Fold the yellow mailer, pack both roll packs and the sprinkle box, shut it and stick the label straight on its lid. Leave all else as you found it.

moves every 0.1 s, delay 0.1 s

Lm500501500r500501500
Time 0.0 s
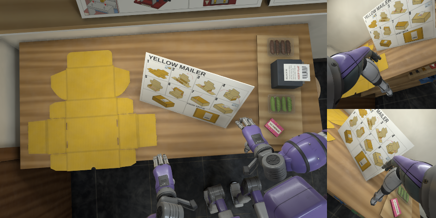C584 R579756251500600500477500597096t515488623i521606624m504606625r487607622e657708250 L503753216500600500522500403096t515512623i521394624m504394625r487393622e482744135

R500498501t500506501i500494501m500494500r500494500 L500498501t500494501i500506501m500506500r500506500
R499495503t500511501i500489501m500488500r500488500 L499495503t500489501i500511501m500512500r500512500
R499493504t500511501i500488501m500488500r500488500 L499493505t500488501i500512501m500512500r500512500
R499493505t500512500i500488500m500488500r500488500 L499493505t500487500i500512500m500512500r500512500
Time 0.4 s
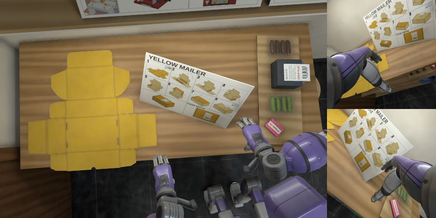C584 R579754252500600500478500597086t515496624i521596626m504598625r488598622e657708250 L503752217500600500522500403086t515504624i521404626m504403625r488402622e482743135

R499495504t500512500i500489500m500488500r500488500 L499495503t500488500i500511500m500512500r500512500
Rt500512500i500489500m500488500r500488500 Lt500488500i500511500m500512500r500512500
Rt500512500i500489500m500488500r500488500 Lt500488500i500511500m500512500r500512500
Rt500511500i500489500m500488500r500488500 Lt500489500i500511500m500512500r500512500
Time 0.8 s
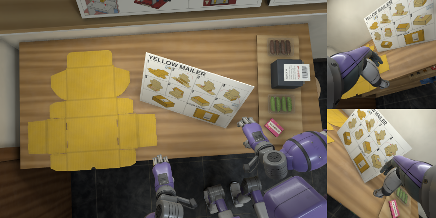C584 R579753253500600500478500597057t515511624i521582626m504583625r488583622e657707249 L502750218500600500522500403056t515489624i521418626m504418625r488417622e481741136

Rt500510500i500488500m500488500r500488500 Lt500490500i500512500m500512500r500512500
R500498500t500509500i500487500m500488500r500488500 L500498500t500491500i500513500m500512500r500512500
R500493499t500509500i500487500m500488500r500488500e500498500 L500493500t500491500i500513500m500512500r500512500e500495501
R500486499t500510500i500493500m500495500r500494500e500494500 L501486500t500490500i500506500m500505500r500505500e500489501
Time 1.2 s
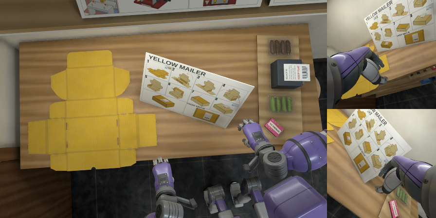C584 R579752253500600500477500597029t515523625i521567626m504567626r488567622e657707249 L502750218500600500522500403029t515477625i521433626m504433626r488433622e481741136

R500480500t500509500i500495500m500495500r500495500e500488498 L501480500t500494500i500503500m500502500r500504500e500482500
R501475500t501507498i500494498m500496499r500498500e500484497 L500475499t501493498i500507498m500504499r500502500e500477500
R500471500501500500500t500501500i500499500m500497500e500481497 L500472499500500500500t500499500i500502500m500503500e499473500
R500473500t500503499i500498499m500499499e500480496 L500473500t500496499i500503499m500501499e500474499
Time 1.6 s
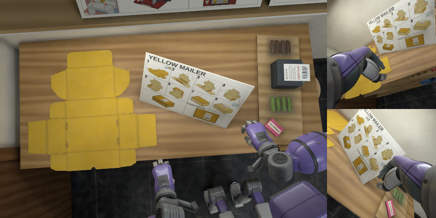C584 R579743252500600500477500597011t516533624i521558625m504560625r488561622e657702249 L502740218500600500522500403012t516467624i521441625m504439625r488439622e481734137

R500477500t501512497i500495498m500497499e500481497 L500477500t501486496i500507498m500503499e500476499
R500479500t502521493i499489496m500495498e501481497 L500478501t502476491i499512495m500506497e500477499
R500477500t500497501i500502501m500501501e501480497 L500477501t499503501i500498501m500499501e500476499
R500477500t499490503i500506502e501480497 L500476500i500493502m500497502e500476499
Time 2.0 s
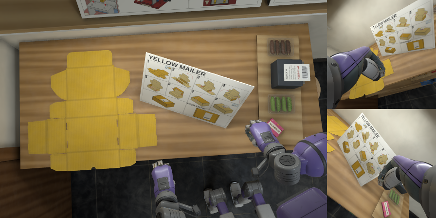C584 R579732252500600501477499597000t516544621i521554623m504557624r488561622e657694247 L503730218500600500522500403000t516455620i521446623m504444623r488439622e481723137

R500477500e500480497 L500477500e500476498
R500479500e500481497 L500479500e500477498
R500480500e500483498 L500480500t500502501e500479499
R500480500e500482498 L500480500e500479499
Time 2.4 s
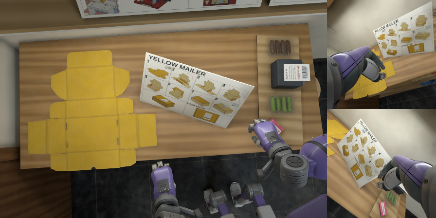C584 R579723252500600501478499597011t515533624i521560625m504560625r488561622e657686246 L502720218500600500522500403011t515466624i521440625m504440626r488439622e481713136

R500482501499500500500e501482498 L500482501e501480498
R500487501e501486498 L500487501e501484499
Re500496500 Le500495499
hold
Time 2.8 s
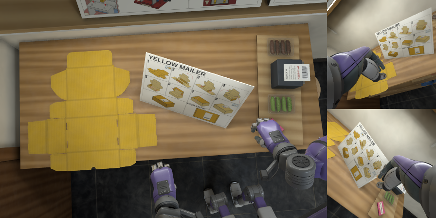C584 R579717253500600500477500597012t515533624i521560625m504560625r488561622e658679245 L502714218500600500522500403012t515467625i521440625m504440626r488439622e481704136

hold
hold
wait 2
L501504503500502500500
L504515510502507499500
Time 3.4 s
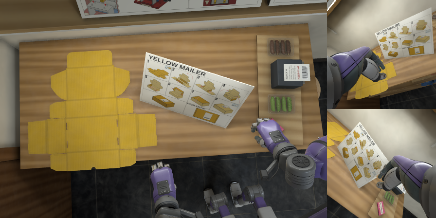C584 R579717253500600500478500597012t515533624i521560625m504560625r488561622e658679245 L502714218500600500522500403012t515467625i521440625m504440626r488439622e481704136

L509532520506514497500e504530501
L516548528510519496500e508546500
L523554531514522497500e513553499
L530554528517522498500
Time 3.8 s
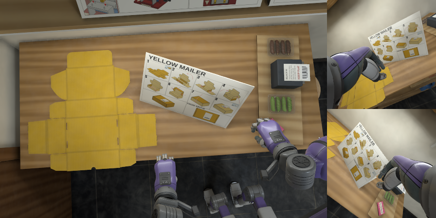C584 R579717253500600500477500597012t515533624i521560625m504560625r488561622e658679245 L506726226503600507505507400012t515467625i521439625m504440626r488439622e483714136

R500500500 L530543522516517499500
L524529515513512499500
L514514508507506500500
L505505503503502500500
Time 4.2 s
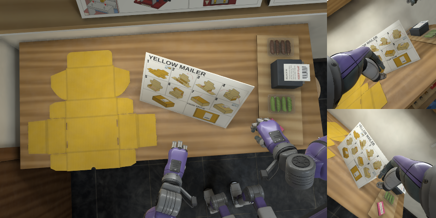C584 R579717253500600500478500597012t515533624i521560625m504560625r488561622e658679245 L518744236509596525480527406012t515467625i521439625m504440626r488439622e489732135

hold
hold
hold
Le504508502
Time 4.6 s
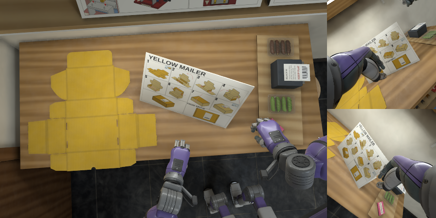C584 R579717253500600500477500597012t515533624i521560625m504560625r488561622e658679245 L519745237510596528479529407012t515467625i521439625m504440626r488439622e490734135

Le511521507
L500500500e516530512
Le519532515
Le521531517
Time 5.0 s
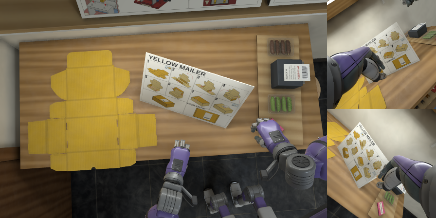C584 R579717253500600500477500597012t515533624i521560625m504560625r488561622e658679245 L519745237510596528479529407012t515467625i521439625m504440626r488439622e494741137

Le522528518
Le518521515
hold
hold
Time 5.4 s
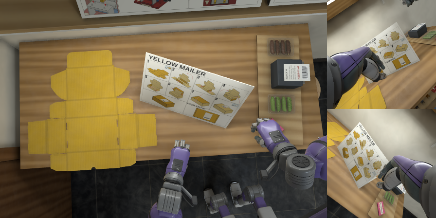C584 R579717253500600500478500597012t515533624i521560625m504560625r488561622e658679245 L519745237510595528479529407012t515467625i521439625m504440626r488439622e503753144

hold
hold
B500502499
B500505499
B501508498
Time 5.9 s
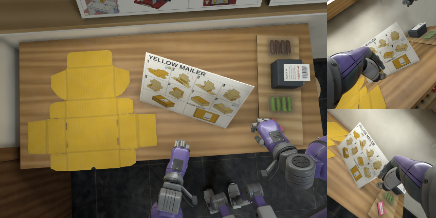C584 R579717253500600500478500597012t515533624i521560625m504560625r488561622e657679245 L519745237510596528479529407012t515467625i521439625m504440626r488439622e503753145

B501510498
B501513497
B501515497
B501518496
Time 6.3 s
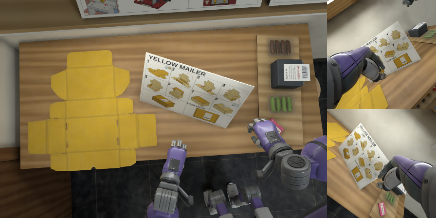C584 R575717252500600500478500598012t515533624i521560625m504560625r488561622e654679244 L515745237510596528478529407012t515467625i521439625m504440626r488439622e499753145

B501520495
L500500500 B501522494
B502524494
B502526494
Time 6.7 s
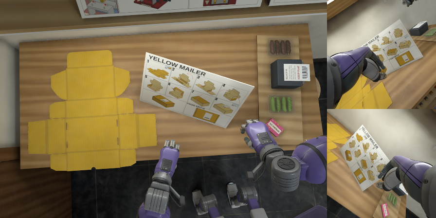C584 R569717251500600500480500598012t515533624i521560625m504560625r488561622e648679242 L509745237511596527477529407012t515467625i521439625m504440626r488439622e491753145

B502528494
B502530493
B502532492
B502534492
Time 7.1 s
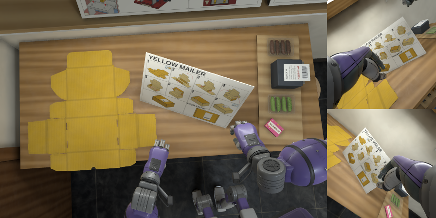C584 R559717250500600500481500598012t515533624i521560625m504560625r488561622e638679240 L499745237511596527475529408012t515467625i521439625m504440626r488439622e480753145

B503535492
B503536492
B503537491
B503539491
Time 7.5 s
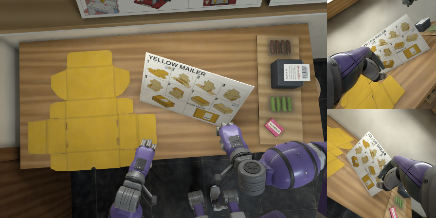C584 R547717249500600500484500599012t515533624i521560625m504560625r488561622e626679237 L487745238512596527473529408012t515467625i521439625m504440626r488439622e465753146

B503539491
B503541490
B503542490
B502541490
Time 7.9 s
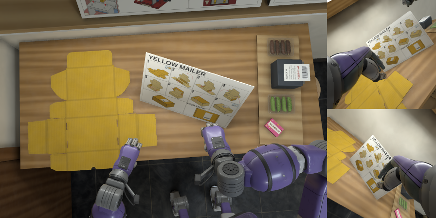C584 R534717249500600500486500599012t515533624i521560625m504560625r488561622e612679234 L473745238512596527470529409012t515467625i521439625m504440626r488439622e449753148

B503541490
B503541490
B503542491
B503542491
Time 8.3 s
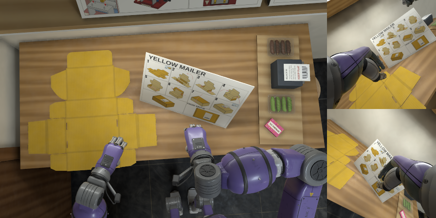C584 R520717248500600500489500599012t515533624i521560625m504560625r488561622e598679231 L459745240513596526468529410012t515467625i521439625m504440626r488439622e432753150

B503542490
B503541490
B503539491
B503538491
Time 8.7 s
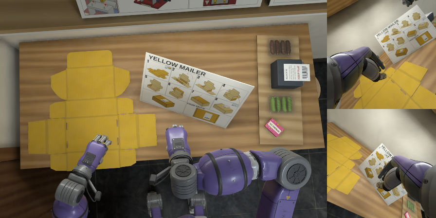C584 R506717248500600500492500600012t515533624i521560625m504560625r488561622e583679229 L444745241514596526465529411012t515467625i521439625m504440626r488439622e415753152

B503537491
B502537491
B502536492
B502534492
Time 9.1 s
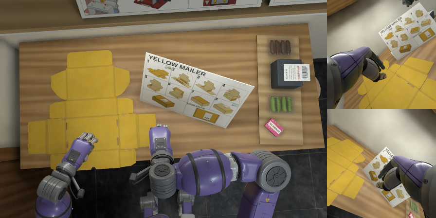C584 R493717248500600500495500600012t515533624i521560625m504560625r488561622e569679227 L431745243515596525463529412012t515467625i521439625m504440626r488439622e400753155

B503532492
B502531492
B502529493
B502527494
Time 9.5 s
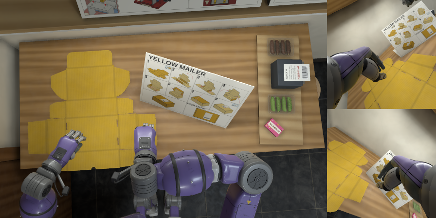C584 R482717249500600500497500600012t515533624i521560625m504560625r488561622e558679226 L420745245515596525461529413012t515467625i521439625m504440626r488439622e387753158

B502525494
B502523495
B501520495
B501518496
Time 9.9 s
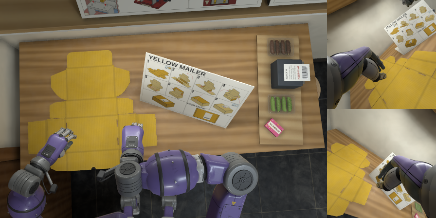C584 R473717249500600500499500600012t515533624i521560625m504560625r488561622e549679225 L411745247516596525459529413012t515467625i521439625m504440626r488439622e376753160

B501515496
B501513497
B501511498
B500509498
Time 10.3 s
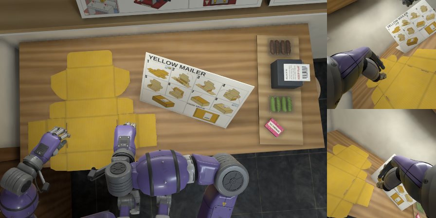C584 R468717250500600500500500600012t515533624i521560625m504560625r488561622e543679225 L406745248516596525458529414012t515467625i521439625m504440626r488439622e370753162

B500506499
hold
hold
hold
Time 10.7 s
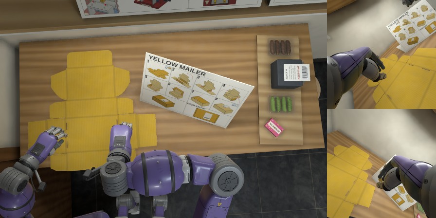C584 R465717250500600500500500600012t515533624i521560625m504560625r488561622e541679225 L403745248516596525458529414012t515467625i521439625m504440626r488439622e367753162

hold
hold
hold
R499502499499500501500
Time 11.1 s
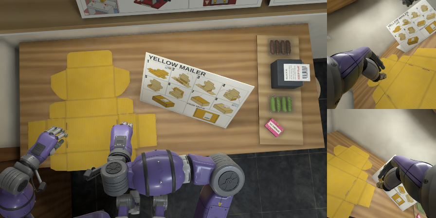C584 R465717250500600500500500600012t515533624i521560625m504560625r488561622e541679225 L404745248516596525458529414012t515467625i521439625m504440626r488439622e367753162

R497505497497499502500
R493510493493498504500e500505501
R488514489489498507500e502506501
R484518484485498511500e503509501
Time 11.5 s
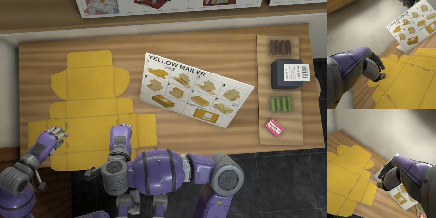C584 R464719248497600495499504600012t515533624i521560625m504560625r488561622e541680225 L404745248516596525458529414012t515467625i521439625m504440626r488439622e367753162

R481520480482497513500e504512501
R477520475479498516500e505515502
R473518470475499519500e504521502
R471513467471501522500e506523501
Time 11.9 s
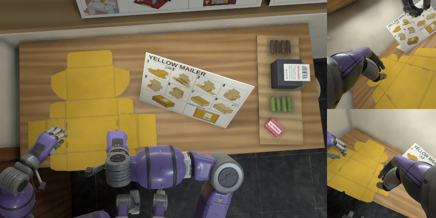C584 R455727239480593470492529595012t515533624i521560625m504560625r488561622e542685226 L404745248516596525458529414012t515467625i521439625m504440626r488439622e367753162

R469506467467504524500e507523500
R466498468464507527500e508524499
R466487473462511528500e508526498
R467476481458516529500e508528497
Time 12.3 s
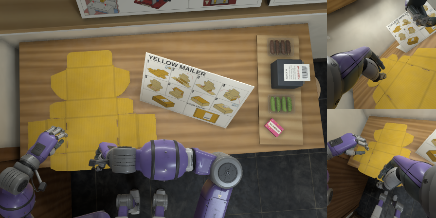C584 R440728224450559436480564574012t515533624i521560625m504560625r488561622e544694226 L404745248516596525458529414012t515467625i521439625m504440626r488439622e367753162

R469468493454520529500e508530496
R474464508451524529500e507530495
R481464525450527527500e507529494
R488463537444529525500e506530493
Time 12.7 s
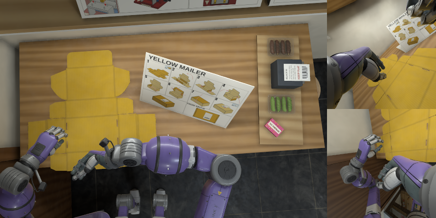C584 R426713220422489439463587532012t515533624i521560625m504560625r488561622e547706225 L404745248516596525458529414012t515467625i521439625m504440626r488439622e367753162

R495461544438528524500
R502463548432526524500
R510474550430522524500
R517488551428520525500
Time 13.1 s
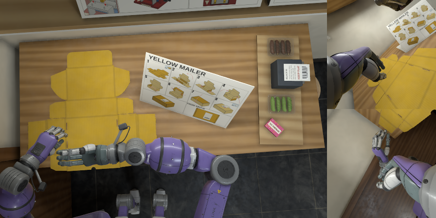C584 R424695240424436509435573478012t515533624i521560625m504560625r488561622e548717222 L404745248516596525458529414012t515467625i521439625m504440626r488439622e367753162

R522505548429517525500e498523493
R525519544429516526500e498522492
R526530536434516526500e498521492
R526539527437516525500e497521491
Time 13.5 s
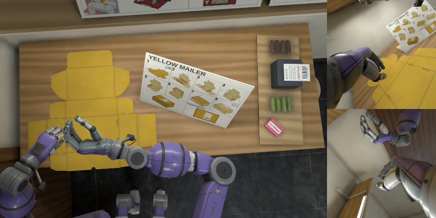C584 R433697263457465583411505455012t515533624i521560625m504560625r488561622e547726219 L404745248516596525458529414012t515467625i521439625m504440626r488439622e367753162

R525545517440516524500e498520491
R523547508445516523500e498518491
R521548500449517521500e498516492
R519545494454517518500e497515492
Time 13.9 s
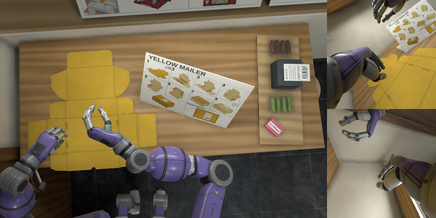C584 R444718272478535591413450498012t515533624i521560625m504560625r488561622e547734216 L404745248516596525458529414012t515467625i521439625m504440626r488439622e367753162

R517541489459516515500e497513493
R515536486464516512500e498511493
R512530485470514509500e498509495
R510525485475512508500e498507495
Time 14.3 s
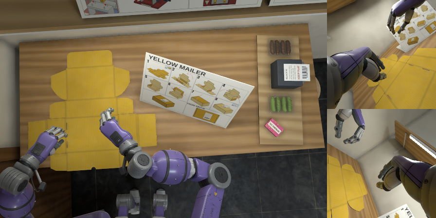C584 R452737267483578560432446550012t515533624i521560625m504560625r488561622e546739212 L404745248516596525458529414012t515467625i521439625m504440626r488439622e367753162

R509521487479510506500e499507496
R507515490484508504500e499504497
R505510492490505502500
R502505496495503501500
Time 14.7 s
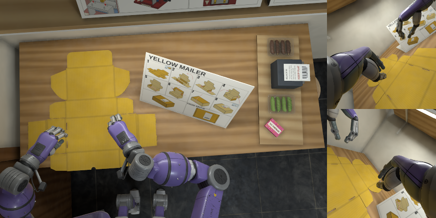C584 R456746260482591536446460574012t515533624i521560625m504560625r488561622e546742210 L404745248516596525458529414012t515467625i521439625m504440626r488439622e367753162

R501502498
hold
hold
R499507510499499500500 L490507510500501500500
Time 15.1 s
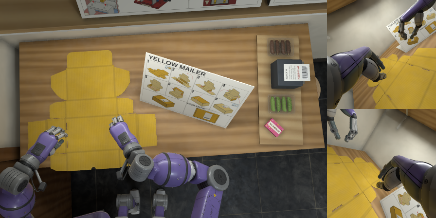C584 R456748259482593533448463577012t515533624i521560625m504560625r488561622e546743210 L404745248516596525458529414012t515467625i521439625m504440626r488439622e367753162

R499516521498498500500 L480515520500502500500
R498524531497496500500 L470523531500503499500
R498528536496495501500 L465527537500503499500
R498531539496495502500 L464530541500503499500
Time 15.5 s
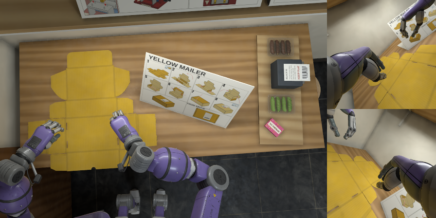C584 R456754266481594530446465576012t515533624i521560625m504560625r488561622e545743210 L396751256517596524456529415012t515467625i521439625m504440626r488439622e367752164

R498531540496496502500 L466531542500504500500
R498531540496496501500 L470533545500504500500e509496537
R497531540496496501500e484490513 L475535546500503499500
R498532541498497501500 L481537548500503499500
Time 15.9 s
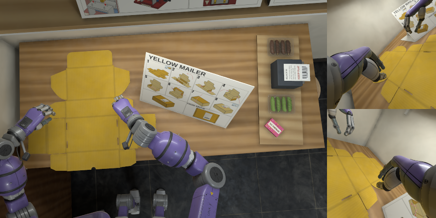C584 R455766282478595522441469575012t515533624i521560625m504560625r488561622e541742213 L382763273520596522452529417012t515467625i521439625m504440626r488439622e368750176

R498529540499498501500 L486536548
R498526533 L493532542501501501500
R498520526 L498524533
R500511515 L500513519
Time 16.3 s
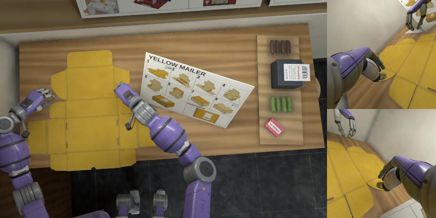C584 R454778298476595518439471574012t515533624i521560625m504560625r488561622e532738218 L376778292522595521449530419012t515467625i521439625m504440626r488439622e376744195

L500504507
R500500500
hold
R500503500 L500502500
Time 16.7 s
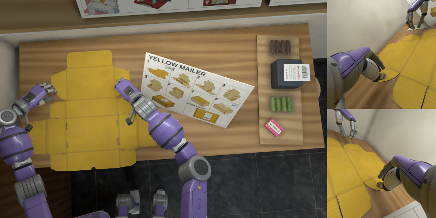C584 R454781301476595518439470574012t515533624i521560625m504560625r488561622e528737219 L376781296522595522449530419012t515467625i521439625m504440626r488439622e379741201

R499513501 L500513501
R499524501 L500524501
R499526499 L500526500
R499520499 L499520499
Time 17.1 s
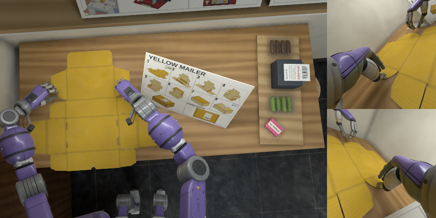C584 R453786302476595518439471574012t515533624i521560625m504560625r488561622e526739218 L376787297522595522449530419012t515467625i521439625m504440626r488439622e380741202

R500514498 L500514498
R500509499 L500509499
R500505499 L500506499
R500505500
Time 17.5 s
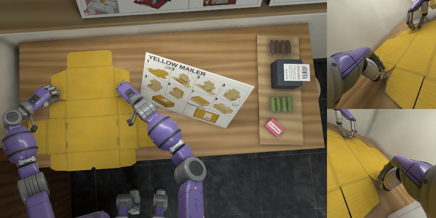C584 R453792301476595519439470574011t515534624i521560625m504560625r488561622e525741217 L376792296522595522449530419011t515465624i521439625m504440626r488439622e381741203

Rt500498501
Lt500503501
Rt500497501 Lt500504501
R500503501 L501503501
R500502501t500496501 L501502501t500505501
hold
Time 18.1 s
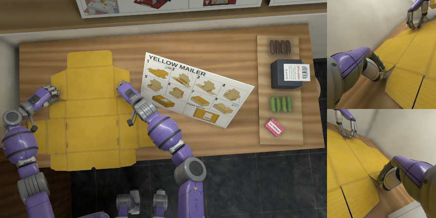C584 R453792301476595519439470574010t515535624i521560625m504560625r488561622e525741217 L376792296521595522449530419010t515465624i521439625m504440626r488439622e381741203

R500502500t500496501 Lt500504501
hold
R500502500 Lt500504501
Rt500496501 L500502499
Rt500495501 L500503496499499500500
L501503491499497500500
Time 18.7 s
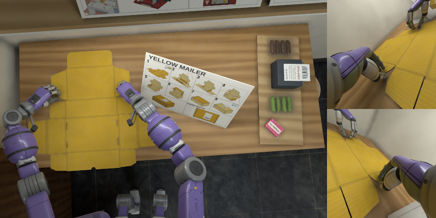C584 R453792301476595519439470574011t515534624i521560625m504560625r488561622e525741217 L376792296521595522449530419012t515466624i521439625m504440626r488439622e381741203

L501503486500496500500
Rt500495502 L502502483500495500500t501505501
L502502483500495500500
L502502483500495500500
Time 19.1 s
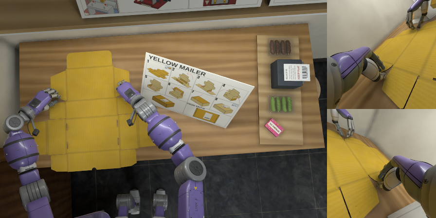C584 R453792301476595519439470574011t515534624i521560625m504560625r488561622e525741217 L376792292520595523454530417011t515466624i521439625m504440626r488439622e379748194

L502503485499495500500t501505501
Rt500495501 L501502488499496499500
L501502492
hold
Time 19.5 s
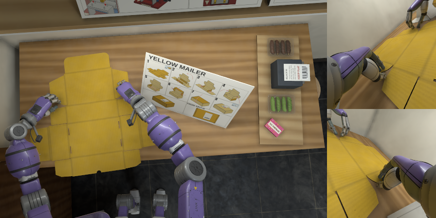C584 R453792301476595519439470574011t515534625i521560625m504560625r488561622e525741217 L377792286518595524460530413012t515466624i521439625m504440626r488439622e378753185

Rt500494500 L501502499500500500500
hold
hold
B499499500
B491497499
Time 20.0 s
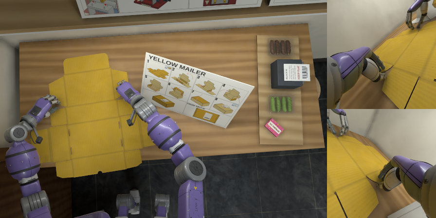C584 R453792301476595519439470574012t515533624i521560625m504560625r488561622e525741217 L377792285518595525460530413013t515467624i521439625m504440626r488439622e378754184

B477492498
L502502497 B461487497
Rt499492502 B452484497
Lt501507502 B452485497
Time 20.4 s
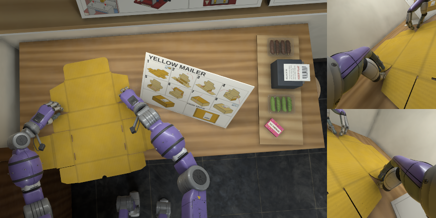C584 R458792290476595519440470574011t515534623i521560625m504560625r488561622e528741209 L381792275518595524459530414011t515466624i521439625m504440626r488439622e381754176

Rt500493502 B460487497
Rt500495502 Lt501504501 B475492498
B490497499
Rt500496501 Lt501503501
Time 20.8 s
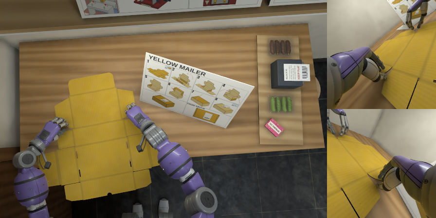C584 R464791275476595519440470574014t515531625i521560625m504560625r488561622e534741191 L387791260518595524459530414015t515469625i521439625m504440626r488439622e387754160

Rt500497501
Rt500499500 Lt499500500
Rt499501500 Lt497499500
Rt499502499
Rt499502499 Lt497499500
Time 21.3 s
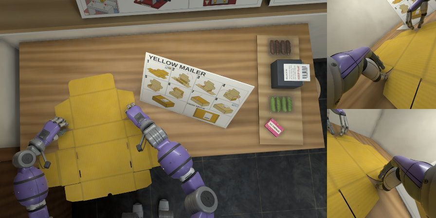C584 R464791276476595519440470575016t516529626i521560625m504560625r488561622e534741191 L387791260519595524459530414015t518470625i521439625m504440626r488439622e386754160

Rt499503499 Lt496499499
Rt498502500 Lt496499499
Rt498501500
R500501501 L500501501
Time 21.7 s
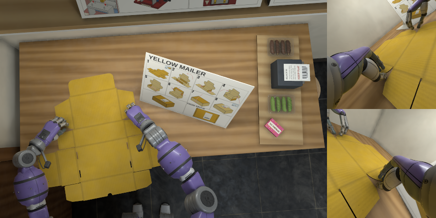C584 R464792276476595519440471575012t516533624i521560625m504560625r488561622e534741191 L387792261519595524459530414012t515467624i521439625m504440626r488439622e386754160

Re497504497
R500500501e493510494 Lt498501500
Re490514491
Re488515490
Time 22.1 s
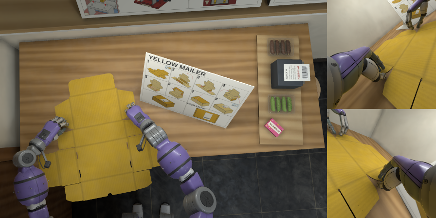C584 R464792276476595519440471575011t514534624i521560625m504560625r488561622e533743190 L387792261519595524459530414012t514466624i521439625m504440626r488439622e386754160

Rt501500500e486514490
Re485512491 Lt499502501
Re484511491
Re483509491 Lt500502501
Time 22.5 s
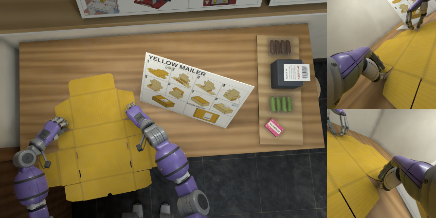C584 R464792276476595519440470575012t515533624i521560625m504560625r488561622e527748186 L387792261519595524459530414012t514466624i521439625m504440626r488439622e386754160

hold
R500501500e494503497
hold
Lt500503500
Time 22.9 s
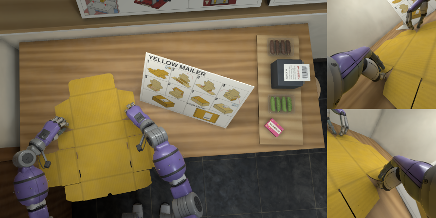C584 R464792276476595519440470575011t515534624i521560625m504560625r488561622e523751183 L387792261519595524459530414012t514466624i521439625m504440626r488439622e386754160

Lt501503500
R500500500
R500492497 L499499499501500499500t501504501
R500481493500498499500t500501500i500499500m500498500r500498500 L498497498502500498500t501504501i500499500m500499500r500499500
R498475484500494497500t500503499m500499499 L496494497504500497500t500504501
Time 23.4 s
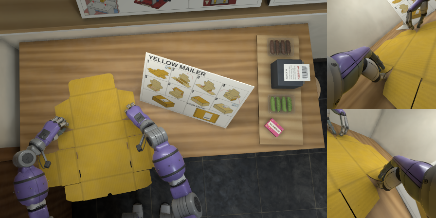C584 R464791275476595519440471575011t515534624i521560625m504560625r488561622e523751183 L387792261519595524459530414013t515467624i521439625m504440626r488439622e386754159

R495477475499489494500t500501500i501500500m500499500 L495492497505500497500t500501500r500499500
R493485467499486492500t500501500i500499500r500497500e516502498 L495492496506499496500i500499500m500498500r500498500
R492492463499486493500t501511497i500494498m500497499r500495500e518503497 L494493496506499496500t500499500m500499500r500499500
R490500457499486493500t500502500i500497500m500497500r500497500e517506494 L494494496507500496500t500500499i500498500m500498500r500498500
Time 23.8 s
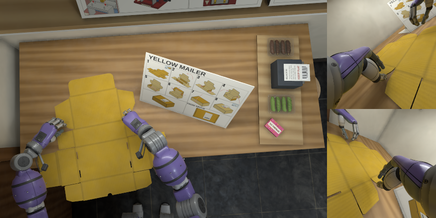C584 R462782266481597516429475566009t515535624i521559625m504559625r488558622e528753182 L385789260523592531461538416017t515470625i521438625m504438626r488438622e386755157

R487504451499485492500t500502501i500497501m500495500r500494500 L493494495507501497500i500499500m500499500r500499500
R486507447498486493500t500499502i500498501 L493495494507501497500t500502500i500497500m500497500r500498500
R486506447498489495500t500503501i500495500m500495500 L492494494506501497500t500501500i500499500m500499499
R487506446497491495500t500503499i500497499m500499500 L493496494506501497500t500503501i500497500m500497500r500497500
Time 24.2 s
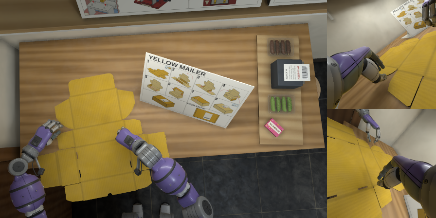C584 R458783246489599512415484551000t515539624i521555626m504554625r487552622e534756178 L383786258528587539462548421019t515470624i521437625m504436626r487436622e386757154

R487506445497492495500t501516494i499490497m500495498 L492496493506501497500t500501500i500499500m500499500r500499500
R488505445497492495500t503527487i498484493m501492496 L492498492507500496500t500503500i500497500m500497500r500497500
R490504445497492495500t503524488 L492498491507500496500t500501500i500499500m500499500r500499500
R492502446497493496500t503514494i501489495m500496498 L493499491507500498500t500504500i500496500m500496500r500496500
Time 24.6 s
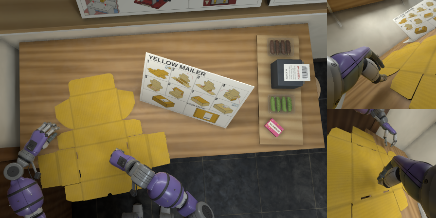C584 R453785224495599509409492541000t514545623i519552626m504550624r488551622e535762171 L380784255533582547464557426023t515472624i521434625m504434625r487433622e386758152

R493502446497494497500t503505498i504495499m499499500 L494499491507500499500t500501500i500499500m500499500r500499500
R494510448498496498500t502500500i503498500m499501501 L495500490507499499500t500505500i500495500m500495500r500495500
R496520453t501499499 L495501490507498500500t500501500i500499500m500499500r500499500
R498521468i500498499 L496502491506498500500t500505500i500495500m500495500r500495500
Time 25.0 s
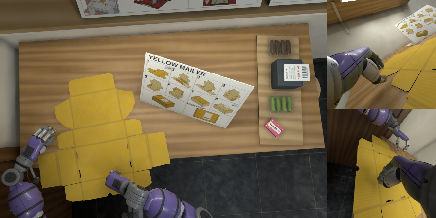C584 R450787201499600505406497533000t514544623i521553626m504551625r488551622e536766163 L377783252534576555466565432030t515475624i521431625m504431625r487430622e388760148

R500517484 L497504493507498500500t500504500
R500512496m500500499 L497505495505499500500
R500511500t501502500 L499506497503499500500
R500509501 L500505498
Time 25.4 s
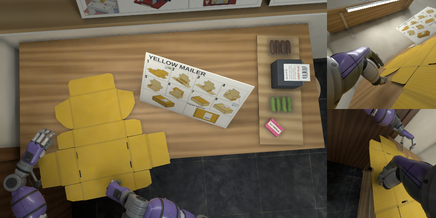C584 R450794192499600505406497533000t514542623i521552626m504551625r488551622e538769156 L376785249533570563468571437039t515480624i521426625m504426625r487425622e391763145

R500509501t501503500 L501506499
R500508501i500498499 L501505500
R500508502 L501505501
R500508502m501499500 L501505501
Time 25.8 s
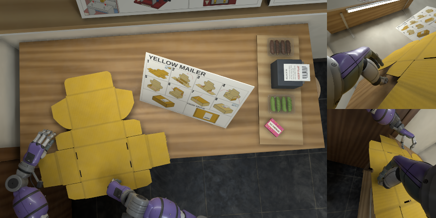C584 R449798193499600505406497533000t514542623i521552626m504551624r488551622e538770155 L376787248532570564468572438040t515480624i521426625m504426625r487425622e392763145

R499507502 L501504501
hold
R500501501r500501500 L500501500
hold
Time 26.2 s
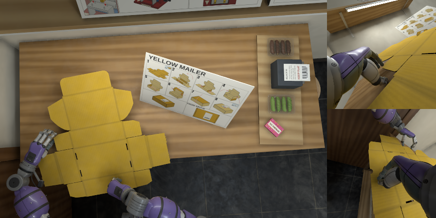C584 R449800193499600505406497533000t515542623i521552625m504551625r488550622e538770154 L376788249532570564468572438040t515480624i521426625m504426625r487425622e392763146

hold
R500497500 L502500501500504499500
R500494499 L504500501499507499500
R500495500 L508500501
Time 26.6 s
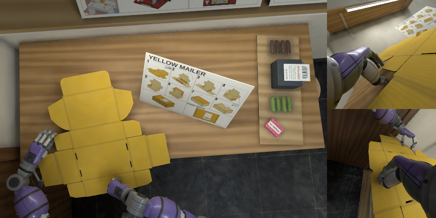C584 R449800193499600505406497533000t515542623i521552625m505551625r488550621e538770155 L376788249534570563467572439040t515480624i521426625m504426625r487425622e392763147

R500498500 L512500502
L516500503500501500500
R500497501 L515500503
R499483505 L510500502
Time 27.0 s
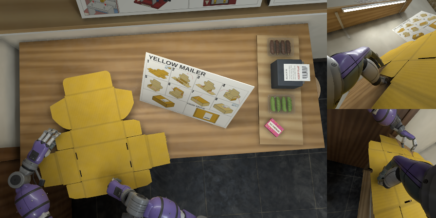C584 R449798193499600505406497533000t515542623i521552625m505551625r488551622e538770155 L381788249537570561464571440040t515480624i521426625m504426625r487425622e392763148

R499468512500499500500t501503499
R496469526i499497499
R493480539 Lt501500500
R491491545t501503500
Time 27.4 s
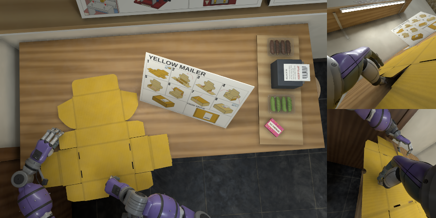C584 R449788199499600505405497532000t515543623i521552625m505551625r488551622e535767162 L384788250537570561464571440040t514481624i521426625m504426625r487425622e394764147

R490496547
R491498547
R491500546t501503499
R492508543
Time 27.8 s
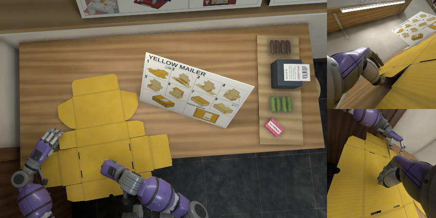C584 R445786218499600504405498532000t515543624i521553625m505551625r488551622e528760173 L384788250537570561464571440040t515481624i521426625m504426625r487425622e393764147

R493517536
R496521523
R498519510 L500499500t500499500i500501500r500503500
R500512502 L502494499t500494499i500503499m500502499r500506500
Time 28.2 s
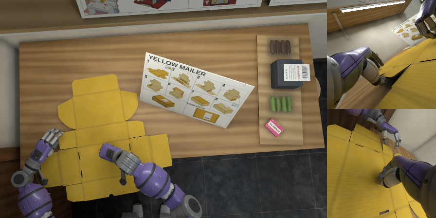C584 R442791233499600504405498532000t515543624i521553625m505551625r488551622e522755179 L384788250537570561464571440040t515481624i521426625m504426625r487425622e393764147

R501509500t501508497i500495498m500498499 L504489498t501489498i500506499m500503499
Rt503521491i499487495m500495497 L504489498t502480496i500510498m500506499
Rt504532484i498481491m500492496 L504491499t502481495i500510498m500505499
Rt505530484m500492496 L506491499499500501500t502479493i499511497m500506498
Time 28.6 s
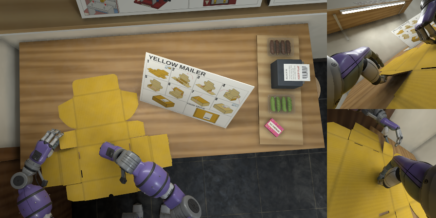C584 R441792234498600505405497532000t514544623i521551625m504550624r488551622e521755179 L385785249537570561464571440026t515471623i521432624m504429624r487431622e393765145

L510489499497500503500t501490496i500505499m500502499
Rt506527485 L516486500495501505500t501493498i500505499m500506499r500503500
L522485502494501506500t501493499i500507499m500506500r500507500
L528488503492502505500t501496499i500505499m500504500
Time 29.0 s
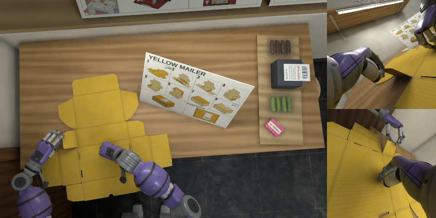C584 R441792234498600505405496532000t513548622i522550625m503550624r488551622e521755179 L389780249534574558461567437004t516457619i521440623m504435623r487432622e393765142

L532492503491502504500t502494498i500505499m500502500
Rm502492496 L533500503489502504500t502495498
Rt505523488i497485493 L533508504488502504500t503492498i499508498m500504500r500504500
Rt504515493i498490496m501495498 L531517503487502505500t503493498
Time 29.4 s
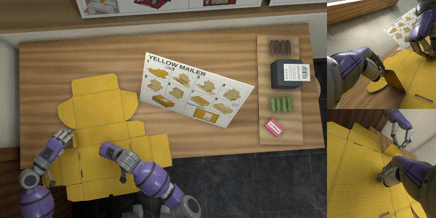C584 R441792234498600505405496532000t513548622i522549625m503550624r488551622e521755179 L401778249530583547455555430001t514455619i521441624m504438623r487438622e391764142

Rt502507496i499495498m499498499 L527524502487501507500m501506499r500504500
Rt501498499i499500500m499500500 L519526500490501508500t502499500i500507498r500503500
Rt501498500i500501501 L512523500492501507500t501504502i500505499m501506498
Rt501499500m500501501 L505515499t501506503i500502500m500505499
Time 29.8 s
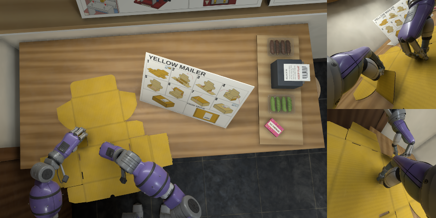C584 R441792233498600505405496532000t513545622i522549625m503551625r488551622e521755179 L412785250522592532449539423000t515451619i521443624m504437625r487443622e392763146

Lt501508503i499500500m500504498
Rt501507497i500499499m500499499 L499503499499500500500t501509504i500499501m500504499
Rt503519492i499492496m501495498 Lt500513504i500495501m500498501r500494500
Rt505530485i498485492m501492496 Lt499513503
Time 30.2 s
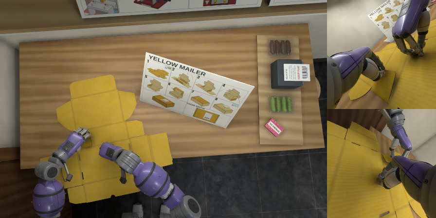C584 R441792234498600505405496532000t513543623i522548625m503551625r488551622e521755179 L414789249519594528448534422002t516458622i521443624m504441624r487444622e392763146

Ri497485492 Lt499511502
Rt506526486m501492495 L500501500t499507501
Ri501485492 L500502501
Ri500485492m502491495
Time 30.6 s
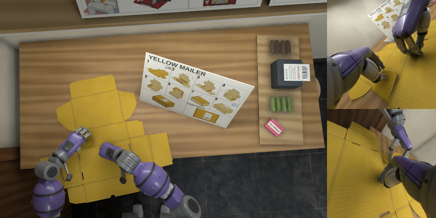C584 R441792233498600505405496532000t511548621i519547624m503551625r488551622e521756179 L414789250519594528448534422017t515470625i521439625m504439625r487438622e392763146

Rt508525487 Lt500502501
Rt507521489i500487494m501492496 Lt500501501
Rt504513494i500493497m500494498 L500503500
Rt503504498i501498500m500497500 Lt500500501
R501507501t502496501i501503502m501500501 L500503502t500499500
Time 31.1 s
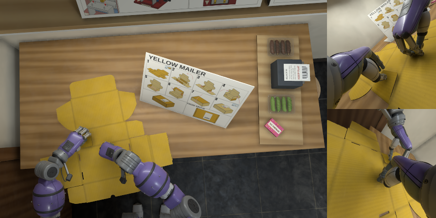C584 R441792234498600506405496532000t512549621i522547624m502552625r488551622e521755179 L413789250519594528448534422017t515470625i521439625m504439625r487438622e392763147

R500506503499501499500t501495501i500504502 L498503506500501500500
R497505506499502499500t501497500m500501501 L496503510500502500500t500499499
R495505510500503499500i501504501e494493506 L495503513500502500500
R494505511500503499500t501499500e495491508 L495502514500502500500
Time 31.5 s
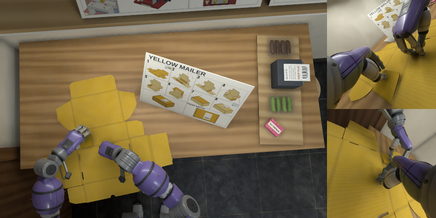C584 R440792235498600505406497534000t512545621i522547625m503551625r488551622e520755179 L413789252520594527447534422015t516468625i521439625m504439625r487438622e392763149

R495505509t500499500e497492507 L495502512500502500500
R497505506t500499500i502505502m499503502e498495505 L497501508t499500500
R499504503500501500500e500498502
Rt500499500 Lt498500500
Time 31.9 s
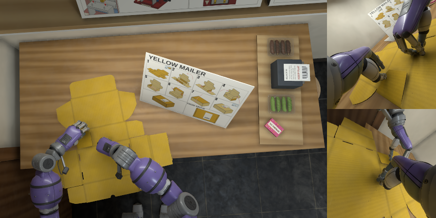C584 R438792239499600505407497536000t512544621i523546624m503550624r488551622e518751183 L411789256520594527445534423015t516468624i521439625m504439625r487438622e392761154

hold
hold
L498492497499499502500t500500501r500501500
L496481492498498503500t501499500i500501500m500501500r500502500
Rm499503502 L492472486496497505500t501496499m500502500
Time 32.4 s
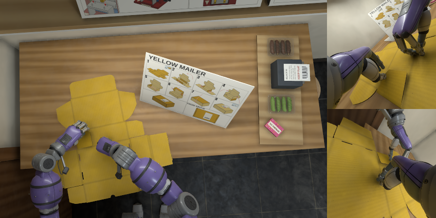C584 R438792239499600505407497536000t512544621i523547625m503550625r488551622e519751183 L411788256519595526445533423014t514467624i521439625m504439625r487438622e391760154

L488471483495498506500t502490497i500505499m500504499r500503500
L483473481493501508500t502484495i500509497m500505498r500505500
R502503500500500500500i502505502 L482479477492505508500t502484494i500510497m500505498r500503500
R510492501502502504500t500496500i502507502m499505502r500502500 L491485466492508508500t502481491i499511495m501508496r500504500
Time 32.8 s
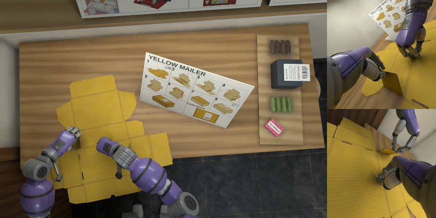C584 R438792239499600505407497536000t512544621i523548625m502550625r488551622e519751183 L406776248510597520444522420001t516458622i521444624m504440625r487442622e384756151

R518480503505504508500t500493501i502507502m499506502r500504500 L504490454493510507500t502483491i499511495m501508496
R524475506506505512500t500489502i499510501m499509501r500507500 L516499449494509505500t503481490i499514494m500506498
R525480509505505512500t501493502i498506500m500505500r500504500 L523508450496507503500t500511505i500497502m499497503r500503499
R527486514505505512500t501493502i499510501m500507500r500507500 L527516452497506501500t500508505i500500502m500500503r500504500e503509464
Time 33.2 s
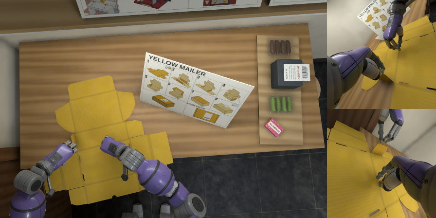C584 R444786240489599511409485540004t512537622i525556627m501557627r488555621e527754180 L405772231501599510434509426000t515451619i521445623m504447623r487445622e376752142

R528491517506505512500t501498501i499503499m501502499r500504500 L529520456497505501500t500505504i500501501m500502502r500503500
R531495519505505513500t501495501i499505499m502506500r500507500 L532522457497504501500t500499501i500504500m500504500
R532496521505505512500t501499500i498499498m502501499r500502500 L532521458498504501500i500505500m500503500
R534499524505505512500t501494500i499505499m501505499r500506500 L532518456499504500500i500505500
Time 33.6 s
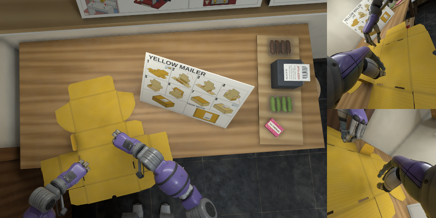C584 R455781247473594520417466544017t513531624i523563626m502563626r488562621e538757176 L417780212499600507428504431000t515458624i521445625m504448625r487449622e378756127

R532500524505505512500t501498500i499501500m500501499r500502500 L529516455499503500500t501492497i500504498m500503499e513505462
R531501523506504512500t501494501i499506500m501506500r500507500 L525521457t502480492i499510495m500506497e516503459
R530502522506503512500t501498501i499502500m501502500r500503500 L520526462t501486495i499506497m500504498e517501459
R527505520506503512500t501494500i500506499m501506499r500507500 L511522477t501497499i500502499m500501499
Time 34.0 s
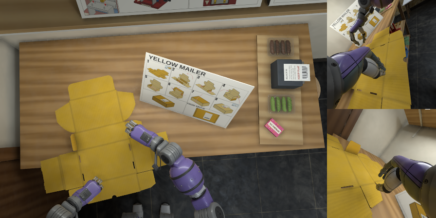C584 R468780258458586529427449546025t514527624i521567626m503567626r487567622e546758172 L429788193499600506426503433000t515456624i521447625m504450625r487449622e383758110

R523508518507503512500t500499500i500501500m500501500r500501500 L503515492t501498500m501501500
R517511515507503512500t500495500i500505500m500505500r500505500 L500511499t501498499i500502499
R511514510506502511500 L500510500
R505514504504501506500 L500508501t502485495i499509497m500504498
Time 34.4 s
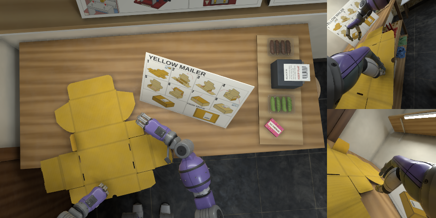C584 R478783266446575539440433544034t515523625i521571625m504571625r487572622e544760170 L432795187499600506425503433000t515456624i521446625m504450625r487449622e386757103

R500512500 L500508501t503474487i498516493m500508495
R498509500 L499507501t504469483i498519491m501509494
R499506500500500500500 L499506501m501509495
R500504500
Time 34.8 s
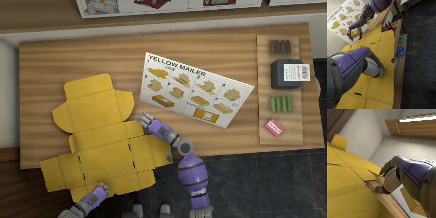C584 R479787267442570542444429542039t515520625i521574625m504574625r487575622e540762169 L432798188499600505425503433000t514452623i520446625m504451624r487449622e387758102

Lt504473485
R499500500 Lt503481490i498514494m500506497
Lt502490494i498509496m500503498
Lt501498499i499504499m501500500
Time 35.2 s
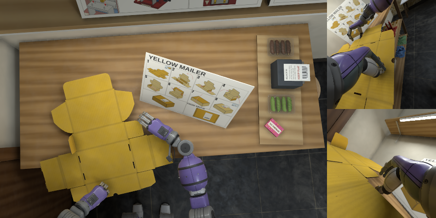C584 R479788267442570542444428542040t515520625i521574625m504574625r487575622e539762169 L432799188499600505425503434000t515451622i523446625m503452624r487449622e387758102

Lt500503501i499501500m501499501
Lt500502500
L500500500
Lt499501499
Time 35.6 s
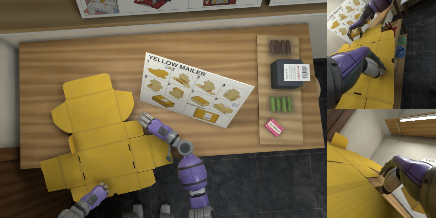C584 R478788267442570542444429542040t515520625i521574625m504574625r487575622e539762169 L432799188499600505425503433000t515454623i522445626m504451625r487449622e387758102

hold
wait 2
R497500499
R493500499
R489500498500499500500 Lm499499500
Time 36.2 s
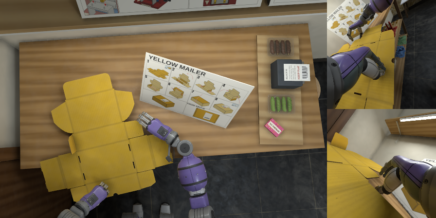C584 R478788267442570542444429542040t515520625i521574625m504574625r487575622e539762169 L432799188499600505425503433000t515455622i522445626m504452625r487449622e387758102

R487500497500498500500
R486500497 Li500502499
R486500498500499500500 L500497500
R491500499500499500500 L502481503500499500500m500499501
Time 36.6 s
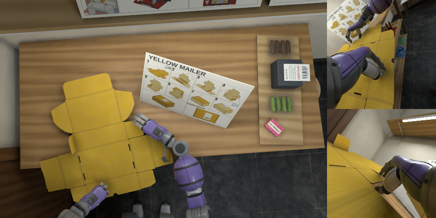C584 R472788265441570540443429541040t515520625i521574625m504574625r487575622e537762169 L432799188499600505425503433000t515455622i522446626m503451624r487449622e387758102

L503465509500497500500
R500500500 L499467524e496508534
L494480539e496509547
L490491548e497507551
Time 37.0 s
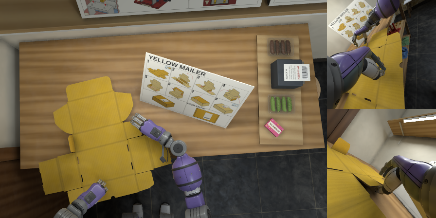C584 R471788265441570540443428540040t515519625i521574625m504574625r487575622e535762169 L432788195499600505427503431000t515456622i522446626m503451625r487449622e385759110

L489496550t500499500e499503549
Rt500500499 L490497551500500500500i499502499e502501549
L491499550m501500499e504500546
L492507545e507500538
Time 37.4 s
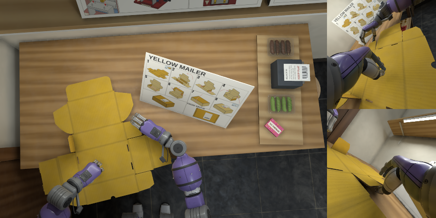C584 R471788265441570540443429540040t515519624i521574625m504574625r487575622e535762169 L428786215499600504427502432000t515455622i522446625m503451625r487449622e385761131

Rt501501500 L492516541m501500500e509501530
L495521525
R500499499t501500500r500498500 L498521512
R498493498t500505500i500497500m500498500r500494500 L499513502
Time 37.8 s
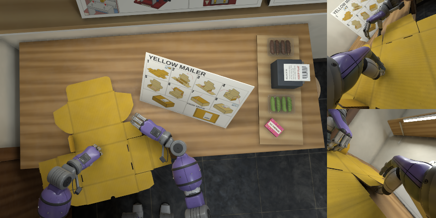C584 R471788265441570540443429540040t515519624i521574625m504574625r487575622e535762169 L425792230499600504427502431000t515456622i521446625m504451625r487449622e388761144

R497489496t501512498i500493499m500496499r500494500 L498508500
R496489497t502522495i500488497m500494498 Lt501487495i499506498m500503498
R496492497t502522494i500489497m500494498 Lt503475488i499513494m500506496
R495491497499500498500t502519494i500490497m500495498 Lt504470484i498516492m500508495
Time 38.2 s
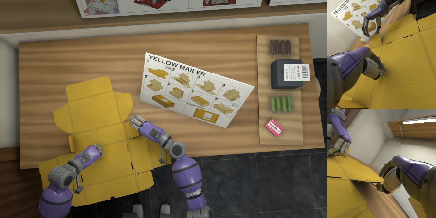C584 R470784264441570540443429540019t516533622i521564623m504569624r487569622e537763168 L426793230500600505427504432000t515455622i521448624m504451625r487449622e389762144

R492489496499500496500t501507498i500497500m500498500 Lt504472485
R485486494498499494500e513492508 Li496516493
R478485492497498492500t500500501i500497500m500495500r500498500 Lt505483491i496513494m502506497
R472488490495498491500t500500501i500497500m500495500r500493500 Lm502504498
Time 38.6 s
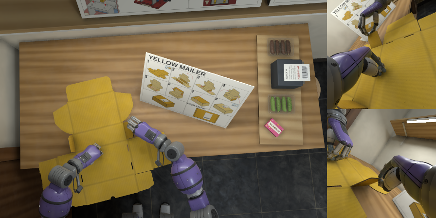C584 R465780262445575538438433541006t516542619i521560623m504566624r487569622e541761169 L425793230500600505427504431000t513441617i522453622m503455622r487449622e389762144

R469494490493498492500t501504499i500495499r500493500
R467501489491498492500t501503499i499498499 Lt503492496i496504498m501502499
R468509489490498491500i499497499m500498500 Lt500500501i497499500m499500500
R471518489490499489500t502504498i499495498m500497499 Lt499508505i499496501m499497501
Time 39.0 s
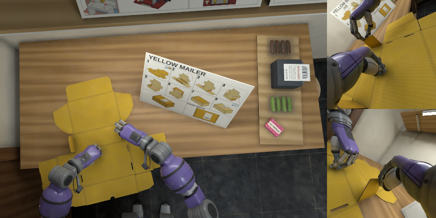C584 R453778257454584529429446545003t515544619i521559623m504564624r487562622e539757175 L425793230499600505427503431000t515437616i522456621m505456622r487449622e389762144

R476525490491499487500t503509496i500492497m500494497 Lt499516508i501493502m499494503
R484527492493499488500t503510495i500490496m501491496 Lt499517509i502493502
R491525495495500490500t502508497 Li502493501
R497516498t502507497i499488496m501490497r500497500 Lt498517507m499494503
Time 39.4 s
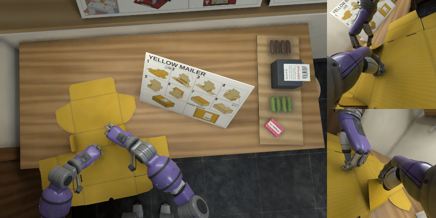C584 R444786253468593519421463549000t516550616i521558623m504564624r487561622e529755179 L425793230499600505427503431000t514438619i522453621m504456621r487449622e389762144

R500507499498500498500t502506498i499490497 Lt498519505
Rt502505499m500492498r500497500 Lt498517505i502495502
Rt501502500i500493498m500495499 Lt499506502i500501500m499497502
Rt499483507i501505502m499501502r500503500 Lt501494497i499508498m500500501
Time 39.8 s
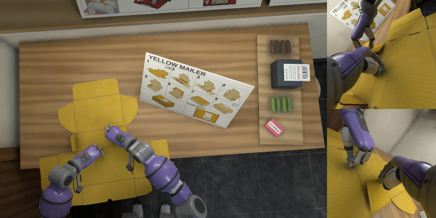C584 R443789253471594517420466550000t516549618i520557623m504560624r487558622e527755180 L425794230499600505427503431000t514439618i523452620m504456621r487449622e389762144

R503498501500501499500r500504500 Lt502488492i498511496m500502499
R506489504500505497500 Lt503488492i497508497
R507482505499508496500t500491502 Lt504490493i499509497m500502500
R505487504499506497500
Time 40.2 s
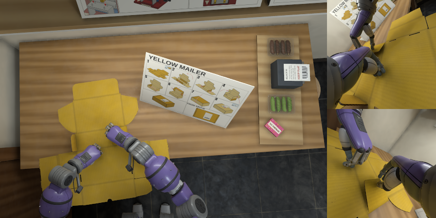C584 R445786254474595518422468554012t515534624i521561625m504561626r487562622e527755180 L425794230499600505427503431000t513436616i521456620m504457620r487450621e389762144

Rt500496501 Lt504494497i500506498m500500501
Lt504501502i503501499m500497502
Lt502509506i503496500m499494503
Rt501500500 Lt499518508i501490503m499493504
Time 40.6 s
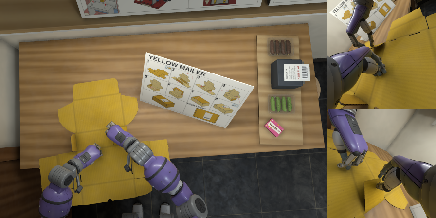C584 R446784254477595518423470557017t514530625i521561625m504561626r487562622e527754180 L425794230499600505427503431000t514436617i523458619m504457621r487449622e389762144

R500500500t501501500m500500499 L500500500500500500500m499493504
Lt498517506i501493502
Rt501502500 Lt498517506i502494501m498493503
Lt498517507
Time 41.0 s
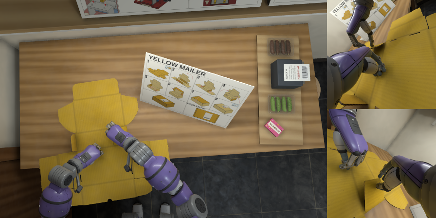C584 R446784254477596518423470556016t515530625i521561625m504561625r487562622e527754180 L425793231499600505427503431000t514438617i522453620m504456621r487449622e389762144

Rt501502499
R505495500500504498500t501502499 Lt497515506
R515485499499510495500 L500502499i502496502
R524477497499515493500t500501500 Lt499503502i501502500m499497502
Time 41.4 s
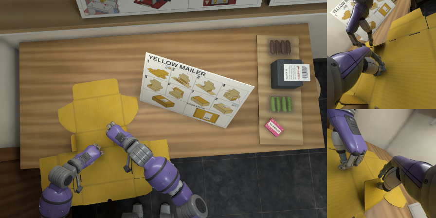C584 R447782254479596519425472559014t516532624i521562625m504561625r487562622e528754180 L425793230499600505427503431000t514440619i523452620m504455621r487449622e389762144

R527475497498517492500t499500500 L500503498t501492495i499508497m500501500
R523481487498516493500t499499500i499500500m500501500r500501500e510499500 L500502498t502486490i497510496m500503499
R518490469497513495500i500501500e517504493 L501499498t501496497i497504500m500500501
R513501453498511497500t500497500i500502500m500502500r500502500e517514482 L501496498t503492494i498505499m501502499
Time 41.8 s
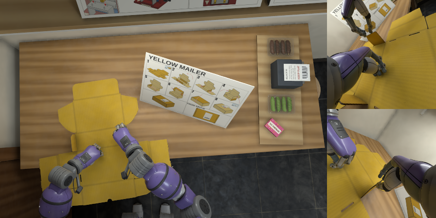C584 R458773250493598520438480576015t515532624i521562625m504562625r487562622e531755179 L425793230499600506427503431000t514433614i523457618m503456621r487449622e389762143

R509507448499510498500 L501494499t503494496i498505499m501502499
R506512448502511498500t500497500i500502500m500503500r500503500 L499493500
R503517448505511498500i500502500r500502500 L498493501i497505498
R498519446509510499500t500497500i500503500m500503500r500503500 L498495502500501500500
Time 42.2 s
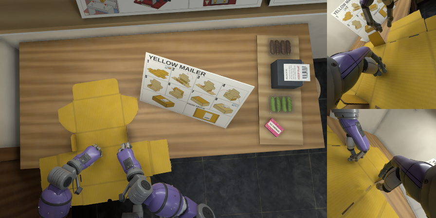C584 R462776229498598522450480584020t515529624i521564625m504564625r487565622e537762169 L425791230499600505427503431000t515433614i523457620m504456621r487449622e388762144

R493518445512509501500e501522453 L498496502500502500500t502497498i497504498m500501500
R489515446513508502500i500502500r500502500e500518453 L497498502500503500500t501504503i498501500m500499501
R486512447513507504500e496515453 L496499502t500511507i499497501m500497502
R483509448513507506500e494512453 L496500502500502500500t499518510i500494502m500495503
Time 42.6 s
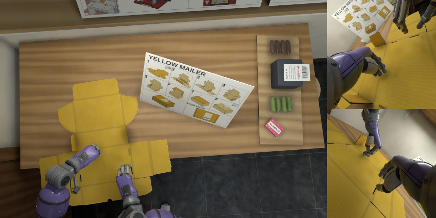C584 R459782208500592538462465585025t515527624i521567625m504567625r487568622e537771150 L424790231499600505425503434000t514434615i523455622m504456622r487449622e387761145

R482509448512507507500e492509455 L496500502500502500500t499519509i500494501m500495503
R483510452511507509500t500498500i500501500m500502500r500501500e492506459 L496500503500502500500t498519508i501496500
R486511461511507510500e494503466 L496500503500502500500t498523508i501495501m499494503
R488511468511507510500t500497500i500503500m500503500r500503500e494502473 L497500503t497522508i502495501
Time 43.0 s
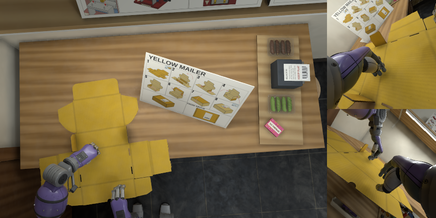C584 R452786188494584553476447581027t515526624i521568625m504568625r487568622e534775132 L422790232499600505424503436000t515435617i523453621m504455622r487449622e386760146

R491509475509506509500e494500482 L497500502500501500500i502495501m499494502
R494507483506504506500e495500489 Lt497519508i502496500
L499500501500501500500
R499501499 Lt496515505i502498500m499495502
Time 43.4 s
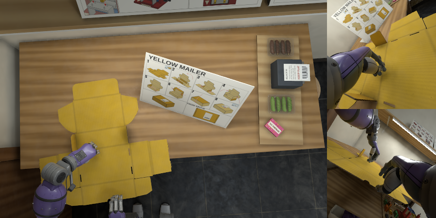C584 R448789179490577563488436576031t515524624i521570625m503570625r487571622e532776123 L421790232500600505423503437000t515440619i524451620m504455622r487449622e386759147

R500500501500500500500 L500500500i502497501
hold
hold
R500504502 Lt495514505i501500500m499494503r500499500
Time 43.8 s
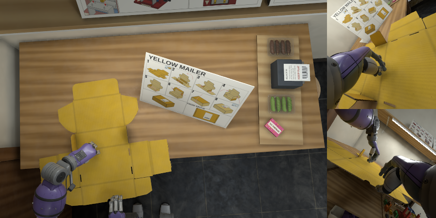C584 R448789179490577564488436576032t515524624i521570625m503570625r487571622e532776123 L421790232500600505422503437000t515442620i525451620m504455622r487449622e386759147

R500507505500501500500 Lt495519506i502497500m499490503r500496500
R500506506 Lt495523507i502491501m499487503r500492500
R500502506 Lt495520506i502487502m499487502r500492500
R499501510 Li501492501m499489502r500494500
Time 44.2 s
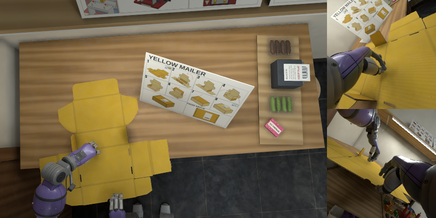C584 R448791181490576564489436576032t515524624i521570625m503570625r487571622e531776123 L421790232500600505422503437000t514452624i527446621m503448623r487443622e386759147

R498500514 Lt498512502i499496502m500494501
R497500517 Lt500508501i498500501m501498501
R498500517 Lt502505500i498500502
R498500514 Li498500501
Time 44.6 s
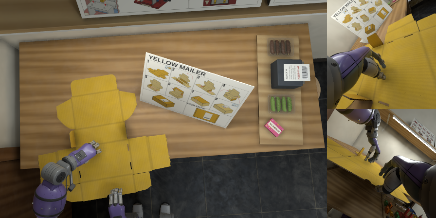C584 R447791187490577564489436576032t515523624i521570625m503570625r487571622e530776126 L421790232500600505422503437015t510469627i526440623m503439625r487439622e386759147

R499499511 Lt502499498i498499501
R499500506 Lt502498498i498500501
Rt501500500
Li498500501
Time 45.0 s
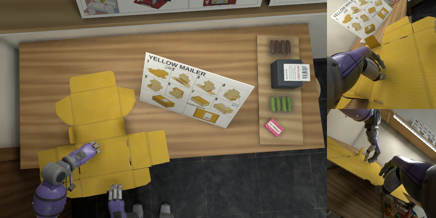C584 R447791191490577564489436576032t515523624i521570625m503570625r487571622e529776128 L421790232500600505422503437014t513468625i523439624m504439625r487439622e386759147

Rt501500501
Lt501495499m500502500r500503500
R500501498500499500500 L500501500t501493499i499504500m500504500r500505500
R500503497 L499502500m500504500r500506500
R499506496500499500500 L499503500500499500500t501496500i499504500m500504500r500506500
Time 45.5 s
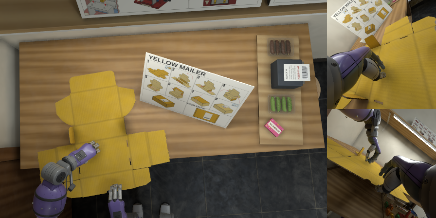C584 R447791190490577564488436576032t515523625i521570625m503570625r487571622e530776128 L421790232500600505422503437006t515462624i521441625m504442625r487443622e386759147

R499508496500498500500t500500499 L499504501t500497500i500504500m500505500r500506500
R500509498 L499504501t500497500i500504500r500504500
R500508501 L499504501500499500500t500497500i500505500m500505500
R499505506 L499506500i500505500
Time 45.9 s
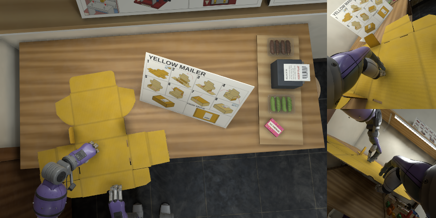C584 R447794189489577563487436575032t516523624i521570625m503570625r487571622e531776128 L421791233500600505423503436000t515458624i521446625m504447625r487449622e386759147

R498500510e498500509 L499507500t501492497i500504498m501502499
R498499513e497500511 L500508500t502480492i499511495m501505497
R498496513t499501500i500499500m501499500r500499500e497500509 L500511500t504469485i498517492m501508496
R498483510t500504500i500498500e497500506 L501511500t504468483i498518491m501509496
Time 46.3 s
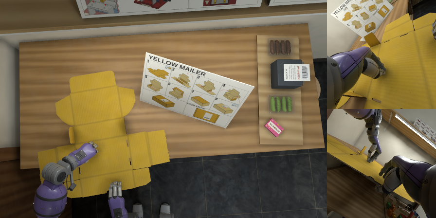C584 R446795193489576564487435575032t515523624i521570625m504570625r487571622e530776131 L420792233500600506424503436000t515456624i521448625m504450624r487449622e386760146

R499469509t500499500r500498500e496500505
R498463512500499499500t500506499i500498500r500495500e494499508 Li497516492
R496463518t501517496i500494498m500497499e492498514
R495469526499497499500t502528492i499488496m500494498
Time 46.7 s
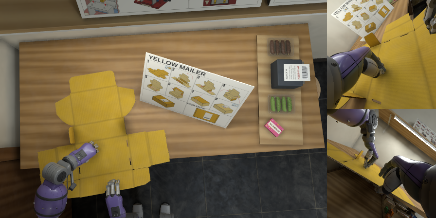C584 R445783197489577563486436575033t515520625i521568625m504569625r487567622e528776133 L421792233500600506423504436000t514453623i521449624m506450625r487449622e387760146

R494475533498495498500t503529491i499488496m500494498 L499511499
R493485536497494498500t503525491i500491497m500495498 Lm499509495
R492493540495494497500t502514495i500497500m500498500
R492505540491493496500t500505499m500497500r500498500e494491534
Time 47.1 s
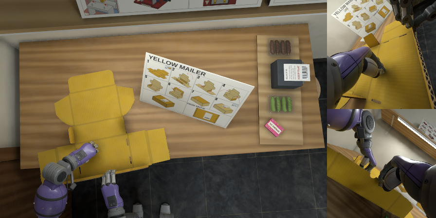C584 R443775210487579560479439576000t517545618i521555621m504562622r487566622e525774143 L421792233501600506423505436000t513453623i520449625m504450625r487449622e387760146

R493513539488493495500t500498502i500502502m500499501r500495500e496489535
R494522534485492495500t499492504i500504502m500501502r500496500
R495529528484493496500t499495503i500501501m500500501
R497530520485494497500t499498501i500498500m500498500
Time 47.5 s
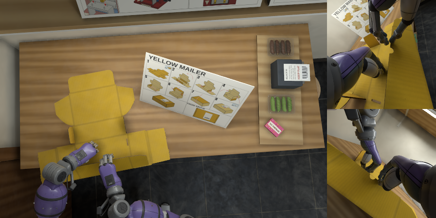C584 R440780225487589543467455583003t516543620i521559624m504562624r487561622e523770156 L421792233501600507423505436000t512452622i520449625m503450625r487449622e387760146

R500529514487495497500t501500501
R504517508488496498500t502499502i500497500m500498500 Lt505479490i500513494m501506497
R507504502488496499500t502496504r500496500 Lt504488494i501508497m501503498
R511490493487492499500t501492504i500498499e513493514 Lt503497498i502503499m501500500
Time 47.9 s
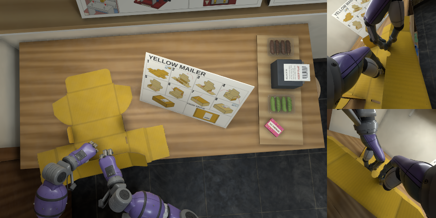C584 R439783227485595527460470586000t515548618i521559624m504559624r487561622e522767163 L421792233500600507424505436000t512453623i520449625m503450625r487449622e387760146

R515477482487488500500t499492504i500498499r500496500e519492515 Lt502502500i502499501m500499501
R519473473489484501500t499494503i500498500r500497500e525493511
R521479469493482500500e529495505 Lt502488495i500505498m500502499
R523487471498482497500m500499500 Lt504476488i499512494m501506496
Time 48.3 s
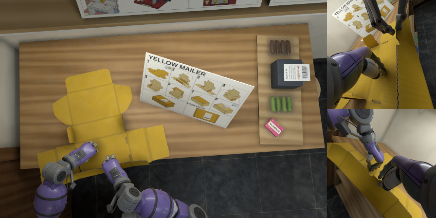C584 R445773218481598509444482581004t516539622i521557624m504559624r487556622e529764168 L421792234500600507424505436000t513456623i522449625m503450625r487449622e387760146

R526492473502483495500t500502499i500499499r500499500 Lt505470484i498515492m501508495
R529497476503484494500t500504499i500498499m500498500r500501500 Lt505473485
R533501478504484493500t500505499i500498499r500499500 Lt505476487
R538507482504484493500t499498502i500500502m499498501r500496500 Li501513494
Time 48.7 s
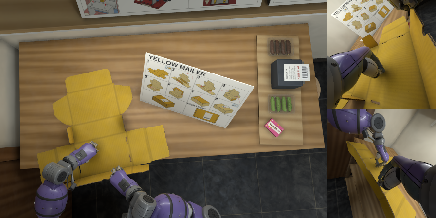C584 R457770207486599509425484564000t516541622i521555624m505557624r487556622e543762168 L421793233500600507424505436000t510450620i518452623m501449624r487449622e387760146

R542514486503483493500t499498502m499497501
R546523490502483495500t499499502i500499501m500497501 Lt508476487i501514493m503509496
R545529494502485497500t500502501i500495500m500495500 Lt506480489i501511495m503508497
R538530497502488499500t500502500i500496500m500499500 Lt504488494i501507498m502506499
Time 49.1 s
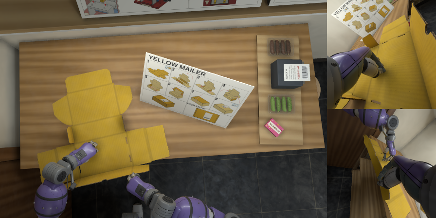C584 R474776202491599511411487544000t515540624i521555625m504554625r487551622e563757162 L421793233500600507424505436000t512448621i521452623m502449624r487449622e387760146

R527525500502491500500t501510496i500493497m500496498 Lt502497498i499501501m501503500
R516516501501495500500t503522490i499487494m501493497 Lt499510503i499493503m501499501
Rt503524489i499486494m501493497 L499509497498500501500t499510503i500493503m501499501
Rt502514495i499491497m500497499
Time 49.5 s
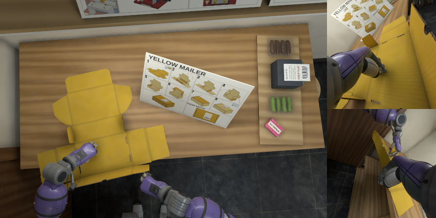C584 R484784202490599513407486533000t514545623i521552625m504550624r487551622e576751154 L421793233500600507423504436000t514446619i522454623m503450624r487449622e387760146

Rt501504499i499495499m500499500 Lt498509502i502494503m500499501
Rt500499500i499498499m500501500
Li503493502
Rm500499500 Lt497508502
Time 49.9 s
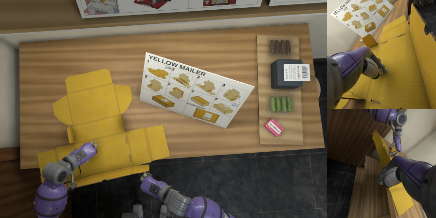C584 R484785202490599513407486534000t514543624i521553626m504551625r487551622e576751154 L421793233500600506424504436000t514448618i522455624m503451624r487449622e387760146

R499501501m500499500 L500510498i503492503m500498502
Lt496508502i503492503
Lt496508502i504491503
Lt495508501m499497502
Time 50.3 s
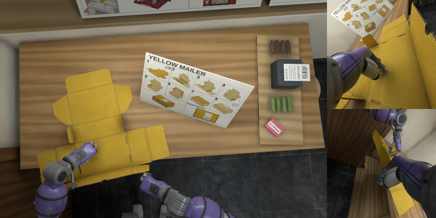C584 R484785202490599513407486534000t514543623i521553625m504551625r487551622e576751154 L421793233500600507424504436000t514448617i523455623m503452624r487449622e387760146

hold
R498499498501501500500i500498500 L499509497
R494496496502505501500t500499500i500501500m500502500r500502500 L499508497
R490493492504509503500t500493500i500505500m500507500r500506500 L499506498
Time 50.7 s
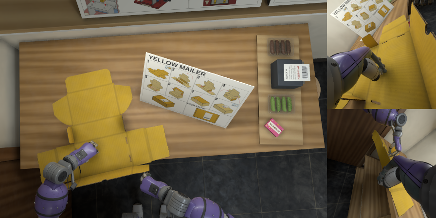C584 R484784201490599514407486535000t514543623i521553626m504551625r487551622e576752154 L421793233499600507424504436000t514449616i523455622m503453623r487449622e387760146

R488490490506513505500t500492501i500508501m500507501r500507500 L499505498498499500500
R486489489507514505500i500505500m500506501r500506500 L498503498499498500500
R485488489507515505500t501496501i500503500m500504501r500505500 L499502499499498500500
R485489490507515506500t501496500i500503499m500505500r500505500 L499500500m500497502
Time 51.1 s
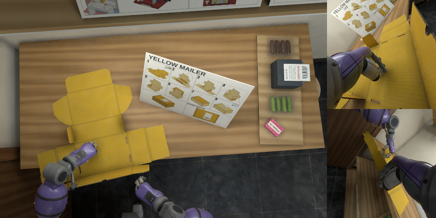C584 R478780197487596524416477549008t514535624i521559626m504558626r487559622e572758147 L421793233499600506425503434000t514449616i524453623m503452624r487449622e387760146

R485490491507516506500 L500499501499499500500i503493503
R485491492507515505500t500496500i500504500m500503500r500503500 L500498502500498500500
R484491493507515505500m500502500r500502500e467519472 L500498502500498500500
R482492495507515506500t500496500i500503500m500503500r500503500e465516472 L500498503i499499500m500497501
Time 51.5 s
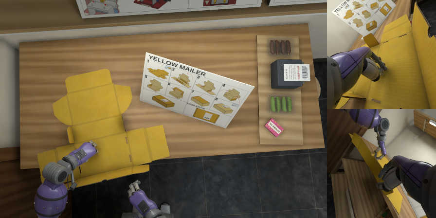C584 R472776194486592536431465564017t515531624i521563625m504563626r487563622e560768135 L420792233499600505426503433000t514450616i527447626m503452624r487449622e387760147

R479493498507515507500e462515471 L501498503i498501499
R476494501507514508500t500497500i500503500m500504500r500503500e459512473 L501499503t494517504i498501500m500496502
R474495503506514508500t500498500e458509475 L500499504t494515504i498501500
R473496505506514508500t500497500i500503500m500503500r500503500e458505478 L500499505t494515504
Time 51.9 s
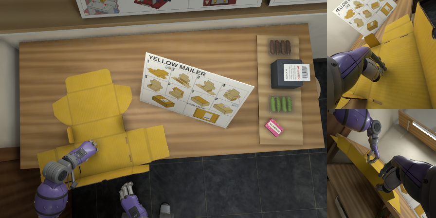C584 R463772194485587548451452573024t515527624i521566625m504567625r487567622e545774124 L421791235499600505426503432000t514455618i525447626m504451625r487449622e387760148

R472497508507514509500t500498500 L501500504t498508502i499501500m500499500
R471499510507514509500t500498500i500502500r500502500 L501501504t502503502i499501500
R471500511506514509500m500501500e460499491 L501501504m500501500
R476503511505510507500e474500506 L501503503t503498500i498505498m500502499
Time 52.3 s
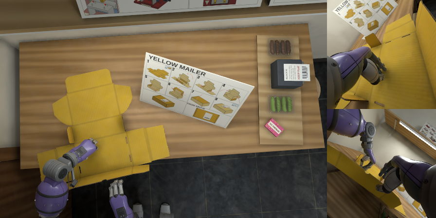C584 R451771198485580558473441576028t515525624i521569625m504569626r487569622e527775115 L421791236499600505426503432004t510467622i523448626m503449626r487449622e388759149

R487508511503505503500e492501515 L500507502t504485495i498512495m501506497
R496513511e502501513 L500510501t505474490i497517492m501509495
R498514511500500500500e502501510 L500511500t505475490i498514493
R497508516499498500500t500501500i500499500m500499500r500499500 L499512499t503486494i499508496m500504498
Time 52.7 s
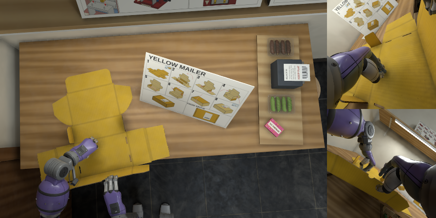C584 R446775203486578562481437575029t515525624i521569625m504569626r487570622e520775119 L421793237500600506426503432000t512459620i521456623m504453623r487449622e389760150

R494497527499496499500 L498512499t503494498i501502499m500501500
R491492536498494498500t500502500r500498500 Lt502502501i501497502m500498501
R490496539495493497500t501508498i499496499m500498499r500494500e498497550 Lt501508503i500492504m500496503
R490504540491492496500m500498499e502493559 Lt501507502m500497502
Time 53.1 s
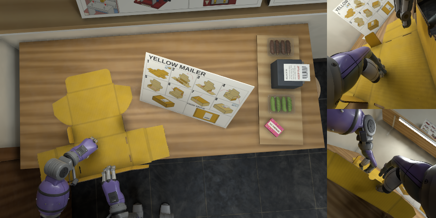C584 R443774214484579559475439575028t514525624i521568625m504568625r487568622e519776128 L421793237500600506427504432000t512460620i522457623m503452623r487449622e389760150

R491512539488492495500e505489559
R492519535486493495500i500499500m500499500e503486552 Lt503493498i500499500m500501500
R494526531485493495500t500505499i500499500m500499500r500501500e501486542 Lt505481492i499506496m501504498
R495528523485494496500t500505499i500498500m500499500r500501500e498488529 Lt506475489i499510494m501506497
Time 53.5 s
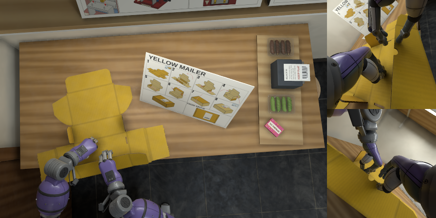C584 R439780228485589542463455581021t515529623i521564625m504566625r487563622e519771152 L421793238499600506426504432000t512461620i521457623m504452623r487449622e389760150

R498531517487495496500t501508499m500498500r501500500e500490522 Li498509495
R499532513491497497500t502507500i500498500r500499500e504493515 L500511499498500500500
R501529509i500498499 Lt507480491i500509495m501507497
R499502503500500500500 L499503503499500500500t508480491i500510494m501508497
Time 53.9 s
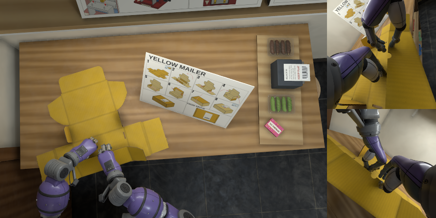C584 R438783231485595528456469584010t512538619i520562624m504565625r488563622e519766163 L421793237499600507427504432000t510457619i519459622m503451623r487449622e389760150

R498502504t503496503i500501500m500501500r500502500
Rt502490504i500505502m500503501r500504500
Rt501488504i501506502r500505500 Lt507480491
Rt502487503 Lt507481491i500509495m502507497
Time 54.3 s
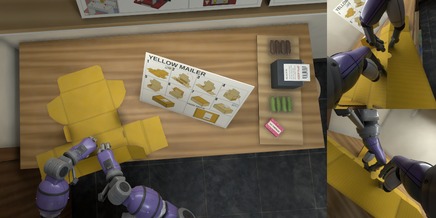C584 R438782232485595528456468584014t514537621i520564625m504566625r487566622e519766164 L421793238499600507427504432000t511455620i520458622m503451624r487449622e389760150

Rt502487503m500501500 Lt506486493i500507496m502506497
Rt502487503i500501500 Lt504494497i501502499m501503499
R501507499t502489502 L500507499t504502500i504497502m500501500
Rt502490502 L501510499t504509502i504492503m500498501
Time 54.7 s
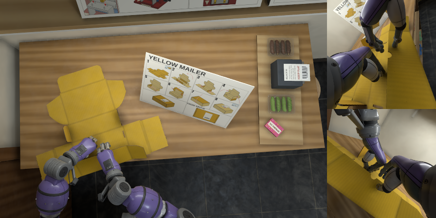C584 R437782232485595528456468584026t515527624i521567626m504568625r487568622e519766163 L420793238499600507427504432000t510456620i520457622m503451624r487449622e389760150

L500512499t502509502i503493503
R501503499499501500500t501496501 L500514498m500497502
R505494495497503499500t500499500e502498504 L500514498
R509487490495506498500t500498500i500503500m500503500r500502500e504496508
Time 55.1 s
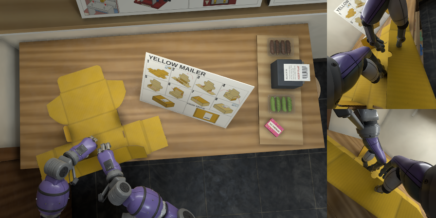C584 R438782232486595527457469585033t516520626i521568626m504568625r487568622e519766163 L421793239499600508427505432000t511461620i521458622m504452623r487449622e389760150

R510487484495508498500t499500499e502498503 Lt501505502i503491504m499496503
R510493478495508498500i500503500m500503500r500503500e501501498
R509501474496507498500t498502499e502505492 Lt501505502
R509508475497505498500t499502499 Lt502498500i502494502m500498502
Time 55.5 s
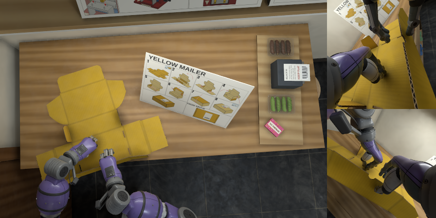C584 R442777224491597522465476591037t516519625i521571626m504571625r487571622e520765165 L421793239499600508427505432000t511461620i521459622m504453623r487449622e389760150

R507511480498504498500t499503500 Lt504486495i501501499m500502500
R505510486 Lt506476489i500507495m500505498
R502507492t500502500 Li499507496
Lt506479490i500507495m501505498
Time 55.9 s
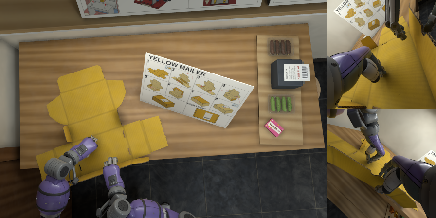C584 R445781216493598520469479593035t515522625i521571626m504571625r487572622e521768160 L421793239499600508427505432000t510457619i519460621m503453623r487449622e389760150

Lt508479491
Li501507496
Lm502506498
Ri500498500m500499500r500499500 Lt508480492i501508496
Rt500505500i500494500m500495500r500495500 L499509498t507483494i500506497m502505498r500499500
R500501500 L499502498t506495499i502494502m500497501r500495500
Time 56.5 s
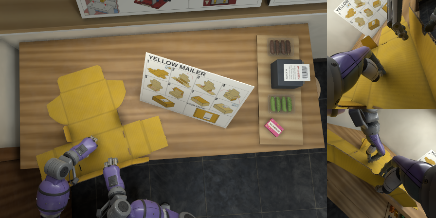C584 R445781216494598520469479593033t515523624i521570626m504571625r487571622e522768159 L421793239499600508427504432000t511456620i519459621m503452623r487449622e389760150

Rt500505500i500494500m500495500r500495500 L500495498t504509503i502486504m499490502r500492500
R500500499t500504500i500494500m500495500r500495500 L501488499t503514504i502480505m499490502r500492500
Rt500504500i500494500m500495500r500495500 L500487499i502485503m499492501r500494500
Rt500504500i500494500m500494500r500494500 L498493499500498499500t501508502i501492501m501496501
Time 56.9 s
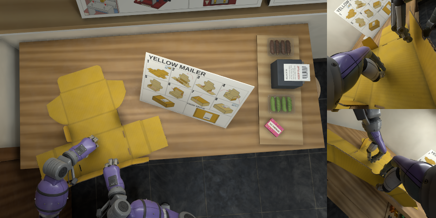C584 R445781215494598520469479593019t515529624i521562626m504564626r487564622e522769159 L421790238499600506427503432007t514464623i522443626m503441625r487441622e388759151

R500501500t500504500i500494500m500494500r500494500 L497498499500497499500i500498499
Rt500504500i500494500m500494500r500494500 L497500499499497500500i499499500m501500500
Rt500505500i500493500m500494500r500494500 L497499499499497500500t500499500i499500500
Rt500505500m500494500r500494500 L498499499499497500500
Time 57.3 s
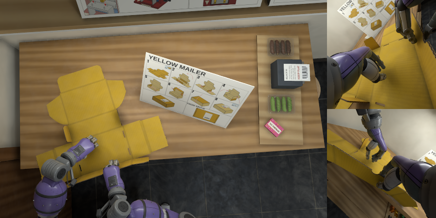C584 R445781215494598520469479593007t515534624i521555626m504556626r487557622e522769159 L420789238499600505429503429015t514468624i522439626m504439626r487439622e387759150

Rt500505500m500495500r500495500 L498500499499497500500t501499500i499501499m500501499
L497500499499496500500
R499501497499502500500t501513495i499490496m500497497r500494500 L498500498500499500500
R497501492499505500500t503525489i498483493m501494496 L499500496500503500500
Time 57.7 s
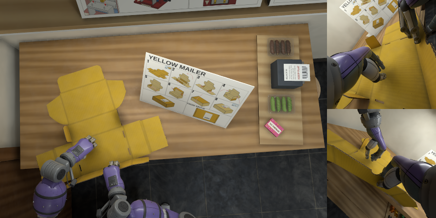C584 R445781215494598520469479593000t515536625i521552626m504552626r487552622e522769159 L418788237499600504433503426013t515467624i521440625m504440625r487439622e387759150

R494500487500508500500t504533483i497479490m501491494r501493497e490501496 L500500494500507500500
R492499484501510500500r502492496e489498500 L500500493500510500500
R492500484500510500500t504533483m500492496e489497502 L501501492500510500500
R493500486500508500500e489497502 L501501493500509500500
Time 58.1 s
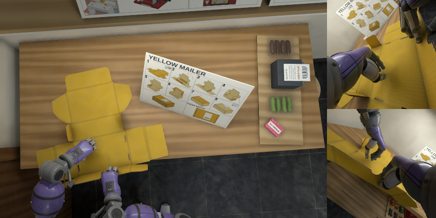C584 R443782210496598520480479596000t516538624i522549625m505550624r487550622e518769158 L419788235499600505425503434013t515467624i521440625m504440625r487439622e386758149

R495500492500505500500e492499502
R498500497 L500500499500502500500
hold
hold
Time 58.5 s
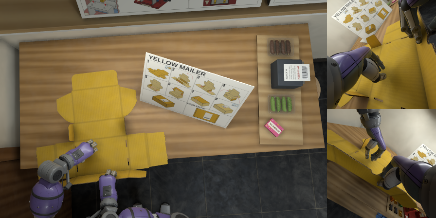C584 R441782207497598521486479597000t516538624i522549625m504550624r487549622e515768158 L419788233500600505421503439013t515467624i521440625m504440625r487439622e385758149

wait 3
R501500499
Rm500494497r502493496
hold
hold
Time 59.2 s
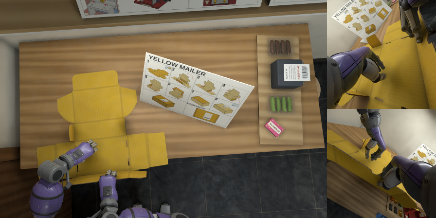C584 R442782207497598521486479597000t516538624i522549625m504550625r487549622e515768158 L419788233500600505421503439013t515467624i521440625m504440625r487439622e384757149

R500499500t502524490i498486494m501496498r501495498e500498503 L501502500t500498500i500502500m500503500r500504500
Rt500507498i499496499m501499500r500499499e501496507 L501504500500501500500t500497500i500504500m500504500r500506500
R500498500t500499500i500501500m500501500r500501500e502496509 L501506501t500497500m500504500r500506500
Rt500499500m500501500r500501500e502496509 L501506501500501500500t500497500i500504500m500505500r500506500
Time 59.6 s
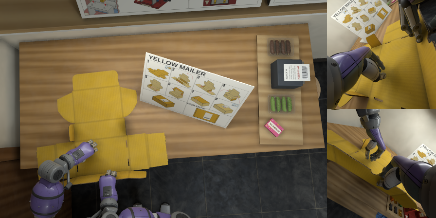C584 R442781207497598521486479597000t516537625i522550626m504551625r488550622e516767159 L419789233500600505421503439008t515465624i521442625m504443625r487443622e385758149

R500498500t500499499i500502500m500502499r500502500e501496509 L501506501t500497500i500504500m500505500r500505500
R500497500t500499499i500502500m500503499r500503500e502495510 L501505501500501500500t500497500i500504500m500505500
R501490498500498499500t500495499i500508500m500507500r500508500e503492515 L501506501t500497500i500504500
R502482496500496499500t499490500i499513500m500511501r500508499e504488520 L500507501t500497500i500503500
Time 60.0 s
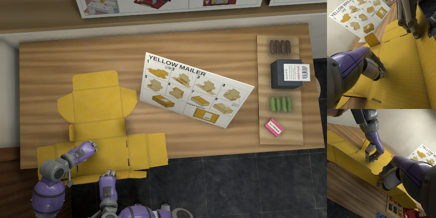C584 R441780206497598521486479597004t516534624i522553626m504553624r488553622e517766163 L419792234500600505420503440000t515462624i521447625m504449625r487449622e385758149

R503478496499495499500t499492500r500507499e504486522 L500508500t500497500
R504479496499494498500t499498501i499504500m500504501r500506500e504489517 L500510499t499496500
R510485495499489498500t500504501e515494511 L501511500t500495498i499504498m500502499
R518492494499485498500t500505500i500496500m500498500r500500501 L501511500t501483493i499511496m501505498
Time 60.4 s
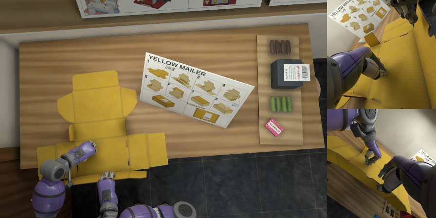C584 R443771204497598520477480595022t515527624i521564626m504563625r488562622e518761171 L419792234500600505420503440000t516460624i521448626m504450625r487449622e386758149

R522496494498483498500t500506499i500497499r500499500 L501511500t503472486i498518492m501508496
R522497494498483498500t501511497i500493498m500496499r500497500 Lt504469484i498519491m501508496
R523497494498483498500t500502500i500499500m500499500
R524497494499482498500t501507498i499496499m500498499r500496500
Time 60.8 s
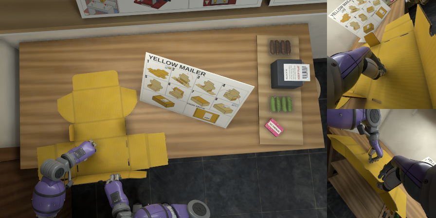C584 R452769201496598518454482587008t515536623i521558624m504560625r488561622e531760173 L419792234500600505420503440000t514457623i521452625m504453624r487449622e386758149

R525498495499482498500t500497502i500501501m500499501
R527499495499482498500t500501501i500497500m500496500r500495500e545486500
R527501495499483498500t499500502i500498501r500494500e546483498
R526504495499483498500t500504500i500496500m500495500r500494500
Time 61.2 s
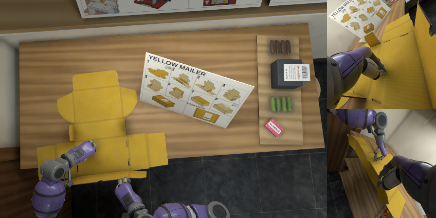C584 R463768198494599516433485572006t515536624i521557625m504557625r488556622e549756173 L419792234500600506420504440000t514457623i521452625m504453624r487449622e386758149

R526509495499483498500t500505500i500496500m500496500
R526514494499483499500t500506500i500495500m500495500
R527523493499484499500t500507498i500496499m500499499
R527530495500485499500t502517493i499490496m500495498
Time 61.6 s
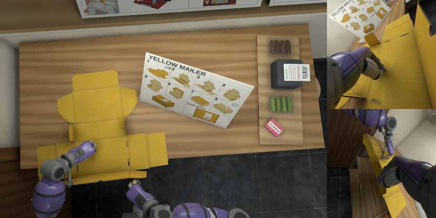C584 R474773195493599513417487554000t515541625i521553626m504552625r488551622e567749169 L419792234500600506420504440000t514457623i521452625m504453624r487449622e386758149

R520530506500488500500t502520491i499488495m500495498
R512525520500490501500t501510497i499493498m500497500
R502515532499494503500t501502500i500497499m500500501
R495507538498497506500t501501499
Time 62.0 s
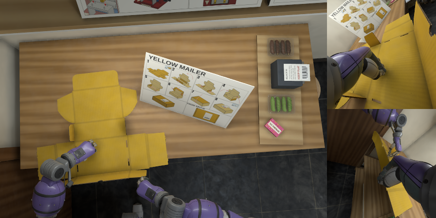C584 R481784199491599512409486539000t514544624i521552626m504550625r488551622e579743162 L419792234500600506420504440000t514456623i521452625m504453624r487449622e386758149

R489501539496499510500i500497499
R486500539495500512500m500499499
R482500538494500512500t500504499
R479500535494499511500r500501500
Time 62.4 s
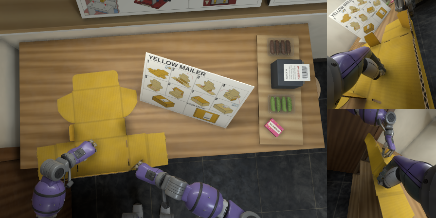C584 R476785215476597506411476539000t515542624i521552626m504550625r488550622e576741169 L419792234500600506420504440000t514457623i521452625m504453624r487449622e386758149

R474500529496497510500
R469501522498494508500e473502521
R467501506500490503500
R466499493502487499500
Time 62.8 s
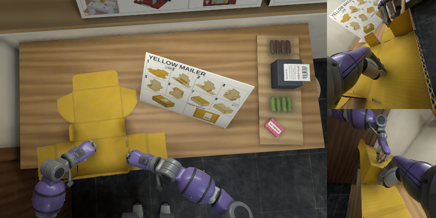C584 R464785225464593499412467534000t514542624i521552626m504550625r488551622e566742177 L419792234500600506420504440000t514457623i521452625m504453624r487449622e386758149

R470499482503485496500t501504499
R475501478502485495500
R482503477501487495500
R488503481500491496500
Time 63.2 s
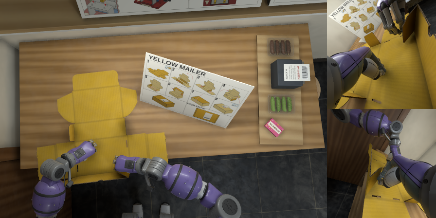C584 R453784218470595495405471514000t514542624i521552626m504550625r488551622e556742184 L419792234500600506420504440000t514456623i521452625m504453624r487449622e386758149

R497501496500499499500
R506499514500507502500
R515498526501512506500
R521498529503513509500t500503499
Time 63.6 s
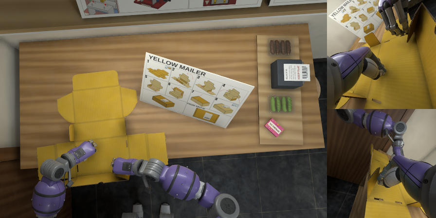C584 R453784218470595496406471515000t514543624i521552626m504550625r488551622e555742184 L419792234500600506420504440000t514456623i521452625m504453624r487449622e386758149

R529498526506512511500t500501499i500500499m500502500r500502500e526504481
R534498520509510513500t500498500i500502500r500503500e530505476
R537496511512508512500t500491500i501511501m500508500r500508500
R540496502514507510500t500495500i500503500m500504500r500503500
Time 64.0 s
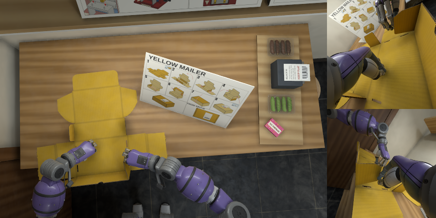C584 R465783228455589511415454526000t514541624i521554626m504552625r488553622e564744177 L419792234500600506420504440000t514456623i521452625m504453624r487449622e386758149

R537495492516506507500t500492500i500506500m500508501r500507500
R533498485517506506500t500497500i499501499m500503500r500503500
R527502479517506505500t501493500i499507499m500508500r500508500
R521507475517506504500t501498501i500502500m500503500r500503500
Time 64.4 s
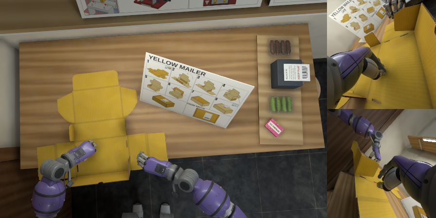C584 R480781225448578536423440521011t514534624i521560625m504560625r488560622e578746160 L419792234500600506420504440000t514456623i521452625m504453624r487449622e386758149

R514512474517506503500t501493500i500507500m500507500r500507500
R509516474517507503500t500497500i500503500m500503500r500503500
R506517477515507502500t500494500i500505500m500506500r500506500
R504515482511506501500i500503500
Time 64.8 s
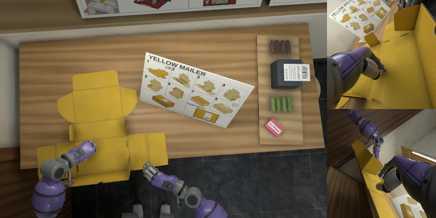C584 R485785215450564558428432512023t515528624i521566625m504566625r488567622e577757134 L419792234500600506420504440000t514456623i521452625m504453624r487449622e386758149

R502509491506503501500
hold
hold
hold
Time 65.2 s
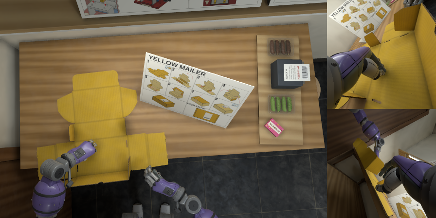C584 R487788211451559565429431510030t515524624i521569625m504570625r488570622e568764120 L420792234500600506420504440000t514456623i521452624m504453624r487449622e386758149

hold
hold
R499501501
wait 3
Re496502498
R499500501e487507492
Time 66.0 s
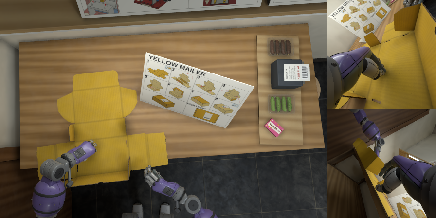C584 R486788211451559564429431510030t515524624i521569625m504570625r488570622e568764120 L419792234500600506420504440000t514456623i521452625m504453624r487449622e386758149

Re479510487
Re473512485
Re468512484
Re467511486
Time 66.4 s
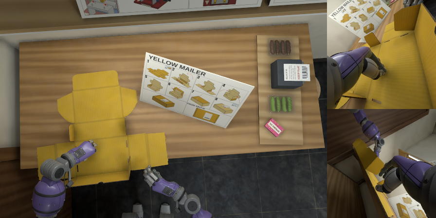C584 R486788211451559564429431510030t515524624i521569625m504570625r488570622e560768115 L420792234500600506420504440000t514456623i521452624m504453624r487449622e386758149

hold
R500501501
hold
hold
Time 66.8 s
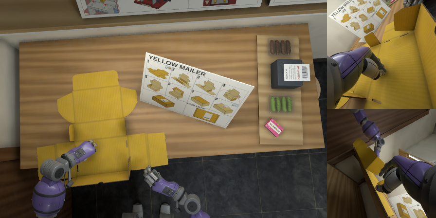C584 R486788212451559564429431510030t515524624i521569625m504570625r488570622e552770112 L420792234500600506420504440000t514456623i521452624m504453624r487449622e386758149

R500501501
R500507500
R500513500
R499516500
R499516502
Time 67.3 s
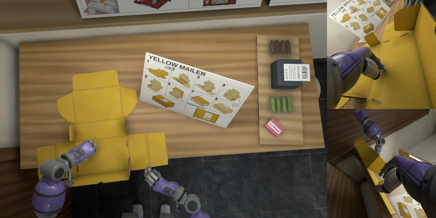C584 R486790211451559564429431510030t515524624i521569625m504570625r488570622e550771111 L420792234500600506420504440000t514456623i521452624m504453624r487449622e386758149

R498510511501500499500
R497501519502499499500t500499500i500501500
R498489517503498499500
R498479511502496499500t500498500i500503500m500502500r500502500
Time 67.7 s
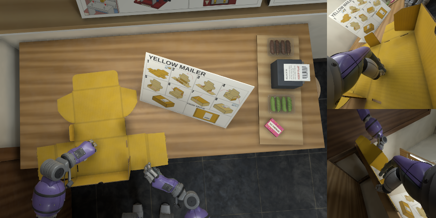C584 R486794215451558565428431508030t515524624i521569625m504570625r488570622e548772115 L420792234500600506420504440000t514456623i521452624m504453624r487449622e386758149

R496471505502495500500t500498500
R492468502502494500500t500498500m500502500r500502500
R488467500502494500500t499499500
R484469499502494500500
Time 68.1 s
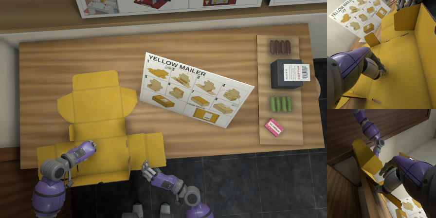C584 R484783218447556564427431501036t516520625i521572625m504572625r488572622e552772121 L420792234500600506420504440000t514456623i521452624m504453624r487449622e386758149

R480472498502494500500
R475474497502494500500t498503499
R472480497502494500500
R470484497503494501500t499504499
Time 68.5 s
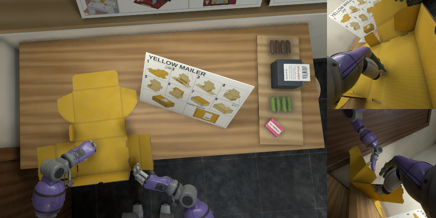C584 R475771217442555560427432493039t515518625i521572625m504572625r488573622e553771127 L420793234500600506420504440000t514456623i521452624m504453624r487449622e386758149

R473489497502495501500
R480494497501496500500t500504499
R497499500500499500500t500504500
R515505503499503500500
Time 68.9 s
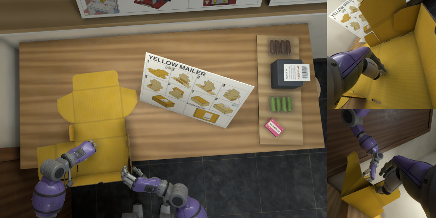C584 R464766215438553558428432486037t514520624i521572625m504572625r488573622e549772132 L420793234500600506420504440000t514456623i521452624m504453624r487449622e386758149

R529513505498506500500
R534520506497507500500
R532527506497507500500t501501500
R528530502497507500500t501500500i500498500m500498500r500498500
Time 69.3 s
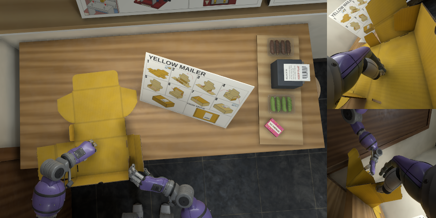C584 R474770216442554560428431492034t514523624i521572625m504572625r488573622e553771127 L420793234500600506420504440000t514456623i521452624m504453624r487449622e386758149

R521519488494504499500t501504500m500499500
R516505475491501497500t501510498i500495499m501498499r500497500e518491477
R509493476489499496500t502519495i500490498m501495499
R503487485488499496500t500500501i500496500m500496500r500496500
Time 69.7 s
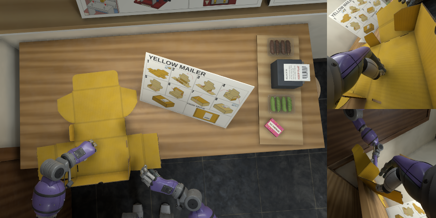C584 R484778212446560559427432502028t515527624i521570625m504571625r488570622e558769119 L420793234500600506420504440000t514456623i521452624m504453624r487449622e386758149

R499485495489500497500t499494502i500500501m500497501
R497484498490500497500t499497502i500501501m500500501r500496500
R494482500490500497500t500499501m500499501
R491481501489499497500t500502500m500499500r500496500
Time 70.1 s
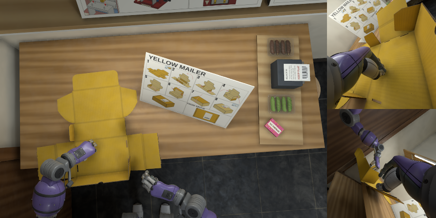C584 R485772207449571548423437512022t515530624i521565625m504567625r488566622e564766121 L420793234500600506420504440000t514456623i521452624m504453624r487449622e386758149

R487481504489500496500t501512496i500492498m500495498
R483482507490501494500t500503500i500496500m500495500r500496500
R479482509490501492500r500497500
R475484512490502491500t499498502i500499501m500497501r500496500
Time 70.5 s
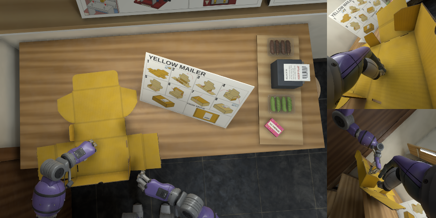C584 R480765208454581537419445521008t516538622i521560624m504563624r488562622e561768132 L420793234500600506420504440000t514456623i521452624m504453624r487449622e386758149

R470489516489502490500
R464494520488502490500t501508498i500496499m500497499r500497500
R459499523487502489500t500502500i500499500m500498500
R455503525488502489500t500504499i500499500m500499500r500498500e461481556 L499507498
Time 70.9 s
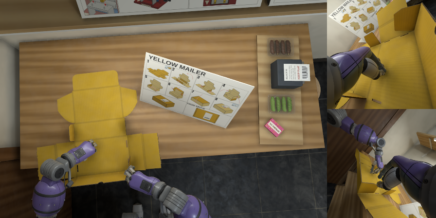C584 R468761213467591524413460531007t515537624i521558625m504560625r488558622e548768153 L420793234500600506420504440000t514456623i521452624m504453624r487449622e386758149

R457505523492502490500t501511496i499494498m500496499e474475550 L493491498
R462506521495501492500t500502501i500497501m500495500r500496500e483473542 L487474497500502501500t505473486i498516492
R465506518497501493500i500498501r500495500e484473536 L483470498503507501500t504481491i498512494m500503498r500499500
R465508518497501493500t499498502i500497501m500496501r500495500e478476530 L481481497504513500500t502495498i499502498m500497500r500497500
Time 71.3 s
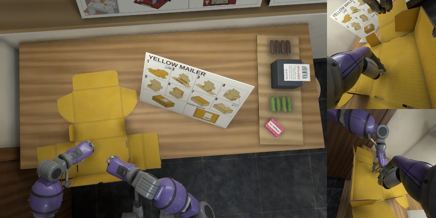C584 R451763222482598512410479537000t516544622i521555625m504556625r488556622e535759174 L417788234500600505419503441000t514455622i521450625m504453624r487449622e384756149

R466512518497501493500t500501499i500497499m500499499e470481521 L479491497505517500500t501509502i501490501m500489502r500492500
R468515517497500494500t501513495i500491497m500496498e467484514 L477494498505517500500t501506502i501496500m500494501r500496500
R470520515497500493500t503525489i499485493m500493496e471481515 L474494499505517501500t501511502i500493500m500492501r500493500
R474526514497501493500t503526488i499484493m500492497e478478516 L474495500504517501500t500504501i500499500m500497500r500498500
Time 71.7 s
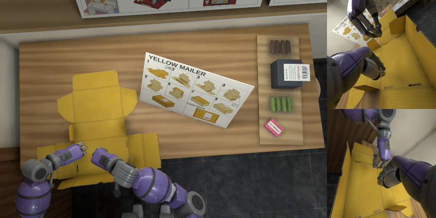C584 R438767230493599507408491539000t515543624i521553625m504552624r488551622e523749184 L408782233501599512409506460002t515460624i521443626m504444626r487443622e378752150

R481532512t502516493i499489495m500496498e489483511 L480496500503516501500t500508500i500493500m500492500r500493500
R488536509t501505498i497495498m501499500e496489507 L486498501503514501500t500508500i500492500m500492500r500492500
R494538505t500493503i496504502m501501501e502495504 L493500500502508501500
R498537503t500493502i499502501e503497503 L498501500
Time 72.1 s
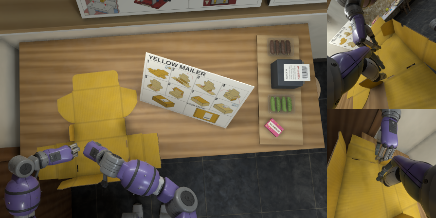C584 R429779235500600505408499540000t514552620i523549624m504551624r488551622e517742190 L400780233503598517402506482017t515469624i521437625m504437625r487437622e376747153

R500532501i500501501e503498502 Li500499500
R500524500t500493501m500501500e502498502
R500517500t499493501i500501501e501498502 L500501500
R501511499i501502501m499502501e501498502
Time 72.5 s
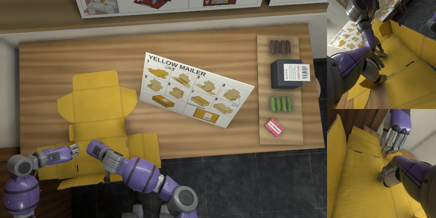C584 R428792235499600505408497540000t514550620i522550625m504551625r488551622e517740191 L399780233503598518401506485024t515472624i521434625m504434626r487433622e376747153

Rt499494501i501505502
R503511499t499494501i502506502
hold
Rt498494501
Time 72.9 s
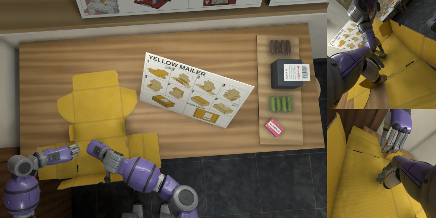C584 R428792236498600505408496540000t513548620i522547625m503550624r488551622e518739192 L399780233503598518401506484024t515473624i521434625m504434626r487433622e376747153

Rt498494501i502507502m499504502 L500501502499500500500r500501500
Ri503508502 L501501506495501500500
Rt497494501 L501501511491502501500t500499500i500501500m500501500
L502501517486503501500
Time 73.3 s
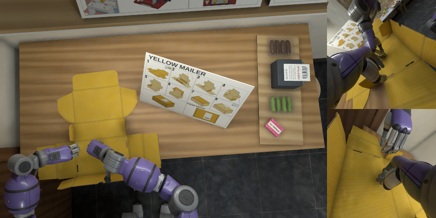C584 R428793236498600505409496540000t513547619i523547625m503549624r488551622e518739192 L399781234503599515401506485024t515473624i521434625m504434626r487433622e376747155

L502502521484503502500t500498500i500502500m500502500r500502500
L501501524487502502500t500495499i500502499
L500501526491501501500t500498500i500502500m500502500r500503500
L498500528t500496499i500503499m500502499r500503500
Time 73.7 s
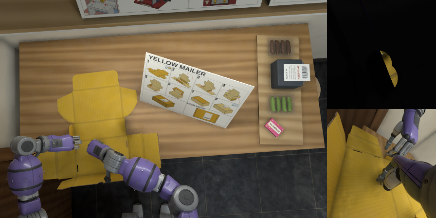C584 R428793236498600506409496540000t512546619i523546624m503550624r488551622e518739192 L400781241502600495401501488020t515470624i521436625m504436625r487435622e383740173

L497500530t501488496i500507498m500504498r500505500
L496501527t500497500i500503500m500505500r500505500
Rm499504503 L497501521500500501500r500506500
L498500512t499503502i500500501m500503501r500506500
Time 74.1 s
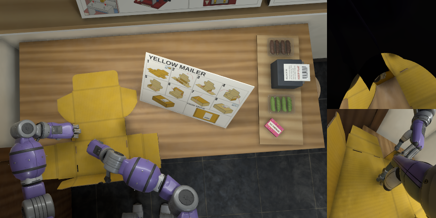C584 R428793236498600506409496540000t512545619i523546624m503550624r488551622e518739192 L399781252502600491401501488007t516462622i521441624m504440624r487440622e392729188

Rt498496501 L499500505t500499501i500503501m500505500r500506500
Lt500497500m500505500r500505500
Rm499505503 Lt500496500i500504500m500505500
Lt500495500i500506500m500505500
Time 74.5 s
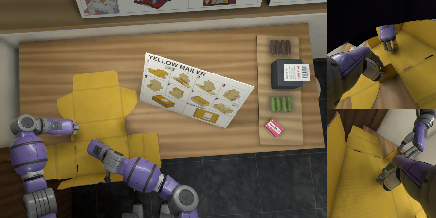C584 R428793236498600506408496540000t512545619i523546624m503549624r488551622e518739192 L399781255501600491401500488006t515464624i521442626m504445625r487447622e396723193

L500501500501500500500t500501500i500506500m500503500
L498500497503500500500t500496499i500503499m500501499r501502499
L497497490506500501500t501484494i499507496m500504497r501504498
L497495482509500501500t504471487i499512493m500507496r501505498
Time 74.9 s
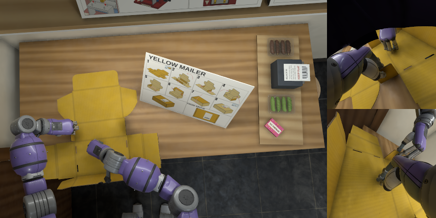C584 R428793236498600506408496540000t512545619i523546624m503550624r488551622e518739192 L399781255501600493401500489001t515464625i521448626m504448626r487448622e394726191

L499494477511500501500t506467483i499516492m501509495r501505498
L501496475511500500500t506468484
L503499474512500500500m501509495
R503510501 L504502474512500501500i503517492
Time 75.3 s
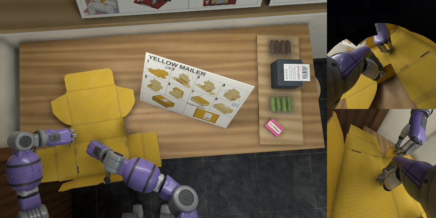C584 R428793235498600505408496540000t512545619i523546624m503549624r488551622e518739192 L398779247498600508401499489000t513460624i517448624m505448625r488449622e383739173

Rm498506503 L504506474512500501500t508469485
L504512475511500500500
L503517476510500500500
L502519480508500501500
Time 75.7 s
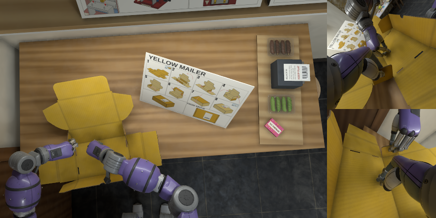C584 R428793235498600505408496540000t512545619i523546624m503549624r488551622e518739192 L400779238497596528401500489000t512460623i517448624m504449624r488450622e375746155

L501519485506500501500t507469485i502517492
Rm499506503 L500516493503500500500
L499513498
hold
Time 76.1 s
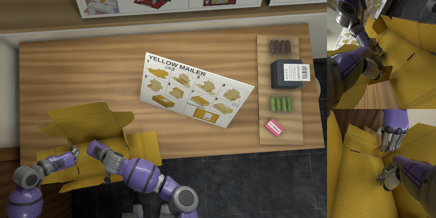C584 R428793235498600505408496540000t512545619i523546624m502550624r488551622e518739192 L401782232495592539401500489000t514460623i521447625m504449624r488450621e374749143

hold
R506497498500498499500 L499510501498499500500
R510484495501495500500 L500511501
R516467493503493502500t500499501i501505501m500502501 L500511500499498499500
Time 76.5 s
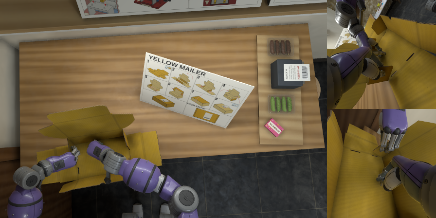C584 R429792235499600505408497539000t511543619i524549625m502553626r488551622e519739192 L401782232495592539401500488000t514459623i521447625m504449624r488450621e374749142

R524459493504492503500t502506499i500501500m500498499 L501512499499497499500
R534460494506493504500t502503501i500503501m501498499r500502500 L501512499
R541465495506494505500t502496502i501509502m501502499r500505500 L501512499498498499500
R547472497506495505500t501490503i500509501m501505500r500507500 L501511499499497499500
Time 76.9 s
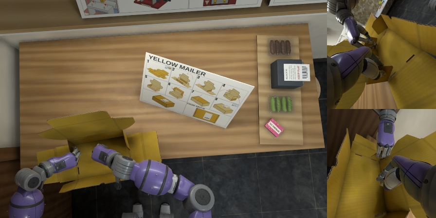C584 R439777232494599512405490529000t512545620i524550625m502554626r488551622e534736194 L402783231495592540401501486000t515459623i522447625m504449624r488450621e374750141

R550476497506496505500t501492503i500506500m501504500r500505500e557491488 L501511499499497499500
R552480496506496506500t501493502i500507500m501504500r500505500 L501510499499497499500
R553482494506495506500t501497501i499506500r500502500 L501510499499497499500
R554485492507495505500t501496501i499506499m500503500r500504500 L501510499
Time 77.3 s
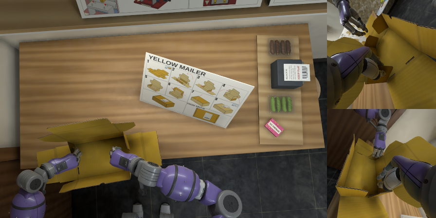C584 R458766230485597521404480522007t513535623i523556627m503558626r488558622e557733189 L402784230495591540402502482000t515459623i522446625m504449624r488450621e375751139

R554486490507495505500t501498500i499503499r500502500 L502510499499498500500
R554490491507495506500t501496500i499504499m500504500r500504500 L502509499499497499500
R555493493507495506500t501498500i499502499m501502499r500502500 L502509498499497499500
R556497494507495505500t501496501i499504500m501504500r500505500 L502509498499497499500
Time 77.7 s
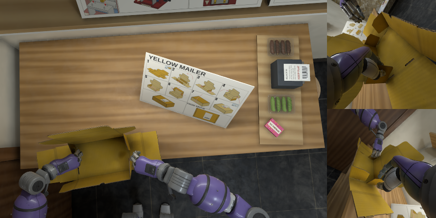C584 R481760227475592530405471513015t514532624i522561626m503562626r488562622e579729175 L403785230494591541402503478000t515459623i522446625m504449624r488451621e375752137

R556502497508495505500 L502508498
R554512499508495506500t500495500i500505500m500505500r500505500 L502508498499498499500
R548521501508495506500 L503508498499498499500
R533529501506497504500 L502510498
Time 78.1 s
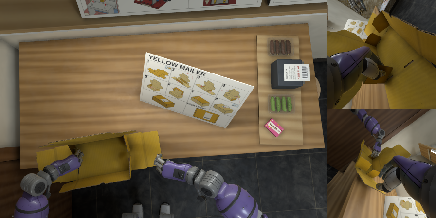C584 R503761225466586538407462502023t515528624i521566626m504566626r488567622e594724157 L404786229493591541403504475000t515459623i522446625m504449624r488451621e376753135

R517534500503498501500e500511489 L501513498
R501533499e495512499 L501515498
R494530499 L501517499
R491524499 L500518499
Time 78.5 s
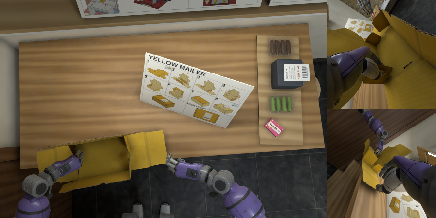C584 R512773225461582541409459497028t515525624i521568625m504568625r488569622e594728151 L404786229493590542404504474000t515459623i522446625m504449624r488451621e376754134

R491517499500500500500 L500519499
R494510500
hold
L500516499497500500500
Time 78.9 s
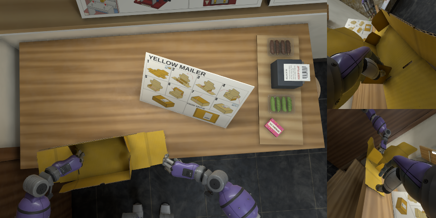C584 R509781224461582541409459497028t515525624i521568625m504569625r488569622e592733151 L405787229493590542404505474000t515459623i522446625m504449624r488451621e377754134

hold
hold
hold
Re498507497
Re494515492
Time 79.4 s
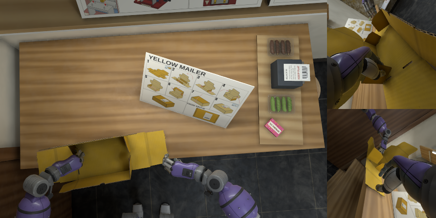C584 R509781224461582541409459497028t515525624i521568625m504569625r488569622e592733151 L405787229493590542404505474000t515459623i522446625m504449624r488451621e377754134

Re491521490
Re489522489
Re487524489
R499500502e485524489
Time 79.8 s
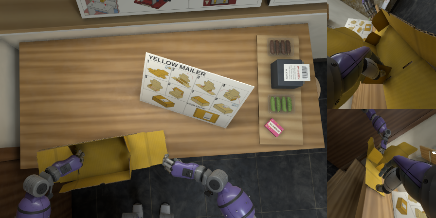C584 R509781224461582541409459496028t515525624i521568625m504569625r488569622e589741147 L405787229493590542404505474000t515459623i522446625m504449624r488451621e377754134

Re482526489
Re479527490
Re482521492
R500501501
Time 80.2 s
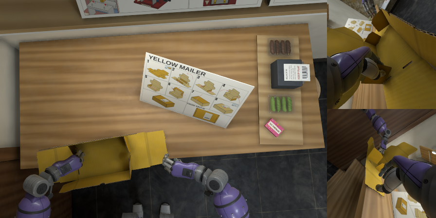C584 R509781224461582541409459497028t515525624i521568625m504569625r488569622e581751143 L405787229493590542404505474000t515459623i522446625m504449624r488451621e377754134

hold
hold
hold
R510501502
R519502503
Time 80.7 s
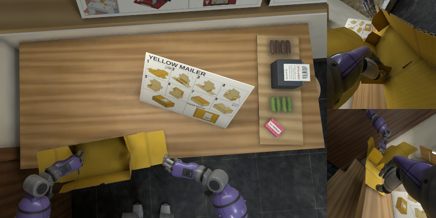C584 R509781224461582541409459497028t515525624i521568625m504569625r488569622e579754142 L405787229493590542404505474000t515459623i522446625m504449624r488451621e377754134

R515504502 L500513499
R505505502 L500510499
R500504501 L500507499
R499503501 L500505499
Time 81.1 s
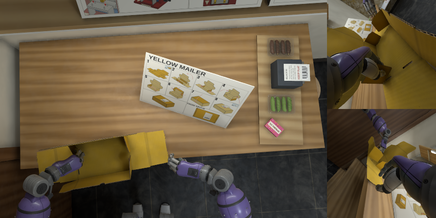C584 R514782225461582541409459497028t515525624i521568625m504569625r488569622e580753141 L405787229493591542404504474000t515459623i522446625m504449624r488451621e377754134

hold
R500501500 L501505500
hold
R500501500
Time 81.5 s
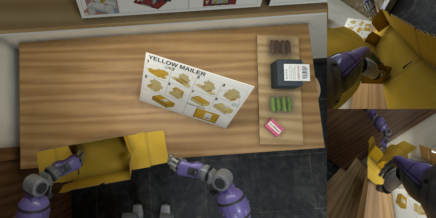C584 R514783225461583541409459497028t515525624i521568625m504569625r488569622e580753141 L405787229493591541404504474000t515459623i522446626m504449624r488451621e376754134

L500505499
L500503500
L500500501
L500498502
L500497502
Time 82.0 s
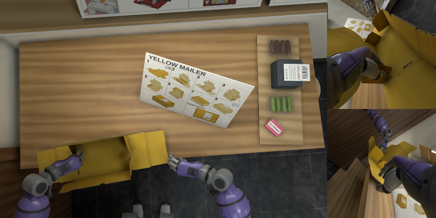C584 R514783225461583541409459497028t515525624i521568625m504569625r488569622e580753140 L404787229493591540404504474000t516459623i522446626m504449625r488451621e376754135

L500499502
Lt503471485m501510495r500504498
hold
hold
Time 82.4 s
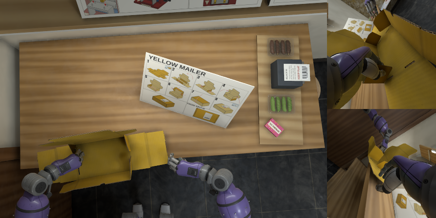C584 R514783225461583541409459497028t515525624i521568625m504569625r488569622e580753140 L405786230493591540404504474000t516459623i522446625m505448625r488451621e376753136

R496502495502502503500t500498500i500502500m500502500r500502500
R491504490504505507500t500497500i500503500m500503500r500503500
R485506485506507510500t500496500i500504500m500503500r500504500
R481508483507508512500m500502500 L499501500
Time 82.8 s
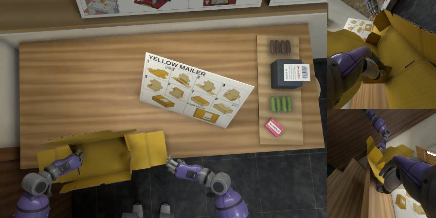C584 R511784222458578546412453499032t515523624i521570625m504571625r488571622e579755136 L405786230493591540404504474000t516459623i522446625m506448625r487451621e376753136

R475512483507508512500i500502500m500502500r500502500
R469514484506507512500
R466512492505506510500
R466510500504504509500r500499500
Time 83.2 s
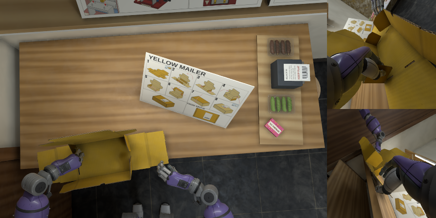C584 R500788216451566558421439503037t515521624i521573625m504573625r488573622e569763123 L404786230493591540404504474000t516459623i522446625m506448625r487451621e376753136

R469505508504503507500t501505500i500497500m500498500
R473499511503501505500t500502500i500498500r500498500
R481490508502497503500t501505499i500497499 L500503500
R488481503502494501500t501507499i500495499m500497499 L500504499t502471485i498518491m499511494r501505498
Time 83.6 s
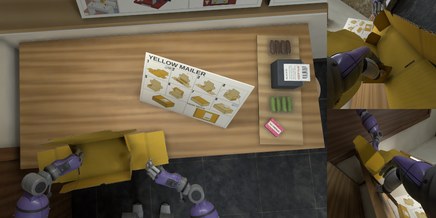C584 R487788219447558562427431502032t515524624i521571625m504571625r488572622e556770122 L404786230493591540404504474000t516459623i522446625m506448625r487451621e376753136

R490474499502493500500t500505499i500497499m500499499 L500506499
R488471497502494500500t500498501i500501501m500501500r500501500 L500507499
R486472497502495500500t499493501i500505501m500503501 L499507498
R482474496502495500500t499493501e506497514 L499508498
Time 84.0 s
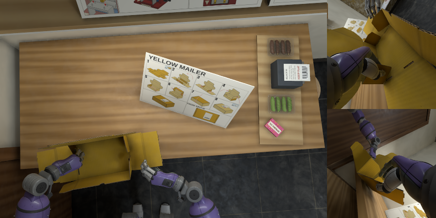C584 R482778219442556559428431494029t515526624i521569625m504571625r488572622e558769127 L405787229493591540404504474000t515458623i516446625m504449625r488452621e376753135

R480478496502495500500t500495500r500501500e503498515 L499508499
R477482496502495501500t500498500e498500514 L500510500
R475485496502495501500e493502513 L499511500
R474488496502495500500t500502500 L499513500t502472485i503519491
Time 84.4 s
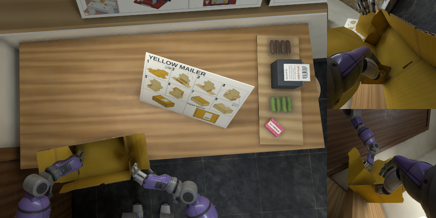C584 R474769217437554557429431487039t515518624i521572625m504572625r488573622e559768133 L405787229493591541404504474000t515458623i516446625m504449625r488452621e376754134

R477492496502495500500 L499514499t505471485i503519492m501509496r501503499
R483496497t500505500 L499515499
R497501501500500501500t501507500
R513505504499502500500t502510500
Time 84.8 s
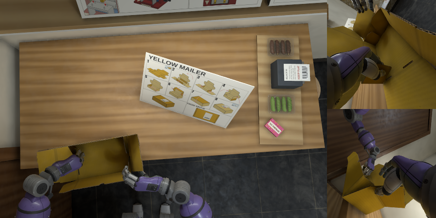C584 R466766215435553555429432482044t513514625i521572625m504572625r488573622e556769137 L405787229493590542404504474000t516458623i522445626m505449625r488452621e377754134

R527513507497505500500t502511499
R533519508497507500500t501510499
R532527508497507500500t501507499
R527531505497507499500t500502500i500498500m500498500r500498500
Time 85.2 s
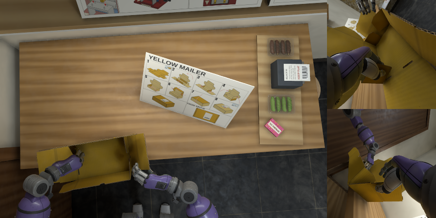C584 R478772217439554558428431489033t515524624i521572625m504572625r488573622e559769132 L405788229493590542404504474000t516458623i523445626m505449625r488452621e377754134

R520522491t500503499i500497499
R516510477499501498500t499500500i500497500m500497500r500497500
R522504472498499495500t500502500m500499500r500497500
R532504475497499492500t500507498i500496499m500498499r500497500
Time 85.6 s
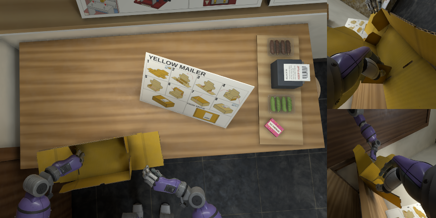C584 R487779212443557559427432494028t515527624i521569625m504570625r488570622e561768122 L405788229493590542404505474000t516458623i523445626m505449625r488452621e377754134

R542504487496498489500t500499500i500499500m500499500
R548504499495497487500m500499500r500500499
R547504515494497486500r500501500e535474519
R540503526493497487500
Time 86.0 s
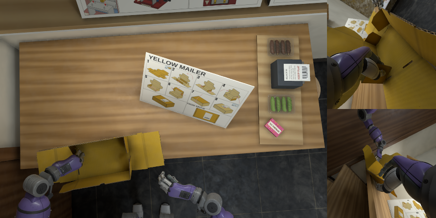C584 R505781207451569553417445495027t515527624i521568625m504569625r488568621e575759117 L405788229493590542404504474000t516458623i523445626m505449625r488452621e377754134

R526502533493497489500
R511502534493497491500
R500502530494498494500
R496501523495499497500
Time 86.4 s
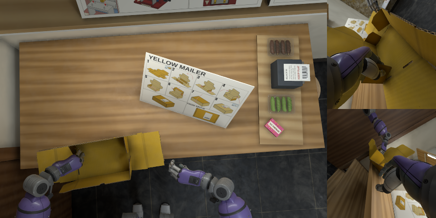C584 R515783219460580544410457496028t515526624i521568625m504569625r488569622e582753132 L405788229493590542404504474000t516458623i523445626m505449625r488452621e377754134

R496500514
R498500505499500499500
hold
hold
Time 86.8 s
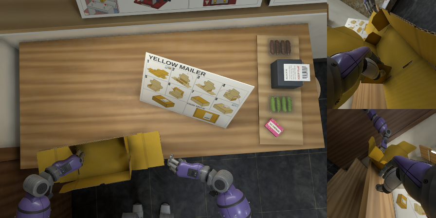C584 R514783224462583541409459497028t515526624i521568625m504569625r488569622e580753140 L405788229493590542404504474000t516458623i523445626m505449625r488452621e377754134

R492505500
R484508498t500496500i500503500m500503500r500503500
R475503497497499503500
R471494496494498506500
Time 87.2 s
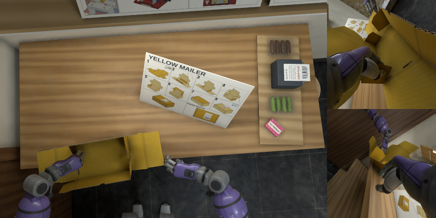C584 R510784223461583541409459497031t515524624i521570625m504570625r488571622e579754140 L405788229493590542404504474000t516458623i523445626m505449625r488452621e377754134

R469489496492498507500t500496500i500504500m500506500r500504500
R469486496491498507500i500503500m500504500r500503500
R471484496491498508500t500493500i500507500m500508500r500507500
R471482496491499509500t500497500i500503500m500504500r500502500
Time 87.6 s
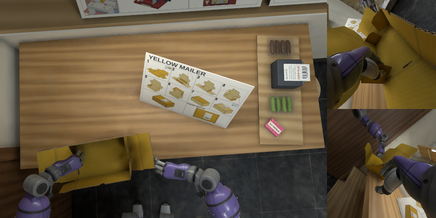C584 R497779220452582530414449500040t515520624i521574625m504575625r488575622e575757144 L405788229493590542404504474000t516458623i523445626m505449625r488452621e377754134

R471482496491500509500t500493500i500507500m500509500r500506500
R471483495491500508500t500498500i500502500m500505500r500502500
R470486494490502508500t500493500i500507500m500510499r500507500
R467490492488503509500t500497501i500502500m500506500r500503500e488507502
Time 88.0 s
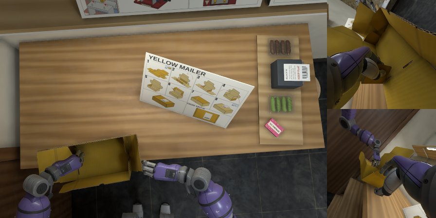C584 R485772218441579520421439507052t515514624i521580625m504581625r487580622e570759147 L404787229492590542404504473000t516458623i523445626m505449625r488453621e377754134

R466497491488505508500t500493500i500507500m500512499r500507500
R465501490487505506500t500498500i500502500m501507500r500502500
R470504491489505504500t500493500i500507500m501512500r500506500
R476504492491505502500t500489500i500511500m501517499r500510500
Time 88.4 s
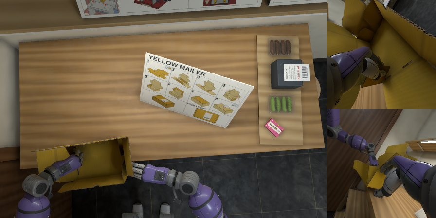C584 R472770213434574511430433524063t515508624i521584625m504588625r487586622e565763147 L404788229492591542404504473000t517460624i523446625m505451624r488455620e376754134

R485503496495503500500i500515500m501517499r500510500
R491503499i500519499m500514499
Ri500519498
Ri500519497
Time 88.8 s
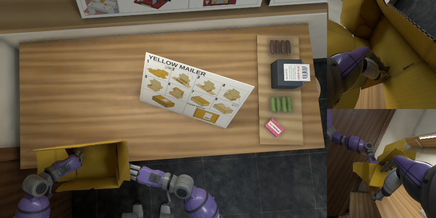C584 R468770211432573509432434531083t515498624i521589627m504603624r487596622e562764146 L404788229492591542404504473000t517462624i522448625m505453623r489455620e376754134

Ri501518496m500501500
Ri501517496m500493501
R501503499501500498500i501515495m500491501
R507503496502500498500t500501500i501508498m500497501r500499500
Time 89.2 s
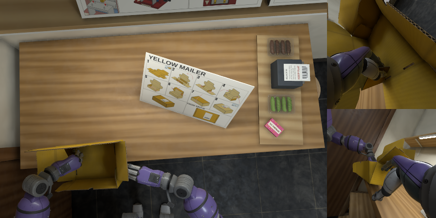C584 R468770211432573509432433530088t515497624i521598626m504602625r487597622e562764146 L404788229492591541404504473000t517463624i522449624m505454623r489455620e376754134

R515502494503500498500i501498500m500495500
R520501493505500498500t500506501i501495502m500498501r500498500
R523502497507499496500t501516501i500490502m500495500
R524504502508497494500t501522500i500489501m500495500r500497500
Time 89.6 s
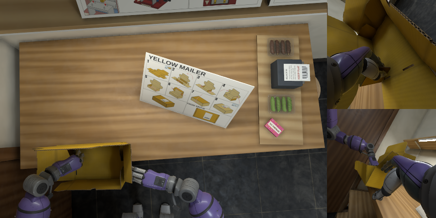C584 R475770209434574513431433527080t515501625i521596626m504596626r487595622e567763142 L404788229492591541404504473000t517462624i522449624m505452623r488455620e377754134

R522506506508497494500t501527498i500485501m500493500
R519508507508498494500t501523496i500485499m500491500r500496500
R516508505507498494500t499484500i501504499m500500499
R514508504506498495500t499481501i501504498m500497499r500493500
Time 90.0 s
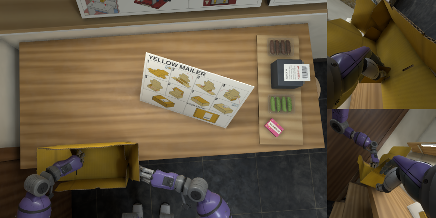C584 R484773211440577520424437517036t516530623i520578627m504585626r487591622e572760140 L405789229493591541404504474000t516461624i523449625m505451624r488453621e377754134

R511507503505499496500t499478501i500509499m500503500r500498500
R507506503504499496500m500502500 L499508501
R503504502i500503500m500503500 L499504501
R501502501m500502500 L498499502
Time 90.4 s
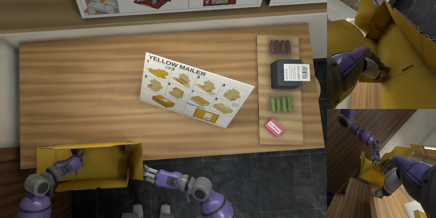C584 R488775212444579524421440511067t515506625i521588625m504588625r487588622e574759139 L405789229493591541404504474000t516461624i523449625m505450624r488452621e377754134

Rm500502500 L499494503m500508495r501505498
L499491503
L500493501
hold
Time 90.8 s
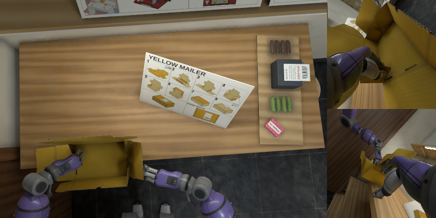C584 R488775212444579524420441511069t515505625i521588625m504589625r487589622e574758139 L404786230493591540404504474000t517461624i523448625m506450624r488452622e376753135

Rm500500501
hold
R499500500m500499500
R495497498500501501500
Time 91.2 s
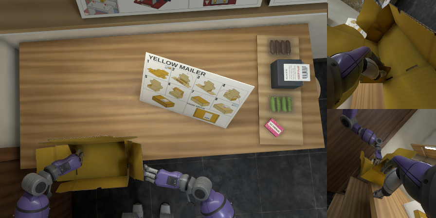C584 R488775212444579524420441511069t515505625i521588625m504589626r487589622e574758139 L404786229493591540404504474000t517461624i523448625m506450624r488452622e376753135

R489493495499502502500t500499500i500502500m500501500r500501500 L500501501
R482490493497502503500m500501500
R477490493496503504500t500498500i500503500m500503500r500503500 L500501500t502469485m499509495r501506497
R474491493494504505500t500498500
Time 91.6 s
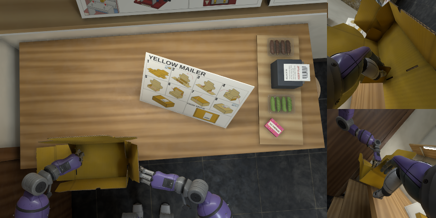C584 R483772210442578524423438515070t515504625i521590625m504589626r487589622e573759139 L404786230493591540404504474000t517461624i523448625m505450624r488452622e376753136

R473494494491504507500t500497500i500502500m500504500r500503500 L500502500
R472497494490505507500t500496500i500504500m500504500r500503500 L500502500
R472500495490505506500t500497500m500502500
R475501494491505505500t500496500i500507500m500503500r500504500 L500501499
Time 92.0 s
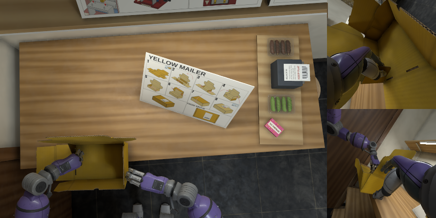C584 R471770207437575518430434528077t515501625i521592626m504594626r487593622e567763139 L404787230493592540404504474000t517461624i523448625m503450624r488452622e376753136

R481502495493505503500i500507499 L500501499
R489502496496503502500i500507499 L501504499
L501509499
L500512499
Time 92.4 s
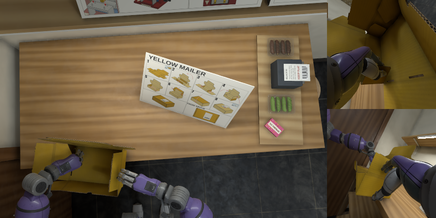C584 R465770205434574515435434537084t515497625i521597625m504596626r487597622e561767138 L405787229493591540404504474000t517461624i523448625m503451624r488453621e376753135

L499513499
L499511500
Ri500501500
hold
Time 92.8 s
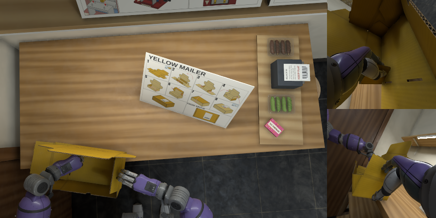C584 R465770205434574515435434537085t515497625i521599625m504596626r487597622e561767138 L405789229493591541404504474000t517461624i523448625m503451623r488454621e377754134

Ri500499500 Lt501470485i497518491r500502498
R498501500499501500500t500497500i500502500m500504500r500503500
R496501495498504501500
R493502488497507503500i500503500r500503500
R489503481496511505500t501496499i500505499m500504499r500505500
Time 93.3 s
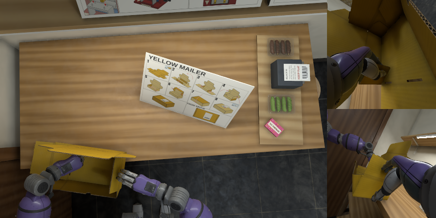C584 R464770204434573516436434539089t515495625i521599625m504599626r487599622e560768136 L405789229493591541404504474000t516460624i519447625m503451624r488454620e377754134

R486503476495515507500i501505499m500503500r500503500
R482503475495516508500t500496499i501506498m500504500r500504499 Lt501472486i500520490m502509495r500502499
R480503478495516508500t500499500i501502499m500501500r500501499
R478504483495516508500t500499500i501501500m500501500r500502500
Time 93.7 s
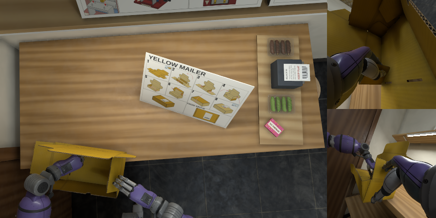C584 R459771196431568524452431554096t515491624i520606624m504603625r487603622e550772117 L405789229493591541404504474000t516460624i520447625m503451624r488454620e377754134

R478505487496515509500t500502501i502499501m500498500r500498500
R480504492498512508500 Li497519490m500508496r501502500
R484503496500509507500t500504501
R489502499501506505500t500502501i500497501m501499500r500498500
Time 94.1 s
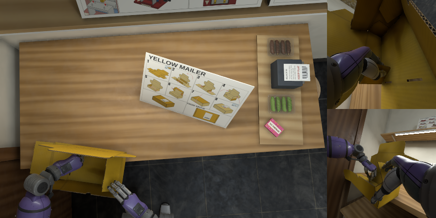C584 R451772190429560536474430566096t515491624i521605625m503603625r487602622e533770098 L405789229493591541404504474000t517460624i522447625m505451624r488454620e377754134

R492502501501504504500t500509502i500493502m501497500r500496500
R494501502501502502500t500520503i499487503m501494501
R494501503501499500500t501525502i500485503m500493501r500497500
R495501504501498498500t501526500i500483503m500493501r500498500
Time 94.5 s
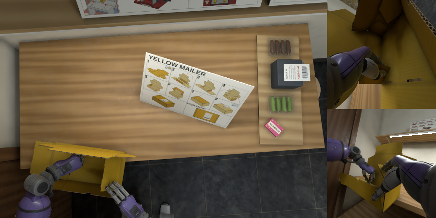C584 R448772190428555542483427566083t515501626i521600626m504599625r487599621e530770095 L405789229493591541404504474000t517460624i522447625m504451624r488454621e377754134

R496501504501497497500t501523498i500483502m500493500r500498500
R497500504501496497500
R498500503501496497500t501515495i500483498m500487498r500497500
R498499504501497497500t500503497i500490498m500491499
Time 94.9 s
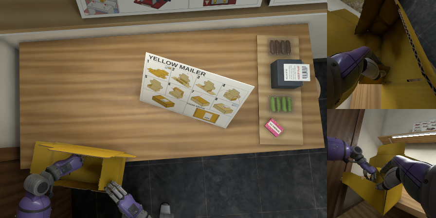C584 R446772192428556541479426564043t516530626i520586629m504591626r487596621e531771099 L405789229493591541404504474000t517460624i522447625m504451624r488454621e377754134

R498500504501497496500t499490499i501497498m500492499r500490501
R498500505501496496500t498474501i501507498m500503500r500492500
R498500506502494495500t498487501i501496499m500493501r500484500
R498499506502493495500t499490500i500500499m500498501r500492500
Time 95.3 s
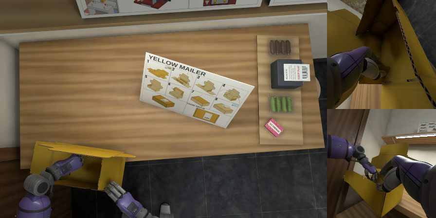C584 R446771193429559538472426561042t516524624i521579626m504581625r487588622e531772102 L405789229493591541404504474000t517460624i522447625m504451624r488454621e377754134

R497500506502492494500t500495499i500501499m499500500r500498500
R497501506502491493500t500494500i500506500m500505500r500504500 Lt499472486
R497501507503490492500t500498500i500502500m500503500r500501500
R502500512503490494500t499498500i500501500m500503500r500501500
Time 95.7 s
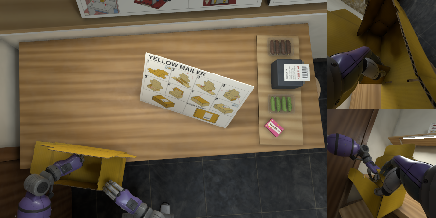C584 R445771194430563532459427555054t516512624i521581625m504581625r487582622e535774111 L405789229493591541404504474000t517460624i522447625m504451624r488454621e377754134

R508501516502490497500
R512501519501490499500
R513501519500490500500m500501501e532491543
R513501520500491500500m500500501e529488541
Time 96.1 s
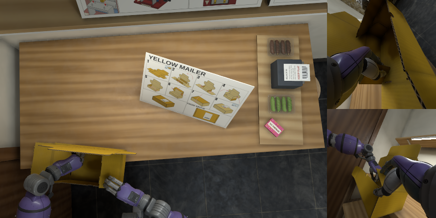C584 R448771199429566524448428546057t517511624i521582625m504584625r487583622e546773127 L404789229493591541404504474000t516460624i522447625m504451624r488454621e377754134

R512501520500491500500t497500500e526485539
R512501521500491500500m500498500
R511501520500491500500t496500500
R510501519500492500500m500497500
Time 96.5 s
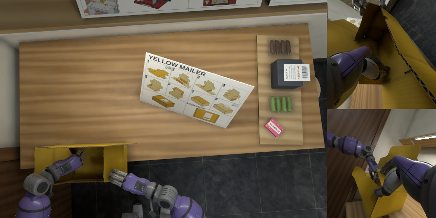C584 R453771207426566515443428538058t517511624i521582625m504585626r487583622e557768143 L404789229493591541404504474000t516460624i522447625m504451624r488454621e377754134

R508501515500494500500t496500500
R504501509500496500500t496500500m500497500
Rm500496500
Rt496500500
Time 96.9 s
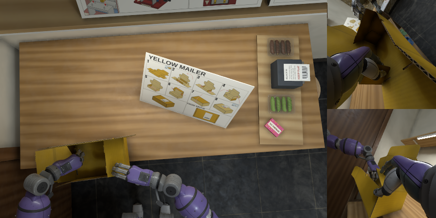C584 R456771212425566508440427533057t516511625i521582625m504584626r487583622e558765150 L404789229493591541404504473000t516460624i522447625m504451624r488454621e377754134

hold
Ri500501500m500497499r500501500
R499501499499500498500t496500499 L501509499
R497501497498500496500t496499499m500498499r500502500 L501510499
R496501496497499495500i500501500r500501500 L501512499
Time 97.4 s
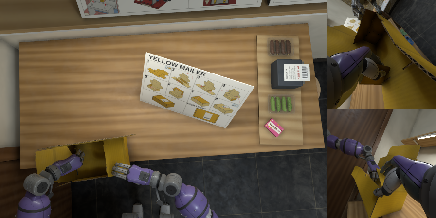C584 R456771212426566508439428533057t515511625i521583625m504583625r487583622e558765150 L404789229493591541404504473000t516460624i522447625m504451624r488454621e377754134

R496502496497499495500t498498500m501500500r500501500 Lt503469484i498517492m500507497r500502499
R494504500496497491500t502499500m501501500 L500513499
R492506505495496486500t503501500i500499500m501499500r500499500
R491507507496495483500m500499501
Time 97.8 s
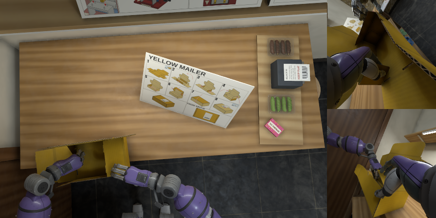C584 R455772210432573503432435535059t512509624i521584625m504583624r487584622e559763154 L405790229493591541404504474000t515459623i517446625m503450625r488454621e377754134

R492509505497495483500t501503500i500497500m500498501r500498500
R494509502497496483500t500509500i500495500r500498500
R496510500497498483500t501518499i499490500m500496500r500496500
R497509499496501483500t501527496i499486499m500493499r500493500
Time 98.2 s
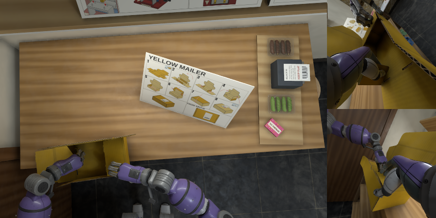C584 R453775211451587496417455533054t516512624i521581625m504581625r487583622e555759165 L405790229493591541404504474000t515458623i516446625m503450625r488454621e377754134

R497509500495503482500t500516497i500492499m500495499r500497500
R499508501496505483500t499502500i500501500m500499500
R500507502497507484500t498498500i500502500m500498500
R501507502497508485500t497496501i500502500r500498500
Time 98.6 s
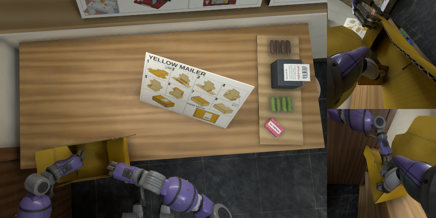C584 R453779211473596492410478538028t518530622i521570624m504576624r487581622e551756172 L405790229493591541404504474000t514458623i516446625m503450625r488454621e377754134

R502506502497508487500t497493502i500501501m500499501r499500500
R502505502498506489500t498493502m500499501r500492500e492495510
R501504501499504492500t499494501r500491500
R500502501499503495500r500489499
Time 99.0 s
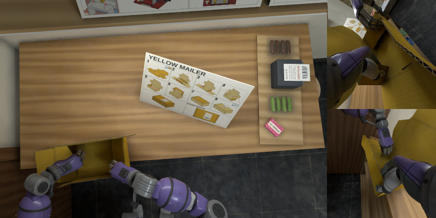C584 R454781211490599490412496548037t515522624i521573625m504575625r488581622e546755176 L405790229493591541404504474000t514458623i516445625m503449625r488454621e377754134

R500502500r500491499
Rt500501500r500492499
Rt500501500r499493499
hold
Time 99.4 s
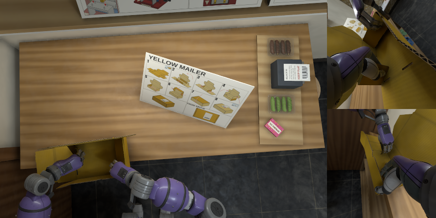C584 R455782211494599490413500550039t515519625i521573626m504574625r488574622e545754177 L405790229493591541404504474000t514458623i516445625m503449625r488454621e377754134

Rt500499500i500502500m500501500r500496499
R502502499501498499500t500497500i500504500m500503500r500500499
R504504496502496498500t500499500i500501500m500501500r500498499
R507506496503492498500t500495500i500505500m500505500r500503499
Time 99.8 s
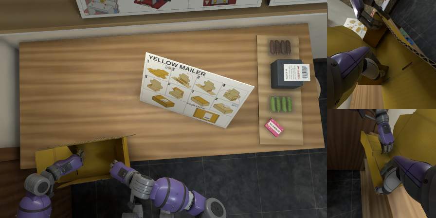C584 R455782211495599491413500549041t515519625i521575626m504575625r487574622e545754177 L405790229493591541404504474000t515458623i516445625m503449625r488454621e377754134

R509507497504488499500t500499500i500501500m500501500r500500499
R510507501505485499500t500495500i500505500m500505500r500505500
R509507504506483500500t500499500i500501500m499500500r500501500
R507507509506483500500t500498500i500501500m500501500r500502500
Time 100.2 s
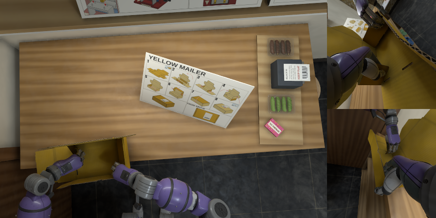C584 R459784209498600496406500535047t515516625i521578626m504578625r487578621e549753177 L405790229493591541404504474000t514458623i516445625m503449625r488454621e377754134

R506506512506483499500t500502500i500498500m500498500
R504505514506484499500t500505500m500499500r500500501
R502505513505485499500t501510498i500495499m500498499
R500504512504487498500t501518497i500491499m500495499r500498500
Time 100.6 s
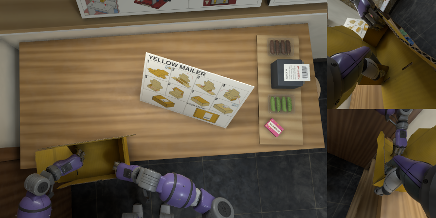C584 R461786213499600505401498511047t515516625i521578626m504579625r488582621e551750179 L405790229493591541404504474000t514458623i516445625m503449625r488454621e377754134

R499503510503491498500t502520495i500489498m500493498r500497500
R498502509503493497500t501518495i500488498m500493499r500496500
R498502508503494497500t501510497i500492498m500497499
R497502511503494498500t499503500i500494499m500495500r500498500
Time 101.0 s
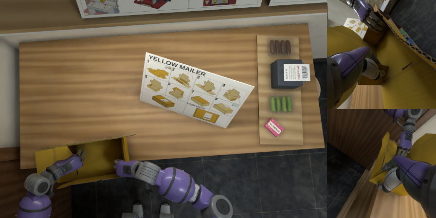C584 R461787217501599510400501495020t517536620i521569624m504573624r488578622e549747182 L405790229493591541404504474000t514458623i516445625m503449625r488454621e377754134

R496503515504493498500t499497502i500499501m500498501
R494502520506495500500t499499500i500500501m500500501
R493502523506498501500t500501499i500501500m500503500r500501500
R493501523507500502500m500501499r500501500
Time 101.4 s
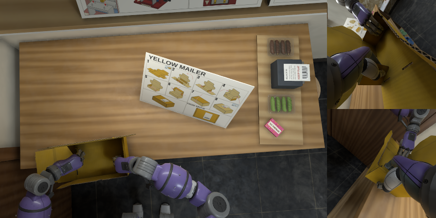C584 R460788223502599517401504487020t516534622i521568625m504570624r488577622e546745185 L405790229493591541404504474000t515458623i516445625m503449625r488454621e377754134

R493500524509500502500m500499499r500499500
R495501525510500503500t500503499r500497500
R495501524509500503500r500496500
R496501521508500502500t499504498
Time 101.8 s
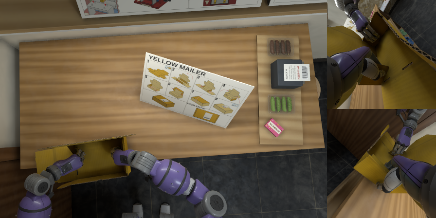C584 R458788233499596528401503487022t517533622i521569625m504570623r488576622e543745186 L405790229493591541404504474000t514458623i516445625m503449625r488454621e377754134

R497501518507500501500t499505498
R498501511t499506498i500498499
Rt499507498
hold
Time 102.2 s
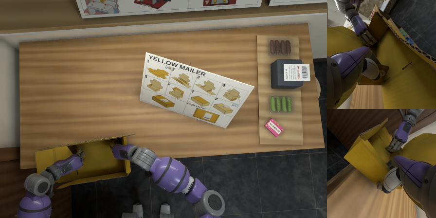C584 R457788240497593536401502487022t518533621i521569625m504570623r488573622e542745187 L405790229493591541404504474000t514458623i516445625m503449625r488454621e377754134

Rt499507498i499497499
Rt497493503i499503501m500502502r500498500
R499501501t497490503i500501501m500501502
R499501501499499500500t497491503i500503501
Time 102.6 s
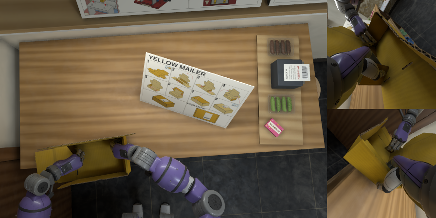C584 R457788241497593537401502487025t516531623i521571625m504571625r488572622e542745187 L405790229493591541404504474000t514458623i516445625m503449625r488454621e377754134

R501502501t500499501i500500501r500496500
R501502501498500500500t501511498i500496499m500498499
R502503501498500500500t502521494i500489498m500495498
R501502501498500500500t502524492i500486497m500493498
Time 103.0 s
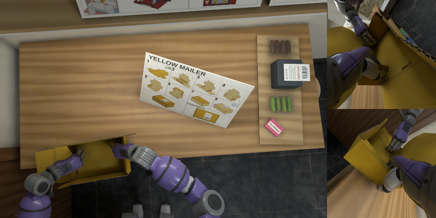C584 R457788241496594535401501486024t515532623i521571625m504571625r488568622e541744187 L405790229493591541404504474000t514458623i516445625m503449625r488454621e377754134

R501502501498499500500t502520492i500487497m500494498
R499501500498499501500t503521491i499488496m500495498
Rt503521491i499489496m500495499r500499500
R497500500498500500500t503520491i499490497m500495499r500495500
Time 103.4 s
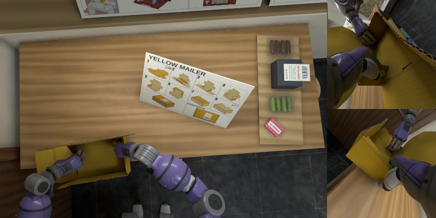C584 R458789241496594533401501486005t515541620i521561623m504563622r488568622e542744187 L405790230493591541404504474000t515458623i516445625m503450625r488454621e377754134

R497500500498499500500t503520491m500495500
R497501500498499500500t503521490i500488496m500495499r500495500
Rm500494499r500497500
Rt504522490i500487496m500494498r500497500
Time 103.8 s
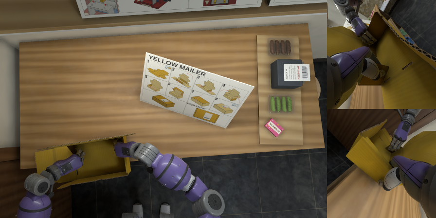C584 R458789241496595531401501485004t515542621i520561623m504561623r488563622e541744187 L405790229493591541404504474000t514458623i516445625m503450625r488454621e377754134

R497501500499500501500m500493498r500495498
Rt504523489
R498503499506500502500
R499503498513499503500
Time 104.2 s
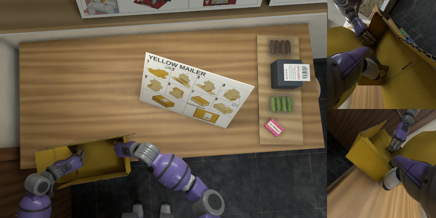C584 R458789241495595531401500485004t515541622i520560624m504561624r487561621e541744187 L405790229493591541404504474000t515458623i516445625m503450625r488454621e377754134

R500504498516499504500
R500504498517500503500
R500504498517501502500
R500505499516501502500m501492496r501497499
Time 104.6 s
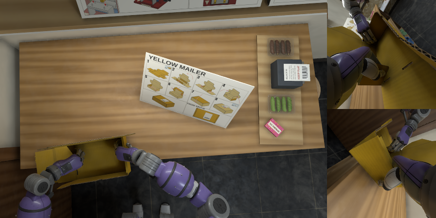C584 R458789241491585552401499484004t515542621i520560624m504561624r487561621e547748182 L405790229493591542404504474000t514458623i516445625m503449625r488454621e377754134

R500506499516500502500
R500508499516501501500
R501510499517502499500
R501513499518503498500m500495498r500497499
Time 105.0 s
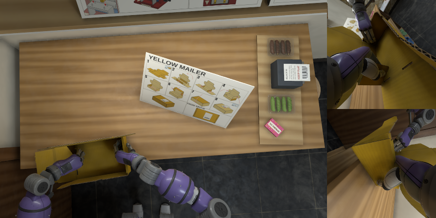C584 R458788241491574567401500487004t519540622i521559624m505560623r488560621e549753177 L404790229493591542404504474000t514458623i516445625m503449625r488454621e377754134

R501514499519503498500t500524489i500490496m500496499
R502516500517502499500t499523490i500491497m500497499
R503517500515501500500t499522490i500492497
Rt498520491i499494497m500498499
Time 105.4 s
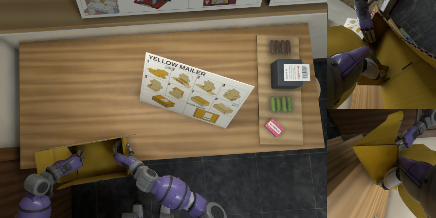C584 R457787241498565576400505493005t520539623i521558624m505559624r488559621e546758172 L405789229493591542404505474000t514458623i516445625m503449625r488454621e377754134

Rt498518492i499495498m500499499r500499500
Rt498517493
Rt498516493i500496498
R504513500506496502500i500496499 L500509500
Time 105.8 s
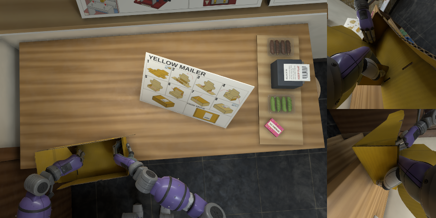C584 R458787241499564576400506493005t520538623i521558624m505559623r488559621e546759171 L405790229493591542404505474000t514458623i516445625m503449625r488454621e377754134

R504508497502494503500t498517493 L500506500
R504502496499493505500t500526487i499490496m500496498r500497499 L500503500
R503497494498492505500t501528486i499489495 L500500499
R502495495499493505500t502530485i500487495m500494498r500497499 L499500500
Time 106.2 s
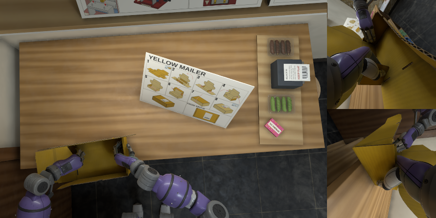C584 R458787240494570571401503489004t518539623i520558624m505559623r488559621e548756174 L405789229493591540404504474000t515458623i516445625m503449625r488453621e377754134

Rt502529486i500487495 L499501501
R506499499502498502500 L505502503
R515500500502500502500 L514502505500501500500
R525499501501501502500 L524502506500502500500
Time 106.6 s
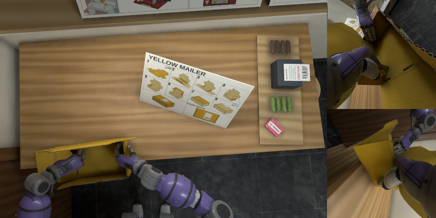C584 R460786239490571570401501485004t518540623i521558624m504559623r488559621e552754175 L406789230493591540403504474000t515458623i516445625m503449625r488454621e377754135

R531499501501502501500 L530502507500503500500
R535499501501503501500 L534502508499504500500e516510516
R535500501501503501500 L534503509499504500500
R534500501501502501500 L534503509500503500500
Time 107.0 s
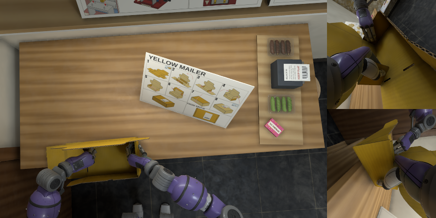C584 R473786239494570571401501490004t518540623i520558624m504559623r488559621e561752171 L419789232495591540402504479000t515458623i516445625m503449625r488454621e381757140

R534500501501502501500 L534503508500503500500
R535499502501503501500 L535503508500503500500
R536499501500503501500 L535503509499503500500
R535500501501502501500 L535503509499503500500
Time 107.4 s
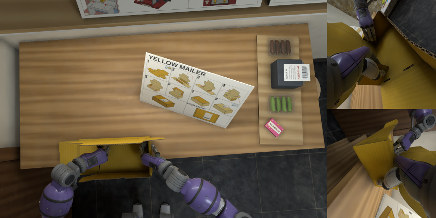C584 R488786240497570571400501495004t518540623i521558624m504559623r488559621e571748166 L434789236497591541401504484000t515458623i516445625m503449625r488454621e387760147

R534500502501502501500 L534503508500504500500t503472486m502509495
R535500501501503501500 L534503508500504500500
R534499501501503501500 L534503508500503500500
R531500501501502501500 L531503507499503500500
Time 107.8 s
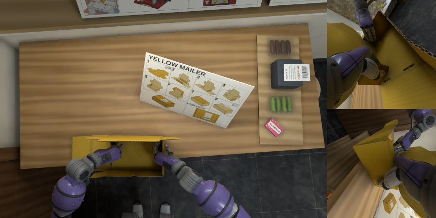C584 R502786240501571571400501500004t518540623i521558624m504559623r488559621e580743161 L448789239499591541401504489000t515458623i516445625m505449625r488454621e395762154

R524500501501501501500 L524503506
R514500501 L514503504500501500500
R505499500
hold
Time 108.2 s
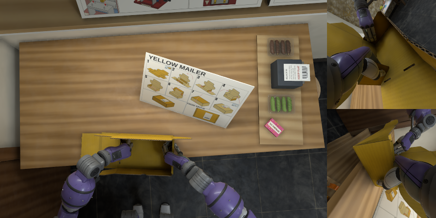C584 R511786241502571571400501502004t518540623i521558624m504559623r488559621e586738157 L457789241500591541400504491000t515458623i517445625m505449625r488454621e401763159

hold
hold
B500497501
B500491504
B501484507
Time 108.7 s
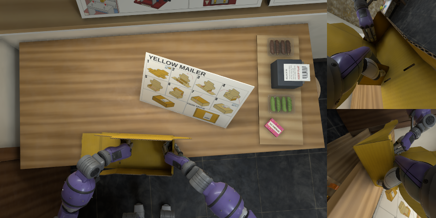C584 R511786241503571571400502502004t518540623i521558624m504559623r488559621e586738157 L457789241501591541400505491000t515458623i517445625m505449625r488454621e401763159

B502478510
B503472512
B503468515
B503466516
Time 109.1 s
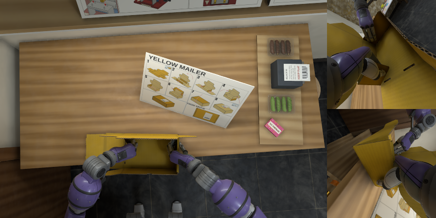C584 R517786242500571571400501499004t518540623i521558624m504559623r488559621e594738161 L463789241499591541401505488000t515458623i517445625m505449625r488454621e408763157

B503465516
B503467515
B503470514
B502474512
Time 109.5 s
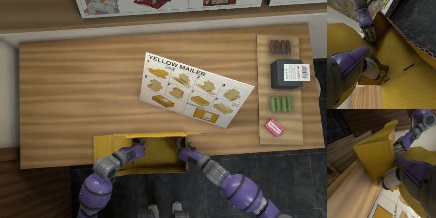C584 R526786245497571571400501494004t518540623i521558624m504559623r488559621e606738167 L471789241497591541401505484000t515458623i517445625m505449625r488454621e421763155

B502479509
B501486506
B501493503
hold
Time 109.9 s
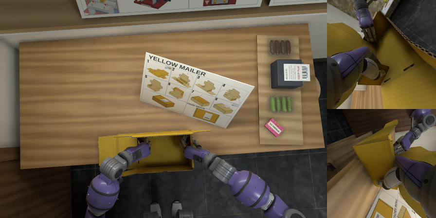C584 R530786247495571571400501492004t518540623i521558624m504559623r488559621e613738171 L476789242496591541402504481000t515458623i517445625m505449625r488454621e429763154

hold
hold
hold
R500499500502501500500t500525488 L500500500t502474487i503519491m500509495
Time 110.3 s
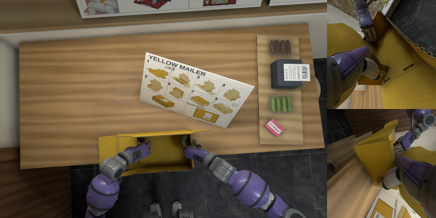C584 R530786247495571571400501492004t518540623i521558624m504559623r488559621e613738172 L476789242496591541402505481000t515458623i517445625m505449625r488454621e429763154

R500498500503501499500t500512496i500494498m500497499r500499500 Lt501488495i502509497m500504498r500501500
R500498500504501500500t500499500i500501500m500501500r500501500 L500500500t499500500i499500500m500499500r500499500
R500498500505501500500t500499500 L500500500t499501500i497499500
R500499499505502500500t500499500i500502500m500502500r500502500 Lt500501500i499499500m500498500r500498500
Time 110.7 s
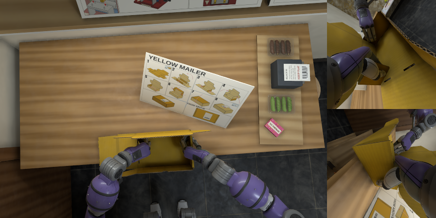C584 R530785247497568573400502494007t519538624i521560624m504560624r488559621e613739171 L476788242496591541402504481000t515460623i517444626m505448625r488453621e429763154

R499497499t500499500i500502500m500502500r500502500 L499498501499500500500t500501500i499498500m500498500r500497500
R500489497496501502500t500498499i500503500m500504500r500504500 L499489502495500498500t500503500i499496500m501496500r500495500
R501479495488501505500t498487499i500511500m500511500r500510500 L498479503490501496500t500511500i500491499m500493499r500488500
R501474494483502506500t496485499i500513500m500513501r500510500 L496473502488501494500t500512501i502491500m500487501r500484501
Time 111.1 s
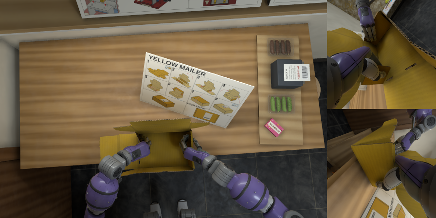C584 R530782246497569572400501496016t519533624i521565625m504564624r488563621e613740170 L476785242498593536402505481005t515463624i516441626m505445625r487449621e429762156

R499474494482503506500t496490500i500507500m500505501r500503500 L494473499489500494500t500503501i503500500m499496500r500493500
R497476495484505505500t496494500i500504500r500501500 L490475495491496495500t500501500i503499500m500497500r500495500
R496478496485507504500t499504501m500496501r500497501 L487476491493493497500t500498500i503502500m500501500r500499500
R494483497487508502500t500501501m500496501 L487481488495493497500r500499500
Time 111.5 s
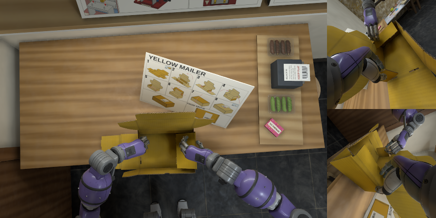C584 R530772243495584554400492502039t514520624i521576625m504571625r488569621e615733174 L473774240504597522403510477018t515470624i520437625m504437625r487437621e427757163

R493486499488508502500m500496500r500496500 L488485488496494497500t500498500i501502500m500502500r500502500
R491489499489508502500t501503500m500499500r500500499 L488490486496494498500t500495499i500503499m500502499
R490491500490507502500t502514497i500494500m500497499 L489492484497493499500t500498500i500502500m500503500
R488494501491507501500t501503500i500499501m500498500r500498500 L490494481497492499500t500496499i500502499m500501499r500502500
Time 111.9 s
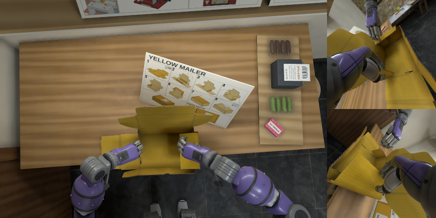C584 R527767242497592539402491515034t515523625i521576625m504568625r488567621e612732179 L468769235506598517406511467013t515467624i521439625m504438625r487438621e423756160

R486498501491508501500t500503500i500495500m500495500r500496501 L490496480497493499500t501489497i499507498m500504499r500504500
R485502501492508501500t499500501i500491500m500496500 L491498480497493499500t500498500i500503500m500503500r500503500
R484505501492507502500t500506500i500488500m500495500r500495500 L492500477497493499500t500496499i500502500m500502500r500503500e495505479
R483509502491508502500t500504500i500489500m500495500r500494500 L491502472496492500500t499505502i500497502m500500501
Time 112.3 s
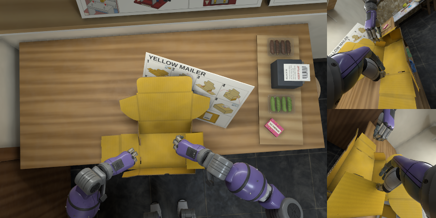C584 R521766242499596527404492527021t515529624i521568625m504563625r488564622e606734184 L464767226505599514411511457004t516461623i521443624m504442625r487441621e419757152

R482514503490509502500t500504500i500495500m500495500r500494500 L490503467496492500500t499500502i500502501m500504501r500504500
R481523504490508501500t500504500i500495500m499495500r500495500 L489504464499494499500i500503501r500505500
R483532504491507500500i500495500m499495500r500494500 L490506463501497499500t500496501i500506500m500505500r500505500
R488544504492506500500t499502501i500495500m500495500r500494500 L490511463501498499500t500495499i500505499r500504500e496503451
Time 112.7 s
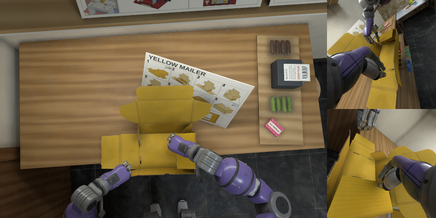C584 R513773243499599514408494539005t516538623i521559626m504557625r488556622e598738188 L460768212505599512415511448002t515462625i521445626m504446626r487446622e415759139

R495551504493505500500i500494500m500495500 L491516466501498499500t501488496i500507497m500504498e502503450
R501560501494503499500t499494503i500495500 L492525474t502478491i499512495m500507497e507503454
R500502503500500500500t500501499i500494498m500500501 L502498508t504469484i498518492m500510495
Rt501516493i499488495m501495497 L506487518499501500500i498518492
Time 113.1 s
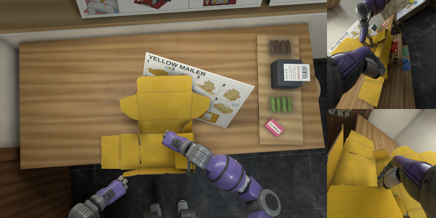C584 R507780246498599512410493543000t515540624i521553626m504551625r489543611e591742189 L456775199506599514417513446000t514455623i521448625m504450625r487449622e415760118

Rt503526488i499484493m501492496
Rt503526488i499483492m501493496 Lt504476486i497517492
Li498517492
Rt504525487i497481491m500493496 Lt504481488i499515493m501506497
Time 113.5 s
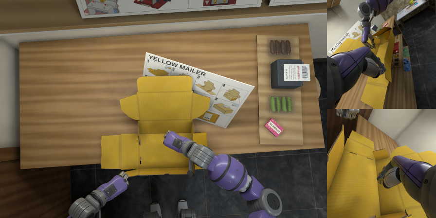C584 R509778245497599511410493543000t514546622i521552625m505549624r488551622e592742189 L458771204506599514416512447000t513451622i521448625m503451624r487449622e414760125

Rt504518491i500485493m499495497 Lt503489494i502511496m501504499
Rt502510495i501489496m499497499 Lt501498498i501505499m501501500
Rt501500499i501495498m500500501 Lt499512504i497493503m500498501
R499500499t501496500i503498499m500502501 Li500495502
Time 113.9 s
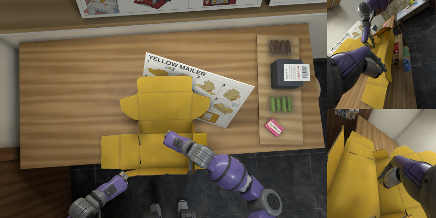C584 R509778246497599510410493543000t514546622i520553626m503549624r488551622e592741189 L458771204506599513416512447000t514446618i523452625m503451625r487449622e414760125

R495504496498501500500i501498500 L504498506500504501500t499512504i500495502m499497501r500499500
R490508492497502499500t500498500i500499500m500501500 L510496513501508503500t499515504i501493502m499495501r500497500
R486515490496503498500 L515494520502513504500t498522504i501488503m500491501r500492500
R485520491496503498500t502510497i499493497m501497499 L517494524502516504500t498518504i502490503m499493502r500496500
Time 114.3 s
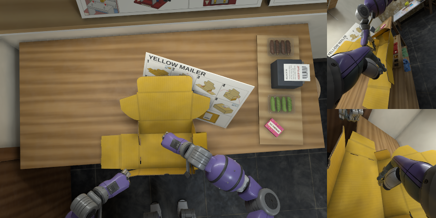C584 R506781243498600508411495545000t514541622i522551626m503551625r488551622e591743189 L461770207504599514412510454000t514448618i523450625m503451624r487447621e414759130

R488523494t503522491i498486494m501493497 L518496528502517504500t498523504i503486503m500488502r500492500
R492523497499501500500t504525487i498484492m501492495 L519500531503517504500t500508501i500494501m501495500r500497500
R496520499t503515493i499489495m500495497 L519507534503516504500t501508501i499491500m501492500r500493500
R498515500t502505497i500494498m500498499 L518512537503515505500t501501502i499496500m501498500r500498500e520497539
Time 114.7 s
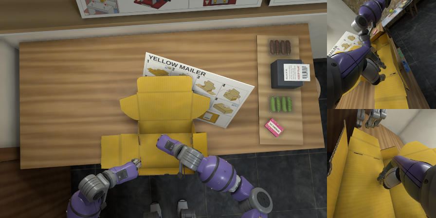C584 R502790241500600504412498548000t513546621i520551625m504549624r488551622e586747188 L468769219502599516403506477016t512469622i524438628m503440625r487440621e416757148

R499511500t501496500i501500500m500500501 L516517538503514505500t501503501i499495498m500496500r500495500e522497536
R500508500t500494501i499501500m500501500 L513519536503512504500t501499501i499499498m500499500r500499500
R501508500i500502501m500501500 L508516533502508503500i499499498
R502508500i500503501m500501500 L502509529502503501500t501501501i499502499m500503500r500502500
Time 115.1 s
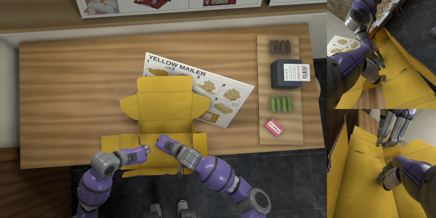C584 R501792241499600505412496548000t513541621i522549624m503549625r488551622e585748188 L474776235499598519400500496021t513472623i523435627m503436626r487436621e425755164

L499505527t501498501r500502500
L499504526t501499500i499506499m501501500r500504500
Rm501500500 L500504522t502488497i499512496m501503498r500508500
L500504517t501497500i499507499m500505500r500503500
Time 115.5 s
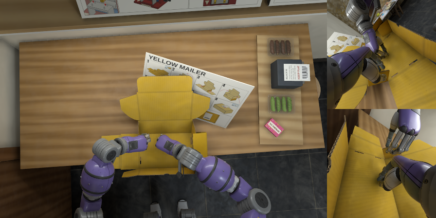C584 R501792241498600505412496548000t513540621i521548624m503550624r488551622e585748187 L474778246499598520400500497016t514470624i522440626m504438626r487439622e429752172

L499502511t500498501i500504500r500505500
Rm500499500 Lt500501502m500504501r500505500
L500500501500500500500t500498501i500504501m500505500
Lt500495500m500506500r500504500
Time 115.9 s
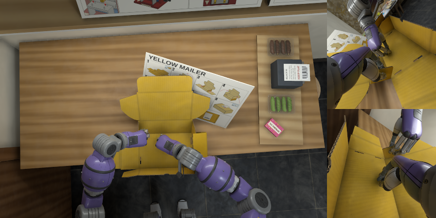C584 R501792241498600505412496548000t513540621i521548624m504550625r488551622e585748187 L474779249499598520400500497006t515466624i521446625m504444626r487446622e431750175

Lt500494500
Lt500496500
L500502497502500500500t501487495i499510496m501503498r500505500
L500503493505500500500t503475489i498517493m501507496
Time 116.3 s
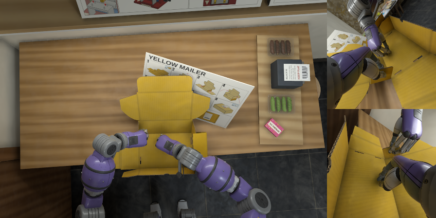C584 R501792241498600505412496548000t513540622i521548624m504550625r488551622e585748187 L474779249499598521400500497000t515463625i521448626m504448626r487449622e431750175

L500505488507500500500t505467482i498522489m501509494r501506497
L500507486509500501500t504467483i497521490r502507496
L501510484510500501500t504466483i496521490m500509496
L500511484509500500500r501505498
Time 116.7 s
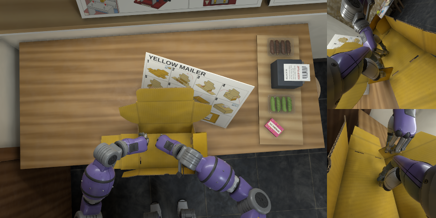C584 R501792241498600505412496547000t513540622i521548624m504549625r488551622e585748187 L474781245499595532400499497000t515462624i521450626m505450624r487451622e428754168

L500511487507500500500
L499510490506500500500
L500508494
hold
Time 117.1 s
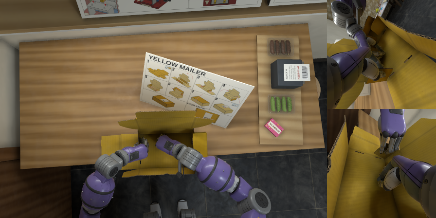C584 R501792241498600505412496547000t513540622i521548624m504549625r488551622e585748187 L474784241499590544400500498000t514462624i521451625m503451624r487451622e425759158

Lt507466483m502507497
hold
R503507500
R503498499501500500500t501499500i501505502m500501500r500501500
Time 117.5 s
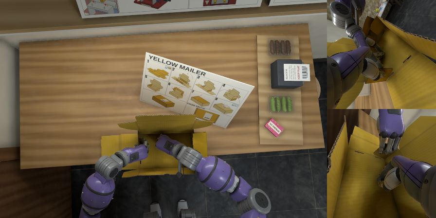C584 R501792241498600505412496547000t513540622i521548624m504549625r488551622e585748187 L474784241499590544400500498000t514462624i521451625m505450625r487451622e425759157

R504487498502499501500t501495501i501509502m500505500r500505500
R505473498503497503500t500490502i501513502m500511501r500507499
R509463497504495505500t500494502i500507501m500508501r500507500 L499503499
R513461496505493508500t500492501i499508500m500510501r500509500
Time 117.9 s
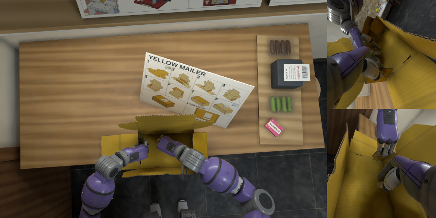C584 R503785240495600508411492545010t514534623i523560627m504557625r488556621e588747187 L474784241499590544400500498000t514462624i521451625m505451625r487451622e425759157

R517464496505492510500t501498501i499502499m500503500r500505500
R521467496504491511500t501494500i499507499m500507500r500508500
R525469496504491511500t501499500i500502499m500502499r500503500
R526473497505491511500t500494500i500506500m500507500r500507500
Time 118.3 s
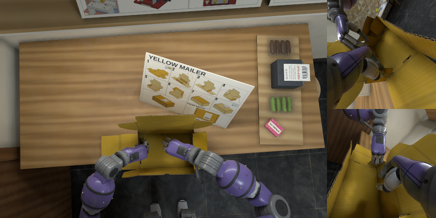C584 R510770239480597514409477533022t514528624i521566626m504564625r488565621e599742184 L474784241499590544400500498000t514462624i521451625m505451625r487451622e425759157

R526477497505491511500t500498500i500502500m500502500r500502500
R526481497505490511500t500493501i499506500m500507500r500507500
R527483498505490510500t501498501i499502500m500502500r500502500
R529487498505491510500t501493500i500506500m500507500r500507500
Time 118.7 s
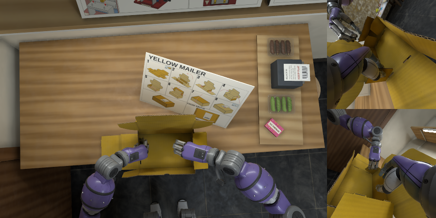C584 R520760237463591517410460518032t514523624i521571626m504570625r488571621e611737177 L474784241499590544400500498000t514462624i521451625m505451625r487451622e425759157

R530489498505491510500t500499500i500501500m500501500r500501500
R532493498505491511500t500494500i500506500m500506500r500506500 Lt508465483r502505498
R533496499506491511500t500499500i500501500m500501500r500501500e507503484
R533501499506491511500t500494500i500506500m500507500r500506500e504505487
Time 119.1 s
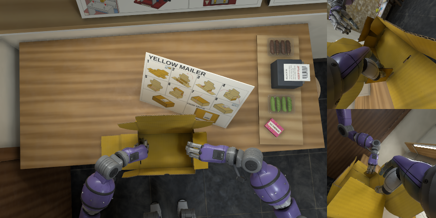C584 R532755236448583519416446503042t515519625i521575626m504575625r487576622e616736169 L474784241499590544400500498000t515462624i521450625m505450625r488451622e425759157

R533505499506491510500t500499500i500501500m500501500r500501500
R529513499506491510500t500494500i500506500m500506500r500506500
R525519499506492510500t500499500i500501500m500501500r500501500
R517529498505492511500t500493500i500506500m500506500r500506500
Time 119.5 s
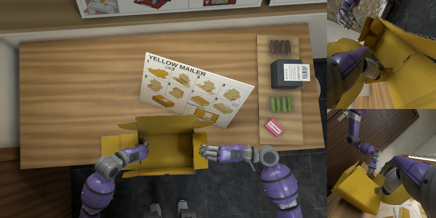C584 R545758236433572519426434487050t515514624i521580626m504580625r487580622e617739164 L474784241499590544400500498000t515462624i521450625m505450625r488451622e425759157

R509536498503493512500t500498500i500501500m500501500r500501500
R497535498501495510500t500494500i500506500m500506500r500506500
R488528498500496506500t500490500i500510500m500510500r500510500
R484518498t500486500i500514500m500514500r500514500
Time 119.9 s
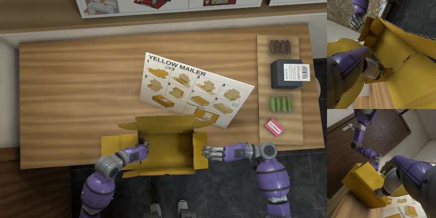C584 R547770235421560516438424479060t515509625i521584626m504585625r487585622e609748165 L474784241499590544400500498000t515462624i521450625m505450625r488451622e425759157

R486510500500499500500
R492505500e499500501
hold
hold
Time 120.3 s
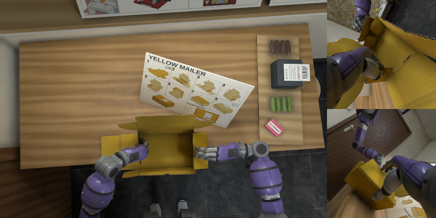C584 R543774235421559515439424477085t515497625i521596626m504597625r487597622e605751166 L474784241499590544400500498000t515462624i521450625m505450625r488451622e425759157

hold
R498500500 L500505498499498499500
R497499500i500502500 L502508497499497499500
R496499501i500500499 L503512497498496498500
R495498501t500501500 L503515497497495498500
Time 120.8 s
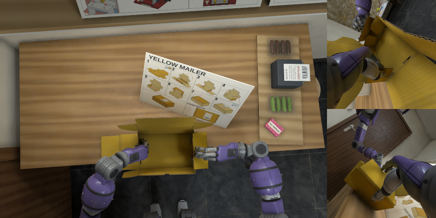C584 R542774235421559515439424477085t515497624i521597626m504597625r487597622e605751166 L475784240499590544400501496000t515462624i521450625m505450625r488451622e425760156

R494498502t500504501i500499500m500499500 L503518498497494498500
R494498502t500502500i500498500m500498500r500498500 L502519499497495498500
R493498503499500499500t500504501i500496501m500499500r500494500 L501517499497497498500t504467483i497522489m500509495r500504498
R491497504499500497500t501512501i500491501m500497500r500494500
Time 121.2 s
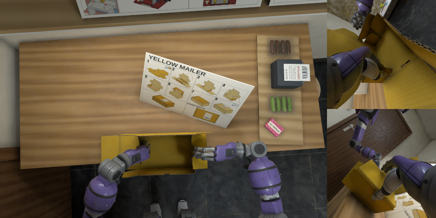C584 R540773235421559515439424477082t515499625i521596625m504596625r487597622e605751167 L476787239498590543401504489000t515462624i521450626m505451625r488452622e427762153

R489496505498501497500t501523501i500487501m500494500
R487495506498501497500t501525499i500487500m500493500
R487496507498501496500
R487498507498501496500t500504500i500501500m500501500
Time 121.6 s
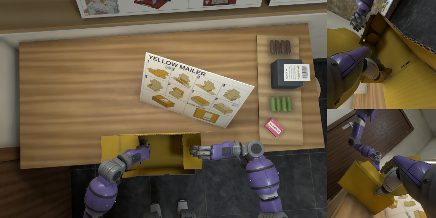C584 R536771237423563514436426480057t516514626i521582626m504590625r487591622e604751168 L476787239499590543401505487000t515462624i522450625m505451624r487452621e427762153

R486502508497501495500t498486498i500507499m500499500r500497500
R484504508497501493500t496488498i500503499m500494500r500493500
R485504506498502488500t495489497i500504499m500498500r500498500
R488504502498502484500i500503500
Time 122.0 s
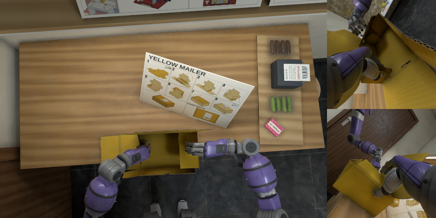C584 R531772239429570513429431484066t517505624i521585625m504587625r487588622e603750171 L476787239499590543401505487000t515462624i522450625m505451624r487453621e427762153

R489504500499502482500
R490505500499502482500t499502501i500498500m500499500r500498500e509483509
R492506500499502482500t500511502i500493500m500497500r500492500
R494508501500502481500t501512502
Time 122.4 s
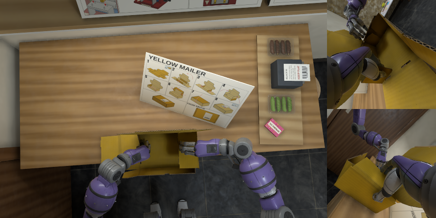C584 R528774239449585513414451487073t514499623i521587625m504587625r487588622e606744175 L476787239499590543401505487000t515462624i522450625m505451624r487453621e427762153

R495510501500502482500
R496511502501503483500t502510501
R498511502502503485500t502511500i500495500m500498500r500499500
R500513503503503486500t501511500i500494500m500497500r500499500
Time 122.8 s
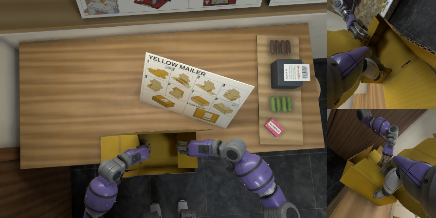C584 R527776239473595515404474490064t514505625i521584625m504584625r487580622e607739179 L476787239499590543401505487000t515462624i522450625m505451624r487453621e427762153

R501515503503503487500t501511500i500492500m500497500r500498500
R502518504503504487500t501512499i499489500m500495499r500498500
R504521505503504488500t501512499i499487500r500498500
R502516505503503491500t501511498i499489499m500494499r500496500
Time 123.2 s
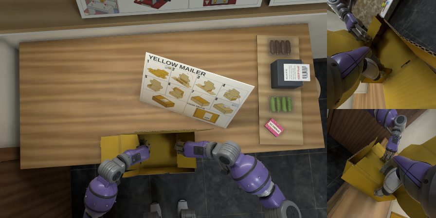C584 R528779240489597520401491494054t515513625i521583625m504582625r487579622e606737182 L476788239499590543401505487000t514462624i522450625m505451624r487452621e427762153

R503509504504502493500t500511499i500491499m500494500r500494500
R503509504504502495500t500511499i500491499m500494500r500494500
R503509504503502495500t500511499i500490499m500495500r500495500
R503510504502502496500i499490499m500495499r500496500
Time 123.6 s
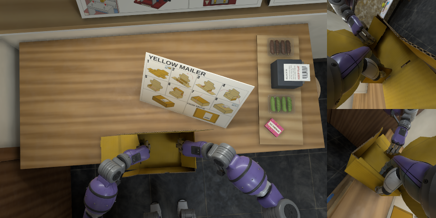C584 R528783241499597525400500497041t516520624i521576625m504575625r487573622e605737182 L476787239499590543401505487000t514462624i522450625m505451624r487452621e427762153

R503510504i499490499
Rm500496500
R504509504500501498500
hold
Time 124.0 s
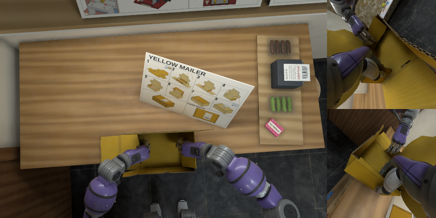C584 R528784241502596527400502498040t515520624i521575625m504574624r488569622e605737182 L476787239499590543401505487000t514462624i522450625m505451624r487452621e427762153

hold
R504505504499500502500t500508499i500493500m500497500
R504501503497499506500t500503500i500498500m500499500
R504496502496498511500t500499500i500501500m500500499r500501500
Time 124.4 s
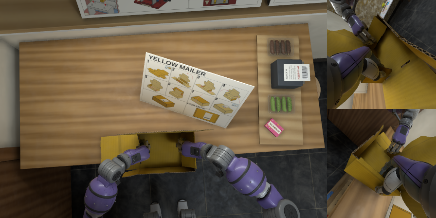C584 R528784241500596527400501498040t515520624i521576625m504575625r488569622e606737181 L476788239499590543401505487000t514462624i522450625m505451624r487452621e427762153

R502490500496498515500t500499500i500499499m500500499r500500499
R501487497496498517500t500499500i500500499m500501500r500501500
R501488493495499515500
R500490486493502510500t500498500i500504501m500504501r500504500
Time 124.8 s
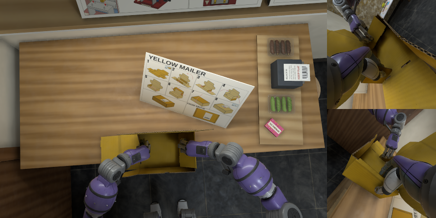C584 R529780240481596522402481496043t515517624i522576625m504575624r487569621e609738178 L476788239499590543401505487000t514462624i522450625m505451624r487452621e427762153

R499493479492505505500i500502501m500503500r500503500
R500496474491507502500t501499500i500501500r500503500e516491486
R501499474491507501500t501500500i500501500m500502500r500502500
R502500478491509501500t501498500i500502500m500503500r500507500
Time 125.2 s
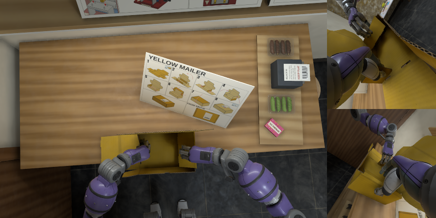C584 R529776231472595513404472504050t514514624i522579625m504578625r487573622e614737172 L476788239499590543401505487000t514462624i522450625m505451624r487452621e427762153

R502501480491512501500r500509500
R502500484491515500500t501494500i499506500m500506500r500511500
R501499486490516500500t500498500i499502500m500502500r500505500
R499500487491515500500t500495500i500506500m500505500r500506500
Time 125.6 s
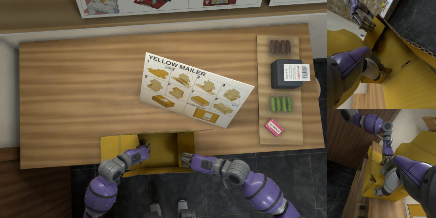C584 R530776222473596506407473524056t515511624i521582625m504582625r487582622e619733166 L476788239499590543401505487000t514462624i522450625m505451624r487452621e427762153

R498500489492515501500
R496500491494517502500i500503500r500503500
R495500493496517502500t500501500i500499500m500500501r500499500
R494501495498515502500m500499500
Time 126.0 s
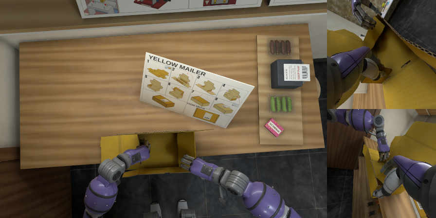C584 R529776217473596501416475548065t515507625i521587625m504587625r487588622e622731162 L476788239499590543401505487000t514462624i522450625m505451624r487452621e427762153

R493501498499513503500t500503500i500497500m500497500r500497500
R493501500500510503500t500504500m500499500r500497500
R495501502500505502500t500512499i500493500m500497500r500496500
R496501504500499500500t500503500i500497500m500497500
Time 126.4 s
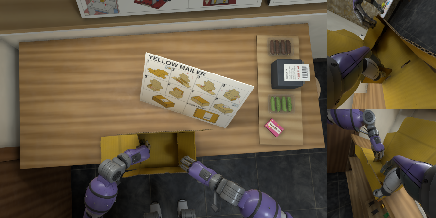C584 R526776215470595505427473563060t515509625i521584625m504585625r487585622e622735159 L476788239499590543401505487000t514462624i522450625m505451624r487452621e427762153

R497502506500493499500t500508500i500494500m500496500r500496500
R498502506500490499500t500498500i500499500m500498500r500498500
R498502506500489499500t500502500i500498500r500495500
R498502506499491499500t500507499i500496500m500498500r500495500
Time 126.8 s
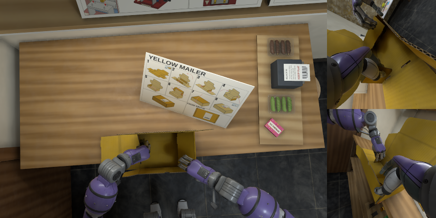C584 R525776217470595503423473558048t516516624i521579625m504581625r487581622e621735161 L476788239499590543401505487000t514462624i522450625m505451624r487452621e427762153

R498502505499493499500t500514498i500493499m500497499
R499502503500496500500t499499500i500501500m500498500r500501500
R500501502500498500500t498493500
Rt498490501
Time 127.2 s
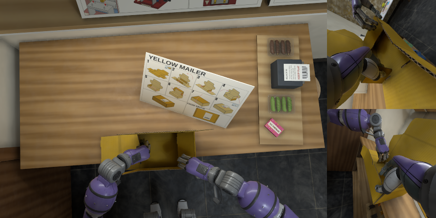C584 R524777218470596500417475550038t516523624i521574625m504579625r487577622e620734165 L476788239499590543401505487000t514462624i522450625m505451624r487452621e427762153

Ri500501500
Rt500499500
Rt500503500i500499500m500498500r500499500
R499503502499501497500t500506500i500498500m500499500
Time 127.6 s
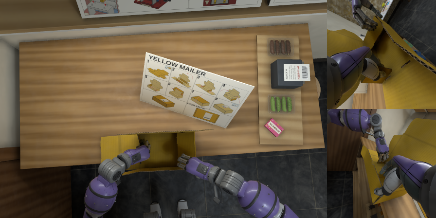C584 R524777218471596500417475549050t515513624i521578625m504579625r487578622e620734165 L476788239499590543401505487000t514462624i522450625m505451624r487452621e427762153

R499505502498501492500t501512499i500494500m500497500r500495500
R499508502497501489500t501521496i500489498m500495499
R499509503496502487500t501523495i500488498m500494499e489503516
R500509502496503487500t500515496i500493498m500497499r500497499
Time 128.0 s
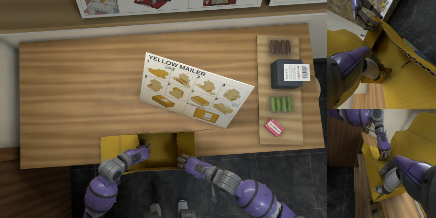C584 R525778218479598498415484551034t517524624i521572625m504575625r487575622e617736167 L476788239499590543401505487000t514462624i522450625m505451624r487452621e427762153

R501509503497504489500t499509497
R501510502497504491500t499505499
R502510502497505491500t498505499
R503512502498506490500t498508498i500497500m500498500r500497500
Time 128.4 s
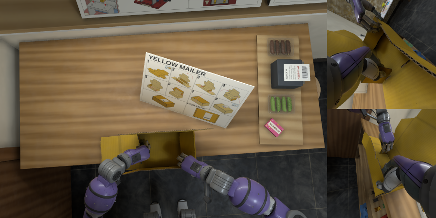C584 R525782218495600493417499555018t519535621i521565623m504572624r487574621e613737172 L476787239499590543401505487000t514462624i522450625m505451624r487452621e427762153

R504513502498507490500t498508497m500498499
R506510500500504495500t498502499i499500500m500499500r500498500
R507507499502499500500t496491503i500505502m500501501r500499500
R508505499502495503500t495481505i500510502m500504502r500502500
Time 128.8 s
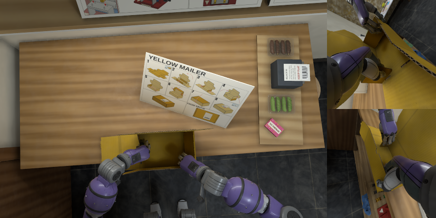C584 R527785218505600492422509561012t520540620i521563623m504570623r488572621e610739174 L476787239499590543401505487000t514462624i522450625m505451624r487452621e427762153

R508503499502494503500i501507502m500501501r500500501
R506502500502493502500t498486502i500507501m500504501r500503501
R505502501501493501500t499496500i500501500m500499500r500499500
R505502503501493500500t500496500i500504500m500503500r500502500
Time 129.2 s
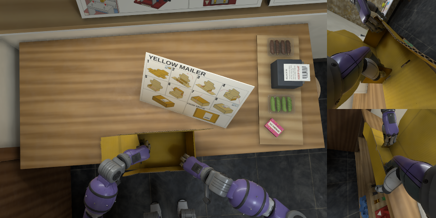C584 R530786217502600496416504555037t515521625i521573626m504573625r488575622e614737171 L476787239499590543401505487000t514462624i522450626m505451624r487452621e427762153

R505502504501492500500t501500500i500500499m500500499r499500500
R503502506502491500500m500501500r499499500
R501502509503491499500t500503500i500497500m500498500r499500500
R500501512503490498500t500506499i500498500m500499500r500499500
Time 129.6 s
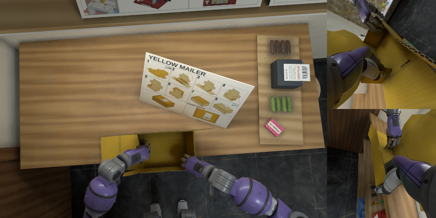C584 R531786218502600498411503545041t515519625i521574625m504575625r487577622e616735171 L476787239499590543401505487000t514462624i522450625m505451624r487452621e427762153

R500501512503489498500t501515497i500493499m500496499r500498499
R501501513504488499500t502524494i500488498m500494499r500496499
R500502513505486499500t503532489i499483496m500491498r500495499
R499501513505484500500t502528490r500495500
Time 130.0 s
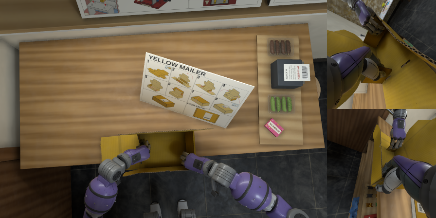C584 R532787222505600504405503530027t516527623i521567624m504571624r488576621e614735174 L476787239499590543401505487000t514462624i522450626m505451624r487452621e427762153

R497500514505482501500t501527490i500489497m500492498r500496500
R496500514505482502500t500522492i500493498r500497500
R495500514505483502500t499518494i500495499m500497500r500497500
R495501518506488501500t498513496i500499500m500501501 L501514497
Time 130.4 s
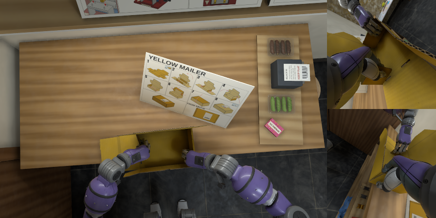C584 R533787227503599512400502506010t518535622i521558623m504562622r487570621e612734177 L476787240498590543401505487000t515462624i522450626m505452624r488454621e427762153

R495501523507494502500t498507498i500501500r500499500 L501513497
R495501525508498502500t499503499m500501500r500501500 L502511497
R496501525508499502500t500501499i500499499m500499499 L502510497
R497501525508499503500t500501500m500497499r500499500 L502509497
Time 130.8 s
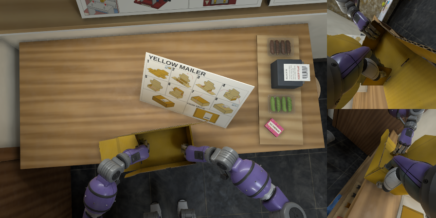C584 R532788236499598521400500495012t517534623i521560623m504563623r488569621e609735180 L475787240498590543401504486000t515463624i522450626m505452624r488455620e427762153

R499502523507500502500t498496501i500507502m500502502 L503508497
R500502516505500501500t498499501i500505502m500504502r500493501 L503508497
R501502508t499510497i500499500m500501501r500493501
R502502503500501500500t502522492i500489497m500495498
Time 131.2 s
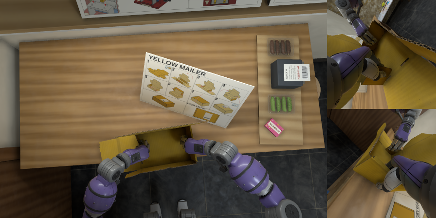C584 R531788245497595530400498494018t516531624i521564624m504565625r487567621e607736181 L475787240498591542401504487000t515463624i522450626m505452624r488455620e427762153

R502502502t503528488i499484495m500492497r500494498
R501501502500501499500t503524489r501493497
R500501502500501499500i499488496m500494498r501492497
Rt503522490i500487495m500493498r501493498
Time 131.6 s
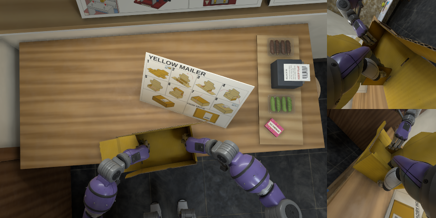C584 R532789246497595531400499494005t516540621i520559623m504561623r487562622e607736181 L476787240498591542401504487000t515463624i522450626m505452624r488455620e427762153

Rr500494498 L502508498
R500501502500501500500t503524489i500487495m501492498
Rr500494498
Ri499487495
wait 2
R500502501504497501500
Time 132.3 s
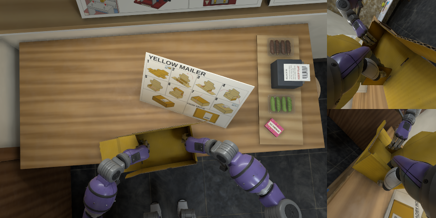C584 R532789246498595531400500495004t516540622i521558624m505560624r487562622e606736182 L475787240498591542401504487000t515463624i522450626m505452624r488455620e427762153

R499502500508494502500
R498502499509492502500
R498502498509492502500
R498503498511494503500e508500492
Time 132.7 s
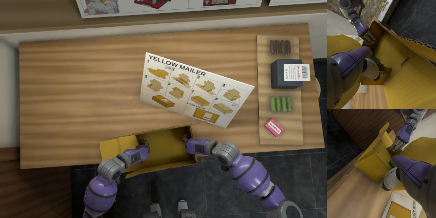C584 R532789246494592538401499487004t516540622i521558624m505559624r487560621e608737180 L476787240498591542401504487000t515463624i522450626m505452624r488455620e427762153

R498503498512498503500
R498504498513500502500
R498504498513500502500
R499505499512500502500
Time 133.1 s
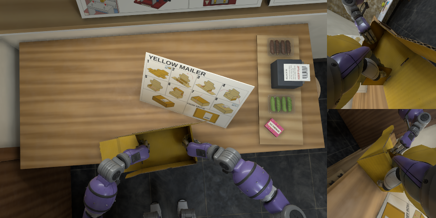C584 R532789246489584553402498483004t517540622i521558624m505559624r487559621e612737176 L475787240498591542401504487000t515463624i522450626m505452624r488455620e427762153

R499506499512501502500
R499506499513501501500
R499508499514501500500
R499510499516501500500t499525488m500495497
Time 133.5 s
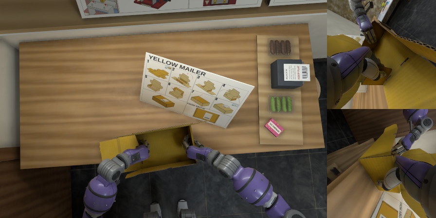C584 R532788246489575565401499484004t518539623i522557624m505558624r487559621e614738171 L475787239498591542401504487000t515463624i522450626m505452624r488454620e426762153

R500512499517502500500t500525488
R500514499516501500500i499489496m500496498
R500515499515500501500t499525489i499490496
hold
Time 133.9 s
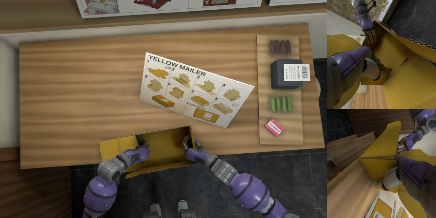C584 R532787246494566575401504489004t521538623i522556623m505557623r488558620e613742167 L475787239498590543401504487000t515463624i522450626m505452624r488455620e426762153

R501516500510499502500t498524489m500497499r500499500
Ri499491496
Rt498523490i499492497
Rt498522491m500498499 Lt502474489i497517493m500505497
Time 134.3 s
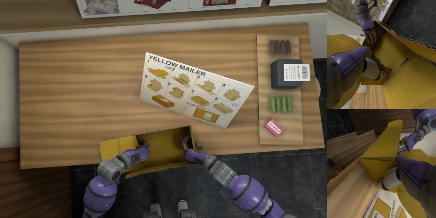C584 R531787246496565576401504491005t521537623i521556623m505557624r488558621e612744165 L475787239498590543401504487000t515463624i522450626m505452624r488455620e426762153

L501507499498500500500t501491497i499506498m500502499r500501500
Rt497521491i499493497 L501504499497498500500t500501500i500499500m500499500r500499500
L500502500r500498500
Rt498520491 L500499501498498499500t500500499i500497500m500498500r500497500
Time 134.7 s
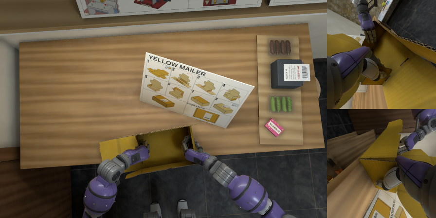C584 R531787246496564576401504491005t520537624i521556624m505557624r487558621e612744165 L475787239498591541401504486000t515465625i522450626m505452624r488454620e426762153

Rt498521491 L499497503499497499500t500500499i500493501m500497500r500497500
Rt498522491i500492497 L499493503498496500500t500503499i500490501m500492500r500492500
Rt499523490i500491497m500497499r500498500 L499482502493494499500t500509500i501482499m500488501r500487501
L499470499488493497500t500502500i500492499m500494501r500492501
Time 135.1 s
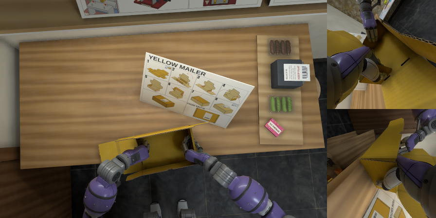C584 R531787245495563577401504490005t520537623i521557624m505558624r487558621e613744165 L475786239497592539402504481005t515467624i521448626m505448624r488450620e427762154

L502466493489492496500t500503500i500493498m500493501r500491501e502494514
Rr501497499 L506467486492492497500t500497500i499500499m499498500r500497501e503498507
Rt499522490i499491496 L510476481494492498500t500497500i499501500
L513482480496494498500i500503500m500502500r500502500
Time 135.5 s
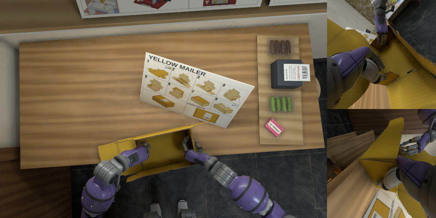C584 R531787245494563578401503489005t520538623i521557624m504558624r487558621e613744165 L476772235497596526405505470019t515471624i521437625m504438625r488438621e427760159

Rt499521491i499492497m500497499 L515491480498495498500t500497500i500501500m500501500
L516495479499496498500t501489497i500506498m500503499r500504500
Rt499522490i500491496 L519499475498496499500t500496500i500504500m500503500
L521502473498496499500t500498501m500504501r500505500
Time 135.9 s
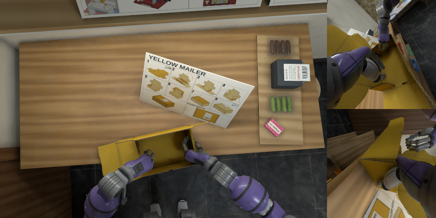C584 R531787245493563578401503489005t520538623i520557624m504558624r488558621e613744165 L482767225498597523408507462011t515466624i521440625m504440625r488440622e428762156

L524506467500497500500t499501502i500502501m500503501r500505500
L525510463501498500500t500498500i500504500m500505500r500505500
Rt499523489i499490496m500496498 L525516464502499501500t500495500i500505500m500506500r500504500
Rt499524489 L524523470502500502500t500495500i500505500e512513467
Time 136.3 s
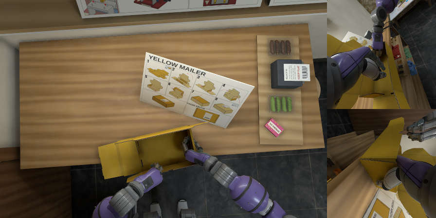C584 R531787245493563578401503489004t520538623i521557623m504558624r488558621e613744165 L491769212497597523410507457004t515463624i521445625m504445625r488446622e431766148

L518526485503500501500t500496500e509509472
L511526499503500501500t500495499i500504499m500502499e504505480
Ri500489496 L504520508t501484494i499510496m500505497e501502492
L502512512t502481492i499512495m500505497e502501500
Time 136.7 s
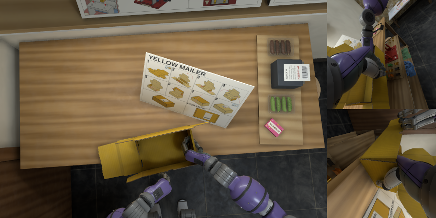C584 R531787245494563578401504489004t520538623i521557623m504558623r488558621e613744165 L498778204495596527410507457000t515459625i521448626m504449625r488450621e435770137

L500505511t501492497i499506498m500502499
L499502510t501498499i499503499m501500500
L499502509
L499502507t501498499
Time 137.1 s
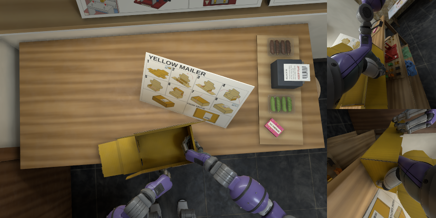C584 R532787246495563578401504490004t519538623i522557624m504558623r488557621e613744165 L499781207495596527410507458000t514457624i521448626m504451625r488451621e435770138

Rt499523489i499491496 L499502505i500503499
Rm500497499
Rt499523490
hold
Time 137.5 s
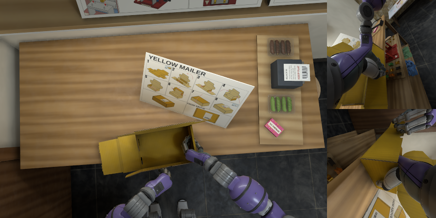C584 R532787246496563577401504491004t519537623i521556623m504557623r488557621e612744164 L498781208495596528410508458000t515458624i522449626m505450625r488452621e435770138

Rt499525489i499491496
R500511501506497502500
R500508500504497502500t499519493i499493498m500498499
R500505501503497502500t500506498i500498499m500499500r500499500 L499501502
R499502500503497502500t500499500i501500500m500501500r500501500 Lt500497499
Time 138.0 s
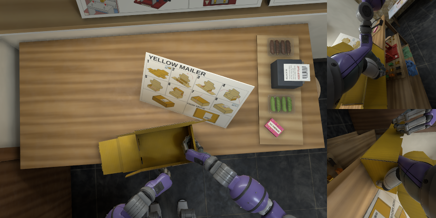C584 R532787246496564576401505490005t519537623i521556623m504557623r488557621e613744165 L498781208495596528410507458000t515458624i522449626m505450625r488451621e435770138

R499498500502497502500t500499500i501501500m500502500r500502500 L500501500
R499496500500497502500t499499500i500502500m500503500r500503500 L500501499
R499494500499498501500t499499499i500503500m500503500r500503500
R499493499498498501500t499494499i500507500m500506500r500508500 L500500499
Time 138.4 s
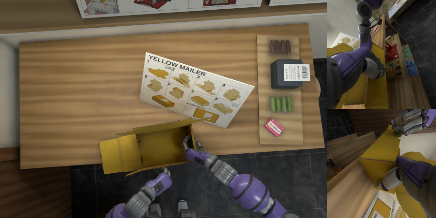C584 R532786246493566575401504488010t520534624i522558624m504559624r488558621e613742167 L498782208495596527410507458000t515458624i522449626m505450625r488449622e435770138

Rt497490500i500509501m500508501r500510501 L500500499
Rt497492501
R500501499500500500500t497496501i499504501m500505501
Ri500502501
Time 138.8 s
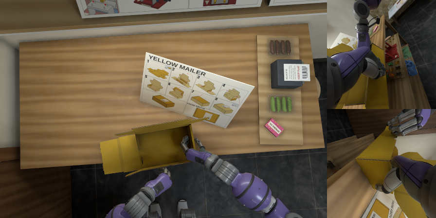C584 R531784246492567574401503486026t517525624i522567624m504567624r488568622e614740168 L498782208495596527410507458000t515458624i522449626m505450625r488449622e435770138

hold
R500499500499500500500t499499500i500502500r499502500
R500493500495500501500 L497501497500499499500
R501486500491500503500m500501500 L493501495499498499500
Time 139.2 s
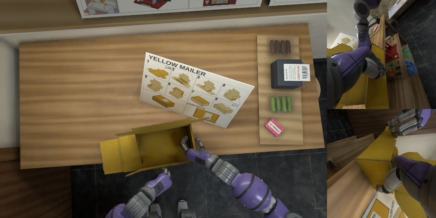C584 R531784246492567573401503486030t515524624i521569625m504569625r488569622e614740168 L498782208495596527410507458000t515458624i522449626m505450625r488449622e435770138

R501478500487500505500 L490501492498497498500
R500474501484500505500t500501500i500499500m500500501r500499500 L488501491498497498500
R498472502483503504500t500505499m500499500 L486501490498497498500
R495476503484506502500t500502500m500499500r500497500 L485501491498496498500
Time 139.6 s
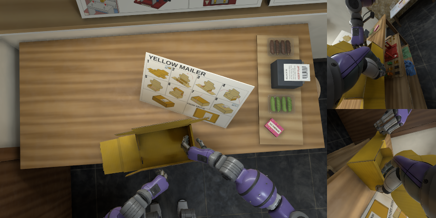C584 R532776245488578561401495487031t515524624i521570625m504570625r487571622e615735172 L495782205496597525412509454000t515458624i522449626m505450625r488449622e432769133

R493479504485509501500t500503500m500499500 L485501492498496498500
R492483504486509501500t501511498i500494499m500496499r500496500 L485502493498497498500
R490488504487509501500t500503500i500496500m500496500 L485502494498497498500
R488491503488508501500t500502501m500496501r500495500 L484502494499497498500
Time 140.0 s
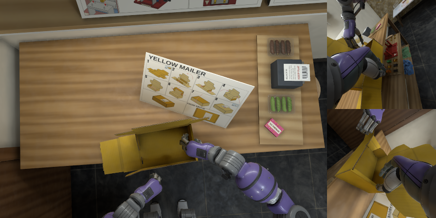C584 R529768246491590544400491499024t515529624i521568625m504568625r487567622e612732179 L489782201498597522414510450000t515458624i522449626m505450625r488449622e427768127

R487495502490508500500i500498501m500496501 L484501494499497498500
R486499501492507500500t500502501i500497501m500495500r500495500 L484502495499497499500
R484502501492507501500t500503500i500496500 L484502496499497499500
R485505501492507501500t500506498i500497499m500498499r500496500 L484502496498497498500e492495487
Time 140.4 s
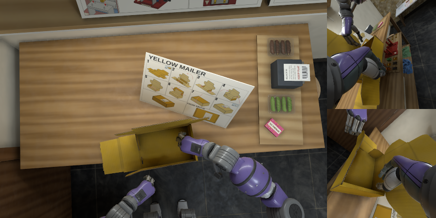C584 R524766246495595530401491512017t515531625i521564626m504562626r487562622e606733185 L482783199500598520417511446000t515458624i522449626m505450625r488449622e422765121

R483509500491508500500t501516495i500492497m500495498 L483502497498497498500
R482514500490509500500t500504500i500496500m500495500r500495500 L483502497499497498500
R481522501490508500500i500499501m500497501r500494500 L483502498499497499500
R483531502491507500500t499496502i500500501m500497501r500494500 L483502498499497499500
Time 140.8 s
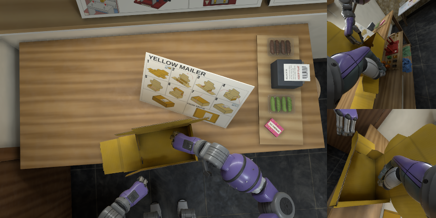C584 R517770246497598517403493525000t516543622i521557624m504557624r487558622e599736189 L475783197502598519420512442000t515458624i522449626m505450625r488449622e418762116

R487540502492505500500t500501501i500497500m500496500r500495500 L483501498499498499500
R493543502494504499500t500503500i500496500m500495500 L483501498498498499500
R497538500t500504500i500496500m500496500 L483502499498498499500
R500529500499501500500i500496500 L484502499499498499500
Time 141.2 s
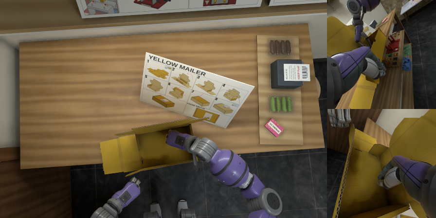C584 R512785246498600505406497533000t515540624i521555625m504553625r487551622e591742190 L468784196503599517422512439000t515458624i522449626m505450625r488449622e414758112

R501519500t500503499i500498499 L486501499499498499500
R500512500t501514495i499492497m500496498 L489501501499499499500
R500510499t503525488i499486494m501492496 L493501510500500497500
Rt504532483i498483492m501491495e501500499 L497502522500500495500
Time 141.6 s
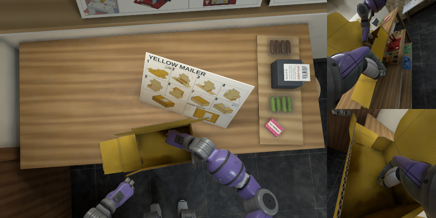C584 R512792246498600505406497534000t515542624i521553625m504550625r487551622e590744188 L462784196504599515424513437000t515458624i522449626m505450625r488449622e411755110

L499501533499501492500e505510527
L501500540499501489500
Rt504524486i495489494 L505499542498501487500
Rt504520488 L509499542498500485500
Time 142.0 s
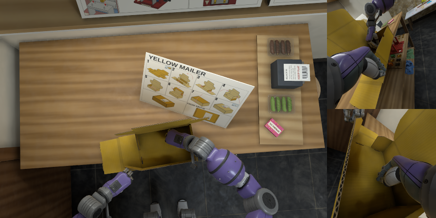C584 R511793247498600505406496534000t515553620i524547623m504548624r487551622e590744189 L462785208515598514425521437000t515458624i522449626m505450625r488449622e412758120

L514500540499502487500
L519501535500504491500
L529500523501508496500
L536499510502513500500
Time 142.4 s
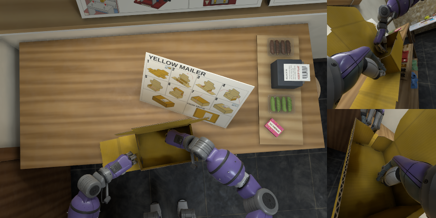C584 R511793247498600505406496534000t515554620i524546622m504548624r487551622e590744189 L468785224533594511428533439000t515459624i522449626m505451625r488449622e418762136

Rt502513493i496494497m500495498 L536499496502516504500
Rt501505497i497498500m500497499 L533500488501517506500
Rt500497501i498502502m500500501 L526502484499514506500
Rt500492502i499504502m500501501 L519502485499510505500
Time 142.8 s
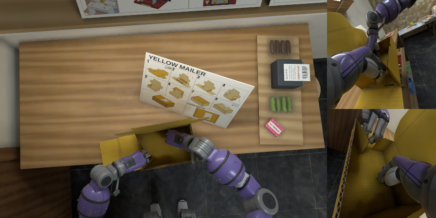C584 R511793247498600505406496534000t514553620i523548623m503548624r487551622e590744189 L482784224531595506415531457000t514459624i522449625m505450625r488449622e423762146

Rt499493502i500505502 L506492496500502504500i500502499
Rt499493501i501505502 L497480507501495504500
Ri501506503m500502501 L489468510505489504500t500499499i500500499m500499500r500499500e494496501
Rt498493501i502506503 L485464506509486502500t500502500i500497500m500496500r500497500
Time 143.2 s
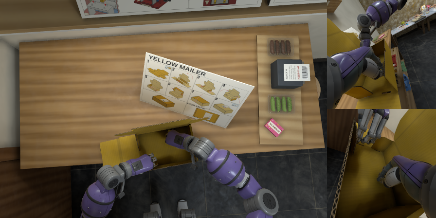C584 R511793246498600505406496534000t514551620i522547623m503548624r487551622e590744189 L486781222525597505411525461000t514459624i522449625m505450625r488449622e422761149

L480471499512487498500t500508500i501492500m500492500r500492500
Ri502507503m500503502 L474481493514490496500t500505501i500495501m500495501r500495500
Rt497493501i503508503 L468494488515492494500t500508501i499492501m500492501r500492500
Rm499503502 L466504484515493493500t501503501i499497500m499496501r500496500
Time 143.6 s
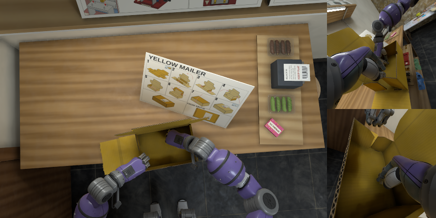C584 R511792247497600505406496534000t514549619i523546624m503547624r487551622e590744189 L478769222523594524420533450006t514464624i522443625m505444625r488443622e417760140

Rt496493501 L465511482516494494500t501506500i499494499m500493500r500494500e497498435
Ri503510503 L467514481517495495500t500501500i500499500m500499500r500499500e505498437
Rt496494501i504510503 L472517481518495496500t500505500i500494500m500494500r500495500e513499443
Rt496494501 L476521482517495496500t500502500i500498500m500498500r500498500e523502451
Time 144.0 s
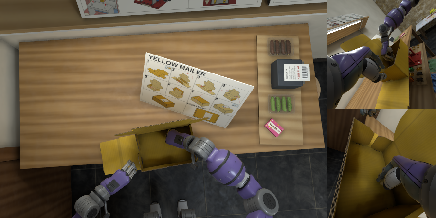C584 R511792247498600505406496534000t514548618i523546624m503546624r487551622e590744189 L464771216529583547427551454017t515469624i521438625m504438625r488437622e416759115

L479528482517496497500t500505500i500495500m500494500r500494500e536508458
L483532483517496498500t500501500i500499500m500499500r500499500e544512469
Rm499504503 L489533485515496499500t500504500i500496500m500496500r500496500
Ri503510503 L494528489512497500500
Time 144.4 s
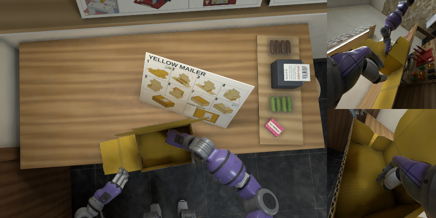C584 R511793247498600505406496534000t514547618i523546624m503546624r487551622e590744189 L455781209529567568433565465025t515473625i521433626m504433626r488433622e429762097

L497517494
Rm499505502 L499507498
L500501501500500500500
L500501501
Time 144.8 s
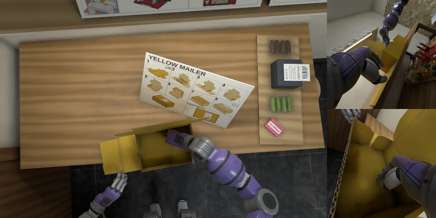C584 R511793247498600505406496534000t514547618i523546624m503546624r487551622e590744189 L454788206527559576434569470030t515476625i521431626m504431626r488430622e439765094

hold
L500501501
L500507501
L501513501
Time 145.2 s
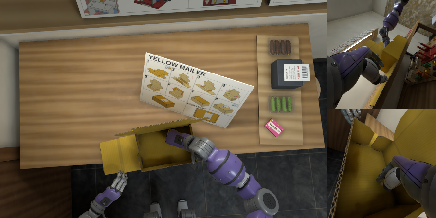C584 R511793247498600505406496534000t513547618i523546624m503547624r487551622e590744189 L454788206527559576434569470030t515476625i521431626m504431626r488430622e439765094

L501516501
L501515502
L498509511501500501500
L496501519502501502500t500501500
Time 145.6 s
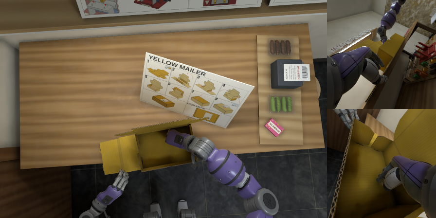C584 R511793247498600505406496534000t513547618i523546624m503547624r487551622e590744189 L454794207528558576434570471030t515476625i521431626m504431626r488430622e441767096

L497489518502503502500
L499479511502504501500t500502500i500498500m500498500r500498500
L503471505502505501500t500502500
L507467504502506501500i500498500m500498500r500498500e481494502
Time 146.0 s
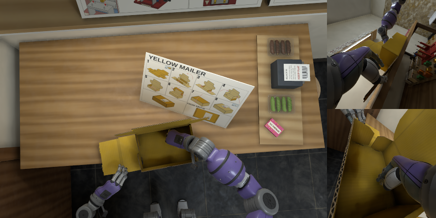C584 R511793247498600505406496534000t513547618i523546624m503547624r487551622e590744189 L453789213530556577432569476033t515478625i521430626m504430626r488429622e438768102

L512466503502506501500t499501500
Rm499505503 L516468503502506500500i500499500m500499500r500499500
L521471504502506500500t499499499
L524474505502506500500t499498499
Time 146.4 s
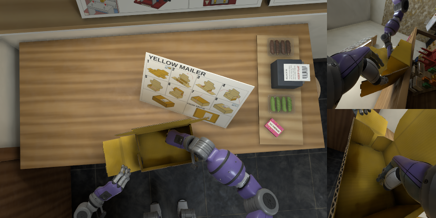C584 R511793247498600505406496534000t513547618i523546624m503547624r487551622e590744189 L459775214535555576429569483038t515481625i521428626m504428626r488427622e431766103

L528480505502506501500t499497499
L529484505503506501500
L527489504502505500500t500496500
L521493504502504499500
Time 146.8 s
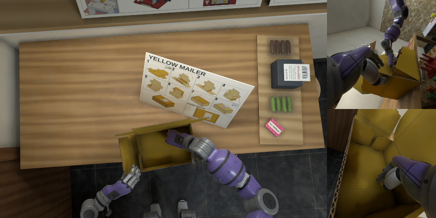C584 R511793247498600505406496534000t513547618i523546624m503547624r487551622e590744189 L471767215541553574427568492038t514481624i521428626m504428626r488427622e429766107

L503500501500501500500t500496500
L484505498499497500500
L470513495498495499500t501497500
L466520495497493499500
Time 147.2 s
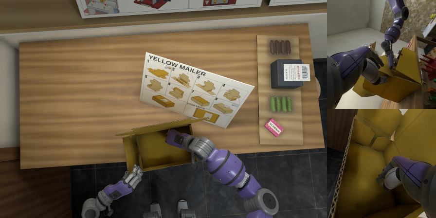C584 R511793247498600505406496534000t513547618i523546624m503547624r487551622e590744189 L469767215541553575427568491036t514478624i521428626m504428626r488427622e429766108

L468527496497493499500
L473530495497493500500i500501500m500501500r500503500
L483522484t500495499i500503499m500502499r500502500
L493510471498499501500t501490498i500506499m500504499r500504500
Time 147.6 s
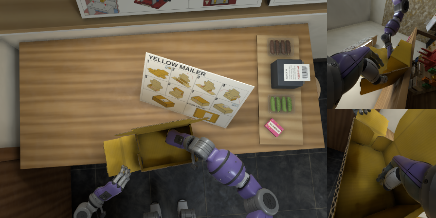C584 R511793247498600505406496534000t513547618i523546624m503547624r487551622e590744189 L457778212534556576430569481033t515476624i521428626m504428626r488429622e432766103

L492504466497501503500t500499500i500502500m500502500
L483504468495501506500t500498500i500501500m500501500r500504500e489481472
Ri503510503 L471504476494502509500t501489497i499507499m500504499r500502500e478479481
L462502484493503511500t500500501i500503500m500504500r500502500
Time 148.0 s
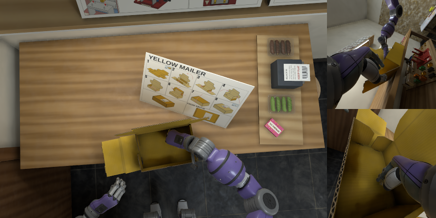C584 R511793247498600505406496534000t513547618i523546624m503547624r487551622e590744189 L451780198531561573425563479025t515471624i521432625m504431625r488433622e432761091

L457499496492506513500t500497500i500503500m500502500
Rm498505503 L458495508492508513500t499507502i500498501m500500501
L465493520493508512500m500500501
L472494527494507511500m500501500
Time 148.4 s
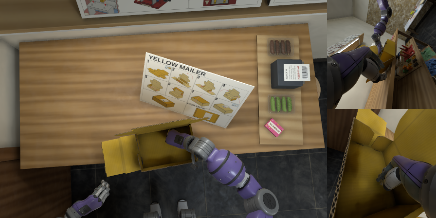C584 R511793247498600505406496534000t513547618i523546624m503547624r487550622e590744189 L434779198525573563414546480020t515469624i521435625m504434625r488434622e417752093

Rt497494501m499505503 L480495531495505508500m500501500
L487497531497504505500
L494499533498504503500
L499500534498504503500e487495538
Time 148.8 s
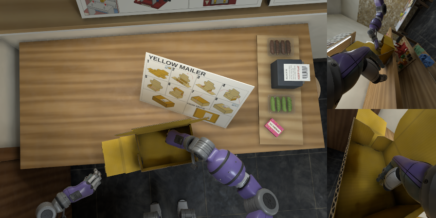C584 R511793247498600505406496534000t513547617i523546624m503547624r487550622e590744189 L426778210522579557408536485022t515472624i521434625m504435625r488434622e404748109

L502501535498504503500
L504502533499503503500
L505502529499503502500
Rt497495502 L504502522499502502500
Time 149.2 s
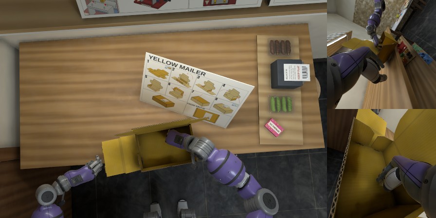C584 R511793247498600505406496534000t513546617i523546624m503547624r487550622e590744189 L427778224522582554406532489023t515472624i521434625m504435625r488434622e401747125

L502501513
hold
hold
hold
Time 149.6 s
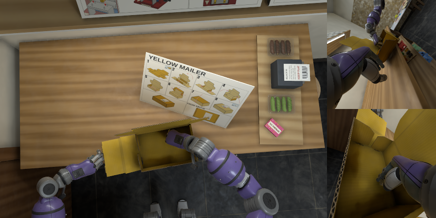C584 R511792247498600505406496534000t513546618i523546624m503547624r487550622e590744189 L428779228521582553405531490022t515472624i521434625m504435625r488434622e401747132

L515501505499504495500t500506500i500495500m500494500r500495500
L529500509498507490500t500503500i500498500m500497500r500497500
L536497510497509488500t500507500i500493500m500491500r500493500
L533491510497509488500t500502500i500498500m500497500r500498500
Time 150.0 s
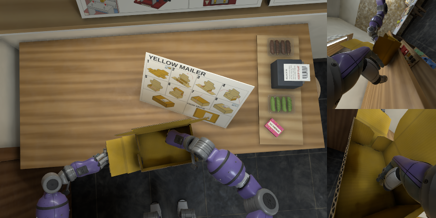C584 R511793247498600505406496534000t513546618i523546624m503547624r487550622e590744189 L436778230532581549408539496029t515475624i521431625m504431625r488431622e404749135

L532485510498509486500t500506500i500493500m500492500r500494500
L531483510498508485500t500502500i500498500m500497500r500498500
L531487510497508485500t500507500i500493500m500491500r500493500
L533492511497508486500t500502500i500499500m500496500r500498500
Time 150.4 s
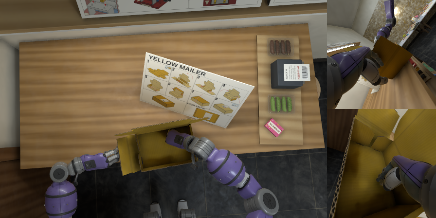C584 R511792247498600505406496534000t513546618i523546624m503547624r487550622e590744189 L450772233553574542418556505040t515480624i521426625m504425625r488425622e410753145

L535498512496506488500t500507500i500494500m500490499r500494500
L536503510495504490500t500502500i500498500m500495500r500498500
L533504507494502494500t500507500i500493500m500490499r500493500e515505512
L529503506494500498500t500503500i500497500m500495500r500498500e509502507
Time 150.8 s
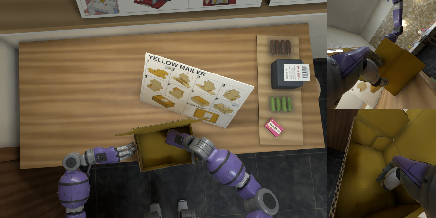C584 R511792247498600505406496534000t513546618i523546624m503547624r487550622e590744189 L465771237568566532429570507052t515486624i521422625m504416625r488420622e418756154

L523502504494499503500t500507500i500488500m500496500r500493500
L521504503494499507500t501502500i500491500m500503501r500498500
L516504502495498512500t501505500i501489500m500500501r500495500
Ri503510503 L511504502495497516500i501493500
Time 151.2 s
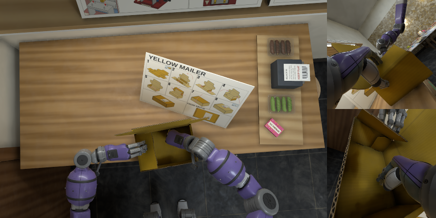C584 R511792247498600505406496534000t513546618i523546624m503547624r487550622e590744189 L474772238564572527425566501063t515491625i521414625m504413625r487414622e421756157

L508504501495497518500m500499500
L507505501495497519500t499500500i500501500m500501500r500501500
L507506502496498518500t500496500m500501500
L505508502496498518500t500489500i499506501m500503500r500503500
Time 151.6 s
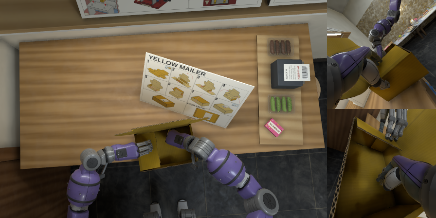C584 R511792247498600505406496534000t513546618i523546624m503547624r487550622e590744189 L477775238542588523411544493068t515494625i521409625m504413625r487412622e417753159

L503509502497498517500t501479498i499512500m500506499
L502510502498497517500t502469494i499519499m500510498r500504500
L501509502499497514500t502469493i500518498
L502509502500497512500i500515498m500510499r500503500
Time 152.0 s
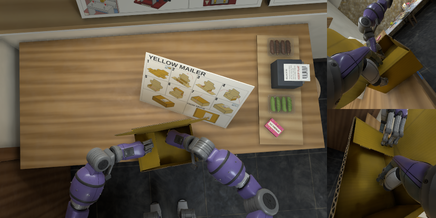C584 R511792247498600505406496534000t513546618i523546624m503547624r487550622e590744189 L476778239518596521403520488045t515481624i520422625m504421624r488416622e416749163

L503510502500497511500t501484497i500506499m500505500r500508500
L504511502500498510500t500492499i500502500m500501501r500506500
L503513503501498508500t500499500i500499500m500497500r500499500
L501512503502498506500t501500500
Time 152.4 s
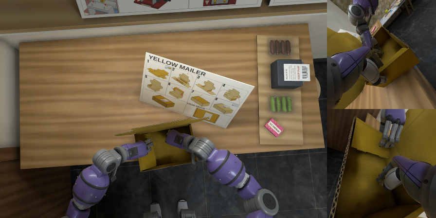C584 R511792247498600505406496534000t513546618i523546624m503547624r487550622e590744189 L475781239501598522401505484035t515477623i520427625m504426624r488423622e416748165

L499511503502498506500t500499500m500500499r500498500
L498511503502498506500t500503501i501499501m500501502r500504500
Rm499504502 L497510502502499505500t500499501i500501501m500498502r500509500
L497508501502499503500t500495500i500504500m500499501
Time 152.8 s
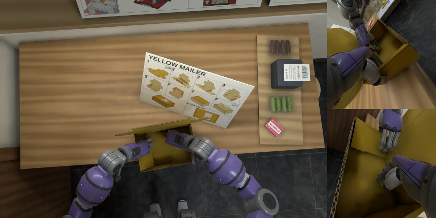C584 R511792247498600505406496534000t513546618i523546624m503547624r487550622e590744189 L475785240492597525402497481040t515479624i521423625m504425625r488422622e417748165

L498505501501499502500
Lt499503500i500502500m500502500r500499499
hold
Lt500506500r500498500
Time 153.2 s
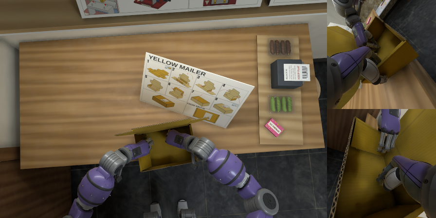C584 R511792247498600505406496534000t513546618i523546624m503547624r487550622e590744189 L474786240490596526402495480037t515477624i521425625m504425625r488427621e417749165

Lt500501500i500501500m500502500r500500501
L499501501t500496500i500503500m500501500r500504500
L498502501t500492499i500504499
L497503502501500499500
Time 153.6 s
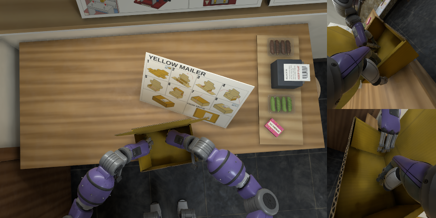C584 R511792247498600505406496534000t513546618i523546624m503547624r487550622e590744189 L474786241490596526402495480038t515478624i521425625m504426625r488428622e417749165

L497503502t500495499i500505499m500502499r500502500
L497503502501501499500i500504500m500502500r500502500
L497503502
L497503502501500499500t500497500i500504500m500502500
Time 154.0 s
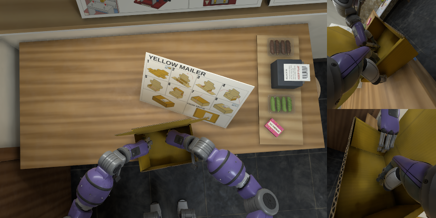C584 R511792247498600505406496534000t513546618i523546624m503547624r487550622e590744189 L473787241491596528402497481030t515472623i521427625m504428625r488431621e416749164

L498503501t500497500i500505500r500502500
L498503501501500499500t501496499i500505499m500503499
L497503501t501495499i500506499m500503500r500502500
L497503502501501499500t501494499i500507499m500503500r500502500
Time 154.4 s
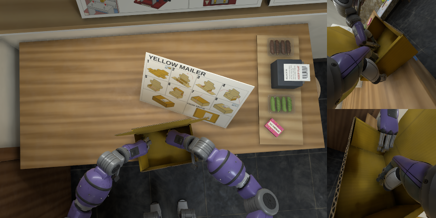C584 R511792247498600505406496534000t513546618i523546624m503547624r487550622e590744189 L472788241493595529402498481025t515469623i521429625m504430625r488432621e416749163

L497504502t500494499
L496505502501500500500t500493498i499509498m500504499
L495505502t500492498i499510498m500505499r500503499
L496505502500500500500t500491498
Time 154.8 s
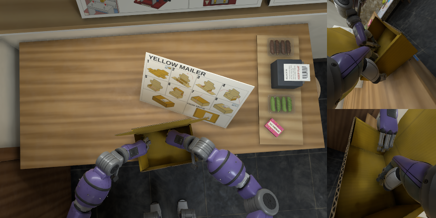C584 R511792247498600505406496534000t513546618i523546624m503547624r487550622e590744189 L472788241494595531402500482023t516467623i521430625m504430625r487433622e416749162

Lt500490498i499511498
Lt501489497
L497505501501499501500t501488496i500511497m500505498
L496506500508500502500t501487496i500512497
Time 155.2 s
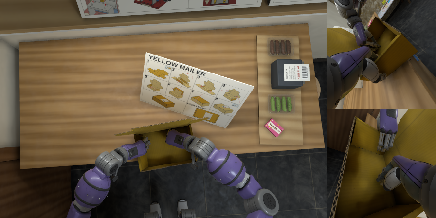C584 R511792247498600505406496534000t513547618i523547624m503547624r487550622e590744189 L472788241495595531402501482021t515467623i521430625m504431625r487434621e415749162

L496506499514500502500t501486495m500506498
Rm500503502 L496507499517500503500t501486495i499513497r500503499
L496507499518500504500t501485495i499515497m500507498
L496508500518499505500
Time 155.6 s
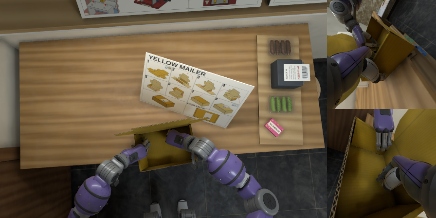C584 R511792247498600505406496534000t513547618i523547625m503547624r487550622e590744189 L472788241493587549401502483021t515466622i521430625m504431625r487434621e413751155

L496508500518498505500t502484494i499517496
L496509500518498506500t502482493m501508497r501503500
L497509501517498506500t503481493i500518495
L497509501514497506500
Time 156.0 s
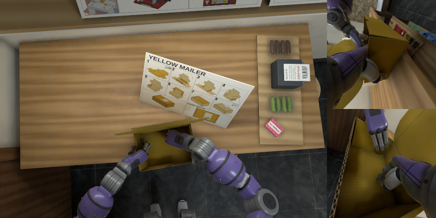C584 R511792247497600505406496534000t513546618i523547625m503548624r487550622e590744189 L472788241488571570402501482020t515466622i521429625m504432625r488435621e412755146

L496511501512498506500t502477491i499519495m500509498r500503499
Lt501475490i498520495r500503499
L496512501507500503500t501473488i498521494m500509497r500503499
hold
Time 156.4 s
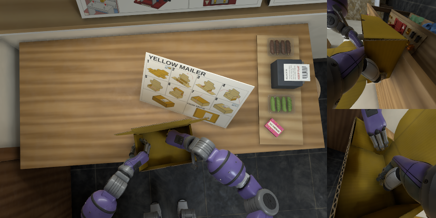C584 R511792247497600505406496534000t513546618i523548625m503548625r487550622e590744189 L472788242483565574402498479019t518466623i521431625m504434625r488437621e414758142

hold
L496510501502500502500
L497507501498500501500t500479492i500516496m500507498
Rm500503501 L498504501493499500500t500493498i500506499m500502499r500501500
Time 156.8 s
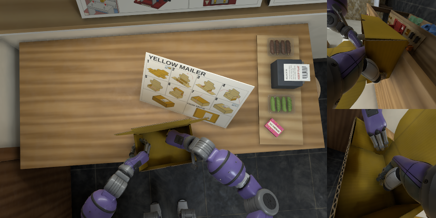C584 R511792247497600505406496534000t513546618i523548625m503547625r487550622e590744189 L472788241483567572402497479019t517466623i520431625m504434624r488438621e415757143

L499502501488499499500t501500500i501500500m501500500r500499500
L500502501485499499500t501501500i500499500m501499500r500498500
L501503502483499499500t501499500i500501500m500501500r501500500
L502504502482499499500t501500500i500501500m500501500r500499500
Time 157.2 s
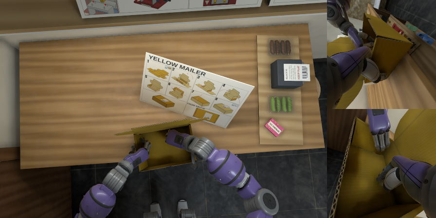C584 R511792247498600505406496534000t514546618i523547625m503548624r487550622e590744189 L472788241483579559402495479024t518469624i521428626m504432625r488436621e414755149

L502504502482499498500t501501500i500499500m500499500r500498500
L501505503481499498500t501501499m500498500
L501505503482499498500t498496499i500505499m500501500r500499501
L500505503483499498500t499483495i500513497m500506499r500501500
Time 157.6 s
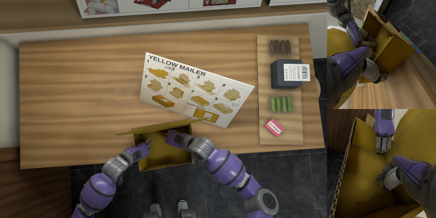C584 R511792247498600505406496534000t514546618i523547625m503548624r487550622e590744189 L473790241485592537402492479028t518471624i521427626m504430625r488434621e417753159

Ri502509502 L500505503483500497500t501471490i500519495m500509498r500503499
L499505502489500498500t503468487i500520494m500510497r500505499
Lr500504499
L499505500499500498500i500517495
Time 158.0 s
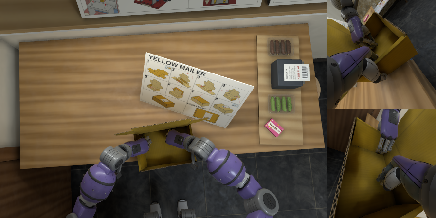C584 R511793247498600505406496534000t513546618i523547625m503548624r487550622e590744189 L472790241488597520402492480020t517469624i521433625m504434624r488435621e421750166

L499504500500501495500i500514496m501506499r500503499
Rt497495501 L499503500501502494500r500503500
L500503500501502494500
L501503500501501494500t502476489r500504499
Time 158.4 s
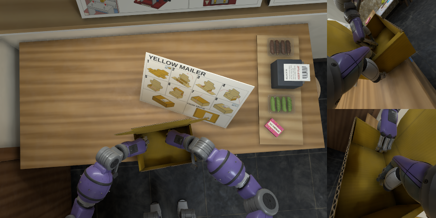C584 R511793247498600505406496534000t513546618i523547625m503548624r487550622e590744189 L471791241494598521402498482011t517463622i521437624m505437623r488438620e419751165

Rt497495502 L501502500501501493500t502477490m500504498r501505499
L501502500501501493500
L501502500501501494500t503479491
L501501500501502494500t503477490i499511496m500506499r500505498
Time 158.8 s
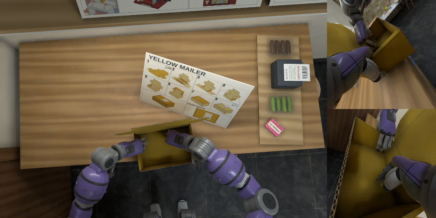C584 R511793247498600505406496534000t513546618i523547624m503548624r487550622e590744189 L470791241503598522402506483006t517460621i521440624m505439623r488439621e418751162

L502501501501502494500r500505498
L502501501501501495500i499511496r500506498
hold
Lm500505498
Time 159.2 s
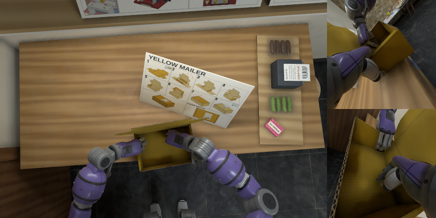C584 R511793247498600505406496534000t513546618i523547625m503548624r487550622e590744189 L470791241510597523402513485004t516459621i520440624m504440624r488440621e418752161

Lt504478490
Lr501506498
hold
L503501501501499500500r501507497
L503501500504499503500r500507497
L503501500507499505500
Rm499503502 L503501500508498507500
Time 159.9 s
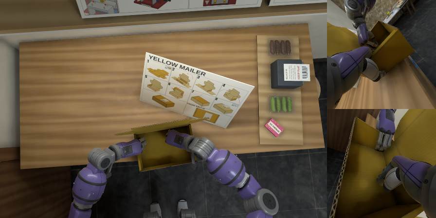C584 R511793247498600505406496534000t513546618i523547625m503548624r487550622e590744189 L470791241508597524402512485004t516459621i520441624m504440624r488440621e418752160

L503501499509498507500
L502501499513498506500
L502501498516498506500t504479490m500506497
L502501498518498505500r501508497
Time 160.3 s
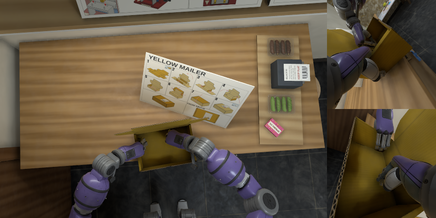C584 R511793247498600505406496534000t513546618i523547625m503547624r487550622e590744189 L470791241498593537401504484004t517459621i520440624m504440624r487440621e416753156

L501501499518499505500
L501501499519499505500
L501502499519499505500t503477489i500511496m500507497
L500504498520499505500t501476489m500506498
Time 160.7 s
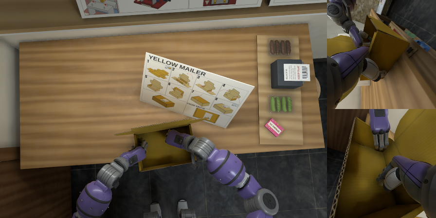C584 R511793247497600505406496534000t513546618i523547625m503547624r487550622e590744189 L470790241490582557402500482005t520460622i520441624m504440623r488441621e415756149

L500506498521499505500t499474489i500510497
L499509497520499505500t498471486i499513495r500502500
L499511498518500505500t497472486
L498512499514501504500t496475488i500511496m501504499
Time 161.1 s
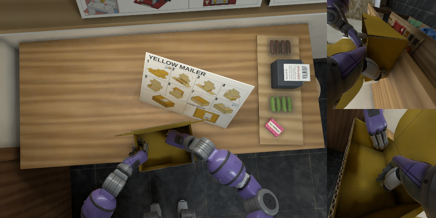C584 R511792246497600505406496534000t513546618i523547625m503547624r487550622e590744189 L471788241483569571402498478005t523462623i521443624m504442623r488442621e417759142

L498513500512502502500t496477490i500509497m501503499
Lt496479491i500508497
Lt495481492i499507497m500502499
L498513499509503502500t496486495i500505498m500501499r500501500
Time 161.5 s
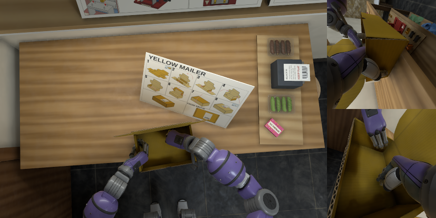C584 R511792246497600505406496534000t513546618i523547625m503547624r487550622e590744189 L471787241481566573403498477005t523462624i521443624m505441624r488441621e418761140

L498510499506503501500t499495499i500502500m500501500
L498506499501503500500t500501500i500499500m500499500r500499500
L499501498496503498500i500499500
L500497497491503497500
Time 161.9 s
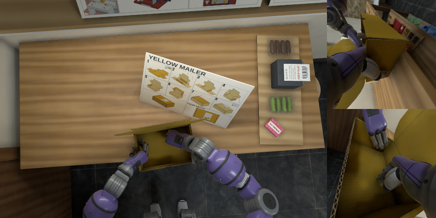C584 R511792246497600505406496534000t513546618i523547625m503547624r487550622e590744189 L471788241481569570403496477007t522463624i521442624m505441624r488441621e417760142

L500496498488503495500
L500498499485503494500t493503500i500497501m499500501r500499500
L501500499484503494500i500499501
L501501499484502494500t495497499m500499500r500502500
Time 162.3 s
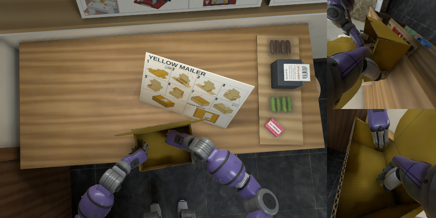C584 R511792246498600505406496534000t513546618i523547625m503547624r487550622e590744189 L471788239488582555402498481010t521464624i521440625m504440624r488440621e415756148

L501502500486501496500t500485496i500507498m500502499
L500501501489500498500t499500500i500502500m500502500r500502500
L501501500492500499500t500504501i500501501m500503501
R501507499 L501501500495500500500t500501500i500499500m500498501
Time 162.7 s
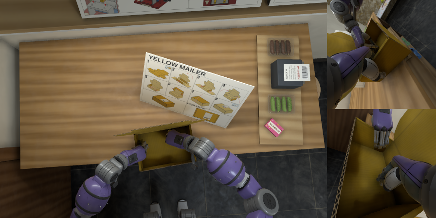C584 R511792246498600505406496534000t513546618i523547625m503547624r487550622e590744189 L471788238494592538402500483007t515463624i521441625m504441624r488441622e415753155

R501503499 Lt502486496i500506498m500501499r500502499
R501498499 Lt503474490i499513495m500505497r500503499
R501493499 Lt504469486i499517493m500509496r500504498
R500488499 Lt503472487
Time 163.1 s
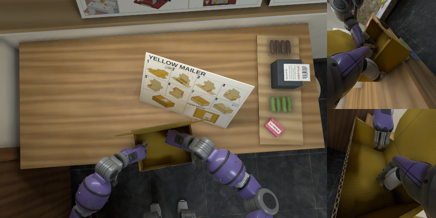C584 R511792246498600504406497534000t513546618i524550626m503548625r487550622e590743189 L471789238494594534402500483005t515462623i521442625m504441624r487442621e416753157

R500488502501502500500i500504501 L500500503t503474488m501507497r501505498
R499488504501504500500t500508497i499497499m501497499 L499499506500501500500t503476489i499515494r501504499
R498487506501506500500t502518493i498491496m501494497 L498499508500502500500t502478491i499514495m501506498r501503499
R498485507502507500500t502519492i498490496m501493496 L497499510500502500500t502480492i499512495m500505498
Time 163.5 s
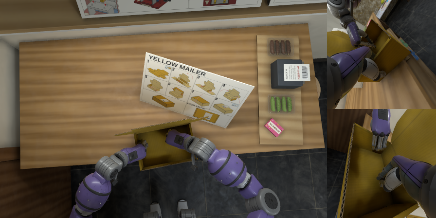C584 R511787247499600505407497537000t511543619i524552626m502550626r487550622e591742189 L471788239494594534401500483004t516461623i522442625m504442624r488442621e416753158

R499483506502507501500t501511495i499497498m501495497r500502500 L497500511500503500500t501481492
R501483505502507501500t500497500i501508502m501500498r500504500 L497500511500503500500t501483493i498510496m500504498
R503479503502507500500t500485503i502513503m501507500r500506500 L497500512500503500500t501485494r500502499
R505475501502506500500t500487504i502513504m501504500 L497500511500502500500i499509496
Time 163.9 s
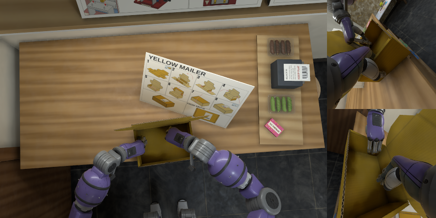C584 R511781250498600508411495546000t511547618i522545624m502552626r487552622e591741190 L470788243495594534401500487005t516461624i521442625m504442625r488442621e418751161

R509473498503506501500t500485503i501512502m501509500r500508500 L497500511500502500500
R511474497503506501500t501495502i500509501m501503500r500504500 L496501511500503500500t501484494i500511496
R510479495502504501500t502493501i499511500m501507499r500507500 L497501509t501482493i499512496m500505498
R508483496501503500500t502496501i499509500m501505500 L498501507500502500500t501486495i499509497m500504499
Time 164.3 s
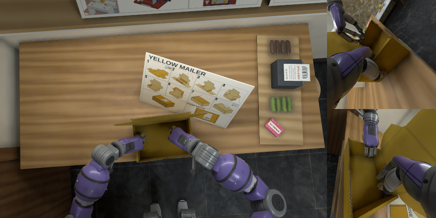C584 R514770249498599512416492553012t511531622i523556627m503560626r487560622e595738190 L469788248497594534400500491005t516461623i521442625m504442625r488442621e419750166

R505491497i499508499 Lt500495499i500503499m500501500r500501500
R502497500500501500500t501500501i499502498 L500501502t500501500i501499500m500499500r500499500
Lt500501500i500498500m500498500r500498500
Rt501501501 Lt500501500i500498500m500498500r500498500
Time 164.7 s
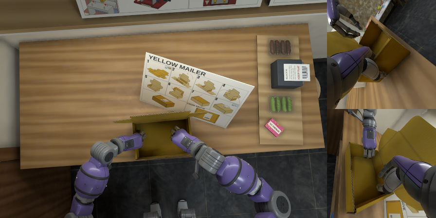C584 R517765248499599513417491556022t513527623i522565627m504565625r487564622e598737189 L468788250498594534400500493007t515463624i521441625m504441625r488442621e420749167

Lt500502500i500497500m500497500r500497500
Rt501501500 Lt500507500i500494500m500494500r500494500
Rt501501501 Lt500513500i500490500m500491500r500490500
Lt500511500i500493500
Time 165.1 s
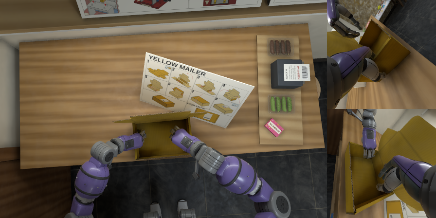C584 R516765248499599513417491556021t514528624i521565625m504565626r487565622e598737189 L468789250498594534400500493014t515466624i521437625m504437625r488438621e420749167

hold
Rt501500500
hold
hold
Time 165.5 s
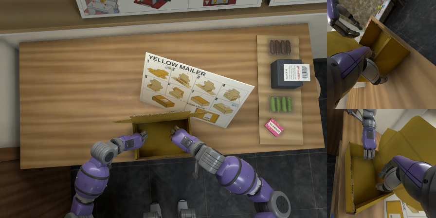C584 R516765248499599513417491556021t515529625i521565625m504565626r487565622e598737189 L468789250498594534400500493032t515477624i521430625m504430625r488429621e420749167

hold
R512498498500506500500t500496500i500504500m500504500r500504500 L499488500500499500500
R525495497499512501500t500498500i500502500m500502500r500503500 L498475501501497500500
R537493495498518501500t500493500i500507500m500507500r500508500 L499463501501497499500
R543492494497522501500t500498500i499501500m500502500r500502500 L499457498501497498500t500499500
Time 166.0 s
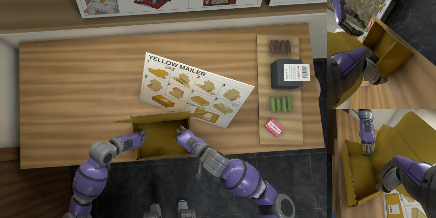C584 R523764247499599513424491565026t515527625i522567625m504567626r487568622e601736187 L468782250497594535400500491032t515477624i521430625m504430625r488429621e419748168

R547493493497525501500t500494500i499506500m500506500r501506500e529489479 L491451492502493495500t500500501
R548494492497525502500t500499500i500501500m500501500r501501500 L480451484502488492500t500499500
R547496490497524501500t500493500i500507500m500506500r500506500 L465460475501485490500e471496466
R548498488497524501500t500498500i500501500m500501500r500501500 L452467468501482488500
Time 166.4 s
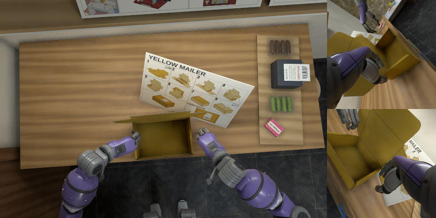C584 R543761244500600509452493587035t515522625i521572626m504572626r488573622e613732178 L463762246500593537403509478031t515476624i521430625m504430625r488429621e412744165

R547501486497523501500t500494500i500506500m500506500r500506500 L444477465500483488500
R548503484497523501500t500499500i500501500m500501500r500501500 L441483464500485490500
R549505482497523501500t500493500i500506500m500506500r500506500 L439487463500487491500e474483437
R549507480497523501500t500498500i500501500m500501500r500501500 L438489463500488492500e485488440
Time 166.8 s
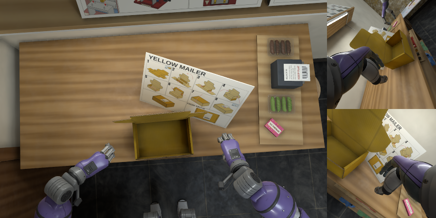C584 R563762238500600504484496599045t515517625i521577626m504577626r488577622e624726166 L439752231506592539413524457031t515475624i521430625m504430625r488429621e398740142

R546509480497522501500t500494500i500506500m500506500r500506500 L439492465500488493500e497498448
R545510480497522500500t500499500i500501500m500501500r500502500 L438494466500488493500e505506456
R540509482498519500500t500494500i500507500m500507500r500507499 L445496470500489493500
R531507486498515500500t500489500i500510500m500511500r500510499 L457497476500491495500
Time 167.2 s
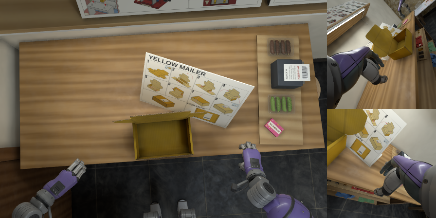C584 R582765229500600501516499599054t515512625i521581626m504581626r488582622e632711153 L415748217509591541424534444031t515476624i521430625m504430625r488429621e396739120

R517505492499509500500t500484500i500515500m500515500r500515500 L475499487
Rt501483499i500514500m500517499r500513500 L490501496499498499500
Rt501485498i500514498m500515499r500511500
Rr500508500 L500501500
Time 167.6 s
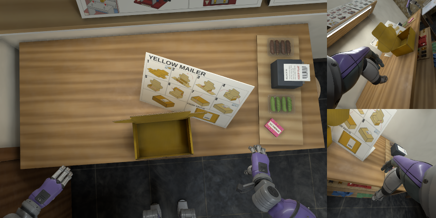C584 R588767226499600500526500597090t515494624i521599626m504600625r488598622e634702149 L407748212511590542429536439031t515476624i521430625m504430625r488429621e398741114

Rt500496499r500506500
Rr500504500
B501498501
B502494503
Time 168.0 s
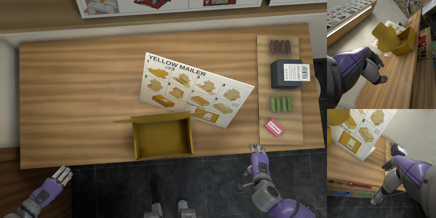C584 R588767226500600500526500597096t515488623i521605624m504606625r487606622e634703149 L407748212510590541429536439031t515476624i521430625m504430625r488429621e398741114

B503490504
B504486505
R501500500 B506482507
B507479509
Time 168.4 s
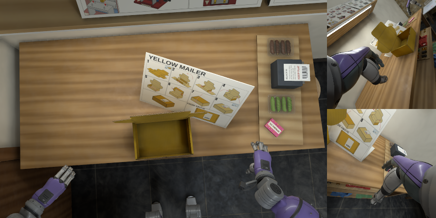C584 R591767229500600500525500597096t515488623i521605624m504606625r487607622e637703152 L410748213510590542430536438031t515476624i521430625m504430625r488429621e401741114

B508476510
B509473511
B510470512
B511467514
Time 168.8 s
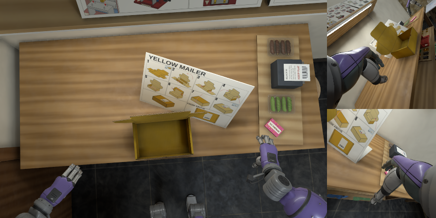C584 R598767236500600500522500598096t515488623i521605624m504606625r487607622e646702160 L417748214509590542432536436031t515476624i521430625m504430625r488429621e411741116

B511465514
L500500500 B511463515
B512462515
B513461516
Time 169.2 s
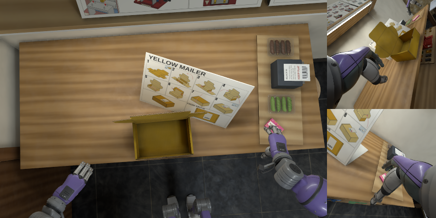C584 R607767246500600500518500598096t515488623i521605624m504606625r487607622e658702171 L427748216507590542435536433031t515476624i521430625m504430625r488429621e425741117

B514460516
B514459517
B513460517
B513461516
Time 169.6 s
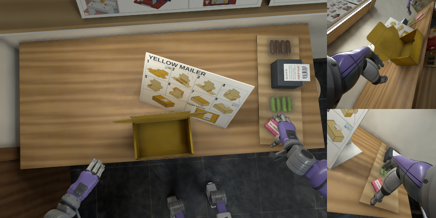C584 R616767257500600500513500599096t515488623i521605624m504606625r487607622e671702185 L438748219505590542438536430031t515476624i521430625m504430625r488429621e440741121

B512462515
B512464515
B511465515
B511466514
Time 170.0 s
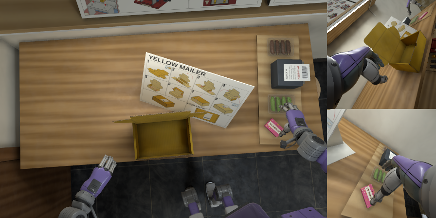C584 R625767268500600500508500600096t515488623i521605624m504606625r487607622e683702199 L449748222503590543441536427031t515476624i521430625m504430625r488429621e456741124

B510469512
B509473511
B508475510
B507478509
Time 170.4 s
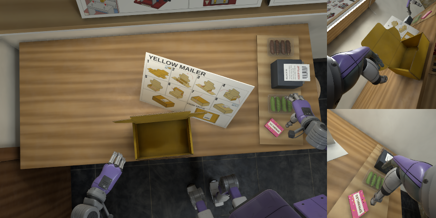C584 R631767278500600500505500600096t515488623i521605624m504606625r487607622e692702211 L457748225501590543444536425031t515476624i521430625m504430625r488429621e468741127

B506482507
B505486506
B503490504
B502494502
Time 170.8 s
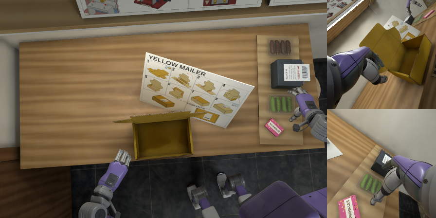C584 R635767283500600500503500600096t515488623i521605624m504606625r487607622e697702219 L462748227500590543446536424031t515476624i521430625m504430625r488429621e475741130

hold
hold
hold
hold
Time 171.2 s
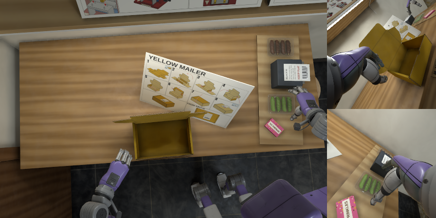C584 R635767284500600500503500600096t515488623i521605624m504606625r487607622e698702220 L462748228500590543446536424031t515476624i521430625m504430625r488429621e476741130

hold
hold
hold
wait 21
R499510503
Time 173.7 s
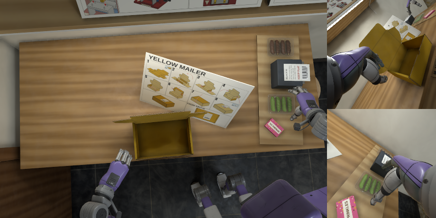C584 R636767284500600500503500600096t515488623i521605624m504606625r487607622e698702220 L462748228500590543446536424031t515476624i521430625m504430625r488429621e476741130

R499520506
R498530508500499500500
R498533509
R499531506
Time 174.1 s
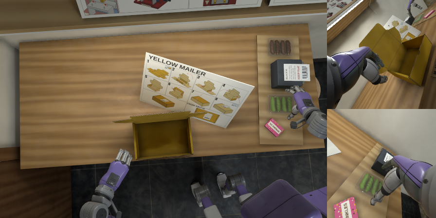C584 R635774286500600500502500600096t515488623i521605624m504606625r487607622e697709221 L462748228500590543446536424031t515476624i521430625m504430625r488429621e476741130

R500525502
R500523500
R500522500t500508501i500493501m500496500r500497500
R500516500t500513501i500487501m500491500r500492500
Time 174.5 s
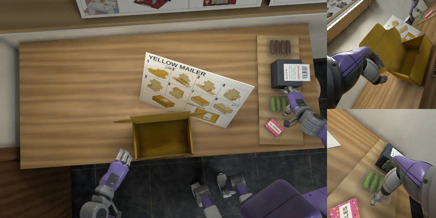C584 R635786288500600500502500600096t515488623i521605624m504606625r487607622e695717221 L462748228500590543446536424031t515476624i521430625m504430625r488429621e476741130

R500509500t500515501i500486501m500487500r500488500
R500504500t500502500i500498500m500487500r500489500
R500503500t500510502i500494502m500500501r500494500
Rt500519502i500489502m500499501r500499500
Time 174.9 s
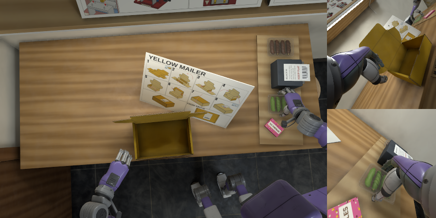C584 R635790288500600500502500600087t515495624i521597624m504598625r487597622e694720221 L462748228500590543446536424031t515476624i521430625m504430625r488429621e476741130

Rt501529502i500485502m500497501r500498500
Rt501528501m500495500
Rt501526501
Rr500496501
hold
R500502500
R500495500
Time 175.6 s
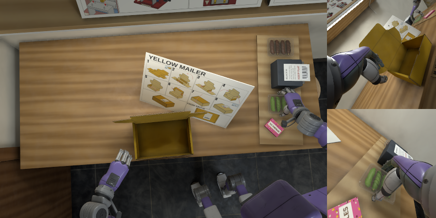C584 R635790288500600500502500600086t515496624i521597625m504598626r487597622e694720221 L462748228500590543446536424031t515476624i521430625m504430625r488429621e476741130

R500485500500499500500t502526501r500497500
R500472499501494500500
R500464498501488500500t501522500i499484501m500494500r500497500
R498458495500479500500
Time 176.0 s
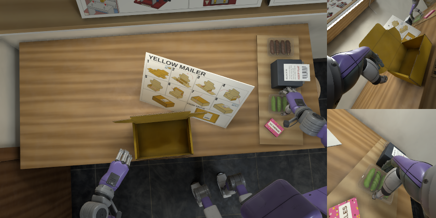C584 R635784288500600500499500600081t516500625i521596625m504597626r487596622e696716221 L462748228500590543446536424031t515476624i521430625m504430625r488429621e476741130

R495458492500472500500r501496500
R490463488500468500500
R485468485500466500500
R480474482500466500500
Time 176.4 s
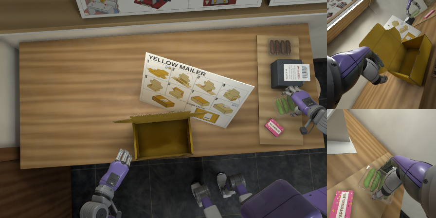C584 R633768284500600500463500593081t516500625i521596625m504597626r488594621e699696218 L462748228500590543446536424031t515476624i521430625m504430625r488429621e476741130

R476479481499467501500
R473484480499467501500
R468486479499467501500
R462488476500467500500
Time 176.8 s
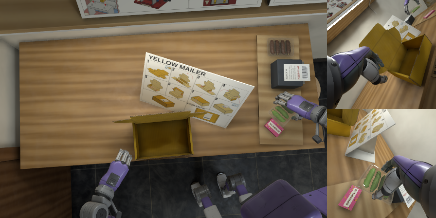C584 R623759277500600500424500565081t516500625i521596625m504597626r488594621e699691218 L462748228500590543446536424031t515476624i521430625m504430625r488429621e476741130

R455489475500468500500t499522500i500485501r500496501e485564522
R446490474499469500500
R438492473499469500500
R434496474499474500500m501495500r500497500
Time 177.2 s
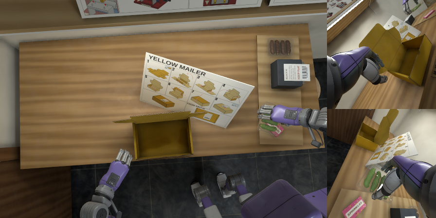C584 R605754266500600500403500525081t515500625i521596625m504597626r488594622e693715227 L462748228500590543446536424031t515476624i521430625m504430625r488429621e476741130

R435500476500481500500
R434504477500489501500
R434507479500495501500
R433509483500498501500
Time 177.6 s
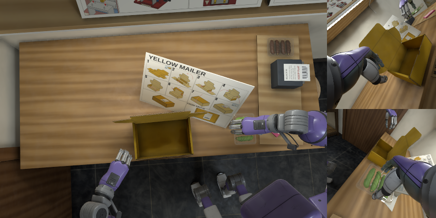C584 R578754256501600500400501495081t515500625i521596625m504597626r488594622e667735244 L462748228500591543446536424031t515476624i521430625m504430625r488429621e476741130

R432509486
R431510490
R432510494500500501500
R431511496
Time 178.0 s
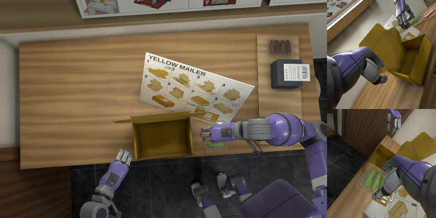C584 R550758250501600500400501493081t515500625i521596625m504597626r488594622e639742251 L462748228500591543446536424031t515476624i521430625m504430625r488429621e476741130

R432511498500499501500
R431512497
R432513497500499501500
R443511497
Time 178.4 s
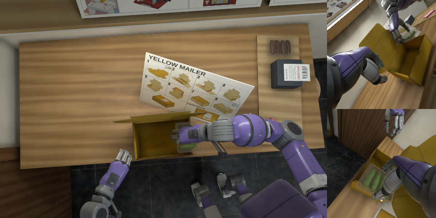C584 R520762248501600499400501491081t515500625i521596625m504597626r488594622e612741251 L462748228500591543446536424031t515476624i521430625m504430625r488429621e476741130

R456509497501499502500e465488493
R476505500501500502500e483490498
R492502502
hold
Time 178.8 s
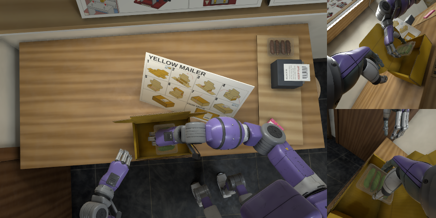C584 R502766247501600500401501490081t515500625i521596625m504597626r488594622e596736248 L462748228500590543446536424031t515476624i521430625m504430625r488429621e476741130

hold
Rt501522500m500495500
hold
R499505500
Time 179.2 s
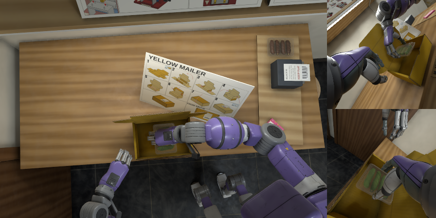C584 R501766247500600500400500490081t515500625i521596625m504597626r488594622e597737248 L462748228500590543446536424031t515476624i521430625m504430625r488429621e477741130

R497514501e501498502
R496524501500501500500e502496505
R497531501e503498504
R498536500e502505498
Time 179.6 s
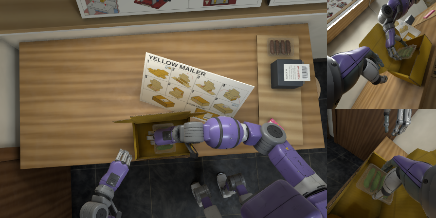C584 R500772248500600500400500491081t516500625i521596625m504597626r488594622e597736249 L462748228500590543446536424031t515476624i521430625m504430625r488429621e477741130

R499538500
R500533500
R500524500e500503498
R500515500e500497502
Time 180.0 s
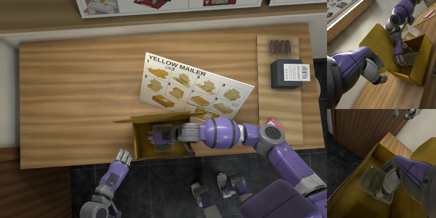C584 R500786248500600500400500491081t516500625i521596625m504597626r488594622e598740246 L462748228500590543446536424031t515476624i521430625m504430625r488429621e476741130

R500510501e500498502
R501511501t500512501i500493501m500498500r500498500
Rt500501500i500501500m500501500r500501500
Rt500500501i500501500
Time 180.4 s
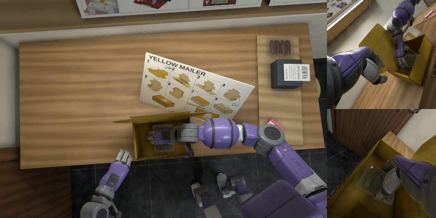C584 R499789248500600500400500491083t515498624i521595625m504596626r488594622e597738247 L462748227500590543446536424031t515476624i521430625m504430625r488429621e477741130

Rt500500501i500501500m500501500r500502500
Rt500501501i500501500m500502500r500502500
R501502500t500501500i500502500m500503500r500502500
Rt500494499i500504500m500508500r500511500
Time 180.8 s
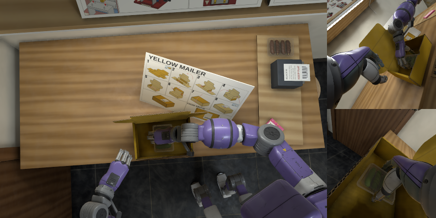C584 R500791248500600500400500491090t515494624i521599625m504599626r488597621e597739247 L462748228500590543446536424031t515476624i521430625m504430625r488429621e476741130

Rt500492498i500505500r500511500
Ri500505499m500504500r500507500
Rt500498499r500501500
Rr500499500
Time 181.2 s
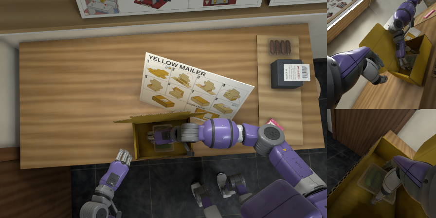C584 R500792248500600500400500491096t515487623i521605625m504607626r488608621e598739247 L462748228500590543446536424031t515476624i521430625m504430625r488429621e476741130

hold
hold
Rt500501501
hold
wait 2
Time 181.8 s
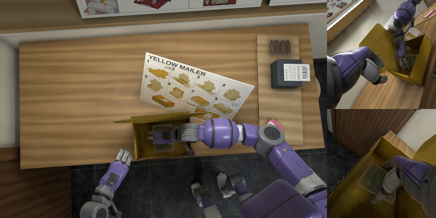C584 R500792248500600500400500491096t515488623i521606624m504606626r488607621e598739247 L462748228500590543446536424031t515476624i521430625m504430625r488429621e476741130

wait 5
R500488500
R500473499
R501456499
R506448498
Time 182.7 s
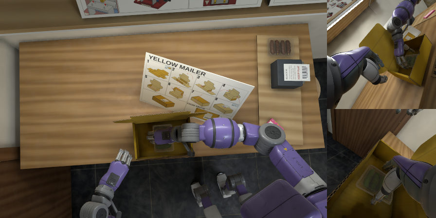C584 R500786248500600500400500491096t515488623i521606624m504606626r488607621e598737248 L462748228500590543446536424031t515476624i521430625m504430625r488429621e476741130

R519445499
R535450500499501499500e530481521
R552469503
R564483505
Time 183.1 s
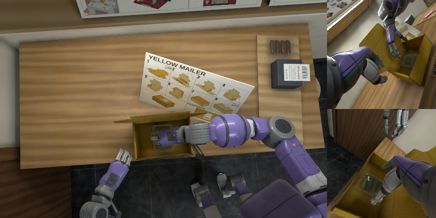C584 R507765247500600500400500492096t515488623i521606624m504606626r488607621e604730255 L462748228500590543446536424031t515476624i521430625m504430625r488429621e476741130

R570494505
R568497504499501500500
R569495505
R570492505e569489493
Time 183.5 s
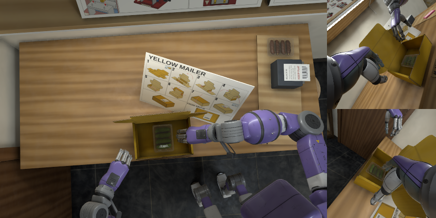C584 R534760249499600500400499493096t515488623i521606624m504606626r488607621e630730259 L462748228500590543446536424031t515476624i521430625m504430625r488429621e476741130

R569490507e568483488
R569489509
R567490513499501499500
R566492517499503499500
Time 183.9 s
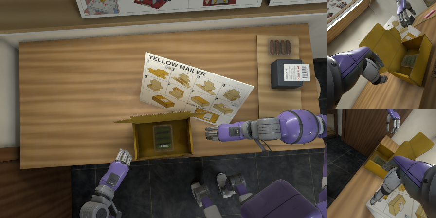C584 R563755252499600500400499493096t515488623i521606624m504606626r488607621e659725254 L462748228500590543446536424031t515476624i521430625m504430625r488429621e477741130

R564495523499506499500
R563496528500509499500
R561497535500516499500
R558498540500521499500
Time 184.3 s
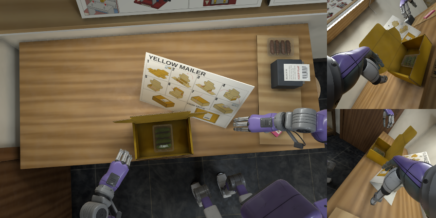C584 R590753261499600500400499501096t515488623i521606624m504606626r488607621e683715239 L462748228500590543446536424031t515476624i521430625m504430625r488429621e477741130

R552499544499524500500
R548499548500524500500
R543500553500526499500
R538500557500527499500
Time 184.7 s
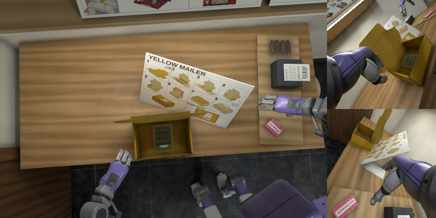C584 R612752279499600500406499534096t515488623i521606624m504606626r488607621e694705227 L462748228500590543446536424031t515476624i521430625m504430625r488429621e477741130

R532501562501529500500e492504512
R527502563501529500500
R523505565501529499500
R518509565501529499500
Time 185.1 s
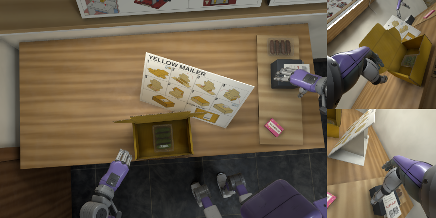C584 R627752304499600499427500568096t515488623i521606624m504606626r488607621e692707231 L462748228500590543446536424031t515476624i521430625m504430625r488429621e476741130

R514513565501530499500
R511517565501530499500
R508522565501529499500
R505525562501528499500
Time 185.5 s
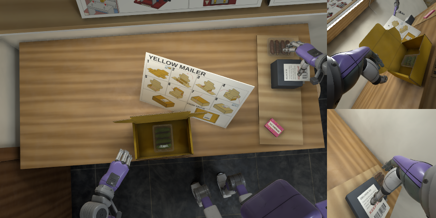C584 R634757331499600499462501592096t515488623i521606624m504606626r488607621e679714244 L462748228500590543446536424031t515476624i521430625m504430625r488429621e476741130

R503525553501525499500
R501520540502519499500
R500511522502511498500
R498504509
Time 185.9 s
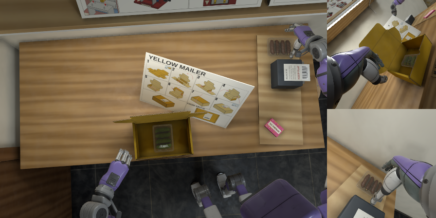C584 R637767353499600498496501600096t515488623i521606624m504606626r488607621e658718257 L462748228500590543446536424031t515476624i521430625m504430625r488429621e476741130

R498500502
hold
R499502500
R500510501
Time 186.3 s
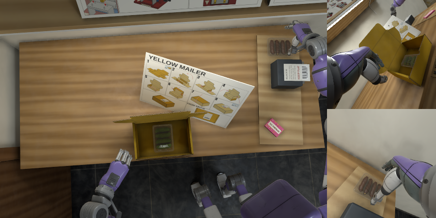C584 R637768355500600500500500600096t515488623i521606624m504606626r488607621e655718258 L462748228500590543446536424031t515476624i521430625m504430625r488429621e476741130

R501519502
R501527502
R501531502500501500500
R500529501
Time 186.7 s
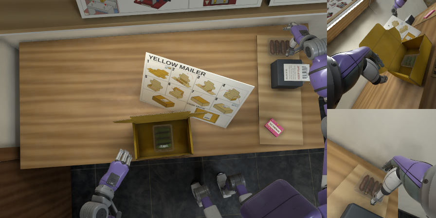C584 R637775356500600500499500600096t515488623i521606624m504606626r488607621e652720258 L462748228500590543446536424031t515476624i521430625m504430625r488429621e476741130

R500525501
R500522500
R500520500t500507501i500497501m500497500r500497500
R500515500t500512501i500492501m500492499r500491500
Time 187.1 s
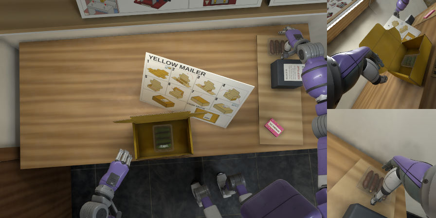C584 R637786356500600500500500600096t515488623i521606624m504606626r488607621e646723259 L462748228500590543446536424031t515476624i521430625m504430625r488429621e476741130

R500510500t500514501i500488501m500489500r500488500
Rt500501500i500491500m500488500r500488500
Rt500506501i500502499m500500501r500498500
Rt500516502i500500501m500500501
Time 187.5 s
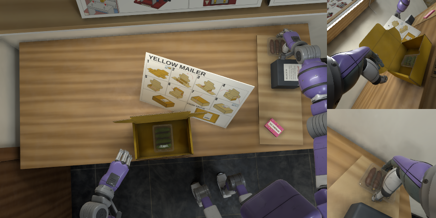C584 R637790356500600500500500600088t515495624i521598626m504598625r488597621e643724260 L462748228500590543446536424031t515476624i521430625m504430625r488429621e476741130

Rt500527501i500495502m500499500r500503500
Rt500526501i499490503m500495500r500497501
Ri499487503m500492500r500494501
Rm500491500
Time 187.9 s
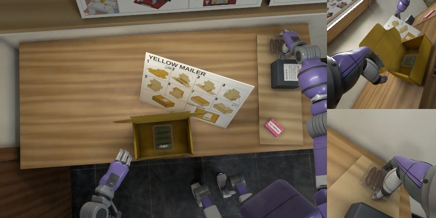C584 R637790356500600500500500600087t515499624i521601626m504601626r487600621e643724260 L462748228500590543446536424031t515476624i521430625m504430625r488429621e476741130

R501502500r501495501
hold
hold
R501493499
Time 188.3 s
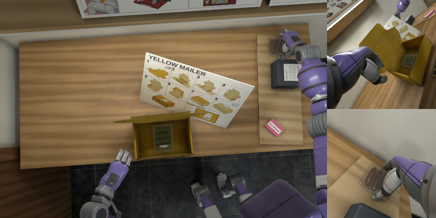C584 R637790356500600500500500600087t515498625i521600626m504599626r487599622e643724260 L462748228500590543446536424031t515476624i521430625m504430625r488429621e476741130

R501483500e516493498
R501467501500498500500
R500455500500495501500
R499444492500489501500
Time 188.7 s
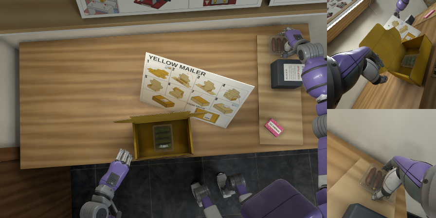C584 R637783356500600500499500600087t515498625i521600626m504599626r488599622e648722259 L462748228500590543446536424031t515476624i521430625m504430625r488429621e476741130

R498442481500485500500
R497450463500481500500
R494466447499478500500
R492479436499476500500e554490464
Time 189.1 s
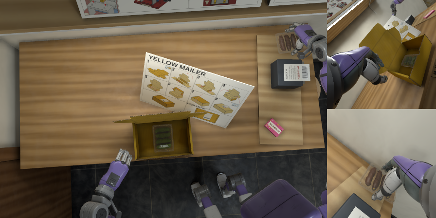C584 R636761349500600501480499598087t515498625i521600626m504599626r488599622e665716254 L462748228500590543446536424031t515476624i521430625m504430625r488429621e476741130

R489487431499476501500
R486492430499475501500
R484494432498473501500
R481494432498471501500
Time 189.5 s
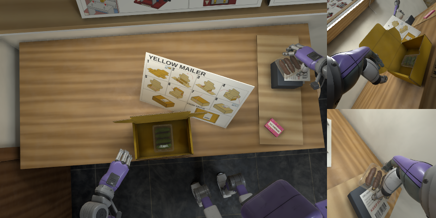C584 R632755321501600502448499586087t515498625i521600626m504599626r488599622e685712238 L462748228500590543446536424031t515476624i521430625m504430625r488429621e477741130

R477494434498470501500
R471495436499469500500
R466496438499468500500
R460497442499470501500t499524500i500489502r500496501
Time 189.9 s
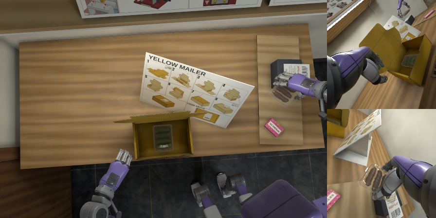C584 R622752293501600501417500556087t515498625i521600626m504599626r488599622e694705228 L462748228500590543446536424031t515476624i521430625m504430625r488429621e477741130

R455498447498474501500
R449500451499475500500e484516521
R445502456499476500500e475522530
R442503462499479501500e466527535
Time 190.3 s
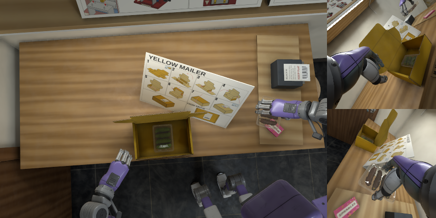C584 R604752270501600501402500520087t515498624i521600626m504600626r487599622e691708231 L462748228500590543446536424031t515476624i521430625m504430625r488429621e477741130

R438505465499483501500e456531538
R436506472500490500500e447529538
R434507477500495500500e440526535
R431508482e435523531
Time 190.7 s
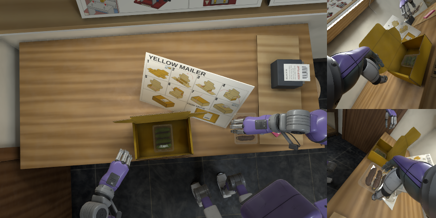C584 R579754256501600500400501496087t515498624i521600626m504600626r487599622e674720246 L462748228500590543446536424031t515476624i521430625m504430625r488429621e476741130

R431509487500499501500
R430510491500499501500
R431510494
R430510495
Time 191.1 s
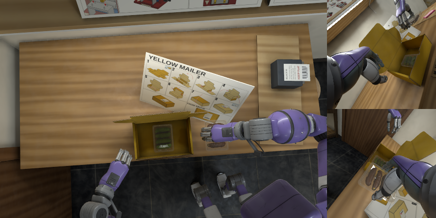C584 R550758250501600500400501493087t515498624i521600626m504600626r487599622e645728257 L462748228500591543446536424031t515476624i521430625m504430625r488429621e476741130

R431511496
R432512497
R433512497501499501500
R440511497e446496488
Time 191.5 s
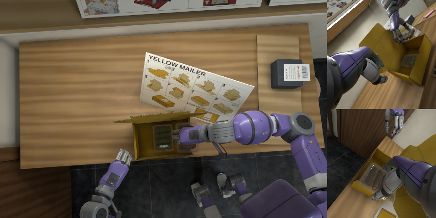C584 R521762248501600500400501493087t515498624i521600626m504600626r487599622e617731257 L462748228500591543446536424031t515476624i521430625m504430625r488429621e476741130

R454509498e459495489
R473505500e477497493
hold
hold
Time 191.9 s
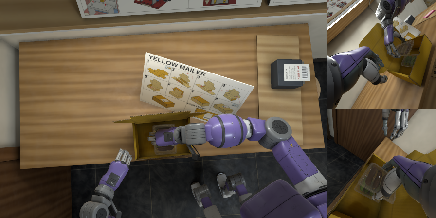C584 R501766246501600500400501491087t515498624i521600626m504600626r487599622e598729253 L462748228500590543446536424031t515476624i521430625m504430625r488429621e476741130

hold
hold
hold
R498510502
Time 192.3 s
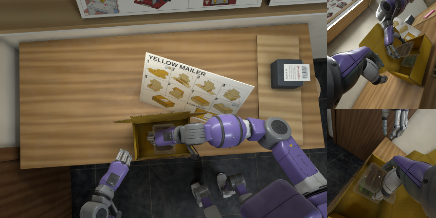C584 R501766247500600500400500492087t515498624i521600626m504600626r487599622e598730253 L462748228500590543446536424031t515476624i521430625m504430625r488429621e476741130

R495521503
R495532503
R497536502
R499532501
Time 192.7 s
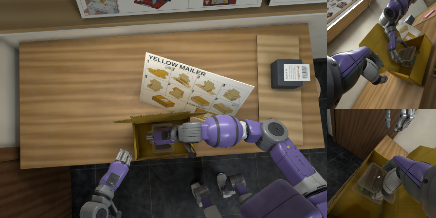C584 R500776248500600500400500492087t515498624i521600626m504600626r487599622e597733251 L462748228500590543446536424031t515476624i521430625m504430625r488429621e476741130

R500523500
R500515500
R500510500t499518501i500491502m501494500r501497500
R500504500t499506501i500497501m500498500r500499500
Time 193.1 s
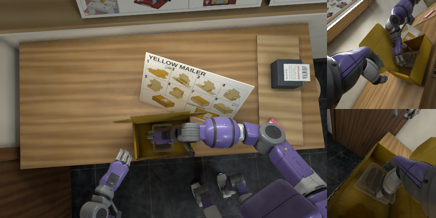C584 R500785248500600500400500492087t515498624i521600626m504600626r487599622e597737248 L462748228500590543446536424031t515476624i521430625m504430625r488429621e476741130

Rt500499500i500501500m500501500r500501500
Rt500499500i500501500m500501500r500501500
Rt500499500i500501499m500502500r500502500
Rt500498500i500502499m500503500r500503500
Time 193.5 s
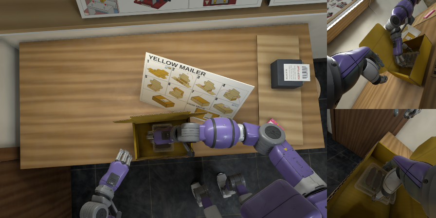C584 R500785248500600500400500492091t515496624i521602625m504601626r487600622e597738248 L462748228500590543446536424031t515476624i521430625m504430625r488429621e476741130

Rt500494499i500503499m500505500r500505500
Rt500492499i500505499r500505500
Ri500506498
Rt500498500i500503499
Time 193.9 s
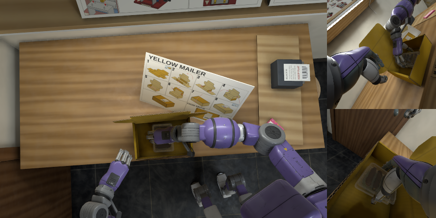C584 R500786248500600500400500492096t515488623i521604625m504606626r487606622e597738248 L462748228500590543446536424031t515476624i521430625m504430625r488429621e476741130

hold
Ri500499500
hold
hold
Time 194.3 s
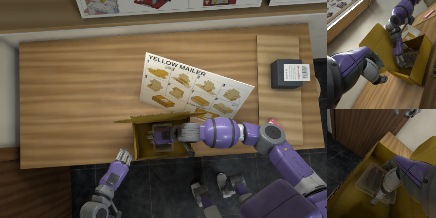C584 R500786248500600500400500492096t515488623i521606624m504606626r487606622e597738248 L462748228500590543446536424031t515476624i521430625m504430625r488429621e476741130

hold
R500488499
R500474499
R505457499e504481513
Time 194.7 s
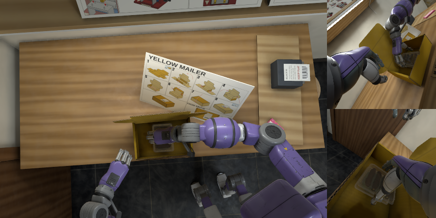C584 R500782248500600500400500492096t515488623i521606624m504606626r487606622e597737248 L462748228500590543446536424031t515476624i521430625m504430625r488429621e476741130

R513450499t500501501i500499501m500499500r500499500e511478516
R530454500
R546466501t500503501i500497501m500497500r500497500
R557483503499501500500i500497501
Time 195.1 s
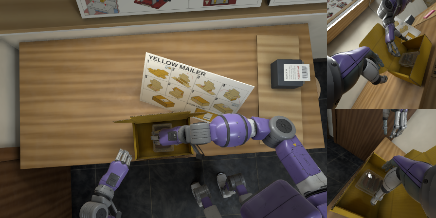C584 R508764248500600501400500492096t515489623i521605624m504605626r487605622e603730254 L462748228500590543446536424031t515476624i521430625m504430625r488429621e477741130

R559494504t500504501i500496501r500498500
R563500504499500499500m500501500r500497500
R565500503499498499500t500508502i500495501m500499500r500496500
R566499503499497499500t500502500i500498500m500496500e564494497
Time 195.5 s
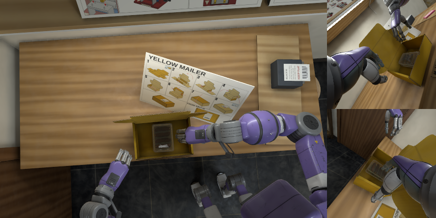C584 R533761249499600501400499492093t515493624i521600626m504604626r487602622e626731258 L462748228500590543446536424031t515476624i521430625m504430625r488429621e477741130

R566497503499496499500t500503500i500497500r500496500
R567496504500494499500m500496500
R566497504500492499500t500502500i500497500m500496500r500496500
R565499507499488499500t500502500i500497500m500496500r500497500
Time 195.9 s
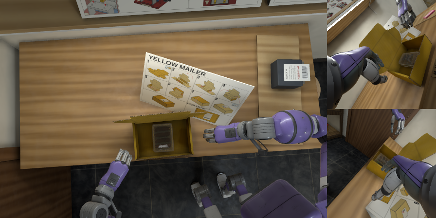C584 R560759250499600501401499486085t515497625i521597626m504599626r487597622e653728255 L462748228500590543446536424031t515476624i521430625m504430625r488429621e477741130

R564501508499485499500t500503500i500497500m500495500r500496500
R564504510499483499500i500497500m500495500
R565507511499482499500t500502500i500497500m500495500r500496500
R564510512499481500500t500502500i500497500m500496500
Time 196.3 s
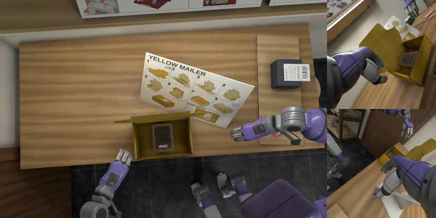C584 R587760254500600500406500465077t515501625i521592626m504593625r487593622e676721244 L462748228500590543446536424031t515476624i521430625m504430625r488429621e477741130

R562513512500479500500i500497500m500496500r500497500
R562518511500478499500t500502500i500497500r500498500
R561521510499478499500
R551521508499483499500t500502500
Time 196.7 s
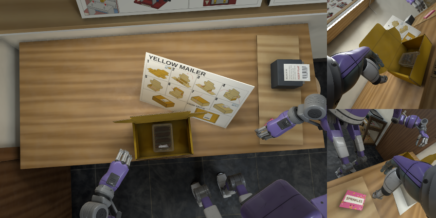C584 R613766258500600500421500438071t515503625i521589626m504588626r487589622e688714234 L462748228500590543446536424031t515476624i521430625m504430625r488429621e477741130

R539519506500490499500
R524513503500495499500t500499500i500501500
Rt500506500i500497500m500498500
Rt500501500i500500499m500500499
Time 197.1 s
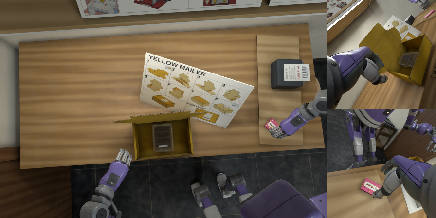C584 R627772260500600500430499428069t515504625i521588626m504588626r487589622e692712229 L462748228500590543446536424031t515476624i521430625m504430625r488429621e476741130

Rt500505500i500498500m500498500
R500502500t500498499i500502500m500501500e500497501
R501511500
R501522501
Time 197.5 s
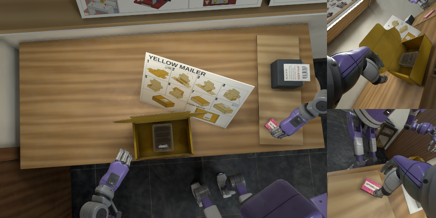C584 R627773260500600500430500428066t515507625i521588626m504587625r487589622e692712230 L462748228500590543446536424031t515476624i521430625m504430625r488429621e476741130

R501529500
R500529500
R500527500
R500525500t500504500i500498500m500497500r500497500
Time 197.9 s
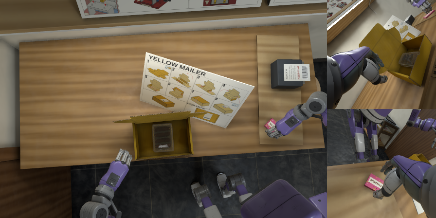C584 R627784260500600499430500428068t515505624i521588626m504588625r487589622e690715230 L462748228500590543446536424031t515476624i521430625m504430625r488429621e476741130

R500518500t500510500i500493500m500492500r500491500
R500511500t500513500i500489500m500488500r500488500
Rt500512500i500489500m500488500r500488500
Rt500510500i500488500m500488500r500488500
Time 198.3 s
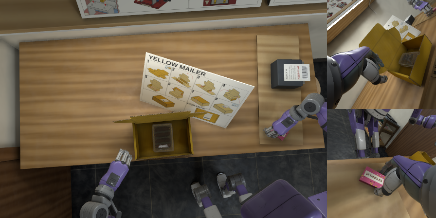C584 R627791260500600500430500429049t515515624i521580626m504579625r487579622e689719231 L462748228500590543446536424031t515476624i521430625m504430625r488429621e476741130

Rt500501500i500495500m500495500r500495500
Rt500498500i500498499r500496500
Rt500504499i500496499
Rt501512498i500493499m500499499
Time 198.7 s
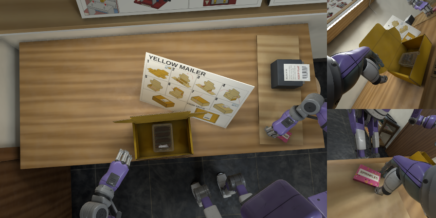C584 R627791260500600500430500429044t515516624i521578626m504571625r487571622e689719231 L462748228500590543446536424031t515476624i521430625m504430625r488429621e476741130

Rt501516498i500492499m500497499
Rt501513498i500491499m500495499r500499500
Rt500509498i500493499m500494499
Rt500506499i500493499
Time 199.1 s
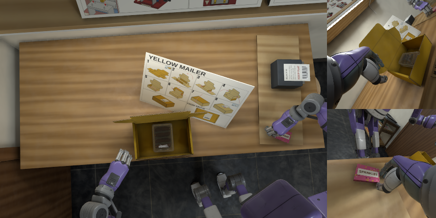C584 R627791260500600500430500429022t516531622i521569624m504568624r487569622e689719231 L462748228500590543446536424031t515476624i521430625m504430625r488429621e476741130

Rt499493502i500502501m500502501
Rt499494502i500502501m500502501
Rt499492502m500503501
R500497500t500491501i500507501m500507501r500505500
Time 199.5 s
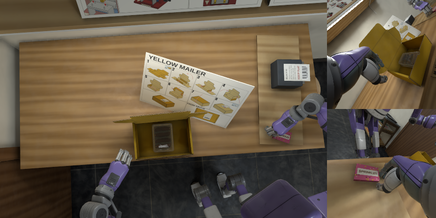C584 R627791260500600500430500428024t515528623i521568625m504567625r487569622e689719231 L462748228500590543446536424031t515476624i521430625m504430625r488429621e476741130

R499492501t500491501i500508501r500506500
R500486500500499500500t500495500i500505500r500504500
R501482499500497500500t500493500i500506500m500507500r500507500
R504480496500494500500t500497500i500502500m500503500r500503500
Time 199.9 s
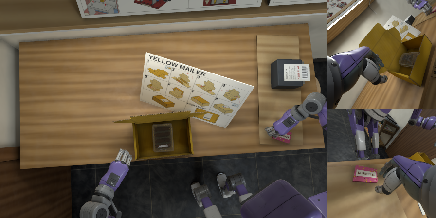C584 R627787260500600500431500428039t515520624i521575625m504574626r487574622e689718231 L462748228500590543446536424031t515476624i521430625m504430625r488429621e476741130

R507482493500489500500t500492500i500507500m500507500r500507500
R510486491500485500500t500497500i500502500m500502500r500502500
R512491490500484500500t500492500i500507500m500507500r500507500
R512495489500484500500t500492500i500508500m500508500r500509500
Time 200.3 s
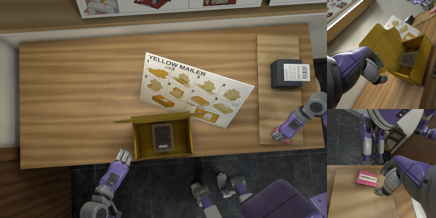C584 R630780257500600500444500417052t515514624i521580626m504580626r487580622e691715230 L462748228500590543446536424031t515476624i521430625m504430625r488429621e476741130

R511498489499484500500r500508500
R510500490499485500500r500504500
R508502492500488500500
R506502494500492500500
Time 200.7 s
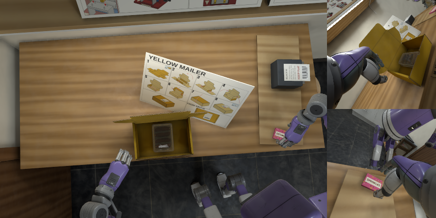C584 R635779253500600500464500407067t515506624i521588626m504588626r487589622e691714229 L462748228500590543446536424031t515476624i521430625m504430625r488429621e476741130

R503501498500496500500
hold
hold
hold
R500504500
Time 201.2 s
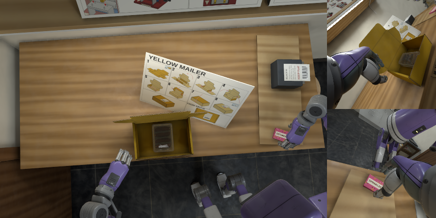C584 R636780252499600500469500405067t515506624i521588626m504588626r487589622e692714229 L462748228500590543446536424031t515476624i521430625m504430625r488429621e476741130

R500509499
R500514499
R500516500
R500517500
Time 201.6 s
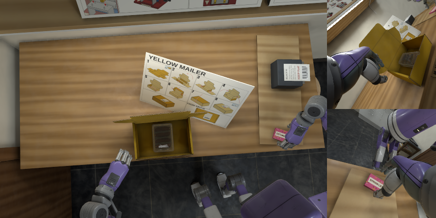C584 R636783252500600500469500405067t515506624i521588626m504588626r487589622e691715229 L462748228500590543446536424031t515476624i521430625m504430625r488429621e476741130

R500517500
R500514500
R500509500
R500504500
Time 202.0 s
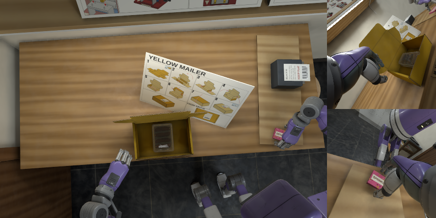C584 R636790252500600500469500405067t515506624i521588626m504588626r487589622e690718230 L462748228500590543446536424031t515476624i521430625m504430625r488429621e476741130

hold
hold
Rt500506500i500495500m500494500r500495500
Rt500512500i500490500m500489500r500489500
Rt500512500i500489500m500488500r500488500
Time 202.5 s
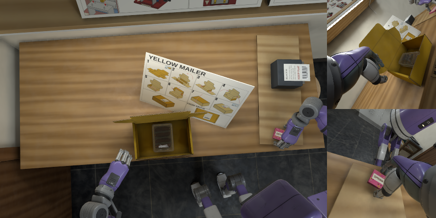C584 R636791252499600500469500405065t515507624i521587626m504587626r487588622e690718230 L462748228500590543446536424031t515476624i521430625m504430625r488429621e476741130

Rt500511500i500489500m500488500r500488500
Rt500502500i500492500m500499500
Rt500504499i500499499m500499499r500499500
Rt501512498i500498499m500499499r500499499
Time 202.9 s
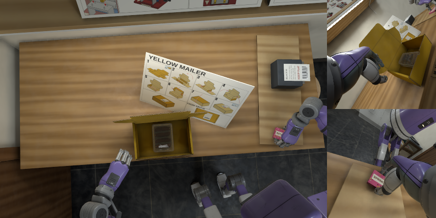C584 R636790252499600500469500405047t515514625i521576626m504576626r487575622e690718230 L462748228500590543446536424031t515476624i521430625m504430625r488429621e476741130

Rt501517498i500496499m500497499
Rt500514498i500494499
Rt500515498i500491499m500494499r501499500
hold
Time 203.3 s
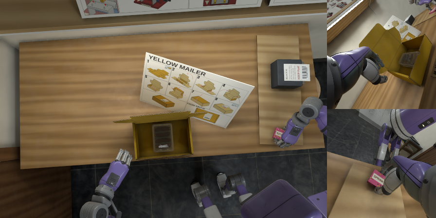C584 R636791252500600500469500405045t516517624i521577625m504577625r487576622e690718230 L462748228500590543446536424031t515476624i521430625m504430625r488429621e476741130

Rt499514498
hold
hold
R500492500
R500482500500501499500
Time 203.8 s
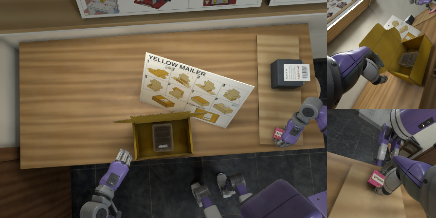C584 R636791252499600500469500405045t515516624i521577625m504576625r488577622e690718230 L462748228500590543446536424031t515476624i521430625m504430625r488429621e476741130

R493469501500505500500
R483459503500510500500
R467457505500518500500e498490507
R453461506500523500500
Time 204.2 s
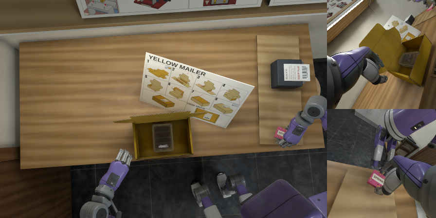C584 R633779252500600501463500407045t515516624i521577625m504576625r488577622e691714229 L462748228500590543446536424031t515476624i521430625m504430625r488429621e476741130

R444470505499526500500
R438476504499528501500
R435484501500529501500
R432488499500529501500
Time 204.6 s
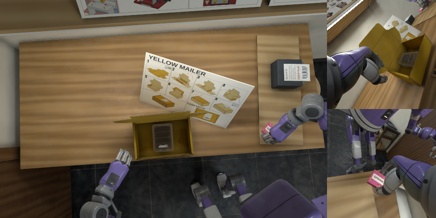C584 R611765254501600500432501427045t515516624i521577625m504576625r488577622e686716236 L462748228500590543446536424031t515476624i521430625m504430625r488429621e476741130

R431491496500527501500
R431493494500524501500
R431495493501523501500e457515526
R431496493501523501500
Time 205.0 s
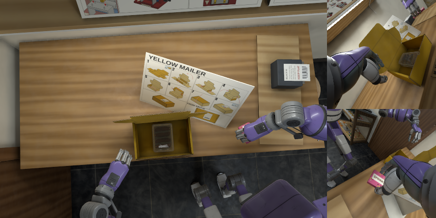C584 R584761253501600500410501457045t515516624i521577625m504576625r488577622e673724245 L462748228500590543446536424031t515476624i521430625m504430625r488429621e476741130

R431498493500519501500
R432500494500513501500
R433502495501510501500
R431504496501508501500
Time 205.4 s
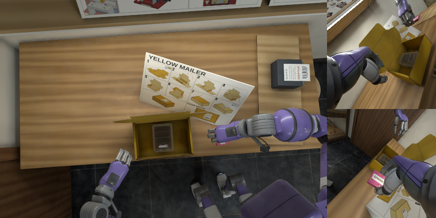C584 R555760250501600499402501482045t515516624i521577625m504576625r488577622e650729255 L462748228500591543446536424031t515476624i521430625m504430625r488429621e476741130

R432506497501506501500
R432508497501504501500
R433509496e437499495
R433510496e438496491
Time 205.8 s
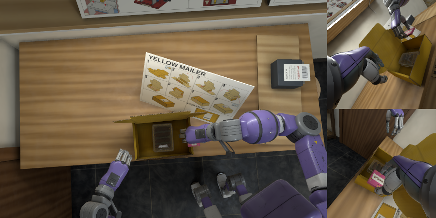C584 R531761249500600499400500491045t515516624i521577625m504576625r488577622e623732258 L462748228500591543446536424031t515476624i521430625m504430625r488429621e476741130

R444510497e448495488
R457509497501499501500
R475505499
R490503500
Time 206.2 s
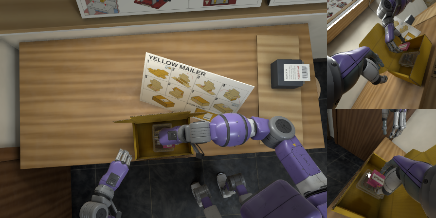C584 R504765247500600499400500492045t515516624i521577625m504576625r488577622e600730253 L462748228500590543446536424031t515476624i521430625m504430625r488429621e476741130

R499502501501500500500
hold
R500502500
R496511501
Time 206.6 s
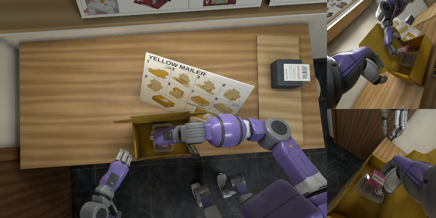C584 R501766247500600500400500491045t515516624i521577625m504576625r488577622e598730252 L462748228500590543446536424031t515476624i521430625m504430625r488429621e477741130

R494521502
R494528502
R497528501
R499521501
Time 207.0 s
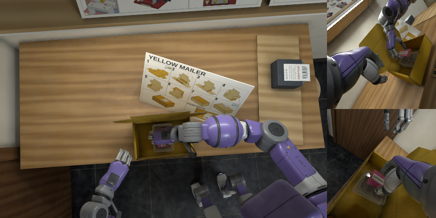C584 R499773248500600500400500491045t515516624i521577625m504576625r488577622e597733250 L462748228500590543446536424031t515476624i521430625m504430625r488429621e477741130

R500513500t500511498i500494499m501496499r499499500
R499505500t500504500i500498500m500499500r500499500
Rt500499500i500501500m500501500r500501500
R500500500t500499500i500502500r501502500
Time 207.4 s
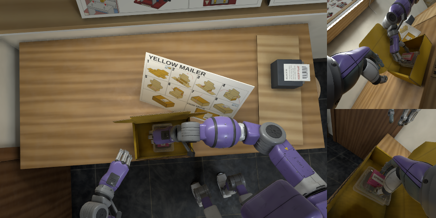C584 R499780248500600500400500491046t515516624i521577625m504577626r487577622e597736249 L462748228500590543446536424031t515476624i521430625m504430625r488429621e477741130

Rt500499500i500502500m500502500r500503500
Rt500498500i500502500m500503500r500503500
Rt500495500i500505500m500506500r500506500
Rt500493500i500507500m500508500r500508500
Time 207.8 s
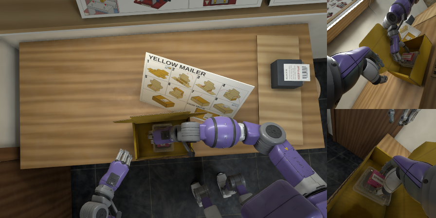C584 R499780248500600500400500491050t515514625i521579625m504579626r488579622e597736249 L462748228500590543446536424031t515476624i521430625m504430625r488429621e477741130

Rm500506500r500506500
Rt500497500
hold
hold
hold
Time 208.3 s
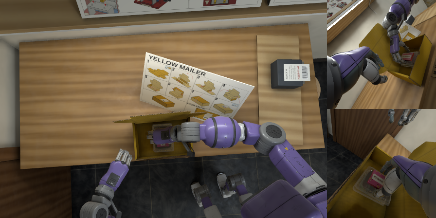C584 R499780248500600500400500491064t515507625i521586625m504587626r488587622e597736249 L462748228500590543446536424031t515476624i521430625m504430625r488429621e477741130

R500490500
R500478500t500502500i500499500m500498500r500498500
R505469498503503501500t500505500i500498500
R511466495506507501500t500502500
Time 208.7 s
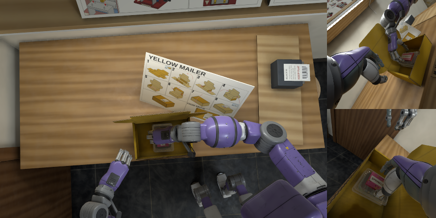C584 R499774248500600500400500492063t515508625i521585625m504586626r488586622e597734249 L462748228500590543446536424031t515476624i521430625m504430625r488429621e477741130

R514473494506507501500t500502500r500498500
R513480494504506501500t500506500i500496500m500497500r500496500e510493509
R511487495503505500500t500503500m500495500
R511489495503504500500t500504500m500498500r500495500
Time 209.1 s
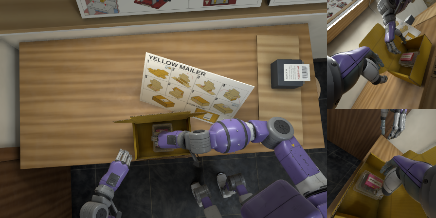C584 R505763246498600508400498501055t515513625i521582625m504583626r488582622e601731253 L462748228500590543446536424031t515476624i521430625m504430625r488429621e477741130

R511489495503504500500t500501500i500498500m500498500r500498500
R510491495503503500500r500497500
R508493496503503500500t500506499i500496499m500497499
R507495497502502500500t500500499i500499500m500499500
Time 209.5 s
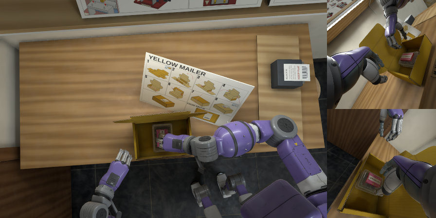C584 R509759244499599513400498507050t515515625i521580625m504581626r488579622e604730255 L462748228500590543446536424031t515476624i521430625m504430625r488429621e476741130

Rt500505500i500497500m500497500
Rt500499500i500499500
R500500500t500503500i500498500m500499500
Rt500498500i500500501m500499500
Ri500501500
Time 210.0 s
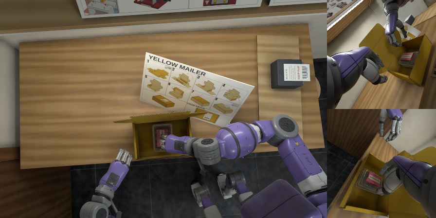C584 R510758243499599514400498508044t515518624i521576625m504578625r488578622e605730255 L462748228500590543446536424031t515476624i521430625m504430625r488429621e476741130

hold
hold
B499503499
B497508497
Ri500499500 B495512495
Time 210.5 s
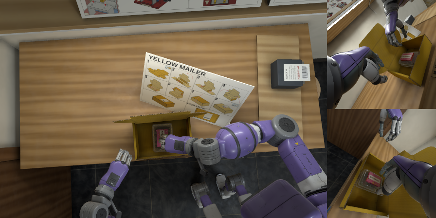C584 R510758243499599514400497508045t515517624i521577625m504577625r488578622e605730255 L462748228500590543446536424031t515476624i521430625m504430625r488429621e476741130

B493516493
B491519492
B490523490
B489526489
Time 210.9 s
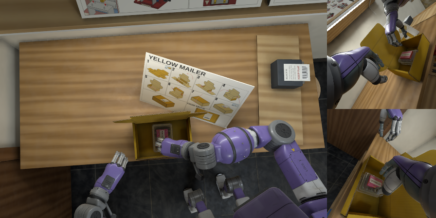C584 R506758240499599514401498510045t515517624i521577625m504577625r488578622e601730250 L458748225501590543444536425031t515476624i521430625m504430625r488429621e471741128

B488529488
B487532487
B486534486
B485536485
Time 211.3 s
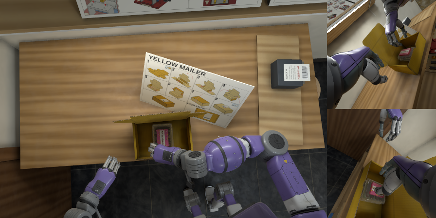C584 R499758234499599514401497514045t515517624i521577625m504577625r488578622e595730241 L450748221503590543441536427031t515476624i521430625m504430625r488429621e460741123

B484537485
B484539484
B483540484
B483540484
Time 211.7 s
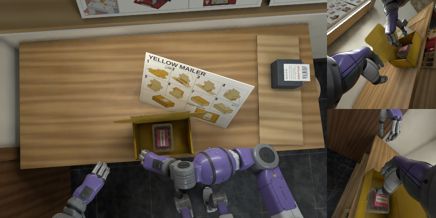C584 R490758226500599514402497518045t515517624i521577625m504577625r488578622e586730230 L440748216505590542438536430031t515476624i521430625m504430625r488429621e446741118

B484540484
B484540483
B484539483
B484538484
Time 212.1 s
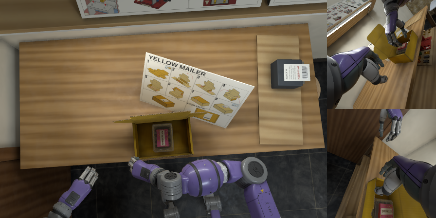C584 R479758219501599514403498523045t515517624i521577625m504577625r488578622e576730218 L429748211507590542435536433031t515476624i521430625m504430625r488429621e431741113

B485536485
B485535486
B486532487
B488529488
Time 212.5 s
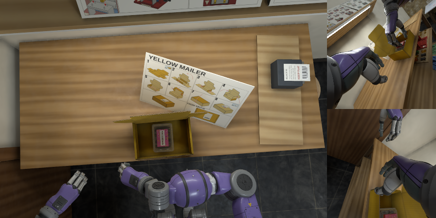C584 R470758213501599514404498527045t515517624i521577625m504577625r488578622e566730207 L419748207509590542432536436031t515476624i521430625m504430625r488429621e416741109

B489526489
B491523491
B492520492
B493516493
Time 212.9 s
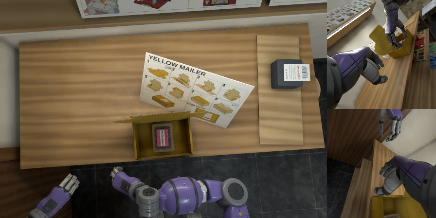C584 R463758209502599514405498530045t515517624i521577625m504577625r488578622e559730200 L412748204510590542430536438031t515476624i521430625m504430625r488429621e406741107

B495512495
B497508497
hold
hold
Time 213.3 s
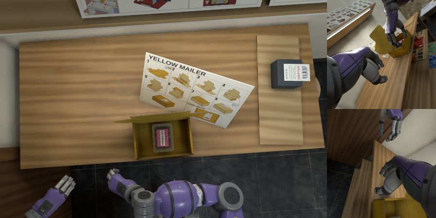C584 R460758208502599514405498531045t515517624i521577625m504577625r488578622e555730197 L409748204510590541429536439031t515476624i521430625m504430625r488429621e400741106

hold
hold
hold
R512496511497505503500t500501500m500499500r500499500 L506498509497497497500t500501500
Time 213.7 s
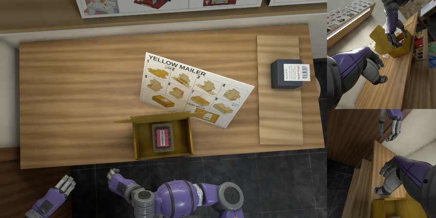C584 R460758208502599514405498531045t515517624i521577625m504577625r488578622e555730197 L410748204510590541429536439031t515476624i521430625m504430625r488429621e400741106

R527492523495511506500t500503500i500499500r500497500 L514496519494493493500t500502500i500499500m500499500r500499500
R541489534492517509500t501508499i500496499m500497499 L521493528491490491500
R549487540490521511500t500500501i500500501m500499500r500497500 L525492533489488489500i500498500m500498500r500499500
R553485541490521512500t500503500i500498500m500498500 L526490535488486487500t500501500m500499500
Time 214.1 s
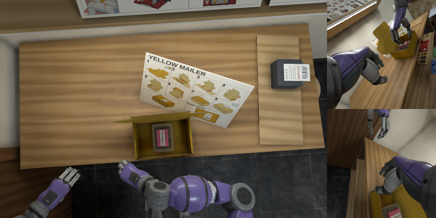C584 R472754218494600506413492548038t516521624i521574625m504575625r488575622e565731196 L416746212515593533440536428033t515477624i521429625m504429625r488429621e397737111

R555485539490521511500t499500500r500498500 L527490536488486487500
R557485535491520510500t500503500m500499500e545497488 L529490536488486487500
R559483533491519510500t500506499i500497500m500498500r500498500e545494486 L530489536488486487500t500499500e504498543
R559483529492518510500t500499500i500501500m500499500e542493484 L531488534488486487500t500500501i500501500e512508545
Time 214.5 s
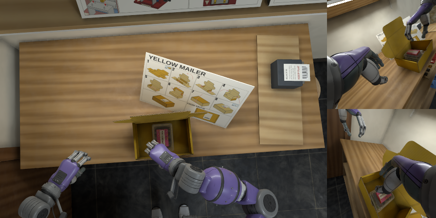C584 R495748233478597496433488573036t515522624i521573625m504574625r488573622e585732192 L428742226527594520462529412035t515478624i521428625m504428625r488428621e393728125

R560484527492518509500t500504500i500498500m500498500r500498500 L532488534488486487500t500499500i500502500m500501500r500501500
R562483526492517509500t500499500m500498500 L532488534488486487500t500496499
R561484525492516509500t500501500i500499500m500499500r500498500 L530489534489486488500t500498500m500502500
R562484527492517509500t500506499i500497500m500498500 L528491535488486488500t500496500i500501500m500501500r500502500
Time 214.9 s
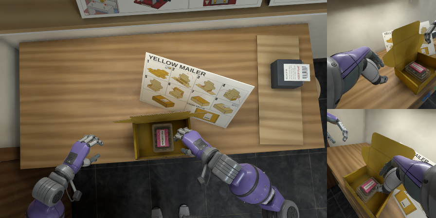C584 R520740244463593492455490589032t515525624i521571625m504571625r488571622e601729184 L441737240542590510486517403031t515475624i521430625m504429625r488429621e399731144

R558486530491518509500t500501500m500497500r499498500 L525493535488487488500t501491498i500505499m500502499
R548489541490521511500t500502500i500499500m500499500 L520497537490488489500t500499500i500501500m500501500
R535494550490521511500t500498501i500499500m500499500r500499500 L515500539492490491500t500494499i500503500m500503500
R515501549494514507500t500502500 L508503536495494495500t499505501i500499501m500501501
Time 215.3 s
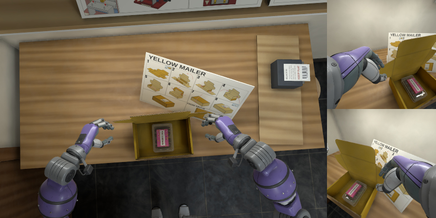C584 R542735259447584492483498598027t515527624i521569625m504569625r487569622e609726180 L452735255555583504505502400024t516471623i521433625m504431625r488431621e409731162

R498505540t501507498i500496499m500497499 L503504529
R493505523t500499500i500499500m500499500 L500503517501499500500
R495502508
hold
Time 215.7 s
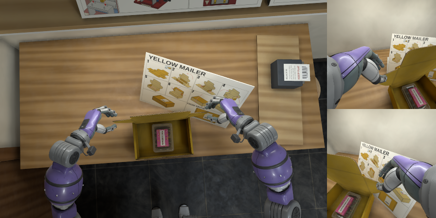C584 R543736273443582493491501600023t515529623i521567625m504568625r488569622e601724187 L453736265557582504509498400027t515474624i521432626m504432625r488431621e417728172

hold
R497504500t500500501i500499500m500499500r500499500 L502504500i500501500r500501500
R494508500t500504499r500497500 L505509501t500498500i500503500m500503500r500502500
R490512499t500502500m500498500 L508513500t501496499i500503499m500502499r500503500
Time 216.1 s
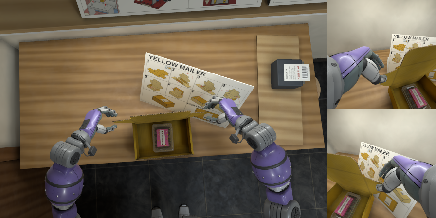C584 R542737273443582494491501600026t515526625i521567625m504568625r488568622e600724187 L454737265557582504509499400027t515474624i521433626m504432625r488431621e417729171

R489515499t500504499m500499500r500496500 L509515500501500500500t501489498i500506499m500504499r500505500
R488516499501500501500t501511497i500495499m500497499e499507498 L510515500t500497500i500502500m500503500r500503500
R488516499t500503500i500497500m500496500r500495500 L511515501t500497500i500502500m500501500r500505500
R490513499m500496500r500495500 L510513500t500504501m500501500r500501500
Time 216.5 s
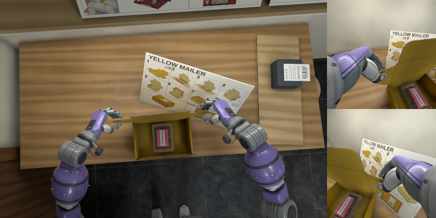C584 R537743272443582495491500600015t516534623i521564624m504565625r488564622e599727187 L458743265557582505509500400016t515468623i521437625m504436625r488436621e418732170

R492510499t499498502i500498501m500496501r500494500 L507510500501500500500t500499501i500504500m500504500r500504500
R496506499t500501501i500497501m500496501r500494500 L503506500t500498501r500504500
Rt500503500i500496500m500495500r500494500 Li500504500m500504500
R500500500t500505500i500495500m500494500r500494500 Lt500495500i500504500m500505500r500504500
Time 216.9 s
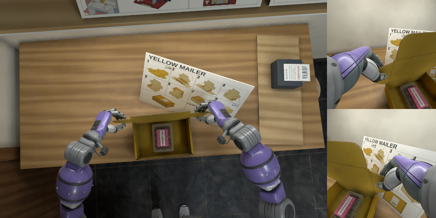C584 R534747272443582495491500600012t515533624i521562626m504560626r488557622e598729186 L460747265557582506509501400012t515467624i521441625m504440625r488441621e420735170

Ri500494500m500494500r500495500 Lt500495500i500504500r500504500
Rt500504500i500495500m500495500 Lt500495500i500504500m500505500r500504500
Rt500504500i500494500m500495500r500499499 L500500500t500495500i500505500m500505500r500504500
Rt500503499i500497499m500498499r500498499 Lt499500500i500505500m500505500r500504500
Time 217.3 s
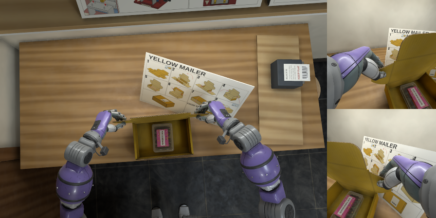C584 R535746272443582495491500600002t515537625i521555626m504553626r488552622e598729186 L460747265557582506509501400002t515462625i521445625m504445625r488445621e420735170

Rt501513495i500493497m500496497r500497499 Lt500492497i500503498m500501499r500504500
R500500499500502500500t503523490i499489495m501494496r501496498 L500501499500497500500t502481492i499508496m501503497
R500500498500507500500t503527487i499487494m501492496r501495498 L500500498500493500500t503471487i499512494m501505497r500503498
R500500496500512500500 L501500496500488500500i499514494m501506497r501505498
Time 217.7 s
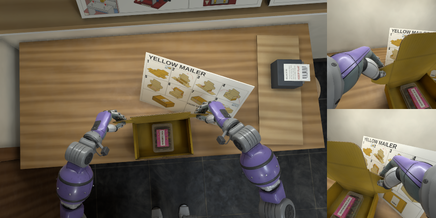C584 R534747272443582496493500600000t515540624i521553625m504552625r488551622e598729186 L460747265557582507512501401000t516460624i521447625m504447624r487448622e420735169

R500500495500516499500i499486494m500491496r500496498 L501500495499484500500
R500500494500518500500 L501500494499482500500i498515493m500507496r501505498
R500500494500519500500r501495498 L502500494500481500500r501506497
R499500493499518500500 L503500494499482499500m500507497
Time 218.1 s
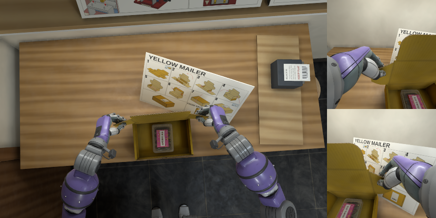C584 R534747270443582510516499599000t515539624i523552625m503552625r487552622e600732184 L460747263554582520534500406000t516460624i521447625m504447625r488447622e419738166

R498500493498519501500 L503500493498481499500
R498500493497519501500 L503501493498481498500
R497500493497519502500 L504501494498482498500e508504503
R496500493497519502500 L505501494497482498500
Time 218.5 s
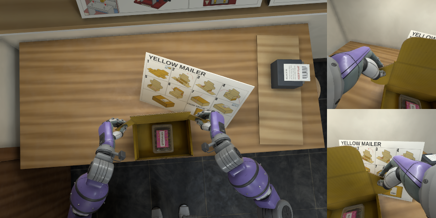C584 R534746268447582522541502591000t515539624i523551625m503552625r488552622e599734183 L461747261548581532558498418000t515460624i520448625m504447625r488447622e421742165

R496500493497519502500 L505501494497481497500
R495500493497518503500 L506501494497481496500
R494501493497518504500e485503506 L506501494497481496500
R494501492498518505500 L507501494498482495500i500513494m500506497r501506497
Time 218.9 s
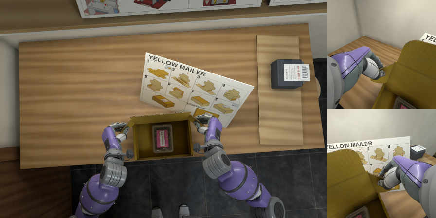C584 R533746265452581533564507576000t515539624i523551625m503552625r488552622e593737185 L463746259541581541577493437000t515460624i520448625m504447625r488447622e426744168

R493501492499518506500 L508502493500482494500
R493502490500518507500 L508503492502483493500
R493503489502517508500 L509504490503483493500
R493505487504516509500 L509505489505484492500r500504498
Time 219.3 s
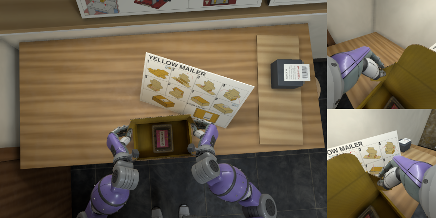C584 R531747262455577545581513557000t515539624i523551625m503552625r488551622e587740186 L466747256536577552590486458000t515460624i522448625m504447624r488448621e433747169

R493506487506514510500 L510506488508485492500e510515491
R493508486508513510500 L510508487510487492500
R493509485510511510500e497518485 L510509487511489491500
R493511486511509511500e501518482 L509511487513491491500
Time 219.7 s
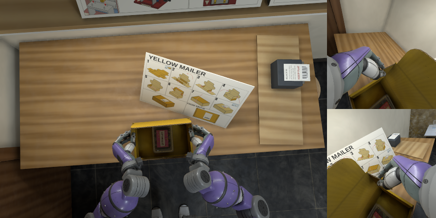C584 R529749257457566561589519542000t515538624i523551625m503552625r488551622e583747182 L469749251531566568595481476000t515460624i522448625m504446624r487448621e437753166

R494513486513507511500e503520478 L509513487515493492500
R495515485515504509500t504528488i497489495e507520475 L508515487517496494500
R496517485517501506500e512518472 L507517487518499497500
R497518487518498504500e515517469 L505518488518502500500
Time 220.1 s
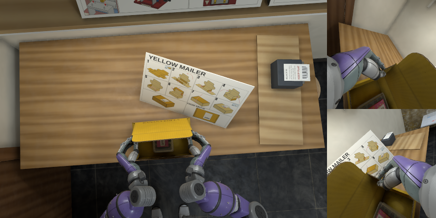C584 R528752251458547578591521536000t515537624i521551625m503553625r488551622e584754174 L470752246527547584596478482000t515461624i522448625m504446625r487447621e438761155

R499518488518494502500e516517465 L504518488518506502500
R499519489518492499500e515517463 L503519489517508504500
R499519490517492498500e511515464 L503519491517508506500
R498518492515493498500e506513467 L504518493515507506500
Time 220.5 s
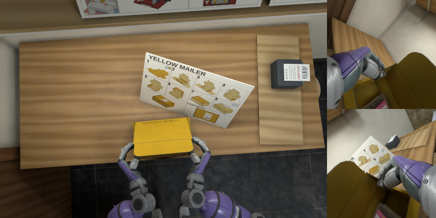C584 R529758247454526585589509545000t515538624i520552625m503553625r488551622e590761161 L470758241529526592596490473000t515461624i522447625m504446625r487447621e433765141

R498516493513494498500e501512471 L504516494512506505500e501506475
R497513495509496498500e499508479 L504513496508504503500e507507480
Re499504489 Le504504488
hold
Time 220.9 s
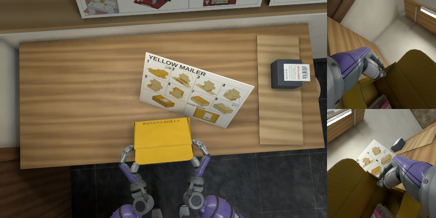C584 R529762244452514587587498549000t516538624i520553625m503553625r488550621e590766150 L471762239531513594595502469000t516460624i522446625m504446625r487448621e433768131

Rm502490494
L503503501499503500500
Lt501486495i499508497m500504498r500501499
Lt500501500i500501500m500501500r500501500
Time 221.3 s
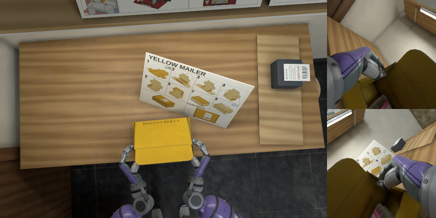C584 R529762244452513587587498548000t516538624i520553625m505553625r488550621e590766149 L471762239531513594595501469000t516460624i522446625m504446625r487448621e433768130

L503502501i500499500m500499500r500499500
Lt500501500i500498500m500498500r500498500
Lt500501500i500498500m500497500r500497500
Rt502528487m499490495r500497498 Lt500502500i500498500m500497500r500497500
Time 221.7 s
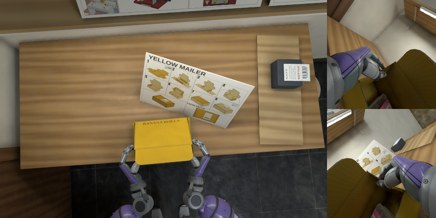C584 R529762244452513587587498548000t516538624i520553625m505553625r488550621e590766149 L471762239532513594595501468005t516463624i522443625m504444625r487446621e433768130

Lt499509500i500492500m500491500r500491500
Lt499511500i500488499m500489500r500488501
Li499488499m500490500
Li498493499m500496500r500493501
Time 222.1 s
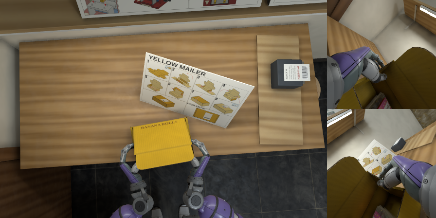C584 R528762244451513586587498549000t515539624i520552625m503552625r487551621e589766149 L472763239533514593594501467024t515472624i522433625m504434625r487436621e432768130

Li499500500
hold
hold
Li500501501
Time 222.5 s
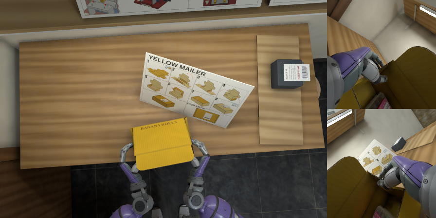C584 R528762244451513586587498550000t515539624i520552625m503552625r487551621e590766149 L472763239533514593594501466028t515475624i521431625m504431625r487431622e432768130

L499500500
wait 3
L499499500
hold
L501499496
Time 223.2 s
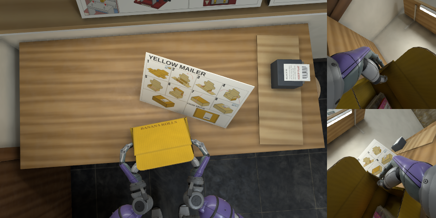C584 R528762244451513586587498550000t515539624i520552625m503552625r487551621e590766149 L471763239533514593594501466028t515475624i521431626m504431625r487431622e432767130

Rt502527488r501497499 L504499488
L504499478t500501500i500499500m500499501r500499500
L501500470
L487499467497504505500t500503500i500497500m500497500r500497500e472488475
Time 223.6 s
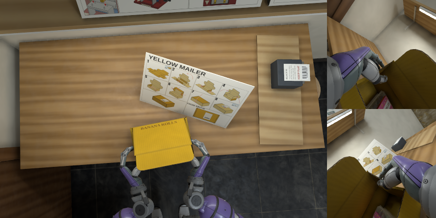C584 R528762244451513586587498550000t515539624i520552625m503552625r488551621e590766149 L472762234533514593594501466029t515475624i521431626m504431625r487431622e432768127

L466497471491510514500e439464478
L455489482486514521500t500505500i500496500m500496500r500496500e424444489
L460476496484516523500r500497500e430433505
L473465509484517523500t500504500i500496500m500496500r500496500e446433520
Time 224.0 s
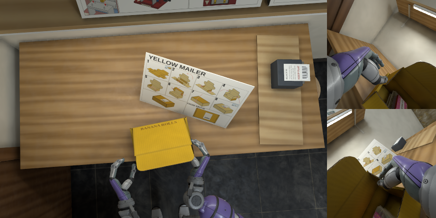C584 R528762244451513586587498550000t515539624i520552625m503552625r488551621e590766149 L461761222540531586588512455035t515478624i521428626m504428625r487428622e411755118

L483457516484517524500t500504500i500496500m500496500r500496500e461437529
L493455519484516524500t500504500i500496500m500496500r500496500e476450534
L502456519484516523500t500506500i500495500m500495500r500495500e491464539
L511459519483516523500t500504500e502478547
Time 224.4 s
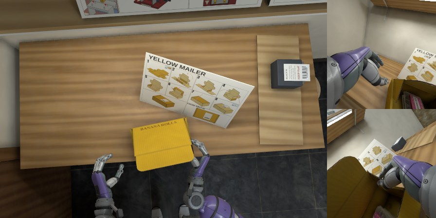C584 R528762244451513586587498550000t515539624i520552625m503552625r488551621e590766149 L454746227542562566568526432045t515483624i521423626m504423625r487423622e394731129

L519464517483516523500t500506500i500494500m500494500r500494500e512486555
L526469515484517523500t500503500i500497500m500497500r500497500
L530473513484517523500t500506500i500494500m500494500r500494500
L540478513485516523500t500504500i500497500m500497500r500496500
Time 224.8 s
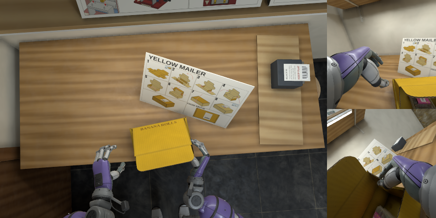C584 R528762244451513586587498550000t515539624i520552625m503552625r488551621e590766149 L460732233529587540542526413057t515489624i521417626m504417625r487417622e398723150

L552485512486514520500t500505500i500495500m500495500r500495500
Rt501527487m501491496 L562494514488512517500t500504500r500496500
L565504518491510515500e560484551
L560516520494507510500e555491536
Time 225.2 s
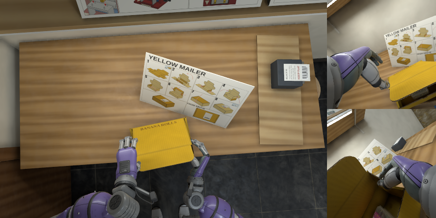C584 R528762244451513586587498550000t515539624i520552625m503552625r488551621e590766149 L479726237507598516516515402068t515494625i521412626m503412625r487411622e418716178

L555525520e548502524
L539526513500501501500
L519520502
L504510496
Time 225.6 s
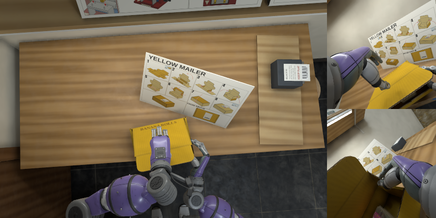C584 R528762244451513586587498550000t515539624i520552625m503552625r488551621e590766149 L501734244498600509508510401070t515496625i521411626m504411625r487410622e438715189

L499505496
hold
hold
hold
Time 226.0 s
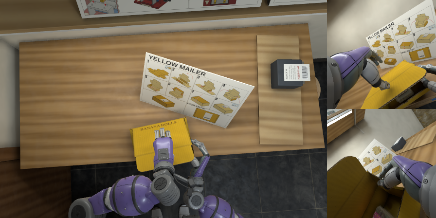C584 R528762244451513586587498550000t515539624i520552625m503552625r488551622e590766149 L502737243499599510508511401070t515496625i521411626m504411625r487410622e438717189

Rt500514495i500494498m501495498r500499499 L499500499500498499500
Rt500499500i500499500m500499500r500499500e498502495 L499500497500496499500
R499501500i500501500m500501500r500501500e496503492 L500500495500494500500
Rt500499500i500502500m500502500r500502500e496503493 L500500494500493500500
R499500500t500499500i500502500m500503500r500503500 L499500495500494500500
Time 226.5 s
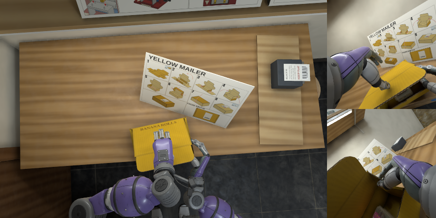C584 R528762244451513586587499550001t515537624i520553625m503553625r487551622e589767147 L502737242499599511514511402070t515496625i521411626m504411625r487410622e439718189

R500499499t500501500i500499500m500500499r500501500 L499501496500496500500
R501498491t500495500i500505500m500506500r500506500 L500501498500498501500
R503498482500499500500t500498500i500504500m500504500
R508498476498497500500t500492500i500511499m500509500r500508500
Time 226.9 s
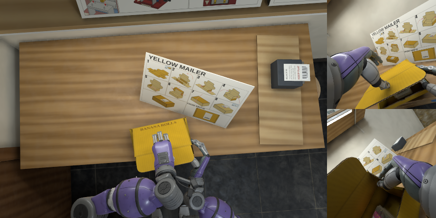C584 R528762243450514586586499551005t515536624i520556626m503556625r487555622e589767146 L502737240498599511520511403068t515494625i521411626m503411625r487410622e440718189

R513498476496494500500t500498500i501503500m501502500r500504500 L500500499t500502500
R516499482493490500500t500493500i501506500m501506500r500508500e533487482
R516500489491486501500t500497500i501502500m501503500r500504500e537481487 Lt500503500
R516500495490484501500t500491500i500507500m500508500r500508500e538476491
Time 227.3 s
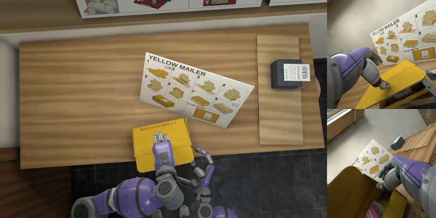C584 R532762233443519580582502558018t515530624i521563625m504563625r487563622e599764139 L502737240498599511520511403068t515495625i521411626m503411625r487410622e440718189

R517501498490483501500t501497500i500502500m500503500r500502500e540469497
R517502501489483501500t501493500i500506500m500507500r500507500e542461505 Lt500503499
R517504504489483501500t500497500i500503500m500502500r500503500e540455513
R517508513489484501500t500492500i500508500m500507500r500508500e533455519
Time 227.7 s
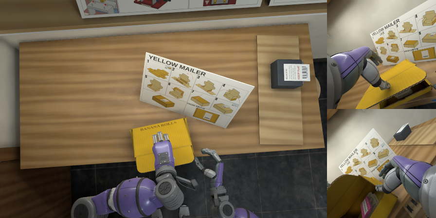C584 R539762231426528561566513574030t515524624i521568625m504569625r487569622e615752137 L502737240498599511520511403069t515495625i521411626m504411625r487410622e440718189

R517514523489483500500t500497500i500503500m500502500r500502500e524457525
R512517530489483500500t500493500i500507500m500507500r500507500e513464533
R504518532489484501500t500498500i500502500m500503500r500502500e503469540
R494518528489485501500t500493500i500507500m500507500r500507500
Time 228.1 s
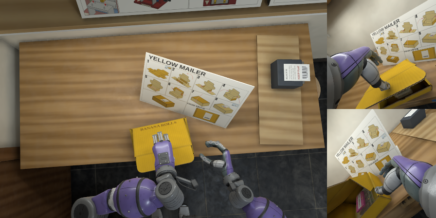C584 R544768238413535536546526585043t515517624i521575625m504575625r487576622e625735147 L502737240497599511520511403070t515496624i521411626m504411625r487410622e440718189

R485516522491486500500t500489500i500511500m500511500r500511500
R476514512495491499500t500484500i500515500m500515500r500515500 Lt501501501
R472511506t500488500i500512500m500512500r500512500 Lt501500501
R479511503499500499500t500494500
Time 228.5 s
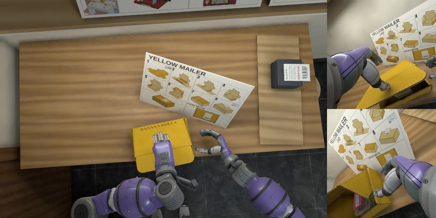C584 R538774247408536515529537588067t515505625i521588625m504588625r487588622e622728163 L502737240497599510520511403071t515497624i521411626m504411625r487410622e440718189

R489509506
R497508505
R499507502
R500506500 Lt500500499
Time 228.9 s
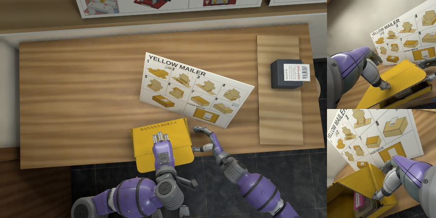C584 R532778248408537515530537588080t515499624i521594625m504594625r487595622e618732166 L502737240498599510520511403070t515497625i521411626m503411625r487410622e440718189

hold
Rt497502500
Rt496503500
Rt495503500 L500501500t500500501
Rt495504500 L501505496
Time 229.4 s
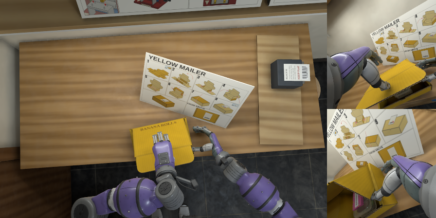C584 R532779248408537515530538588082t518497624i521594625m504594625r487595622e617733166 L502737240498599511520511403070t515496624i521411626m504411625r487410622e440718189

Rt494504500 L502511491
L503518487t499500500
Rt494504500 L503523486
L502527489
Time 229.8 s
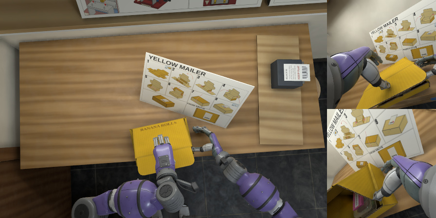C584 R532779248408537515530538588081t516498624i521594625m504594625r487595622e617733166 L502740237498599511520511403068t516494625i521411626m504411625r487410622e440720188

Rt495505501 L501531494
L499532502t499504500
Rt495506501 L498530506501500500500t499502500i500501500m500502500r500502500e495511494
Rt495506500 L498522507505500501500t500497500i500499500m501501500
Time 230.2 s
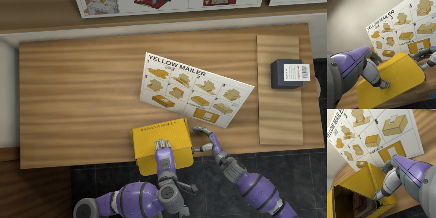C584 R532779248408537515530538588081t516498624i521594625m504594625r487595622e617733166 L503751234498599510520511403068t515494625i521411626m504411625r487410622e439727185

L498516506508500502500t501489500i500504500m501503500r500504500
Rt494506500 L499511505510500502500t501491500i500503500m500501500r500504500
L499509504510499502500t501494500i500502500
L499507504510499502500
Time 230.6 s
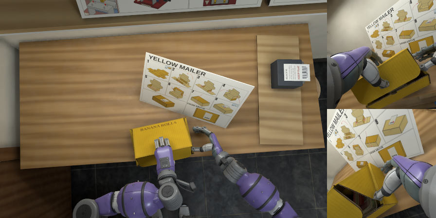C584 R532779248408537515530538588080t516499624i521594625m504594625r487595622e617733166 L503757237496598519520519404061t515489625i521414626m504414625r487414622e438729184

L499506503510500502500
L499505503509500502500
L499505503509500502500
L499504503509500502500
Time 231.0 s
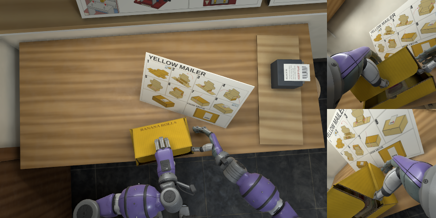C584 R532779248408537515530538588080t516499624i521594625m504594625r487595622e617733166 L502759238494595532519532407060t515489624i521414626m504414625r487415622e437731182

Rt493505500 L499503503508500502500
L499503504508500502500e499500499
L499503504508500502500t500494500i500503500m500504500r500502500e499500499
L499502504507500501500r500504500e499501499
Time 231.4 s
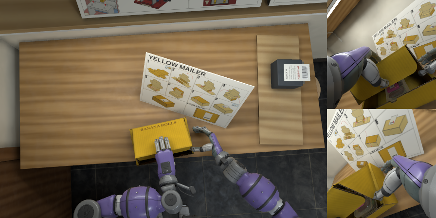C584 R532779248408537515530538588080t515499624i521594625m504594625r487595622e617733166 L502760239491590542518543411060t515488624i521414626m504414625r487415622e437733182

L499502503505499501500i500503500r500504500
L499501503t500494499i500503499m500503499r500505500
Lt500494499i500503499m500503499
L499501503501500500500t500494500i500503500m500503500r500504500
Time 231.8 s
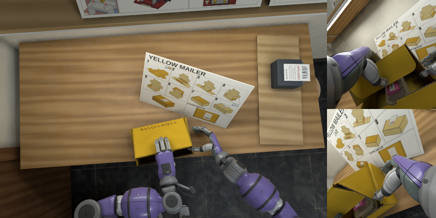C584 R532779248408537515530538588080t515499624i521594625m504594625r487595622e617733166 L502760239490587548518549415052t515485624i521418626m504418625r487420622e437733181

Lt500494500i500503500m500503500r500504500
Li500503500m500503500r500502499
Lt500494499i500503500m500503500
Lt500493499i500503500m500503500
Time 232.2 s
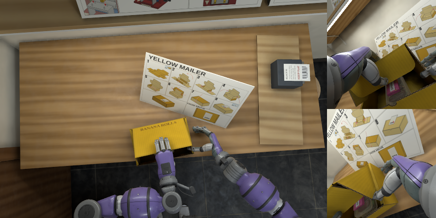C584 R532779248408537515530538588080t515499624i521594625m504594625r487595622e617733166 L502760240490587549518550415047t515482624i521421625m504421625r487422622e437733181

Li500503500m500503500
Rt493505500 Li500503500m500503500
R502502500
R502499500
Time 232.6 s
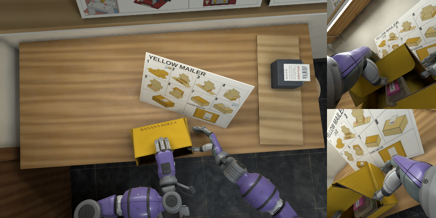C584 R532779248408537515530538588080t515499624i521594625m504594625r487595622e617733166 L502760240490587549518550415045t515481624i521422625m504422625r487423621e437733181

R505495499
R519491497
R533486494t495503500
R541482492t497502500
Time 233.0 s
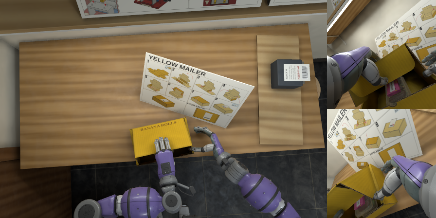C584 R535776248408537515530538588077t512502624i521594625m504594625r487595622e619731165 L502760240490587549518550415045t515481624i521422625m504422625r487423621e437733181

R537478491502499500500t504499500i500499500r500498500 L500502500501500500500
R528482492507496497500t506503500i500497500m500498500 L500505498504500501500
R517489493512493495500t505500500m500497500 L501510495508500502500
R513493494515492494500t503504500i500496500r500498500 L501515493511500502500m500503499
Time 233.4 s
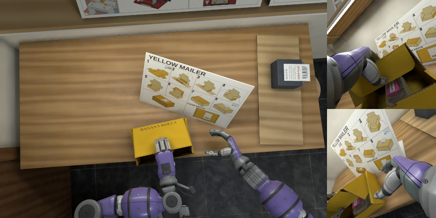C584 R550768244409538515529533590074t512504624i521593625m504594625r487593622e628718158 L502760240489585551517553417044t515481624i521422625m504422625r487423621e437734181

R512493493516491494500t502512500i500492501m500495500r500496500 L501518493513500503500
R512492493516491494500t501500500i500499500m500499500 L501517493512500503500i500503500
R512492495516492494500t500506500i500495500m500497500r500496500 L501513495508500501500t500496500i500502500m500502500e504507497
R512493494515492494500t500495500i500500499m500497500 L501508497501500500500t500499500i500501500m500501500
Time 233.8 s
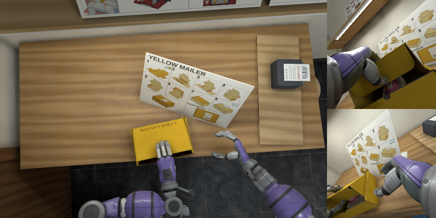C584 R556765241411543513519509598061t515512625i521586626m504589625r487590622e631712155 L502765237486574565515567427044t515480624i521422625m504422625r487423621e438739178

R513493494515492493500t500499500i500498500r500497500 L500503498496500499500t500501500i500499500m500499500r500499500
R513493495515492494500t500501500i500499500m500499500 L500501499493500499500
R512493495516491494500t500501500i500497500m500497500r500497500 L500500499493500498500
R512494495516491494500t500503500m500498500 L500500499493500498500t500499500i500501500r500499500
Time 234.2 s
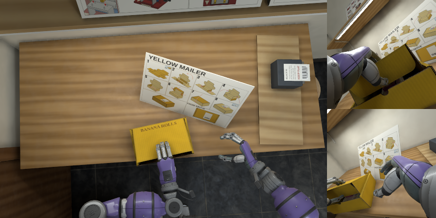C584 R561762239414549514507485599062t515509625i521585625m504587625r487586622e633709153 L503767236487576564515565426050t515484624i521419626m504420625r487421621e438739178

R513494495516492493500t500511499i500493500m500496500r500496500 L500500499493500499500t500499500i500499500m500499500r500499500
R514494495515492493500t500499500i500499500m500499500 L500499499493500499500m500501500r500499500
R513493496515492494500t500507500i500494500m500496500r500497500 L500499499493500498500m500499500r500498500
R513494497516491494500t500497500i500501500 L500499499493500498500t500497499
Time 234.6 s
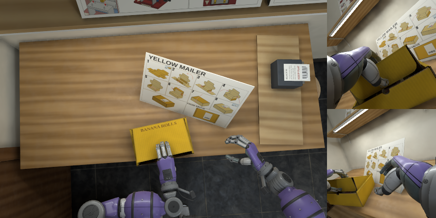C584 R567760237417554515493463593050t515516624i521580625m504583625r487582622e634707150 L503766235488582556516558420055t515487624i521417626m504417625r487419621e437738179

R512495497516491494500t500500499i500499500m500497500r500498500 L500499499493500499500t500498499i500499500r500498500
R512495498516491494500t500498500m500498500 L500499499493500499500
R511496498516492494500t500501500i500499500m500498500r500498500 L500500499493500498500t500503500i500498500m500498500r500496500e500495503
R511496498516492494500t500504500i500497500 L501501497493500498500t500506500i500496500m500495500r500495500
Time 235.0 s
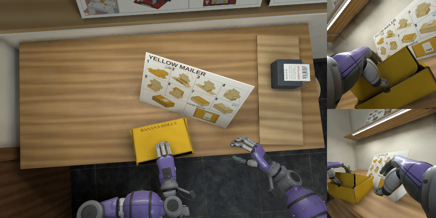C584 R572757236420557518478444580050t515515624i521579625m504580625r487580622e634707149 L503766235490587548517549415058t515488624i521415625m504415625r487417621e437737179

R512496498515492494500t500502500i500498500m500498500r500498500 L501501496493500499500m500497500r501497500
R512496498515492493500t500505500i500497500 L501502495493500499500t500509500i499493499m500492500r501493500
R512496498516492493500t500510499i500495499m500496499r500498500 L501502494493500499500t500504500i499497499m500496500r500497500
R512496498516491494500t500502500i500498500m500499500r500498500 L501502494493500498500t500507501i499493500m500492500r500493500
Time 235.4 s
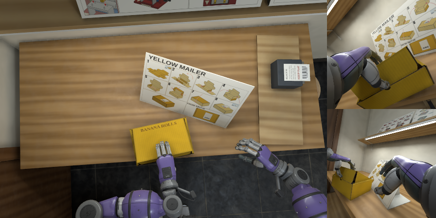C584 R577756235423560522464431562044t515518624i521577625m504578625r487578622e634708150 L503766233492591540518540410072t515494624i521408625m504408625r488411621e437736180

R512496499516491494500t500505500i500496500m500497500r500498500 L501502495493500498500t500503500i499497500m500497500r500497500
R512496499515492494500t500495500i500501500m500499500 L501502496493500498500t500507500i500495500m500492500r500493500
R512496499515492494500t500497500i500501500r500498500 L501502496493500499500t500506500i500495500r500493500
R510497499513493494500 Lm500495500r500493500
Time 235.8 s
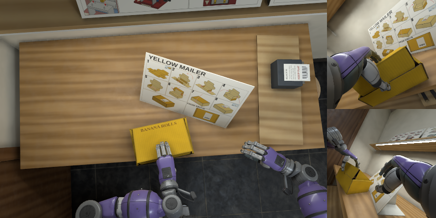C584 R582754234426561527451423539036t515523624i521573625m504575625r487576622e633708152 L504766230494595531519532407087t515501624i520400624m504399625r487403621e437736180

R507498500509495496500 Lm500499500
R504499500505497498500 Li500502501m501501501r500501500
Li500503501m501503501r500503500
Li500504501m500504501r500503500
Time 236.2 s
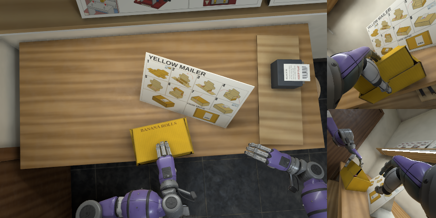C584 R586753234427562530443421524040t515520624i521574625m504575625r487575622e633709153 L504766229494596528519528406096t515506624i521395624m504394625r487397621e437736180

Li501505502m500504501
L501502499498500500500t500498500i500504501m500501500r500503501
L502506497495499499500t500493501i500506502m500502500
L502510495493499498500t500493502i500506502
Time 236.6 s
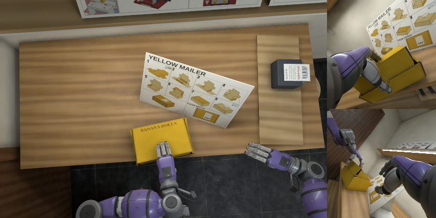C584 R586753234427562530443421524040t515520624i521574625m504575625r487575622e633709153 L504766229494596526520527406094t515505625i521396625m504395625r487400621e437736180

L502513495t500503499i500503500m500505500r500499500
L501515496497500499500t500506499i500503500
L501515497i500503500m500505501e500503497
L500512499i501501499
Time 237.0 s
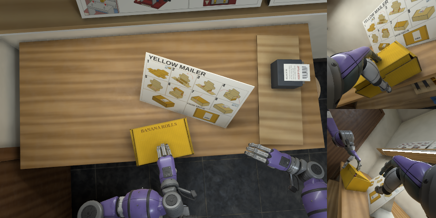C584 R586753234427562530443421524040t515520624i521574625m504575625r487575622e633709153 L505772227496598520521521404092t515506625i521400626m504399625r487400622e438738179

R500500500 L500509500i501499498
L500507499i501497497
L500504499i501496496m500502500
Li500497499
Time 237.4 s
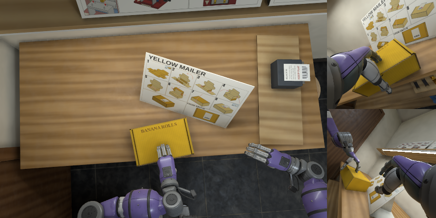C584 R586753234427562530443421524040t515520624i521574625m504575625r487575622e633709153 L505775227496598521521521404092t515507624i521401625m504399625r487399622e438739178

Li499499501
Li499501502m500504500
L500499500t500499500i500502501
L499485498500500500500m500505500
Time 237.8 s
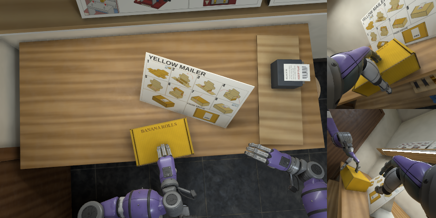C584 R586753234427562530443421524040t515520624i521574625m504575625r487575622e633709153 L505775227496598521521521404094t515507624i521399625m504399625r487399622e438739178

L494470495501502500500t500498500i500504500r500502500
L476463488503510500500t500496500i500506500m500506500r500505500e464481494
L456467483505517500500t500493500i500508500m500508500r500507500e435474477
L441476479505520499500t500489500i500511500m500512500r500511500e418471454
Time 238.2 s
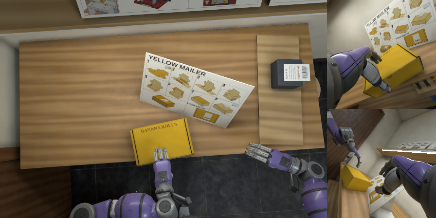C584 R586753234427561530443421524040t515520624i521574625m504575625r487575622e633709153 L499764224498597524512524404083t515503625i521405625m504406625r487403622e432735178

L435486478505519499500t500490499i500513500m500512500r500512500e416467434
L434492477505518499500t500490499i500513500m500512500r500512500e424460418
L435493477505519499500t500489500i500513500m500512500r500512500e437451407
L435492476505520499500t500488500i500512500m500512500r500512500
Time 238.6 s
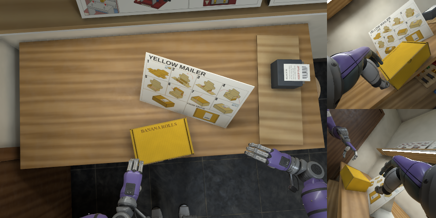C584 R586753234427562530443421524040t515520624i521574625m504575625r487575622e633709153 L472758215506595531486531406055t515490624i521420625m504421625r487417622e399722153

L436491475505520499500t500496500i500505500m500505500r500505500
L446491477505518499500t500497500i500505500m500505500r500505500
L457491483505515499500t500497500i500504500m500505500r500505500
L475495491i500505500
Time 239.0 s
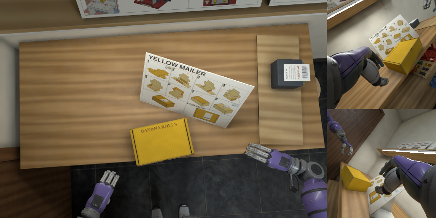C584 R586753234427562530443421524040t515520624i521574625m504575625r487575622e633709153 L449754205515593534462538416038t515483624i521430625m504430625r487427622e386699116

L490498498501503499500t500495500i500505500m500505500r500505500
Lt500495500i500505500m500505500r500505500
Lt500495500i500505500m500505500r500505500
Lt500495500i500505500m500505500r500505500
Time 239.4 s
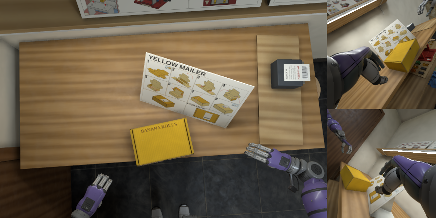C584 R586753234427562530443421524040t515520624i521574625m504575625r487575622e633709153 L445753204518592535458540418026t515477624i521436625m504437625r487433622e386693110

Lt500495500i500505500m500505500r500505500
Lt500495500i500505500m500505500r500506500
Lt500495500i500505500m500505500r500506500
Lt500495500i500505500m500505500r500506500
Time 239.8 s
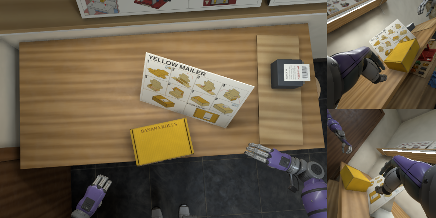C584 R586753234427562530443421524040t515520624i521574625m504575625r487575622e633709153 L445753204518592535458539418014t515471624i521442625m504443625r487440622e386693110

Lt500495500i500505500m500505500r500506500
Lt500495500i500505500m500504500r500506500
Lt500495500
Lt500495500
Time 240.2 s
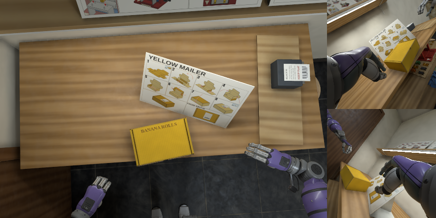C584 R586753234427562530443421524040t515520624i521574625m504575625r487575622e633709153 L445753204518592535458539418002t515465624i521448626m504449625r487448622e386693110

Lt500495500 B500498501
Lt500495500 B500496501
Lt500498499i500502499 B501494502
Lt501489496i499507497m500503498 B501492503
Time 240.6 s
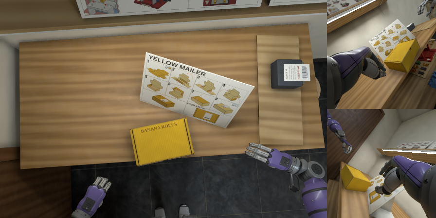C584 R586753234427562530443421523040t515520624i521574625m504575625r487575622e633709154 L446753204518592535458539418000t515460625i521449626m504450625r487449622e387693109

Lt502478490i499513494m500506496 B501489504
Lt502479492m500506497 B501487504
Lt502490496i499507497m500502499 B502485505
Lt501500500i498502499m500499501 B502482506
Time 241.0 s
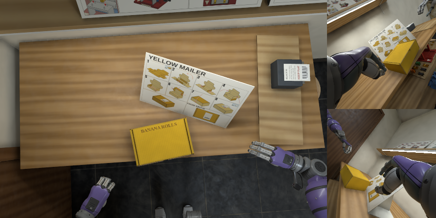C584 R590753236427562529443421523040t515520624i521574625m504575625r487575622e637709156 L449753204518592535459539418000t515456623i523450625m504451624r487449622e391693109

Li498502500 B502480507
Lt500499499 B502479508
B502477508
B503475509
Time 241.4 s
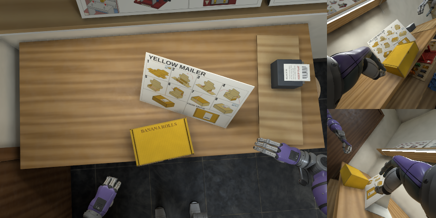C584 R595753239426562528442421522040t515520624i521574625m504575625r487575622e644709160 L455753204517592536461539417000t514459624i522449626m504450625r487449622e399693108

B503473509
B503471510
B503469511
B504467512
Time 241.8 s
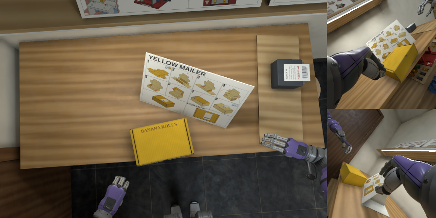C584 R603753244426562526442421520040t515520624i521574625m504575625r487575622e653709165 L464753205516592536463539416000t514459623i521450626m504450625r487449622e410693107

B504466512
L500500501 B504464512
B504463513
Lt501497500i499503499 B504462513
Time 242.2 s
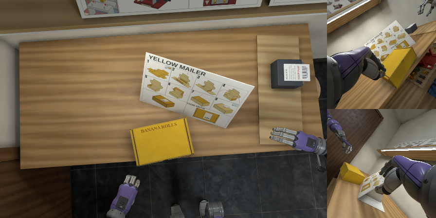C584 R612753250425562523441421518040t515520624i521574625m504575625r487575622e665709173 L474753206515592537466539415000t514459623i521450626m504450625r487449622e424693107

B504462513
B504462513
B504461514
B504459515
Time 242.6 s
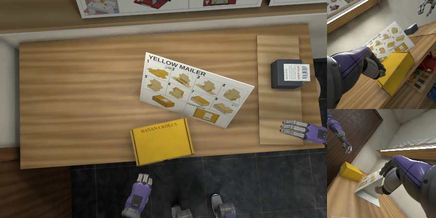C584 R622753257424562520440421516040t515520624i521574625m504575625r487575622e678709182 L486753208513592537469539413000t514459624i521450626m504450625r487449622e439693106

Lt501497499i500502499 B505458515
B505458514
B505458514
B504459514
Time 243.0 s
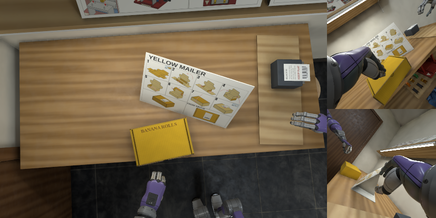C584 R633753265423562517440421513040t515520624i521574625m504575625r487575622e691709192 L499753210512592538473539412000t514460624i521451625m504450625r487449622e457693107

B504459515
B505457515
Li501499500 B505457515
Lt501497498 B505458514
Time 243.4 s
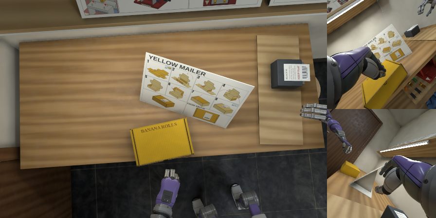C584 R643753273422562514439421510040t515520624i521574625m504575625r487575622e705709203 L512753213510592538477540411000t514460624i521452625m504450625r487449622e474693108

B504460514
B504461514
Lt501496499 B504461514
B504462513
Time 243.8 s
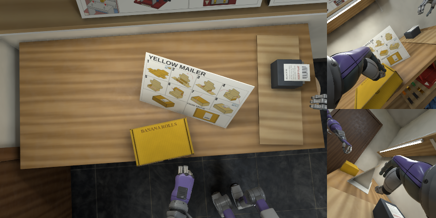C584 R652753282422562510439421508040t515520624i521574625m504575625r487575622e717709215 L524753216508592539481540410000t514461623i522452625m504450625r487449622e491693109

L500500500 B504463513
B504463513
B504466512
B504466512
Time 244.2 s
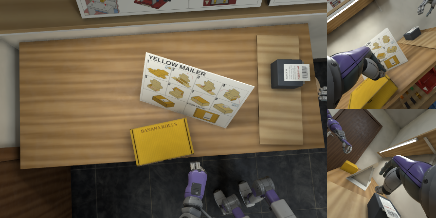C584 R661753290422562507439421506040t515520624i521574625m504575625r487575622e728709225 L535753219507592539484539410000t514461624i522452625m504450625r487449622e506693112

B503468511
B503470510
Lt501497499 B503471510
B503473510
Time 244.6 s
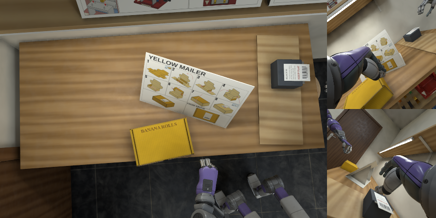C584 R668753297421562505438421504040t515520624i521574625m504575625r487575622e738709235 L545753223506592539487539409000t514461624i522452625m504450625r487449622e519693114

Li500498500 B503475509
B502476508
B502479507
B502480507
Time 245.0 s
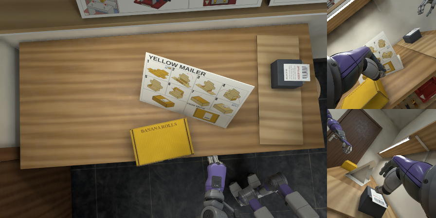C584 R673753303421562503438421502040t515520624i521574625m504575625r487575622e745709243 L552753226505592539489539409000t514461624i521452625m504450625r487449622e529693116

B502483506
B502485505
B501487504
B501490504
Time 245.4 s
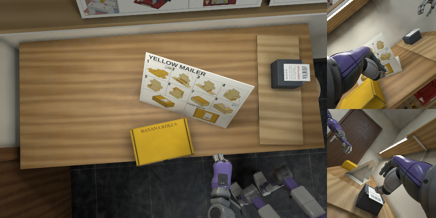C584 R677753307421562502438421501040t515520624i521574625m504575625r487575622e749709249 L557753228504592539491539409000t514461624i521452625m504450625r487449622e536693118

B501492503
B501494502
hold
B500499501
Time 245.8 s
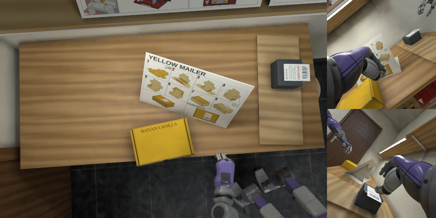C584 R678753309421562501438421501040t515520624i521574625m504575625r487575622e752709252 L559753229504592539491539408000t514461624i521452625m504450625r487449622e540693119

hold
hold
Lt500497499
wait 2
R498506507 Lt501497499
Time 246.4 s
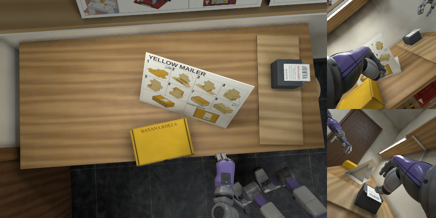C584 R678753309421562501438421501040t515520624i521574625m504575625r487575622e752709252 L559753228504592539492539408000t513461624i521452625m504450625r487449622e540693119

R496514515
R493522522
R491526524
R488531520
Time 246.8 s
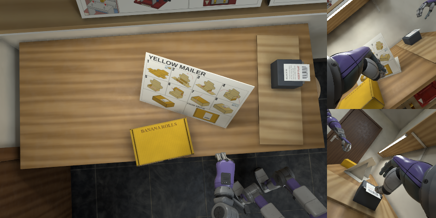C584 R677758315421561501439421500040t515520624i521574625m504575625r487575622e746713257 L559753228504592539492539408000t513461624i521452625m504450625r487449622e540693119

R486533514
R487530507
R489524502
R494513500
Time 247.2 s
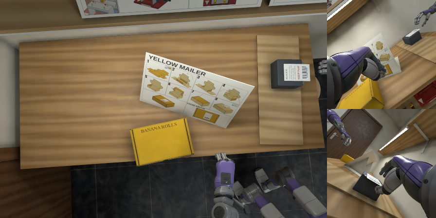C584 R671771321421561500439421500040t515520624i521574625m504575625r487575622e732724263 L559753228504592539492539408000t513461624i521452625m504450625r487449622e540693119

hold
hold
hold
hold
hold
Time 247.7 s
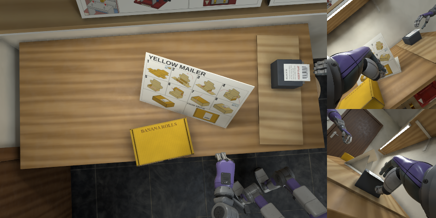C584 R670774321421562501438421501040t515520624i521574625m504575625r487575622e729726263 L559753228504592539492539408000t513461624i521452625m504450625r487449622e540693119

R501500500
hold
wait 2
R497500500t500502500i500499500r500499500
R493500500t500506500i500497500m500499500r500497500
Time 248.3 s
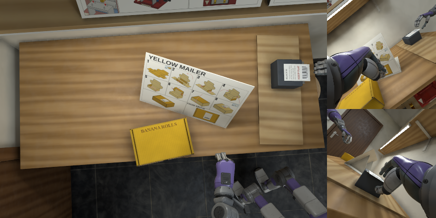C584 R670774321421562501438421501040t515520624i521574625m504575625r487575622e730726263 L559753228504592539492539408000t513461624i521452625m504450625r487449622e540693119

R490499500t500503500m500496500
R488499500t500503500m500499500r500496500
R487500500t500500501i500499500m500499500
R487500500t500503500i500496500m500496500r500496500
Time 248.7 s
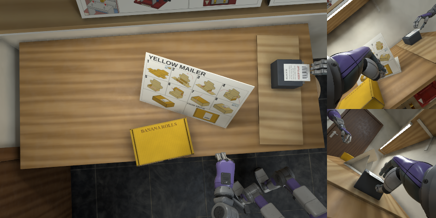C584 R666774321421562501438421501033t515524624i521572625m504573625r487571622e729726263 L559753228504592539492539408000t513461624i521452625m504450625r487449622e540693119

R488500501
R488499500t500505499i500496500m500496500r500495500
R489500500t500504500i500496500m500496500r500494500
R491500500i500496500m500496500r500494500
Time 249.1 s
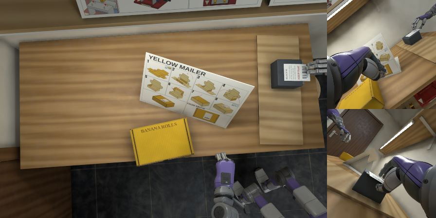C584 R661774321421562501438421501025t515528624i521567625m504568625r487566622e728726264 L559753228504592539492539408000t513461624i521452625m504450625r487449622e540693119

Rt500503500i500496500m500496500r500494500
Rt500503500i500496500m500496500r500494500
R500500500t500504500i500496500m500496500r500494500
Ri500496500m500496500r500494500
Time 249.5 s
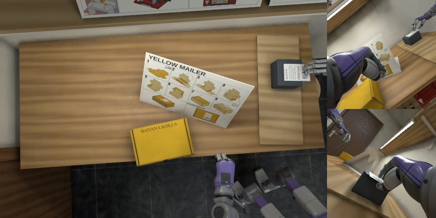C584 R659774321421562501438421501016t516531624i521562625m504563625r487558622e727726264 L559753228504592539492539408000t513461624i521452625m504450625r487449622e540693119

Rt499504500i500495500m500496500r500494500
Rt499504500i500495500m500496500
Rt500504500i500495500m500496500
Rt500505500i500495500m500495500
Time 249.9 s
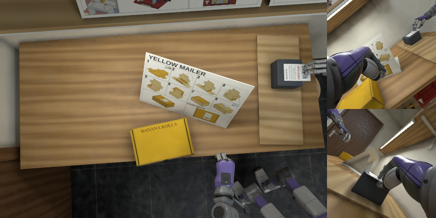C584 R659774321421562501438421501007t515535624i521556625m504558625r487552622e727726264 L559753228504592539492539408000t513461624i521452625m504450625r487449622e540693119

Rt500499500i500495500m500495500
Ri500499500m500495500
R500499500t500505499i500497499m500500499r500498499
R501493500t501513496i500495498m500500499r500498499
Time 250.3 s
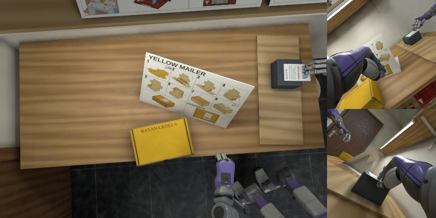C584 R659774321421561501439421500005t515534625i521554626m504554626r487551622e727726264 L559753228504592539492539408000t513461624i521452625m504450625r487449622e540693119

R501486500t502518494i500492497m500498498r500497499
R502478500i499492496
R503472500t501511496i499491496m500497498 Lt501496499
R502468500m501496498e516479498
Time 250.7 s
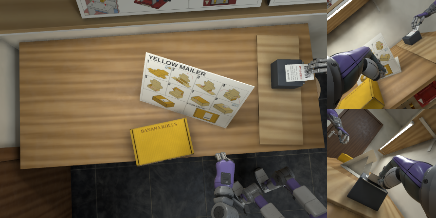C584 R659767321421562501438421501000t515542623i521552625m504554625r487549621e731723264 L559753228504592539492539408000t513461624i521452625m504450625r487449622e540693119

R502467500r501499500e515479497
R502461497e519477494
R502457491 Lt501497499
R499465475
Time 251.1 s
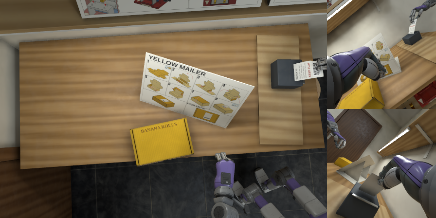C584 R660752320421562501438421501000t515542623i521552625m505554624r488548621e738714262 L559753228504592539492539408000t513460624i521452625m504450625r487449622e540693119

R494476460500501500500
R491487451
R490494449
R490499449500500501500 Li500499500
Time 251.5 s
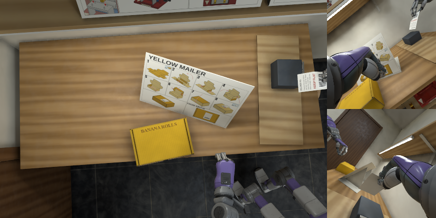C584 R658743303422562502438422501000t515542623i521552625m505554624r488548621e751706253 L559753228504592539492539408000t513461623i521452625m504450625r487449622e540693119

R491502451
R492503456
R494503467500500500500t502509497m500495498
R497502481
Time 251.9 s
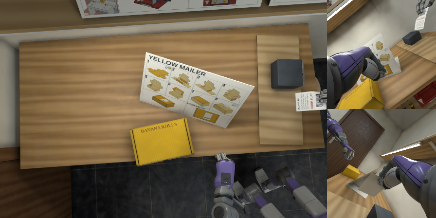C584 R654743284421562503438421502000t515542623i521552625m505554624r488548621e758703245 L559753228504592539492539408000t513461624i521452625m504450625r487449622e540693119

R499501493
hold
hold
hold
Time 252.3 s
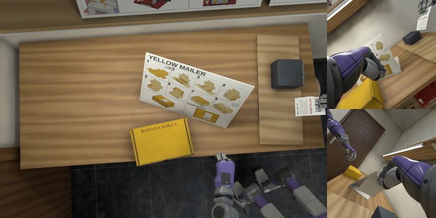C584 R653744281421562503438421502000t515542623i521552625m505553625r488548621e760703243 L559753228504592539492539408000t513461624i521452625m504450625r487449622e540693119

hold
B500501500
B500504499
B500507498
B500510497
B500512496
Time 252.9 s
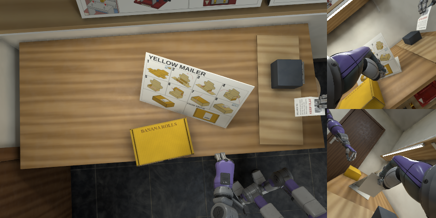C584 R653744280421562503438421502000t515542623i521552625m505553625r488548621e758703242 L558753228504592539491539408000t513461624i521452625m504450625r487449622e539693119

Li501498500 B499515495
B499517494
B499520493
Li500498500 B500522493
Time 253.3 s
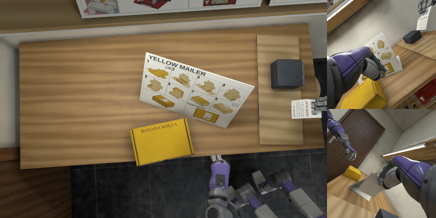C584 R649744278421562504438421503000t515542623i521552625m505553625r488548621e754703238 L554753227504592539490539409000t513461624i522452625m504450625r487449622e533693117

B500524492
B500527491
R500500500 B499529491
B499531490
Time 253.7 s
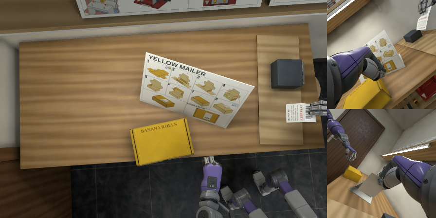C584 R643744273422562506438421504000t515542623i521552625m505553625r488548621e747703231 L546753225505592539488539409000t513461624i521452625m504450625r487449622e523693116

B499533489
B499534489
Rt502508498m500495497 B499535489
B500537488
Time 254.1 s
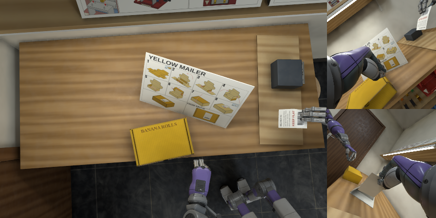C584 R634744267422562508439421506000t515542623i521552625m505553625r488548621e737703222 L536753221506592539485539409000t513461624i521452625m504450625r487449622e510693114

B500539487
B499539487
B499540487
B499541487
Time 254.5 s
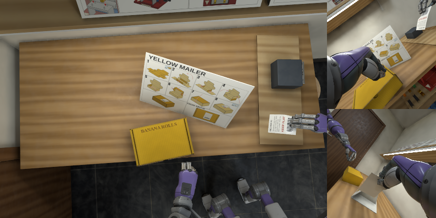C584 R624744261422562511439421508000t515541624i521552625m504553624r488548621e726703212 L524753219508592539482539410000t513461624i521452625m504450625r487449622e494693112

B499542487
B499542487
B500542486
B500541486
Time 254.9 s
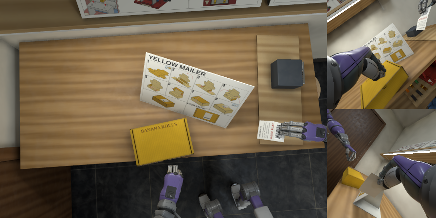C584 R612744254423562514439421511000t515541624i521552625m504553624r488548621e712703202 L511753216509592538479539411000t513461624i521452625m504450625r487449622e477693110

B499540487
B499541487
B499541487
B499540487
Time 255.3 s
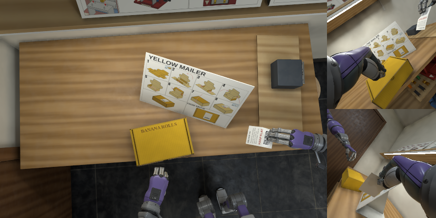C584 R601744248423562517440421513000t515541624i521552625m504553624r488548621e698703192 L499753214511592538475539412000t513461624i521452625m504450625r487449622e460693109

B499538488
Lt501497499 B500536488
B500535488
B499535488
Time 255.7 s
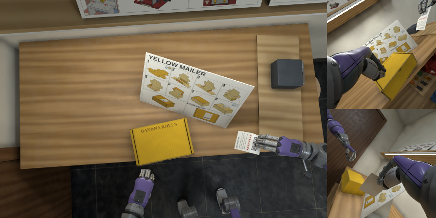C584 R590744243424562520440421515000t515541624i521552625m504553624r488548621e685703183 L486753212512592537472539413000t513461623i521452625m504450625r487449622e444693109

B499533490
B499531491
B500528491
B500526491
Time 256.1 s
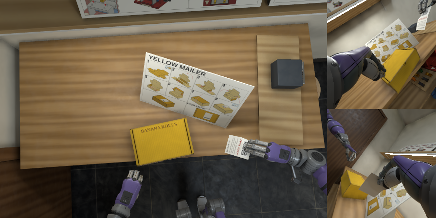C584 R580744238425562522441421517000t515541624i521552625m504553624r488548621e673703175 L475753211513592537469539413000t513461623i521452625m504450625r487449622e430693110

B500524492
B499522493
B499520493
B499517494
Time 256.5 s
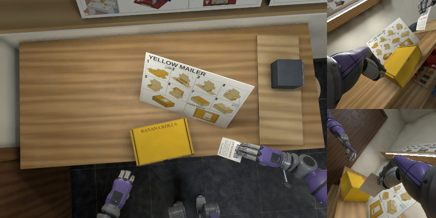C584 R573744236425562524441421518000t515541624i521552625m504553624r488548621e664703170 L467753211514592537467539414000t513461623i521452625m504450625r487449622e419693110

B500515495
B500512497
B500509497
B500506498
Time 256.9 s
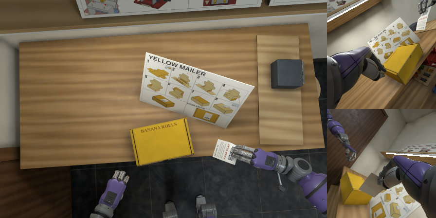C584 R568744234425562525441421519000t515541624i521552625m504553624r488548621e659703167 L462753210515592537466539415000t513461623i521452625m504450625r487449622e413693111

B500504499
hold
hold
hold
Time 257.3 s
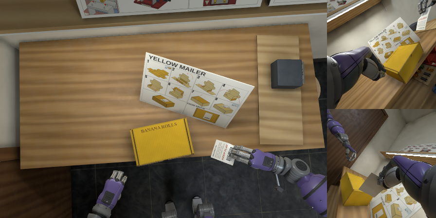C584 R567744233426562525441421520000t515541624i521552625m504553624r488548621e657703166 L461753210515592536465539415000t513461623i521452625m504450625r487449622e411693111

R494500500501503503500 L501500503
R486499500503507507500 L500501507499500500500
R478500500504510510500 L500501510499500499500
R474500501505512511500 L500501512499499499500
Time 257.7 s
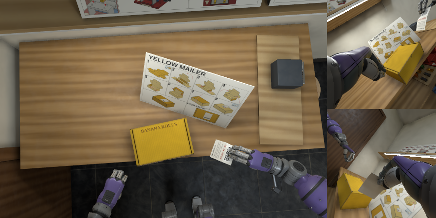C584 R564744233424558530446418521000t516541624i521552625m504553624r488548621e657704167 L461753212515592536465539415000t513461623i521452625m504450625r487449622e411694112

R471501501506514511500 L500501513
R471501502506515511500 L500501513499500500500
R469501502506516509500 L501501512498500499500
R465501502506517508500 L500502513
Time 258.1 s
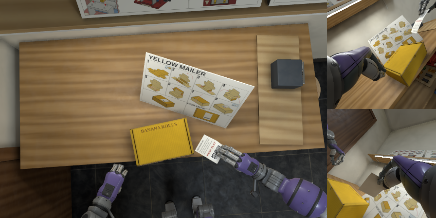C584 R552743235423542548464409522000t516541624i521552625m504553624r488548621e654712173 L461754217516592535466538414000t513461623i521452625m504450625r487449622e410698117

R463501502506517506500e475539522 L500501513499499499500
R462502502504518503500e468541523 L500501513
R460503502501519500500 L500501513499500499500
R460504503498519498500 L500501513498500499500
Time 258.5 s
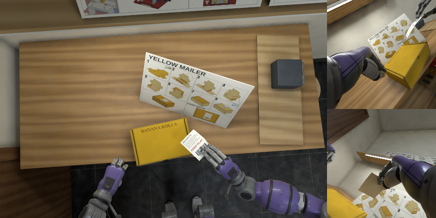C584 R537743236434531568479405523000t516541624i521552625m504553624r488548621e643728182 L462754222517593533467537413000t513461623i521452625m504450625r487449622e410702122

R461503503495518496500 L501501513
R463504503493517495500 L501501513499499500500
R465503503491516494500e445529517 L500501513499499500500
R467504503489515494500e443523515 L500501513499500499500
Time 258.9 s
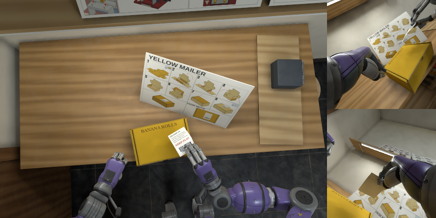C584 R522745238455538581482408534000t516541624i521552625m504553624r488548621e624745189 L462755227518594531468535412000t513461623i521452625m504450625r487449622e410706127

R467504503488515495500e441520511 L500501513499500499500
R470504503488514495500t501508497m500495497 L501501512498499499500
R475503502489511496500 L501501510
R481502502491509497500 L500501509
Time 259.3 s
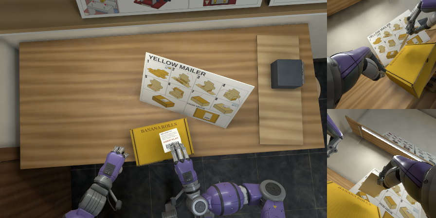C584 R509747240476555580485416552000t515541624i521552625m504553624r488548621e600754194 L462755233519594528469533411000t513461623i521452625m504450625r487449622e411708132

R489501501495505499500
hold
hold
hold
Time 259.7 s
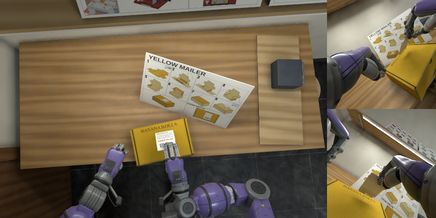C584 R504748240484562577487421560000t515541624i521552625m504552624r488548621e589756194 L462756235519594528469533411000t513461623i521452625m504450625r487449622e411710134

R500506503502498500500 L506501505500504499500
R500513505504497499500 L513502509501509497500
R501520504506497499500 L519503514501513496500
R502523499508497500500 L522503517501515496500
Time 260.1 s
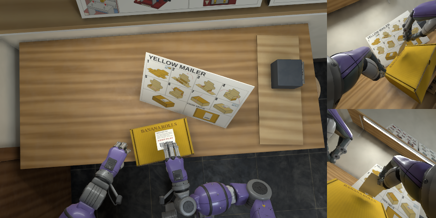C584 R504751241482560578486420558000t515541624i521552625m504552623r488548621e591756194 L465756236522594527465534413000t513461623i521452625m504450625r487449622e412711137

R503524492508497501500 L525504518502517495500
R503524487506498501500e507507491 L526504518502517495500
R502523486504499501500e503506491 L526504518502517495500
R502523489e502506491 L525503518502517495500
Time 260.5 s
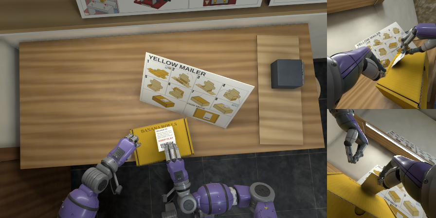C584 R505760238479551583484414549000t515541624i521552625m504552623r488548621e595758190 L475758243534591523448538424000t513461623i521452625m504450625r487449622e416718148

R502520492499500500500 L522503515502514496500
R502516495 L516503511502511497500
R501509497498500500500 L509501506501506498500
hold
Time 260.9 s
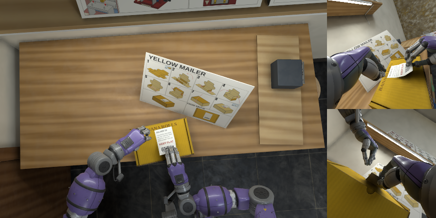C584 R506768235479551584484414548000t515541624i521552625m504552623r488548621e596761186 L485759250544588517436544437000t513461623i521452625m504450625r487449622e423725159

hold
hold
hold
R499499500500501500500 L506502502
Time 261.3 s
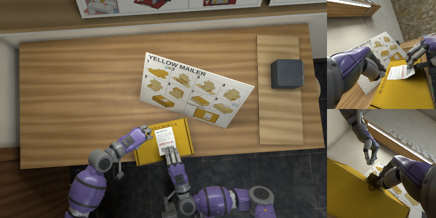C584 R506769235479552583484414549000t515541624i521552625m504552623r488548621e596761186 L485759250545588516435544438000t513461623i522452625m504450625r487449622e424726160

L512504505
R499500500500501500500 L518507507
R500500500500501500500 L520509508i500499500
R499500500 L521512508500501500500
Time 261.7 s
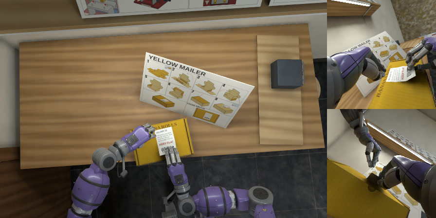C584 R506769235480552583485414550000t515541624i521552625m504552623r488548621e595761186 L490760252545588516435544438000t513461623i522452625m504450625r487449622e426727162

R499500500500501500500 L520514507
R499500500500502500500 L518517505
L514519504
L508515502
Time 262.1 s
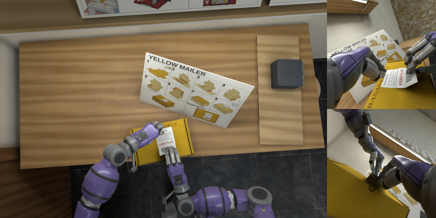C584 R506769235481552584486414550000t515541624i521552625m504552623r488548621e594762186 L498766255545588515435544439000t513461623i521452625m504450625r487449622e431731167

L503510501e502501501
L500507500
Rt500507498i499494498m500497499 L500506500
R499500500t500502499i500498499m500499499 L500505500t501492497i500501499m501502499
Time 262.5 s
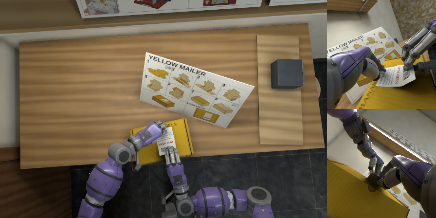C584 R506769235482552584486414550000t515541624i521552625m504552623r488548621e594762185 L500771255545588515435544439000t514461623i521452625m504450625r487449622e433733168

R499498501t500499500i500501500m500501500 Lt501497499i500498500m501501500
R500497502t500499500m500502500r500502500 Lt502487495i500504497m501504498
R500497502m500501500r500501500 Lt502484493i500507496m500505497
R500498502t500499500i500501500m500501500r500502500 Lt502483492i500507496
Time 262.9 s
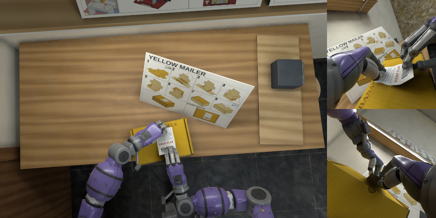C584 R505768235482552584486414550000t515540624i521553625m504553623r488548621e594762186 L500771255545588516435544439000t514459623i522452625m505451625r487449622e433733168

R499497502t500497500i500502500m500502500r500503500 Lt504474487i498512493m500508496
R499497502t500490500i500509500m500509501r500507500 Lt505472486i497512493m501508496
R499497502t500494500i500504500m500503501r500508500 Li498514492
R500497502t500490500i500508500m500507501r500511500 Lt508477490i502516493m502510496r500504500
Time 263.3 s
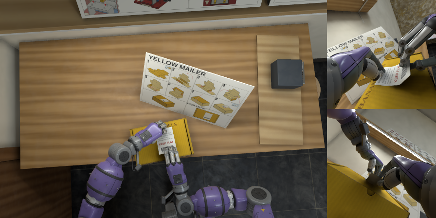C584 R505767236482552584486414550005t515536624i521556625m504557624r488552621e593761186 L500772255545588516435544439000t510455621i517452624m503450625r487449622e433733168

R500497502i500504500m500503501r499509501 Lt506483493i501513495m501509496
R500498502t500488500i500509500m500509501r499510501 Lt505488496i500510496m500508497
R499498502t500493500i500504500m500504500r499505500 Lt503493498i498506497m499506497
R499497502t500489500i500507500m500508500r500508500 Lt502502501i498498500m499501499r501498499
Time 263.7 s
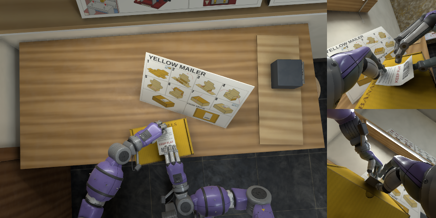C584 R505766236482552584486414550023t515526624i521564625m504564625r488564622e593761187 L500772255545588516435545439000t513454622i523454624m505449626r487451623e433733168

R500497502t500494500i500504500m500504500r500505500 Lt502502500i499500500m500502499r501502499
R500497502t500490499i500508500m500508500r500508500
R500497502t500495500i500505500m500504500r500504500 Lt502501500
R499497502t499493500i500507500m500507500r500507500
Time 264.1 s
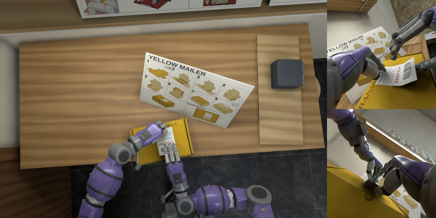C584 R505765237482552584486414550041t516515624i521572625m504571625r487572622e593761187 L500772255545588516435545439000t513457622i522451625m504449626r488452622e433733168

Rt499494500i500505500m500506500r500506500
R500498500t499496500i500504500 Li500501500
Rt499497500i500503500m500503500r500503500
R501499499t499499500 Lt501500500
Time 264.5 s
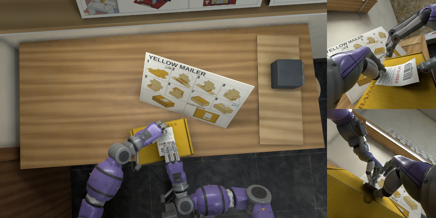C584 R505764237482552584486414550056t515508624i521579625m504579625r487580622e593760187 L500772255545588516435545439000t513457622i522451625m504450626r488452622e433733168

R500499498i500503500m500503500r500503500
R500499498t499500500r500502500 Lt502497499i500502499m500503499
R501498497 Lt502496499i499502499
R502499493t499501500 Li499502499
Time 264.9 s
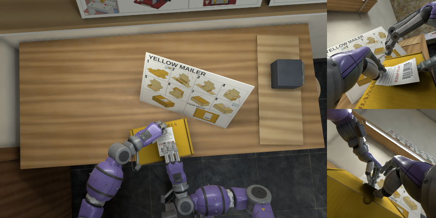C584 R505763237482552584486414550059t515508624i521582625m504582625r487583622e593760187 L500772255545588516435545439000t512458622i522453625m504450626r488452622e433733168

R502499489t500502501e501501499 Lt503495499i499500499m501502498r500497500
R502500487t500502501 Lt503494498i499501499
R502499487t500502501 Lt503493498i499502499m501503498
R503500488 Lt504492498i499503498
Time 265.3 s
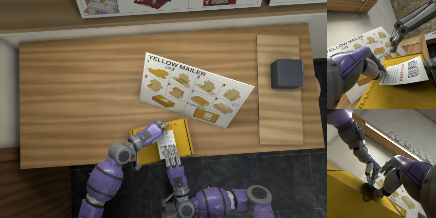C584 R505763233482551584486414550058t514509625i521582625m504583625r487583622e594761187 L500772255545588516435545439000t512457622i521453624m504449625r488450622e433733168

R502500492 Lt504490497i499504498m500504498
R501500496 Lt504489497
Rt501501499 Lt505488496i499505497m500505497
R500500500
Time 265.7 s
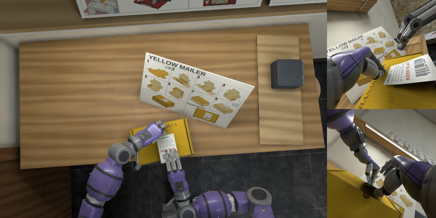C584 R506763229482552584486414550057t514510625i521582625m504583625r487583622e594762185 L500772255545588516435544439000t511456623i521453624m504449625r488449622e433733168

Lt505487495i500506497m501506497
Lt506486494i500507496
L500501500
L500497500t506484493i499507496m501507497
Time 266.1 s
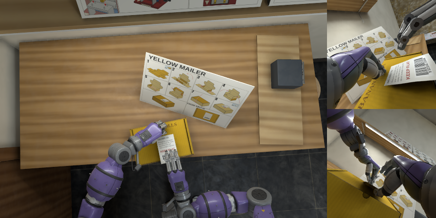C584 R506763229482552584486414550056t515511624i521582625m504583625r487583622e594762185 L500772255545588516435544439000t512455622i521454624m504449625r488449622e433733168

L500492499t506483493i498507496
R499500503 L500491499t506483492i498508496
R499500505 L500495499t506482492m500508496
R498501508 L500498498t506482491i499511494m500509495
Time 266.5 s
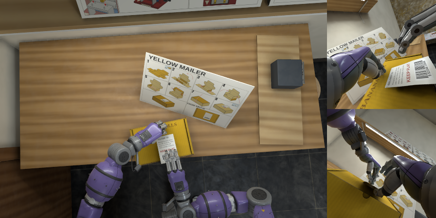C584 R506763230482552584486414550056t515511624i521582625m504583625r487583622e594762185 L500770255545588516435544439000t511454622i521453624m504448626r488449622e432732168

R498501510 L501497498t506481491
R498500511 L501497497t505488496i499507497m501507497
R498500510 L501497497t504498499i500501500m501504498
R498500509 L500498497t503504501i501498501m501502499
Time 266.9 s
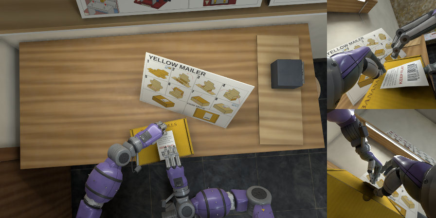C584 R505763234482552584486414550056t515511624i521582625m504583625r487583622e594761186 L500768254545588516435544438000t511453622i521453624m503448626r488449622e431731167

R498500507 L500499498
hold
hold
Lt502501500
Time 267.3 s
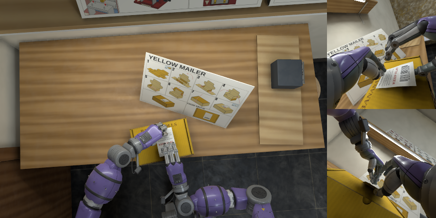C584 R505763236482552584486414550056t515511624i521582625m504583625r487583622e593761187 L501768253545588516435544439000t512456622i522451625m503448626r488449622e431731167

Li501499500
hold
L501504497
L502508495
L501509496t501501500
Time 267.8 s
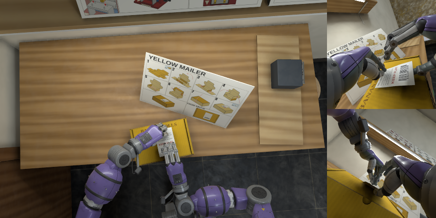C584 R505763236482552584486414550056t515511624i521582625m504583625r487583622e593761187 L501769252545588515435544439000t513456622i523450625m503449626r488449622e431731166

L500507499
L500507500
Rt500498500i500502500m500501500r500502500 L500506500
R500499501
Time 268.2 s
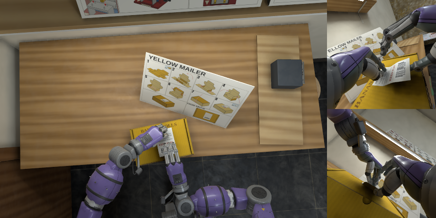C584 R505763236482552584486414550056t515511624i521582625m504583625r487583622e593761187 L501772252545588516435544439000t513457622i523450625m504449625r488449622e431733165

Rt499496500i500502500m500502500r500502500 L500504500i499501500
R500498501t499496500i500502500m500503500r500502500
R500499501t499496500
R500499502t500495500i500503500m501503500r500503500 Lt501499501
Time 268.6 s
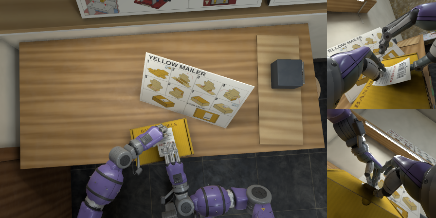C584 R505762237482552584486414550063t515507624i521585625m503585625r487585622e593760187 L501772252545588516435545439000t513457622i522450625m504449625r488449622e431733165

R500499501 Lm500502500
R500499498m500501500 Lt502494499i499504499m501503499
R501500495t500499501e500499501 Lt503482493i498511495m501507497
R501501493 Lt505472485i497518491m501510495
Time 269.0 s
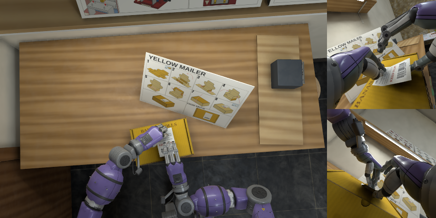C584 R505762237482552584486414550068t515504624i521587625m504587625r487588622e593760188 L501772252545588516435545439000t513456623i522450626m504449625r488449622e431733165

R501500492t499500500
R501500494t500502500 Lt506475486
R501500496 Lt507476487i498516492
L500504500
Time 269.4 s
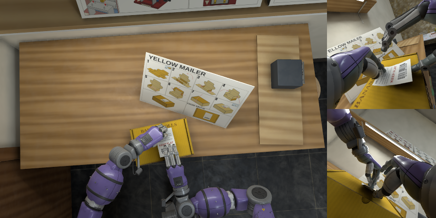C584 R505762234482552584486414550068t515505625i521587625m504587625r487588622e594761187 L501772252545588516435545439000t512452621i521453624m503449625r488449622e431733165

Rt500501499
hold
Lt505483491i499511494m501508496
R500501500 Lt504491496i500506498m501505498
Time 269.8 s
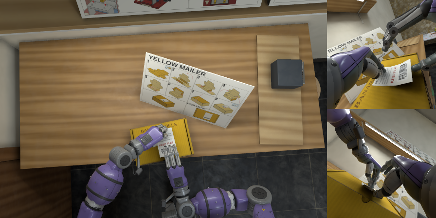C584 R505762233482552584486414550066t515506624i521587625m504587625r487588622e594761187 L501772252545588516435545439000t512452621i521453624m503449625r488449622e431733165

R501501496 Lt503499499i502501500m501503499
R504500491 Lt503504501i503498501m501501500
R514497486500498500500 Li501499500
R525493485500494500500 Lt501503500
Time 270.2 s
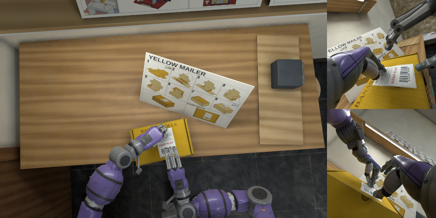C584 R507762231481552584486414550066t515506624i521587625m504587625r487588622e594761186 L501772252545588516435545439000t512456622i522452625m503449625r488449622e431733165

R536488494500492500500e549483503 Li501498501
R543484504500491500500e558472506
R545483510500491500500e562464503
R546482512500491500500m500501500r500501500e562457497
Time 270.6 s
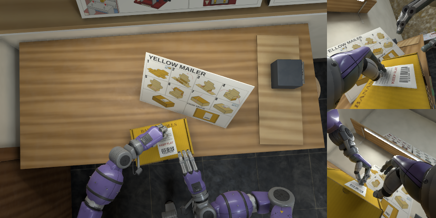C584 R522757229472552581480414548066t515506624i521587625m504587625r487588622e613755186 L501772252545588516435545439000t512457621i523452625m503449625r488449622e431734165

R546482514500491500500e560451492
R546482515500490500500t500499500i500501500r500501500
R546483515500490500500m500501500
R544484514500490500500i500502500m500501500r500501500
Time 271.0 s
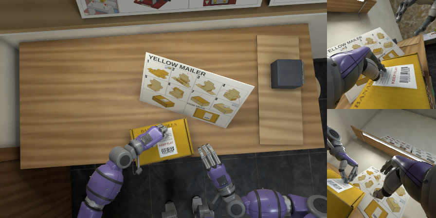C584 R541749234461552576473415545067t515506624i521588625m504588625r487589622e638735183 L501772252545588516435545439000t512457621i523451625m503449625r488449622e431733165

R537486513500491500500
R531489511500493500500
R517494507
hold
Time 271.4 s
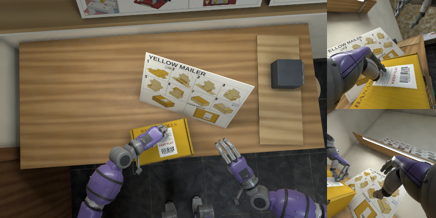C584 R555744239453552571468415541069t515505624i521589625m504589625r487589622e653716173 L501772252545588516435545439000t512457621i523451625m503449625r488449622e431733165

Lm500501500
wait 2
Lt501500501
hold
R499501500 Lm500502500
hold
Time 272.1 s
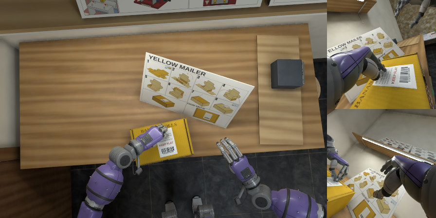C584 R556743239452552571468414541069t515505624i521589625m504589625r487589622e653715172 L501772252545588516435545439000t513457622i523451625m503449625r488449622e431733165

hold
R500500501
hold
L500501499499500502500i499500500
L501495499498499505500t501500500
L504492492498499508500m501502499
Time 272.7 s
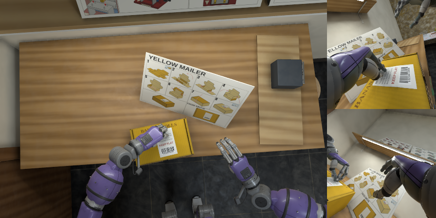C584 R555744239452552571468414541069t515505624i521589625m504589625r487589622e653715172 L501772252544588516434544439000t513457622i523451625m503449626r488449622e431733165

L506493482498499510500
L506499480498499508500
L503503489e494491498
L501507497
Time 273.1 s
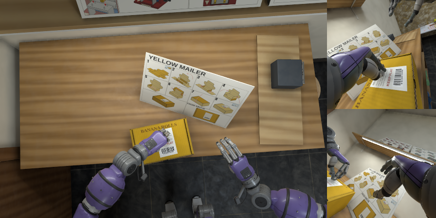C584 R555743239452552571468414541069t515505624i521589625m504589625r487589622e653715172 L503770246533593514431534436000t513457622i522450625m504449626r488449622e427726165

L500508500
L500506500
L500504500
L500500499
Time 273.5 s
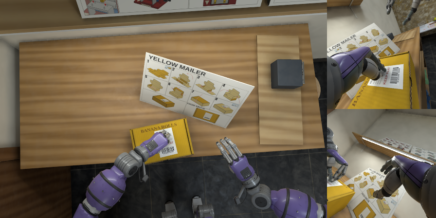C584 R555743239452552571468414541069t515505624i521589625m504589625r487589622e653715172 L503772245533593514431534436000t513457622i522450625m504449625r488449622e427726165

L500495498
L502492491
L505493480
L505499478
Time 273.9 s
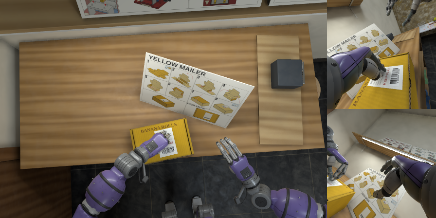C584 R555744239452552571468415541069t515505624i521589625m504589625r487589622e653715172 L503770244532594514431533436000t513457622i522450625m504449626r488449622e426725165

L502505488
L500508497
L500508500
L501506500
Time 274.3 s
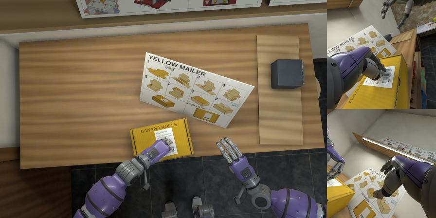C584 R555744239452552571468414541069t515505624i521589625m504589625r487589622e653715172 L504771238532594514431533436000t513457622i522450625m504449626r488449622e424725161

hold
L500500499
L500494498
L502491492
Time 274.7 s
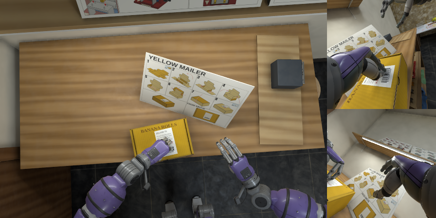C584 R555744239452552571468415541069t515505624i521589625m504589625r487589622e653715172 L504772238532594514431534436000t513457622i522450625m504449625r488449622e424725161

L504494481
L504500479
L502504488
L501507497e500499501
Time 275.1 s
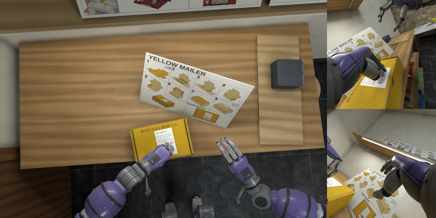C584 R555744239452552571468414541069t515505624i521589625m504589625r487589622e653715172 L505770232532594514431533436000t513457622i522450625m504449626r488449622e422724158

L501508500
L500506500
L500503500
hold
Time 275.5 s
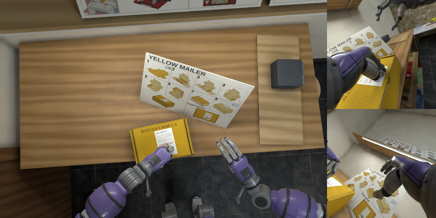C584 R555744239452552571468414541069t515505624i521589625m504589625r487589622e653715172 L506772231533594514431534436000t513457622i522450625m504449625r488449622e422724158

hold
L499503500500501501500
L499505499
hold
L499503499
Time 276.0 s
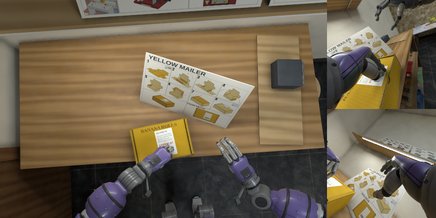C584 R555743239452552571468414541069t515505624i521589625m504589625r487589622e653715172 L506773231532594514430534437000t513457622i522450625m504449625r488449622e422724158

L499498500
L500492503
L502490514
L504494523
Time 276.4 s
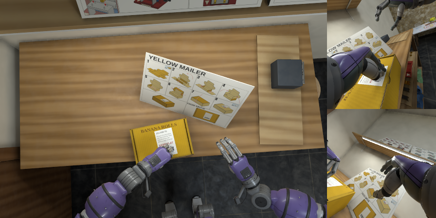C584 R555744239452552571468415541069t515505624i521589625m504589625r487589622e653715172 L506771232532594514430533437000t513457622i522450625m504449626r488449622e422724158

L504502519
L501506508
L499509501
L500508499
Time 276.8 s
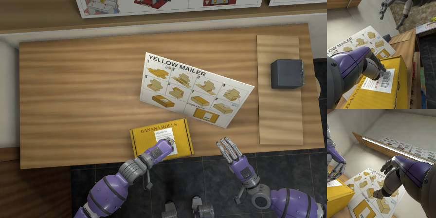C584 R555744239452552571468415541069t515505624i521589625m504589625r487589622e653715172 L507771238532594513430533437000t513457622i522450625m504449626r488449622e425725163

L501505500
L500503500
L500497500499500500500
L498492502t501500500
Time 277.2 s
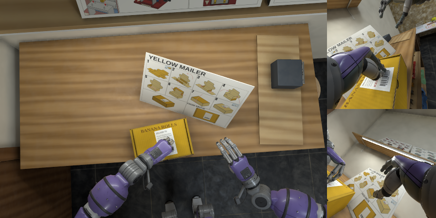C584 R555744239452552571468414541069t515505624i521589625m504589625r487589622e653715172 L507772238532594514430534437000t513457622i522450625m504450625r488449622e425725163

L488491512
L478495520
L482501516
L493506507
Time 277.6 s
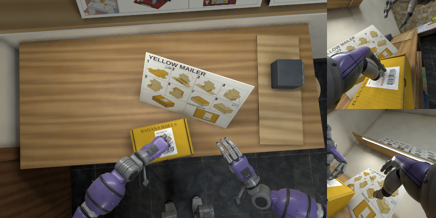C584 R555744239452552571468414541069t515505624i521589625m504589625r487589622e653715172 L502770243532594514430533437000t513457622i522450625m504449625r488449622e425724164

L499509501
L500508500
L500505500
Li500501500
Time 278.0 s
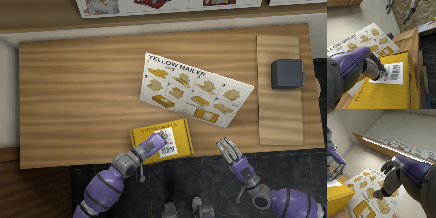C584 R555744239452552571468414541069t515505624i521589625m504589625r487589622e653715172 L500772245532594514430533437000t513457622i522450625m504450625r488449622e426726164

hold
hold
L498492498t501501500i501499500m500500501r500499500
L495479497500499500500t501503501i501497501m500498501r500497500e492486496
L487467494502495501500t501510501i500490501m500493499r500490500
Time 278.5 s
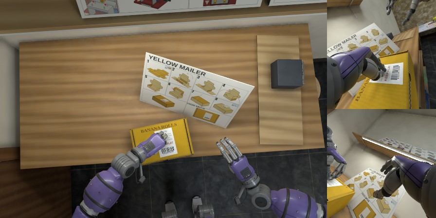C584 R555744239452552571468415541069t515505624i521589625m504589625r487589622e653715172 L500770244532594514430533437000t513458622i523450625m504449626r488449622e426725164

L478463488503490502500t500506501i500493501m500494500r500495500
L468467483503487502500t500509501i500488501m500491500r500492500
L463475481503486502500t501503501i499496500m500496501r500497500
L460481481504487502500t501507501i499493499m500492500r500492500
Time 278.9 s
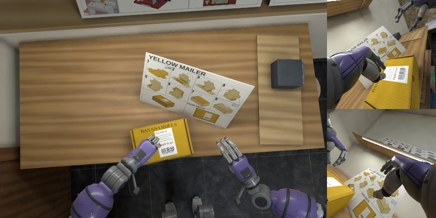C584 R555744239452552571468414541069t515505624i521589625m504589625r487589622e653715172 L489756239527594522439534428012t513467624i523439627m504441626r488440622e418716155

L458484480504487502500t501501500i499499499m500498500r500498500
L458486480503488502500t501506500i499494499m500494499r500494500
L456487480503488502500t501501500i499499499m500498499r500499500
L457489482503488502500t500507501i499494500m500493500r500493500
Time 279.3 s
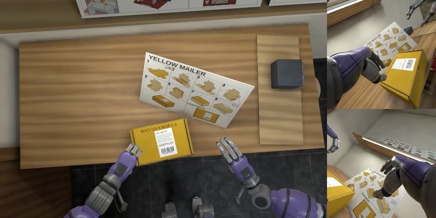C584 R555744239452552571468414541069t515505624i521589625m504589625r487589622e653715172 L471749231519593532453537420022t515472624i521435626m504435625r488434622e411708137

L457489483504488502500t500502500i500498500m500497500r500497500
L464490485503489501500t500507500i500493500m500493500r500493500
L472493488502491501500t500511500i500489500m500490500r500489500
L484497493501495501500t500516500i500484500m500485500r500485500
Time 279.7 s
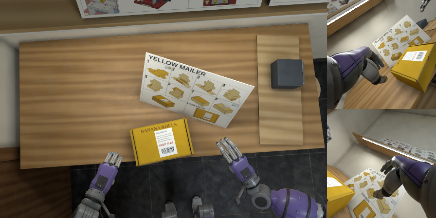C584 R555744239452552571468414541069t515505624i521589625m504589625r487589622e653715172 L455745225511591539466540415034t515477624i521429625m504428625r488428622e410699120

Lt500516500i500484500m500484500r500486500
Lr500490500
hold
hold
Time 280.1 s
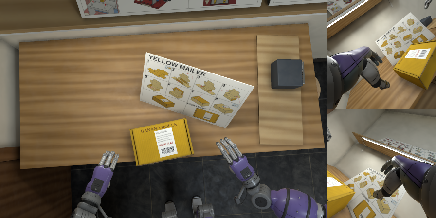C584 R555744239452552571468415541069t515505624i521589625m504589625r487589622e653715172 L452744223509591540468541415068t515494624i521411625m504411625r488412622e410697117

hold
hold
hold
hold
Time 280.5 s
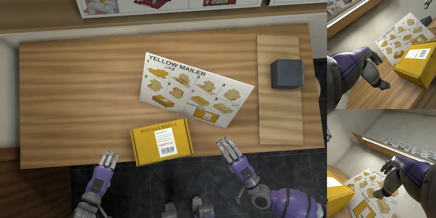C584 R555744239452552571468414541069t515505624i521589625m504589625r487589622e653715172 L452744224509591540468540414070t515495624i521411625m504411625r488411622e410697117

hold
hold
hold
hold
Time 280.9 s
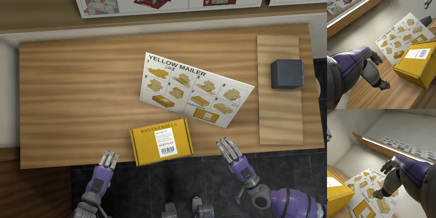C584 R555744239452552571468414541069t515505624i521589625m504589625r487589622e653715172 L452744224509591540468540415070t515495624i521411625m504411625r488411622e410697117

done
